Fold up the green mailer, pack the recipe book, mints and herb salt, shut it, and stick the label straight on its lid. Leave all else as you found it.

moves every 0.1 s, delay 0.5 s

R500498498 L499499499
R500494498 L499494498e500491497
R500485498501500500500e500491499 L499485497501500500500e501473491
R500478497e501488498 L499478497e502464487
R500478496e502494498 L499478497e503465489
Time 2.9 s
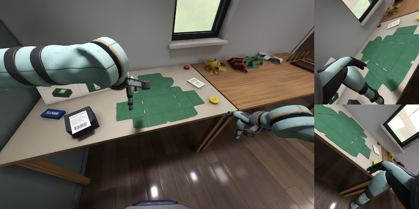C546 R581598314500600500497500600081t513490603i518589604m503590605e633537238 L477565325500600500503500400081t513510603i518411604m503410605e404525287 E498533

R500484498e502499501 L499485499e504475492
R500493500499500500500e501502503 L499495501499500500500e503486496
R499500501e500503503 Le501495499
L499500502
L499498500
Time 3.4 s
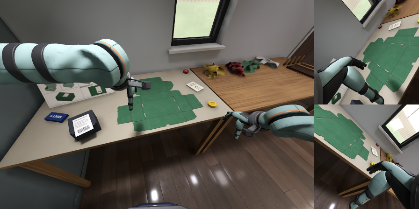C544 R581598317500600501497499600081t513490603i518589604m503590605e633539241 L477565328500600501503501400081t513510603i518411604m503410605e404522287 E498533

hold
hold
B502496502
B508487508
B515477515
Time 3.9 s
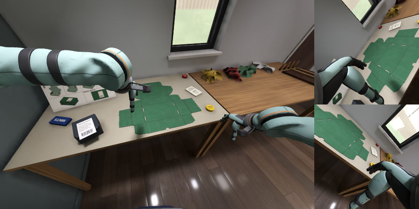C543 R581601320500600500497500600081t513490603i518589604m503590605e633542243 L477568331499600500503500400081t513510603i518411604m503410605e405518287 E498533

B521467521
B526459527
L504499500500500500500 B530453531
B532450532
B532449533
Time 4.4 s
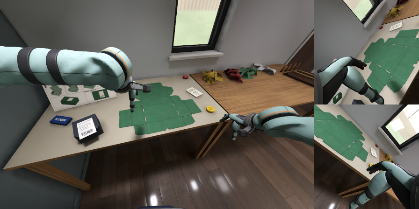C543 R582600321501600500497500600081t513490603i518589604m503590605e635543246 L477568332500600500503500400081t513510603i518411604m503410605e407519289 E498533

B531451532
B529455529
L497498498 B524461524
B518470519
B512481513
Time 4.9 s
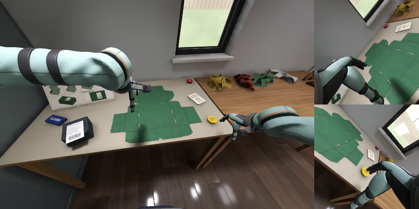C543 R581601320500600500497500600081t513490603i518589604m503590605e633542244 L477568331500600500503500400081t513510603i518411604m503410605e405519287 E498533

B506492506
hold
hold
hold
hold
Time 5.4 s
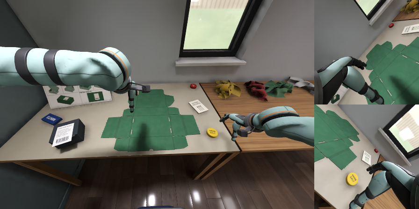C543 R580601319500600500497500600081t513490603i518589604m503590605e630542241 L476568330499600500503500400081t513510603i518411604m503410605e402518285 E498533

hold
hold
hold
hold
E501507
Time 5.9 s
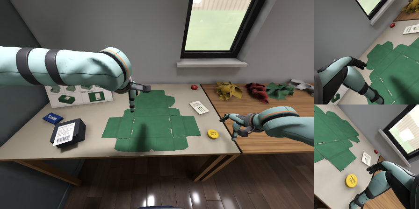C543 R581600320500600500497500600081t513490603i518589604m503590605e633542244 L477568331500600500503500400081t513510603i518411604m503410605e406519287 E498533

E502529
E504557
E506577
E506575
E504552
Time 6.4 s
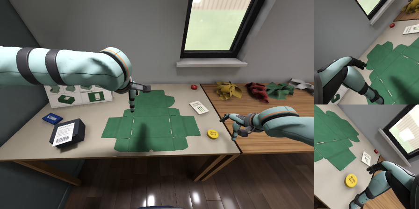C543 R581600320500600500497500600081t513490603i518589604m503590605e633542244 L477568331500600500503500400081t513510603i518411604m503410605e405519287 E498533

hold
hold
hold
hold
hold
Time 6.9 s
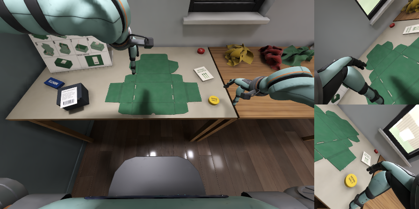C561 R583595323500600500499500600081t513490603i518589604m503590605e633537245 L480563336500600500501500400081t513510603i518411604m503410605e407513294 E500551

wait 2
Lt512493502i500495498m500498500
Lt538470498i502485492m500488498
Lt549445484i503478487m500477493
Lt534428467i504476482m500469485
Lt501431461m500478487
Lt484453471m500488491
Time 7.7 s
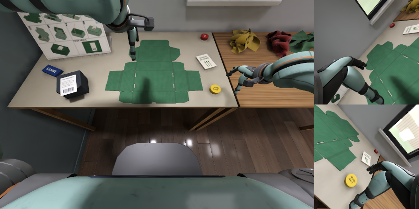C565 R584594324500600500500500600081t513490603i518589604m503590605e633536246 L480562337500600500500500400081t516509604i518410604m503410605e407512296 E500554

Lt485478486m500494494
Lt491494498i501501500m500502501
Lt494505508i501509508m500538517
Lt490511514i502514511m501580503
Lt484516514i502516510m501581468
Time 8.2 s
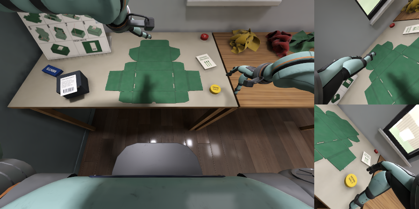C565 R584594324500600500500500600081t513490603i518589604m503590605e633536246 L480562337500600500500500400029t558421566i522383586m503376591e407512296 E500554

Lt481514509i501515507m501549449
Lt487509503i501509503
Lt493504501i500505501
Lt499502501i500499498m500500495
Li500497498m500500498
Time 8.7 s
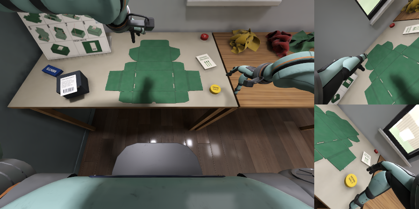C565 R584594324500600500500500600081t513490603i518589604m503590605e633536246 L480562337500600500500500400000t540425576i524399599m504452592e407512296 E500554

Rt512507502i500505498m500502500 Lt500501500i501496498
Rt538530498i502515492m500512498 Li501496498
Rt549555484i503522487m500523493 Li501496498
Rt534572467i504524482m500531485
Rt501569461m500522487
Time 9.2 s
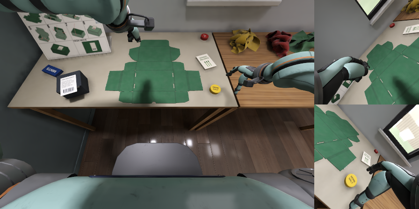C565 R584594324500600500500500600081t513490603i518589604m503590605e633536246 L480562337500600500500500400000t528434580i523411604m505466554e407512296 E500554

Ri502509491m500511491 Li500497498
Rt486522486m500506494 Li500497498
Rt492506497i501500500m500499501 Li500497498
Rt494496508i501491507m500468516 Li501497498
Rt489488514i502486511m501423506 Li501497498
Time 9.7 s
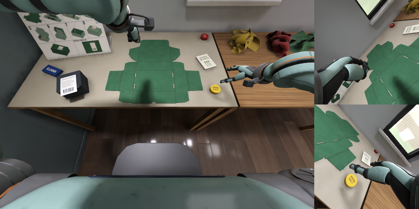C565 R584594324500600500500500600042t566564576i522615588m503622593e633536246 L480562337500600500500500400000t527434580i524411604m505466554e407512296 E500554

Rt482484514i502484511m501416467 Li501496498
Rt481487508i501485507m501446452
Rt488493503i500491503
Rt494496501i500495501 Li500497498
Rt499498500i500497500m500500494 Li500497498
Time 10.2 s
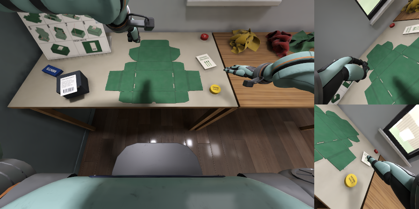C565 R584594324500600500500500600005t547580571i523607594m504587606e633536246 L480562337500600500500500400000t527434580i524411604m505466554e407512296 E500554

R498499500i501503498m500501495 L498501500i500497498
R491499509502498500500t500500499 L487514506502502500500i500497498
R483500520504496501500t500499500 L473528512504504499500i500497498
R477501526505495500500t499499500 L466536516505506499500i501497498
R476501527505495500500i500504498 L465537517505506499500i501496498
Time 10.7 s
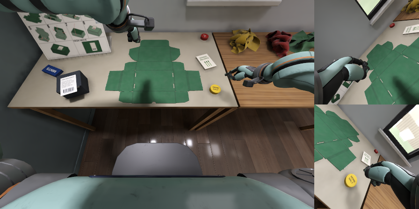C565 R584594324500600500500500600000t528567579i523588604m505533558e633536246 L480562337500600500500500400000t527434580i524411604m505466554e407512296 E500554

R477503526505495501500 L466536516505505499500
R478507525505495501500 L468536515505505499500
R478511525506495500500 L468536515505506499500
R478515525506495500500 L467536515505506499500i500497498
R478518526506495501500 L467537515505505499500i500497498
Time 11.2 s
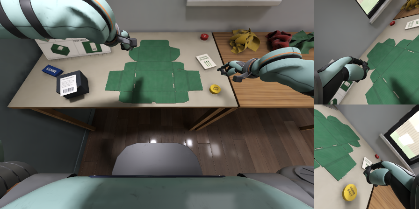C565 R575595335499600506493494600000t528565579i524589604m505534554e631552256 L467577345501600506492506400000t527434580i524411604m505466554e395526292 E500554

R479521526506495501500 L467536516505505499500i500497498
R481521523505495501500 L470533515505505499500i500497498e492516491
R484518519504496501500 L475528512505504499500i501497498
R489513513504497501500 L482519508504503500500i501497498
R494507508503498500500 L489511504i501496498
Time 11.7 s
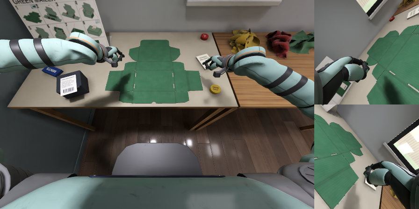C565 R563603350497599515483485597000t527565579i524589604m505534553e622568269 L449598354503599515482515403000t527434580i524411604m505466554e384539284 E500554

R497503503 L495505502
hold
hold
Li500497498
Li500497498
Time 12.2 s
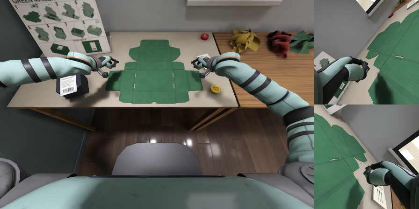C565 R555612360495598521476479595000t527565579i524589604m505534553e614577274 L437612360505598521475521405000t527434580i524411604m505466554e381546280 E500554

Li500497498
Li500497498
Li501497498
R501498499 L501497498i501497498
R501497498 L501496498i501496498
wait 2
R500498499
Li500497498
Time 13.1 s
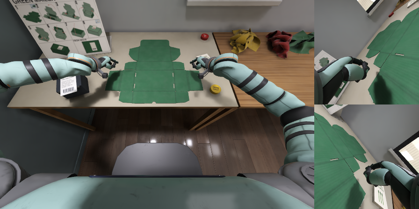C565 R555612360495598521476478595000t527565579i524589604m505534553e614578274 L437612361505598521475522405000t527434580i524411604m505466554e381546280 E500554

R499505502 L500506502i500497498
R496521508 L498521507i500497498
R495532511 L498532509i500497498
R496532511 L500532509i500497498
R498526507 L502525506i501497498
R499517502 L502517502i501496498
R499509499 L501510499
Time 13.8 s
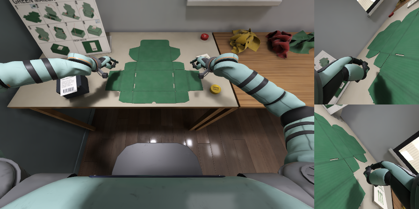C565 R554615361495598521476478595000t527565579i524589604m505534553e612580275 L437615362505598521475522406000t527434580i524411604m505466554e382549281 E500554

R500504498i501503498 Li500497498
Ri501502498 Li500498498
Ri501501498 Li501498498
Ri501501498 Li501498497
R499501497i501501497 L502501497
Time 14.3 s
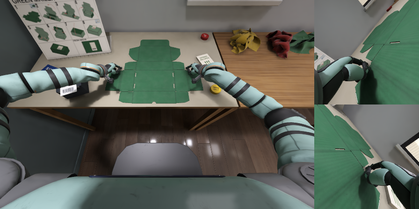C565 R553629365495598521476478595000t527565579i524590604m505534553e607586275 L437629366505598521476522406000t527434580i524410604m505466554e385559283 E500554

R496501490 L505501491i500500497
R496500482i501500497 L507499483e496500495
R499498475i501499498 L506498475e493499491
R502498472 L505498471i501502501e491500489
R504498471i500498500 L505498470i501502501
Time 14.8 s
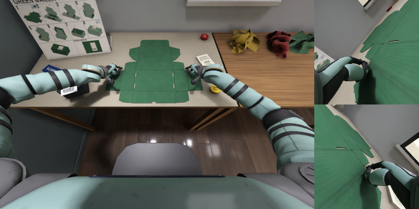C564 R553629366495597522476477594000t527565579i524592603m505534553e607587276 L437630366506597522476522406000t527434580i524407602m505466554e386560284 E500554

R504499471 L504499471i501502501
R504499471i500499502 L503499472i500502501
R503499471i500499502 L503499472i500502502
R504499472 L504500471i500503502
R504500471 L504499471
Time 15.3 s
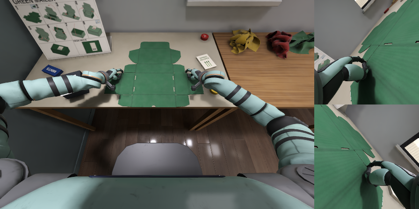C565 R552630354495598522476478595000t527565579i525594599m505534553e612589267 L440630354505598521476522406000t527434580i524406600m505466554e381560277 E500554

R504500471 L504499471i500502501
R503500473i500497502 L504500473i500502501e495499491
R503500477 L503500476e496499493
R502500483 L502500482i500503501
R501500492i499496502 Li500504502
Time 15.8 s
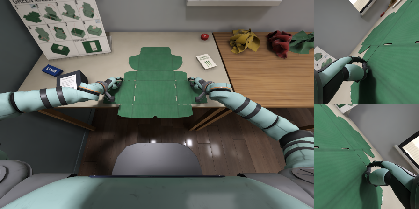C565 R554630340495597522476478595000t527565579i525595600m505534553e617589257 L442630340505598522476522406000t527434580i525406601m505466554e377561271 E500554

Ri499496502
Ri499495503 Li499504502
Ri499495503 L500500499
Re504490507
Re510476517
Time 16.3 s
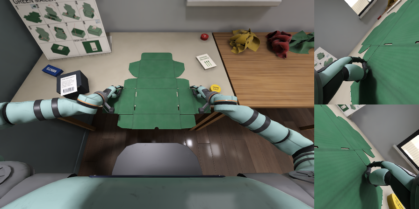C565 R556630326495598522476478595000t527565579i525594601m505534553e621588247 L443630327505597522476522406000t527434580i524407601m505466554e374561266 E500554

Re511469523 Li500504501
R500500499i500495501e509467525
Ri500496501e506468525 Li500505501
Re503470524 Li500505502
Ri500497501e501471523
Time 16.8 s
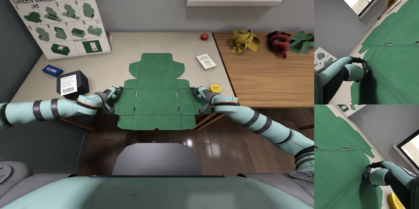C564 R556630327495597522476478594000t527565579i524593602m505534553e623583251 L444630327506597522476522406000t527434580i524407602m505466554e374562266 E500554

R501498500499499500500e499472521 L500498499
R504491505499496500500i500496501e501472513 L503490500499503500500
R507483510500492500500e504473504 L507481499499507500500
R509485510501488501500i500499500e505475499 L513481494499512501500i500501500
R510492508501484502500i500502499e504481497 L519488488499515502500i500497499
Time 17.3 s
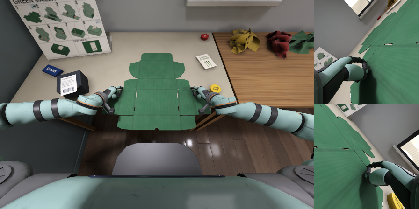C565 R556630326495597522476477594000t527565579i524593602m505534553e626566263 L444630327505597522476522406000t527434580i524407602m505466554e374561265 E500554

R510496508501482502500i500503499e503484498 L523491485499515501500
R509498508501482502500 L523492484498516501500i500497499
R509498508501482502500 L522493485498516501500
R509498508501483502500 L522493485499516501500
R509497507502483502500 L522493484499516501500
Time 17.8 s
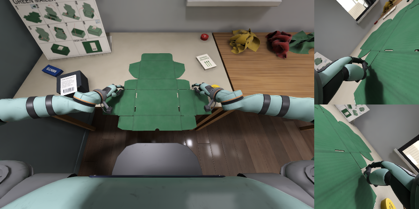C565 R559625330491597522463477590000t527565579i524590603m505534553e628553265 L448624325507598519463521409000t527434580i524412603m505466554e374556267 E500554

R509497507502482502500 L522492484498516501500
R509498508501482502500 L523492484498516501500
R509498508501483501500 L523493485498516501500
R509498507501483501500 L522493485498516501500
R509498507501482502500 L522493484499516501500e514491519
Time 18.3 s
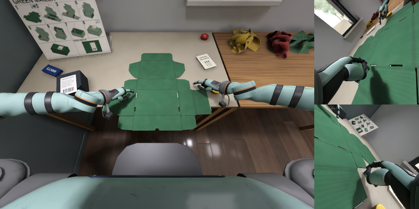C565 R563625334482596519438474574000t527565579i524592602m505534553e628546266 L459621317509598515439518423000t527434580i524408602m505466554e375554271 E500554

R508498508501482501500 L522493484499515501500e516489521
R508498508501483501500 L523492485498515501500e519489522
R508497507501485501500 L520493486498514501500
R506497505501487501500 L517494487499513501500
R504498503500490501500 L512495490499509501500
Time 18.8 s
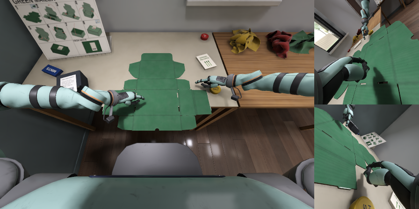C565 R569624339473595515418469548000t527565579i524592602m505534553e623541274 L472617309511599509418514444000t527434580i524408602m505466554e380550279 E500554

R502498502500494501500 L507497494499505500500
L503498497499503500500
L501498498500501500500
hold
hold
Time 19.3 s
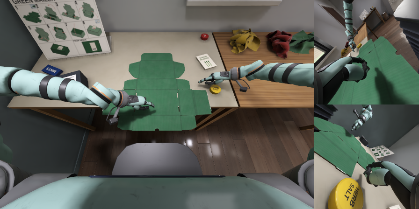C565 R573623343467594507408466518000t527565579i524592602m505534553e617545283 L484614300510599504405510471000t527434580i524408602m505466554e390544290 E500554

hold
hold
hold
R499499499500499500500 L498500499
hold
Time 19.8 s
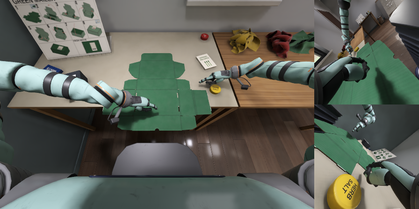C565 R574623344466594505407466515000t527565579i524592602m505534553e616546283 L486614299510599503404510474000t527434580i524408602m505466554e391544291 E500554

hold
R499498499
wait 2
Rt503502500i500504498m500499504
Rt512507498i500510495m500501525
Rt517513493i499520487m499533550
Rt515517486i498520485m499583536
Rt509516484i498515488m499588508
Rt504510487i499508493
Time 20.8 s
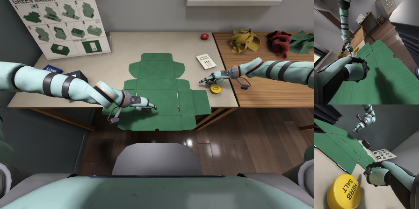C565 R574624344466594505407466514000t528565580i524593602m505534554e616546284 L485614299510599503404510474000t527434580i524408602m505466554e391544291 E500554

Rt499505494i500505495m500520487
Rt498501500m500507493
R499500500500500499500m500506494 L500501499
R501510503500500495500t499500501 L500516496
R502521506499500490500t500501499 L499533493
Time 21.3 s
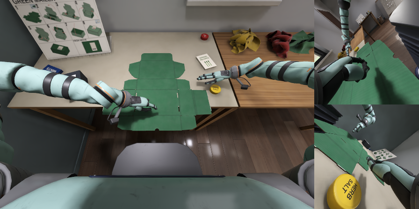C565 R574624344466594505407466514019t548585565i522617585m503614599e616546284 L485614299510599503404510474000t527434580i524408602m505466554e391544291 E500554

R500519504499500491500 L499532494
R498510501 L499521497
R498504499t501500500 L500514498
R498502499 L500511498
R495501499 L500507498
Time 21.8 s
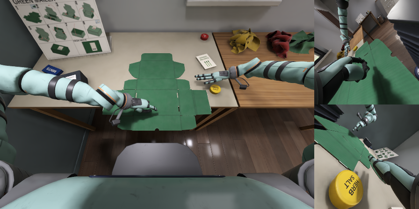C565 R574629345473596504405473514025t547587563i522620582m503629586e613548287 L485622298510600503404510474000t527434580i524408602m505466554e391551291 E500554

R491500499 L500503499
R483499499500500501500t499500500 Li501501500
R476499499500500502500
R471500499501500503500t498501500
R469501499501500504500
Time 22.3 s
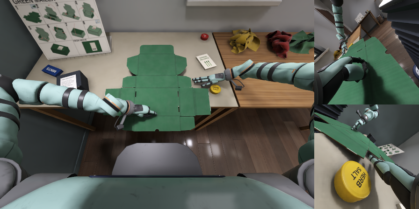C565 R574633346476597504404476514025t548587562i522620582m503629586e612550288 L485630298510599503404510474000t527434580i524407602m505466554e392558290 E500554

R468502499500500504500t499500500
R467501499501500504500t499500500 Li500502501
R468501499501500504500t501500500
R470501499501500503500t501500500 L500497499
R480500498501500502500 L500488501
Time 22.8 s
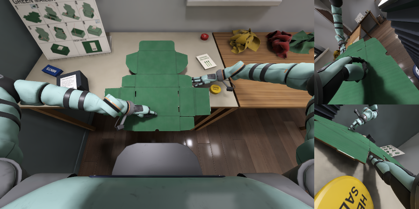C565 R560634346472596504405472514025t547587562i522620582m503629586e610552290 L486631298510599503404511474000t527434580i524407601m505466554e392559289 E500554

L500479504500499500500
R499498499 L502477511500496500500i500499500
R500498499500500500500 L505480519500492500500
L509485528500487500500
L511488536500484500500e514498512
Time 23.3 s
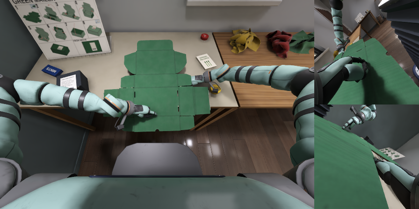C565 R544636346467594505407466514025t547587562i522620582m503629586e605556293 L486628298510599503404510474000t527434580i524409602m505466554e392557290 E500554

L512493537500483500500e517502512
L513498534500482500500e518510511
R500497499 L512505526501483500500
R500497499 L509511518501487500500
L505513509501492500500
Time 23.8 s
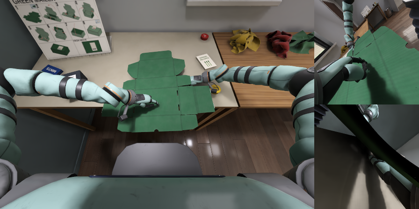C565 R544635346466594505407466514025t547587562i522620582m503629586e605556293 L489619311509599504411510456000t527434580i525408602m505466554e395552294 E500554

L501515502
L500516499
R498496500i501501498m501497503 L499516499
R495492505i502502497m501500499 L499513499i499502500
R492486510i502505495 Li499503501
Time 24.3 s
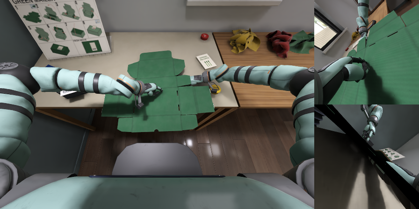C565 R544635346466594505407466514025t547587562i522620582m503629586e605555293 L495623324508600506425510435000t527434580i525408602m505466554e403560297 E500554

R493481504i502507493m501504494
R496476494i502508492m500504495 Li502504502
R497475486i503509490m501505494 Li504505502
R497477482m501505495 Li505506503
R497481478i505512486m500502499 Li503506503
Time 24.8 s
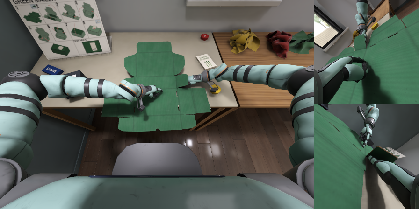C565 R543634349468594505407467514020t547587563i521613589m504625590e603555294 L495627325510599508426513434000t527434580i521403600m505466554e403565296 E500554

R498486478t500500499i505510488m499500501 Li502506503
R502495494i506509488m499498502 Li500507503
R507505514t500500499i506507491 Li500508503
R513512521t499501499i505505492 Li499507502
R519515518t502500500 Li499508503
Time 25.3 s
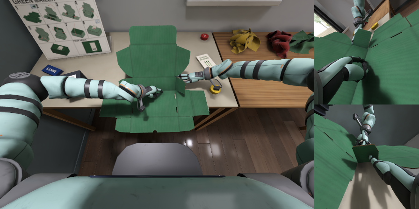C565 R542625342467594506407467515024t547587563i520617585m504631583e610547290 L495628325510599508426513434000t527434580i525406601m505466554e403565296 E500554

R525512511t501500500i502500499 Li498508503
R530507505t500500501i501498502 Li498508503
R537500497i500498502
R543493491i498497504 Li498508503
R542489488t501499500i497498503 Li498509503
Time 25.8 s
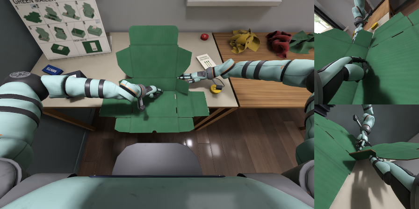C565 R547628346466594505407466514027t546588562i525626573m503629585e609549291 L495628325510599508426512434000t527434580i526406601m505466554e403565296 E500554

R537489488t501500500i498499501 Li497509503
R526492491t500500501i499500500
R515494495t499500500
R507496498i499500500 Li498509503
Rt499500500 Li498510503
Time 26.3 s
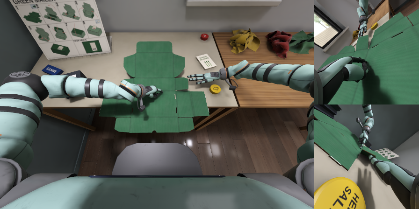C565 R567629346466594505407466514025t547587562i524621581m503629585e612552288 L495628325510599508425512434000t527434580i525406602m505466554e403565296 E500554

hold
Rt499501500
Rt498501500i501500500
Rt500501500
Ri500500499
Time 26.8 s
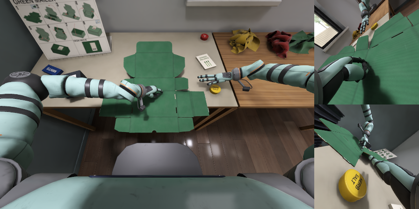C564 R577626343466594505407466514025t547587562i522619584m503629585e617549283 L495628325510599508425512435000t527434580i525407602m505466554e403565297 E500554

hold
R499495490t501500500i500500499 L497502498i497510503
R500486470i500503496 L494496496
R500480455 L492491494
R498479449t501500500 L491488492499502501500
R496484451500501501500t499500500e515479469 L491488493500505501500i501499499
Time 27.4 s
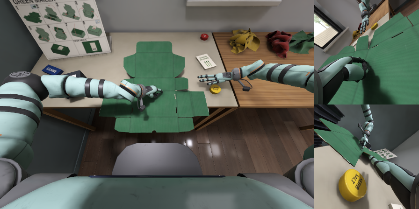C564 R577626343466594505407466514023t546588562i522617586m503629585e617549283 L495628325510599508425512435000t527434580i525407602m505466554e403565297 E500554

R494490455499502501500t499500500 L491491495500509501500i502493498
R491496458499503501500t498501500 L492494496499513500500i502492498
R489501460500503502500t500500501 L492497497499516500500
R488503461500504502500t499500500 L491498497500518500500
R488504461499504501500t501500500 L491498496500519500500e506465508
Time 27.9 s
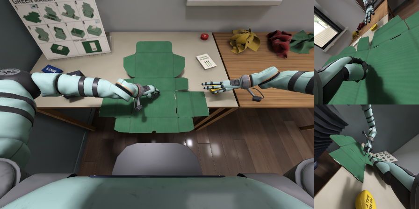C565 R577618323467594506407466514024t548587562i522618585m503629585e626539269 L492624322508599507424511436000t527434580i522417605m505466554e400562296 E500554

R487504461500504501500t500500499 L492497496499519500500
R487504461500505502500t501500500 L494498495499519500500
R488504462500505502500 L494498496500517500500e556434520
R487505463500504501500 L492498499501516500500e566437516
R482507463500504501500t499500500 L491498500500514501500e555460509
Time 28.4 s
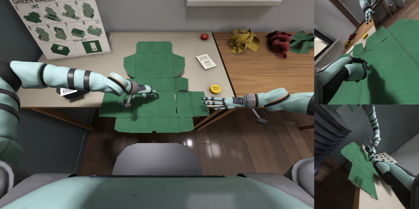C565 R571619299465593509409464522023t546587562i522618585m503629585e632532251 L487622320510599504407510464000t527434580i524408602m505466554e398546297 E500554

R476511465500504501500 L493501497499511502500
R468513468500503501500 L495504497499508501500
R462515470500503501500 L497504499e505505502
R460518471500503500500 L499506498e497509502
R460519472500503500500e498553505 L500506498e497510502
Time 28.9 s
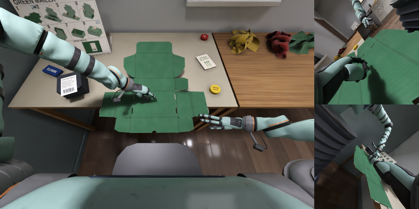C564 R564622281464592513412462529024t547587562i522618585m503629585e633531244 L484622320511599502401512493000t527434580i524408602m505466554e417522304 E500554

R466521477i500499500 L500507498e497510502
R476525485500501499500i501502497 L499509499e495512502
R483524496 L499508500e497511502
R486520505 L499507499e499509502
R487512511 L499505499i500501500e501508502
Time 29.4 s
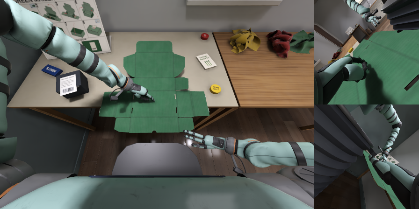C565 R545631264464592515415461536024t546587562i522618584m503629585e634547245 L482624319510599499401510502000t527434580i524408602m505466554e424519305 E500554

R487504517 L500505499
R487497520500499500500
R490492519500496500500
R494486517500492499500 L501503499501501503500
R500479515500488499500m499500500
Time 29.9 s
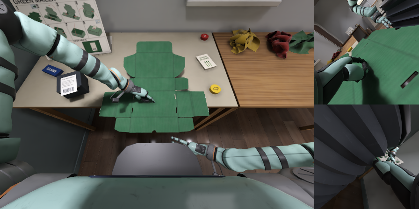C564 R534644261464592516416461537024t547587562i522618585m503629585e630569250 L482628319512599499401512502000t527434580i524406601m505466554e422524306 E500554

R504474515500486499500 Li502504502
R503472517499486498500 L499503498
R502473519499490497500m497502498
R501474521499494497500i500499500m496502498 Li503507503
R501476523499497497500i500502497m496503497
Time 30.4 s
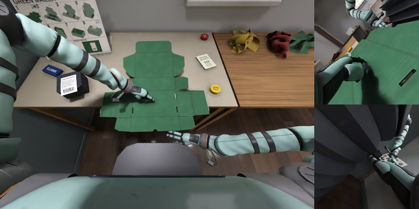C564 R529639271464593511411462526023t547587562i522618585m506627587e626566263 L483628320512599499401512503000t527434580i523404600m505466554e422525306 E500554

R501480526499499496500i500503496m496503497 Li503508503
R501485527499500496500m496503497 Li504509503
R500490529499500496500m496501498 Li504510504
R500497530499501496500m495499500 Li504510504
R501503528499502496500m494501498 Li503511504
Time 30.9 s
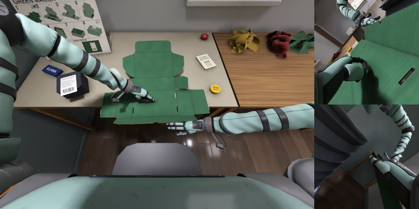C565 R530626282467594505406467511022t547587562i522617586m505628587e624548273 L483628319512599499401512502000t527434580i523403600m505466554e421525306 E500554

R501504515m494498502 Li504511504
R501498490500501501500i500499500m493501498
R506495469500501504500i500502497m494498501 Li503511504
R514499460500501505500m495498501
R523499462500501504500m497502496 Li503512504
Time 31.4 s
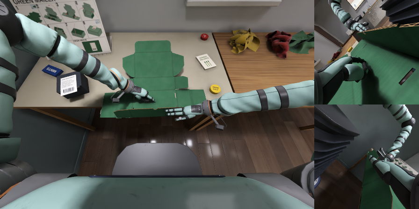C565 R531623297474597503404474510024t547587562i522618584m506629585e619540281 L483628320512599500401512502000t527434580i524404601m505466554e421525306 E500554

R533494470500501502500m498504493
R540489480m501504494
R544483488500500499500m503501499 Li502512503
R538482494m504500500 Li502512503
R524487497e500478480 Li502513503
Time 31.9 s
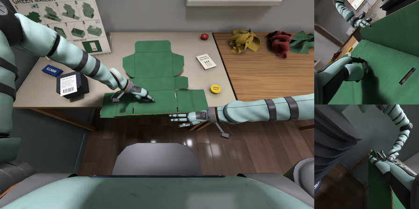C565 R537623283468595504406468511022t547587562i522618585m500626589e628544265 L483628319512599499401512502000t527434580i525405601m505466554e421525306 E500554

R514492498499500499500m502500499e500493484 Li501514503
R511494497m501500499e501498484 Li501515504
R511494498m500500499e501498485 Li501514504
R511493498m500504495e500498486
R511493498501500499500e500498485 Li500515504
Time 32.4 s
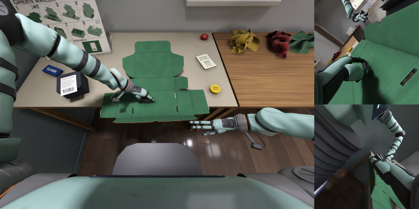C564 R556615277469595504406469511022t547587562i522618585m503626589e633532241 L483628320512599499401512502000t527434580i525406601m505466554e421525306 E500554

R510492498
R510493498500500499500i500499500
R506495498i500502497
hold
Li500516504
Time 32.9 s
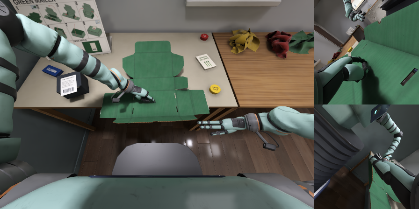C564 R563613276470595504405470511022t546587562i522618584m504625590e634531233 L483628320512599499401512502000t527434580i525406601m505466554e421525306 E500554

Li500516505
hold
Li499516505
Li499517505
Rt501497504i501498502m500491507
Rt498492510i502488510m500448518 Li499517504
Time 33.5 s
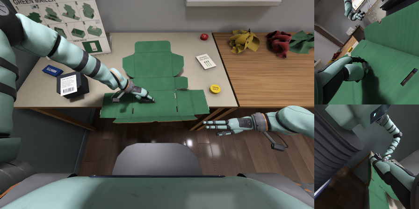C564 R566611276471596503405470511022t546587562i522618585m504626589e634531229 L483628320512599499401512502000t527434580i525406601m505466554e421525306 E500554

Rt492486514i503485512m501415494
Rt484483513i502484511m501423457
Rt484487507i501489506m504463447 Li500517504
Rt489492504
Rt496497500 Li500518504
Rt499498501i500500499m500500497
R499499502t500498500i500500499 Li499518504
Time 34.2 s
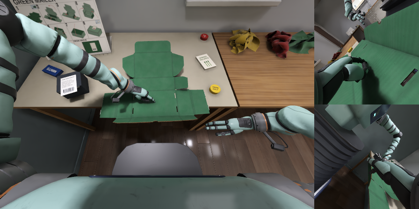C564 R566611276471596504405470511000t544580572i524606596m501571607e634531229 L483628319512599499401512502000t527434580i524407602m505466554e421525306 E500554

R499501511500499502500i500502499
R499502519500499504500e503519512
R498503522501498504500e505531505
R497506521501498504500e504541503
R494518516e501550500
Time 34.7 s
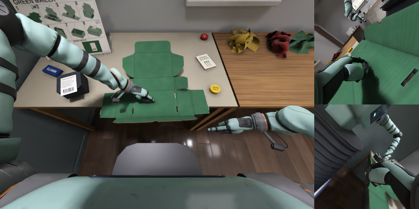C564 R566611276471596504405470511000t528567579i524591603m505534554e634531229 L483628320513599499401513502000t527434580i524407602m505466554e421525306 E500554

R489526510501499501500
R483519504
R480508502
R483497507
R487490515
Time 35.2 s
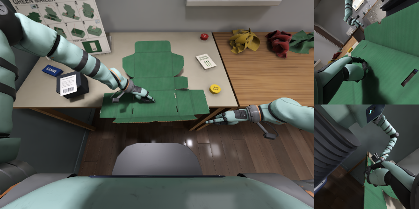C565 R565615286464593503407464508000t528565579i524590604m505534554e635549232 L483627319513599499401513502000t527434580i524408602m505466554e421524306 E500554

R488486521500500498500i501502498
R487484524499500496500i500503498
R482485523499501494500i500503498
R475487519500501492500i500504497
R470488512500500491500i500505496 Li499518505
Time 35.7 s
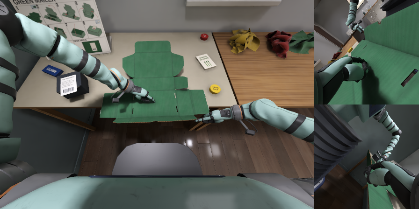C564 R557622290463593503407463507000t528565579i524590604m505534554e634560236 L483628319513599499401513502000t527434580i524408602m505466554e421525306 E500554

R468490504500500491500
R468494496499501492500i500505496
R469499490499501494500i500505495 Li500517504
R472504486500500496500 Li499518504
R477507483i501506496
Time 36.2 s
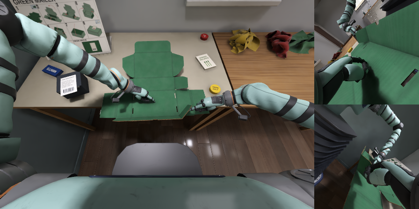C564 R548616302472596502404472508000t528565579i524588605m505534554e631560251 L483628319513599499401513502000t527434580i524408602m505466554e421525306 E500554

R483510481i501502500 Li500516504
R489506485
R500484500
R510462514i501499501
R515454518i500499501
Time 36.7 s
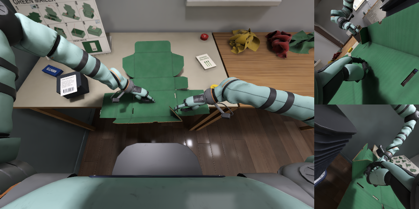C565 R531615298485599502401485508000t528565579i524593599m505534554e624565266 L483628319513599499401513503000t527434580i524408602m505466554e421525306 E500554

R517458518500501501500i500498502 Li499515503
R524473523500503502500i500499502
R530489529500505503500i500498502 Li499516503
R534501533500506504500
R535507536501507505500
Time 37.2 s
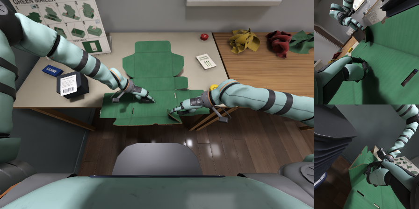C565 R531607298485599502401485508000t528565579i525595599m505534554e626557266 L483628319513599499401513502000t527434580i524408602m505466554e421525306 E500554

R533510539501508505500 Li500517504
R529512541502507505500
R522514543502507506500
R516516544502507506500 Li499517504
R510522540502507505500 Li499518504
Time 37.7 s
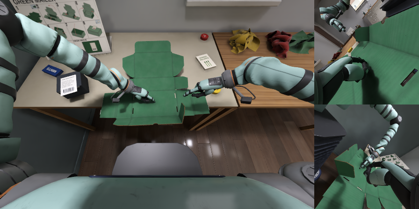C564 R547599314480598503403480516000t528565579i524592602m505534554e630552260 L483628319513599499401513502000t527434580i524407601m505466554e421525306 E500554

R503527532502506504500
R494531519502503502500
R486531507e487520509
R481520500 Li499518505
R479505496500501498500
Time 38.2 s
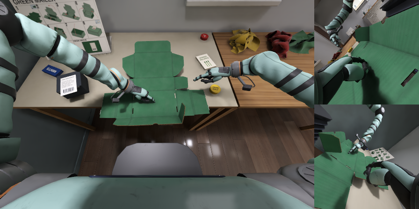C565 R560607337469595509409468527000t528565579i524592602m505534554e625566265 L483628319513599499401513502000t527434580i524408601m505466554e421525306 E500554

R478491488499500496500
R477482482499500494500
R474481483498500492500i500501500
R469485487497500492500
R466491491497500492500 Li499517504
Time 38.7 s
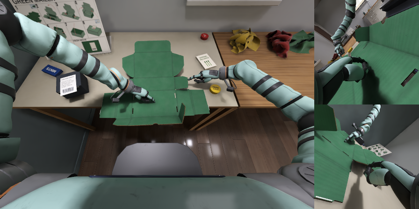C565 R555621344467594511412465530000t528565579i524592602m505534554e619574269 L483628319513599499401513503000t527434580i524408602m505466554e421524306 E500554

R465498495497500492500i500501499
R467507500498500494500i500502499
R471513504499500497500
R478518506i501502499
R485518506
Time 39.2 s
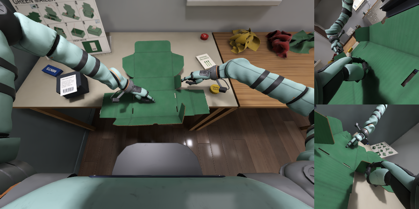C565 R543615337478597508408476532000t528565579i524592602m505534554e620565273 L483628319513599499401513503000t527434580i524408602m505466554e421525306 E500554

R492510503500500500500 Li499517503
R497502500
hold
Ri500499500
R499495498i500499501
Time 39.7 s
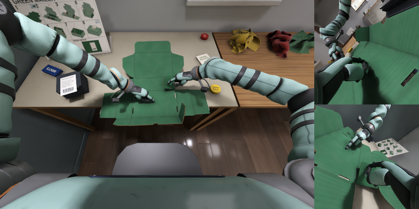C565 R527620338486599505407485532000t528565579i524593602m505534554e611568284 L483628319513599499401513503000t527434580i524408602m505466554e421525306 E500554

R498478493
R499464487
R505464482500499501500
R513470479501498503500 Li499518504
R524480477501498505500
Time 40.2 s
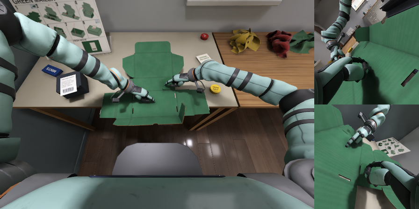C565 R525623338486599505407485532000t528565579i525593601m505534554e609569285 L483628319513599499401513503000t527434580i524408602m505466554e421525306 E500554

R533488476501497506500
R537492475501497507500
R538493475501497507500 Li499518505
R539494475501496507500
R538494475502496507500
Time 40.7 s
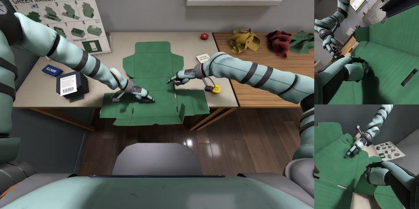C565 R529607330483598507407482531000t528565579i525593602m505534554e619559277 L483628319513599499401513503000t527434580i524408602m505466554e421525306 E500554

R534494477502497507500
R529495481501498506500 Li499517504
R520497487500498504500
R511498492500499502500e502501488
hold
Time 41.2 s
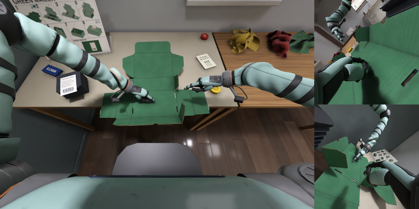C565 R550603316470595508408469525000t528565579i525593602m505534554e632552253 L483628319513599499401513503000t527434580i524408602m505466554e421525306 E500554

R501499499 Li499516504
hold
Li500516503
hold
hold
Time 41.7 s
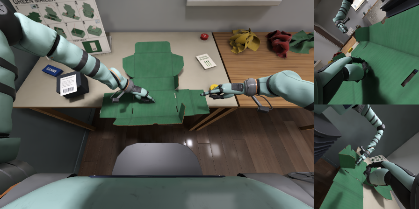C564 R562601309462592509410461521000t528565579i525593602m505534554e634549243 L483628319513599499401513503000t527434580i524408602m505466554e421525306 E500554

R505514485502505505500e501520476
R511530470504510510500e499543446 Li499516504
R514535464505513512500e490556430 L498504498501500503500
R515535465505513512500e476562427
R513537468505513511500e462561432
R510539473505512511500e455553444
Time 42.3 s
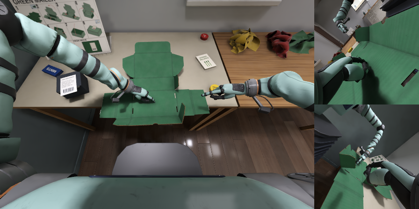C565 R563604306460591511412458524000t528565579i525593602m505534554e635552238 L483628319513599499401513503000t527434580i525408602m505466554e421525306 E500554

R504543482506511511500e450551463
R499546492506510510500e451549482
R495539503505507508500e457542499
R494527511504505506500e469532510 L497505499
R495513517e486518515 Li500515504
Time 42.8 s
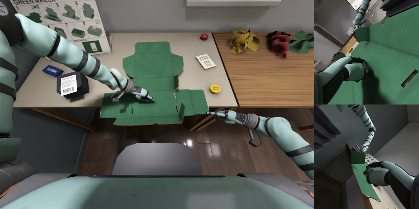C564 R570625290445577531432437537000t528565579i525593602m505534554e619584202 L483628320513599499401513502000t527434580i524408602m505466554e421525307 E500554

R496500520
R497487517
R497477511
R495470506
R493467503i499501499 Li499515504
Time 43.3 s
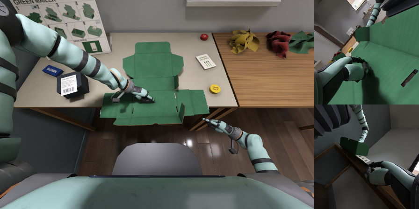C564 R569642293439566545447424538000t528565579i525593602m505534554e600603201 L483628320513599499401513502000t527434580i524408602m505466554e421525307 E500554

R490467502
R487467503
R484468506499497499500e517489508
R481470508498494497500e524486518
R480473511497491495500e527484529
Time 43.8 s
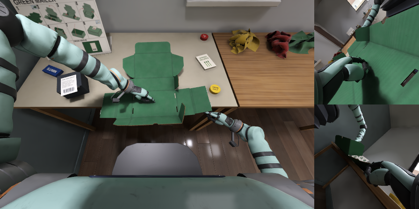C564 R566630299440566544446425539000t528565579i524591602m505534554e604601203 L483628320513599499401513502000t527434580i524408602m505466554e421525306 E500554

R478474513496489494500e528482539
R475477514496488494500e526481546
R473480515497488493500
R471483514497489492500
R471487512497490493500i501502500
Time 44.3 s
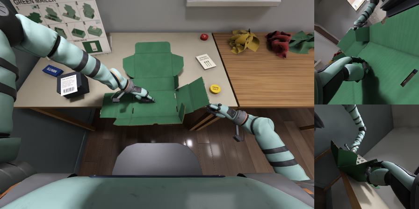C564 R558614303440571537439429537000t528565579i524591602m505534554e615594210 L483628320513599499401513502000t527434580i524408602m505466554e421525307 E500554

R470492508498493495500
R470496504499496497500 Li499515503
R469499501500497499500i500502499
R475500500
R504499499500501501500
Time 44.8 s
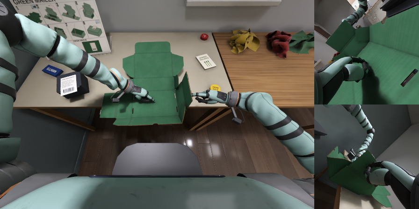C564 R543605310444581519424441526000t528565579i524592602m505534554e625584237 L483628319513599499401513502000t527434580i524408602m505466554e421525306 E500554

R535499498501503502500i500501499
R548499497501504502500
R549496497501504501500i500499500 Li499516504
R544489497499503497500
R539481497497501493500i500499501
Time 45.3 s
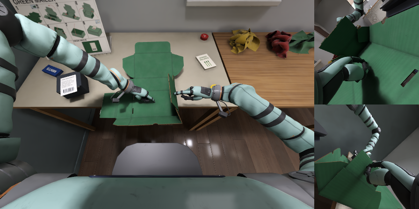C565 R531605311445582516421443523000t528565579i524594602m505534554e622585247 L483628319513599499401513502000t527434580i524408602m505466554e421525306 E500554

R534472497496500488500 Li500516504
R529466497495499485500
R524466497495499485500
R520470497496499487500e507451504
R514479497497499491500e503466503
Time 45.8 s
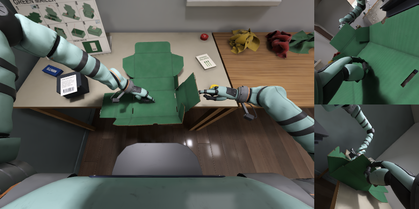C564 R558600310449584518421445528000t528565579i524593601m505534554e629575231 L483628319513599499401513502000t527434580i524408602m505466554e421525306 E500554

R508487498498500495500 Li499516505
R503493499499500498500
hold
Li499515504
Li499516504
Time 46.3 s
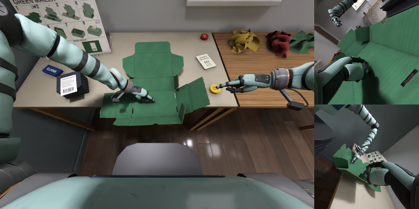C564 R572586308469594511411467531000t528565579i524593602m505534554e635552232 L483628319513599499401513502000t527434580i524408602m505466554e421525306 E500554

R499498499
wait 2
Rt500495506i499499500m500499503 Li499516503
Rt497477520i497498501m499501520
Rt492452526i495498502m499522544 Li499515503
Rt487435517i495497502m499550545
Rt488449506i497498501m499548528 Li499514503
Rt492468497m499532507
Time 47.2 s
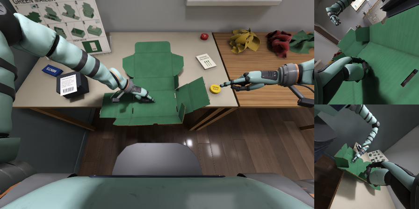C565 R573584308472595510410470531000t528564581i524592602m505533555e635548232 L483628319513599499401513502000t527434580i524408603m505466554e421525306 E500554

Rt496486497m500517500
hold
hold
R475499503498502496500t500503501i500493502m500497500 L497497499
R452500506497505493500t500509501i500488501m500490500e496466536 L497490499501499503500
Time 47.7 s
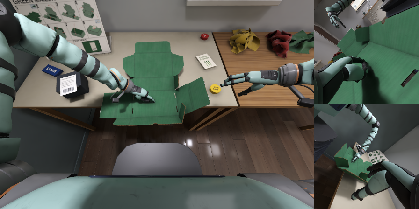C565 R573584308472595510410470531076t514496605i518589604m503580606e635548232 L483628319513599499401513502000t527434580i524408602m505466554e421525306 E500554

R449499506497506493500t500511501i500485501m500489500e495484540 L498486499i499512503
R452498505498505494500t500512500i500489500m500489500 L499484499500499501500i500500501
R450499505498505495500t500510500i500496500m500488500 L500482498500499501500i500492499
R447500505498506494500t500504500i500496500m500495500e482532559 L499481497500499501500i501489498
R446501507499506494500t500504500i500496500m500495500e472532563 L490481494500498499500
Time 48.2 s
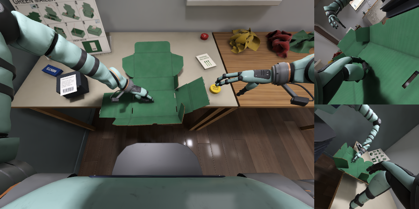C565 R563584309477597508409476535077t512494605i518582606m504585606e634540240 L482626319511599500401511502000t527434580i523419605m505466554e420523305 E500554

R445503509499505495500t500503500e464527562 L479481490500497498500i501494498e473489486
R445507510499505496500e457523558 L467480485500497497500i500496498e463488479
R446510510499505496500t500504500i500497500m500498500e453521551 L458479481500497496500e456488471
R448511509499504496500t500499500i499500500m500500499 L455479478500496496500e452491463
R450512509499504497500t500500499 L455480477499496496500e447499454
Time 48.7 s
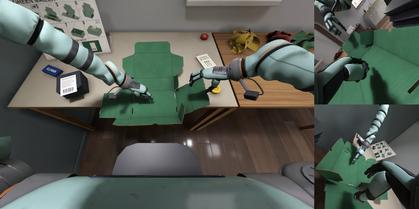C565 R536586313490599504411489545051t513507605i518570606m504571606e626551268 L480617318511599500401511499000t527434580i524412604m505466554e418514302 E500554

R457516508499504498500i500501500 L456485476499497495500e444511446
R466519507500503498500 L456490475500497495500e449518440
R478524504m500500501 L456497472500497495500e457524437
R490529501500501500500 L457504469500498493500e467527438
R497532500t500500501 L460508469500498493500e478525444
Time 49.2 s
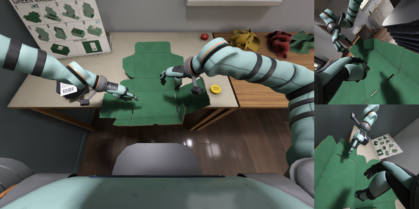C565 R508592319498600501415498552047t513509605i517568606m504569605e601561295 L460605308518598502402518492000t527434580i524408602m505466554e392509282 E500554

R500534500 L463509471499498494500
R501536499 L474506480499498496500
R501537499 L489503490
R501531500 L497501497
R501520500 L499499499
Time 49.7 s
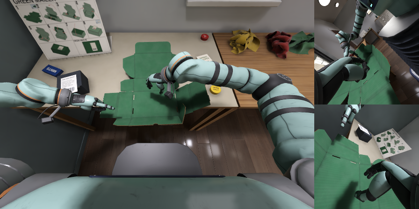C565 R498605321501600499417501555047t513510604i518569606m504569606e591569299 L439605295529595505405530487000t527434580i524408602m505466554e372519253 E500554

R501509499 L500498499500500500500
hold
hold
hold
hold
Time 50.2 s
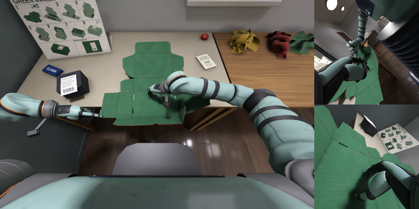C565 R498625321500600500416500555046t513510605i518568606m504568605e589582292 L429607288534594505407534485000t527434580i524408602m505466554e368524238 E500554

Rt501500499
L502498500
hold
hold
L502518488500500499500
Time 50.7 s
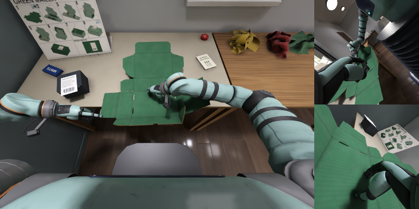C564 R498625322500600500417500555046t512510605i518569605m503569605e589582292 L429607288534594505407535485000t527434580i524408602m505466554e368524238 E500554

L504537479501500497500e501505530
L509539485e502514537
Rt499500501 L514533494e502522533
Ri500500499 L518517500e502518521
L520500505e501508510
L515487514500500501500e501500504
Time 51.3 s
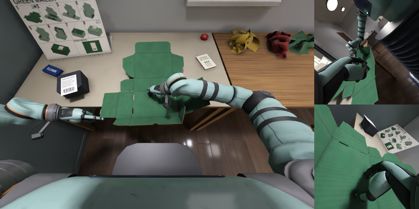C564 R498625322499600501417499555046t513510604i518569605m503569605e590583292 L430616284536593506408537485000t527434580i524408602m505466554e369525245 E500554

Ri500500501m500501500 L510480521500500502500e501495501
Ri500500501 L512478524500500504500
L518480524499500507500i500499500
Rt500499500m500501501 L526483519498500508500
L532486512499500509500i500498499
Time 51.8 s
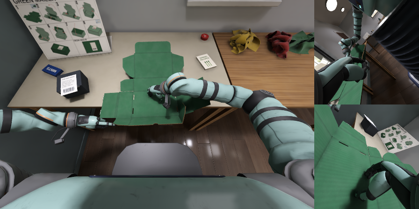C564 R498625322500600500417500555046t513510605i518568605m503568605e590582292 L438624284537593506408537485000t527434580i524409602m505466554e370532255 E500554

L535491504499500510500
L535496497499500509500
L532503490499500505500i501497499
L528510486500499502500
L521514484
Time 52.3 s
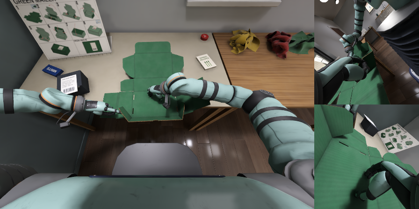C564 R498625322500600500417500555046t513510605i518568605m503568605e590582292 L450614297524597504404524485000t527434580i524409603m505466554e375525266 E500554

L515514485500500500500
Rm500502501 L508508490
L503502496
hold
hold
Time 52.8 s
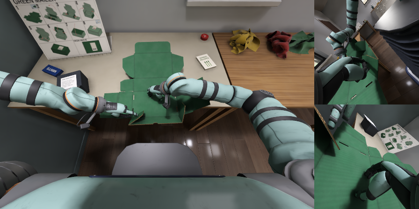C564 R498625322500600500416500555046t513510605i518569605m503569605e589582292 L465618292515599502402515484000t527434580i524407602m505466554e384527282 E500554

Li500501500
hold
hold
hold
Li500501501
hold
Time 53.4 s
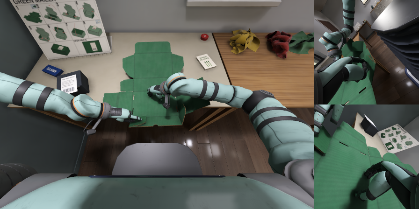C564 R498625322500600500417500555046t513510605i518569605m503569605e589582292 L467620289515599502402515484000t527434580i524407602m505466554e385531283 E500554

Li500502501
hold
Rt500498500
hold
hold
L500500499
hold
L500500500i501502500
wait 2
Li500502501
Rm500503501 L497488503i500503501
Ri500501500 L490468510i500502501
L489462512
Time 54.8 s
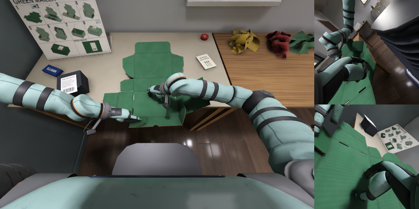C564 R498625322500600500417500555046t513510605i518569605m503569605e589582292 L467620289515599502402515484000t527434580i524408602m505466554e384531283 E500554

Rt499498500 L492471508i500498500
Ri500501500 L494479505
Ri501500500 L494482505
Ri501500500 L495481505500500500500
Ri500500499 L492482506500499500500e493493483
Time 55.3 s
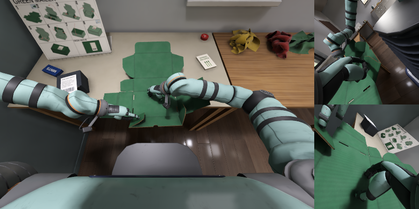C564 R498625322500600500417500555046t513510605i518569605m504569605e589582292 L464612292515599502402515484000t527434580i524410603m505466554e384519278 E500554

L482486513498495499500e483504475
L472491521496490498500e481511473
Ri500500501 L468499526495486497500e482519478
Ri500500501 L466507530495484496500e484524484
L467510530495483496500e488521489
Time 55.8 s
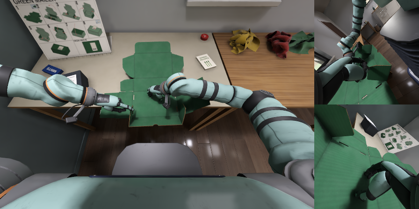C564 R498625322500600500417500555046t513510604i518569605m504569605e589582292 L461600295516599502403516484000t527434580i524408602m505466554e383509270 E500554

L470511528494483496500e493517496
L477513527493484496500
L484514525493484497500
L491516523493484497500
L495517522492484497500
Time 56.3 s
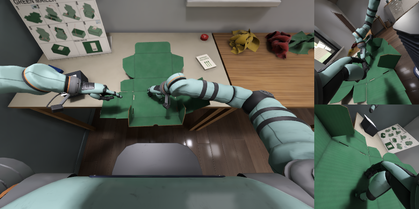C564 R498625322500600500417500555046t513510604i518569605m503569605e589583292 L446599307521598499409519464000t527434580i524408602m505466554e375517260 E500554

L496518521492484497500
Rt500498500 L496518521492484497500
L497518521492484497500
L499520519493486497500
L505527513496490498500
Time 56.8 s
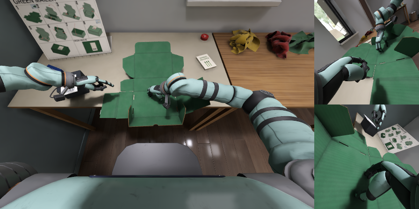C564 R498625322500600500417500555046t513510604i518569605m503569605e590582292 L434607322529595493426518435000t527434580i524408602m505466554e374524263 E500554

L511531507498494500500
L518521502
L522506499
Rm500504501 L518491494501501501500
Ri499500500 L512479490502503501500i500499499
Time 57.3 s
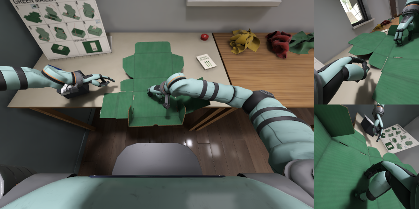C564 R498625322500600500417500555046t513510604i518569605m503569605e590582292 L432620334539591487451509413000t527434580i524408602m505466554e377535274 E500554

L512476488503508503500
L513478489505514506500
Ri500501500 L514482492507516508500i503499500
Rt500499500 L515486495507516508500
Rt500499500 L516490497508516507500i502500500
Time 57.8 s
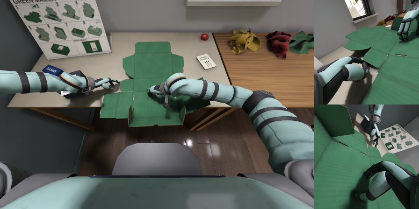C565 R498625322500600500417500555047t513509604i518568605m503568605e590582292 L440625334539591488453508412000t527434580i522409603m505466554e379536277 E500554

L518493499508516506500
L518495501508515505500
L519497503509515505500
L520501504509515504500
L520504506508514503500
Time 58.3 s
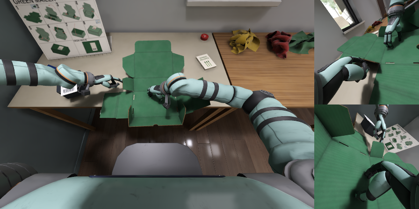C564 R498625322500600500416500555047t512509604i517568605m503569605e589583292 L445616330527596490434511425000t527434580i524407602m505466554e382526279 E500554

Rt500499500 L522509508506510502500
Rt501500500i501501500 L523515509504506501500
L519519508503503501500
L513518506
L507510502i499499500
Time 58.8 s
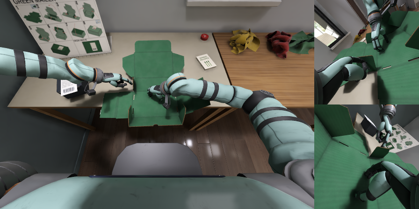C564 R498625322500600500417500555047t513509604i517569605m503569605e589583292 L456615332515599502413514453000t527434580i525408602m505466554e389526287 E500554

L502502500
hold
Rt500500501
hold
Ri499500500 L500494498i499499499
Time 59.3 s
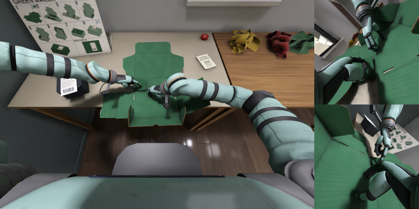C565 R498625321500600500416500555047t513510604i518569605m504569605e589582292 L465624336514599506409515461000t527434580i525407602m505466554e396534294 E500554

Rm500503502 L501475492
L501458487499499500500i500500499
Rt500503499i500497500m500500501 L495455487495497499500i500501500
Rt500509499i500494500m500498500 L486460489492494497500
Rt501514498i500491499m500495499 L476466491489492496500
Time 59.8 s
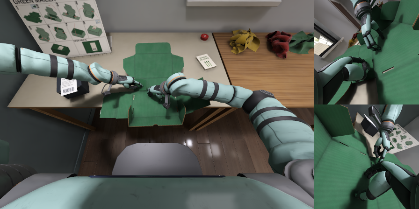C564 R498625322500600500416500555047t513510605i518569605m504569605e589582292 L466624336514599506409515461000t527434580i525407602m505466554e396534294 E500554

Rt500510498i500495499m500496499 L470470493486490495500i500500501
Rt500505500i501500500m500497500 L468471494485489495500e485486474
Rt500501500i500503500 L468471494485489495500e483491472
Rt500498501i500505501m500501501 L471474494487490496500e484496474
Rt500497501 L476479495489492497500e487499479
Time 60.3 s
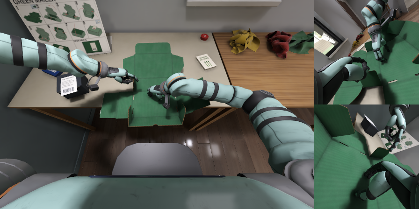C564 R498625322500600500416500555040t513514604i517563605m504569605e589582292 L460602330518598498413514452000t527434580i524408601m505466554e391514284 E500554

Rt500496500 L483485497491495498500e491502487
Ri500504500m500502500 L490490498494497499500
Rt500495500
L500498499
hold
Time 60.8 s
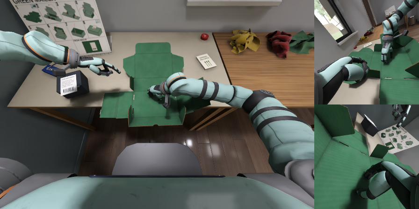C565 R498625321500600500416500555036t513517604i518564605m504566605e589582292 L445589327528594480424509435000t527434580i524407602m505466554e384510272 E500554

hold
Rt500495501m500502501
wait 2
L501498499
hold
L501498500
L501498500
hold
Lt500502502m500500501
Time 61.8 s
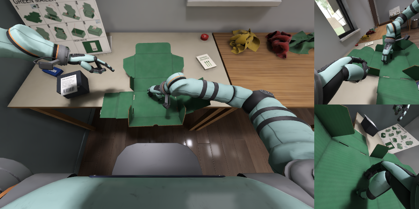C564 R498625322500600500417500555038t513515604i518566605m504566605e589582292 L442586326530592475427505432000t527434580i524407602m505466554e381510267 E500554

Lt499515514i498501501m500501513
Lt494540526i496502502m499489537
Lt490561522i495503501m499460547
Lt489556510i496503501m499451535
Lt490540498m500461514
Lt494521496m500479501
Lm500488500
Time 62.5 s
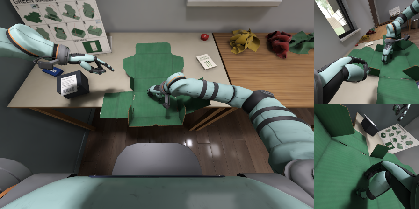C564 R498625322500600500416500555038t513515604i518566605m504566605e589582292 L442586326530592475427505432000t526449595i522408603m505467570e381510267 E500554

hold
Lm500496500
hold
hold
hold
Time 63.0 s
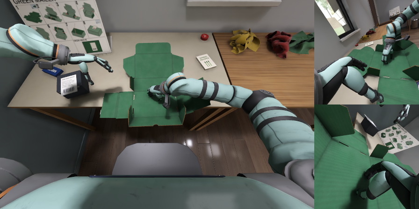C564 R498625322500600500416500555038t513515604i518566605m504566605e589582292 L442586326530592475427505432081t513508604i518413605m504416605e381510267 E500554

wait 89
L504500503496495496500t500498501i500501500m500502500e498509504
L508502506492490491500e496516506
L509503507490489490500e496516506
L509502507490489490500
L509502507490488489500
L509502507491488490500i500496499
L510502507491489490500
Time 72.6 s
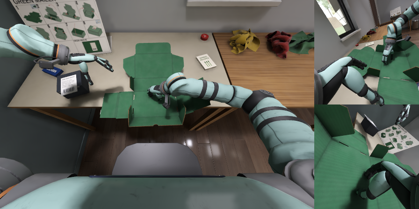C564 R498625322500600500417500555038t513516604i518566605m504566605e589582292 L442586327533590473429505429081t513510603i518413605m504411605e380511268 E500554

L510503507490489490500
L509503507490488490500
L509503506490488490500
L509503506491489490500
L509503506491489490500
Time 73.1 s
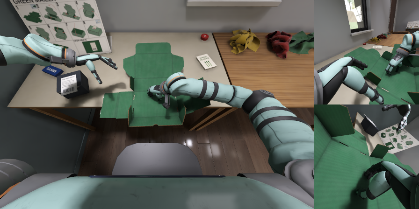C565 R498625322500600500417500555039t513515604i518567605m504566605e589582292 L448588331556576467447502415081t513508604i518416606m504412605e380518271 E500554

L510503506490489490500
L510503506490489490500
L510503506491488490500
L510502505491488490500
L509503505490489490500
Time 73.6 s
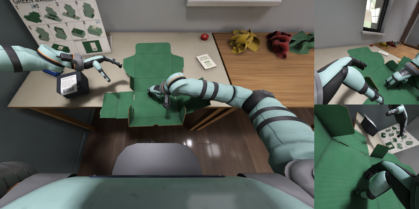C565 R498625322500600500416500555039t513515604i518567605m504566605e589582292 L453589335576556468466493406081t513508604i518413605m504412605e380524275 E500554

L510503506490489489500
L510503506490488490500
L510503506490488490500
L511504505491489490500
L511507504492490491500
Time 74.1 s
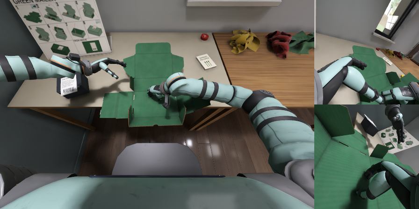C565 R498625322500600500416500555039t513515604i518567605m504566605e589582292 L459591339592532479486477404081t513508604i518413605m504412605e379533277 E500554

L512518499494493494500
L512527494497496497500
L509521487
L505510481
L503499477502500500500
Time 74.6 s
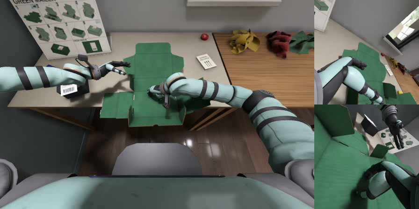C565 R498625322500600500416500555039t513515604i518567605m504566605e589582292 L465593343599511496500461408081t513508604i518413605m504412605e378546276 E500554

L503493475
L502491474502500499500
L502493474
L503496473
L503499472m497502501
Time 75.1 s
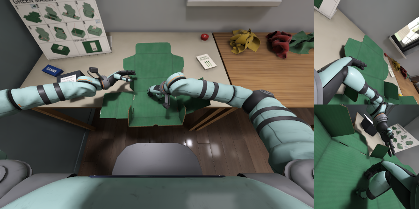C565 R498625321500600500416500555039t513515604i518567605m504566605e589582292 L469603338600507500503457410081t513508604i518413605m504412605e377561271 E500554

L503502473
L503504476499500500500
L503507483m494501500
L502508491m495500500
L502506497
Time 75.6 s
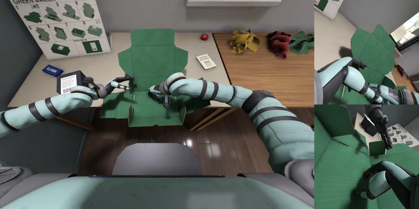C564 R498625322500600500416500555039t513515604i518567605m504566605e589582292 L469599324600506501503460408081t513508604i518413605m507411605e373573253 E500554

L502504499m495496499
Lm494494498
L501503500m494492498
R501499498500499500500 Lm493491498
R500481494501492501500 Lm493490498
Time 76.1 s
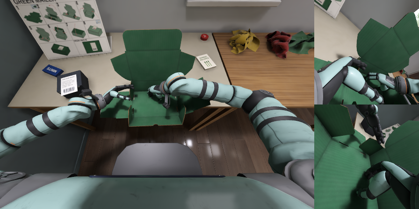C564 R498625322500600500417500555039t513516604i517567605m504566605e589582293 L470601315600507501504461408081t513508604i518413605m507417606e373577246 E500554

R497460489501485503500 Lm492489498
R496454482501484503500t500498500i500501501m500501500 Lm491487497
R495459475501484503500 Lm491487497
R493471466501485503500i500501500 Lm490487497
R492482457500487503500 Lm490487497
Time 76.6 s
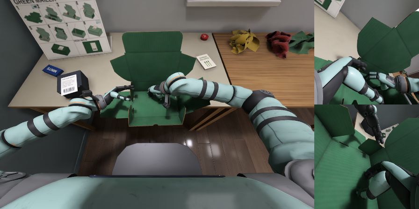C564 R498625322500600500416500555041t513513605i518567605m504567605e589582293 L470602315600507501504461408080t513508604i518413605m507418606e373578246 E500554

R492488452500488502500 Lm489487496
R491492449500489502500
R492498449499490502500 Lm488487496
R494505452499492501500e488518497 Lm488488496
R497516458499495501500 Lm487488495
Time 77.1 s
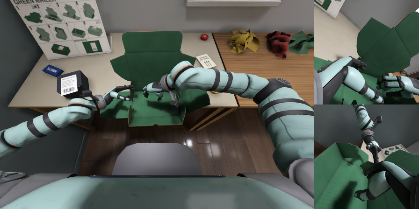C564 R494605308494600503404494527046t513510605i518569605m504569605e592572297 L470601315600507501504461408081t513508604i518413605m506415606e373578245 E500554

R500527466 Lm487488495
R501531479 Lm487487495
R500529493500500500500
R500516506 Lm488486495
R500502515 Lm488485495
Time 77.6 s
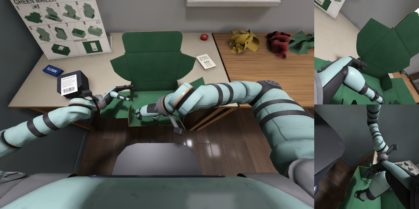C564 R490605281491600502401490509046t513510605i518569605m504569605e587580296 L470601315600507501504462408081t513508604i518413605m505414606e373578246 E500554

R499492519
R499488520 Lm488485494
R500490521 Lm488485494
R500493522 Lm488485494
R499494521m499500500 Lm488485494
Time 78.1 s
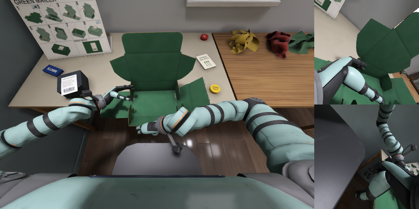C564 R490618274490600501401490508046t513510605i518569605m504569605e588589289 L470601315600507501504462408081t513508604i518413605m503415606e373578246 E500554

R499495519 L500506502498501499500m488485494
R500497512 L500508500504501500500m488485494
R500499505 L501511499510500500500
L501512498512500500500
L501512497512500500500m488490496
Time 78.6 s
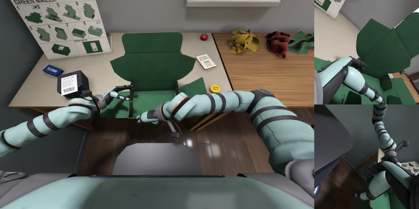C564 R490613286490599501401490508047t513510605i518569605m504569605e589580295 L470601315600507501504462408081t513508604i518413605m503413605e373578246 E500554

L501512498512500500500
L501512498512501500500m489496498
L501511498510501499500m489499499
L501509498508501499500m489502500
L501508499505500500500m490504501
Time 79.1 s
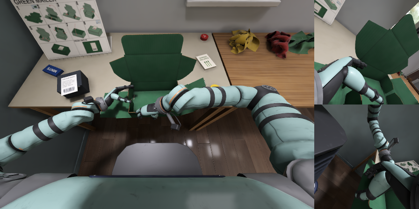C564 R489612290490599501401490508046t513510605i518569605m504569605e589579295 L470603315600508502504479402081t513508604i518413605m503407604e375582242 E500554

L502507499503500499500m490506501
Rm499500500 L502506499501501499500m491507502
L501505499499501500500m491508502
Lt497501499m492507501
Lm493506500
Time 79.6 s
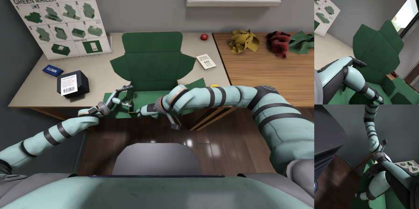C564 R489612290490599501401490508046t513510605i518569605m504569605e589579295 L470607313600508504504508400081t513508604i518413605m503402603e378589238 E500554

Lt495502499m493504500
Lt495503499m493503500
Lt494504499m494502500
hold
R501496499 Lt493503498m494500500
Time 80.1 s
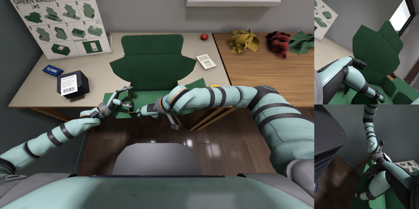C564 R489612290490599501401490508046t513510605i518569605m503569605e589579295 L470608313600507505504513401081t516507604i518413605m502411605e379590238 E500554

R506482494500500501500 Lt493503498
R514469490500500502500 Lt493503498
R531474492500499504500 Lm495499499
R544485497500498507500m501500500 Lt493502499
R539492498500498506500e547493466 Lt496499500i500501500m499499499
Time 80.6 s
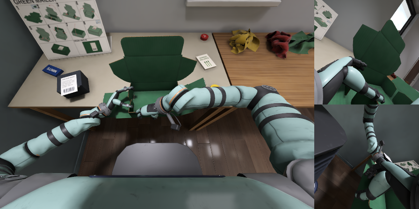C564 R490612290490600501401490508046t513510605i518569605m503569605e589578295 L470608313600507505504512401081t515508604i518413605m502414606e379590238 E500554

R523495498500498504500e519535461 Lt497493502i500504501m501501500
R517496499500498503500e491582444 L501504500t497493502i500504501
R519497500500499503500e465598431 Lt496496501i500502501
R522497500500500502500e439589432 Lt496499500i500499500
R523498498498500501500e414570441 Lt497501499m497500500
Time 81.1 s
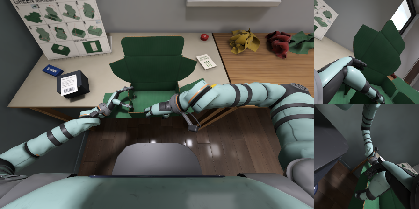C564 R502602287483599502402483507046t513510605i518569605m503569605e605570289 L470608313600507505504512401081t515509604i518413605m502413605e379589238 E500554

R520500500500500501500e390549453 Lt497502499
R516500503502501502500e418523474 Li500499499
R515498503501501502500e482504493 Lt496503499
R517497500500500501500e528497500
R519497499501500501500e536495499 Li500497499
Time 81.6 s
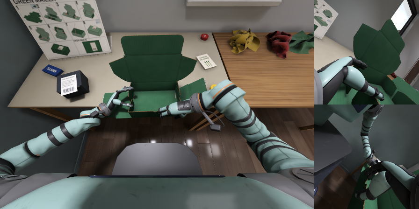C564 R515599286476597500403476504047t513510605i518569605m504569605e585614252 L470608313600508505504511401077t516504605i518415606m506413605e378589238 E500554

R522496500501500503500e531495495
R533494504500501506500e530494490
R545494508500503508500e529493486
R550494513501504509500e523494488 Lm497500501
R551494517502506509500 Li500497499
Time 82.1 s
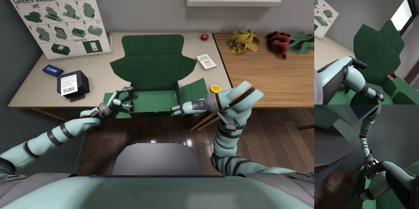C564 R525598286471596501404471504047t513510605i518569605m504569605e574619245 L470608313600507505504511401079t517506604i518417606m506413605e379589238 E500554

R550495519502507510500e523492493 Lt496502500m497501500
R548495520501507510500e521491496
R544495518501507508500e515493501
R537496515501506507500e510494503
R525497510501504505500e506496503
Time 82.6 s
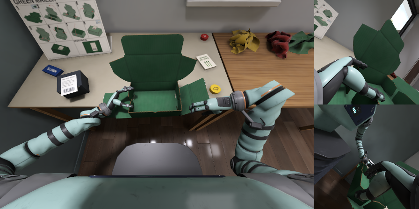C564 R543595290460591504409459507047t513510605i518569605m504569605e587616240 L470608313600507505504511401080t517506604i518416606m506412605e379589238 E500554

R515498506500503502500e503498502
hold
R501499500
hold
hold
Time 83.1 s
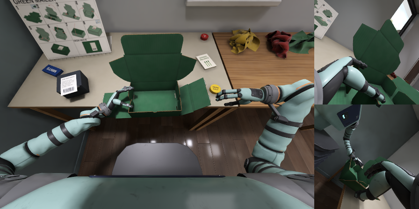C564 R569592301444582513420443517047t513510605i518569605m504569605e597612239 L470608313600507505504511401081t517508604i518416606m507412605e378589238 E500554

hold
R500501501501501501500
R499509508501507503500
R499517516502513505500
R499519519503515506500
R498519519502514506500
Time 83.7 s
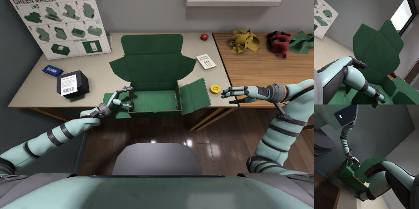C564 R572592302444582513421442519047t513510605i518569605m504569605e597611239 L470608313600507505504511401081t517508604i518416606m507412605e378589238 E500554

R497517515501507504500e479506503
R495514511501498502500e495501504
R494511507501491501500
R492509505501485500500
R491507504500483500500
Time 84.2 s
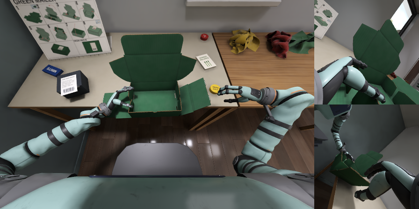C564 R571600310441576527431435531047t513510605i518569605m504569605e581618241 L470608313600507505504511401081t517508604i518416606m507412605e378589238 E500554

R490506504500483500500
R489503504500484499500
R488500503500485499500
R483491502500489498500
R478482501500493497500e497497514
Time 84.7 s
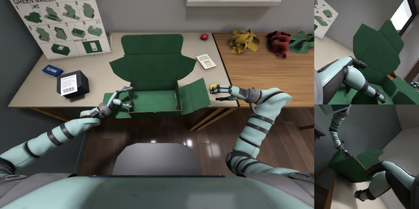C564 R568607315435573519430432521047t513510605i518569605m504569605e585616245 L470608313600507505504511401081t517508604i518416606m507412605e378589238 E500554

R475479500500495496500
R473479499500497495500
R473480499500498495500
R473482499500498494500
R471485498500499492500e490499514
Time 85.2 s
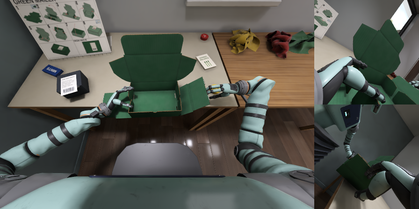C564 R560606316434575501425434501047t513510605i518569605m504569605e589612253 L470608313600507505504511401081t517508604i518416606m507412605e378589238 E500554

R469487498501499490500e487499515
R470491499501500490500
R472496499501500489500
R474503498501500487500
R477508498500500486500e491498511
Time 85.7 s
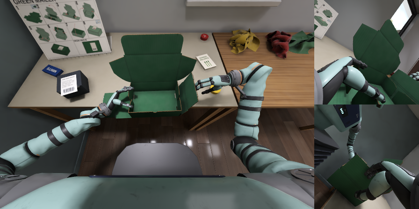C564 R547597316442581498419442497046t513510605i518569605m504568605e587611258 L470608313600507505504511401081t517508604i518416606m507412605e378589238 E500554

R481509499500500485500m499501500e493496512
R485509499501500483500e498493513
R488509499501500483500
R489509499501500483500m501500500
R492511499501500484500m501500500
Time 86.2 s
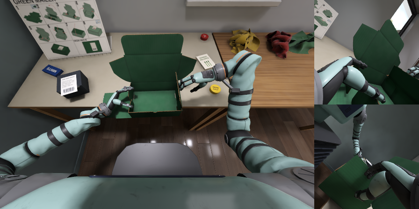C564 R530596315464593499407464496046t513510605i518569605m504568605e581610267 L470608313600507505504511401081t517508604i518416606m507412605e378590238 E500554

R494513500501500487500
R496515500500500493500e492503499
R499517501500500498500e489510491
R500518500e489513486
R500518500500500502500
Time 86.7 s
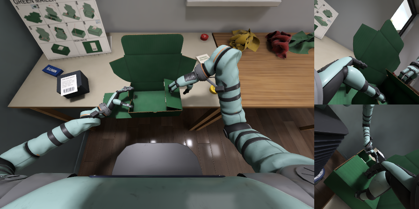C564 R524601315492600500400492496046t513510605i518568605m503569605e581606274 L470608313600507505504511401081t517508604i518416606m507412605e379590238 E500554

R500519500500500503500m499501501
R500518499500500503500
R500510499
R500503500
Rt500502500
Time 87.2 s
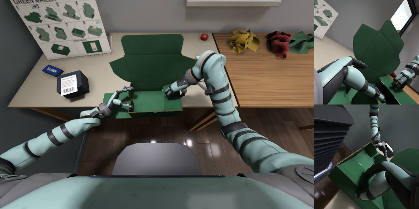C564 R522611316504600500400504496046t513510605i518569605m504568605e577609270 L470608313600507505504511401081t517508604i518416606m507412605e379589238 E500554

hold
L501501499
R501500499m501499500 L501499499
R501501500t500503499i500499500 L501497499
R501501500m501498499 L502495499
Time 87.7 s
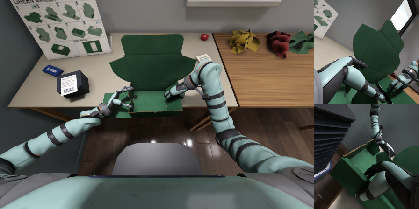C564 R522617316500600500400500496048t513509605i518569605m503570606e574612266 L470608313600507505504511401081t517508604i518416606m507412605e379589238 E500554

R501501499 L502494499
R502501499 L501493499
R502501499 L501493499t499501500i500497499
R502501499 L501494499
R502501499500500501500t500502501i501499501m499499501 L501495499
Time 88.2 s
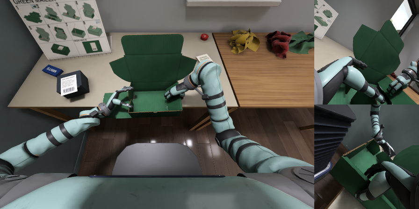C564 R522618316500600500400500496047t513509604i518569605m504569605e574612266 L470607313600508505504511401081t515508604i518416606m505412605e378589237 E500554

R502501499
R503501499500500501500
Ri500499500
R503500500500500501500t500499500
R504501500t500498500
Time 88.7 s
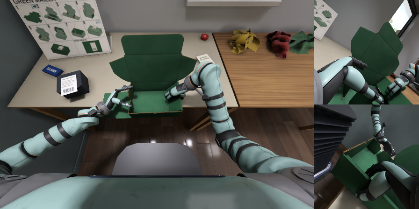C564 R523619315500600500400500496045t513511604i518569605m504568605e574613264 L470604313600507504503510401081t513509604i518415605m503413605e378588237 E500554

R503501499500500501500
R503501499500500502500e495503496
R503501499
R503500499500500501500i499499499m501500500
R503500499
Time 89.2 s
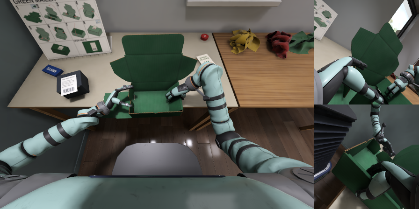C564 R524620316498600500400498496045t513511605i518569606m503568606e574613263 L470604313600507504503510401081t513509604i518414605m503413605e378588237 E500554

R503500499500500501500m501500499
R503500499500500502500
hold
R502499500500500502500
Rm499499500
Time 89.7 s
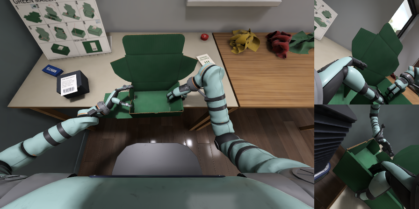C565 R525620315495600500400495496046t513510605i518568605m504569606e573614262 L470604313600507504503510401081t513509604i518414605m503413605e378588237 E500554

R501500499500500502500
R502500499i500500501
R502499499500500502500
R502499499
R502499499500500502500m500499501
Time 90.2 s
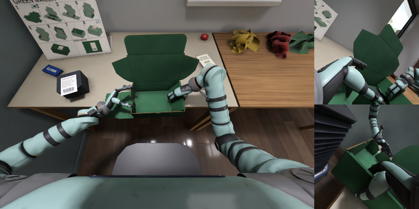C565 R526620316492600499400492496046t513510605i517568605m504569605e573614261 L470604313600507504503510401081t513509604i518414605m503413605e378588237 E500554

hold
R501499499500500502500
R502500499i501499499
R502500499500500502500e503500499
hold
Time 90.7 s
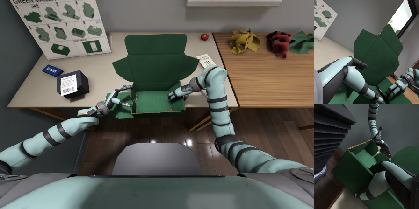C565 R526620316489599499401489496047t513510605i517569606m503569605e573615260 L470604313600507504503510401081t513509604i518414605m503413605e378588237 E500554

hold
Rm501499499
hold
hold
hold
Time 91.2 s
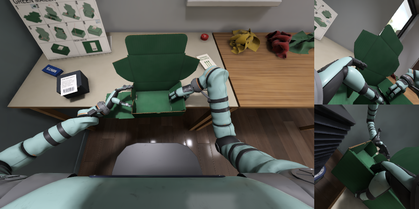C565 R526621315485599499401485496047t513510605i518569605m503569606e574615259 L470604313600507504503510401081t513509604i518414605m503413605e378588237 E500554

hold
hold
hold
Ri499499500
Ri499499501
hold
Rt500501499m499499500
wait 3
Rm500499501
R502500500
Ri500498499
Rt500500501
hold
hold
Rm501499499
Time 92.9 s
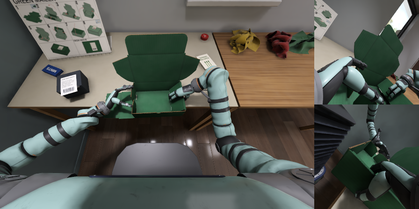C565 R526621315485599499401485496047t513510604i517569606m503569605e574615259 L470604313600507504503510401081t513509604i518414605m503413605e378588237 E500554

R501500499
R501501499i501500500
hold
R501500499
R500501499i500500501
R500501499
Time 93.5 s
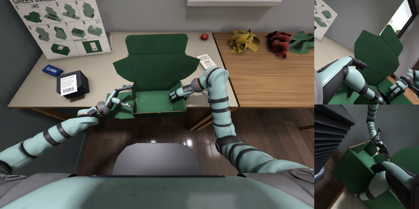C565 R527621316485599499401485496046t513509605i517568605m504568605e574615259 L470604313600507504503510401081t513509604i518414605m503413605e378588237 E500554

hold
R501500499
hold
Rm499500500
hold
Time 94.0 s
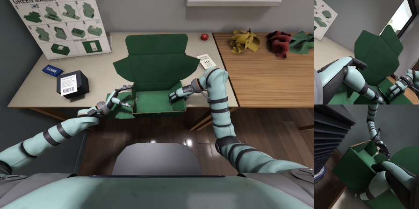C565 R527622316485599499401485496047t513509605i518569606m504568605e574615258 L470604313600507504503510401081t513509604i518414605m503413605e378588237 E500554

Rt500501499i499499499
R501498499
R501497499m500500501
R500496499
R500496499t500502500
R501496499
R501496499
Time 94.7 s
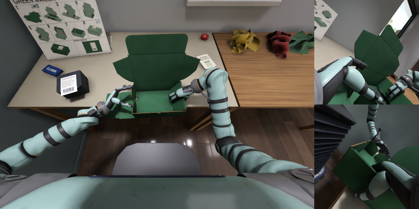C565 R527622316485599499401485496047t513509604i517569605m503569605e574615258 L470604313600507504503510401081t513509604i518414605m503413605e378588237 E500554

R501496500
R500496500
R500497499t500503501m501498499
Ri501499501
Rt500504501
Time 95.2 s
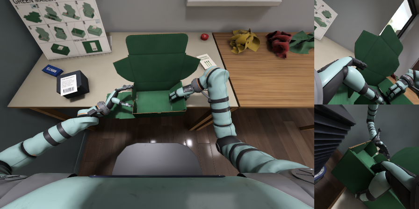C565 R527621315485599499401485496048t513509604i517569605m503570606e574615259 L470604313600507504503510401081t513509604i518414605m503413605e378588237 E500554

hold
hold
hold
R501498499t500504499
R501497499i500498499m499498499
hold
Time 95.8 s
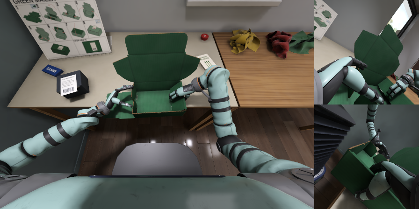C565 R527620316485599499401485496047t513509605i518569606m504569605e575615259 L470604313600507504503510401081t513509604i518414605m503413605e378588237 E500554

R500497499
hold
hold
R501497499m500499501
Ri499499500
hold
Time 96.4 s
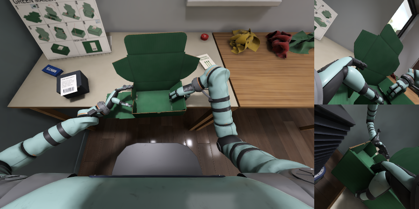C565 R527619316485599499401485496046t513510604i518569605m503569605e575615260 L470604313600507504503510401081t513509604i518414605m503413605e378588237 E500554

hold
R500499500501500499500t500502500
R500499500501500498500
R500498500500500497500m501499500
R500498501500499497500
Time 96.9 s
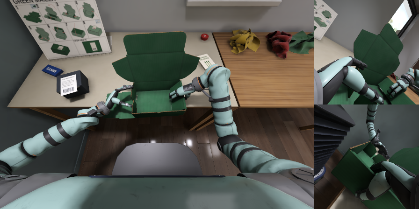C565 R527619316485599499401485496046t513510604i517568605m503569606e576614260 L470604313600507504503510401081t513509604i518414605m503413605e378588237 E500554

R500499501500499497500
Rm500498499
R500499500500500498500i501499501
hold
R501499500
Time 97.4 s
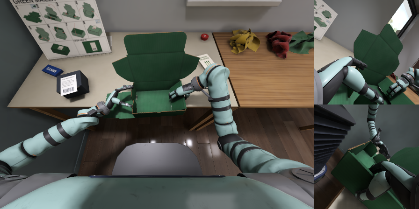C565 R527619316489599500401489495046t513510604i517568605m504569606e576613261 L470604313600507504503510401081t513509604i518414605m503413605e378588237 E500554

R502499499t501502500m500499500
R503499499
R503500499
hold
R502500499i499499499
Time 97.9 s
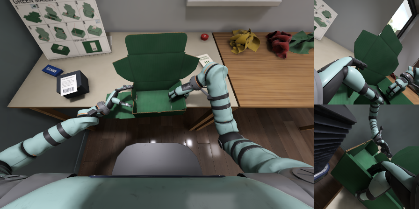C565 R527619317492600499400492495046t513510604i518569606m504568605e577613263 L470604313600507504503510401081t513509604i518414605m503413605e378588237 E500554

R503501499
R503501500t500501500
R503500500
Rt500499500m499500500
R502500499
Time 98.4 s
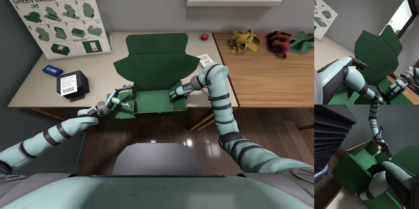C565 R528620317492600499400492495045t513511605i518568606m504568605e577613262 L470604313600507504503510401081t513509604i518414605m503413605e378588237 E500554

R502500499
R502500499500500501500i501500500
hold
R502499499500500501500m501500500
R502499499500500502500e496502498
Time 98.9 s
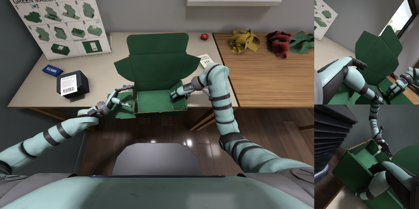C565 R528620317492600499400492495045t513511604i517568605m503568605e578613262 L470604313600507504503510401081t513509604i518414605m503413605e378588237 E500554

hold
R502499499500500501500
R502499499500500501500
R502500499500500501500
R501500499500500502500i499500501
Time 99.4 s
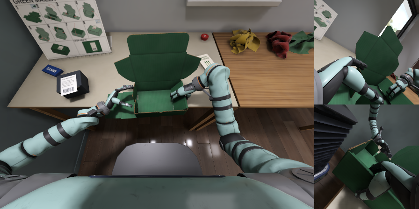C565 R529620317490599499401490495046t513511604i518569605m503569605e578613261 L470604313600507504503510401081t513509604i518414605m503413605e378588237 E500554

R501499500m500499501
R502499500500500501500i499499500
hold
hold
R501499499
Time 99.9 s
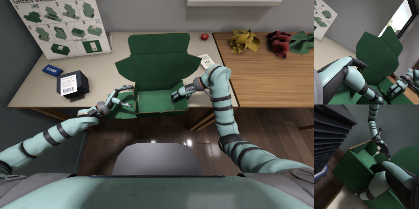C565 R529621317487599499401487495046t513511604i518569605m504569605e577614260 L470604313600507504503510401081t513509604i518414605m503413605e378588237 E500554

hold
Ri501499500m500499499
Rt500497500i501501500m500501499
R501498500t500495500i501505500m499505499
R501497500501499499500i500506500m499506500
R500497500501499498500t500497500
R500498500500499498500i500502500m500502500
R500498500500499498500
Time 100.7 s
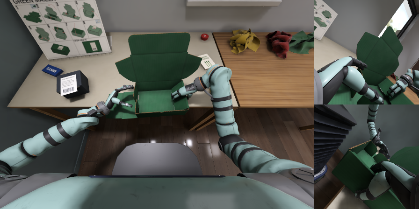C565 R530621317486599499401486495046t513510605i517569605m504569606e577614260 L470604313600507504503510401081t513509604i518414605m503413605e378588237 E500554

R500497500500499498500
Ri500499500
Rm500499500
hold
Ri499498500m501498500
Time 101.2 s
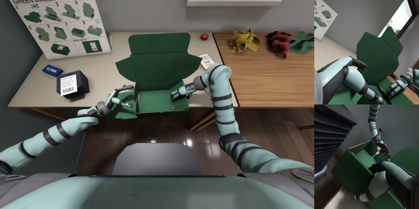C565 R530620317488599499401488493057t513505605i518575605m503575605e578613261 L470604313600507504503510401081t513509604i518414605m503413605e378588237 E500554

Rt500503500i499500500m501500500
Rt500505500
R501499499
Rt500504500
Rt500504500
Rt500504500
Rt500506499i500495500m500497500
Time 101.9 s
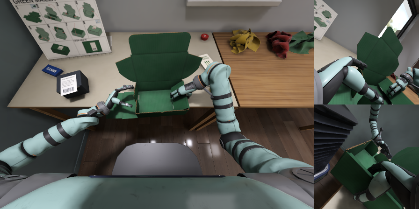C565 R530619317490599499401490492056t513506605i517575605m504575605e578613262 L470604313600507504503510401081t513509604i518414605m503413605e378588237 E500554

Ri500494500
R501499499t500507499i500493500m500496500
Rt500509499i500493500m500495500
R501499500t500510499i500493500
Rt500511499i500492500m500495500
R501499499t501511498i500491499m500495499
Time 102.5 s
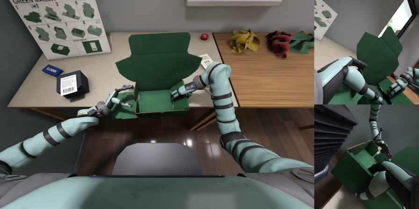C565 R530620317490599499401490492049t513512604i517574605m504574605e578613262 L470604313600507504503510401081t513509604i518414605m503413605e378588237 E500554

Rt501511498i500490499m500494499
R502499499t501511498i500490499m500494500
Rt500511498i500490499m500495500
Rt500511497i500490498m500495499
R500498499t500512497i500490498m500495499
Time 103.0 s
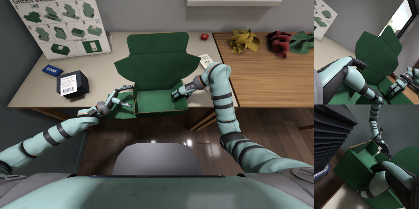C565 R530620317490599499401490492035t513520604i517567605m504568605e578613262 L470604312600507504503510401081t513509604i518414605m503413605e378588237 E500554

Rt501513496i500489497m500495499
Rt501514496i500488497m500495499
Rt501515495i500487497m500494499
Rt501516495i499486497
Rt502518494m500493499
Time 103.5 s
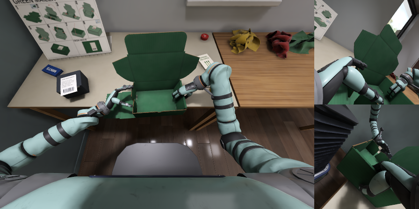C565 R531620317490599499401490492022t513527603i518561605m504561604e579613262 L470604312600507504503510401081t513509604i518414605m503413605e378588237 E500554

Rt502519493i499485496m500493498
R502499499t502521492i500484495m500492498
R503499499t502522491i500483495
R504499500500500501500
R505499500500500502500t502523490i499482494m500491497
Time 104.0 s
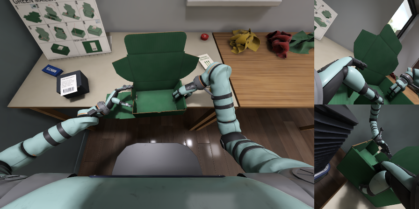C565 R531620317490599499401490492019t513528603i517559605m504560605e579613262 L470604312600507504503510401081t513509604i518414605m503413605e378588237 E500554

R504500499t503524489i499482494m500491497
R504500499500500501500t503525489i500481494m500491497
hold
R502499499500500501500t503525488i500481493m500491497
hold
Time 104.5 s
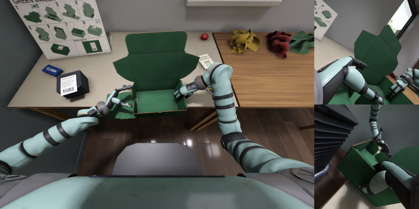C565 R532620318489599499401489492016t513529603i518557605m504558605e579612262 L470604312600507504503510401081t513509604i518414605m503413605e378588237 E500554

R501499499500500501500
Ri498483493m500492498
R502498499
hold
R501499499500500501500
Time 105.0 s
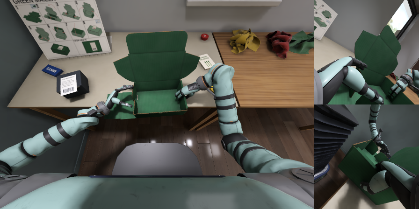C565 R533621318487599499401487492005t514535602i519552604m504553603e580613261 L470604312600507504503510401081t513509604i518414605m503413605e378588237 E500554

R501499499t503522489i497483493m500492497
hold
hold
hold
R500502499e494502499
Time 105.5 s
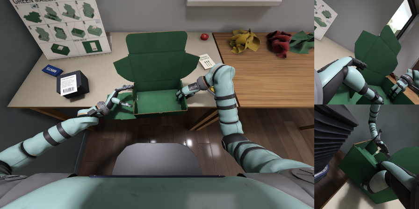C565 R533621318486599499401486493004t514535602i519551604m504552604e580613261 L470604312600507504503510401081t513509604i518414605m503413605e378588237 E500554

R500506499e492503497
R500508499e493503496
R500510500
R500510500t505524487i502484493
hold
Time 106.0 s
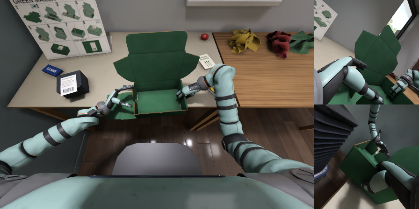C565 R534621318485599499401485492004t512535602i515551604m503552604e579613260 L470604313600507504503510401081t513509604i518414605m503413605e378588237 E500554

R500509500
hold
Rt504520489i499485494m501493497
R500507499t503516493i499488496m501495498
R500506499t503513495i500490497
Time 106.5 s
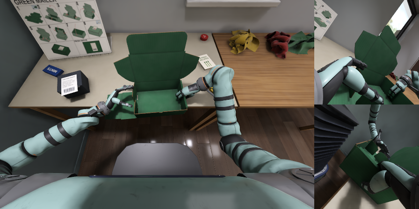C564 R534622319485599499401485492003t512536602i517551604m503552604e578614261 L470605313600507504503510401081t513509604i518414605m503413605e378588238 E500554

R500504499t502511496i500491497m500496499
R501503499t502510497i500492498m500497499
R501502499t502509497i500493498
R501501499t502508497i500493498
R501501499t502507497i500493498
R501501499i500494498m500497499
hold
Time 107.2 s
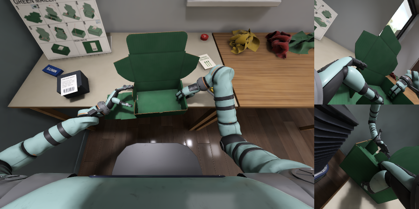C564 R534622318485599499401485492004t512536602i517552604m504553604e579614260 L470605313600507504503510401081t513509604i518414605m503413605e378588238 E500554

Rt501506498
hold
R501504499
R501507499
R501508499
R501508499
hold
R502507499
hold
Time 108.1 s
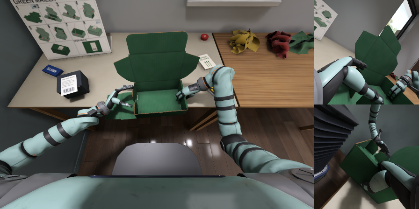C564 R534623318485599499401485492005t512535602i518553604m504553604e578614260 L470604313600507504503510401081t513509604i518414605m503413605e378588238 E500554

hold
R501506499t502514495i499490497m500495499
Rt504523488i499483493m500492497
R501505499t504524487i499483493m500491497
R500504499i499482493
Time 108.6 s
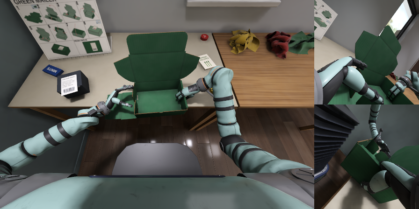C564 R534624318485599499401485493005t512535602i518552604m504553604e578614260 L470605313600507504503510401081t513509604i518414605m503413605e378588238 E500554

hold
R500503499
hold
hold
R499500500501500497500t502513494i501491497m500496498
R499497500501500494500t500501500i501500500m500499500
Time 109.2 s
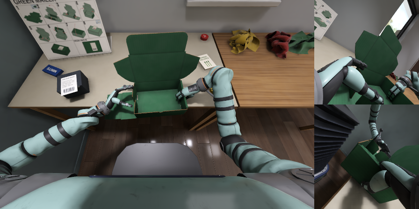C564 R534624318485599499401485492003t512536602i516552604m504552604e578614260 L470604313600507504503510401081t513509604i518414605m503413605e378588238 E500554

R499495500501500494500t500499500i500501500m500501500
R499493500501499494500t500499500i499501500m500501500e501496508
R499492499501499494500t500499500i499502500m500502500
R500490499501500494500t500498500i499502500m500503500 L500498498501500501500
R501485499500500496500t501486500i500509500m500508500 L498495497501501506500
R500480499t501486501i502509500 L496491496502503512500
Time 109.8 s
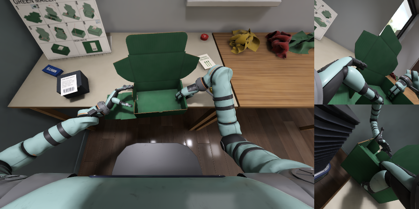C565 R534623318491600499401491492006t512534603i516553605m503553605e580613261 L470604313600507504503510401081t513509604i518414605m503413605e378588237 E500554

R500477499i502505500m500504500 L495489495502503516500
R501475500t500495501i502500500m500500501e509488515 L494489495502503517500
R501475499t500497500m500499500e508487515 L494489494503504517500
R500476499e509486514 L494489495503504517500
R497480499e505488512 L492490494504505516500
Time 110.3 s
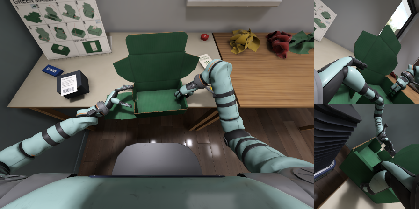C564 R534617318500600500400500491021t512526603i515559605m503560605e584608267 L469603312599514503501511401081t513509604i518414605m503413605e375584238 E500554

R495486498e500493510 L490492493506507514500
R492492498 L488493492508508512500
R489495498 L487494490510509511500
R488496498 L487494490511510510500
R489498498 L486494490510511510500
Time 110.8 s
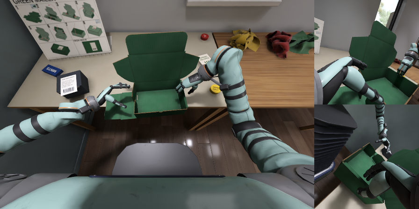C565 R533604318500600500400500491031t512518604i517562605m503561605e589601274 L465599309589545498490515402081t513509604i518414605m503413605e368565242 E500554

R489498498 L486494490509511511500
R488497498 L487495490510510511500
R486498498 L488496489511509510500
R483499497e484503504 L488498487512509508500
R477500497e478504504 L489502485513508507500
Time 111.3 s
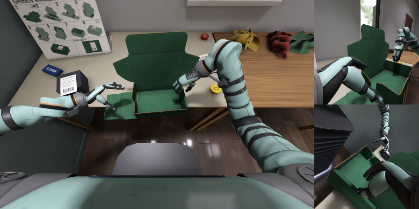C565 R528601317500600500400500491031t512518604i517561605m503561605e587600277 L457597305576564494470528409081t513509604i518414605m503413605e366544244 E500554

R472501497e476504504 L490505484515507506500
R471502496e475504504 L490506484516506505500
R472504496e475505501 L490507484516506505500
R477510497 L488512483516504505500
R483517497e485509491 L484518481516501504500
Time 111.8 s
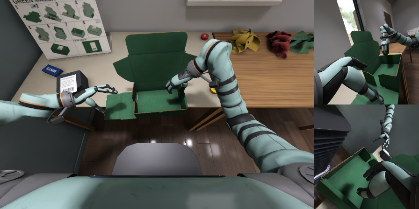C565 R519601317500600500400500491031t512517604i517561605m503561605e579601280 L449596300562578497448538424081t513509604i518414605m503413605e367531241 E500554

R491528498e494512486 L479526479516497503500
R498535499e500513482 L477532477515495502500
R500534499e503511483 L480530479513495502500
R501530499 L484523484510496501500
R502522499 L491513491505497501500
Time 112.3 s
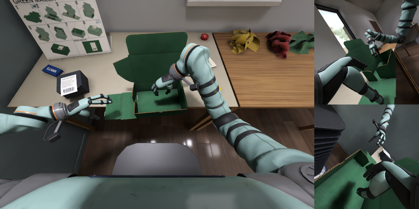C565 R505604315500600500400500491031t512517604i517561605m503561605e569604280 L444601293556582514438552441081t513509604i518414605m503413605e368526239 E500554

R501514499e502503494
R501506499
hold
Rt501506500i500497500m500498500
Rt501512498i500493499m500496499
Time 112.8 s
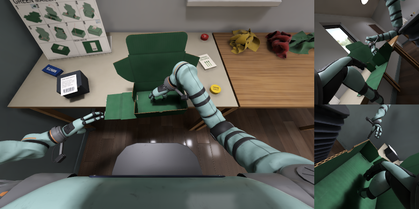C564 R502623315500600500400500491031t512517604i517561605m503561605e568611270 L432617283551576540441565452081t513509604i518414605m503413605e365538231 E500554

Rt502516497i500490498m500495499
Rt502517496i500490498 Lt514492502i501492497m500497500
Lt540468497i502483492m500486498
Rt501508498 Lt549443482i504472483m500476493
Lt531428466i504473481m500469486
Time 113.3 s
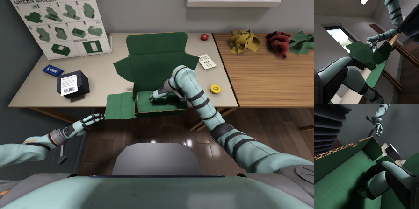C564 R502625316500600500400500491031t512517604i517561605m503560605e569610271 L431618283550576541441564452081t513509604i518414605m503413605e365538232 E500554

Lt499434462i503481483m500474484
Lt484458475m500485489
Lt485482490i500497497m500495495
Lt490495500i501499499m500506505
Lt493504507i502508507m500545518
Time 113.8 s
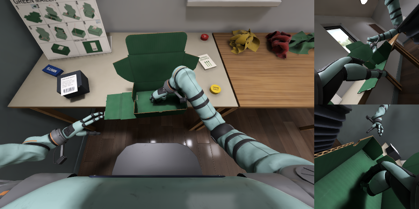C564 R502625316500600500400500491006t514534601i517550603m503554603e569611270 L431618283550577540441564452056t566456588i521389591m503388598e366538232 E500554

Lt490511512i502515512m501583498
Lt484516512i502521514m501579463
Lt482513508i501513508m501544450
Lt488508503i500509504m500511470
Li499506503m500501491
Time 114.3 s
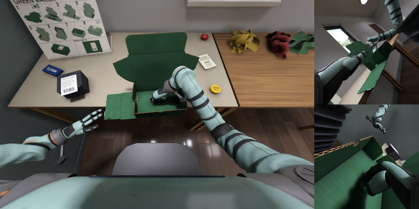C564 R502625316499600500400499491005t514534600i517550603m503554603e569611270 L431618283550577540441564452023t549416565i522382585m503379592e365538232 E500554

Lt499503501m500500495
Rt499486504i500509503m500505502 L501502498t500502500
Rt499483504i500513503m500509503 L502518490501500499500
Rt499485503i501515503m500510503 L502526486
R501503499t499486502i501515502m500508502 L501515492501500499500
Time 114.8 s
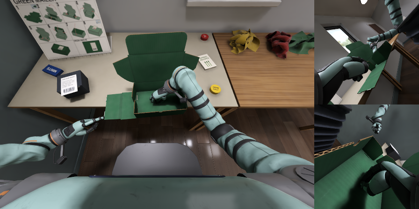C564 R502625316499600500400499491005t514534600i517550603m503554603e569611270 L431618283550577540441564452000t528432579i524404600m504466558e365538232 E500554

Rt499488502i501512502m500507502
Rt499489501i500510501
R501499500500500500500t499490501i500509501 L501499500
Rt499491501
Rt500496500i500501500
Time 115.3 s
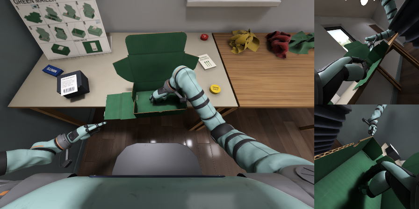C564 R502625316499600500400499491025t513522604i518559605m503560605e569611271 L432626280552575542442566453000t528434579i524407602m505466554e365547227 E500554

Rt500499500i500494499m500502500
Rt500501500i500493499
R502501499t500502500m500501500 L501499499
R503505500t500503500i500497500 L502503498
R504507501500500499500t500503500m500499500 L503512498502499499500
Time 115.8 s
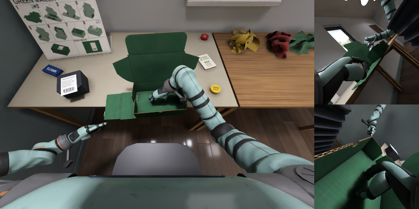C564 R502625315499600500400499491041t513513605i518569606m504563606e569610271 L432626279551575541442566453000t528434579i524407602m505466554e365547227 E500554

R504508501t500504500m500498500 L504529501505495495500
Rt500504500m500496500 L505539506506493493500
L504530512505495495500
Rt500505500m500494500 L503515517502497497500
Rt500506500 L501503520
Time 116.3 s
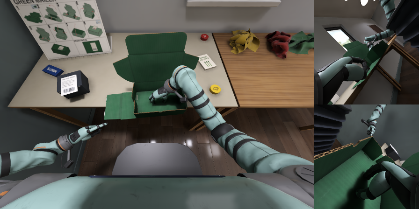C564 R502625316500600500400500491037t512514604i518562605m504565605e569610271 L432628279551575542442567453000t528434579i524407602m505466554e365549227 E500554

Rt500506500m500494500 L500493519
Rt500506500i499498500 L501481514
Rt500506500i499497500 L503472508
Rt500507500 L506468505
Rm499500501 L509467505
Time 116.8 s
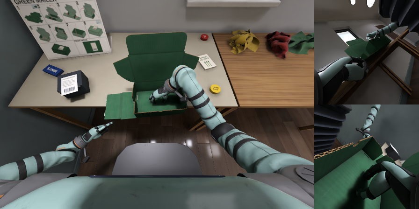C564 R503625316500600500400500491035t513515605i518562605m504563605e570610272 L434642286555566552453576454000t528434579i524408602m505466554e370571223 E500554

Ri499496500m500502500 L512467506i501499499
Rt500507499 L515468507500502501500
Ri499495500m500503500 L517470511499505503500
Rt500508499 L518473514497508504500
Ri500495499 L519474516495511505500
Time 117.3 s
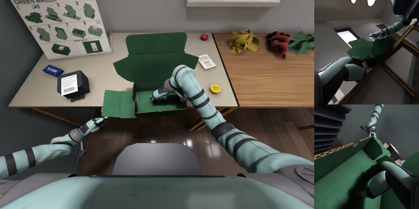C564 R503625317500600500400500491032t513516605i518563605m504558605e569610272 L435630292554566552452575454000t528434579i524408602m505466554e367565226 E500554

R502508500500500500500i500495499 L521476518495512506500
Ri500494499 L524479519495512506500
Rt500509499 L526483519496512507500i500498500
Ri500499500 L526486518497510507500
Rt500509498m500499500 L527489515497508505500i499498499
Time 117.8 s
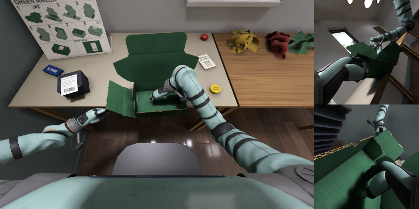C564 R503625316500600500400500491033t512516605i518563606m503561605e569610272 L445613298555572542442569457000t528434579i525409602m505466554e365551234 E500554

Ri500501500 L529493511498506503500
Ri500502500 L519496506
Ri500503500 L488499497500498499500
R501507500i500503501 L460500491501496498500i500498500
Ri500503501m500498501 L450497489501495499500
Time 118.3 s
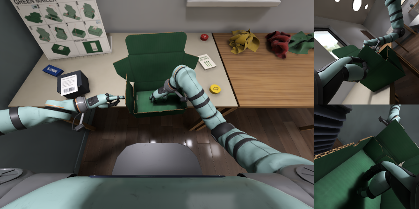C564 R503625316501600500400501491030t513517605i518557605m503562605e569610272 L457605306553581527428559465000t528434579i524408602m505466554e366548248 E500554

Rt500509499i500504501 L451491489499495501500i501500500
Rm500498501 L455482489497495505500
Rt500508499i500506501 L459474489496495508500i501500500
L465473490495496508500
Rt499506500i500506501 L472476492495497507500i500501500e519456485
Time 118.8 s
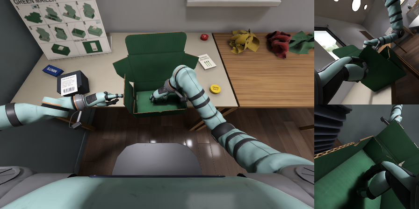C564 R503625316500600500400500491030t513517604i518558605m504562605e569610272 L451604305552581526427559464000t528435579i523407602m505466554e367544249 E500554

Ri500506501 L481483494497498505500
Rt499504500i500506501m499498501 L489490496498499503500
L495495499
Rt500503499
hold
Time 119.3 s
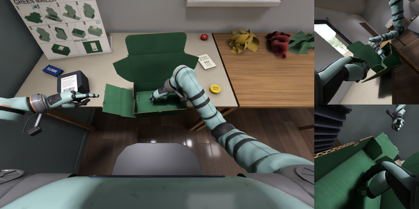C564 R503625316499600500400500491028t513520604i518559605m504561605e569610272 L427593299540588525425547453000t528435579i524407602m505466554e374510236 E500554

Rt500502499
Rt500502500m500499500
hold
Rt500501500
hold
L500499500
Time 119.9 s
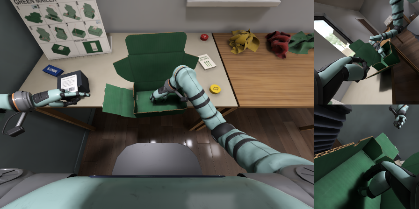C564 R503625316499600500400499491028t513520604i518561605m503560605e569610272 L424590298537590523424544452000t528435579i524408602m505466554e377506234 E500554

Rt500500501
Rt500499501
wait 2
Rt500498500m499500500 Lt500500501
Rm500501500 Lt499508510i498500501m500501506
Rt500497500 Lt496531524i496501502m500497527
Rt500497501 Lt492555525i495503502m499477545
Rt499496501 Lt488563514i495503502m499450542
Lt488548502m499453524
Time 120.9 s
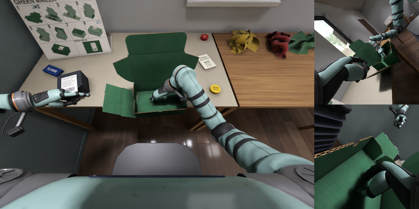C564 R503625316500600500400500491028t513520604i518561605m503560605e569610272 L424590298537590523424544452000t528435579i524408602m505466554e377506234 E500554

Lt492527497m500471506
Rt499495501 Lm500484499
Ri500505500 Lm500491499
Rt499494501
L501504502502499499500t500496501i500508501m500505500
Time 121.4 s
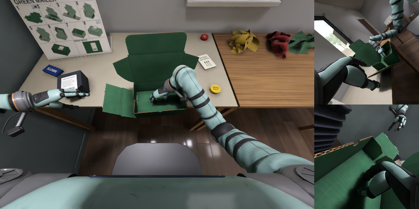C564 R503625316500600500400500491029t513520604i518561605m503561605e569610272 L424590298537590523424544452058t518493607i518410604m503435604e377506234 E500554

Ri500504501m500501501 L502517508505497493500t500490501i500513501m500512500
Rt499493501m500502501 L503529512508495488500t500486501i500514501m500512500
Ri500503501 L503534513509495488500t500488500i500512500m500512500
Ri500503501 L504531513508498489500t500490500i500505500m500505500
Rt499493502 L506523510506504492500t500496500i500505500m500505500
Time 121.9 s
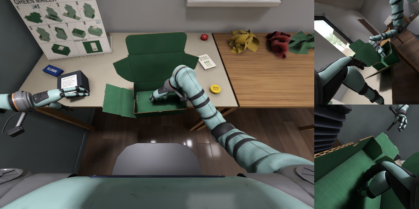C564 R502625316500600500400500491030t513520604i518562605m503561605e569610272 L424591299538589525425545452081t513509604i517413605m503412605e376507235 E500554

L508517508503510496500i500501500m500501500
Rt499492501 L510511507501514499500t500491500i500507500m500504500
Ri500502500 L510508506500517501500t500498500i500501500
Rt499491500 L510506506500518501500t500492499i500506499m500504499
Rm500501500 L512504506500517500500t500502500i500498500m500501500
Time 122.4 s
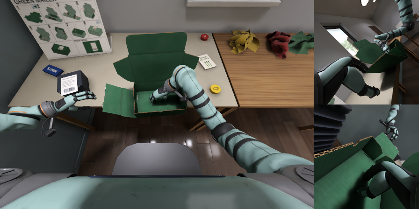C564 R503625316500600500400500491030t513519604i518562605m503561605e570610272 L426606305554576537438565456052t513493605i517429605m503427605e368529241 E500554

Ri500501500 L514498506500514500500
L517490505499512501500
Rt499491500 L520482504500509501500
Rt499491501 L523477504500506501500
L525477503499504503500
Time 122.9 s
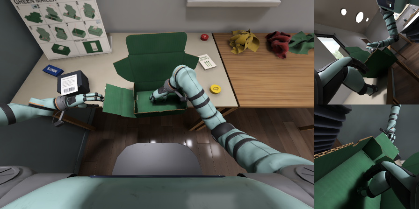C564 R503625316500600500400500491031t513519605i518562605m503561605e570610272 L431612308564574521430568478040t513486604i517435605m503432605e367544248 E500554

L526479503499503505500
Ri500500501 L528480503499502506500
L530482503500501507500
Rt499491501 L531484503500501509500
Rt499491501 L531487503499501511500m500499500
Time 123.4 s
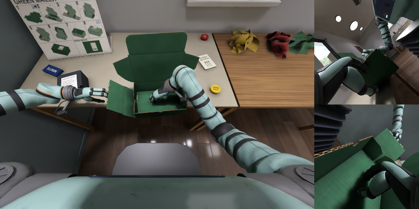C564 R503625316500600500400500491031t513518604i518562605m503561605e570610271 L443604311565576508425565491046t513490605i517431605m503432605e369545256 E500554

Rm500499500 L531492503498500511500
L530497502498500512500
L528503502499500513500
Ri500500499 L525507502499499514500
L521509502498500516500
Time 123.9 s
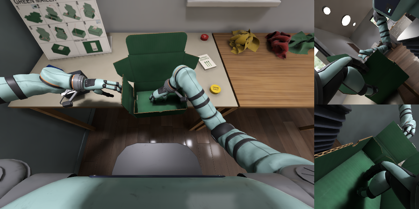C564 R502625316499600500400499491031t513518604i518561606m503562605e570610271 L459596312552585505415552492046t513490605i517431605m503432605e371540263 E500554

L517509501498500518500
Re500503495 L513509501498500519500e539458532
L511509501498500518500
L509511502498499517500i501498500
L507513502499499514500
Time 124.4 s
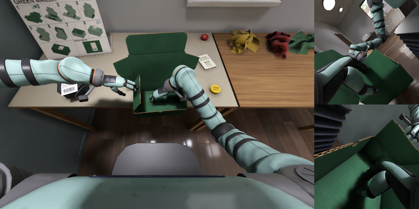C564 R503625316500600500400500491031t513518605i518561605m503561605e570610272 L472598313529596503405529491045t513490605i517433605m503431605e381531279 E500554

L504516502500500508500
L501518501500500503500i500498500
Rt499490500 L500519501i500499500
L501519501500500499500i499500500
L502520500500500497500
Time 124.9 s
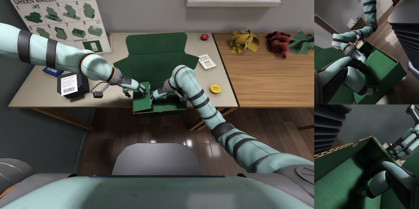C564 R502625316500600500400500491031t513518605i518561605m503561605e569610272 L476604314501600500400501491046t513490605i518432605m504431605e399514292 E500554

Rt499490501i500500501 L501518499500500497500i500501500m500500501
L501510500
L501502500
Li500501500m500501500
hold
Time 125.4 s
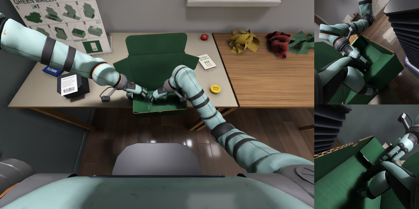C564 R502625316500600500400500491031t513517604i518561605m503561605e569610271 L476615314499600500400499491047t513490605i518430605m503430605e407517298 E500554

Lt500496500
L500501500i499500500
Ri500501500 Lt500496500i499500500
L500501500t500496500i500500501
Rt499491502 L500502499t500496500
L500502499t500496500i501500500
L501502500t500494498i500505499m500503499
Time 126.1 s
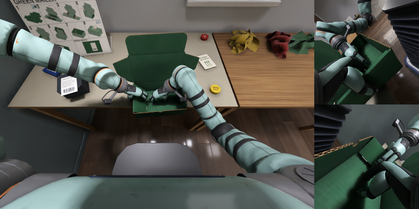C564 R502625316499600500400499491031t513517604i518560605m503561605e569610271 L476618314500600500400500491046t513489605i518430605m504430606e407520299 E500554

L500502500
L500502500500500499500t500494499i500506500m500504500
Rt499490500 L500501500t500493499i500505500
Rt499489500 L499501500500500499500t501492499i500505500m500504500
L499501500t501491498i500506499m500504499
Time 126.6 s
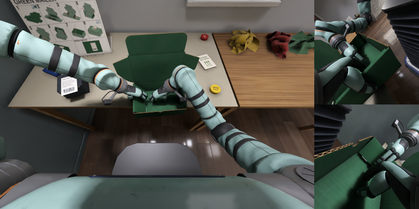C564 R502625316500600500400500491030t513518605i518561605m503561605e569610272 L476619314500600501400500491042t513484605i518430606m503430605e407521299 E500554

L499501500500500499500t501491498i500507499m500505499
Lt500490498i500508499m500505499
L499500499500499499500t500490498m500505499
Rm500501500 L499501499500500498500t501489498i499507499
L500501500t501488497i499508498m500505499
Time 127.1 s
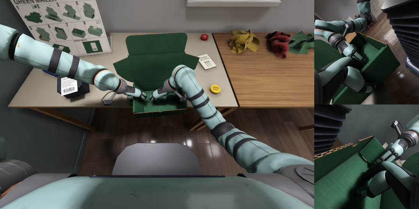C564 R502625316501600500400501491031t513518605i518561605m503561605e569610272 L475620314502600500400502491033t513480604i518434605m504434605e404523298 E500554

L500501500500500499500t501488497i500508498
L500501500t501487497i500509498m500505500
L500501499500500499500t501487496i500510498m500506499
L499501499500500498500t501486496i500512498m500507499
L499501500500500498500t502484495i500513497m500508498
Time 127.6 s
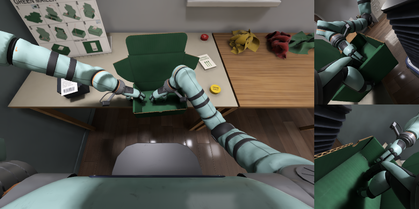C564 R502625316500600500400500491031t513518605i518561605m503561605e569610272 L474620314504600501401504491023t513474603i517440605m504439604e400526297 E500554

L500502500500500498500
L500502499500500498500t502484494i499515495m500509497
L499502499t502482493
L499502500500500499500
Ri500500501 L499501500500500498500t502481493i500516495m501510497
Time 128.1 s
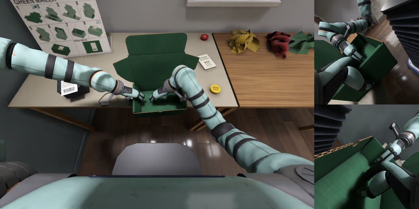C564 R502625316500600500400500491031t513518604i518561605m503561605e569610272 L473620314506600501401507491020t513473603i518440605m503440605e397528295 E500554

Rm500500501 L499501500500500498500
L499502499500499498500t502480492i499518495m501511497
Rt499490500 L499502499
Rm500500499 L499502499500500498500t503480491i499519494m500511496
L499501500
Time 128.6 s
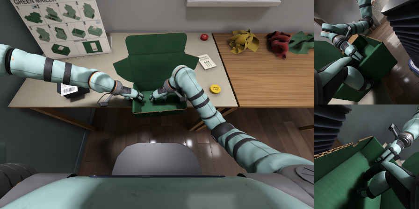C564 R502625316500600500400500491031t513518604i518561605m503561605e569610272 L473620314510599501401510491019t513471603i517440605m503440605e393533293 E500554

L499501500500500499500t503478490i500519493m500511496
Rt500494501i500501500 L500501500500500499500
Rt500495501m500500501
Rt500497501
Lt503481492i500514495m500506499
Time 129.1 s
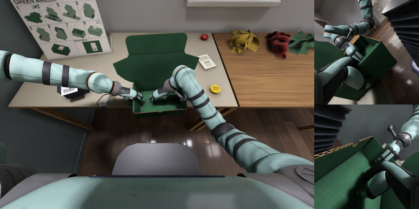C564 R502625316499600500400499491033t512515604i518561606m503561605e569610271 L472621314514599502401514491013t513469602i517443604m504443604e390536291 E500554

Rt500498500 L502501500
L502504500
Rt500499500i500502500 L502508500t503481491i501515494m500507497
Rt500500501 L502511500
Rt500501501 L502513500t503479489i500514495m500506498
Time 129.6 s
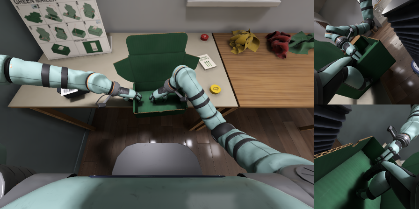C564 R502625316500600500400500491034t512514605i518560605m503561605e570610272 L472621314515599502402515491004t513465601i516449603m504448603e390537290 E500554

Ri501502500m500499500
Rt501502500
hold
Rt501503500 L503507500
R503506501 L503506501
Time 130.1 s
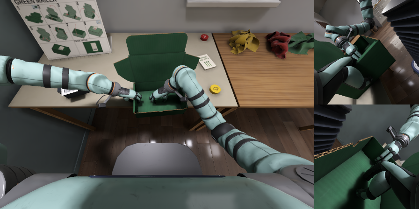C564 R503625317500600501400500491034t512515605i518561605m503562605e569610272 L472622315515599502402515491003t513464602i518449604m504448603e390539291 E500554

R503502502t501504500m500498500 L502502503
R502498505499501501500i500500501 L502499506500501500500
R501498510500503501500t500504500 L502499513500503500500
R500498513500504501500i499499500 L500500517500504500500
R499498513500504500500i499499499m500501500 L499500518500504500500
R499498513501504500500t499500499 L499500518500504500500t504478488i500517493m500510496
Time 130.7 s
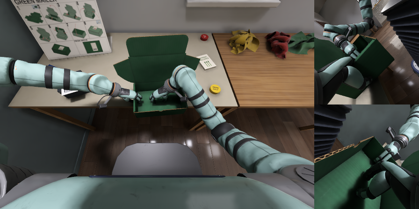C564 R503625317501600500400501491034t513515605i518562605m503562605e570610273 L472623315515599502402515491003t513464601i517448604m504448604e390539291 E500554

R499498513501504500500t500499500e498495508 L499500518501504500500
R499499512500504500500t500498500e503493510 L499500516501503500500
L500500509
R501499501
hold
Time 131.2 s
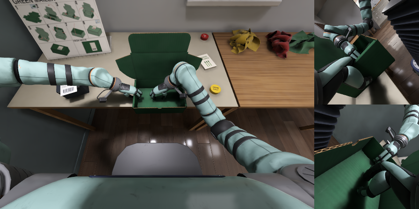C565 R502624322500600500400500497029t513519605i518561605m503561605e568608274 L471622322515599500401515497004t513464601i517448604m503447604e390544290 E500554

hold
B501502500
B504512499
B509526499
B513538499
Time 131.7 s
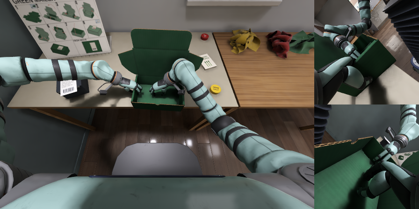C565 R502624326500600500400500501031t513518605i518561605m503561605e569606277 L471622327516599500401516501004t513464602i520449604m503447604e391546291 E500554

B515544499
B514541499
B511532499
B506517499
hold
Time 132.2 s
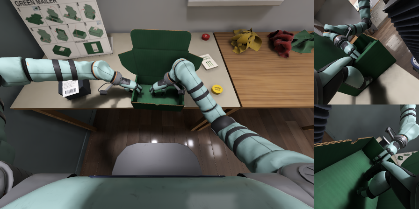C564 R501624327499600500400499501031t513518605i518561605m503561605e563606278 L470622327515599501401515501004t513464602i520449604m503447604e386547293 E500554

hold
hold
hold
hold
hold
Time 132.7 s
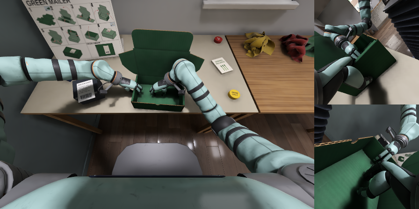C565 R503624326501600500400501501031t513518605i518561605m503561605e572606276 L472622327516599500401516501003t513464602i520449604m503447604e394546291 E500554

hold
Lt505478488i497517492m501511495
hold
L500499499
hold
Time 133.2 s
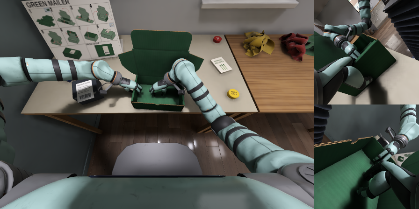C565 R502624326500600500400500501031t513518605i518561605m503561605e569606277 L471622327516599500401516500003t513464602i520449604m503447605e392546291 E500554

hold
L501499499
hold
L500498499
hold
L501499499
hold
Lt503486494i497512496m500506498
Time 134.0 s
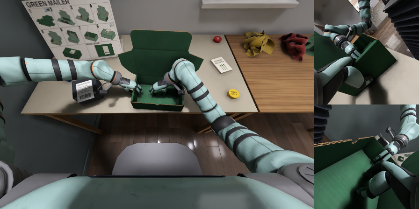C565 R502624326500600500400500501031t513518605i518561605m503561605e569606277 L471622327515599500401515500004t514464602i521449604m504447604e391546291 E500554

R501500498500502500500 Lt500497499i499502499m500501499
R500502497500503500500 Lt500501500i500499500m500499500
R500502496500502500500 Lt500501500i501499500m500498500
R501503496500502500500 Lt500501500i501498500m500498500
R501505496500503501500 Lt500502500i501498500m500498500
R501506496500503501500t504500500 L501492499500501502500t500512501i500491500m500493500
L500474499500502506500t500522501i499485500m500488500
Rt507500501i500500501 L499461499500503508500t500523502i498482501m500483501
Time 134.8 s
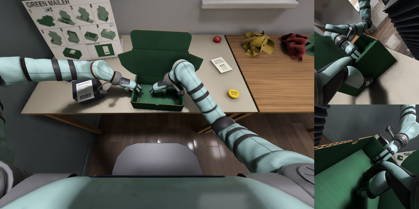C565 R502625326500600500400500504031t511517604i518561605m503561605e569607276 L471622327515599500401515501007t513466602i520447604m504446605e391546291 E500554

Rt508501501 L499458499499503509500t499522501i498482501m500482501
Rt509501501 L495462500498501508500t499519500i498482500m500482500
Rt510501501 L488470501495495505500t500516500i499485499m500484500
Ri501500500 L483478502492489502500t500513498
Rt510500501 L482485502491487498500i499497499
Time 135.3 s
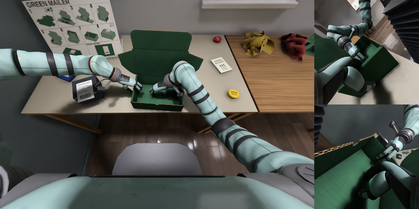C565 R502625325500600501400500508031t508517604i517561605m503561605e569608275 L470615327510600500401510503034t513481604i521435605m504435605e392541292 E500554

Rt511500500 L485489503492486496500t500504499
L488492503492485495500
Rt512501500 L490494503492485494500
L492495503492486493500
L492495503493486493500
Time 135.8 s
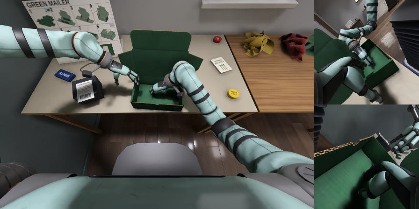C565 R502625325500600500400500507031t509518604i518561605m503561605e569608275 L464599328502600492400501493081t513508604i518412605m504411606e391527289 E500554

Rt506500501 L492496503493486493500
L492496502492486493500
Rt505500501 L492495502492486493500
L492495502492486493500
Rt504500500 L492495502493486493500
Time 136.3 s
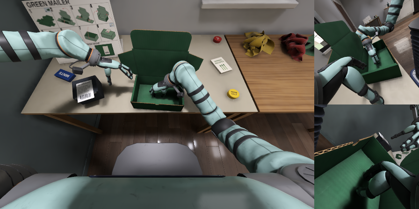C565 R502625325500600500400500508031t515518604i518561605m503561605e569608275 L457596329519596478408510462081t513511603i518412605m504411606e383528281 E500554

L492495502493485493500
L492496502492485493500
Rt503499500 L492496502492486493500
L492496502492486493500
Ri500501501 L492495502492486493500
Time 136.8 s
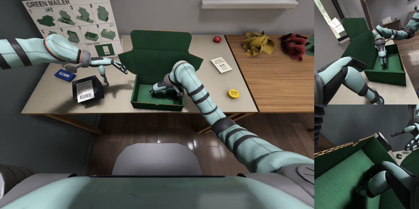C565 R502625325500600500400500507030t515518605i518561605m503561605e569607275 L454594331537589472422514439081t513511603i518412605m504411606e380530277 E500554

Rt502500501 L492495502492486494500
L492495502493486494500
Rt502500501 L492496501492486493500
L492496501492486493500
Rt501499500 L494496502493488495500
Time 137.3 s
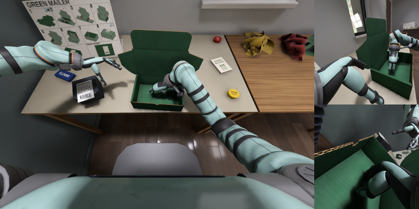C565 R502625325500600500400500508031t514518604i518560605m503561605e569608275 L449591332558577473446511417081t513511603i518412605m504411606e375531269 E500554

Ri500502500 L495497501495490496500
L497498500497493497500
L499498500498496498500
Rt501499501
hold
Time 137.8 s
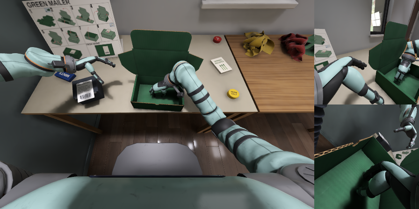C564 R502625325500600500400500508030t514518605i518560606m503561605e569608275 L445589334573565480471503404081t513511603i518412605m504411606e373530264 E500554

Rt500499501
hold
Ri501502500
hold
Rt500498500
hold
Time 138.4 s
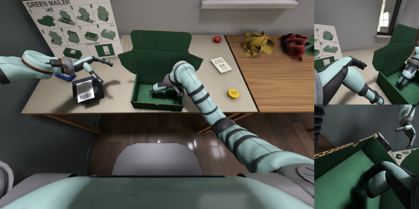C564 R502625325500600500400500508030t514518605i517561605m503561605e569608275 L444589334576562483478500403081t513511603i518412605m504411606e372530263 E500554

hold
Rt499498500
Ri500501500
hold
hold
hold
hold
hold
Rt499499501
hold
Rt498499501
Ri499500501
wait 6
Ri500500499
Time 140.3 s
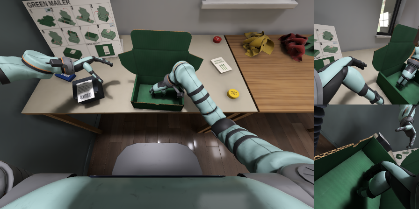C564 R502625325500600500400500508031t512518605i517561606m503561605e569608275 L444589334576562483478500403081t513511603i518412605m504411606e372530263 E500554

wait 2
Rt499498500
hold
L506499506
L517499519
L526499522
Ri501500501 L532499510
L530498495
L521498483e503492503
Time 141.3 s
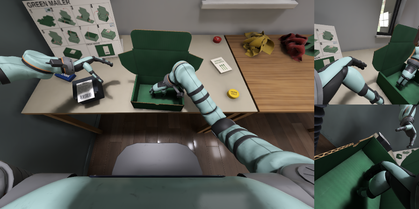C564 R502625325500600500400500508031t513518604i517561605m503561605e569608275 L444589335576562483478500403081t513511603i518412605m504411606e373531264 E500554

Re499503496 L512499476e499491495
Rt497499500i500501500 L509500471
L511502470
L517500474
L524500479
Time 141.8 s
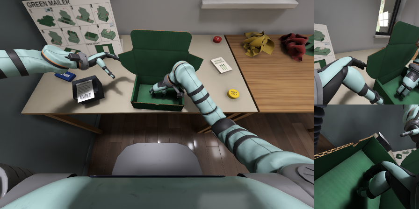C564 R502625325500600500400500508031t513517604i518561605m503561605e569607275 L458589339576562483478500403081t513511603i518412605m504411606e377530272 E500554

L530498487i503501500
L532497496i503502501
Ri500502501 L532497506
L529497513i503501500e518504527
L522497518500501500500e517504523
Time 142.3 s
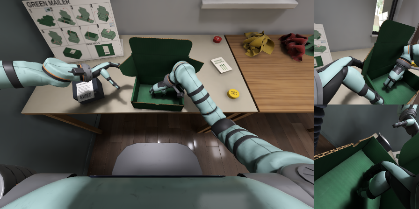C564 R502625325500600500400500508031t513517604i518560605m503561605e570608275 L464589324577562484479500402081t513511603i516409603m504410606e376528270 E500554

L516498520
L513498521i501496498
Rt498500501 L510499517i499496498m500499499
L506499508m500498499
Ri501503500
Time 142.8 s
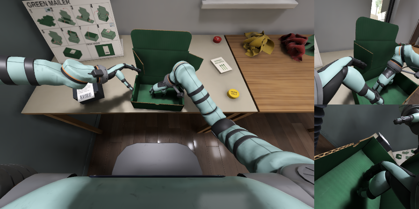C565 R502624325499600500400499508031t513517604i517560605m503561605e569608275 L479588326576562483478500403081t513511603i518414605m504410606e384528282 E500554

Lm500496499
hold
Lm500496499
Rt498498500i500501500 L501499501
Lm501496499
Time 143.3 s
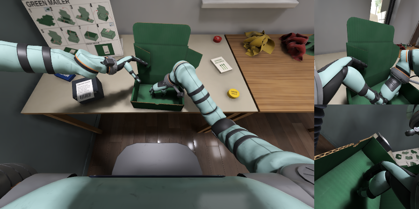C565 R502624325500600500400500508030t513518605i517561606m503561605e569608275 L484588334576562482477500403081t513511603i518415605m503413606e388528287 E500554

L493499494m501495499
Ri499500500 L478500480
L468500471500501501500
L466500473501503503500
L470500480502506506500i500496499m499501500
L476500488503509509500m499503501
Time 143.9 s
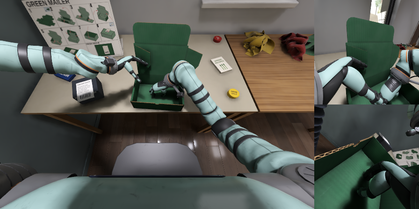C565 R502624325500600500400500508031t513518604i518562605m503561605e569608275 L483588333576562483477500403081t513511603i518415605m504410605e387528286 E500554

Rt499499501i500500501 L479500494504511512500
L479501496504512513500
L479501497504511513500
Rt499498500 L481500498504510512500
L486500498503509510500
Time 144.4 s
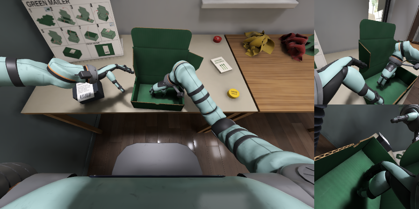C565 R502624325500600500400500508031t512517604i517561605m503561605e570608275 L467589321571568480472502404081t513511603i518413605m504408605e379524273 E500554

Ri500500499 L491500498502506507500e503492499
L496499499501503504500
L499499499
hold
L501499500
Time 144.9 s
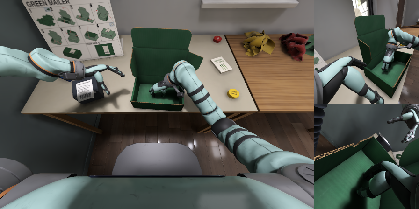C565 R502624325500600500400500508031t512517605i518561606m503561605e569608275 L455590319549584474452501412081t513511603i518411604m503410605e383509269 E500554

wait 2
Ri500500501
Rt499499501
hold
L502499499
hold
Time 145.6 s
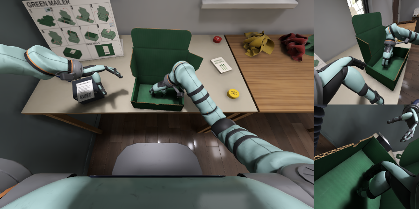C564 R502625325500600500400500508031t513517604i518561605m503561605e569608275 L453590319545585474450500413081t513511603i518411604m503410605e383508269 E500554

hold
Rt499499500
hold
hold
hold
hold
Ri500500499
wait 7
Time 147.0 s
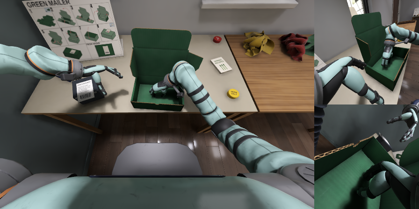C564 R502625325500600500400500508031t513518604i518561605m503561605e569608275 L453590319545585474450500414081t513511603i518411604m503410605e383508269 E500554

hold
hold
Ri500500501
hold
hold
hold
hold
Ri500501500
hold
hold
hold
hold
hold
Ri500501500
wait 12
Ri500502501
Rm500500501
hold
hold
hold
hold
hold
hold
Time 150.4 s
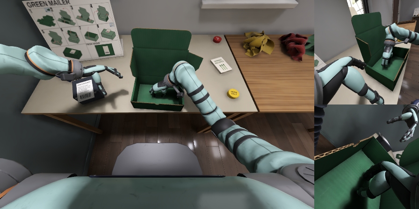C564 R502624325500600500400500508031t513518604i518561606m503561605e569608275 L453590319545585474450500414081t513511603i518411604m503410605e383508269 E500554

hold
Rm501500500
Ri500503500
hold
Rt500498500
hold
Rm499500500
hold
Rm499501500
Rt499499501
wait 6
Rt499498500i501501500
hold
hold
hold
Rt499498501
Ri500501501m501500501
hold
hold
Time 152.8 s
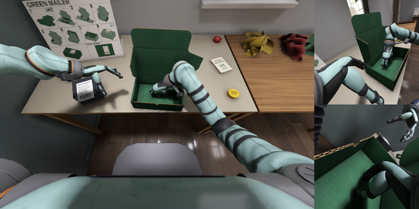C564 R502624325500600500400500508031t513518605i518561606m504561605e569608275 L453590319545585474450500414081t513511603i518411604m503410605e383508269 E500554

hold
hold
Ri499501500
hold
hold
Rt499498500m499500500
hold
hold
Rm500501500
hold
hold
Rt499499501i501501500
hold
hold
Rt499499500i500501500
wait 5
Le495507498
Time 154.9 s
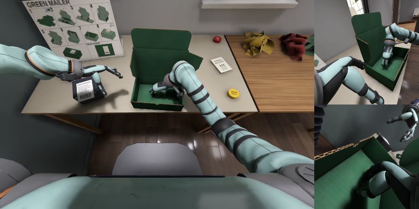C564 R502625325500600500400500508031t513518604i518562605m503561605e569608275 L453590319545585474450500414081t513511603i518411604m503410605e383508269 E500554

Le492512496
Ri499500500m500499500 Le492513496
Le492513496
Le492514496
Le493513496
Ri501500500
hold
Rt500500501
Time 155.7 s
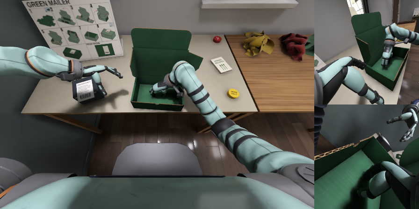C564 R502625325500600500400500508031t513518604i518562605m503561605e569608275 L453590319545585474450500414081t513511603i518411604m503410605e380512267 E500554

Rm500500501
hold
hold
Rm500501500
hold
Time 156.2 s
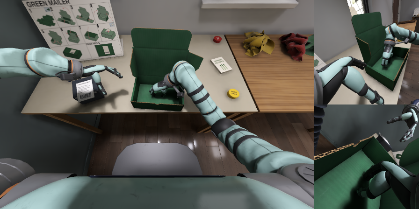C565 R502624325500600500400500508031t513517604i518561605m503561605e569608275 L453590319545585474450500413081t513511603i518411604m503410605e377517266 E500554

Ri499500500
Rt499499500
hold
Rm501501500
hold
Ri500499500
hold
hold
Rm499500501
Ri501499501
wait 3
Rm500501500
hold
Ri500501500
hold
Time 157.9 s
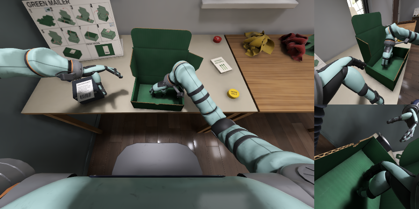C564 R502624325500600500400500508031t513517605i518560606m504561605e569608275 L453590319545585474450500414081t513511603i518411604m503410605e377517266 E500554

Rt498500500
Ri500501500
hold
hold
Ri500501500
hold
hold
hold
hold
hold
hold
hold
hold
Ri501501500m500499500
hold
hold
hold
Rt498500500
hold
Rt498501500i499500500
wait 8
Rt499501501
hold
Ri500500501
hold
hold
Rm500501500
Ri500500499
hold
hold
Rt499500499
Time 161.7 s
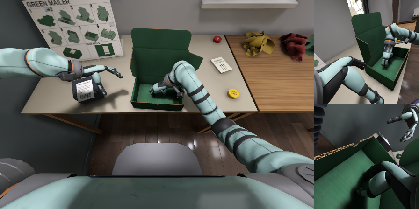C564 R502624325500600500400500508030t513518605i518561606m503561605e569608275 L453590319545585474450500414081t513511603i518411604m503410605e377517266 E500554

hold
hold
hold
Ri500501501
Rm500500501
Rt499500501
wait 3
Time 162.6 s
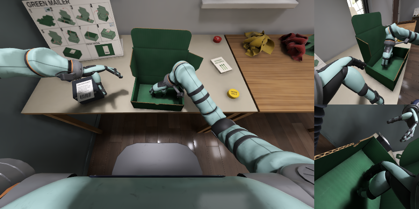C564 R502625325500600500400500508031t513518604i518560605m503561605e569608275 L453590319545585474450500414081t513511603i518411604m503410605e377517266 E500554

Le503495503
Le506490505
Ri501502500 Le508488506
L501499500e509487506
R502499500t499496500i501506500m500504500 Lt500491501i500506501m500504499e508489505
R501480500t500489500i500512500m500511500 L501499499t500486501i500512501m500510499
R501461499t500483500i500515500m500517500 L504500497502501502500t500485501i500514501m500512500
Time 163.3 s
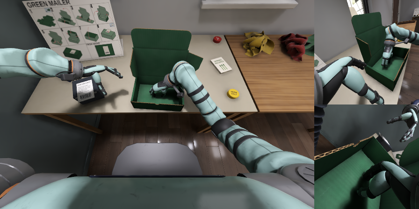C564 R502625325500600500400500508030t513518604i518560605m503561605e569608275 L453591319545585474450500414081t513511603i518411604m503410605e378515267 E500554

R504460497t501483500i499515500m500517500e507484518 L511502491507503505500t500487500i500512500m500513500
R507469496500500500500t500484499i499515499m500516499e506487513 L518504486511505506500t500487500i500511500m500513500
R508476496t500487498m500512499 L521505484514505508500t500494500i500511500m500512500e514490514
R510480497i500507499 L521507484514505509500t500494500i500505500m500505500e514494516
R514481497499501500500 L521509485513505510500i500504500m500505500e515500520
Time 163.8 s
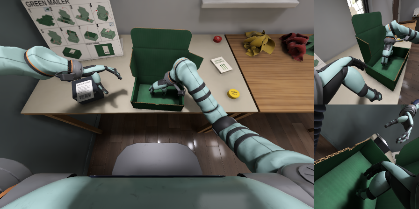C565 R502616324500600500400500508051t512508605i518572606m503571606e571604278 L454591318544586475449501414065t513498604i518422605m503419605e382509267 E500554

R520483496497504501500 L525508490512504508500t500496500i500503500m500501500e518503526
R534487496495509501500 L529506498508502506500t500501500i500501500e523506531
R546491495492512502500 L532504505505501505500t500497499i500503499m500501500e526508532
R552492494491514502500 L534503508504500504500t500499500i500499500m500502500e530508531
R551493494490515502500 L534503509503499503500t500500501i500499500e536504529
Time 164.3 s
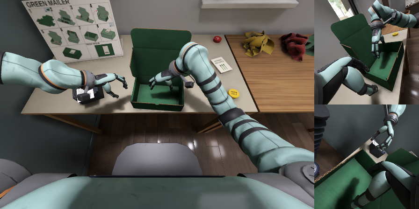C565 R507603323500600500400500509081t512490603i518589604m503589605e577598284 L464595311528596494440512421039t513486604i518435606m503434605e389505275 E500554

R545494496490515503500 L531503510502499503500t500501500
R537494497491515504500 L527502509502499503500
R526494499491515505500 L522502508501498504500
R517494501492515506500e510501488 L517502507499498504500
R515494501492515506500e507503489 L515502508499498504500
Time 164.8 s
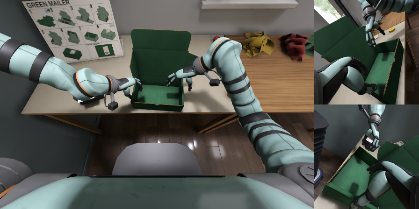C565 R530598320495599487405499532081t512490603i518589604m503589605e596595276 L481599314518598503438514423035t513484604i518437605m503436605e405508292 E500554

R513495501492515506500 L515501508499499505500
R513495501492515506500 L516501507498499505500
R514494500492515506500 L516502507499498505500e536491501
R513494500492516506500 L515503507499498504500
R512495501493516506500 L512504506499499504500
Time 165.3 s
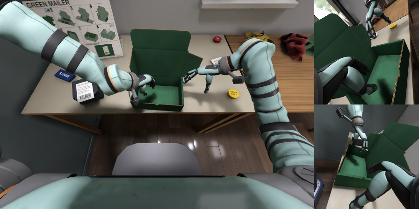C565 R544595320478594474419497558081t512490603i518589604m503589605e607593267 L492601319510599503439509421035t513485604i518437605m503436605e423505299 E500554

R511496502494515507500e501506486 L507508504
R510496502495515509500e498510485 L503513502500499501500
R509496502496515509500e498510484 L501516500
R509497502497515509500e497510484 L500517499
R510497503497516509500e496511484 L499518499
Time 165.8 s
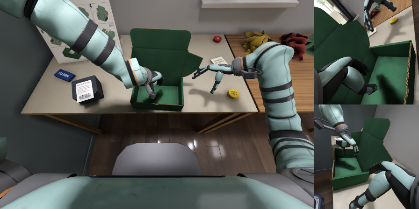C565 R550592321460587470438499578081t512490603i518589604m503589605e611593261 L500603323502600500441501420035t513485604i518437605m503436605e438501299 E500554

R510497502497516509500e495511485 L499518499
R509496502497515509500e495510486 L499518499
R508496502497514509500e494509487 L499518499
R506497501497512508500e494508489 L499517499
R505498500498510506500 L499515499
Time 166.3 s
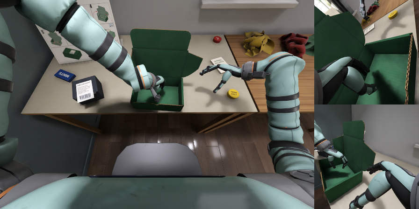C565 R556590323436574480467497594081t512490603i518589604m503589605e610598251 L502613325500600500441500419036t513485604i518437605m503436605e444509304 E500554

L499513499
L499511498
R499498500499500500500
hold
L499506499t500500501
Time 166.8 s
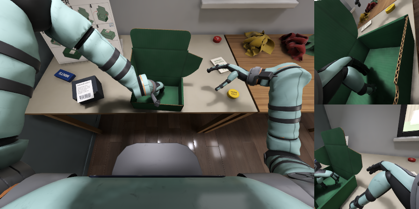C565 R561589325422562494492499600081t512490603i518589604m503589605e608603243 L502623325500600500441500419036t513485604i518437605m503436605e443520307 E500554

hold
hold
Lm501500501
R498498500 Lt501501501
R497498500
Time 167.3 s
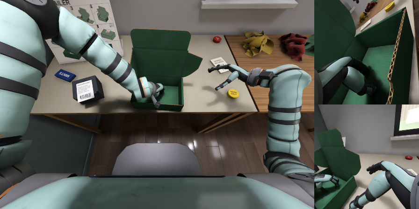C564 R561589325422562494493500600081t512490603i518589604m503589605e608603244 L502625325500600500441501419035t512485604i517437605m503437605e443522309 E500554

Lm500500501
hold
hold
hold
hold
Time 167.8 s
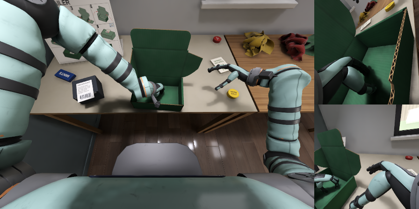C564 R560589326422562494493500600081t512490603i518589604m503589605e608603244 L502625325500600500441500419035t513484605i518437605m504437605e444522309 E500554

Li501499501
hold
hold
hold
Lt501501500m500499500
Li500498500
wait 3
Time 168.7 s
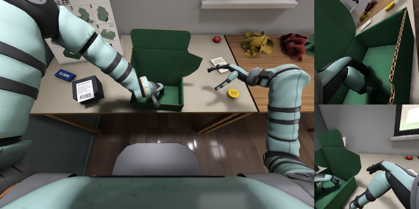C564 R560589326422562494493500600081t512490603i518589604m503589605e608603244 L502625325500600500441500419035t513485605i518437606m504437606e444522309 E500554

hold
Lt501501500
hold
Li500498500
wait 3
Lm499499501
hold
Lt502501501
hold
hold
L498506499
R498499502 Lm500499501
R490499513
R480499525
R472498520e484504525
R468498507e484507515
R473498492e490507501
R482499481e496507490 Lt502501500m500498500
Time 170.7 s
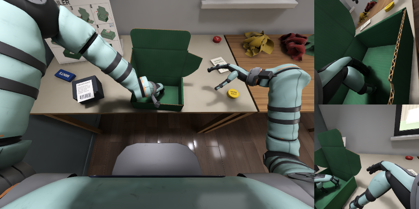C564 R560589326422562494493500600081t512490603i518589604m503589605e608603245 L502625325500600500441500419035t512484605i518437605m503437605e443522309 E500554

R486500475e498507484
R486501473e498507481
R482500475500500500500e496507485 Lm500498501
R476500479m500500501e492508492 Li500499501
R471499487e488507503
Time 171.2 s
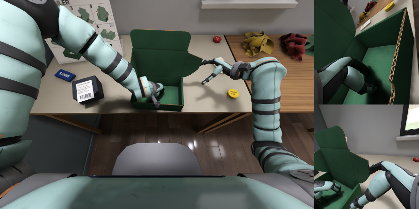C564 R546589330422562494493500600081t512490603i518589604m503589605e602606252 L502625325500600500441500419035t513485605i518436605m503437605e444522308 E500554

R468498496i502496501
R469497506i503496502
R471497514i503495502
R478498519i503497501
R485498521e485500521
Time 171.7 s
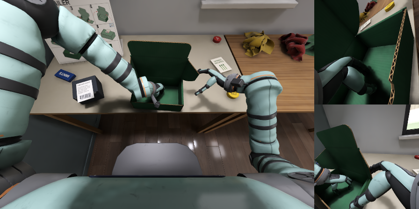C564 R538589319422562495494500600081t512490603i516592603m503590605e599609245 L502625325500600500441500419036t513485604i518437605m503437605e443522309 E500554

R490498522i502501500e486499520
R492499521i500503499
R494499514i499502499m501501499
Rm501502499
Ri499503499m501503499 Lm500499501
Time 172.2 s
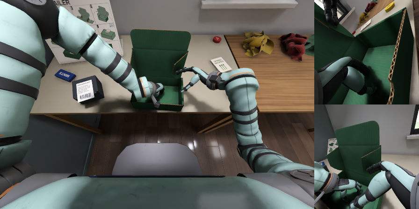C564 R523589324422562495493500600081t512489603i518585605m503590606e590610258 L502625325501600501441501419036t513485604i518437606m504436605e443522309 E500554

R500499500 Li500499500
Rm501504499
Lm500499500
Lt503501501
R501499499m500504499
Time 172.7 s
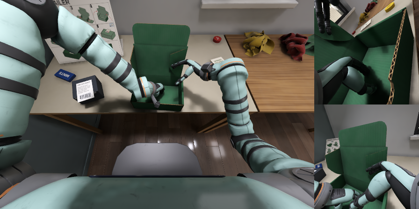C564 R520588331422562494493500600081t512490603i518585605m503587606e587609263 L502624325501600501441501419036t513485604i518437606m504436605e443522309 E500554

R512499485m500505499
R525500469
R529500466501498498500e526499468 Lt502501501
R528500471501495495500m499499500e525494474 Lm500500501
R525500481501492492500m499497501 Li500500499
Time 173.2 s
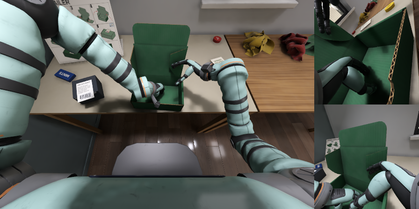C564 R520588331422562495493500600081t512490603i518589604m504589605e587609263 L502624325500600500441501419036t513484604i518436605m504436605e443522309 E500554

R522500488502490489500 Lt502502500
R520501492502489487500 Li500501500
R520501493502488487500 Lm499500500
R518500494502489488500
R515499495502491489500e513486503
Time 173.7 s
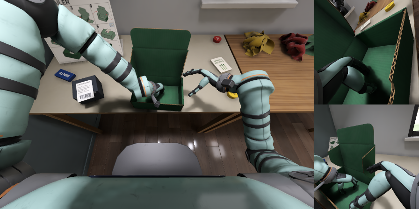C564 R535589316427567492487498599081t512489603i518589604m503592605e601607249 L502625325500600500441500419035t513484605i518436605m504436606e444521309 E500554

R510499496502493492500e508492502
R506499497501496495500
hold
R500499500 Lt502501500
hold
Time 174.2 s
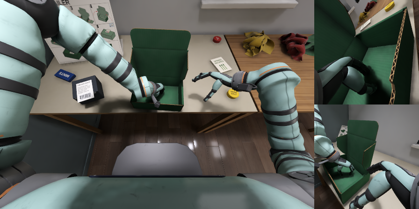C564 R546590312447583482467499594081t512489603i518589604m503590605e612597249 L502625325500600500441500419036t513485605i518437605m503437605e443522308 E500554

Lm500500501
hold
hold
Lt502500501m501499501
hold
hold
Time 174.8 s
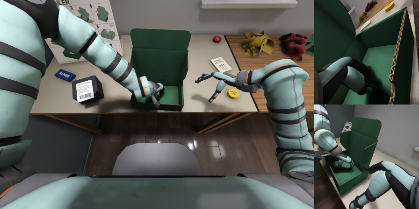C564 R548590311451585481464500593081t512490603i518589604m503590605e614595249 L502625325500600500441501419036t513485604i518437605m503437605e443522308 E500554

Lt501500500
Li499500500
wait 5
Lt500500501
hold
Li500500501
Lm500499500
Li501500500
hold
Lm500501500
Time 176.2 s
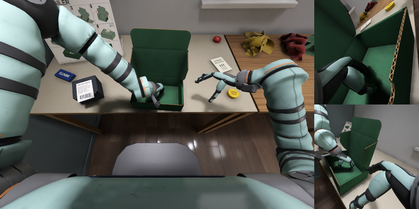C564 R548590311451585481464500593081t512490603i518589604m503590605e614595249 L502625325500600500441500419036t513485604i517437605m504437605e443522309 E500554

Lm500501500
Lt500500499
hold
hold
hold
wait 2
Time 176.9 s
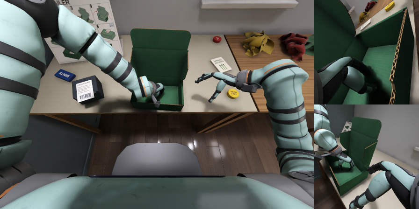C564 R548590311451585481464500593081t512490603i518589604m503590605e614595249 L502624325500600500441500419035t513484605i518437605m504436605e444521308 E500554

Lm499501500
Li500499500
Lt500499501
hold
Lt500499501i501499501m500501501e492513503
Le475528505
L499506499e462542505
Lm501500500e460550502
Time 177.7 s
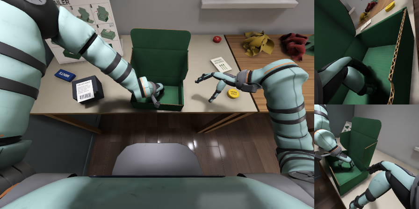C564 R548590311451585481464500593081t512490603i518589604m503590605e614595249 L502625325500600500441501419036t513485604i517437605m503437605e443522309 E500554

Le462555497
Le466558492
Le471561487
Le477563483
Le483564478
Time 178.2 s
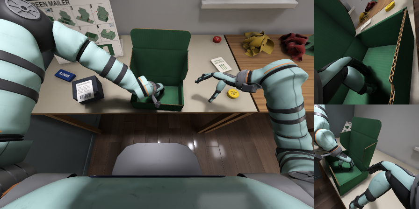C564 R548590311451585481464500593081t512490603i518589604m503590605e614595249 L502624325500600500441500419035t512485605i518437606m503437605e434530310 E500554

Li500498500e490564473
Lm500499500e497564469
Le505564464
Le513562460
Le515549465
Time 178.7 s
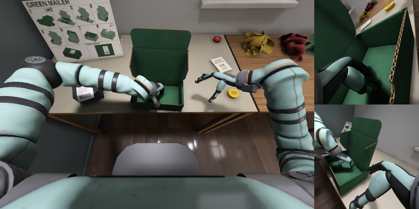C565 R548590311451585481464500593081t512490603i518589604m503590605e615595249 L502624325500600500441500419035t513485605i518437606m504437605e415565302 E500554

Lt501500500
L499506499i500499500e503509492
hold
hold
hold
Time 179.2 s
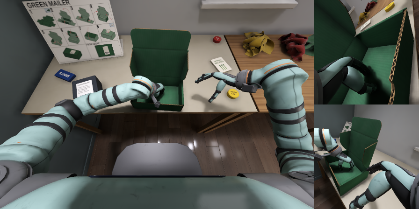C564 R548590311451585481464500593081t512490603i518589604m503590605e614595249 L502625325500600499441500419035t513484605i518436605m504437605e418596285 E500554

Lt501501500
Li501500500
Li500501500m499500501
hold
hold
Lt501501500
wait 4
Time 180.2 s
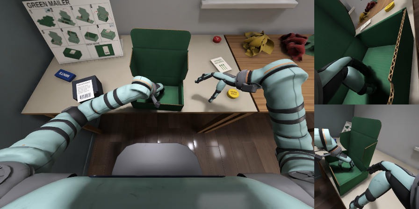C564 R548590312451585481464500593081t512490603i518589604m503590605e614595249 L502625325500600500441501419035t512485604i518437605m503437605e419598284 E500554

hold
Lt502500501m500499501
hold
hold
hold
Lt502501501
hold
hold
Lm499499501
hold
hold
Lt502502500
hold
hold
hold
Lm500498501
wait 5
Li500500501
hold
Lt502502501
hold
hold
Lt502503500i499500500m500498500
hold
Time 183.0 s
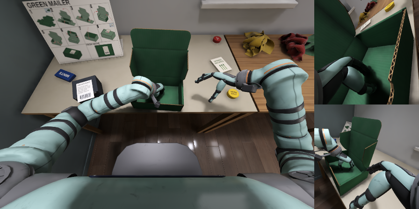C564 R548590312451585481464500593081t512490603i518589604m503590605e614595249 L502625325500600500441500419035t513484604i518437606m503437605e419598284 E500554

hold
hold
Li500499499
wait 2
Lt503503501
Lt502500500
Lt501494499i500504500m500502500
Lt501488498i500507499m500504499
Lt501485497i500509499m500505499
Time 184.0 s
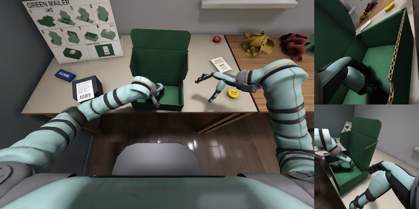C564 R548590312451585481464500593081t512490603i518589604m503590605e614595249 L502625325500600500441500419036t513484604i518437605m504436605e419598284 E500554

hold
Lt501489498
Lt500497500i500500501
Lt500505501i500496501m500498501
Lt499507502i500494502m500497502
Lt499508502
Lt499508502i500493501m500497501
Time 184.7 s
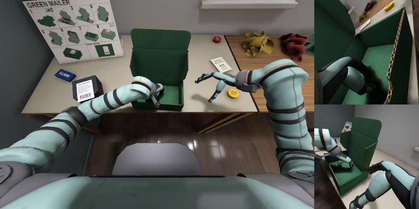C564 R548590312451585481464500593081t512490603i518589604m503590605e614595250 L502625325500600500441500419020t513475602i518444604m504441604e419598284 E500554

hold
Lt500508502i500494501
Lm500497501
Li500495502
hold
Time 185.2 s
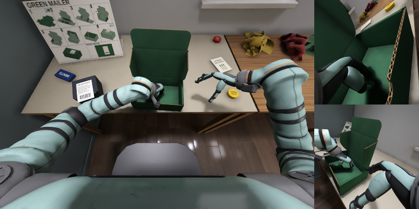C564 R548590311451585481464500593081t512490603i518589604m503590605e614595249 L502625325501600500441501419019t513475603i518445604m504440604e419598284 E500554

Lt499509501
hold
hold
Lt500506501
hold
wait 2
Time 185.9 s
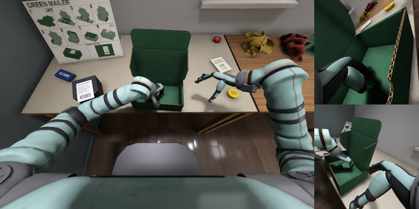C564 R548590312451585481464500593081t512490603i518589604m503590605e614595249 L502625325501600500441501419025t513478603i517443604m504439604e419598284 E500554

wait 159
L499483499
L498462499
L497452496t500503501i500498500
L493454491501500500500
L485462483501500499500m500499500
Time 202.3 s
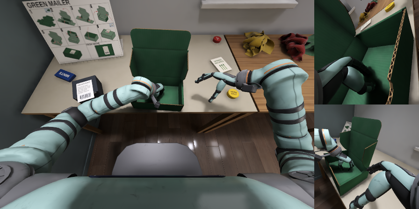C564 R548590312451585481464500593081t512490603i518589604m503590605e614595249 L502625325501600500441501419026t513479603i517443604m504439604e419598284 E500554

L478472475502501499500i500499500
R501499500501499499500 L470481473502501499500
R503500500502497497500 L463487475501501499500
R507502501504495494500 L458491483501502499500
R511503502507493492500 L455495492500503500500e457494470
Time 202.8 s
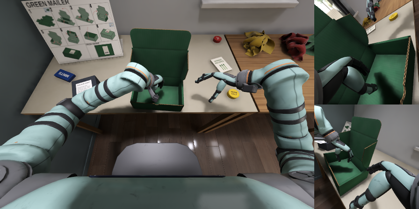C565 R548590311451585481464500593081t512490603i518589604m503590605e614595249 L499605322501600501442501419035t513485605i518437605m504437605e419591289 E500554

R513503503508491490500 L453498499500504501500
R514504503508490489500 L452499503500505500500
R515504503509489489500 L451499505500504500500e463488459
R516504503509489489500 L451499505500504501500e470488460
R516505503509490488500 L452499505500504501500e475488461
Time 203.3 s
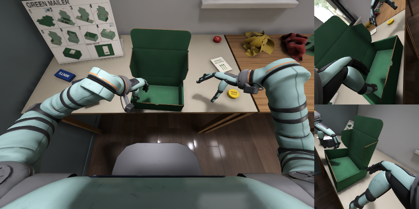C565 R552592312459590484457497590081t512490603i518589604m503590605e615594248 L478597311503600504439505421036t513485605i518437605m504437605e396586279 E500554

R516505502509491488500 L453499505500504500500e480488464
R514504502508491490500 L457499504500504500500e486491470
R512503502506492492500 L463499503500503501500e491493478
R509502501504495494500 L474499503500502501500
R505501500503497496500 L485499501
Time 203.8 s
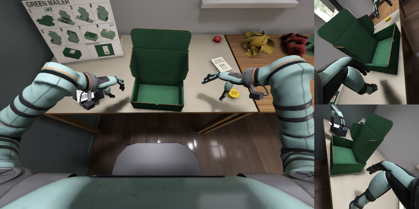C565 R561594314479598492440494580081t512490603i518589604m503590605e616594248 L454597313504600504433505426036t513485605i518437605m504437605e380581260 E500554

R503500500 L494499500500501501500
hold
L500499499
hold
hold
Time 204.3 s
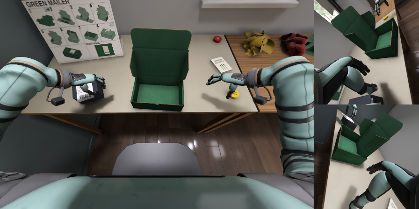C565 R568597316495600503429495570081t512490603i518589604m503590605e616594247 L435597316504600504429506430036t513485605i518437605m504437605e372576245 E500554

hold
hold
L500499499
R501499498
hold
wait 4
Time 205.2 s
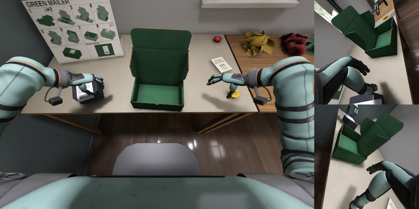C565 R568597316496600503428495570081t512490603i518589604m503590605e616594246 L433597316503600504428505431036t513485605i518437605m504437605e372576244 E500554

hold
hold
Rt500499500i500501500
Rt500495498i500506497m500503498
Rt499488494i500514492m500510494
Rt500484490i500517489m500515490
Rt500485489i500515489m500514490
Rt501491491i500509492m500511491
Rm500507495
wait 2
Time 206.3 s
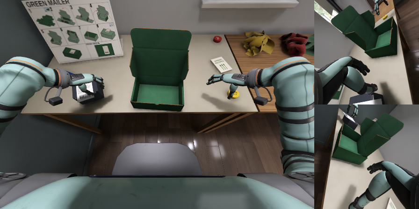C565 R568597316496600503428495570081t512481600i518598599m503596602e616594246 L433597316504600504428505430036t513485605i518437605m504437605e372576244 E500554

R505499508500507501500t500505505i500495504m501494504e495504504
R510499517500515502500t500510509i500489509m501489508e493505507
R511499520499518502500t500506506i500498501m500499500e495503508 L499499499
R512499520499519502500t500509505i499494502m500497500e495501509
R512498520500519503500t500498498i500496503m500496503
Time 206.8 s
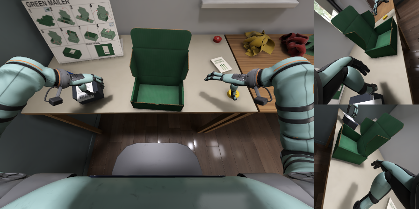C565 R568597316496600503428495570081t513469589i518610590m503610591e616594246 L433597316504600504428505430036t513485605i518437605m504437605e372576244 E500554

R511498520500518503500t500498498i500498502m500497503
R512499520499518502500t500499499i500498502m500497503
R512499520500518502500t500501501m500498502
R511498520500518502500i500498501e492503512
R511498520500519503500t500501501i500499501
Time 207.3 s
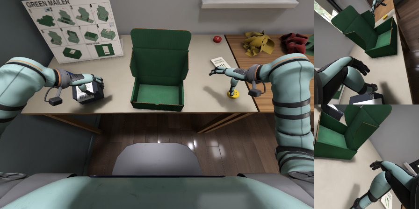C565 R574597326493600503452494587081t513479597i518602595m504604595e614596250 L433597316504600504428505430036t513485605i518437605m504437605e372576244 E500554

R512499520500519503500t500502502m500499500
R512499520500518502500t500510504i500493503m500495501
R511498520500518502500t499500500i500500501m500501500
R511498520500518502500t500499499i500502499m500502499
R512499519501518502500
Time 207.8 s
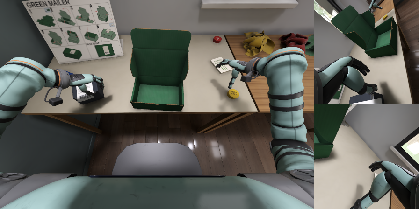C564 R580597338489599505484493599081t513478597i518599598m504600600e611596256 L433597316503600504428505430036t513485605i518437605m504437605e372576244 E500554

R512499519501518502500i500501499
R511499520502519502500t500499500e487501517
R511499520502519502500
R511499519502518502500m500500501
R511498519502518501500
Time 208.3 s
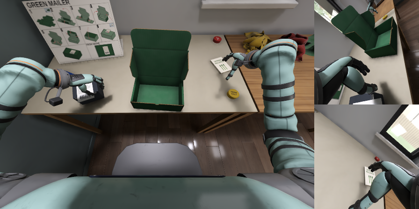C565 R586597350486599508519495598081t513481598i518598599m504599599e608595264 L433598316503600504428505430036t513485605i518437605m504437605e372576244 E500554

R511498519502519501500
R511499519503519501500
R511499520503518502500
R511498520502518502500
R511499520502518501500
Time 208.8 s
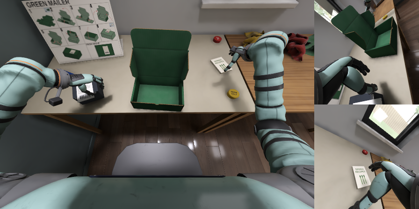C565 R592597360485598515549494587081t513480598i518599598m504600599e603594271 L433597316503600504428505430036t513485605i518437605m504437605e372576244 E500554

R511499520503518501500
R511498519503519502500
R510500518502518502500
R508509513501513501500
R504518507501507500500
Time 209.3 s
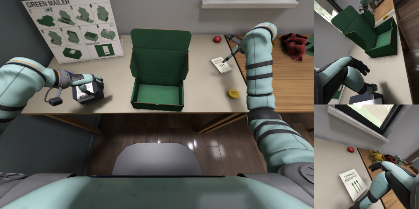C565 R599597373489597523578494562081t513480598i518599598m504600600e594590283 L433597316503600504428505430036t513485605i518437605m504437605e372576243 E500554

R503516503501504500500
R502509501
R501503499501501500500
hold
hold
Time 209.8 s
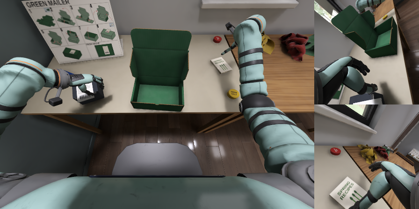C565 R604600382493596528592496538081t513480598i518599598m504600600e589585290 L433597316504600504428505430036t513485605i518437605m504437605e372576243 E500554

hold
R500513499
R500527499
R501529499500501500500
R500526499e501503498 L501498499
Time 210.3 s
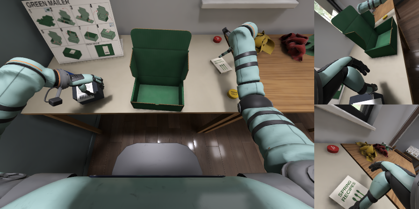C565 R604605383494595530594495534081t513480598i518599598m504600600e588586290 L433597316504600504428505430036t513485605i518437605m504437605e372576243 E500554

R500522499
R500517498
R500515498
R501514499
R500508499
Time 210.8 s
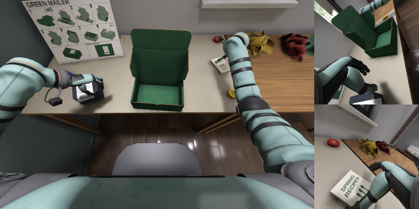C565 R604616383494595529594495533081t513480598i518599598m504600600e588588288 L433597316504600504428505430036t513485605i518437605m504437605e372576243 E500554

hold
hold
hold
Rt500505502i500495503m500494503
hold
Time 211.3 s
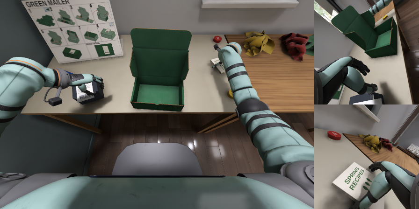C565 R605626383494595529594495533081t513480598i518599598m504600600e588590287 L433597316504600504428505430036t513485605i518437605m504437605e372576243 E500554

Rt500504502i500495503m500494503
Ri500496503m500494503
Ri500496503m500493503
Rt500501501i500494503m500493503
Rt500503501i500493502m499492502
Rt500503502
Rt500505503i500502500m499492502
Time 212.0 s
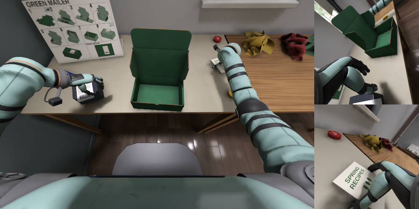C565 R604626383495595530594495533081t513484600i518594602m504597602e588590287 L433597316504600504428505430036t513485605i518437605m504437605e372576244 E500554

hold
Rt500507502
Rt500502501i500502499
hold
Rm500499500
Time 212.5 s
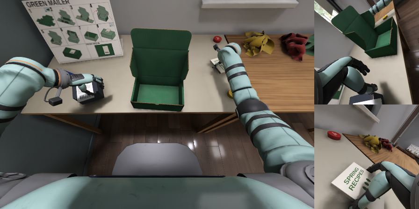C565 R605625384495595530594494533081t513485601i518586605m504594603e588590287 L433597316504600504428505430036t513485605i518437605m504437605e372576244 E500554

Rt500513503i500493502m500494501
Rt500526504i500484504m500490501
Rt501537503i499479504m500486502
Rt500534502i499481503
Rt500538500i499473503m499485501
Rt500537500
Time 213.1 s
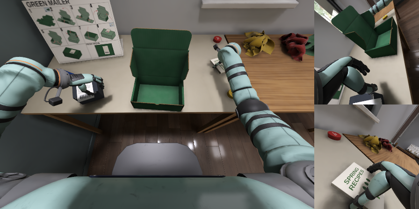C565 R605625384495595530594495533081t513488603i518589604m504593604e588590287 L433597316504600504428505430036t513485605i518437605m504437605e372576244 E500554

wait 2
R502496499
R502488499
R501478499
R500471499
R500464498
R500460498
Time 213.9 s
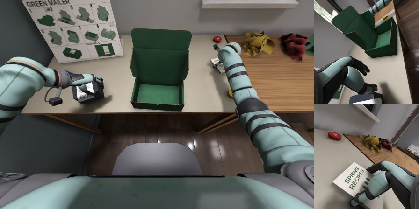C565 R604625384495595530594495534080t513494605i518587605m504587605e588590288 L433597316504600504428505430036t513485605i518437605m504437605e372576244 E500554

R500461499e500487509
R500466500e501486509
R500475500
R500485499
R500492499
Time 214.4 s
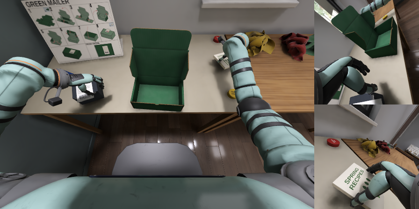C565 R604613383494595530594495533080t513494605i517586605m503587605e588588288 L433597316504600504428505430036t513485605i518437605m504437605e372576243 E500554

hold
R500498498
hold
hold
R494498488500492500500
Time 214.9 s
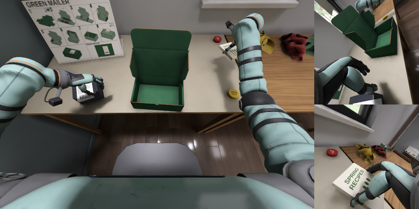C565 R604597383494595530594495533080t513494605i517586605m503587605e588583292 L433597316504600504428505430036t513485605i518437605m504437605e372576243 E500554

R488498478500484500500
R486498474500482500500
R486498474500482500500
R486499474500481500500
R485499474500481500500
R485498474499482501500e513509479
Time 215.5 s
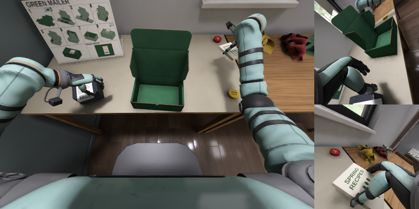C565 R602597380492595529591495541080t513494605i517586605m503587605e589585290 L433597316504600504428505430036t513485605i518437605m504437605e372576243 E500554

R485498475499482501500
R486499475500481500500
R486499474500481500500
R485498474499481501500
R485498475499481501500
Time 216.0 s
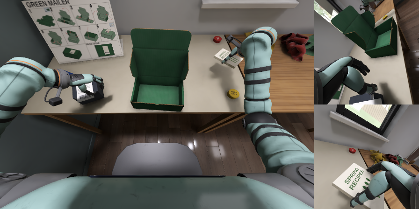C565 R594597366483595525571494570080t513494605i517586605m503587605e595595277 L433597316504600504428505430036t513485605i518437605m504437605e372576243 E500554

R485498475500482501500t501536500m501486500
R485498475500481500500
R485498475500481500500t500532499i499489500m502477500
R485498475499482501500i499499499m503472500
R485499475499481501500
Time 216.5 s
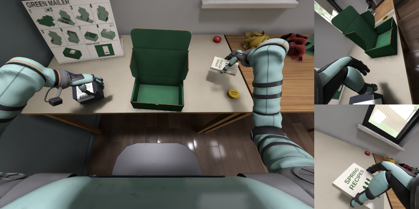C565 R584597351475595516539495592080t513494605i517586605m503587605e603599264 L433597316504600504428505430036t513485605i518437605m504437605e372576244 E500554

R485499475500481500500
R485498474500481500500e503501489
R485498474499481501500
R484498475499482501500
R484498475500482500500
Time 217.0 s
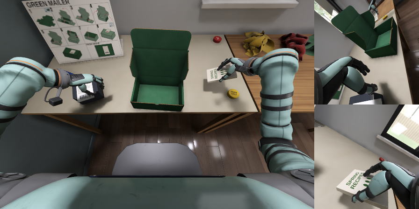C565 R575597337471595507505495600066t513501606i518566607m502593604e607600255 L433597316504600504428505430036t513485605i518437605m504437605e372576244 E500554

R485499475500481500500t499529498m504471500
R484499475499481501500e503500495
R483498476499482501500e501500498
R481498478500483500500
R475499481500485500500
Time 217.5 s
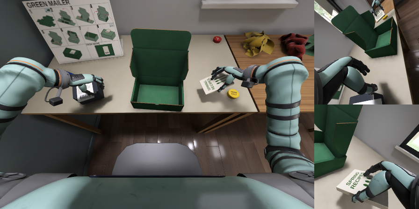C564 R567597323471596497471494595066t513501606i518566607m502593604e610600248 L433597316504600504428505430036t513485605i518437605m504437605e372576244 E500554

R469499485499487500500
R462499490499490500500e488505518
R457499494500493501500e481509523
R454499498e479508526
R455500500e476507526
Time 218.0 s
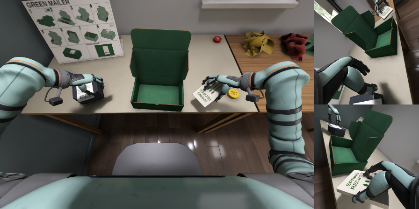C565 R556598311473596487441495581066t512501606i518566607m503593604e611600247 L433597316503600504428505430036t513485605i518437605m504437605e372576244 E500554

R461499502500503500500e475507522
R468499504500508501500
R477500506501512501500t502529498i498500500m502470500
R484500507501515501500
R488500508500517501500
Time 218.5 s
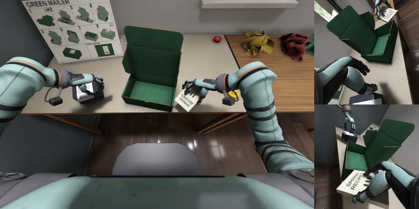C565 R532598308475595484433495574066t512501606i518566607m504593604e602603259 L433597316503600504428505430036t513485605i518437605m504437605e372576244 E500554

R490500508500518500500e483506506
R490500508500518500500e481506505
R490500508500518500500e481505506
R491500508501519500500e480505506
R491500508501519500500e478505505
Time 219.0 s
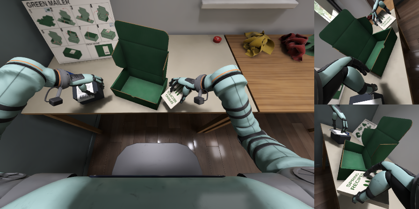C565 R520599313471595490452495588066t512501606i517566607m504593604e592606266 L433597316504600504428505430036t513485605i518437605m504437605e372576244 E500554

R490500509500518500500e475505505
R491502508500517500500e476505503
R493510506501513500500e487505498
R495519504501508500500t502529498m501469500e500504494
R499529503500504500500e512502491
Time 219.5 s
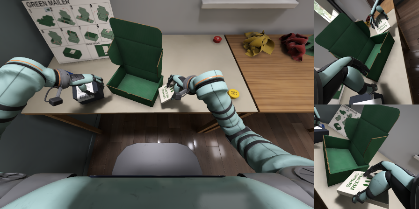C565 R514600318470595501486495599066t512501606i517566607m504592604e580609269 L433597316504600504428505430036t513485605i518437605m504437605e372576244 E500554

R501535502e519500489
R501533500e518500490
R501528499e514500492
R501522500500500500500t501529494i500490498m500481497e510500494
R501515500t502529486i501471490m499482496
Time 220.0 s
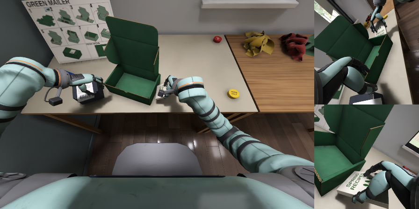C565 R511609322471595507508495600066t513501606i517566607m503592604e576611267 L434597316504600504428505430036t513485605i518437605m504437605e372576244 E500554

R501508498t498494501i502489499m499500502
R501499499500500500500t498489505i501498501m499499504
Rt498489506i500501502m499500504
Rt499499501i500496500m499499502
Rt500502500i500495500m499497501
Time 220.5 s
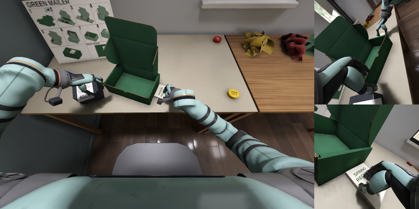C564 R511623324471595508508494600007t515538600i517553604m505562602e583611263 L433597316504600504428505430036t513485605i518437605m504437605e372576244 E500554

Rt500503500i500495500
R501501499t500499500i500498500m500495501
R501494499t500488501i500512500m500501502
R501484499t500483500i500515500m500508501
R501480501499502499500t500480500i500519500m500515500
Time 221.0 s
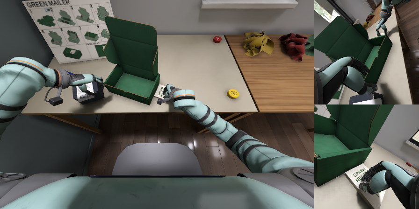C564 R511622324471595509508493599010t513530604i518548605m504558604e582611263 L433597316504600504428505430036t513485605i518437605m504437605e372576244 E500554

R502484502499505498500t500481500i500521500m500516500
R502489504499506497500t500481500i500521500m500517500
R503491505499506496500t500482499i500520499m500517499e485499507
R503492505499507496500t500482497i500517497m500518498e485499507
R503493505499507496500t500483494i500516494m500517495
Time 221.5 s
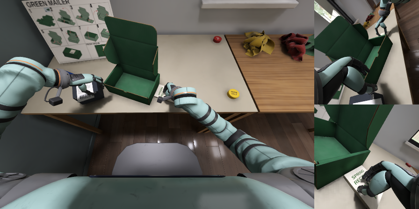C565 R511617324472596508509494599033t513516605i518560606m504564606e579611264 L433597316504600504428505430036t513485605i518437605m504437605e372576244 E500554

R503492505499506496500t498485494i500514493m500515494
R503492505499506496500t498490495e486498507
R503493505499507496500m500505497e489496509
R503492505499507496500e489496508
R503494503t501499499e491497506
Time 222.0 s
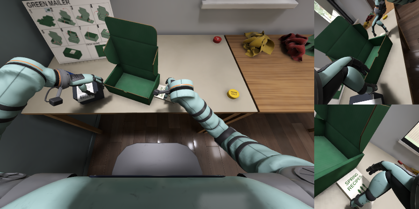C565 R512613327479597509521496598081t513488602i518591603m503591604e570612267 L433597316504600504428505430036t513485605i518437605m504437605e372576244 E500554

R502497501500502499500e497499502
hold
Rt501500500
hold
hold
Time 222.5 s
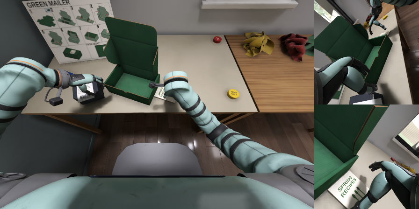C564 R514610330487599509531496595081t511479598i518600598m503601599e564611270 L434598316504600504428505430036t513485605i518437605m504437605e372576244 E500554

hold
R501514499
R501529498
R501529498
R501523499e517498501
R500519499
R500517499
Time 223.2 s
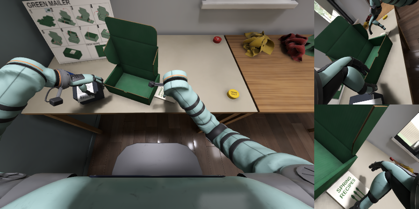C564 R514613330487599509532496595081t513478597i518600598m503601598e565611270 L434598316504600504428505430036t513485605i518437605m504437605e372576244 E500554

R501509499
R501502499
R501499499
hold
Rt499502501i500495503m500497502
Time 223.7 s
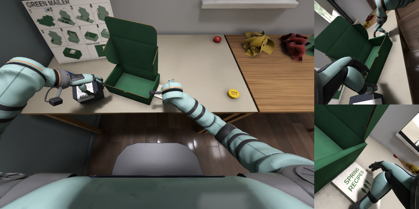C565 R514625330487599509532496595081t513478597i518600598m503601598e572610270 L433597316504600504428505430036t513485605i518437605m504437605e372576244 E500554

Rt499505503i500493504m500495503
Ri500493504m500495503
Ri500493503m500494503 L501498499
Rt500504502i500494503m500494503
Rm500494503
Rt500504502i500497502m500493503
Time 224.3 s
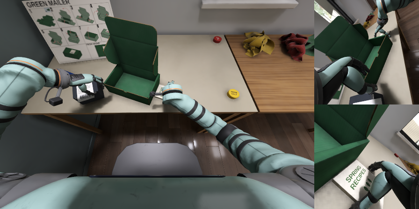C565 R514627330487599509532496595081t513479598i518597600m503600600e574610269 L433597316504600504428505430036t513485605i518437605m504437605e372576244 E500554

Rt500506502i500496501m500493503
Rt500508504i500496501m500492503
Ri500499500m500492503
Rt499508503i500503499m500492502
Rt500504501i500503499m500492502
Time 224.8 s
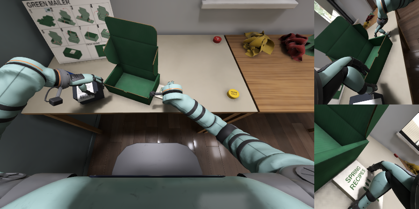C564 R514626330487599509532495595081t513481599i518589604m504598602e573610270 L433597316504600504428505430036t513485605i518437605m504437605e372576244 E500554

Rm500492502
hold
hold
hold
hold
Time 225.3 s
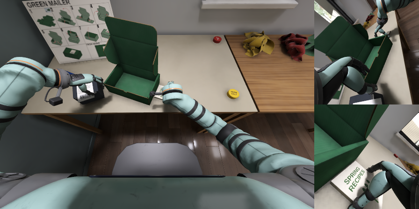C564 R514626330487599509532495595081t513484601i518585606m504596603e573610270 L433597316504600504428505430036t513485605i518437605m504437605e372576244 E500554

Rm500497500
Rt499515504i500494501m500493501
Rt500528505i499485503m500488502
Rt500538504i499480503m500485503
Ri499481502m500487502
Rt501535503i499480502
Rt501536503i499478502m499488502
Rt502540503i499472499m499487501
R501503499
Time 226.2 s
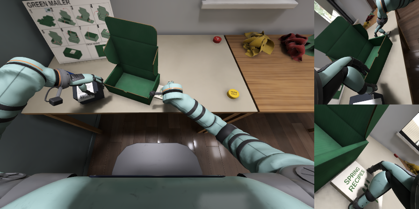C564 R514626330487599509532496595081t513487602i518582606m504591604e573610270 L433597316504600504428505430036t513485605i518437605m504437605e372576244 E500554

R503497498
R506489498t502539502m499491501
R509478497e499500500
R511471495t501538502i500470500m500492501e497500500
R515465493500499500500
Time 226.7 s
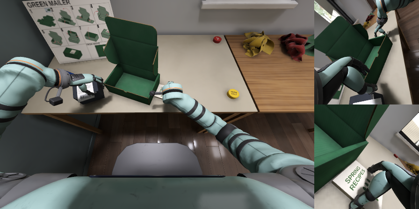C564 R514626330487599509532495595081t513490603i518584605m504585605e573610270 L434597316504600504428505430036t513485605i518437605m504437605e372576244 E500554

R520463493500497500500
R526469493500493500500
R530477494500490500500e521497499
R533484494500487499500
R535487494500484499500
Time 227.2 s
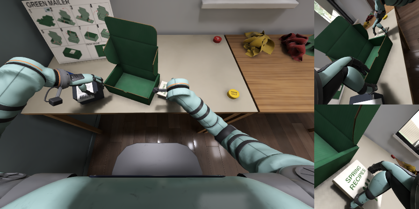C565 R518616328487599509532496595081t513491604i518584605m503585605e572611269 L433597316504600504428505431036t513485605i518437605m504437605e372576244 E500554

R536488494500483500500
R536489493500483500500t502537502
R535489493500484500500
R534489494500484500500
R532490495500485500500
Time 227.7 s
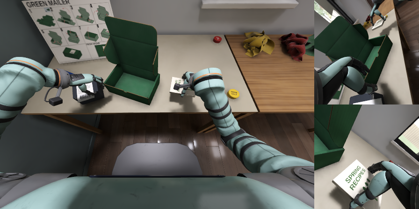C565 R533603325486599506514496599081t513491604i518584605m504585605e579610266 L434597316504600504428505430036t513485605i518437605m504437605e372576244 E500554

R527491495500488500500
R519493496500492500500
R511495497500495500500t503536502i499469499
R505497498
hold
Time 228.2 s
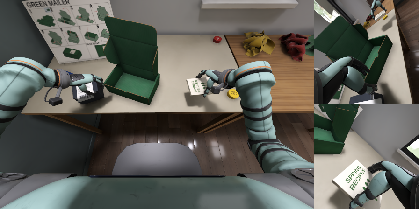C565 R552597322484599501481496598081t513491604i518584605m504585605e600604259 L433597316504600504428505430036t513485605i518437605m504437605e372576244 E500554

R500499499500500500500
hold
hold
L508498505500492500500
L515498512500484500500
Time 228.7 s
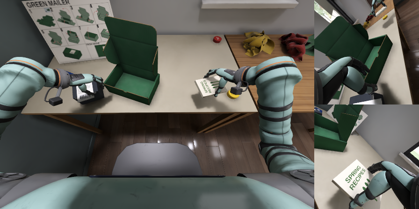C565 R559595321484599500470496595081t514490604i518583605m504584605e607601254 L433597316504600504428505430036t513485605i518437605m504437605e372576244 E500554

L517497514500482500500
L518497514500482500500e510505526
L518499514500481500500e513508528
Rt501535503i499468500 L518501513501483500500
L518513508501489500500
L517526503501494500500
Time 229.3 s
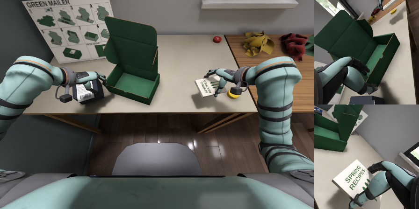C565 R559595321484599500470496595081t514490604i518583605m504584605e607601254 L437597320503600504440505420036t513485605i518437605m504437605e373576248 E500554

R500498499 L511528500
L504525499
L501522499
L500519499
L500511499
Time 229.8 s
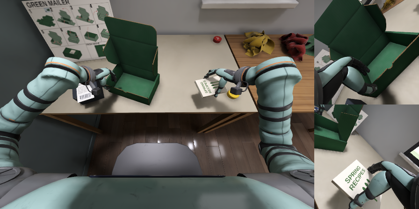C565 R559595320484599500470496595081t513489603i518582605m504583605e607601254 L448603326501600504466505406036t513485605i518437605m504437605e381583261 E500554

L500503499
hold
hold
hold
hold
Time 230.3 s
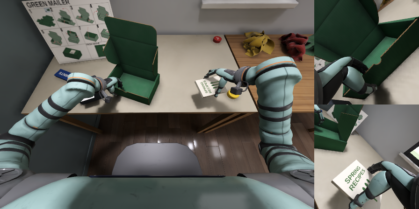C565 R559595321484599500470496595081t513489603i518582605m504583606e607601254 L449615327501600505466505406036t513485605i518437605m504437605e384589258 E500554

Lt500494500i500506500m500504501
hold
Ri499469499m500494500 Lt500494500i500506500m500505500
Lt500495500i500506500m500506500
Lt500495500i500506500m500506500
Lt500495500i500506500m500506500
Lt500495500i500506500m500506500
Lt500495500i500506500m500506500
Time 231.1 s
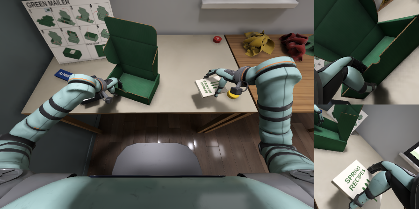C565 R559595321484599500470496595081t513489603i518582605m504583605e607601254 L449615327501600505466505406027t513480605i518442606m504440606e384590257 E500554

Lt500495500i500506500m500506500
Rt502535504i499468499 Lt499494500i500507500m500506500
Lt499494499m500506499
Lt500496499i500503499m500502499
Lt502486494i499510495m500504497
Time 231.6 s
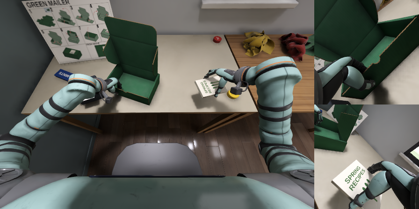C565 R559595321484599500470496595081t513489603i518582605m504583605e607601254 L449615327501600505466505406012t513474605i518450606m504448606e384590257 E500554

Lt503475487i498517491m500507495
Lt504470483i498520488m500509494
Lt504471484i498520489m500509495
hold
L503498498500499500500
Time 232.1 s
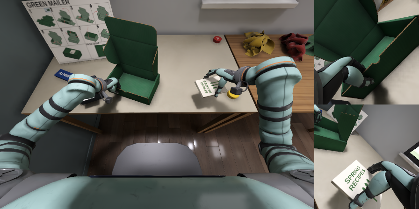C565 R559595321484599500470496595081t513489603i518582605m504583605e607601254 L449615327501600505466505406000t513468605i518456606m504455605e384590257 E500554

L508498496500498500500
L514498494500496500500
L518498492500495500500
L520499491500494500500
L523499490500494500500
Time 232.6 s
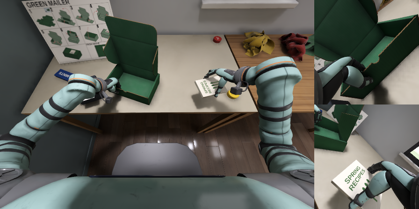C565 R559595321484599500470496595081t513489603i518582605m504583605e607601254 L449615327501600505466505406000t512466604i517457605m501456604e384590257 E500554

L525499490500494500500
L524499490500493500500
L524498490500493500500
L524498490500493500500
Rt501534504m499495500 L525499490500494500500t504472485i498521489
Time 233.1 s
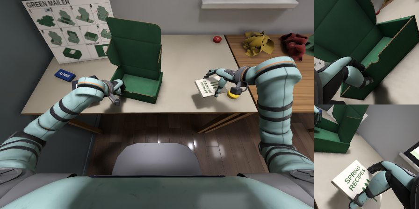C565 R559595321484599500470496595081t513489603i518582605m504583605e607601254 L458615323501600505475505403000t512466604i517457605m501457604e393596262 E500554

L524499490500494500500
L523498491500494500500
L521498491500494500500
L518498492500495500500
L515499494500496500500
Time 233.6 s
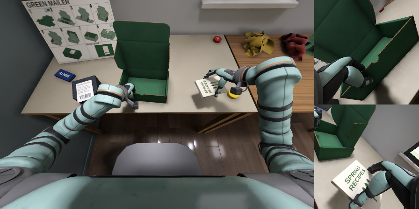C565 R559595321484599500470496595081t513489603i518582605m504583605e606601254 L472615318501600505488505401000t512466604i517457605m501457604e408605266 E500554

L509499496i498522488
L503498497500499500500
hold
L499499499
hold
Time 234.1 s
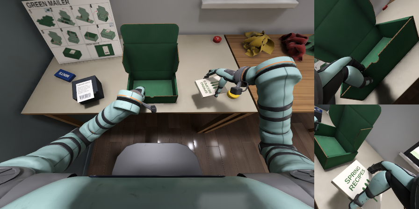C565 R559595321484599500470496595081t513489603i518582605m503583605e606601254 L484615314500600505499505400000t513466604i518457605m501457604e425612265 E500554

Lt501485494i499511495m502505498
Lt500499500i500501500m500501500
Lt500501500i501499500m500499500
Lt500501500i501499500m499498500
Lt500501499i500498499m499498499
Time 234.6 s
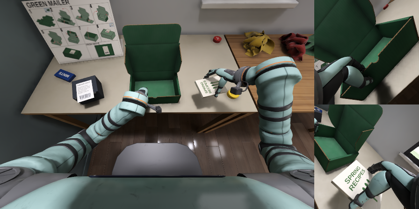C565 R559595321484599500470496595081t513489603i518582605m503583605e606601254 L485615313500600505500505400000t512466604i517457605m501457604e427613264 E500554

Lt500502499i500497499m499497499
Lt501508499i500489499m500491500
Lt501513500i500485500m501487501
Lt500513500i500485500m501486501
Lt500508501i500491501m502490501
hold
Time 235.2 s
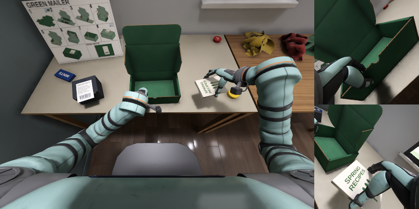C565 R559595321484599500470496595081t513489603i518582605m503583605e606601254 L485615313500600505500505400003t512470604i517455605m501455604e427613264 E500554

Lm502498500
hold
hold
hold
hold
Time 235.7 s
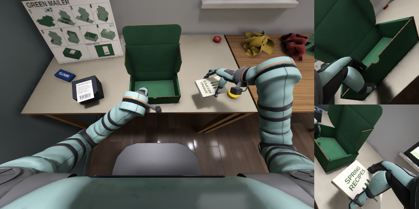C565 R559595321484599500470496595081t513489603i518582605m503583605e606601254 L485615313500600505500505400032t512483604i517438605m502439605e427613264 E500554

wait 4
L499489499500501500500
L499473499500504500500
L496467499500507500500e520501503
Rt500533504m500495500 L490472500501510500500
L484481502501513500500
L479488504500516500500
L476492504500518500500
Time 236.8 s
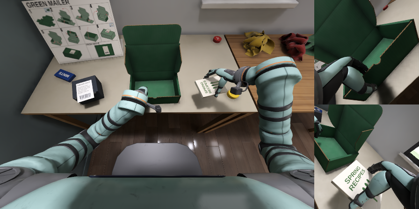C565 R559595321484599500470496595081t513489603i518582605m503583605e606601254 L485612313500600505499505400035t513484605i517437606m504437605e429613264 E500554

L476492503500518500500
L477492503500518500500e471492496
L477493504500518500500e476494493
L474493505500516500500e477494492
L469493505500513500500e478493491
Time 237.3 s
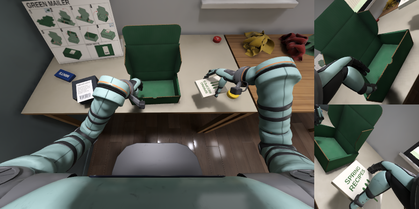C565 R559595321484599500470496595081t512489603i518582605m504583605e606601254 L476601315502600505471505405035t513484605i517437606m504437605e421610268 E500554

L462493506500509500500e478493489
Rt503533504 L455493509e479493488
L451494513e482493489
L451495517e485493493
L455495519e490493499
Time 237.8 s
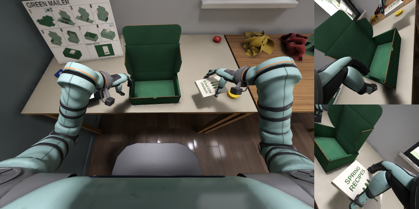C565 R559595321484599500470495595081t512489603i518582605m504583605e606601254 L464597317503600504444505417035t513484605i517437606m504437605e409606265 E500554

L461496519e493493503
L470497515e496494504
L480498510
L490498505
L497498501
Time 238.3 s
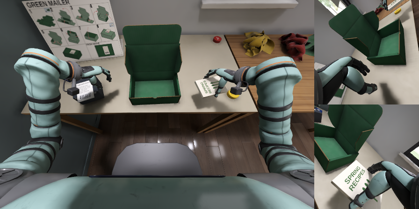C565 R559595321484599500470495595081t513489603i518582605m504583605e607601254 L439595325504600504439505421035t513484605i517437606m504437605e398602259 E500554

hold
hold
Lt500502500i500497500m500499500
Lt500512501i501485499m500491501
Lt498529497i501472495m500477498
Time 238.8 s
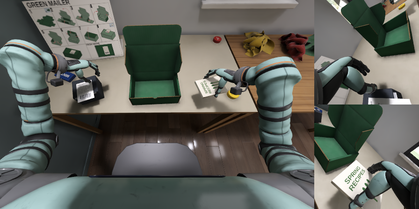C565 R559595321484599500470496595081t513489603i518582605m504583605e607601254 L427594331503600504439505421035t513484605i517437606m504437605e395599260 E500554

Lt500538489i500465488m500464491
Lt499532486i500470486m500467488
Lt500520487i500480489
Lt501509492m500487493
Lt501504496m500493496
hold
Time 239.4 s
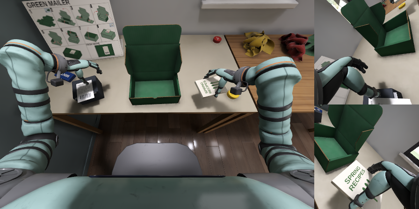C565 R559595321484599500470496595081t513489603i518582605m504583605e607601254 L427594331503600504440505420081t512511603i518410601m503414603e395599260 E500554

R493499497500495500500
R480499494500488500500e492503508
R471499492500483500500e489504512
R468500491500481500500e489503513
R467500491500482501500e488503514
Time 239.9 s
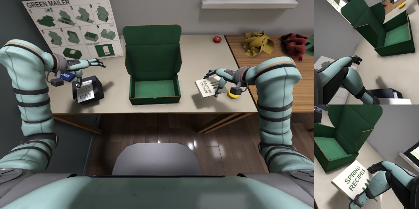C565 R559595321484599500470496595081t513489603i518582605m504583605e607601254 L427594331503600504440505420081t512531590i518390590m503390592e395599260 E500554

R466499491500485501500e486503515
R463500492500490500500e482503517
R457500494e477504520
R455500496500501501500e472505521
R457500500500507501500e470505519
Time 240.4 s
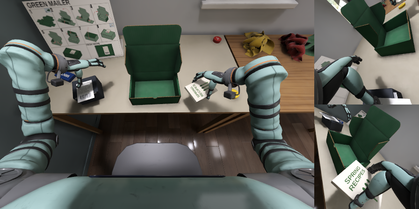C564 R544596317485599495443496582081t513489603i518582605m504583605e601603260 L427594331503600504440505420081t512531589i518390590m503389591e395599260 E500554

R465501505500512501500e470504516
R475501510500515501500e474503511
R483502514500517500500e477502509
R487502517501518500500
R489502518501519500500
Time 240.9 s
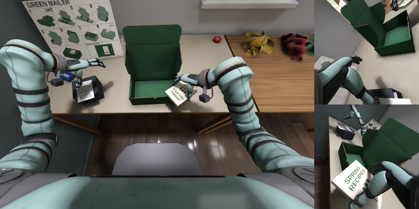C565 R521597315485599494440496580081t513489603i518582605m504583605e588604270 L427594331503600504440505420081t512531589i518390590m503389591e395599260 E500554

R490502518500519500500
R490502516500518500500
R491501515501516500500
R494501511501513501500
R497500507501509501500
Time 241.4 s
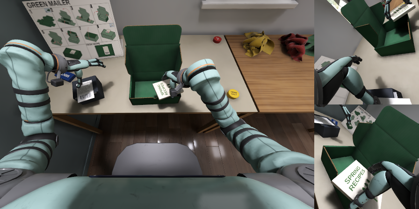C564 R511599322484599498464496593081t513489603i518582605m504583605e578605275 L427594331503600504440505420081t512531589i518390590m503389591e395599260 E500554

R499499504500505500500
hold
R501498499
R501498499501500500500
hold
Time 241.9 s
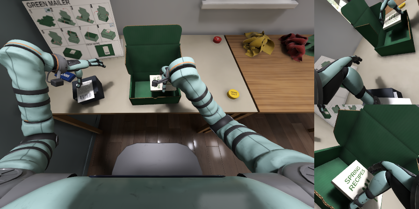C565 R506601330484599503492496600081t513489603i518582605m504583605e567605278 L427594331503600504440505420081t512531589i518390590m503389591e396599260 E500554

hold
hold
hold
hold
R502498498
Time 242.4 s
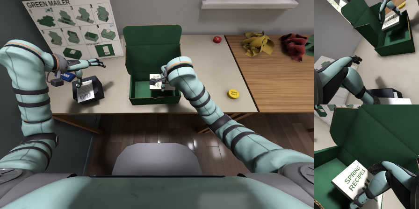C565 R506601331485599504495495600081t513489603i518582605m504583605e565605279 L427594331503600504440505420081t512531589i518390590m503389591e395599260 E500554

hold
R501498499
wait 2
R501514500
R501530501
R502535502
R501534502
R501530501
R501525501
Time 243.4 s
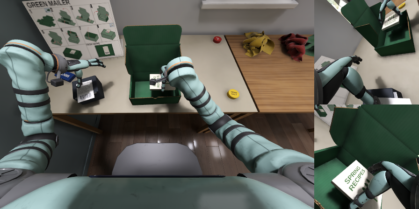C564 R506604332485599504495496600081t513489603i518582605m504583605e567606278 L427594331503600504440505420081t512531589i518390590m503389591e396599260 E500554

R501519500e508500498
R501514499e507500499
R501506499
R501503499
Rt500534504m500495500
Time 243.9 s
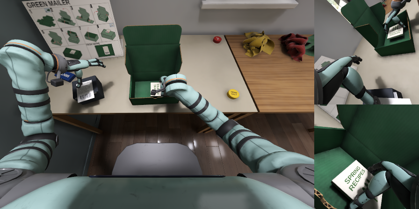C565 R506622333485599504495496600081t513489603i518582605m504583605e574608273 L427594331503600504440505420081t512531589i518390590m503389591e395599260 E500554

hold
R501499500
hold
hold
R501499499
R501498499500500500500
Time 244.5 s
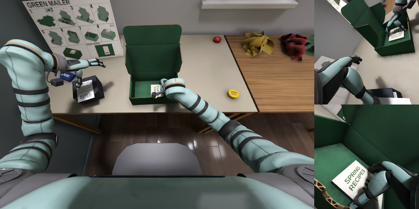C564 R506625333485599504495495600081t514488603i518582606m504583604e576608273 L427594331503600504440505420081t512531589i518390590m503389591e395599261 E500554

hold
hold
hold
Rt501532504i499472500
Rt500515504i500486501m500498500
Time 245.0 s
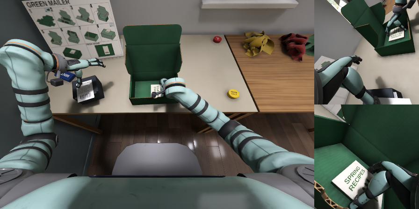C565 R506625333485599503495496600081t513488603i518582606m504583605e575608273 L427594331503600504440505420081t512531589i518390590m503389591e395599260 E500554

Rt500499500i500500501m500501500
Ri500501500
Rt500499499i500501500m500502500
Rt500499499i500501500m500502500
Rt500497498i500502500m500504500
Rt499493495i500511495m500512496
Rt500495497i500510495m500511497
Rt501499499i500509495
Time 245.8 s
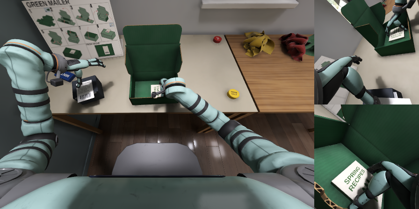C565 R506625333485599503495496600081t513486602i518584606m504584605e575608273 L427594331503600504440505420081t512531589i518390590m503389591e395599260 E500554

Rt501502501i500507496
hold
Rt500501501
Rt501500500
Rt499500500i500503498
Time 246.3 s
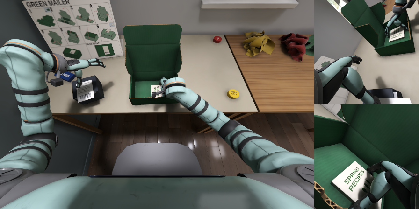C565 R506625333485599503495496600081t513480598i518592603m504596602e575608273 L427594331503600504440505420081t512531589i518390590m503389591e395599260 E500554

Ri500503498
hold
R501493499
R500484499
R500474498
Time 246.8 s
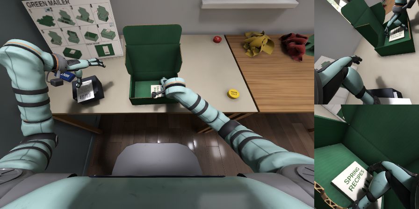C565 R506625333485599503495496600081t513483600i518595602m504597602e575608273 L427594331503600504440505420081t512531589i518390590m503389591e395599260 E500554

R501465497
R501463498
R500465498e486494512
R500472498
R501482498
R501489498
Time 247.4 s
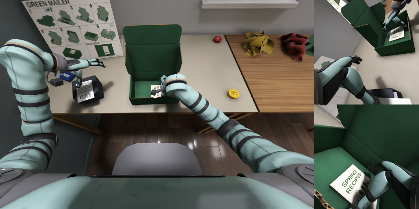C565 R506618333485599503495496600081t513483600i518595602m504597602e573607274 L427594331503600504440505420081t512531589i518390590m503389591e395599260 E500554

hold
hold
R501499498501499500500i500500499m500499500 L498498500i500502501m500501501
R504497493501493499500t500506503i500491503m500493503 L487498505501498502500t500495505i500509506m500507505
R507495487501486497500t500510505m500489504 L475498511502497503500t500490509i500514510m500512509
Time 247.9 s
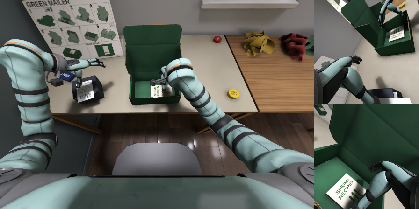C565 R506602332485599503495496600081t513483600i518594602m504597602e566605279 L427594331503600504440505420081t512531589i518390590m503389591e395599260 E500554

R509495484501482496500t500507502i500494502m500498500 L469498514502497504500t500489508i500512509m500512509e500497505
R509495484502482496500t501500500i500501500m500500501 L468498514502496504500t500492505i500512508m500512508e502498507
R509494485502482497500t500502501m500497501 L469498514503496504500t500495503i500513507m500513506e501497507
R508494485501482497500t500500501m500497501 L469497514503496504500t500496502i500509504m500513503e500496508
R509495485501482496500t500503501m500496500 L468497514502496505500t500495502i500506502m500505501e501495509
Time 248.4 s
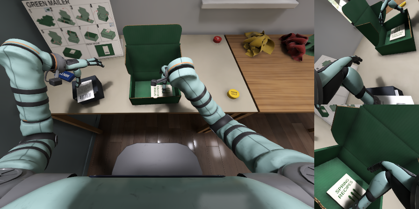C565 R507601330486599503487495599081t513485601i517587605m504593603e569605278 L423594333502600505441505419081t512529592i518395594m503394594e394598260 E500554

R510495485501483496500i500499500m500498500 L467498514502496505500t500493503i500504500m500504500e501495510
R513495487501485497500t500517503i500490502m500493501 L466499515503496505500t500493503i500503500e501495510
R518496490500487498500t500501501i500501500m500499501 L464500516503496505500t500497501e501494511
R525496495500491499500m500501500 L460500518503496505500t500492502i500506501m500505500e501491512
R530496498500494499500 L457501519504495506500t501500500i499500500m500501500e501489514
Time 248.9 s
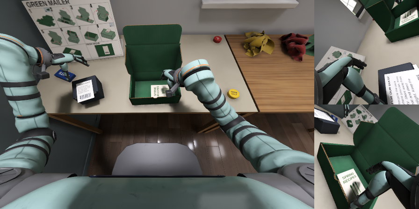C565 R511599322491600503457494590081t513490603i517585606m504588605e578604277 L406594341496600508446505416081t512517600i518412605m503412605e394597263 E500554

R533496499500495500500 L455502520504494507500t500499501i500498500
R535497501500496500500t500499500 L455503520504494507500t500498501
R536498502 L459503518504495506500i500499500
R538498503500501500500e520497482 L464502515503496505500
R543499504499507500500e518499479 L476502510502497504500
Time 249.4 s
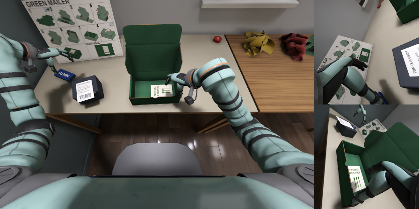C565 R522597317496600503434495575078t513495605i518585606m504585606e592601273 L383595351487598512452504412076t512507604i518419606m503418605e394591270 E500554

R547500505499513499500e518498477 L488502505
R549501506500516499500e516498476 L497501501501499502500
R550501507500518499500e513498477 L500501499
R551501507500519499500e511499480 L501502499
R551501507500519499500e509499482 L501503499
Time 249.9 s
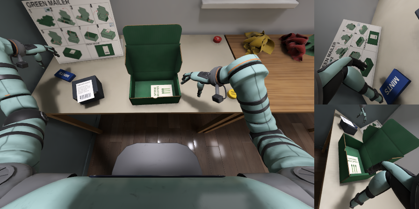C565 R542596318495600503432494573080t513493604i517585606m504586605e604599262 L360597362477596515459505409077t513506605i518416605m503417605e392582277 E500554

R550501508500519499500e507499485 L501503499
R550501508500519499500e505498488 L501501499
R551501507500519499500e504499490 L501502499
R550501506500519499500e503499494 L500502499
R545501506500518499500e502499497 L500502499
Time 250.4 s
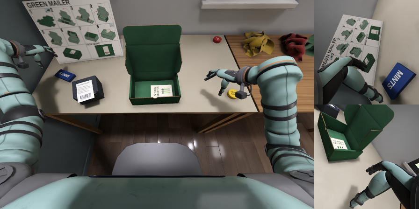C565 R569597322497600504458495591080t513493604i517585606m504586605e612598249 L358600363475596516460505408077t513506605i518416605m503417605e392583277 E500554

R538501506500515499500e501499499 L500501499
R527500504500510499500e500499501 L500500499
R516500502500506499500 L500500499
R507499500500504499500
hold
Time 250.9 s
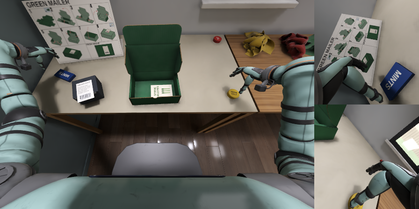C565 R597598327498600504492496600080t513493604i517585606m504586605e614597243 L358602363475595516460505408077t513506605i518416605m503417605e392583276 E500554

hold
hold
L501498498
R500499500
R499499500
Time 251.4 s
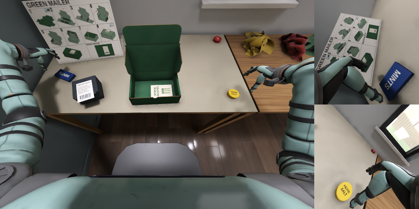C565 R608598328500600504506496600080t513493604i517585606m504586605e615597243 L358603363475595516460505408077t513506605i518416605m503417605e392584276 E500554

hold
hold
hold
L502512498
L505527496
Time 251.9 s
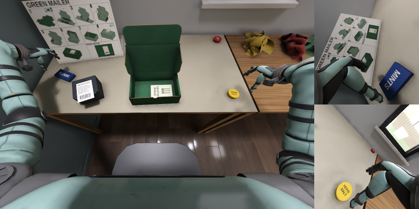C565 R607599329500600504506496600080t513493604i517585606m504586605e615597244 L358603363475595516460505408077t513506605i518416605m503417605e392584276 E500554

L505529496
L504526497
L503522498500499500500
L501518498
L500515499
L500514499
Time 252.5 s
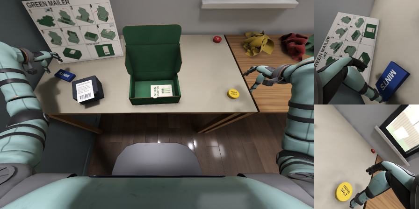C565 R607599329500600504506496600080t513493604i517585606m504586605e615597244 L359611362475595516460505408077t513506605i518416605m503417605e394588274 E500554

L501508499
hold
hold
hold
hold
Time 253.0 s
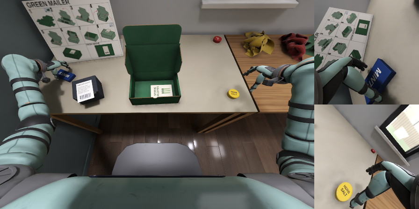C565 R607599329500600504506496600080t513493604i517585606m504586605e615597244 L360621362475596515461505408077t513506605i518416605m503417605e395591272 E500554

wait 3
Lt500496500i500505500m500506501
L500498499
Lt500496500i500504500m500505500
Lt500497500i500504500m500505500
L500498499t500496500i500504500m500505500
Li500504500m500505500
Lt500497500i500504500m500505500
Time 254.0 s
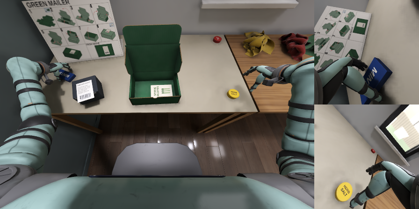C565 R607599329500600504506496600080t513493604i517585606m504586605e615597244 L360624362475595516461505408071t513503605i518419606m503420605e396592272 E500554

Lt500497500i500504500m500505500
Lt500497500i500504500m500505500
Lt500497500i500504500m500505500
Lt500502500i500504500m500500499
Li500505500
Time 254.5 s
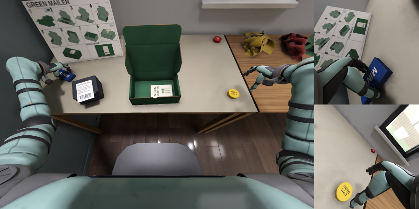C565 R607599329500600504506496600080t513493604i517585606m504586605e615597244 L360624362475595516461505408059t513498605i517426605m504427605e396592272 E500554

Li500505500
Lt500494500i500503500m500502500
Lt501480499i500510498m500506499
Lt502468496i500517496m500510498
Lt502466494i500520495m500511498
Lt502466494i499522495m500512498
hold
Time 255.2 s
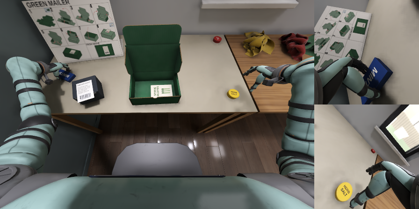C565 R607599329500600504506496600080t513493604i517585606m504586605e615597244 L360624362475595516461505408054t513499605i517433606m504431605e396592272 E500554

hold
L500488498t503466493
L500477498
L500468499e498493506
L501460499
L501456499
L500458499
L500468499
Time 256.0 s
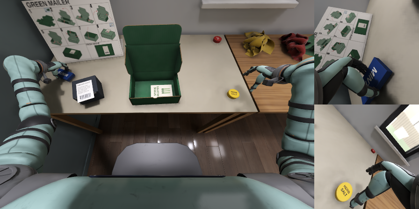C565 R607599329500600504506496600080t513493604i517585606m504586605e615597243 L360619361474595516461505408049t513495605i517434605m503433605e395591272 E500554

L501480499t500466493
L500490499
hold
hold
L501498499
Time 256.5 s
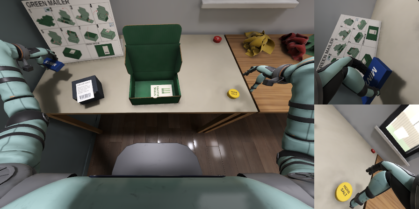C565 R607598329500600504506496600080t513493604i517585606m504586605e615597244 L360599361475595516461505408049t514495605i517434605m503433605e392585275 E500554

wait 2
L519494488501503500500
L538491476501506500500
L544490472500507500500e507523482
L545490472499508499500e506519484
L545492473499507499500e504515484
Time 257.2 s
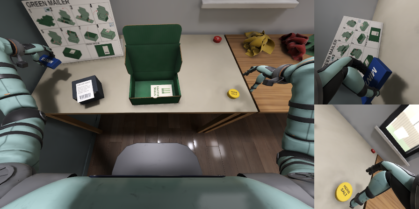C565 R607598329500600504506496600080t513493604i517585606m504586605e615597243 L360597361475595516461505408049t512495605i517434605m503433605e391584276 E500554

L545493474499506499500e503513484
L546494475499505499500e503511485
L546496476499504499500e503510487
L547499477499502499500e504510489
L547500478e505509492
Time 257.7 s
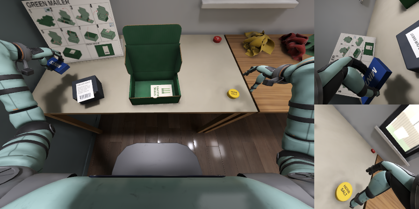C565 R607599329500600504506496600080t513493604i517585606m504586605e615597244 L383593348476595520450505413049t512495605i517434605m503433605e394595265 E500554

L548501479499499499500e507508495
L549502480499498499500e508507497
L549502480500498499500e509506501
L548502480e510506504
L549502480499498499500e512505508
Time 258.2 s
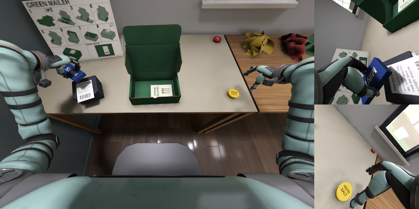C565 R607599329500600504506496600080t513493604i517585606m504586605e614597244 L406591336477595521446505416049t512495605i517434605m503433605e396600259 E500554

L549502480499498499500e515503512
L548502481500498500500e518503515
L548502483500498499500e523504519
L549501487500498499500e531504523
L550500491499497499500e539504524
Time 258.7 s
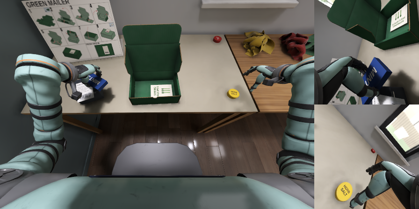C565 R607598329500600504506496600080t513493604i517585606m504586605e614597244 L433593326477595520449505414049t512495605i517434605m503433605e400604258 E500554

L551500496499497499500e546503521
L551500499500497500500t503466494i500522495m501513497e550503517
L552498500500497499500e524480537
L551498501500497499500e500455556
L542500504500494500500e502448553
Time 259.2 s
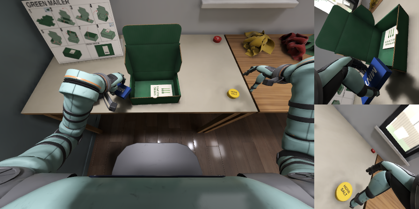C565 R607599329500600504506496600080t513493604i517585606m504586605e614597244 L463595317476595518454505411049t512495605i517434605m503433605e417607269 E500554

L535500507499491499500e513454541
L528500509499488498500e517461532
L521501512500485498500e517463526
L515501515500484499500e517464521
L512501515499483499500e517466516
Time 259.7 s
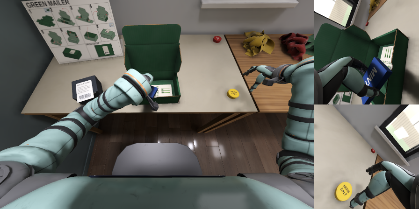C565 R607599329500600504506496600080t513493604i517585606m504586605e614597244 L491596319473595516462505408049t513495605i518434605m504433605e430593290 E500554

L510501514500484498500e517470512
L508500512500486499500e515476508
L505499508500491499500e512484505
L503498504500495499500e507490502
L501498501
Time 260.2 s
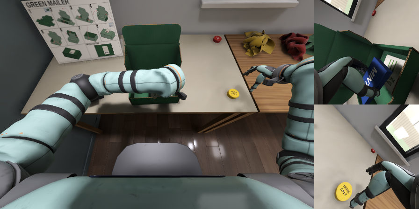C565 R607599329500600504506496600080t513493604i517585606m504586605e614597243 L503599326470595508489505401049t513495605i518434605m504433605e440571305 E500554

hold
hold
hold
hold
hold
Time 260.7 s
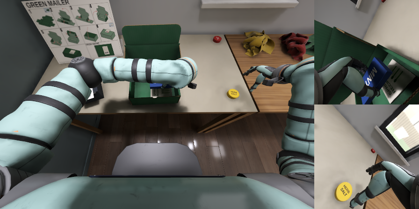C565 R607599329500600504506496600080t513493604i517585606m504586605e614597243 L506600331470595503505505400049t513495605i518434605m504433605e445562308 E500554

hold
L498499498
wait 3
L499516501e500506499
L499533503e500511497
L499535503e500517495
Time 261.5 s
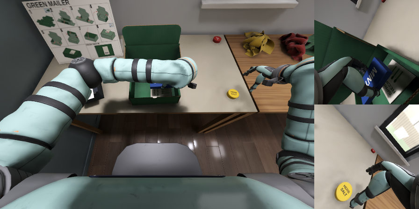C565 R607599329500600504506496600080t513493604i517585606m504586605e614597244 L506600331470595503505505400049t513495605i518434605m504433605e445562308 E500554

L499531502e500520493
L499524501
L499516499
L499508498
hold
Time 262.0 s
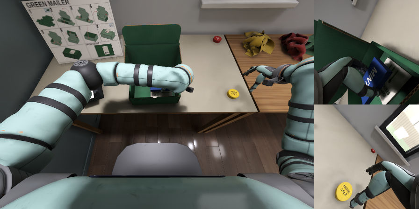C565 R607599329500600504506496600080t513493604i517585606m504586605e614597243 L506609332470595503505505400049t513495605i518434605m504433605e445564307 E500554

hold
hold
Lt501482499i500511499m500506499
Lt499500500i500501500m500501500
Lt500501500i500499500m500499500
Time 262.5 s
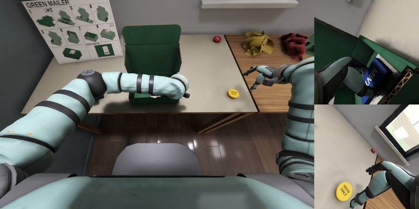C565 R607599329500600504506496600080t513493604i517585606m504586605e614597243 L506620332470595503505505400049t513495605i518434605m504433605e445572304 E500554

Lt500501500i500498500m500498500
Lt500501500i500498500m500498500
Lt500502500i500497500m500497500
Lt500506500i500489500m500490500
Lt500505500i500489500m500490500
Lt500501500
Lt500498500
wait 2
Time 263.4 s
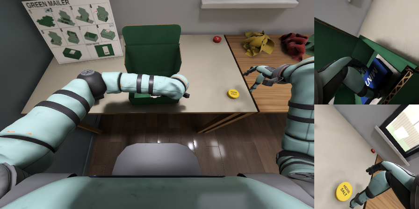C565 R607599329500600504506496600080t513493604i517585606m504586605e614597244 L506620332470595503505505400058t512500605i518430606m504430605e445572304 E500554

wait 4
L499490499
L499476499
L500465498
L500461496e501466511
L499466496e502461510
L499477497e502470506
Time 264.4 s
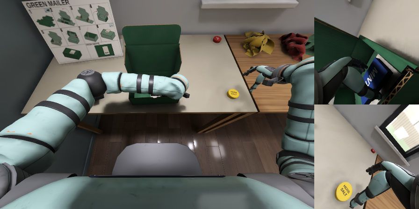C565 R607599329500600504506496600080t513493604i517585606m504586605e614597244 L506620332470595503505505400068t513502605i518420606m504421605e445572304 E500554

L499487498e502483503
L499494499
hold
hold
hold
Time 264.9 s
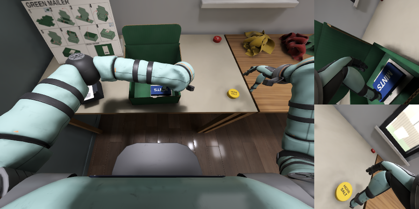C565 R607599329500600504506496600080t513493604i517585606m504586605e614597243 L506603332470595504505505400069t513502605i518420606m504421605e445555309 E500554

L494497491500506496500
L488495483499512492500
L485494481498514491500
L485494481498514491500
L486494481498514491500
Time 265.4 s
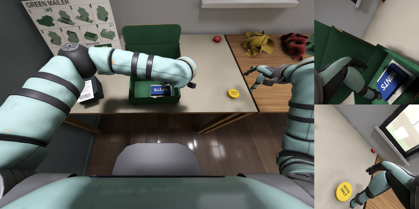C565 R607599329500600504506496600080t513493604i517585606m504586605e614597243 L506600331470595503505505400069t513502605i518420606m504421605e445553309 E500554

L487495482498514491500
L484495483498513492500
L479495484499512492500
L472495487499510494500
L464496491499508497500
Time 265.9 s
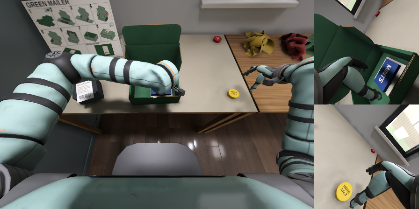C565 R607599329500600504506496600080t513493604i517585606m504586605e614597243 L501599324484599506485503401069t513502605i518420606m504421605e430558308 E500554

L458497494499506498500e450500468
L453497496499504499500
L451497497500503500500
L453497498500504500500e459502451
R500500499 L453499501500506501500e465505448
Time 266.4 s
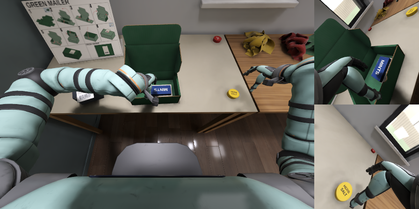C565 R607599329500600504506496600080t513493604i517585606m504586605e614597244 L489596315501600505461505408069t513502605i518420606m504421605e403565296 E500554

R500503499 L452501505500508501500e467488449
R499506499 L453501510499511500500e473475454
R500507499 L454501514500513500500
R500507499 L459502516501513500500
R500508499 L465502515500512500500
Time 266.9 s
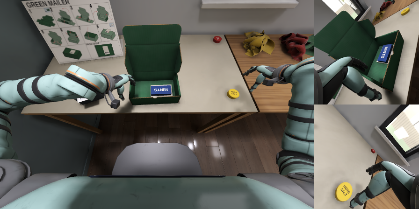C565 R607599329500600504506496600080t513493604i517585606m504586605e614597244 L464595314503600505452505412069t513502605i518420606m504421605e377563271 E500554

R500506499 L475500511500509501500
R500503499 L485499506501506501500
L493499502501503500500
L498499500
hold
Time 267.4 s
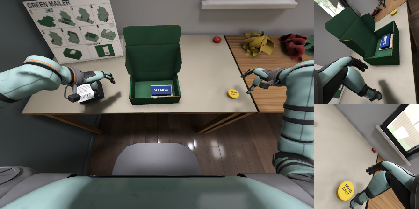C564 R607603329500600504506496600080t513493604i517585606m504586605e612600242 L439597321504600503434505425069t513502605i518420606m504421605e368550252 E500554

hold
hold
hold
L501500498
hold
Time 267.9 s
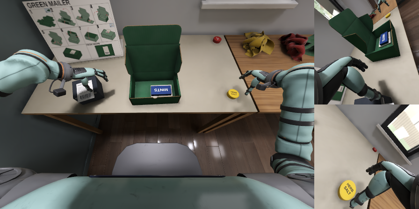C564 R607605329500600504506496600080t513493604i517585606m504586605e612600242 L433597324504600504428506430069t513502605i518420606m504421605e367549251 E500554

L500499499
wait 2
R499513499
R498527499e485516493
R498529499e483517493
R499526499
R499522499
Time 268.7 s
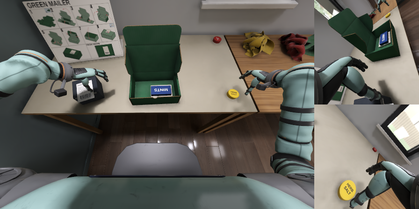C564 R607605329500600504506496600080t513493604i517585606m504586605e612600242 L433598324504600504429505430069t513502605i518420606m504421605e367550251 E500554

R499518499
R500516499
R500514499
R500507499
hold
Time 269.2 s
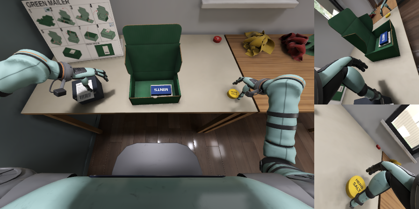C565 R606618329500600504506496600080t513493604i517585606m504586605e605606238 L433597323504600504429505430069t513502605i518420606m504421605e367549251 E500554

hold
Rt500505500i500498500m500495500
hold
Rt500505500m500495500
Rt500506500m500495500
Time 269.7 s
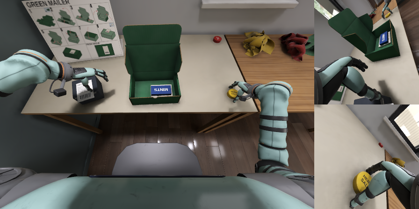C565 R606625329500600504506496600080t513493604i517585606m504586605e602609236 L433597324504600504429505430069t513502605i518420606m504421605e367549251 E500554

Rt500507501m500495500
Rt500508501m500495500
Ri500508498m500495500
Rm500495500
Rt500506500m500495500
Rt500506500m500495500
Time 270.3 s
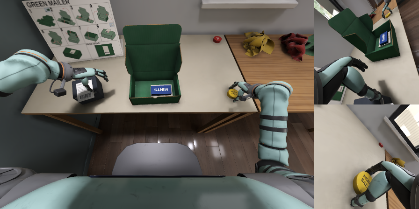C565 R606625329500600504506496600070t513496604i517580607m504578605e603609236 L433597324504600504429505430069t513502605i518420606m504421605e367549251 E500554

Rt500506500m500495500
Rt500507500m500495500
Rt500507501m499495500
Rt500504501m499500500
Rt500507501i500497501m500499500
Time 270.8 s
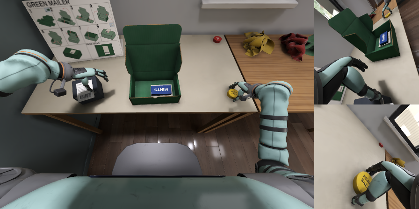C564 R606625329500600503506497600067t512499604i517587605m504571605e603609236 L434597324504600504429505430069t513502605i518420606m504421605e367549251 E500554

Rt501512500i500494502m500497499
Rt501516500i500492502m500495499
R501501500
Ri500496501m501494499
Rt500514500
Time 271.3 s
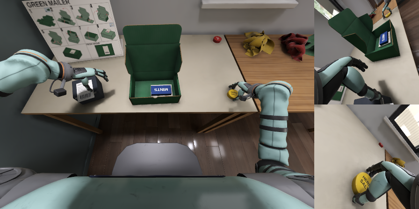C564 R606625329500600503506497600063t512501604i517587605m503567606e603608236 L434597324504600504429505430069t513502605i518420606m504421605e367549251 E500554

hold
hold
R500494500t499513500
R500487500
R501479500m500492498
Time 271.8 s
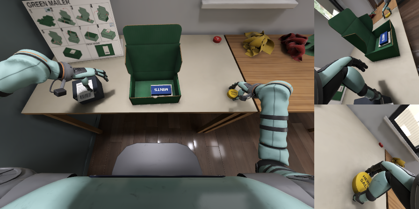C564 R607625329500600503506497600057t513504605i517579607m503567606e603608236 L434597324504600504429506430069t513502605i518420606m504421605e367549251 E500554

R501473499t499510499m500491498e507494508
R500467498
R500462499
R500463500
R500468500
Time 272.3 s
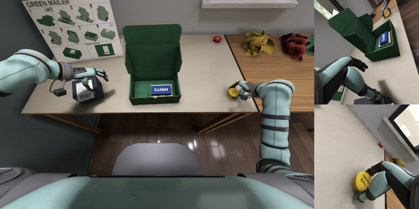C565 R606622329500600504506496600055t513506605i517578607m504569606e605607237 L433597324504600504429505430069t513502605i518420606m504421605e367549251 E500554

R500476499
R500484499e504494506
hold
R500497499
hold
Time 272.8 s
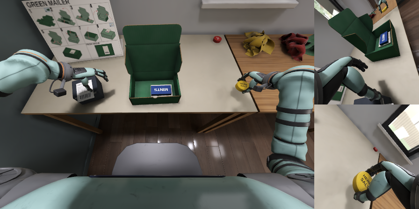C565 R606605329500600504506496600054t513506604i517578607m503569606e611601242 L433597324504600504429505430069t513502605i518420606m504421605e367549251 E500554

hold
R484498499500492500500
R467498500500484500500
R462498500501481501500e495503509
R461497499501481501500e494504511
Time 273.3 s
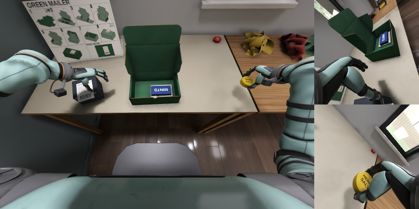C564 R606599329500600504506496600054t513506604i517578607m503569606e614598244 L433597324504600504429505430069t513502605i518420606m504421605e367549251 E500554

R461497499500481501500e495501513
R462498500500481501500e494500515
R462498500500481501500e493501516
R461497499500481500500e492501517
R459497497500484500500e491501516
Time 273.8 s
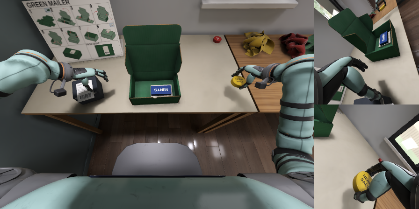C565 R591598329499600505480495598054t513506604i517578607m503569606e612598247 L433597323504600504429505430069t513502605i518420606m504421605e367549251 E500554

R457497494500487501500t498509500e490502515
R455498490500491501500e488504514
R453498487500494501500e486505515
R451498485e484505516
R449498484e481504519
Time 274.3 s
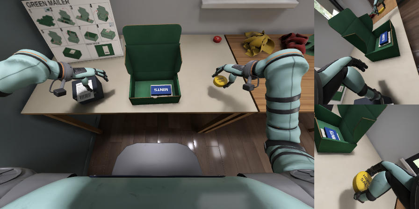C565 R569598329498600503448496585054t513506604i517578607m503569606e609598256 L433597324504600504429505430069t513502605i518420606m504421605e367549251 E500554

R448498486500501501500e476504523
R447498490500503501500e470504526
R447498493500504501500e465502527
R448499496500505501500e460502525
R450500499500506500500e457501523
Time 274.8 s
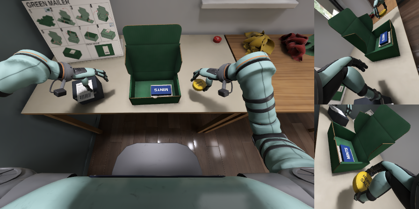C565 R542598322497600503440496580055t511506605i517578607m503569606e601600265 L434597323504600504429505430069t513502605i518420606m504421605e367549251 E500554

R452500502500506500500e457500519
R456500507501508501500
R460501510501509501500
R462501512500509501500t500510499i500499500e466492514
R464501513500509501500e474483520
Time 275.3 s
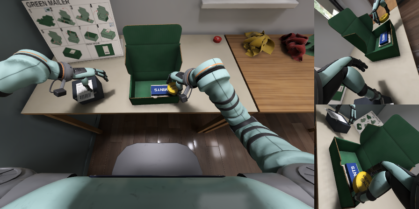C565 R513598319498600503447496585055t511506605i517578607m503569606e581601279 L434597323504600504429505430069t513502605i518420606m504421605e367549251 E500554

R468501513500509501500e482476523
R473501511500508501500e486474522
R482500507500505501500e491480516
R490499504501503501500e495488509
R496498502
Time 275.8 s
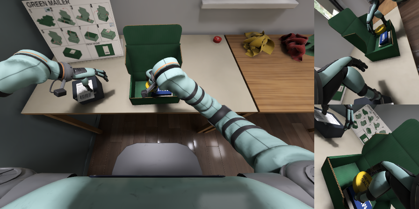C565 R490600325498600504462496592054t511506604i517577607m503569606e561597288 L434597323504600504429505430069t513502605i518420606m504421605e368549251 E500554

hold
hold
hold
hold
R502499499
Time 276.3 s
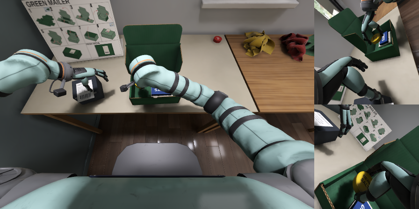C565 R480600329498600504470495595054t511506604i517577607m503569606e556588295 L434597323504600504429505430069t513502605i518420606m504421605e368549251 E500554

hold
R502498499
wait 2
R501513501
R501529502
R501533503500501500500t501510500m500490498
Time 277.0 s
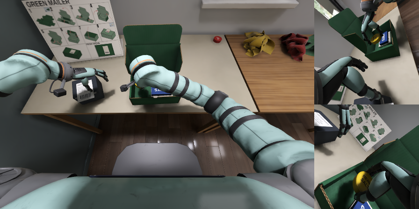C565 R481601329498600504470495595054t511506604i517577607m503569606e556588295 L434597323504600504429505430069t513502605i518420606m504421605e368549251 E500554

R501532503
R500527501
R500522500e504502498
R501517500
R501512499
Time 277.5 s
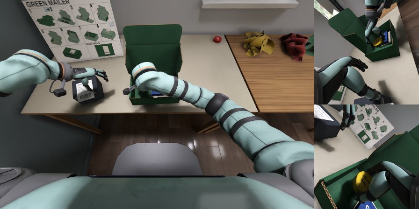C565 R481609330498600504471495595054t511506604i517577607m503569606e558590294 L434597323504600504429505430069t513502605i518420606m504421605e368549251 E500554

R501506499
hold
hold
Rt499508500m501492499
Rt500503500m500497500
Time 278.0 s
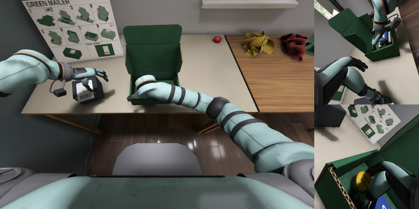C565 R480624331498600504471495596054t513506604i517577607m503569606e560594291 L434597323504600504429505430069t513502605i518420606m504421605e368549251 E500554

Rt500499500m500501500
Rt500499500i500502500m500501500
Rt500498500i500503500m500502500
Rt500497500i500503500m500502500
Rt500492500i500506498m500507500
Rt500490500i500509497m500511499
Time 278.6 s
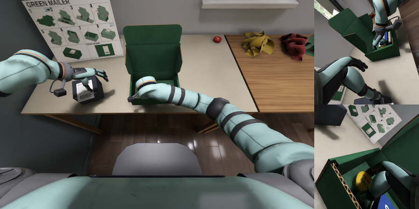C565 R480624332498600504471496596055t513506604i517577607m503570606e561594291 L434597323504600504429505430069t513502605i518420606m504421605e368549251 E500554

hold
Rt500498500i500504499
hold
Ri500498501m501500500
Rt500501500i500497501
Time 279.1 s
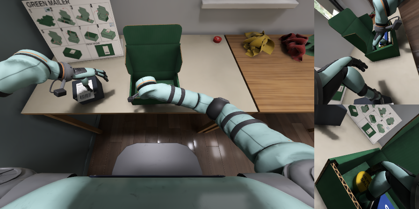C565 R480624332498600504471495596071t513498605i517584606m503578606e561594291 L434597323504600504429505430069t513502605i518420606m504421605e368549251 E500554

Ri500496501
Ri500496500
hold
R501497499
R501487499
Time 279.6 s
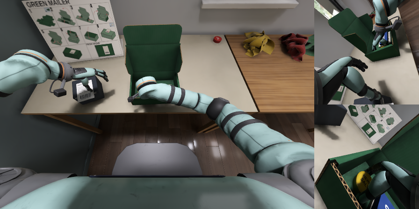C565 R480624332498600504471495596076t513496605i517587605m504583605e561594291 L434597323504600504429505430069t513502605i518420606m504421605e368549251 E500554

R501476499
R501469498
R501466498
R501466497e493489509
R501468497
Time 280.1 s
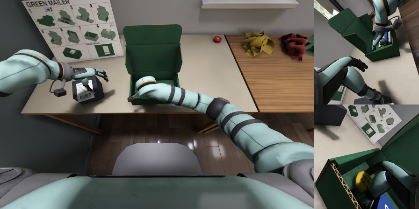C565 R481623332498600504471495596074t513496605i517582605m504582605e561594291 L434597323504600504429505430069t513502605i518420606m504421605e368549251 E500554

R501477498e496489508
R501486498e499489507
R501492499
hold
hold
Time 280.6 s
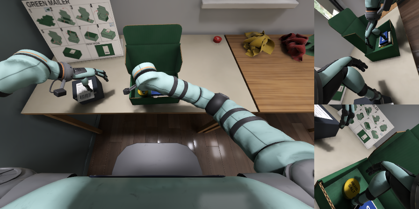C565 R481605331498600504471495596074t513496605i517583605m504582605e557589295 L434597323504600504429505430069t513502605i518420606m504421605e368549251 E500554

hold
R514494483500494500500
R528490467500488500500
R536490466500487500500
R539492473500489500500
R542494483499492499500
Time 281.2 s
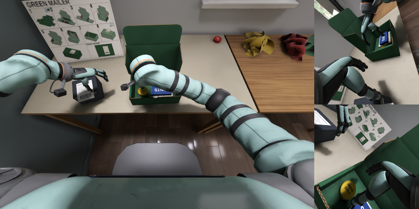C565 R481602331498600504471495596074t513496605i517583605m504582605e557586297 L434597323504600504429505430069t513502605i518420606m504421605e368549251 E500554

R546496492499494499500
R549497498499496500500
R551497500499497500500
R552498501500497499500
R551498502500497499500e544495468
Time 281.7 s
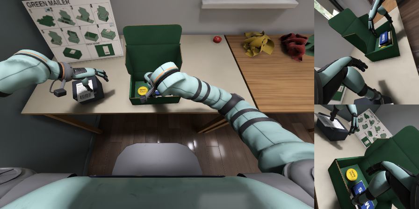C565 R497598317497600505453494588074t513496605i517583605m504582605e578590292 L434597323504600504429506430069t513502605i518420606m504421605e367549251 E500554

R551498502500496500500e540495464
R550499503500495500500e537494461
R550501505500492499500e531493462
R549502506500490499500e524494464
R544502506500490500500e517495470
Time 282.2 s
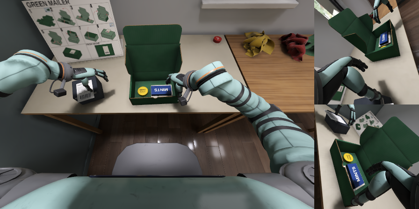C565 R524597317497600504447495584074t513496605i517583605m504582605e604588277 L434597323504600504429506430069t513502605i518420606m504421605e367549251 E500554

R537502506500491500500e511496478
R526502504500493499500
R516501502500496499500
R507499500
R502499499
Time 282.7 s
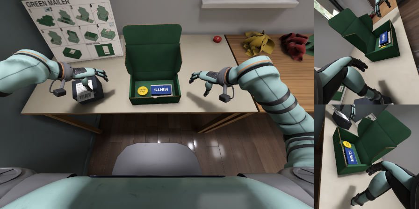C565 R549597319496600503436495577074t513496605i517583605m504582605e618585260 L433597323504600504429506430069t513502605i518420606m504421605e367549251 E500554

hold
hold
hold
hold
R499499499
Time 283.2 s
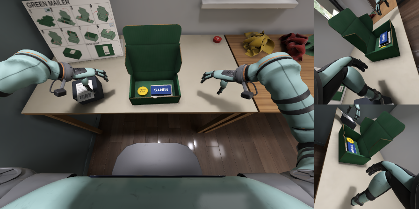C565 R561598321496600503428495570074t513496605i517583605m504582605e622584252 L433597324504600504429505430069t513502605i518420606m504421605e367549251 E500554

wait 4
Lt500502500i500497500m500498500
Lt500505499i500494499m500495500
Lt500507499i500493499m500492500
Lt500507499i500494499m500492500
hold
hold
hold
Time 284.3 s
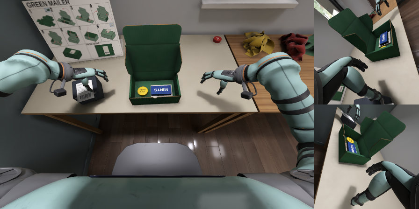C565 R561598321496600503429495570074t513496605i517583605m504582605e622584252 L433597324504600504429505430071t512503605i518418606m504420605e367549251 E500554

hold
hold
Rt500498500i500502500m500501500
Rt500496499i500504500m500503500
Rt500494499i500505499m500506500
Rt500495499i500504499m500506500
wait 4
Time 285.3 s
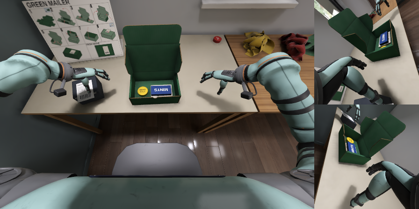C565 R561598321496600503429495570079t513494604i517586605m504584605e622584252 L433597324504600504429505430081t512511603i518411604m504411605e367549251 E500554

Re505492501
R499498499e514475501
Re518462501
Re516458501
Re513459501
R500499499500500501500t500502500i500494501m500498500e509461503 L500498499t500498501i500502501m500502500
R496497500497502506500t500507501i500489501m500492500e505477502 L501494503498497497500t500493501i500507501m500508500
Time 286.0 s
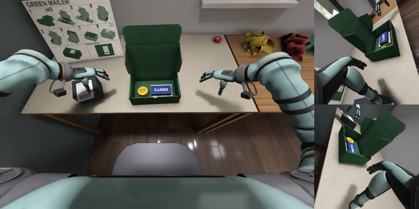C565 R561598321496600503429495570081t513490603i517589604m504589605e625578252 L433597323504600504429505430081t512511603i518411604m504411605e367549251 E500554

R492494501494505513500t500512501i500486501m500488500 L503488508496493493500t500488501i500512501m500512500
R490494501493506516500t500515501i500488500m500488500 L504486510496491491500t500488501i500512500m500512500
R489494500493507516500t500513500i500495500m500488500 L504486510496491491500i500511500m500512500
R489494500493507515500t500505500i500496500m500495500 L504485509497491492500t500495499i500511500m500512500
R489495500492507515500t500504500i500497500m500495500 L504486509497491492500t500497498i500504500m500505500
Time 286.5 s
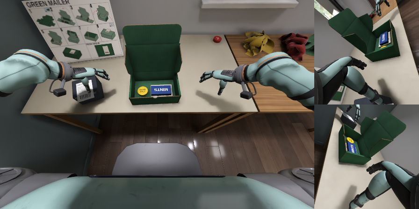C565 R560598321493600501430494571079t513493604i517583605m504586605e632558253 L434596324506600503430506429081t512509604i518414605m504414605e367549251 E500554

R489495500492507516500t500507500i500495500m500498500 L504486510496491491500t500493499i500504500m500505500
R489494500493507516500t500501500i500499500 L503486510496491491500t501500500m500502500
R489495500493507515500t500507500i500495500m500497500 L504486510496491491500t501490500i500510499m500506499
R489495499493506515500t500498500i501501500m500499500 L504486509496491491500t500496500i500501500m500501500
R489495499493506515500 L504486509497491491500t500496500i500499500
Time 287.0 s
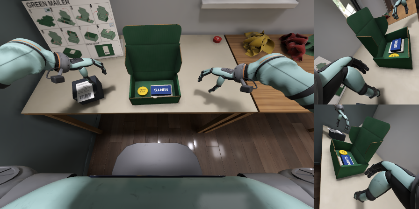C565 R553595322463592490443486581051t513507605i517571605m504572605e631562253 L436589330522598497445510417050t513495605i518432606m504432605e368550255 E500554

R488495499492507516500i500502500 L504486509497491492500
R488495500493507516500 L503486509497491492500
R489495500493507515500 L503486509496490491500
R488495499493507515500 L504486509496491491500
R488496499493507516500 L504487509496491491500
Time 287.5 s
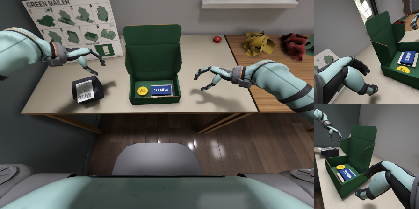C565 R546593322436575484458484589045t513511605i518568605m504569605e629569251 L439582336539592495462511408039t513487605i518436605m504435605e369550258 E500554

R488496499492507516500 L504486509497491491500
R488496499492507515500 L504486509497491491500
R488496499493507515500 L504486509496491492500
R488496499493507515500 L504486509496491492500
R486495499494508514500e492514499 L505486509497491492500
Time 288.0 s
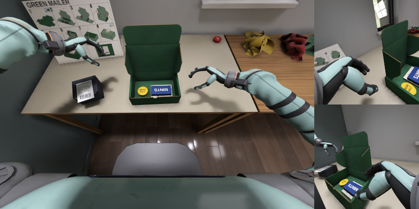C565 R538590322415550485475487596047t513509605i517569605m504569605e626578249 L442575342555584496481508402040t513487605i518435605m504435605e370549261 E500554

R484495500495509512500e492512501 L506485509498492494500
R483495501496510508500e490514503 L508484508499495497500
R480492501498510505500e476532499 L510484508500497500500
R478491503499513503500e453555491 L512483508501498502500
R475490505500517501500e431563489 L515479509502499504500
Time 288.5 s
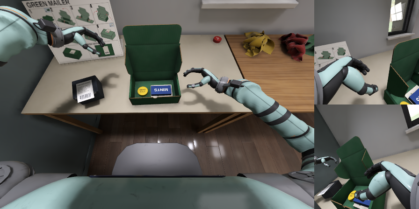C565 R532587323404525491490496599047t513509605i517569605m504569605e623584247 L444568347567575500497503400040t513487605i518435605m504435605e371549263 E500554

R473489507500519500500e419556492 L517477509503499505500
R471489507500519500500 L517478510503499506500
R470489507500519499500e419527497 L517477510503500506500
R470490507500519499500e429515500 L518477510503500505500
R471490506500518500500e441506503 L521479509504499505500
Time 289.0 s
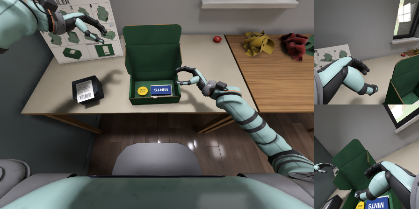C565 R519583325402513515515500599047t513509605i517569605m504569605e603607244 L451558353567574505505503400040t513487605i518435605m504435605e376546273 E500554

R475490506500515501500e454501506 L527483508504499506500
R480490507500511500500e468497511 L536488507504499506500
R486492508500507500500e483496516 L546495505505499506500
R490493509500505500500e494495519 L552499504505499505500
R492494509500504500500e498495520 L554501503505500505500
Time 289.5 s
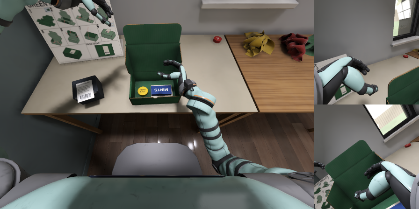C565 R503578331413513548548501588047t513509605i517569605m504569605e563621243 L461547360559580510505509400040t513487605i518435605m504435605e385541285 E500554

R493494510500503500500e500494521 L551503501506500505500
R494494511500502500500e503493523 L543507499507499504500
R495494512e504493521 L530510495507499503500
R498496511e502495515 L514512488506500501500
R500498507e501497508 L503510483505500500500
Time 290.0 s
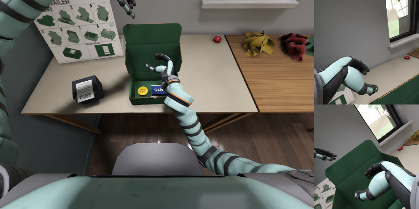C565 R495574336421512560560501580047t513509605i517569605m504569605e553618251 L485545363549585517505517402040t513487605i518435605m504435605e403538299 E500554

Re501499503 L500506480503500500500
R500500498 L501503479t499501500
R500502497 L502505480
R500504497500500500500m499501500 L502507481t498504500
R500506498i500502500 L501510482
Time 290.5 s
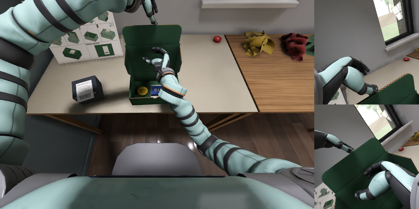C565 R493572343422512561562501579047t513509605i517569605m504569605e554616259 L498551360545585528505529404039t514486605i518435605m504435605e411541304 E500554

R500507499m499502500 L501513484t498505500
R500508499i500503500 L501516486
R500509500m500503500 L501517488t497505499
R500510500i501504500 L501518491t497506499
R502511497i501505500e509502496 L501517495501500500500t496508500
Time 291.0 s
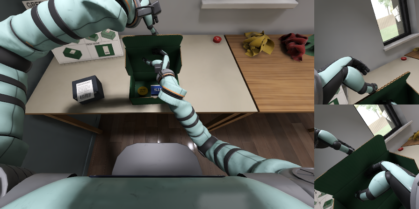C564 R493574342422512562562501578046t513509605i518567605m503568605e554617258 L499553350545585528505529405037t514485605i518435605m504435605e409542303 E500554

R508512491m500502501e514504490 L501515498502500501500
R515513483i500504500e519506481 L501511499t496508501
R522514474500498500500m500499500e528506473
R528514470500495500500i499500500e543502470 Lt496505500
R534515471500489500500i499498500e562494474
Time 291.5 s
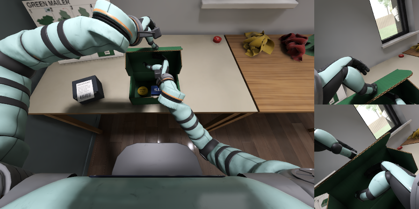C564 R493580341422512562562501578047t513509605i518568605m503570605e557618255 L499562345545584529505530405038t514485603i518435605m504435605e407548302 E500554

R537515474500484500500e577482480 L500503500501500500500t495502500
R538514477500482500500i500498500e581470485 L500504500t495501500
R538511483501481500500e578459491 L500505499t495500500
R536506491501481500500e570450500 L500508497502500501500t495500500
R528502498500485500500 L500508496503500501500t495499500
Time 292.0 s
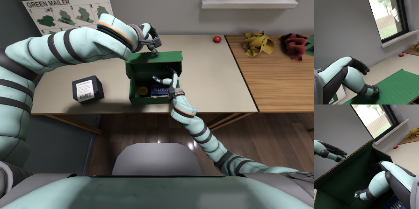C564 R506588328417512555555501583049t513509605i518571605m503570605e578619242 L499564344545584530505531405043t514490604i518435605m504435605e407549302 E500554

R514500500500492500500 L500505498502500500500
hold
hold
Lt499502500
hold
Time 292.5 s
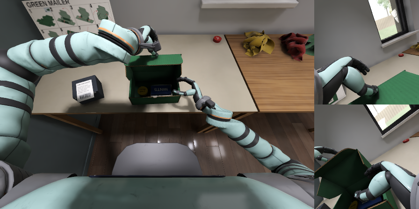C565 R523593319405512527527500596048t513509605i518569605m503570605e611602237 L499566343545584531504533406041t512488604i518435605m504435605e406551302 E500554

R506499500500497500500 L499501498501500500500t500503500
R519500500500489500500 L499505495502500500500
R527500501500484500500 L500507493503500501500t501503501
R528500502500484500500 L500507493503500501500
R523500501500488501500 L500506495502500500500t500503500
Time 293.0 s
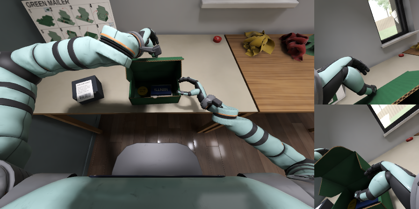C565 R525594319403512523523500597048t513509605i518569605m503570605e617596237 L499567343545583532505534406039t510486604i518435605m504435605e407552301 E500554

R515499500500492501500 L499503496t500504500
R507499499500495500500 L499502497501500500500
R502498499 L499500498t500504500
hold
hold
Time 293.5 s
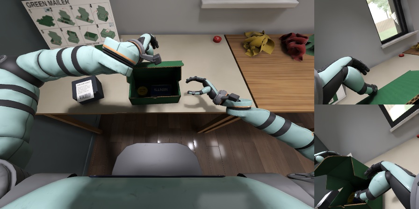C565 R538594319401511499500501600048t513509605i518569605m503570605e628575242 L499570340544582536504538408039t512486605i518435605m504435605e406555301 E500554

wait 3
R498498498
hold
hold
L498494508498500500500
L497488517497500500500t500503499
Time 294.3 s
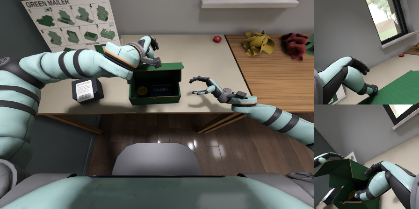C565 R540594318401511495495501600048t513509605i518569605m503570605e630572243 L499571340544582537504539408040t513487605i518435605m504435605e406556300 E500554

L497486521498500500500
L497488522
L498489521t500501500
L498488520500500499500t500499501
L498486518499500499500t500498501e503489502
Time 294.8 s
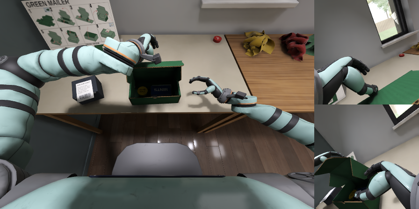C565 R540594318401511495495501600048t513509605i518569605m503570605e630572243 L499569344544583534504536407041t513488605i518435605m504435605e406554301 E500554

L498483515
L498480508498499500500t500498500
L499479502496500500500
L499483500497500500500
L499489499
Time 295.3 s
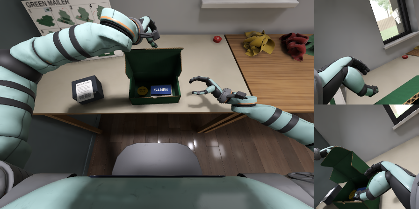C565 R540595318401511495495501600048t513509605i518569605m503570605e630572243 L498563356545583532504534406042t513489605i518435605m504435605e408549302 E500554

L499494499
L499497499500500499500
hold
L499499499500500500500
hold
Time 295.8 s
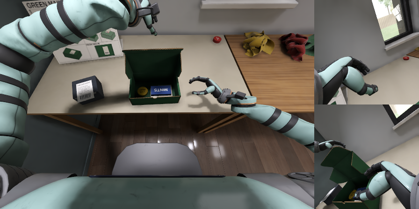C565 R540595318401511495495501600048t513509605i518569605m503570605e630572243 L498555358544585529505530405040t513487605i518435605m504435605e409543303 E500554

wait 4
L498498498
hold
hold
hold
R478497492500504500500 L500497485501500500500
R457495486500509500500 L501496472502500500500
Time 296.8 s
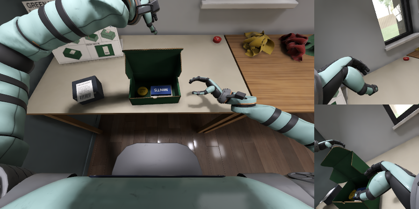C565 R540595318401511495495501600048t513509605i518569605m503570605e630572243 L498554359545585529505530405040t513487605i518435605m504435605e409543303 E500554

R455492488500513499500 L500496472502500500500
R459490493500515499500e467551499 L499497479502501500500
R463490499500516500500 L500498488
R466489505500517500500 L500499493500500500500
R467489506500518499500 L500499494501500500500
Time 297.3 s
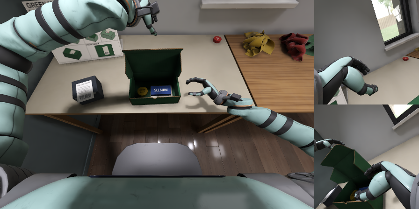C565 R530594316401511502502501600048t513509605i518569605m503570605e626581242 L498554352545584530505531405040t513487605i518435605m504435605e407542302 E500554

R466489506500519499500 L500499493
R467486511500518499500e426533506 L499499494
R468484518500517500500e428520514 L499499495
R471482526500515500500e432510520
R475481531500513499500e441501525
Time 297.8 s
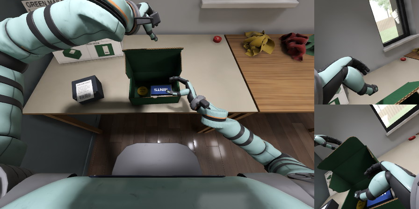C565 R510589317406512532533501595048t513509605i518569605m503570605e600609241 L498553346545583532504534406040t513487605i518435605m504435605e407542302 E500554

R484484530500509499500e461495525 L501499500
R493489525500504500500e481493522 L501501500
R499494518 L501504497
R501498510 L501507493
R501503504 L501511492
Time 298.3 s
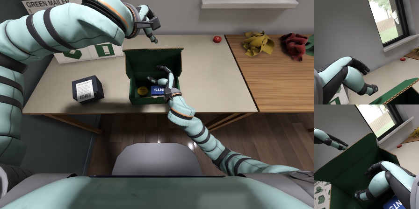C565 R494580330420512559559501580048t513509605i518569605m503570605e562619250 L498553344545583532504534406040t513487605i518435605m504435605e407542302 E500554

R501507502 L501515492
R501511502i500502500 L501516495
R500514503i500503500 L501517497t499503500e499509499
R500515503 L501517499
R501516503i500504501e507501499 L501518500t498505500
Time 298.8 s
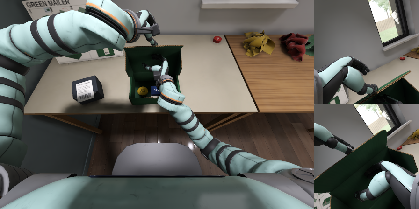C565 R492578339422512562562501578047t513509605i518567605m503569605e557617256 L498557343545583532504534406038t513486604i518435605m504435605e406544302 E500554

R501514503i500504501e507500500 L501518500502500501500t497505500
R500511503i500505500 L501516501504500501500
L500510500t496505501
R500500499i500500499
Ri500498500
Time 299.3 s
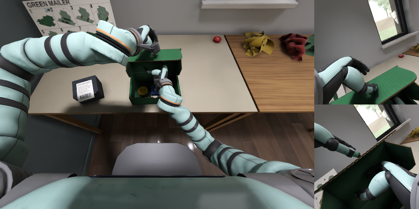C564 R492585341422512562562500578047t513509605i518567605m503569605e559618255 L498565342545583532504534406038t515485604i518435605m504435605e406548302 E500554

Lt496500500
hold
Lt496498499
R501499500 Lt496497499
R502499500
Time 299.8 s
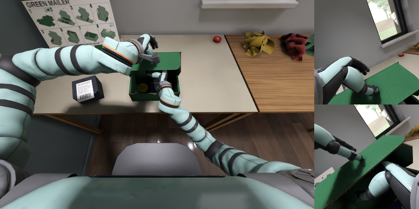C565 R492589341422512562562501578048t513509605i518570605m503569605e561618253 L498570342545582535504537407043t514490605i518435605m504435605e406553301 E500554

R501499500 Lt495497500
hold
hold
Lt495498499
R501499498
R507503489 L500501500501500500500
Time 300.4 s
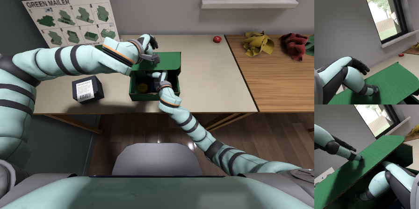C565 R492589341422512562562501578048t513509605i518569605m503569605e561618254 L498570342545582535504537407042t514489604i518435605m504435605e406553301 E500554

R513507479 L501502499502501500500t494499500
R517507475500498500500e523503478 L501502498503502500500
R520506475500496500500e533500481 L501503498504502501500
R525504475500492500500e545495484 L500504499504501501500
R528503476500487500500e557488488 L500504499503500500500t495501500
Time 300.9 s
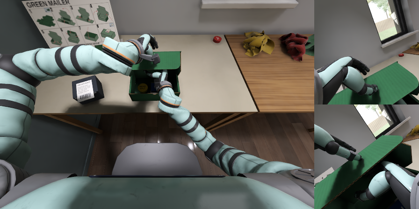C565 R493589341422512562562501578048t513509605i518569605m503569605e562619251 L498570342545582535504537407039t514487604i518435605m504435605e406553301 E500554

R531501479500484501500e566478493 L500504500
R533500484501484501500e569468498 L500503500502500500500
R535499490501483500500e568457502 Lt496501500
R537498495500481500500
R540498499500481500500 L499501500t497502499
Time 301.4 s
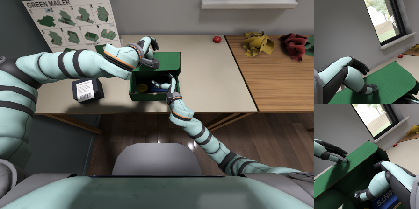C564 R504594327417513554555501584048t513509605i518569605m503569605e583617241 L499572341546581538502542409038t512485604i518435605m504435605e405556300 E500554

R542499503500482500500 Lt498502499
R539498505500484501500 L499501499
R533497505501486501500 L499501499
R523498504501490500500 Lt499501500
R514499502500494500500 L499501500
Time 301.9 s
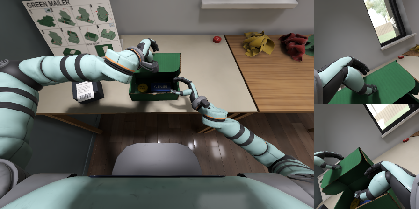C564 R521594320405512528528501596048t513509605i518569605m503569605e613599241 L499573341546580539502543410039t511486605i518435605m504435605e405557300 E500554

R506498500500497500500
Lt499501501
hold
hold
hold
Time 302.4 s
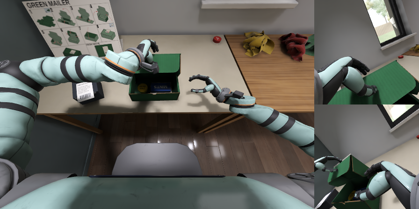C564 R541594321401512499500500600048t513509605i518569605m503569605e629574243 L499573340546580539502543410040t511487604i518435605m504435605e404557300 E500554

Lt500499500
R498499499
hold
hold
hold
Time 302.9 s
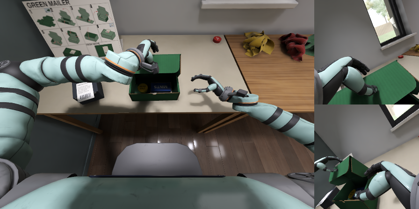C564 R542594321401512498498500600048t513509605i518569605m503569605e629573243 L499573340546580539502543410041t512488605i518435605m504435605e405557300 E500554

R502498507501494496500
R504498515503488492500 Lt501500500
R506498519504486490500
R506498518504486490500
R506497517503486489500e494482530
R505497517503486489500e492486528 Lt500499500
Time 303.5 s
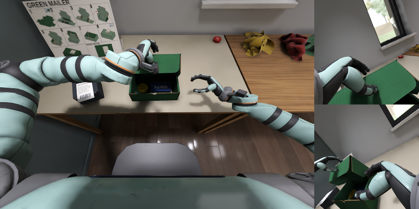C564 R542594321401512498498500600048t513509605i518569605m503569605e629573243 L499573340546580539502543410040t512487605i518435605m504435605e405557300 E500554

R505498517504486490500
R505497517504486490500
R504498517503487489500 Lt499500500
R502499518503487490500
R498502521503489492500
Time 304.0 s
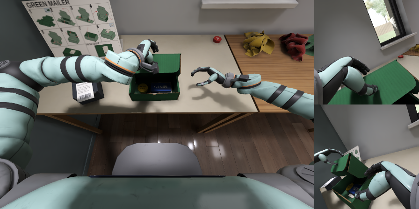C565 R545594331409531472470497595048t513509605i518569605m503569605e627559263 L499573340546580539502543410040t513487605i518435605m504435605e405557299 E500554

R492507525503492494500
R486513529502495496500
R480517532501498497500
R474520530
R470522525 Lt498500500
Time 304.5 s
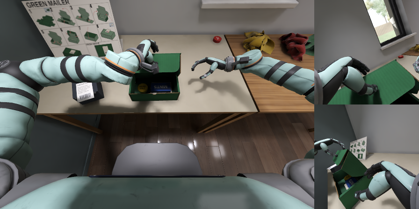C565 R548595339425547454447499585048t513509605i518569605m503569605e621556276 L499573340546580539502543410040t513487604i518435605m504435605e405557299 E500554

R465522513
R462520501 L500500498
R473514492 L499502495
R486506487 L499505492t498501500
R495501490 L500509488
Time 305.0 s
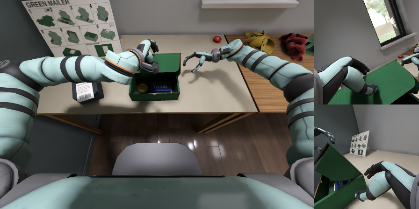C565 R539604357433553448439501580048t513509605i518569605m503569605e599563295 L499573340546580539502543410040t513487604i518435605m504435605e405557299 E500554

L500514486
L500517486t498501500e501513497
L500518488e501512497
Rt500501500 L500519489e501514496
L499519491m499500500e501514495
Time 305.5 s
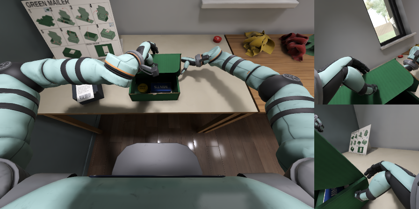C565 R525612356433554449440501580048t513509605i518569605m503569605e595568296 L499575338546580539502543410039t513486604i518435605m504435605e405559299 E500554

L499520493500499501500t498500500e501514495
Rt501501500 L500518494
L500511497
L499504499t498497500m500502500
Lt500494500i500503500
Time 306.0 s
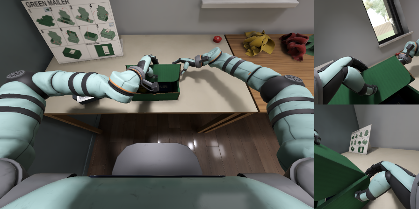C565 R525612355433554449440500580048t512509605i518569605m503569605e596568296 L499583331546580539502543410041t513488604i518435605m504434605e405566297 E500554

Lt501491499i500505499m500503499
L500501500
L501508498t501492499
L501515496500499500500m500504500
L501515493497499500500i500502500
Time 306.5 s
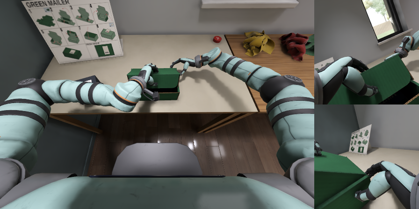C565 R525613356433554449440500580047t512509605i518569605m503569605e596568296 L499591329545580540502543410044t512490605i518435605m503433606e405571295 E500554

L501511491494499500500
L501502489489500499500m500504500e502498502
L502495487484500499500e502491506
Rt501501500 L501495487482500499500t500498500m500504499e503489506
R499498498 L501498490483500500500t499504501i500495501m500502500
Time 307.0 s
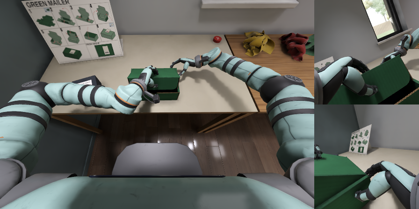C565 R525613356433554449440500580047t512509605i518569605m503569605e596568296 L499594328545580540503544410041t513489604i518438605m503433605e406574294 E500554

L500503493484500500500m500502500
L500503496490500499500
Rt501501500 Li500499500
Lt500501500m500503499
L499499498499500500500
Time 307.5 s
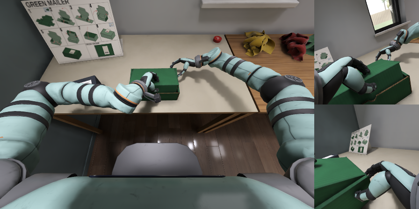C565 R525613355432553449440500580048t513509605i518569605m503569605e596568295 L500596321546586521504522403034t514482604i518439605m503433606e407573295 E500554

R499496498 L499502498496500500500
R499495497501500500500 L499507498495500500500
R499496498 L499512497496500500500
L500514496497500500500
L500512496
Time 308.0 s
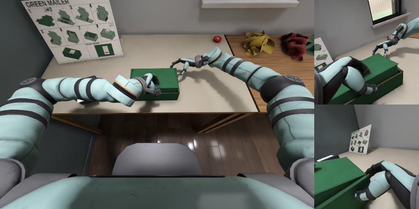C565 R525613355432553449440500580048t513509604i518569605m503569605e596568295 L500597319546588508504507400040t513486605i518434606m503433605e407571296 E500554

L499509497
L499505498
hold
L500499499m500500501
hold
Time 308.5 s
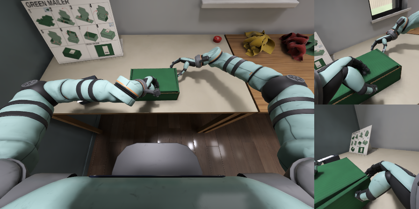C565 R525612355433554450440500580047t513509604i518569605m503569605e597567295 L500603318546589502504500400040t513487605i518434606m504435605e406574294 E500554

R504495501500500499500 L500495499
R517486508 L498485499500501500500
R527480511502500499500 L494477502501503501500m500499500
R523479503505500497500t499500500 L484479506501507503500
R516481495507502494500 L474486509502511505500
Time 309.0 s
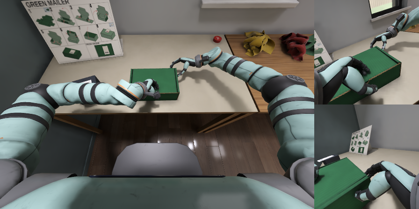C565 R525612355433554450440500580047t513509604i518569605m503569605e597567295 L500605318546589502504500400039t513487605i518434606m504436605e406575293 E500554

R511482489509503493500 L468490512502514507500
R508483486510503493500 L466492513502515507500
R508483486510504492500 L466492514502515507500
R509484487510504492500 L466492514502515507500
R509484486510503493500 L466493514503515507500
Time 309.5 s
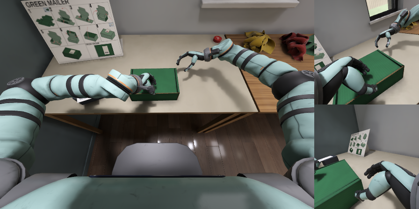C565 R535603358435561454441498581047t513510604i518569605m503569605e603560293 L493597320542591499493502400040t513487605i518434606m504434606e398566292 E500554

R508484486510503493500 L465493514503515507500
R508484486510503493500 L465493514502515507500
R508484486510503493500 L467493513502515507500
R507486488509503494500 L471494512502513506500
R505488490507502495500 L476494509502511505500
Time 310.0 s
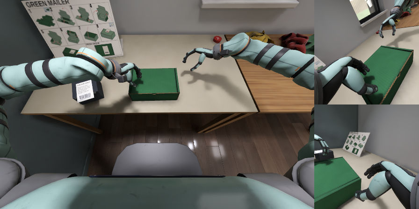C565 R541596351443577473446490584047t513510604i518569605m503569605e616549283 L474593328528596493465503406040t513487605i518434606m504434606e383553282 E500554

R503491493504501496500 L483496506502508504500
R502495495502501498500 L490498503501504503500
L496498501
R500498499
hold
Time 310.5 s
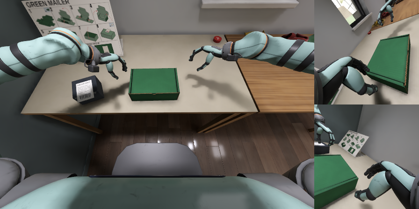C565 R545589346451587490449481584047t513510604i518569605m503569605e622539276 L458591335516598491443501418040t513487605i518434606m504434606e378546276 E500554

hold
L500499498
R500498499501500500500
L498500496502499499500t500496500i500505500m500504500
L491501489507495496500t500495500i500506500m500506500
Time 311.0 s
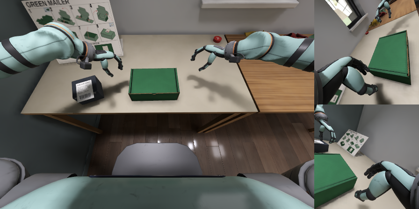C565 R546588345453588493450480584047t513510604i518569605m503569605e623535274 L454590337512599491439500421040t513487605i518434606m504434606e377545275 E500554

R499499498 L484502481512491494500t500497500i500503500m500503500
L481503477514490493500t500490498i500506499m500504499
L482503477513490492500t500498500i500501500m500501500
L483504478513490492500
L484505478513491493500
L484504478513491493500
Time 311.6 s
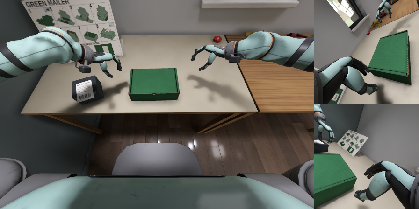C565 R546588345453588493450480584047t513510604i518569605m503569605e623535273 L451591334516599499444508418032t513483605i518439606m504439606e372543265 E500554

L485504478514490492500
R500498499 L485505478514490492500
L483504478514490492500
L481504479514489493500
L480504479514488493500
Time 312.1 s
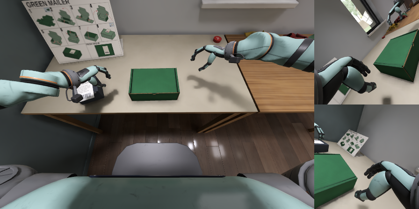C565 R546588345453588493450480584047t513510604i518569605m503569605e623536274 L442593323527592528463537415028t513481605i518440606m504440606e366539244 E500554

L481504479514489493500
L482505480514489493500
L482505480515489492500
L483505480514489492500
L484506479513489493500
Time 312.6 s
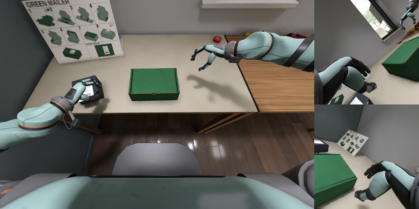C565 R546588345453588493450480584047t513510604i518569605m503569605e623536274 L435595313532578553483560422028t513481605i518440606m504440606e366556221 E500554

L486509482512491494500e610546479
L491518490508494495500
L494524497504497497500
L495519500502499498500
L497510499501500499500
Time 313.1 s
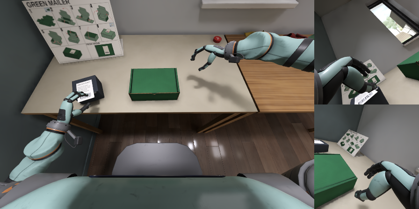C564 R546588345453588493450480584047t513510604i518569605m503569605e623536274 L425597302529556577508579440028t513481605i518440606m504440606e397589184 E500554

L499504499
hold
hold
hold
hold
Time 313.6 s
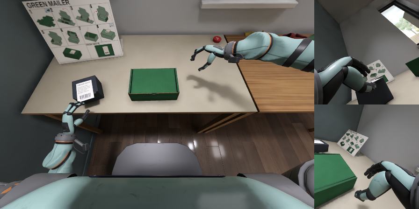C564 R546588346453588493450480584047t513510604i518569605m503569605e623536274 L419606298524543587519586452028t513481605i518440606m504440606e434604181 E500554

L494500511e484505509
L489502523e472510519
L488503524
L490501519500500500500
L493499516
L495498513
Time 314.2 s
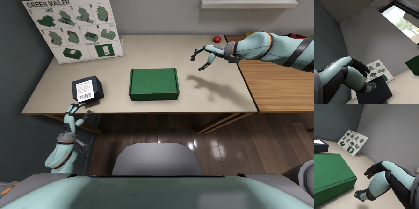C564 R546588346453588493450480584047t513510604i518569605m503569605e623536274 L419608298524543587519586452028t513481605i518440606m504440606e435605181 E500554

L496498507
hold
L500499499
hold
hold
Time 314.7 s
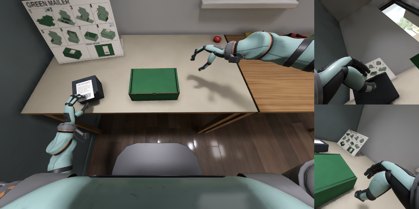C565 R546588345453588493450480584047t513510604i518569605m503569605e623536274 L414609310525543587519586452028t513481605i518440606m504440606e423610192 E500554

hold
hold
L500499499
hold
hold
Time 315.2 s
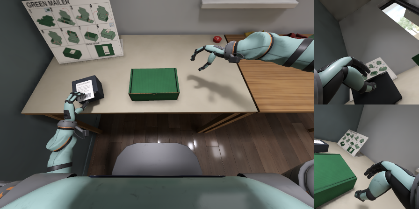C565 R546588345453588493450480584047t513510604i518569605m503569605e623536274 L414609312524543587519586452028t513481605i518440606m504440606e422610192 E500554

Lt500495500i500506500m500506500
hold
Lt500495500i500506500m500506500
Lt500495500i500506500m500506500
Lt500495500i500506500m500506500
Lt500495500i500507500m500506500
Lt500495500i500507500m500506500
Lt500495499i500507499m500501499
L500500500t500494500
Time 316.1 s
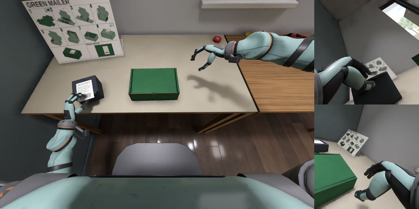C565 R546588345453588493450480584047t513510604i518569605m503569605e623536274 L414609312524543587519586452015t513475605i518448606m504447606e422610192 E500554

L500500500t500497499i500504499m500504498
Lt501491497i499507498m500507498
Lt501485494i498511495m500509497
Lt502483492i498512494m500509496
Lt502484493
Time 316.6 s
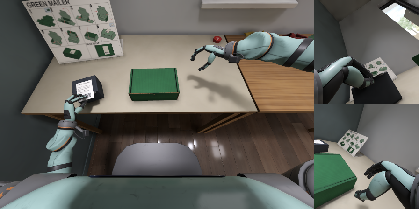C564 R546588345453588493450480584047t513510604i518569605m503569605e623536274 L414609312524543587519586452003t513469605i518456606m504451606e422610192 E500554

Lt502485494m501509496
Li502512495
hold
L498497500
L498491500
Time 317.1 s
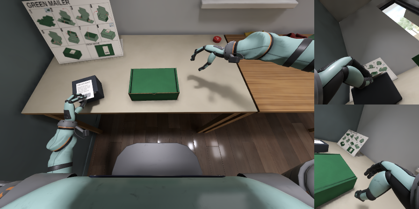C564 R546588346453588493450480584047t513510604i518569605m503569605e623536275 L414608312524543587519586453000t512466604i515458605m503452606e422610193 E500554

L498484502501500500500
L497478503504500501500m500504499
L497473504506500503500
L497468505509500504500t501488495m500501499
L497464505510500504500t501490496i501511495m500501499
L498462504510500503500t501491496i501510495
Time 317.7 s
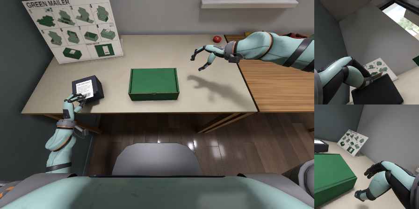C565 R546588345453588493450480584047t513510604i518569605m503569605e623536274 L414606312524543587519586453000t512466604i515458605m504456604e419609193 E500554

L499467503509500503500t501492497i502510496
L499477501506500502500t502490496
L499487500503500501500t501491497i501509496
L500494499i499507497
L500498499501500500500i499506497
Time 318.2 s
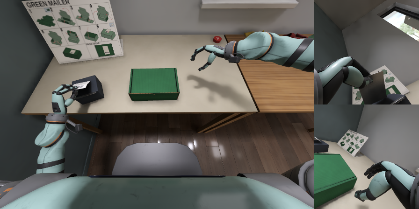C565 R546588345453588493450480584047t513510604i518569605m503569605e623536274 L412589315522531592513593465000t512466603i515458605m504456604e415610198 E500554

L500499499
hold
hold
Le504502502
Le508505504
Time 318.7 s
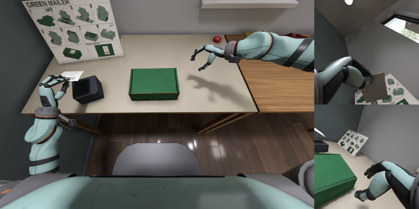C565 R546588345453588493450480584047t513510604i518569605m503569605e623536274 L412580316522525594511595472000t512466603i518458605m504455605e414611200 E500554

Le511507505
Le514507506
Rt500505500i500495500m500495500 L510499501500501499500e515507506
L531499504500503498500e512505505
Ri500495500m500495500 L546499506501505498500e507504504
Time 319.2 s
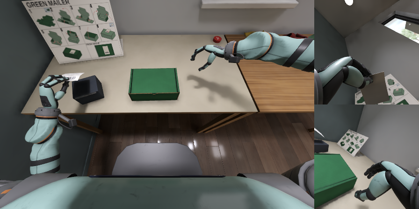C564 R546588345453588493450480584047t513510604i518569605m503569605e623536274 L412581316522525594511596473000t512466603i518458605m504455605e416612200 E500554

Rt500504500i500495500m500495500 L551499507501505498500t502491497i499508497e503503506
Rt500506499i500496499m500498499 L552499507500506498500t502489496i499509496m500504498e500503509
Rt500501500i500498500m500499500 L552499507500506498500t502488495i498510495e496503512
Rt500504500i500496500m500498500 L551500507500506498500t502487495
Rt501514497i500490498m500494499 L551500506500506498500i498510496
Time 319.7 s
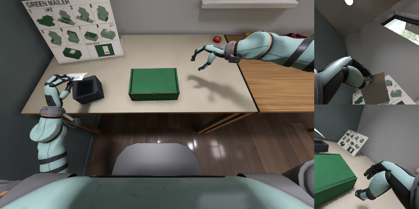C565 R546588345453588493450480584039t513514605i518565605m503565605e623536274 L421580318525524594512595473000t512466603i518458605m504455605e423615203 E500554

Rt500499500i500501500m500499500 L552500507500506498500i500512495
Rt500496501 L552500507500507498500e497506531
L551500507500507498500e507507530
L552500507500506498500e517507528
L552500507501506498500e519506529
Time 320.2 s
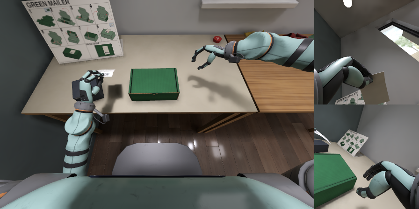C565 R546588345453588493450480584028t513519604i518559605m503561605e623536274 L450580322535522591513595472000t512465603i516458605m503455605e421617211 E500554

R499499499500499499500 L550500506501506498500e510503534
R497499499500498498500 L544501506500506499500e502500537
R494498499501495497500 L535503505499505499500e500498533
R490499500501492496500 L524505503e502499521
R487499500502489494500 L512505502500502500500e503499510
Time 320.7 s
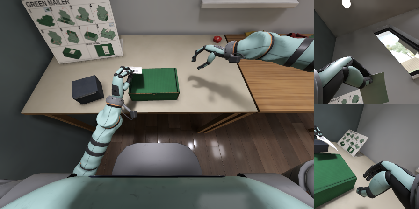C565 R546588345453588493450480584030t513518605i518561605m503561605e623535274 L480580327545519587514595472000t512465603i517458605m503455605e428621226 E500554

R485500500503486492500 L505505501t502492497i500509496m500502499
R484500501503484491500 L501507500
R483500501502484491500 L499507500
R482500500502484491500 L498507500i500508497
R483500500503484491500 L499506500
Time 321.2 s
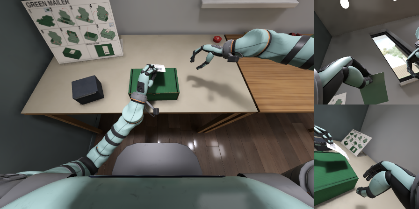C565 R544588345458590491443481580030t513518605i518561605m503561605e621536276 L499582330552518584515595471000t512465603i517458605m503455605e429620238 E500554

R483500501503485492500 L499506499
R484500500503486492500 L499508499
R486500500503487492500 L499512497
R487501500502489494500 L500518494498500500500
R487505501501492497500 L500523492496500500500
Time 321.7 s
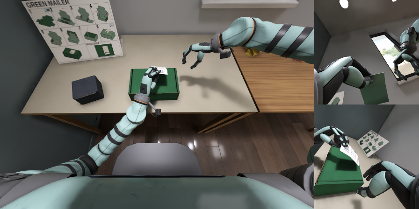C565 R535589346479597485418491556030t513518605i518561605m503561605e611536289 L501586330553517583514595471000t512466604i518458605m503455605e428620239 E500554

R488508503500494499500 L500522491496500500500
R487510504500495500500 L499517493496500500500
R487510503500495501500 L499510496497500500500
R491507501 L500505497498500500500
R495503500501499500500 L500502498
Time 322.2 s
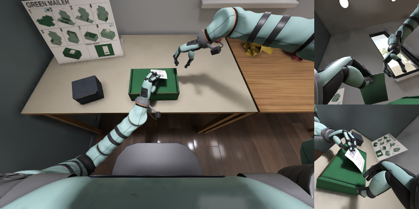C565 R529591347494599486406500535030t513518605i518561605m503561605e604536295 L501593329553518583515594470000t512466604i518459605m503455605e426620239 E500554

hold
R499498499
hold
hold
R478502498504499499500
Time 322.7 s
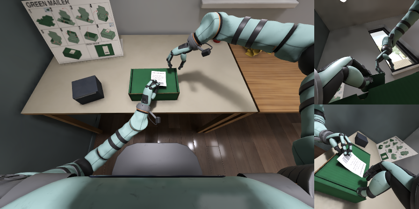C565 R523596349496599485403500526030t513518605i518561605m503561605e597540300 L501602326553523582515592464000t512466604i518459605m503455605e425620235 E500554

R457506496508499498500
R453508495509500498500
R460510495508500498500 Lt503492497
R475512496506500499500
R489513498
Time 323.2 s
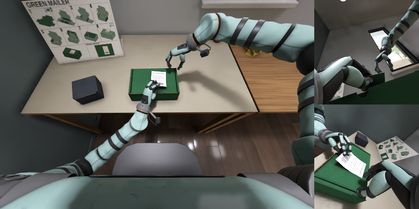C565 R521597349496599487403500525030t513518605i518561605m503561605e594540302 L501602326553524582515592464000t512466604i518459605m503455605e425620235 E500554

R496511498
R499509499
R500505499
L500499499t502491497i498508496
R501505499500500500500m500501501 Lt502489496i498509496m500503499
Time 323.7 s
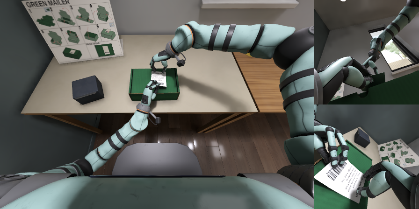C565 R502603348500600499403500524030t513518605i518561605m503561605e584541306 L501602326553524582515592464000t513466604i518459605m503455605e425620235 E500554

Lt503487495i498511495
R501505497 Lt502492497i499508496m500502499
R501505491 Li501509496
R501506485t500500499 Li502510495
R501508484m501501501 Li500509496
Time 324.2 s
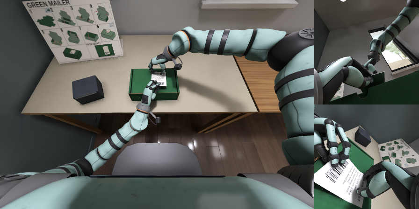C564 R501605349500600500403500525031t513518605i518561605m503560605e583542307 L501602327553524582515592464000t513466604i518459605m503455605e425620236 E500554

R501510487t503498500 Lt502491497i499507497
R501510491t503498501m501502502
Ri501500501
Rt506497502
Rt507496502
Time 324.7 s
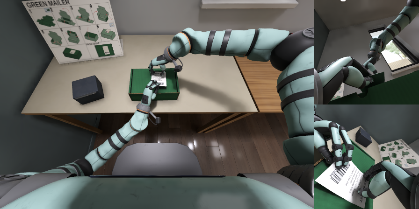C565 R501606346500600501403500525029t510519604i517561605m503561605e584542306 L501602327553524582515592464000t513467604i518459605m503456605e425620236 E500554

Rt508496501i501500500m500503501 Lt501494498i499506498m500501500
R501510496t508495501m500503501 L500497500t500498499i500502499
Rt509495501i501500500 L501496500t500501500i500499500m500499500
Rt510495501 L501496500t500501500m500498500
Rt510494502m500504502 L501496499t501502500i500498500m500497500
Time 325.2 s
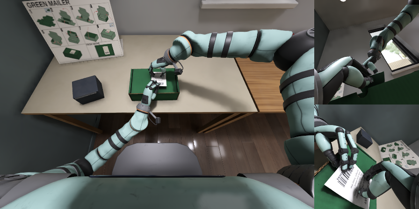C564 R501606344499600501403499525028t509520604i517561606m504560605e586541306 L501602327553524582515592464000t513466604i518458605m503456605e425620236 E500554

Rt511494502 L501496499t501503500i500498500m500497500
Rt512494502m500505502 L501496498t501506500i500492500m500494500
L501496496t502511500i500488500m500491500
Rt513493501 L501497493t503512500
Rt513493501m499505502 L500498491t504509500
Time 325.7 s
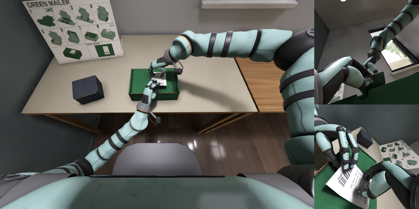C564 R501606344500600501403499524028t509519604i518561605m504560605e585541306 L501601327553524582515592464000t512468604i518457605m503454605e425620236 E500554

Rm499505501 L500499490t504505500i500497500
Ri499500500 L500499490t501499500m501499500
L500498490t499495500
L500498487
L501498485
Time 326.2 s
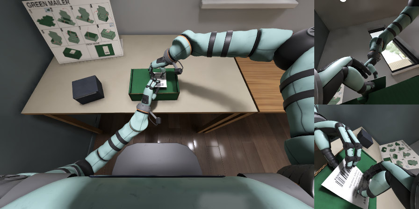C564 R501606343500600501403500524031t513518605i518561606m504561605e585541306 L501600325553524582515592464024t511482604i518445605m503445605e425620234 E500554

L500498490
Rt508495500
L500499500
Rm500504502
hold
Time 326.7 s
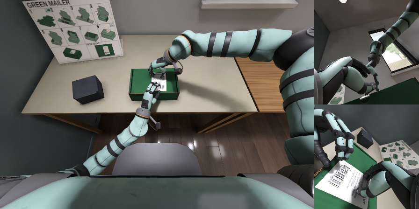C564 R501606343500600501403500524031t514517605i518561606m503561605e585541306 L501600318553524582515592464023t513479604i518443605m504444605e424620229 E500554

Rt505496501i500501500
Rt499502500i500498499m500500501
Rt498508499i500495499m500498500 L500499501
Rt498513497i500492498m500496499
Rt499514497i500493499
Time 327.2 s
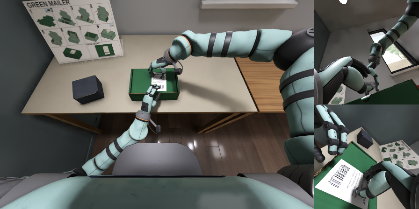C564 R501606343500600501403499524032t516516604i518561605m503561605e585541306 L501600317553524582515592464023t513479604i518443605m504444605e424620228 E500554

Rt499512498i500497500
Rt499508499i500501500
R499509502t499504500i500504501m500500501
R499509505t499502500i500505501m500501501
R499509507t499501500i500504501m500502501
R499509509i500504501
R499509509t496502500i500504501m500503501
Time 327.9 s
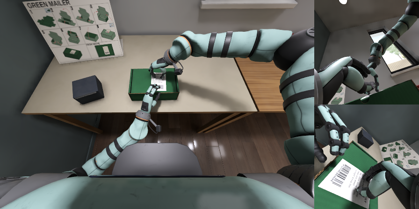C564 R501606343500600500403500525023t514520603i518553604m503558604e585541307 L501600317553524582515592464023t513479604i518443605m504444605e424620229 E500554

Rt495502501i500504501
Rt494501501i500505501
hold
hold
R501508498m500502501 L477494502497502499500
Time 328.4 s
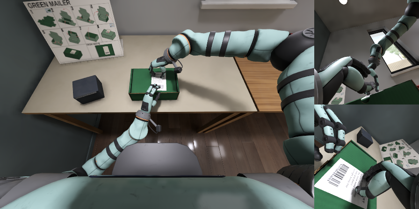C564 R501606346500600500403500525026t518518604i518555604m503557604e583542308 L501600318553523582515592464023t513479604i518443605m504444605e424620229 E500554

R501507494 L455488502495504498500
R501506490 L448485503495505498500
R501506487500500500500 L449484506495504498500
R501506485 L450483509495503498500
R501506483 L451484510496502498500
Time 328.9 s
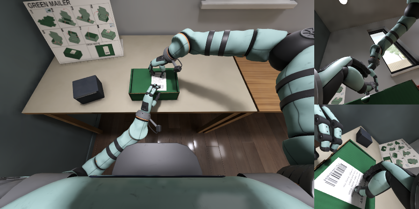C564 R501606346500600500403500525028t518518604i517558605m503559604e583542307 L497599318554525581515591462023t513479604i518443605m504444605e421619228 E500554

R501506483 L456486510496501498500
R501506482 L463488509496501498500e472480502
R502506482 L477492506
R502506482 L491496503
R502506481 L499498501500500500500
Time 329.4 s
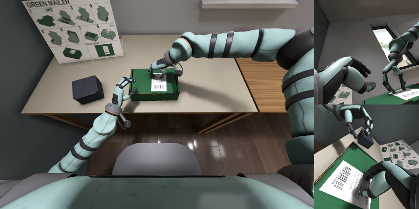C565 R501606340500600501403500525026t507521604i518560605m503560605e587540305 L469591320561530573514587452023t513479604i518443605m504444605e400609222 E500554

R502506481e509521496
R502506481e512536494
R502506483e510535493
R502505489e505522496
hold
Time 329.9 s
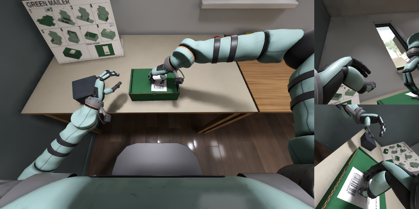C565 R501606332500600501403500525027t509521604i517560605m503560605e589539304 L459588323563532571515584449023t513479604i518443605m504444605e392604222 E500554

hold
hold
hold
hold
hold
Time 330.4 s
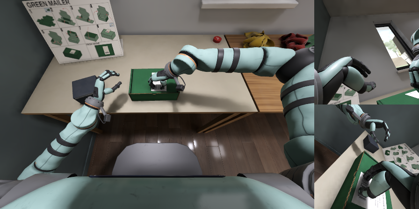C565 R501606325500600501403500525027t509521604i517560605m503560605e594550302 L459587323563532571515584448023t513479604i518443605m504444605e391603222 E500554

L501499499
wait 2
R501505502t504500500i500496500m500498500
R501505506t504510498i500490498m500495499 L500499499
R501505510t504522493i499484495m500492498
R501504514t504531488i499480493m500490497
R500503518m500492498
R500501519t502514494i500490497m500495500
R501501519t502511495
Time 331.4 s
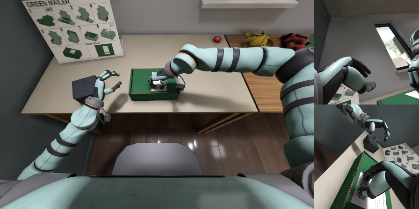C564 R501606327500600500403500525025t512520604i518557605m503558604e593550303 L459587323563532571515585449023t513479604i518443605m504444605e392604223 E500554

R501501515t500486506i501509504m500507504
R501502508
Rm500508504
R500499500500500500500t499489503i500508503m500507503
Rt499489503i500508502m500507503
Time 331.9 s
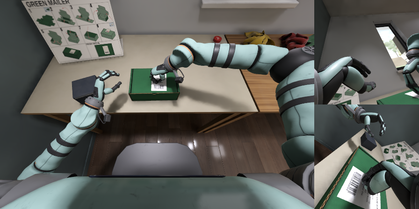C565 R501607335500600500403500525000t513539599i517544602m503546601e591550303 L459588323563532571515584449023t513479604i518443605m504444605e392603222 E500554

R501501499t499491501i500506501m500506502
Rt499493501
hold
hold
R502504501
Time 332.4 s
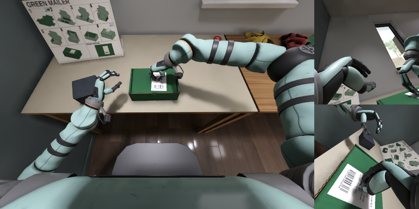C565 R501606338500600500403500525012t513528604i518552605m504552605e589550304 L459588323563532571515584449023t513479604i518443605m504444605e392603222 E500554

R504508503i500500501
R504509509t499498500i500499500 L500499500
R503509517
R503509522i499499500m499502501
R502509523t495500500m499502502
R502509517t494500500
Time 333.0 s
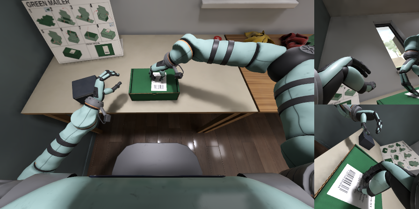C564 R501606338500600500403500525020t513523605i518556606m504554605e589551304 L459588323563532571515585449023t513479604i518443605m504444605e392604222 E500554

Rt493501500
R503509504t492501500
Rt491502500
Rt492502500
Rt492502500
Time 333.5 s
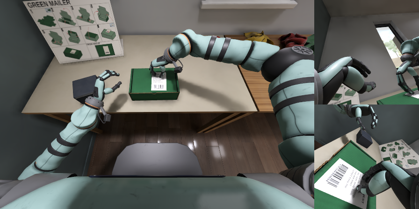C564 R501606347500600500403500525018t517522605i518553605m503553605e585552307 L459588324563532571515585449023t513479604i518443605m504444605e392604223 E500554

Ri500502500
Rt491502499i500502500
hold
Rt491502499 L501500504
Rm500504502
Ri501500500
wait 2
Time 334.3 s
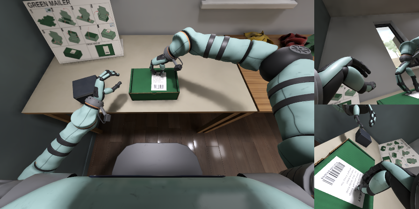C564 R501605348500600500403500525016t514525605i517554605m503553605e585552307 L459588324563532571515585449023t513479604i518443605m504444605e392604224 E500554

R506497502499501500500t492495499i500506500m500510502
R513486501498502500500t492488499i500513500m500516501
R525480495497504502500t502483500i499515500m500521499
R538479487497507502500t506488501m500510499
R546481483497508502500m500502499
R548483484496509502500t504498500m500497499
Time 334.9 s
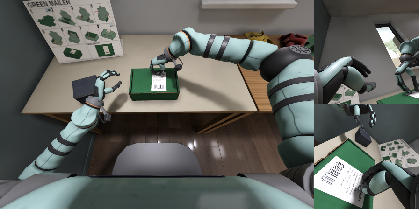C564 R502605348500600500403500525016t510526604i518554605m504554605e586551306 L459588324563532571515585449023t513479604i518443605m504444605e392604224 E500554

R548484485495510501500
R547486486495509501500m500499500
R543487487495508502500
R537488488496507501500
R526491491497505500500e514489482
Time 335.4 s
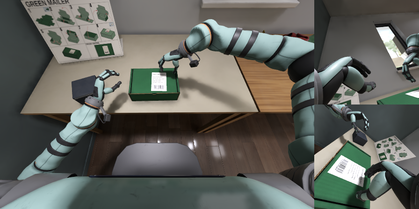C565 R519596342497600495407499537049t511509605i517570605m504572605e605545295 L459587323563532571515585449023t513479604i518443605m504444605e391603222 E500554

R515494495498503500500
R507497498
R502499499499500500500
R500499499
hold
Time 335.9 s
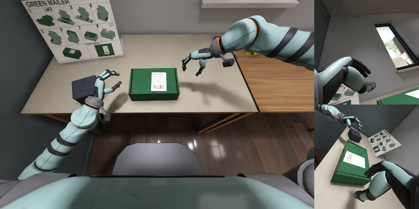C565 R542589335493599489414500551048t513509604i517570605m504570605e619539280 L459587324563532571515585449023t513479604i518443605m504444605e391604222 E500554

hold
hold
hold
hold
R501499499
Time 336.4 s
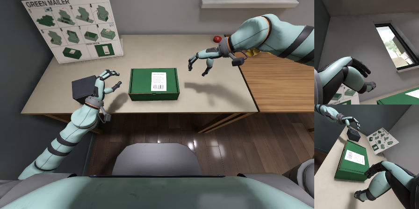C565 R545588335492599487415500552048t513509604i517570605m504570605e620538279 L459588324563532571515584449023t513479604i518443605m504444605e391604222 E500554

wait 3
R485502496501497499500t500506500i500495500m500494500
R471505492503494499500t500511500i500489500m500489500
R467506492504493499500t500512500i500488500m500488500
R467506492504493499500t500511500i500488500m500488500
R467506491503493499500t500510500i500489500m500490500
R467506491503493499500t500503500i500494500m500495500
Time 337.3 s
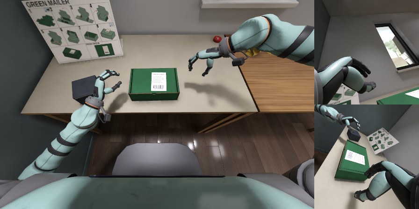C565 R544589335493599487415500552048t513509604i517570605m504570605e619539280 L459588324563532571515584449023t513479604i518443605m504444605e391604222 E500554

R468506492504493499500t500503500i500496500m500496500
R468506492504493499500t500503499i500497499m500498499
R468507491503493499500t501513496i500491497m500495498
R469507491503493499500t500501500i500499500m500499500
R473509493503494499500t500507498i500496499m500498500e479504514
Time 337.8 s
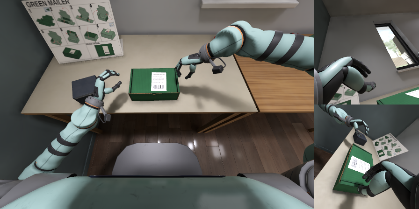C565 R528593331496600492409500541017t513524605i517554606m504554605e613541288 L459588324563532571515584448023t513479604i518443605m504444605e392604222 E500554

R478511494502496500500t499496502i500504501m500502501
R483513494
R487515495
R492514496
R496512497e495513501
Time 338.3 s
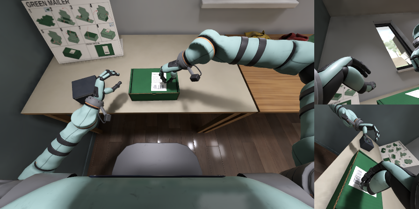C565 R509598327500600498404500527003t513532603i517546604m504549605e599545299 L459588324563532571515584448023t513479604i518443605m504444605e392604222 E500554

R499510499e498515499
R500511499e499515499
Rt501500500e499512499
R501512500
hold
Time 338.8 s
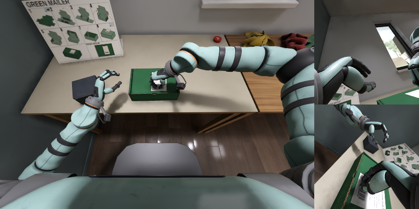C565 R501606325500600499403500525008t512529605i517549605m504550605e593551302 L459588324563532571515584448023t513479604i518443605m504444605e392604222 E500554

Rt502500500
R501511500
R501511503
R501511507t502503500i500499500
R500510511500500500500t501509498i500496499m500499500
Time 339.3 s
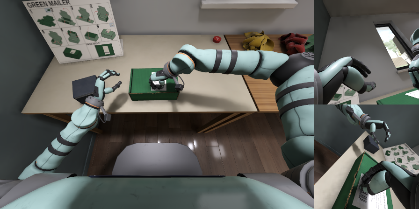C564 R500606326500600500403500525009t511528604i517550605m504550605e593553303 L459588324563532571515585449023t513479604i518443605m504444605e392604224 E500554

R500510515t499516495i500492497m500497499
R500510519t497518494i500492497m500496499
R500509522t495514495i500495498m500498499
R501507522t496506498i500498500
R501507522t496504499i499499500m500502501
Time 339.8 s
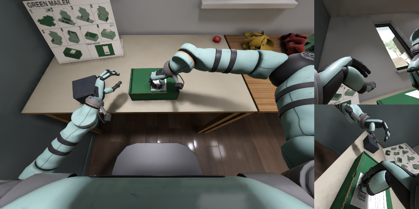C564 R500606328501600499403501525009t518527604i517548605m504549604e592553304 L459588324563532571515585449023t513479604i518443605m504444605e391604224 E500554

R502507522t496503499i499500500m500502501
R502507522t496501500i500501501m500503502
R502507523t496499501i500502501
R502505521t496498501i500503501
R505496513t495498501i500503501m500504502
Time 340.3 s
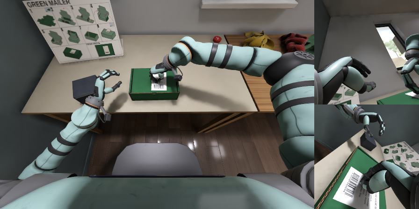C564 R500606338500600499403500524000t518535602i518543603m504545603e589554305 L459588324563532571515585449023t513479604i518443605m504444605e392604224 E500554

R510485505500501500500t495497501i500503501
R521479497499503501500t498497501i500502501
R533480490498506501500t499495501i500503501m500502500
R541483487497507501500m500501500
R545486488496507502500
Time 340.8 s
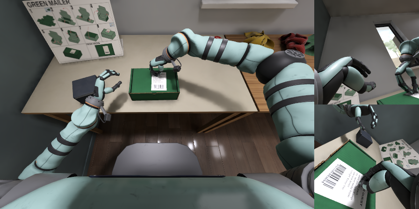C564 R500606347500600499403500524000t517534603i517545603m504546603e585554306 L459588324563532571515584449023t513479604i518443605m504444605e392604224 E500554

R546488489496508502500e536489476
R547488490496508501500
R546488489496508501500
R545488488495508501500
R541488489496507501500
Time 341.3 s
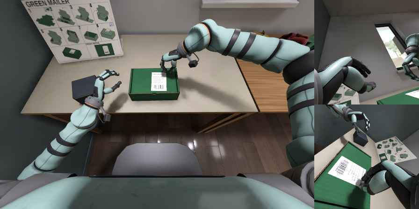C565 R518596343497600495406499535008t513529604i517549605m504550605e602548297 L459587323563532571515585449023t513479604i518443605m504444605e391603222 E500554

R535490491497505501500
R525493494497504501500
R515495497
R507498498499501500500
hold
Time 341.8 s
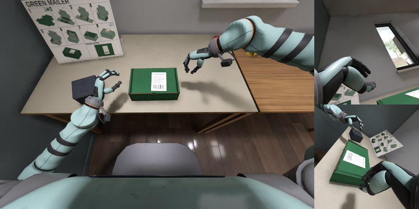C565 R542590337494599490413499549009t513528604i517550605m504550605e619542281 L459587323563532571515584449023t513479604i518443605m504444605e391603222 E500554

hold
R502497499t500496500i500504500m500504500 L498496498t500504500i500496500m500495500
R505496499t500491500i500510500m500510500 L497494496t500509500i500490500m500490500
R506496499t500486500i500515500m500514500 L497493496t500514500i500486500m500486500
R505496499t500483500i500517500m500515500 L498493496i500489500
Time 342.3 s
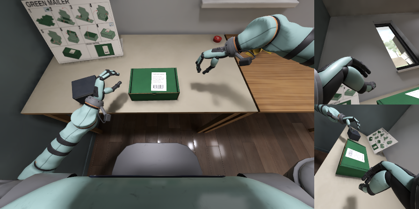C565 R550588335492599487415500552009t513528604i517550605m504550605e623540275 L459588324563532571515584448023t513479604i518443605m504444605e391603223 E500554

R505496500t500482500i500517500m500517500 L498494496
R505496500i500512500m500513500 L497494496
R505496499 L497493496
R505496499t500497500 L497493497
R503497499
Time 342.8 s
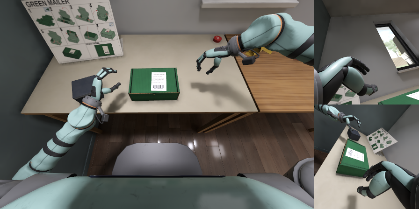C565 R552587335492599487415500552036t513515604i517564605m504564605e623539274 L457585322563532571515584448048t512491604i518430605m504430605e389601222 E500554

R501498499
hold
hold
hold
L500498498
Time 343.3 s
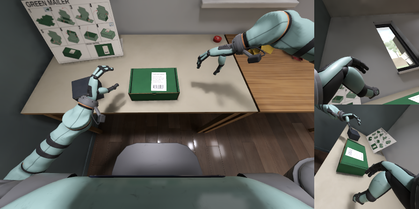C565 R555586335492599487415500552061t513502604i518576605m504576605e624538273 L456583321563532571515584448052t512493604i518428605m504429605e386599222 E500554

L499498496
L499498496
hold
hold
hold
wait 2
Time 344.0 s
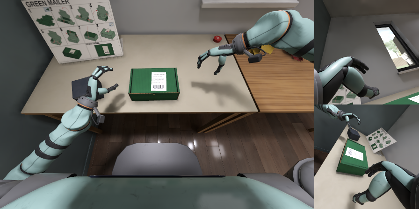C565 R555586335492599487415500552062t512502604i518576605m504576605e624538273 L456582320563532571515584448052t512493604i518428605m504429605e386598221 E500554

hold
hold
hold
hold
hold
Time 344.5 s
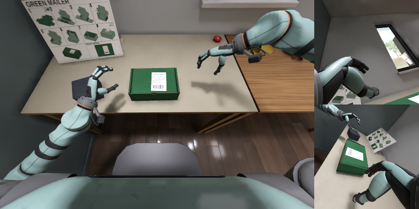C565 R555586335492599487415500552062t512502604i518576605m504576605e624538273 L456582320563532571515584448052t512493604i518428605m504429605e386598221 E500554

hold
hold
hold
hold
hold
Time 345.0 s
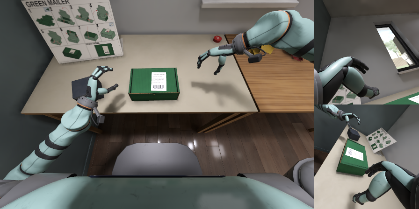C565 R555586335492599487415500552062t512502604i518576605m504576605e624538273 L456582320563532571515584449052t512493604i518428605m504429605e386598221 E500554

done
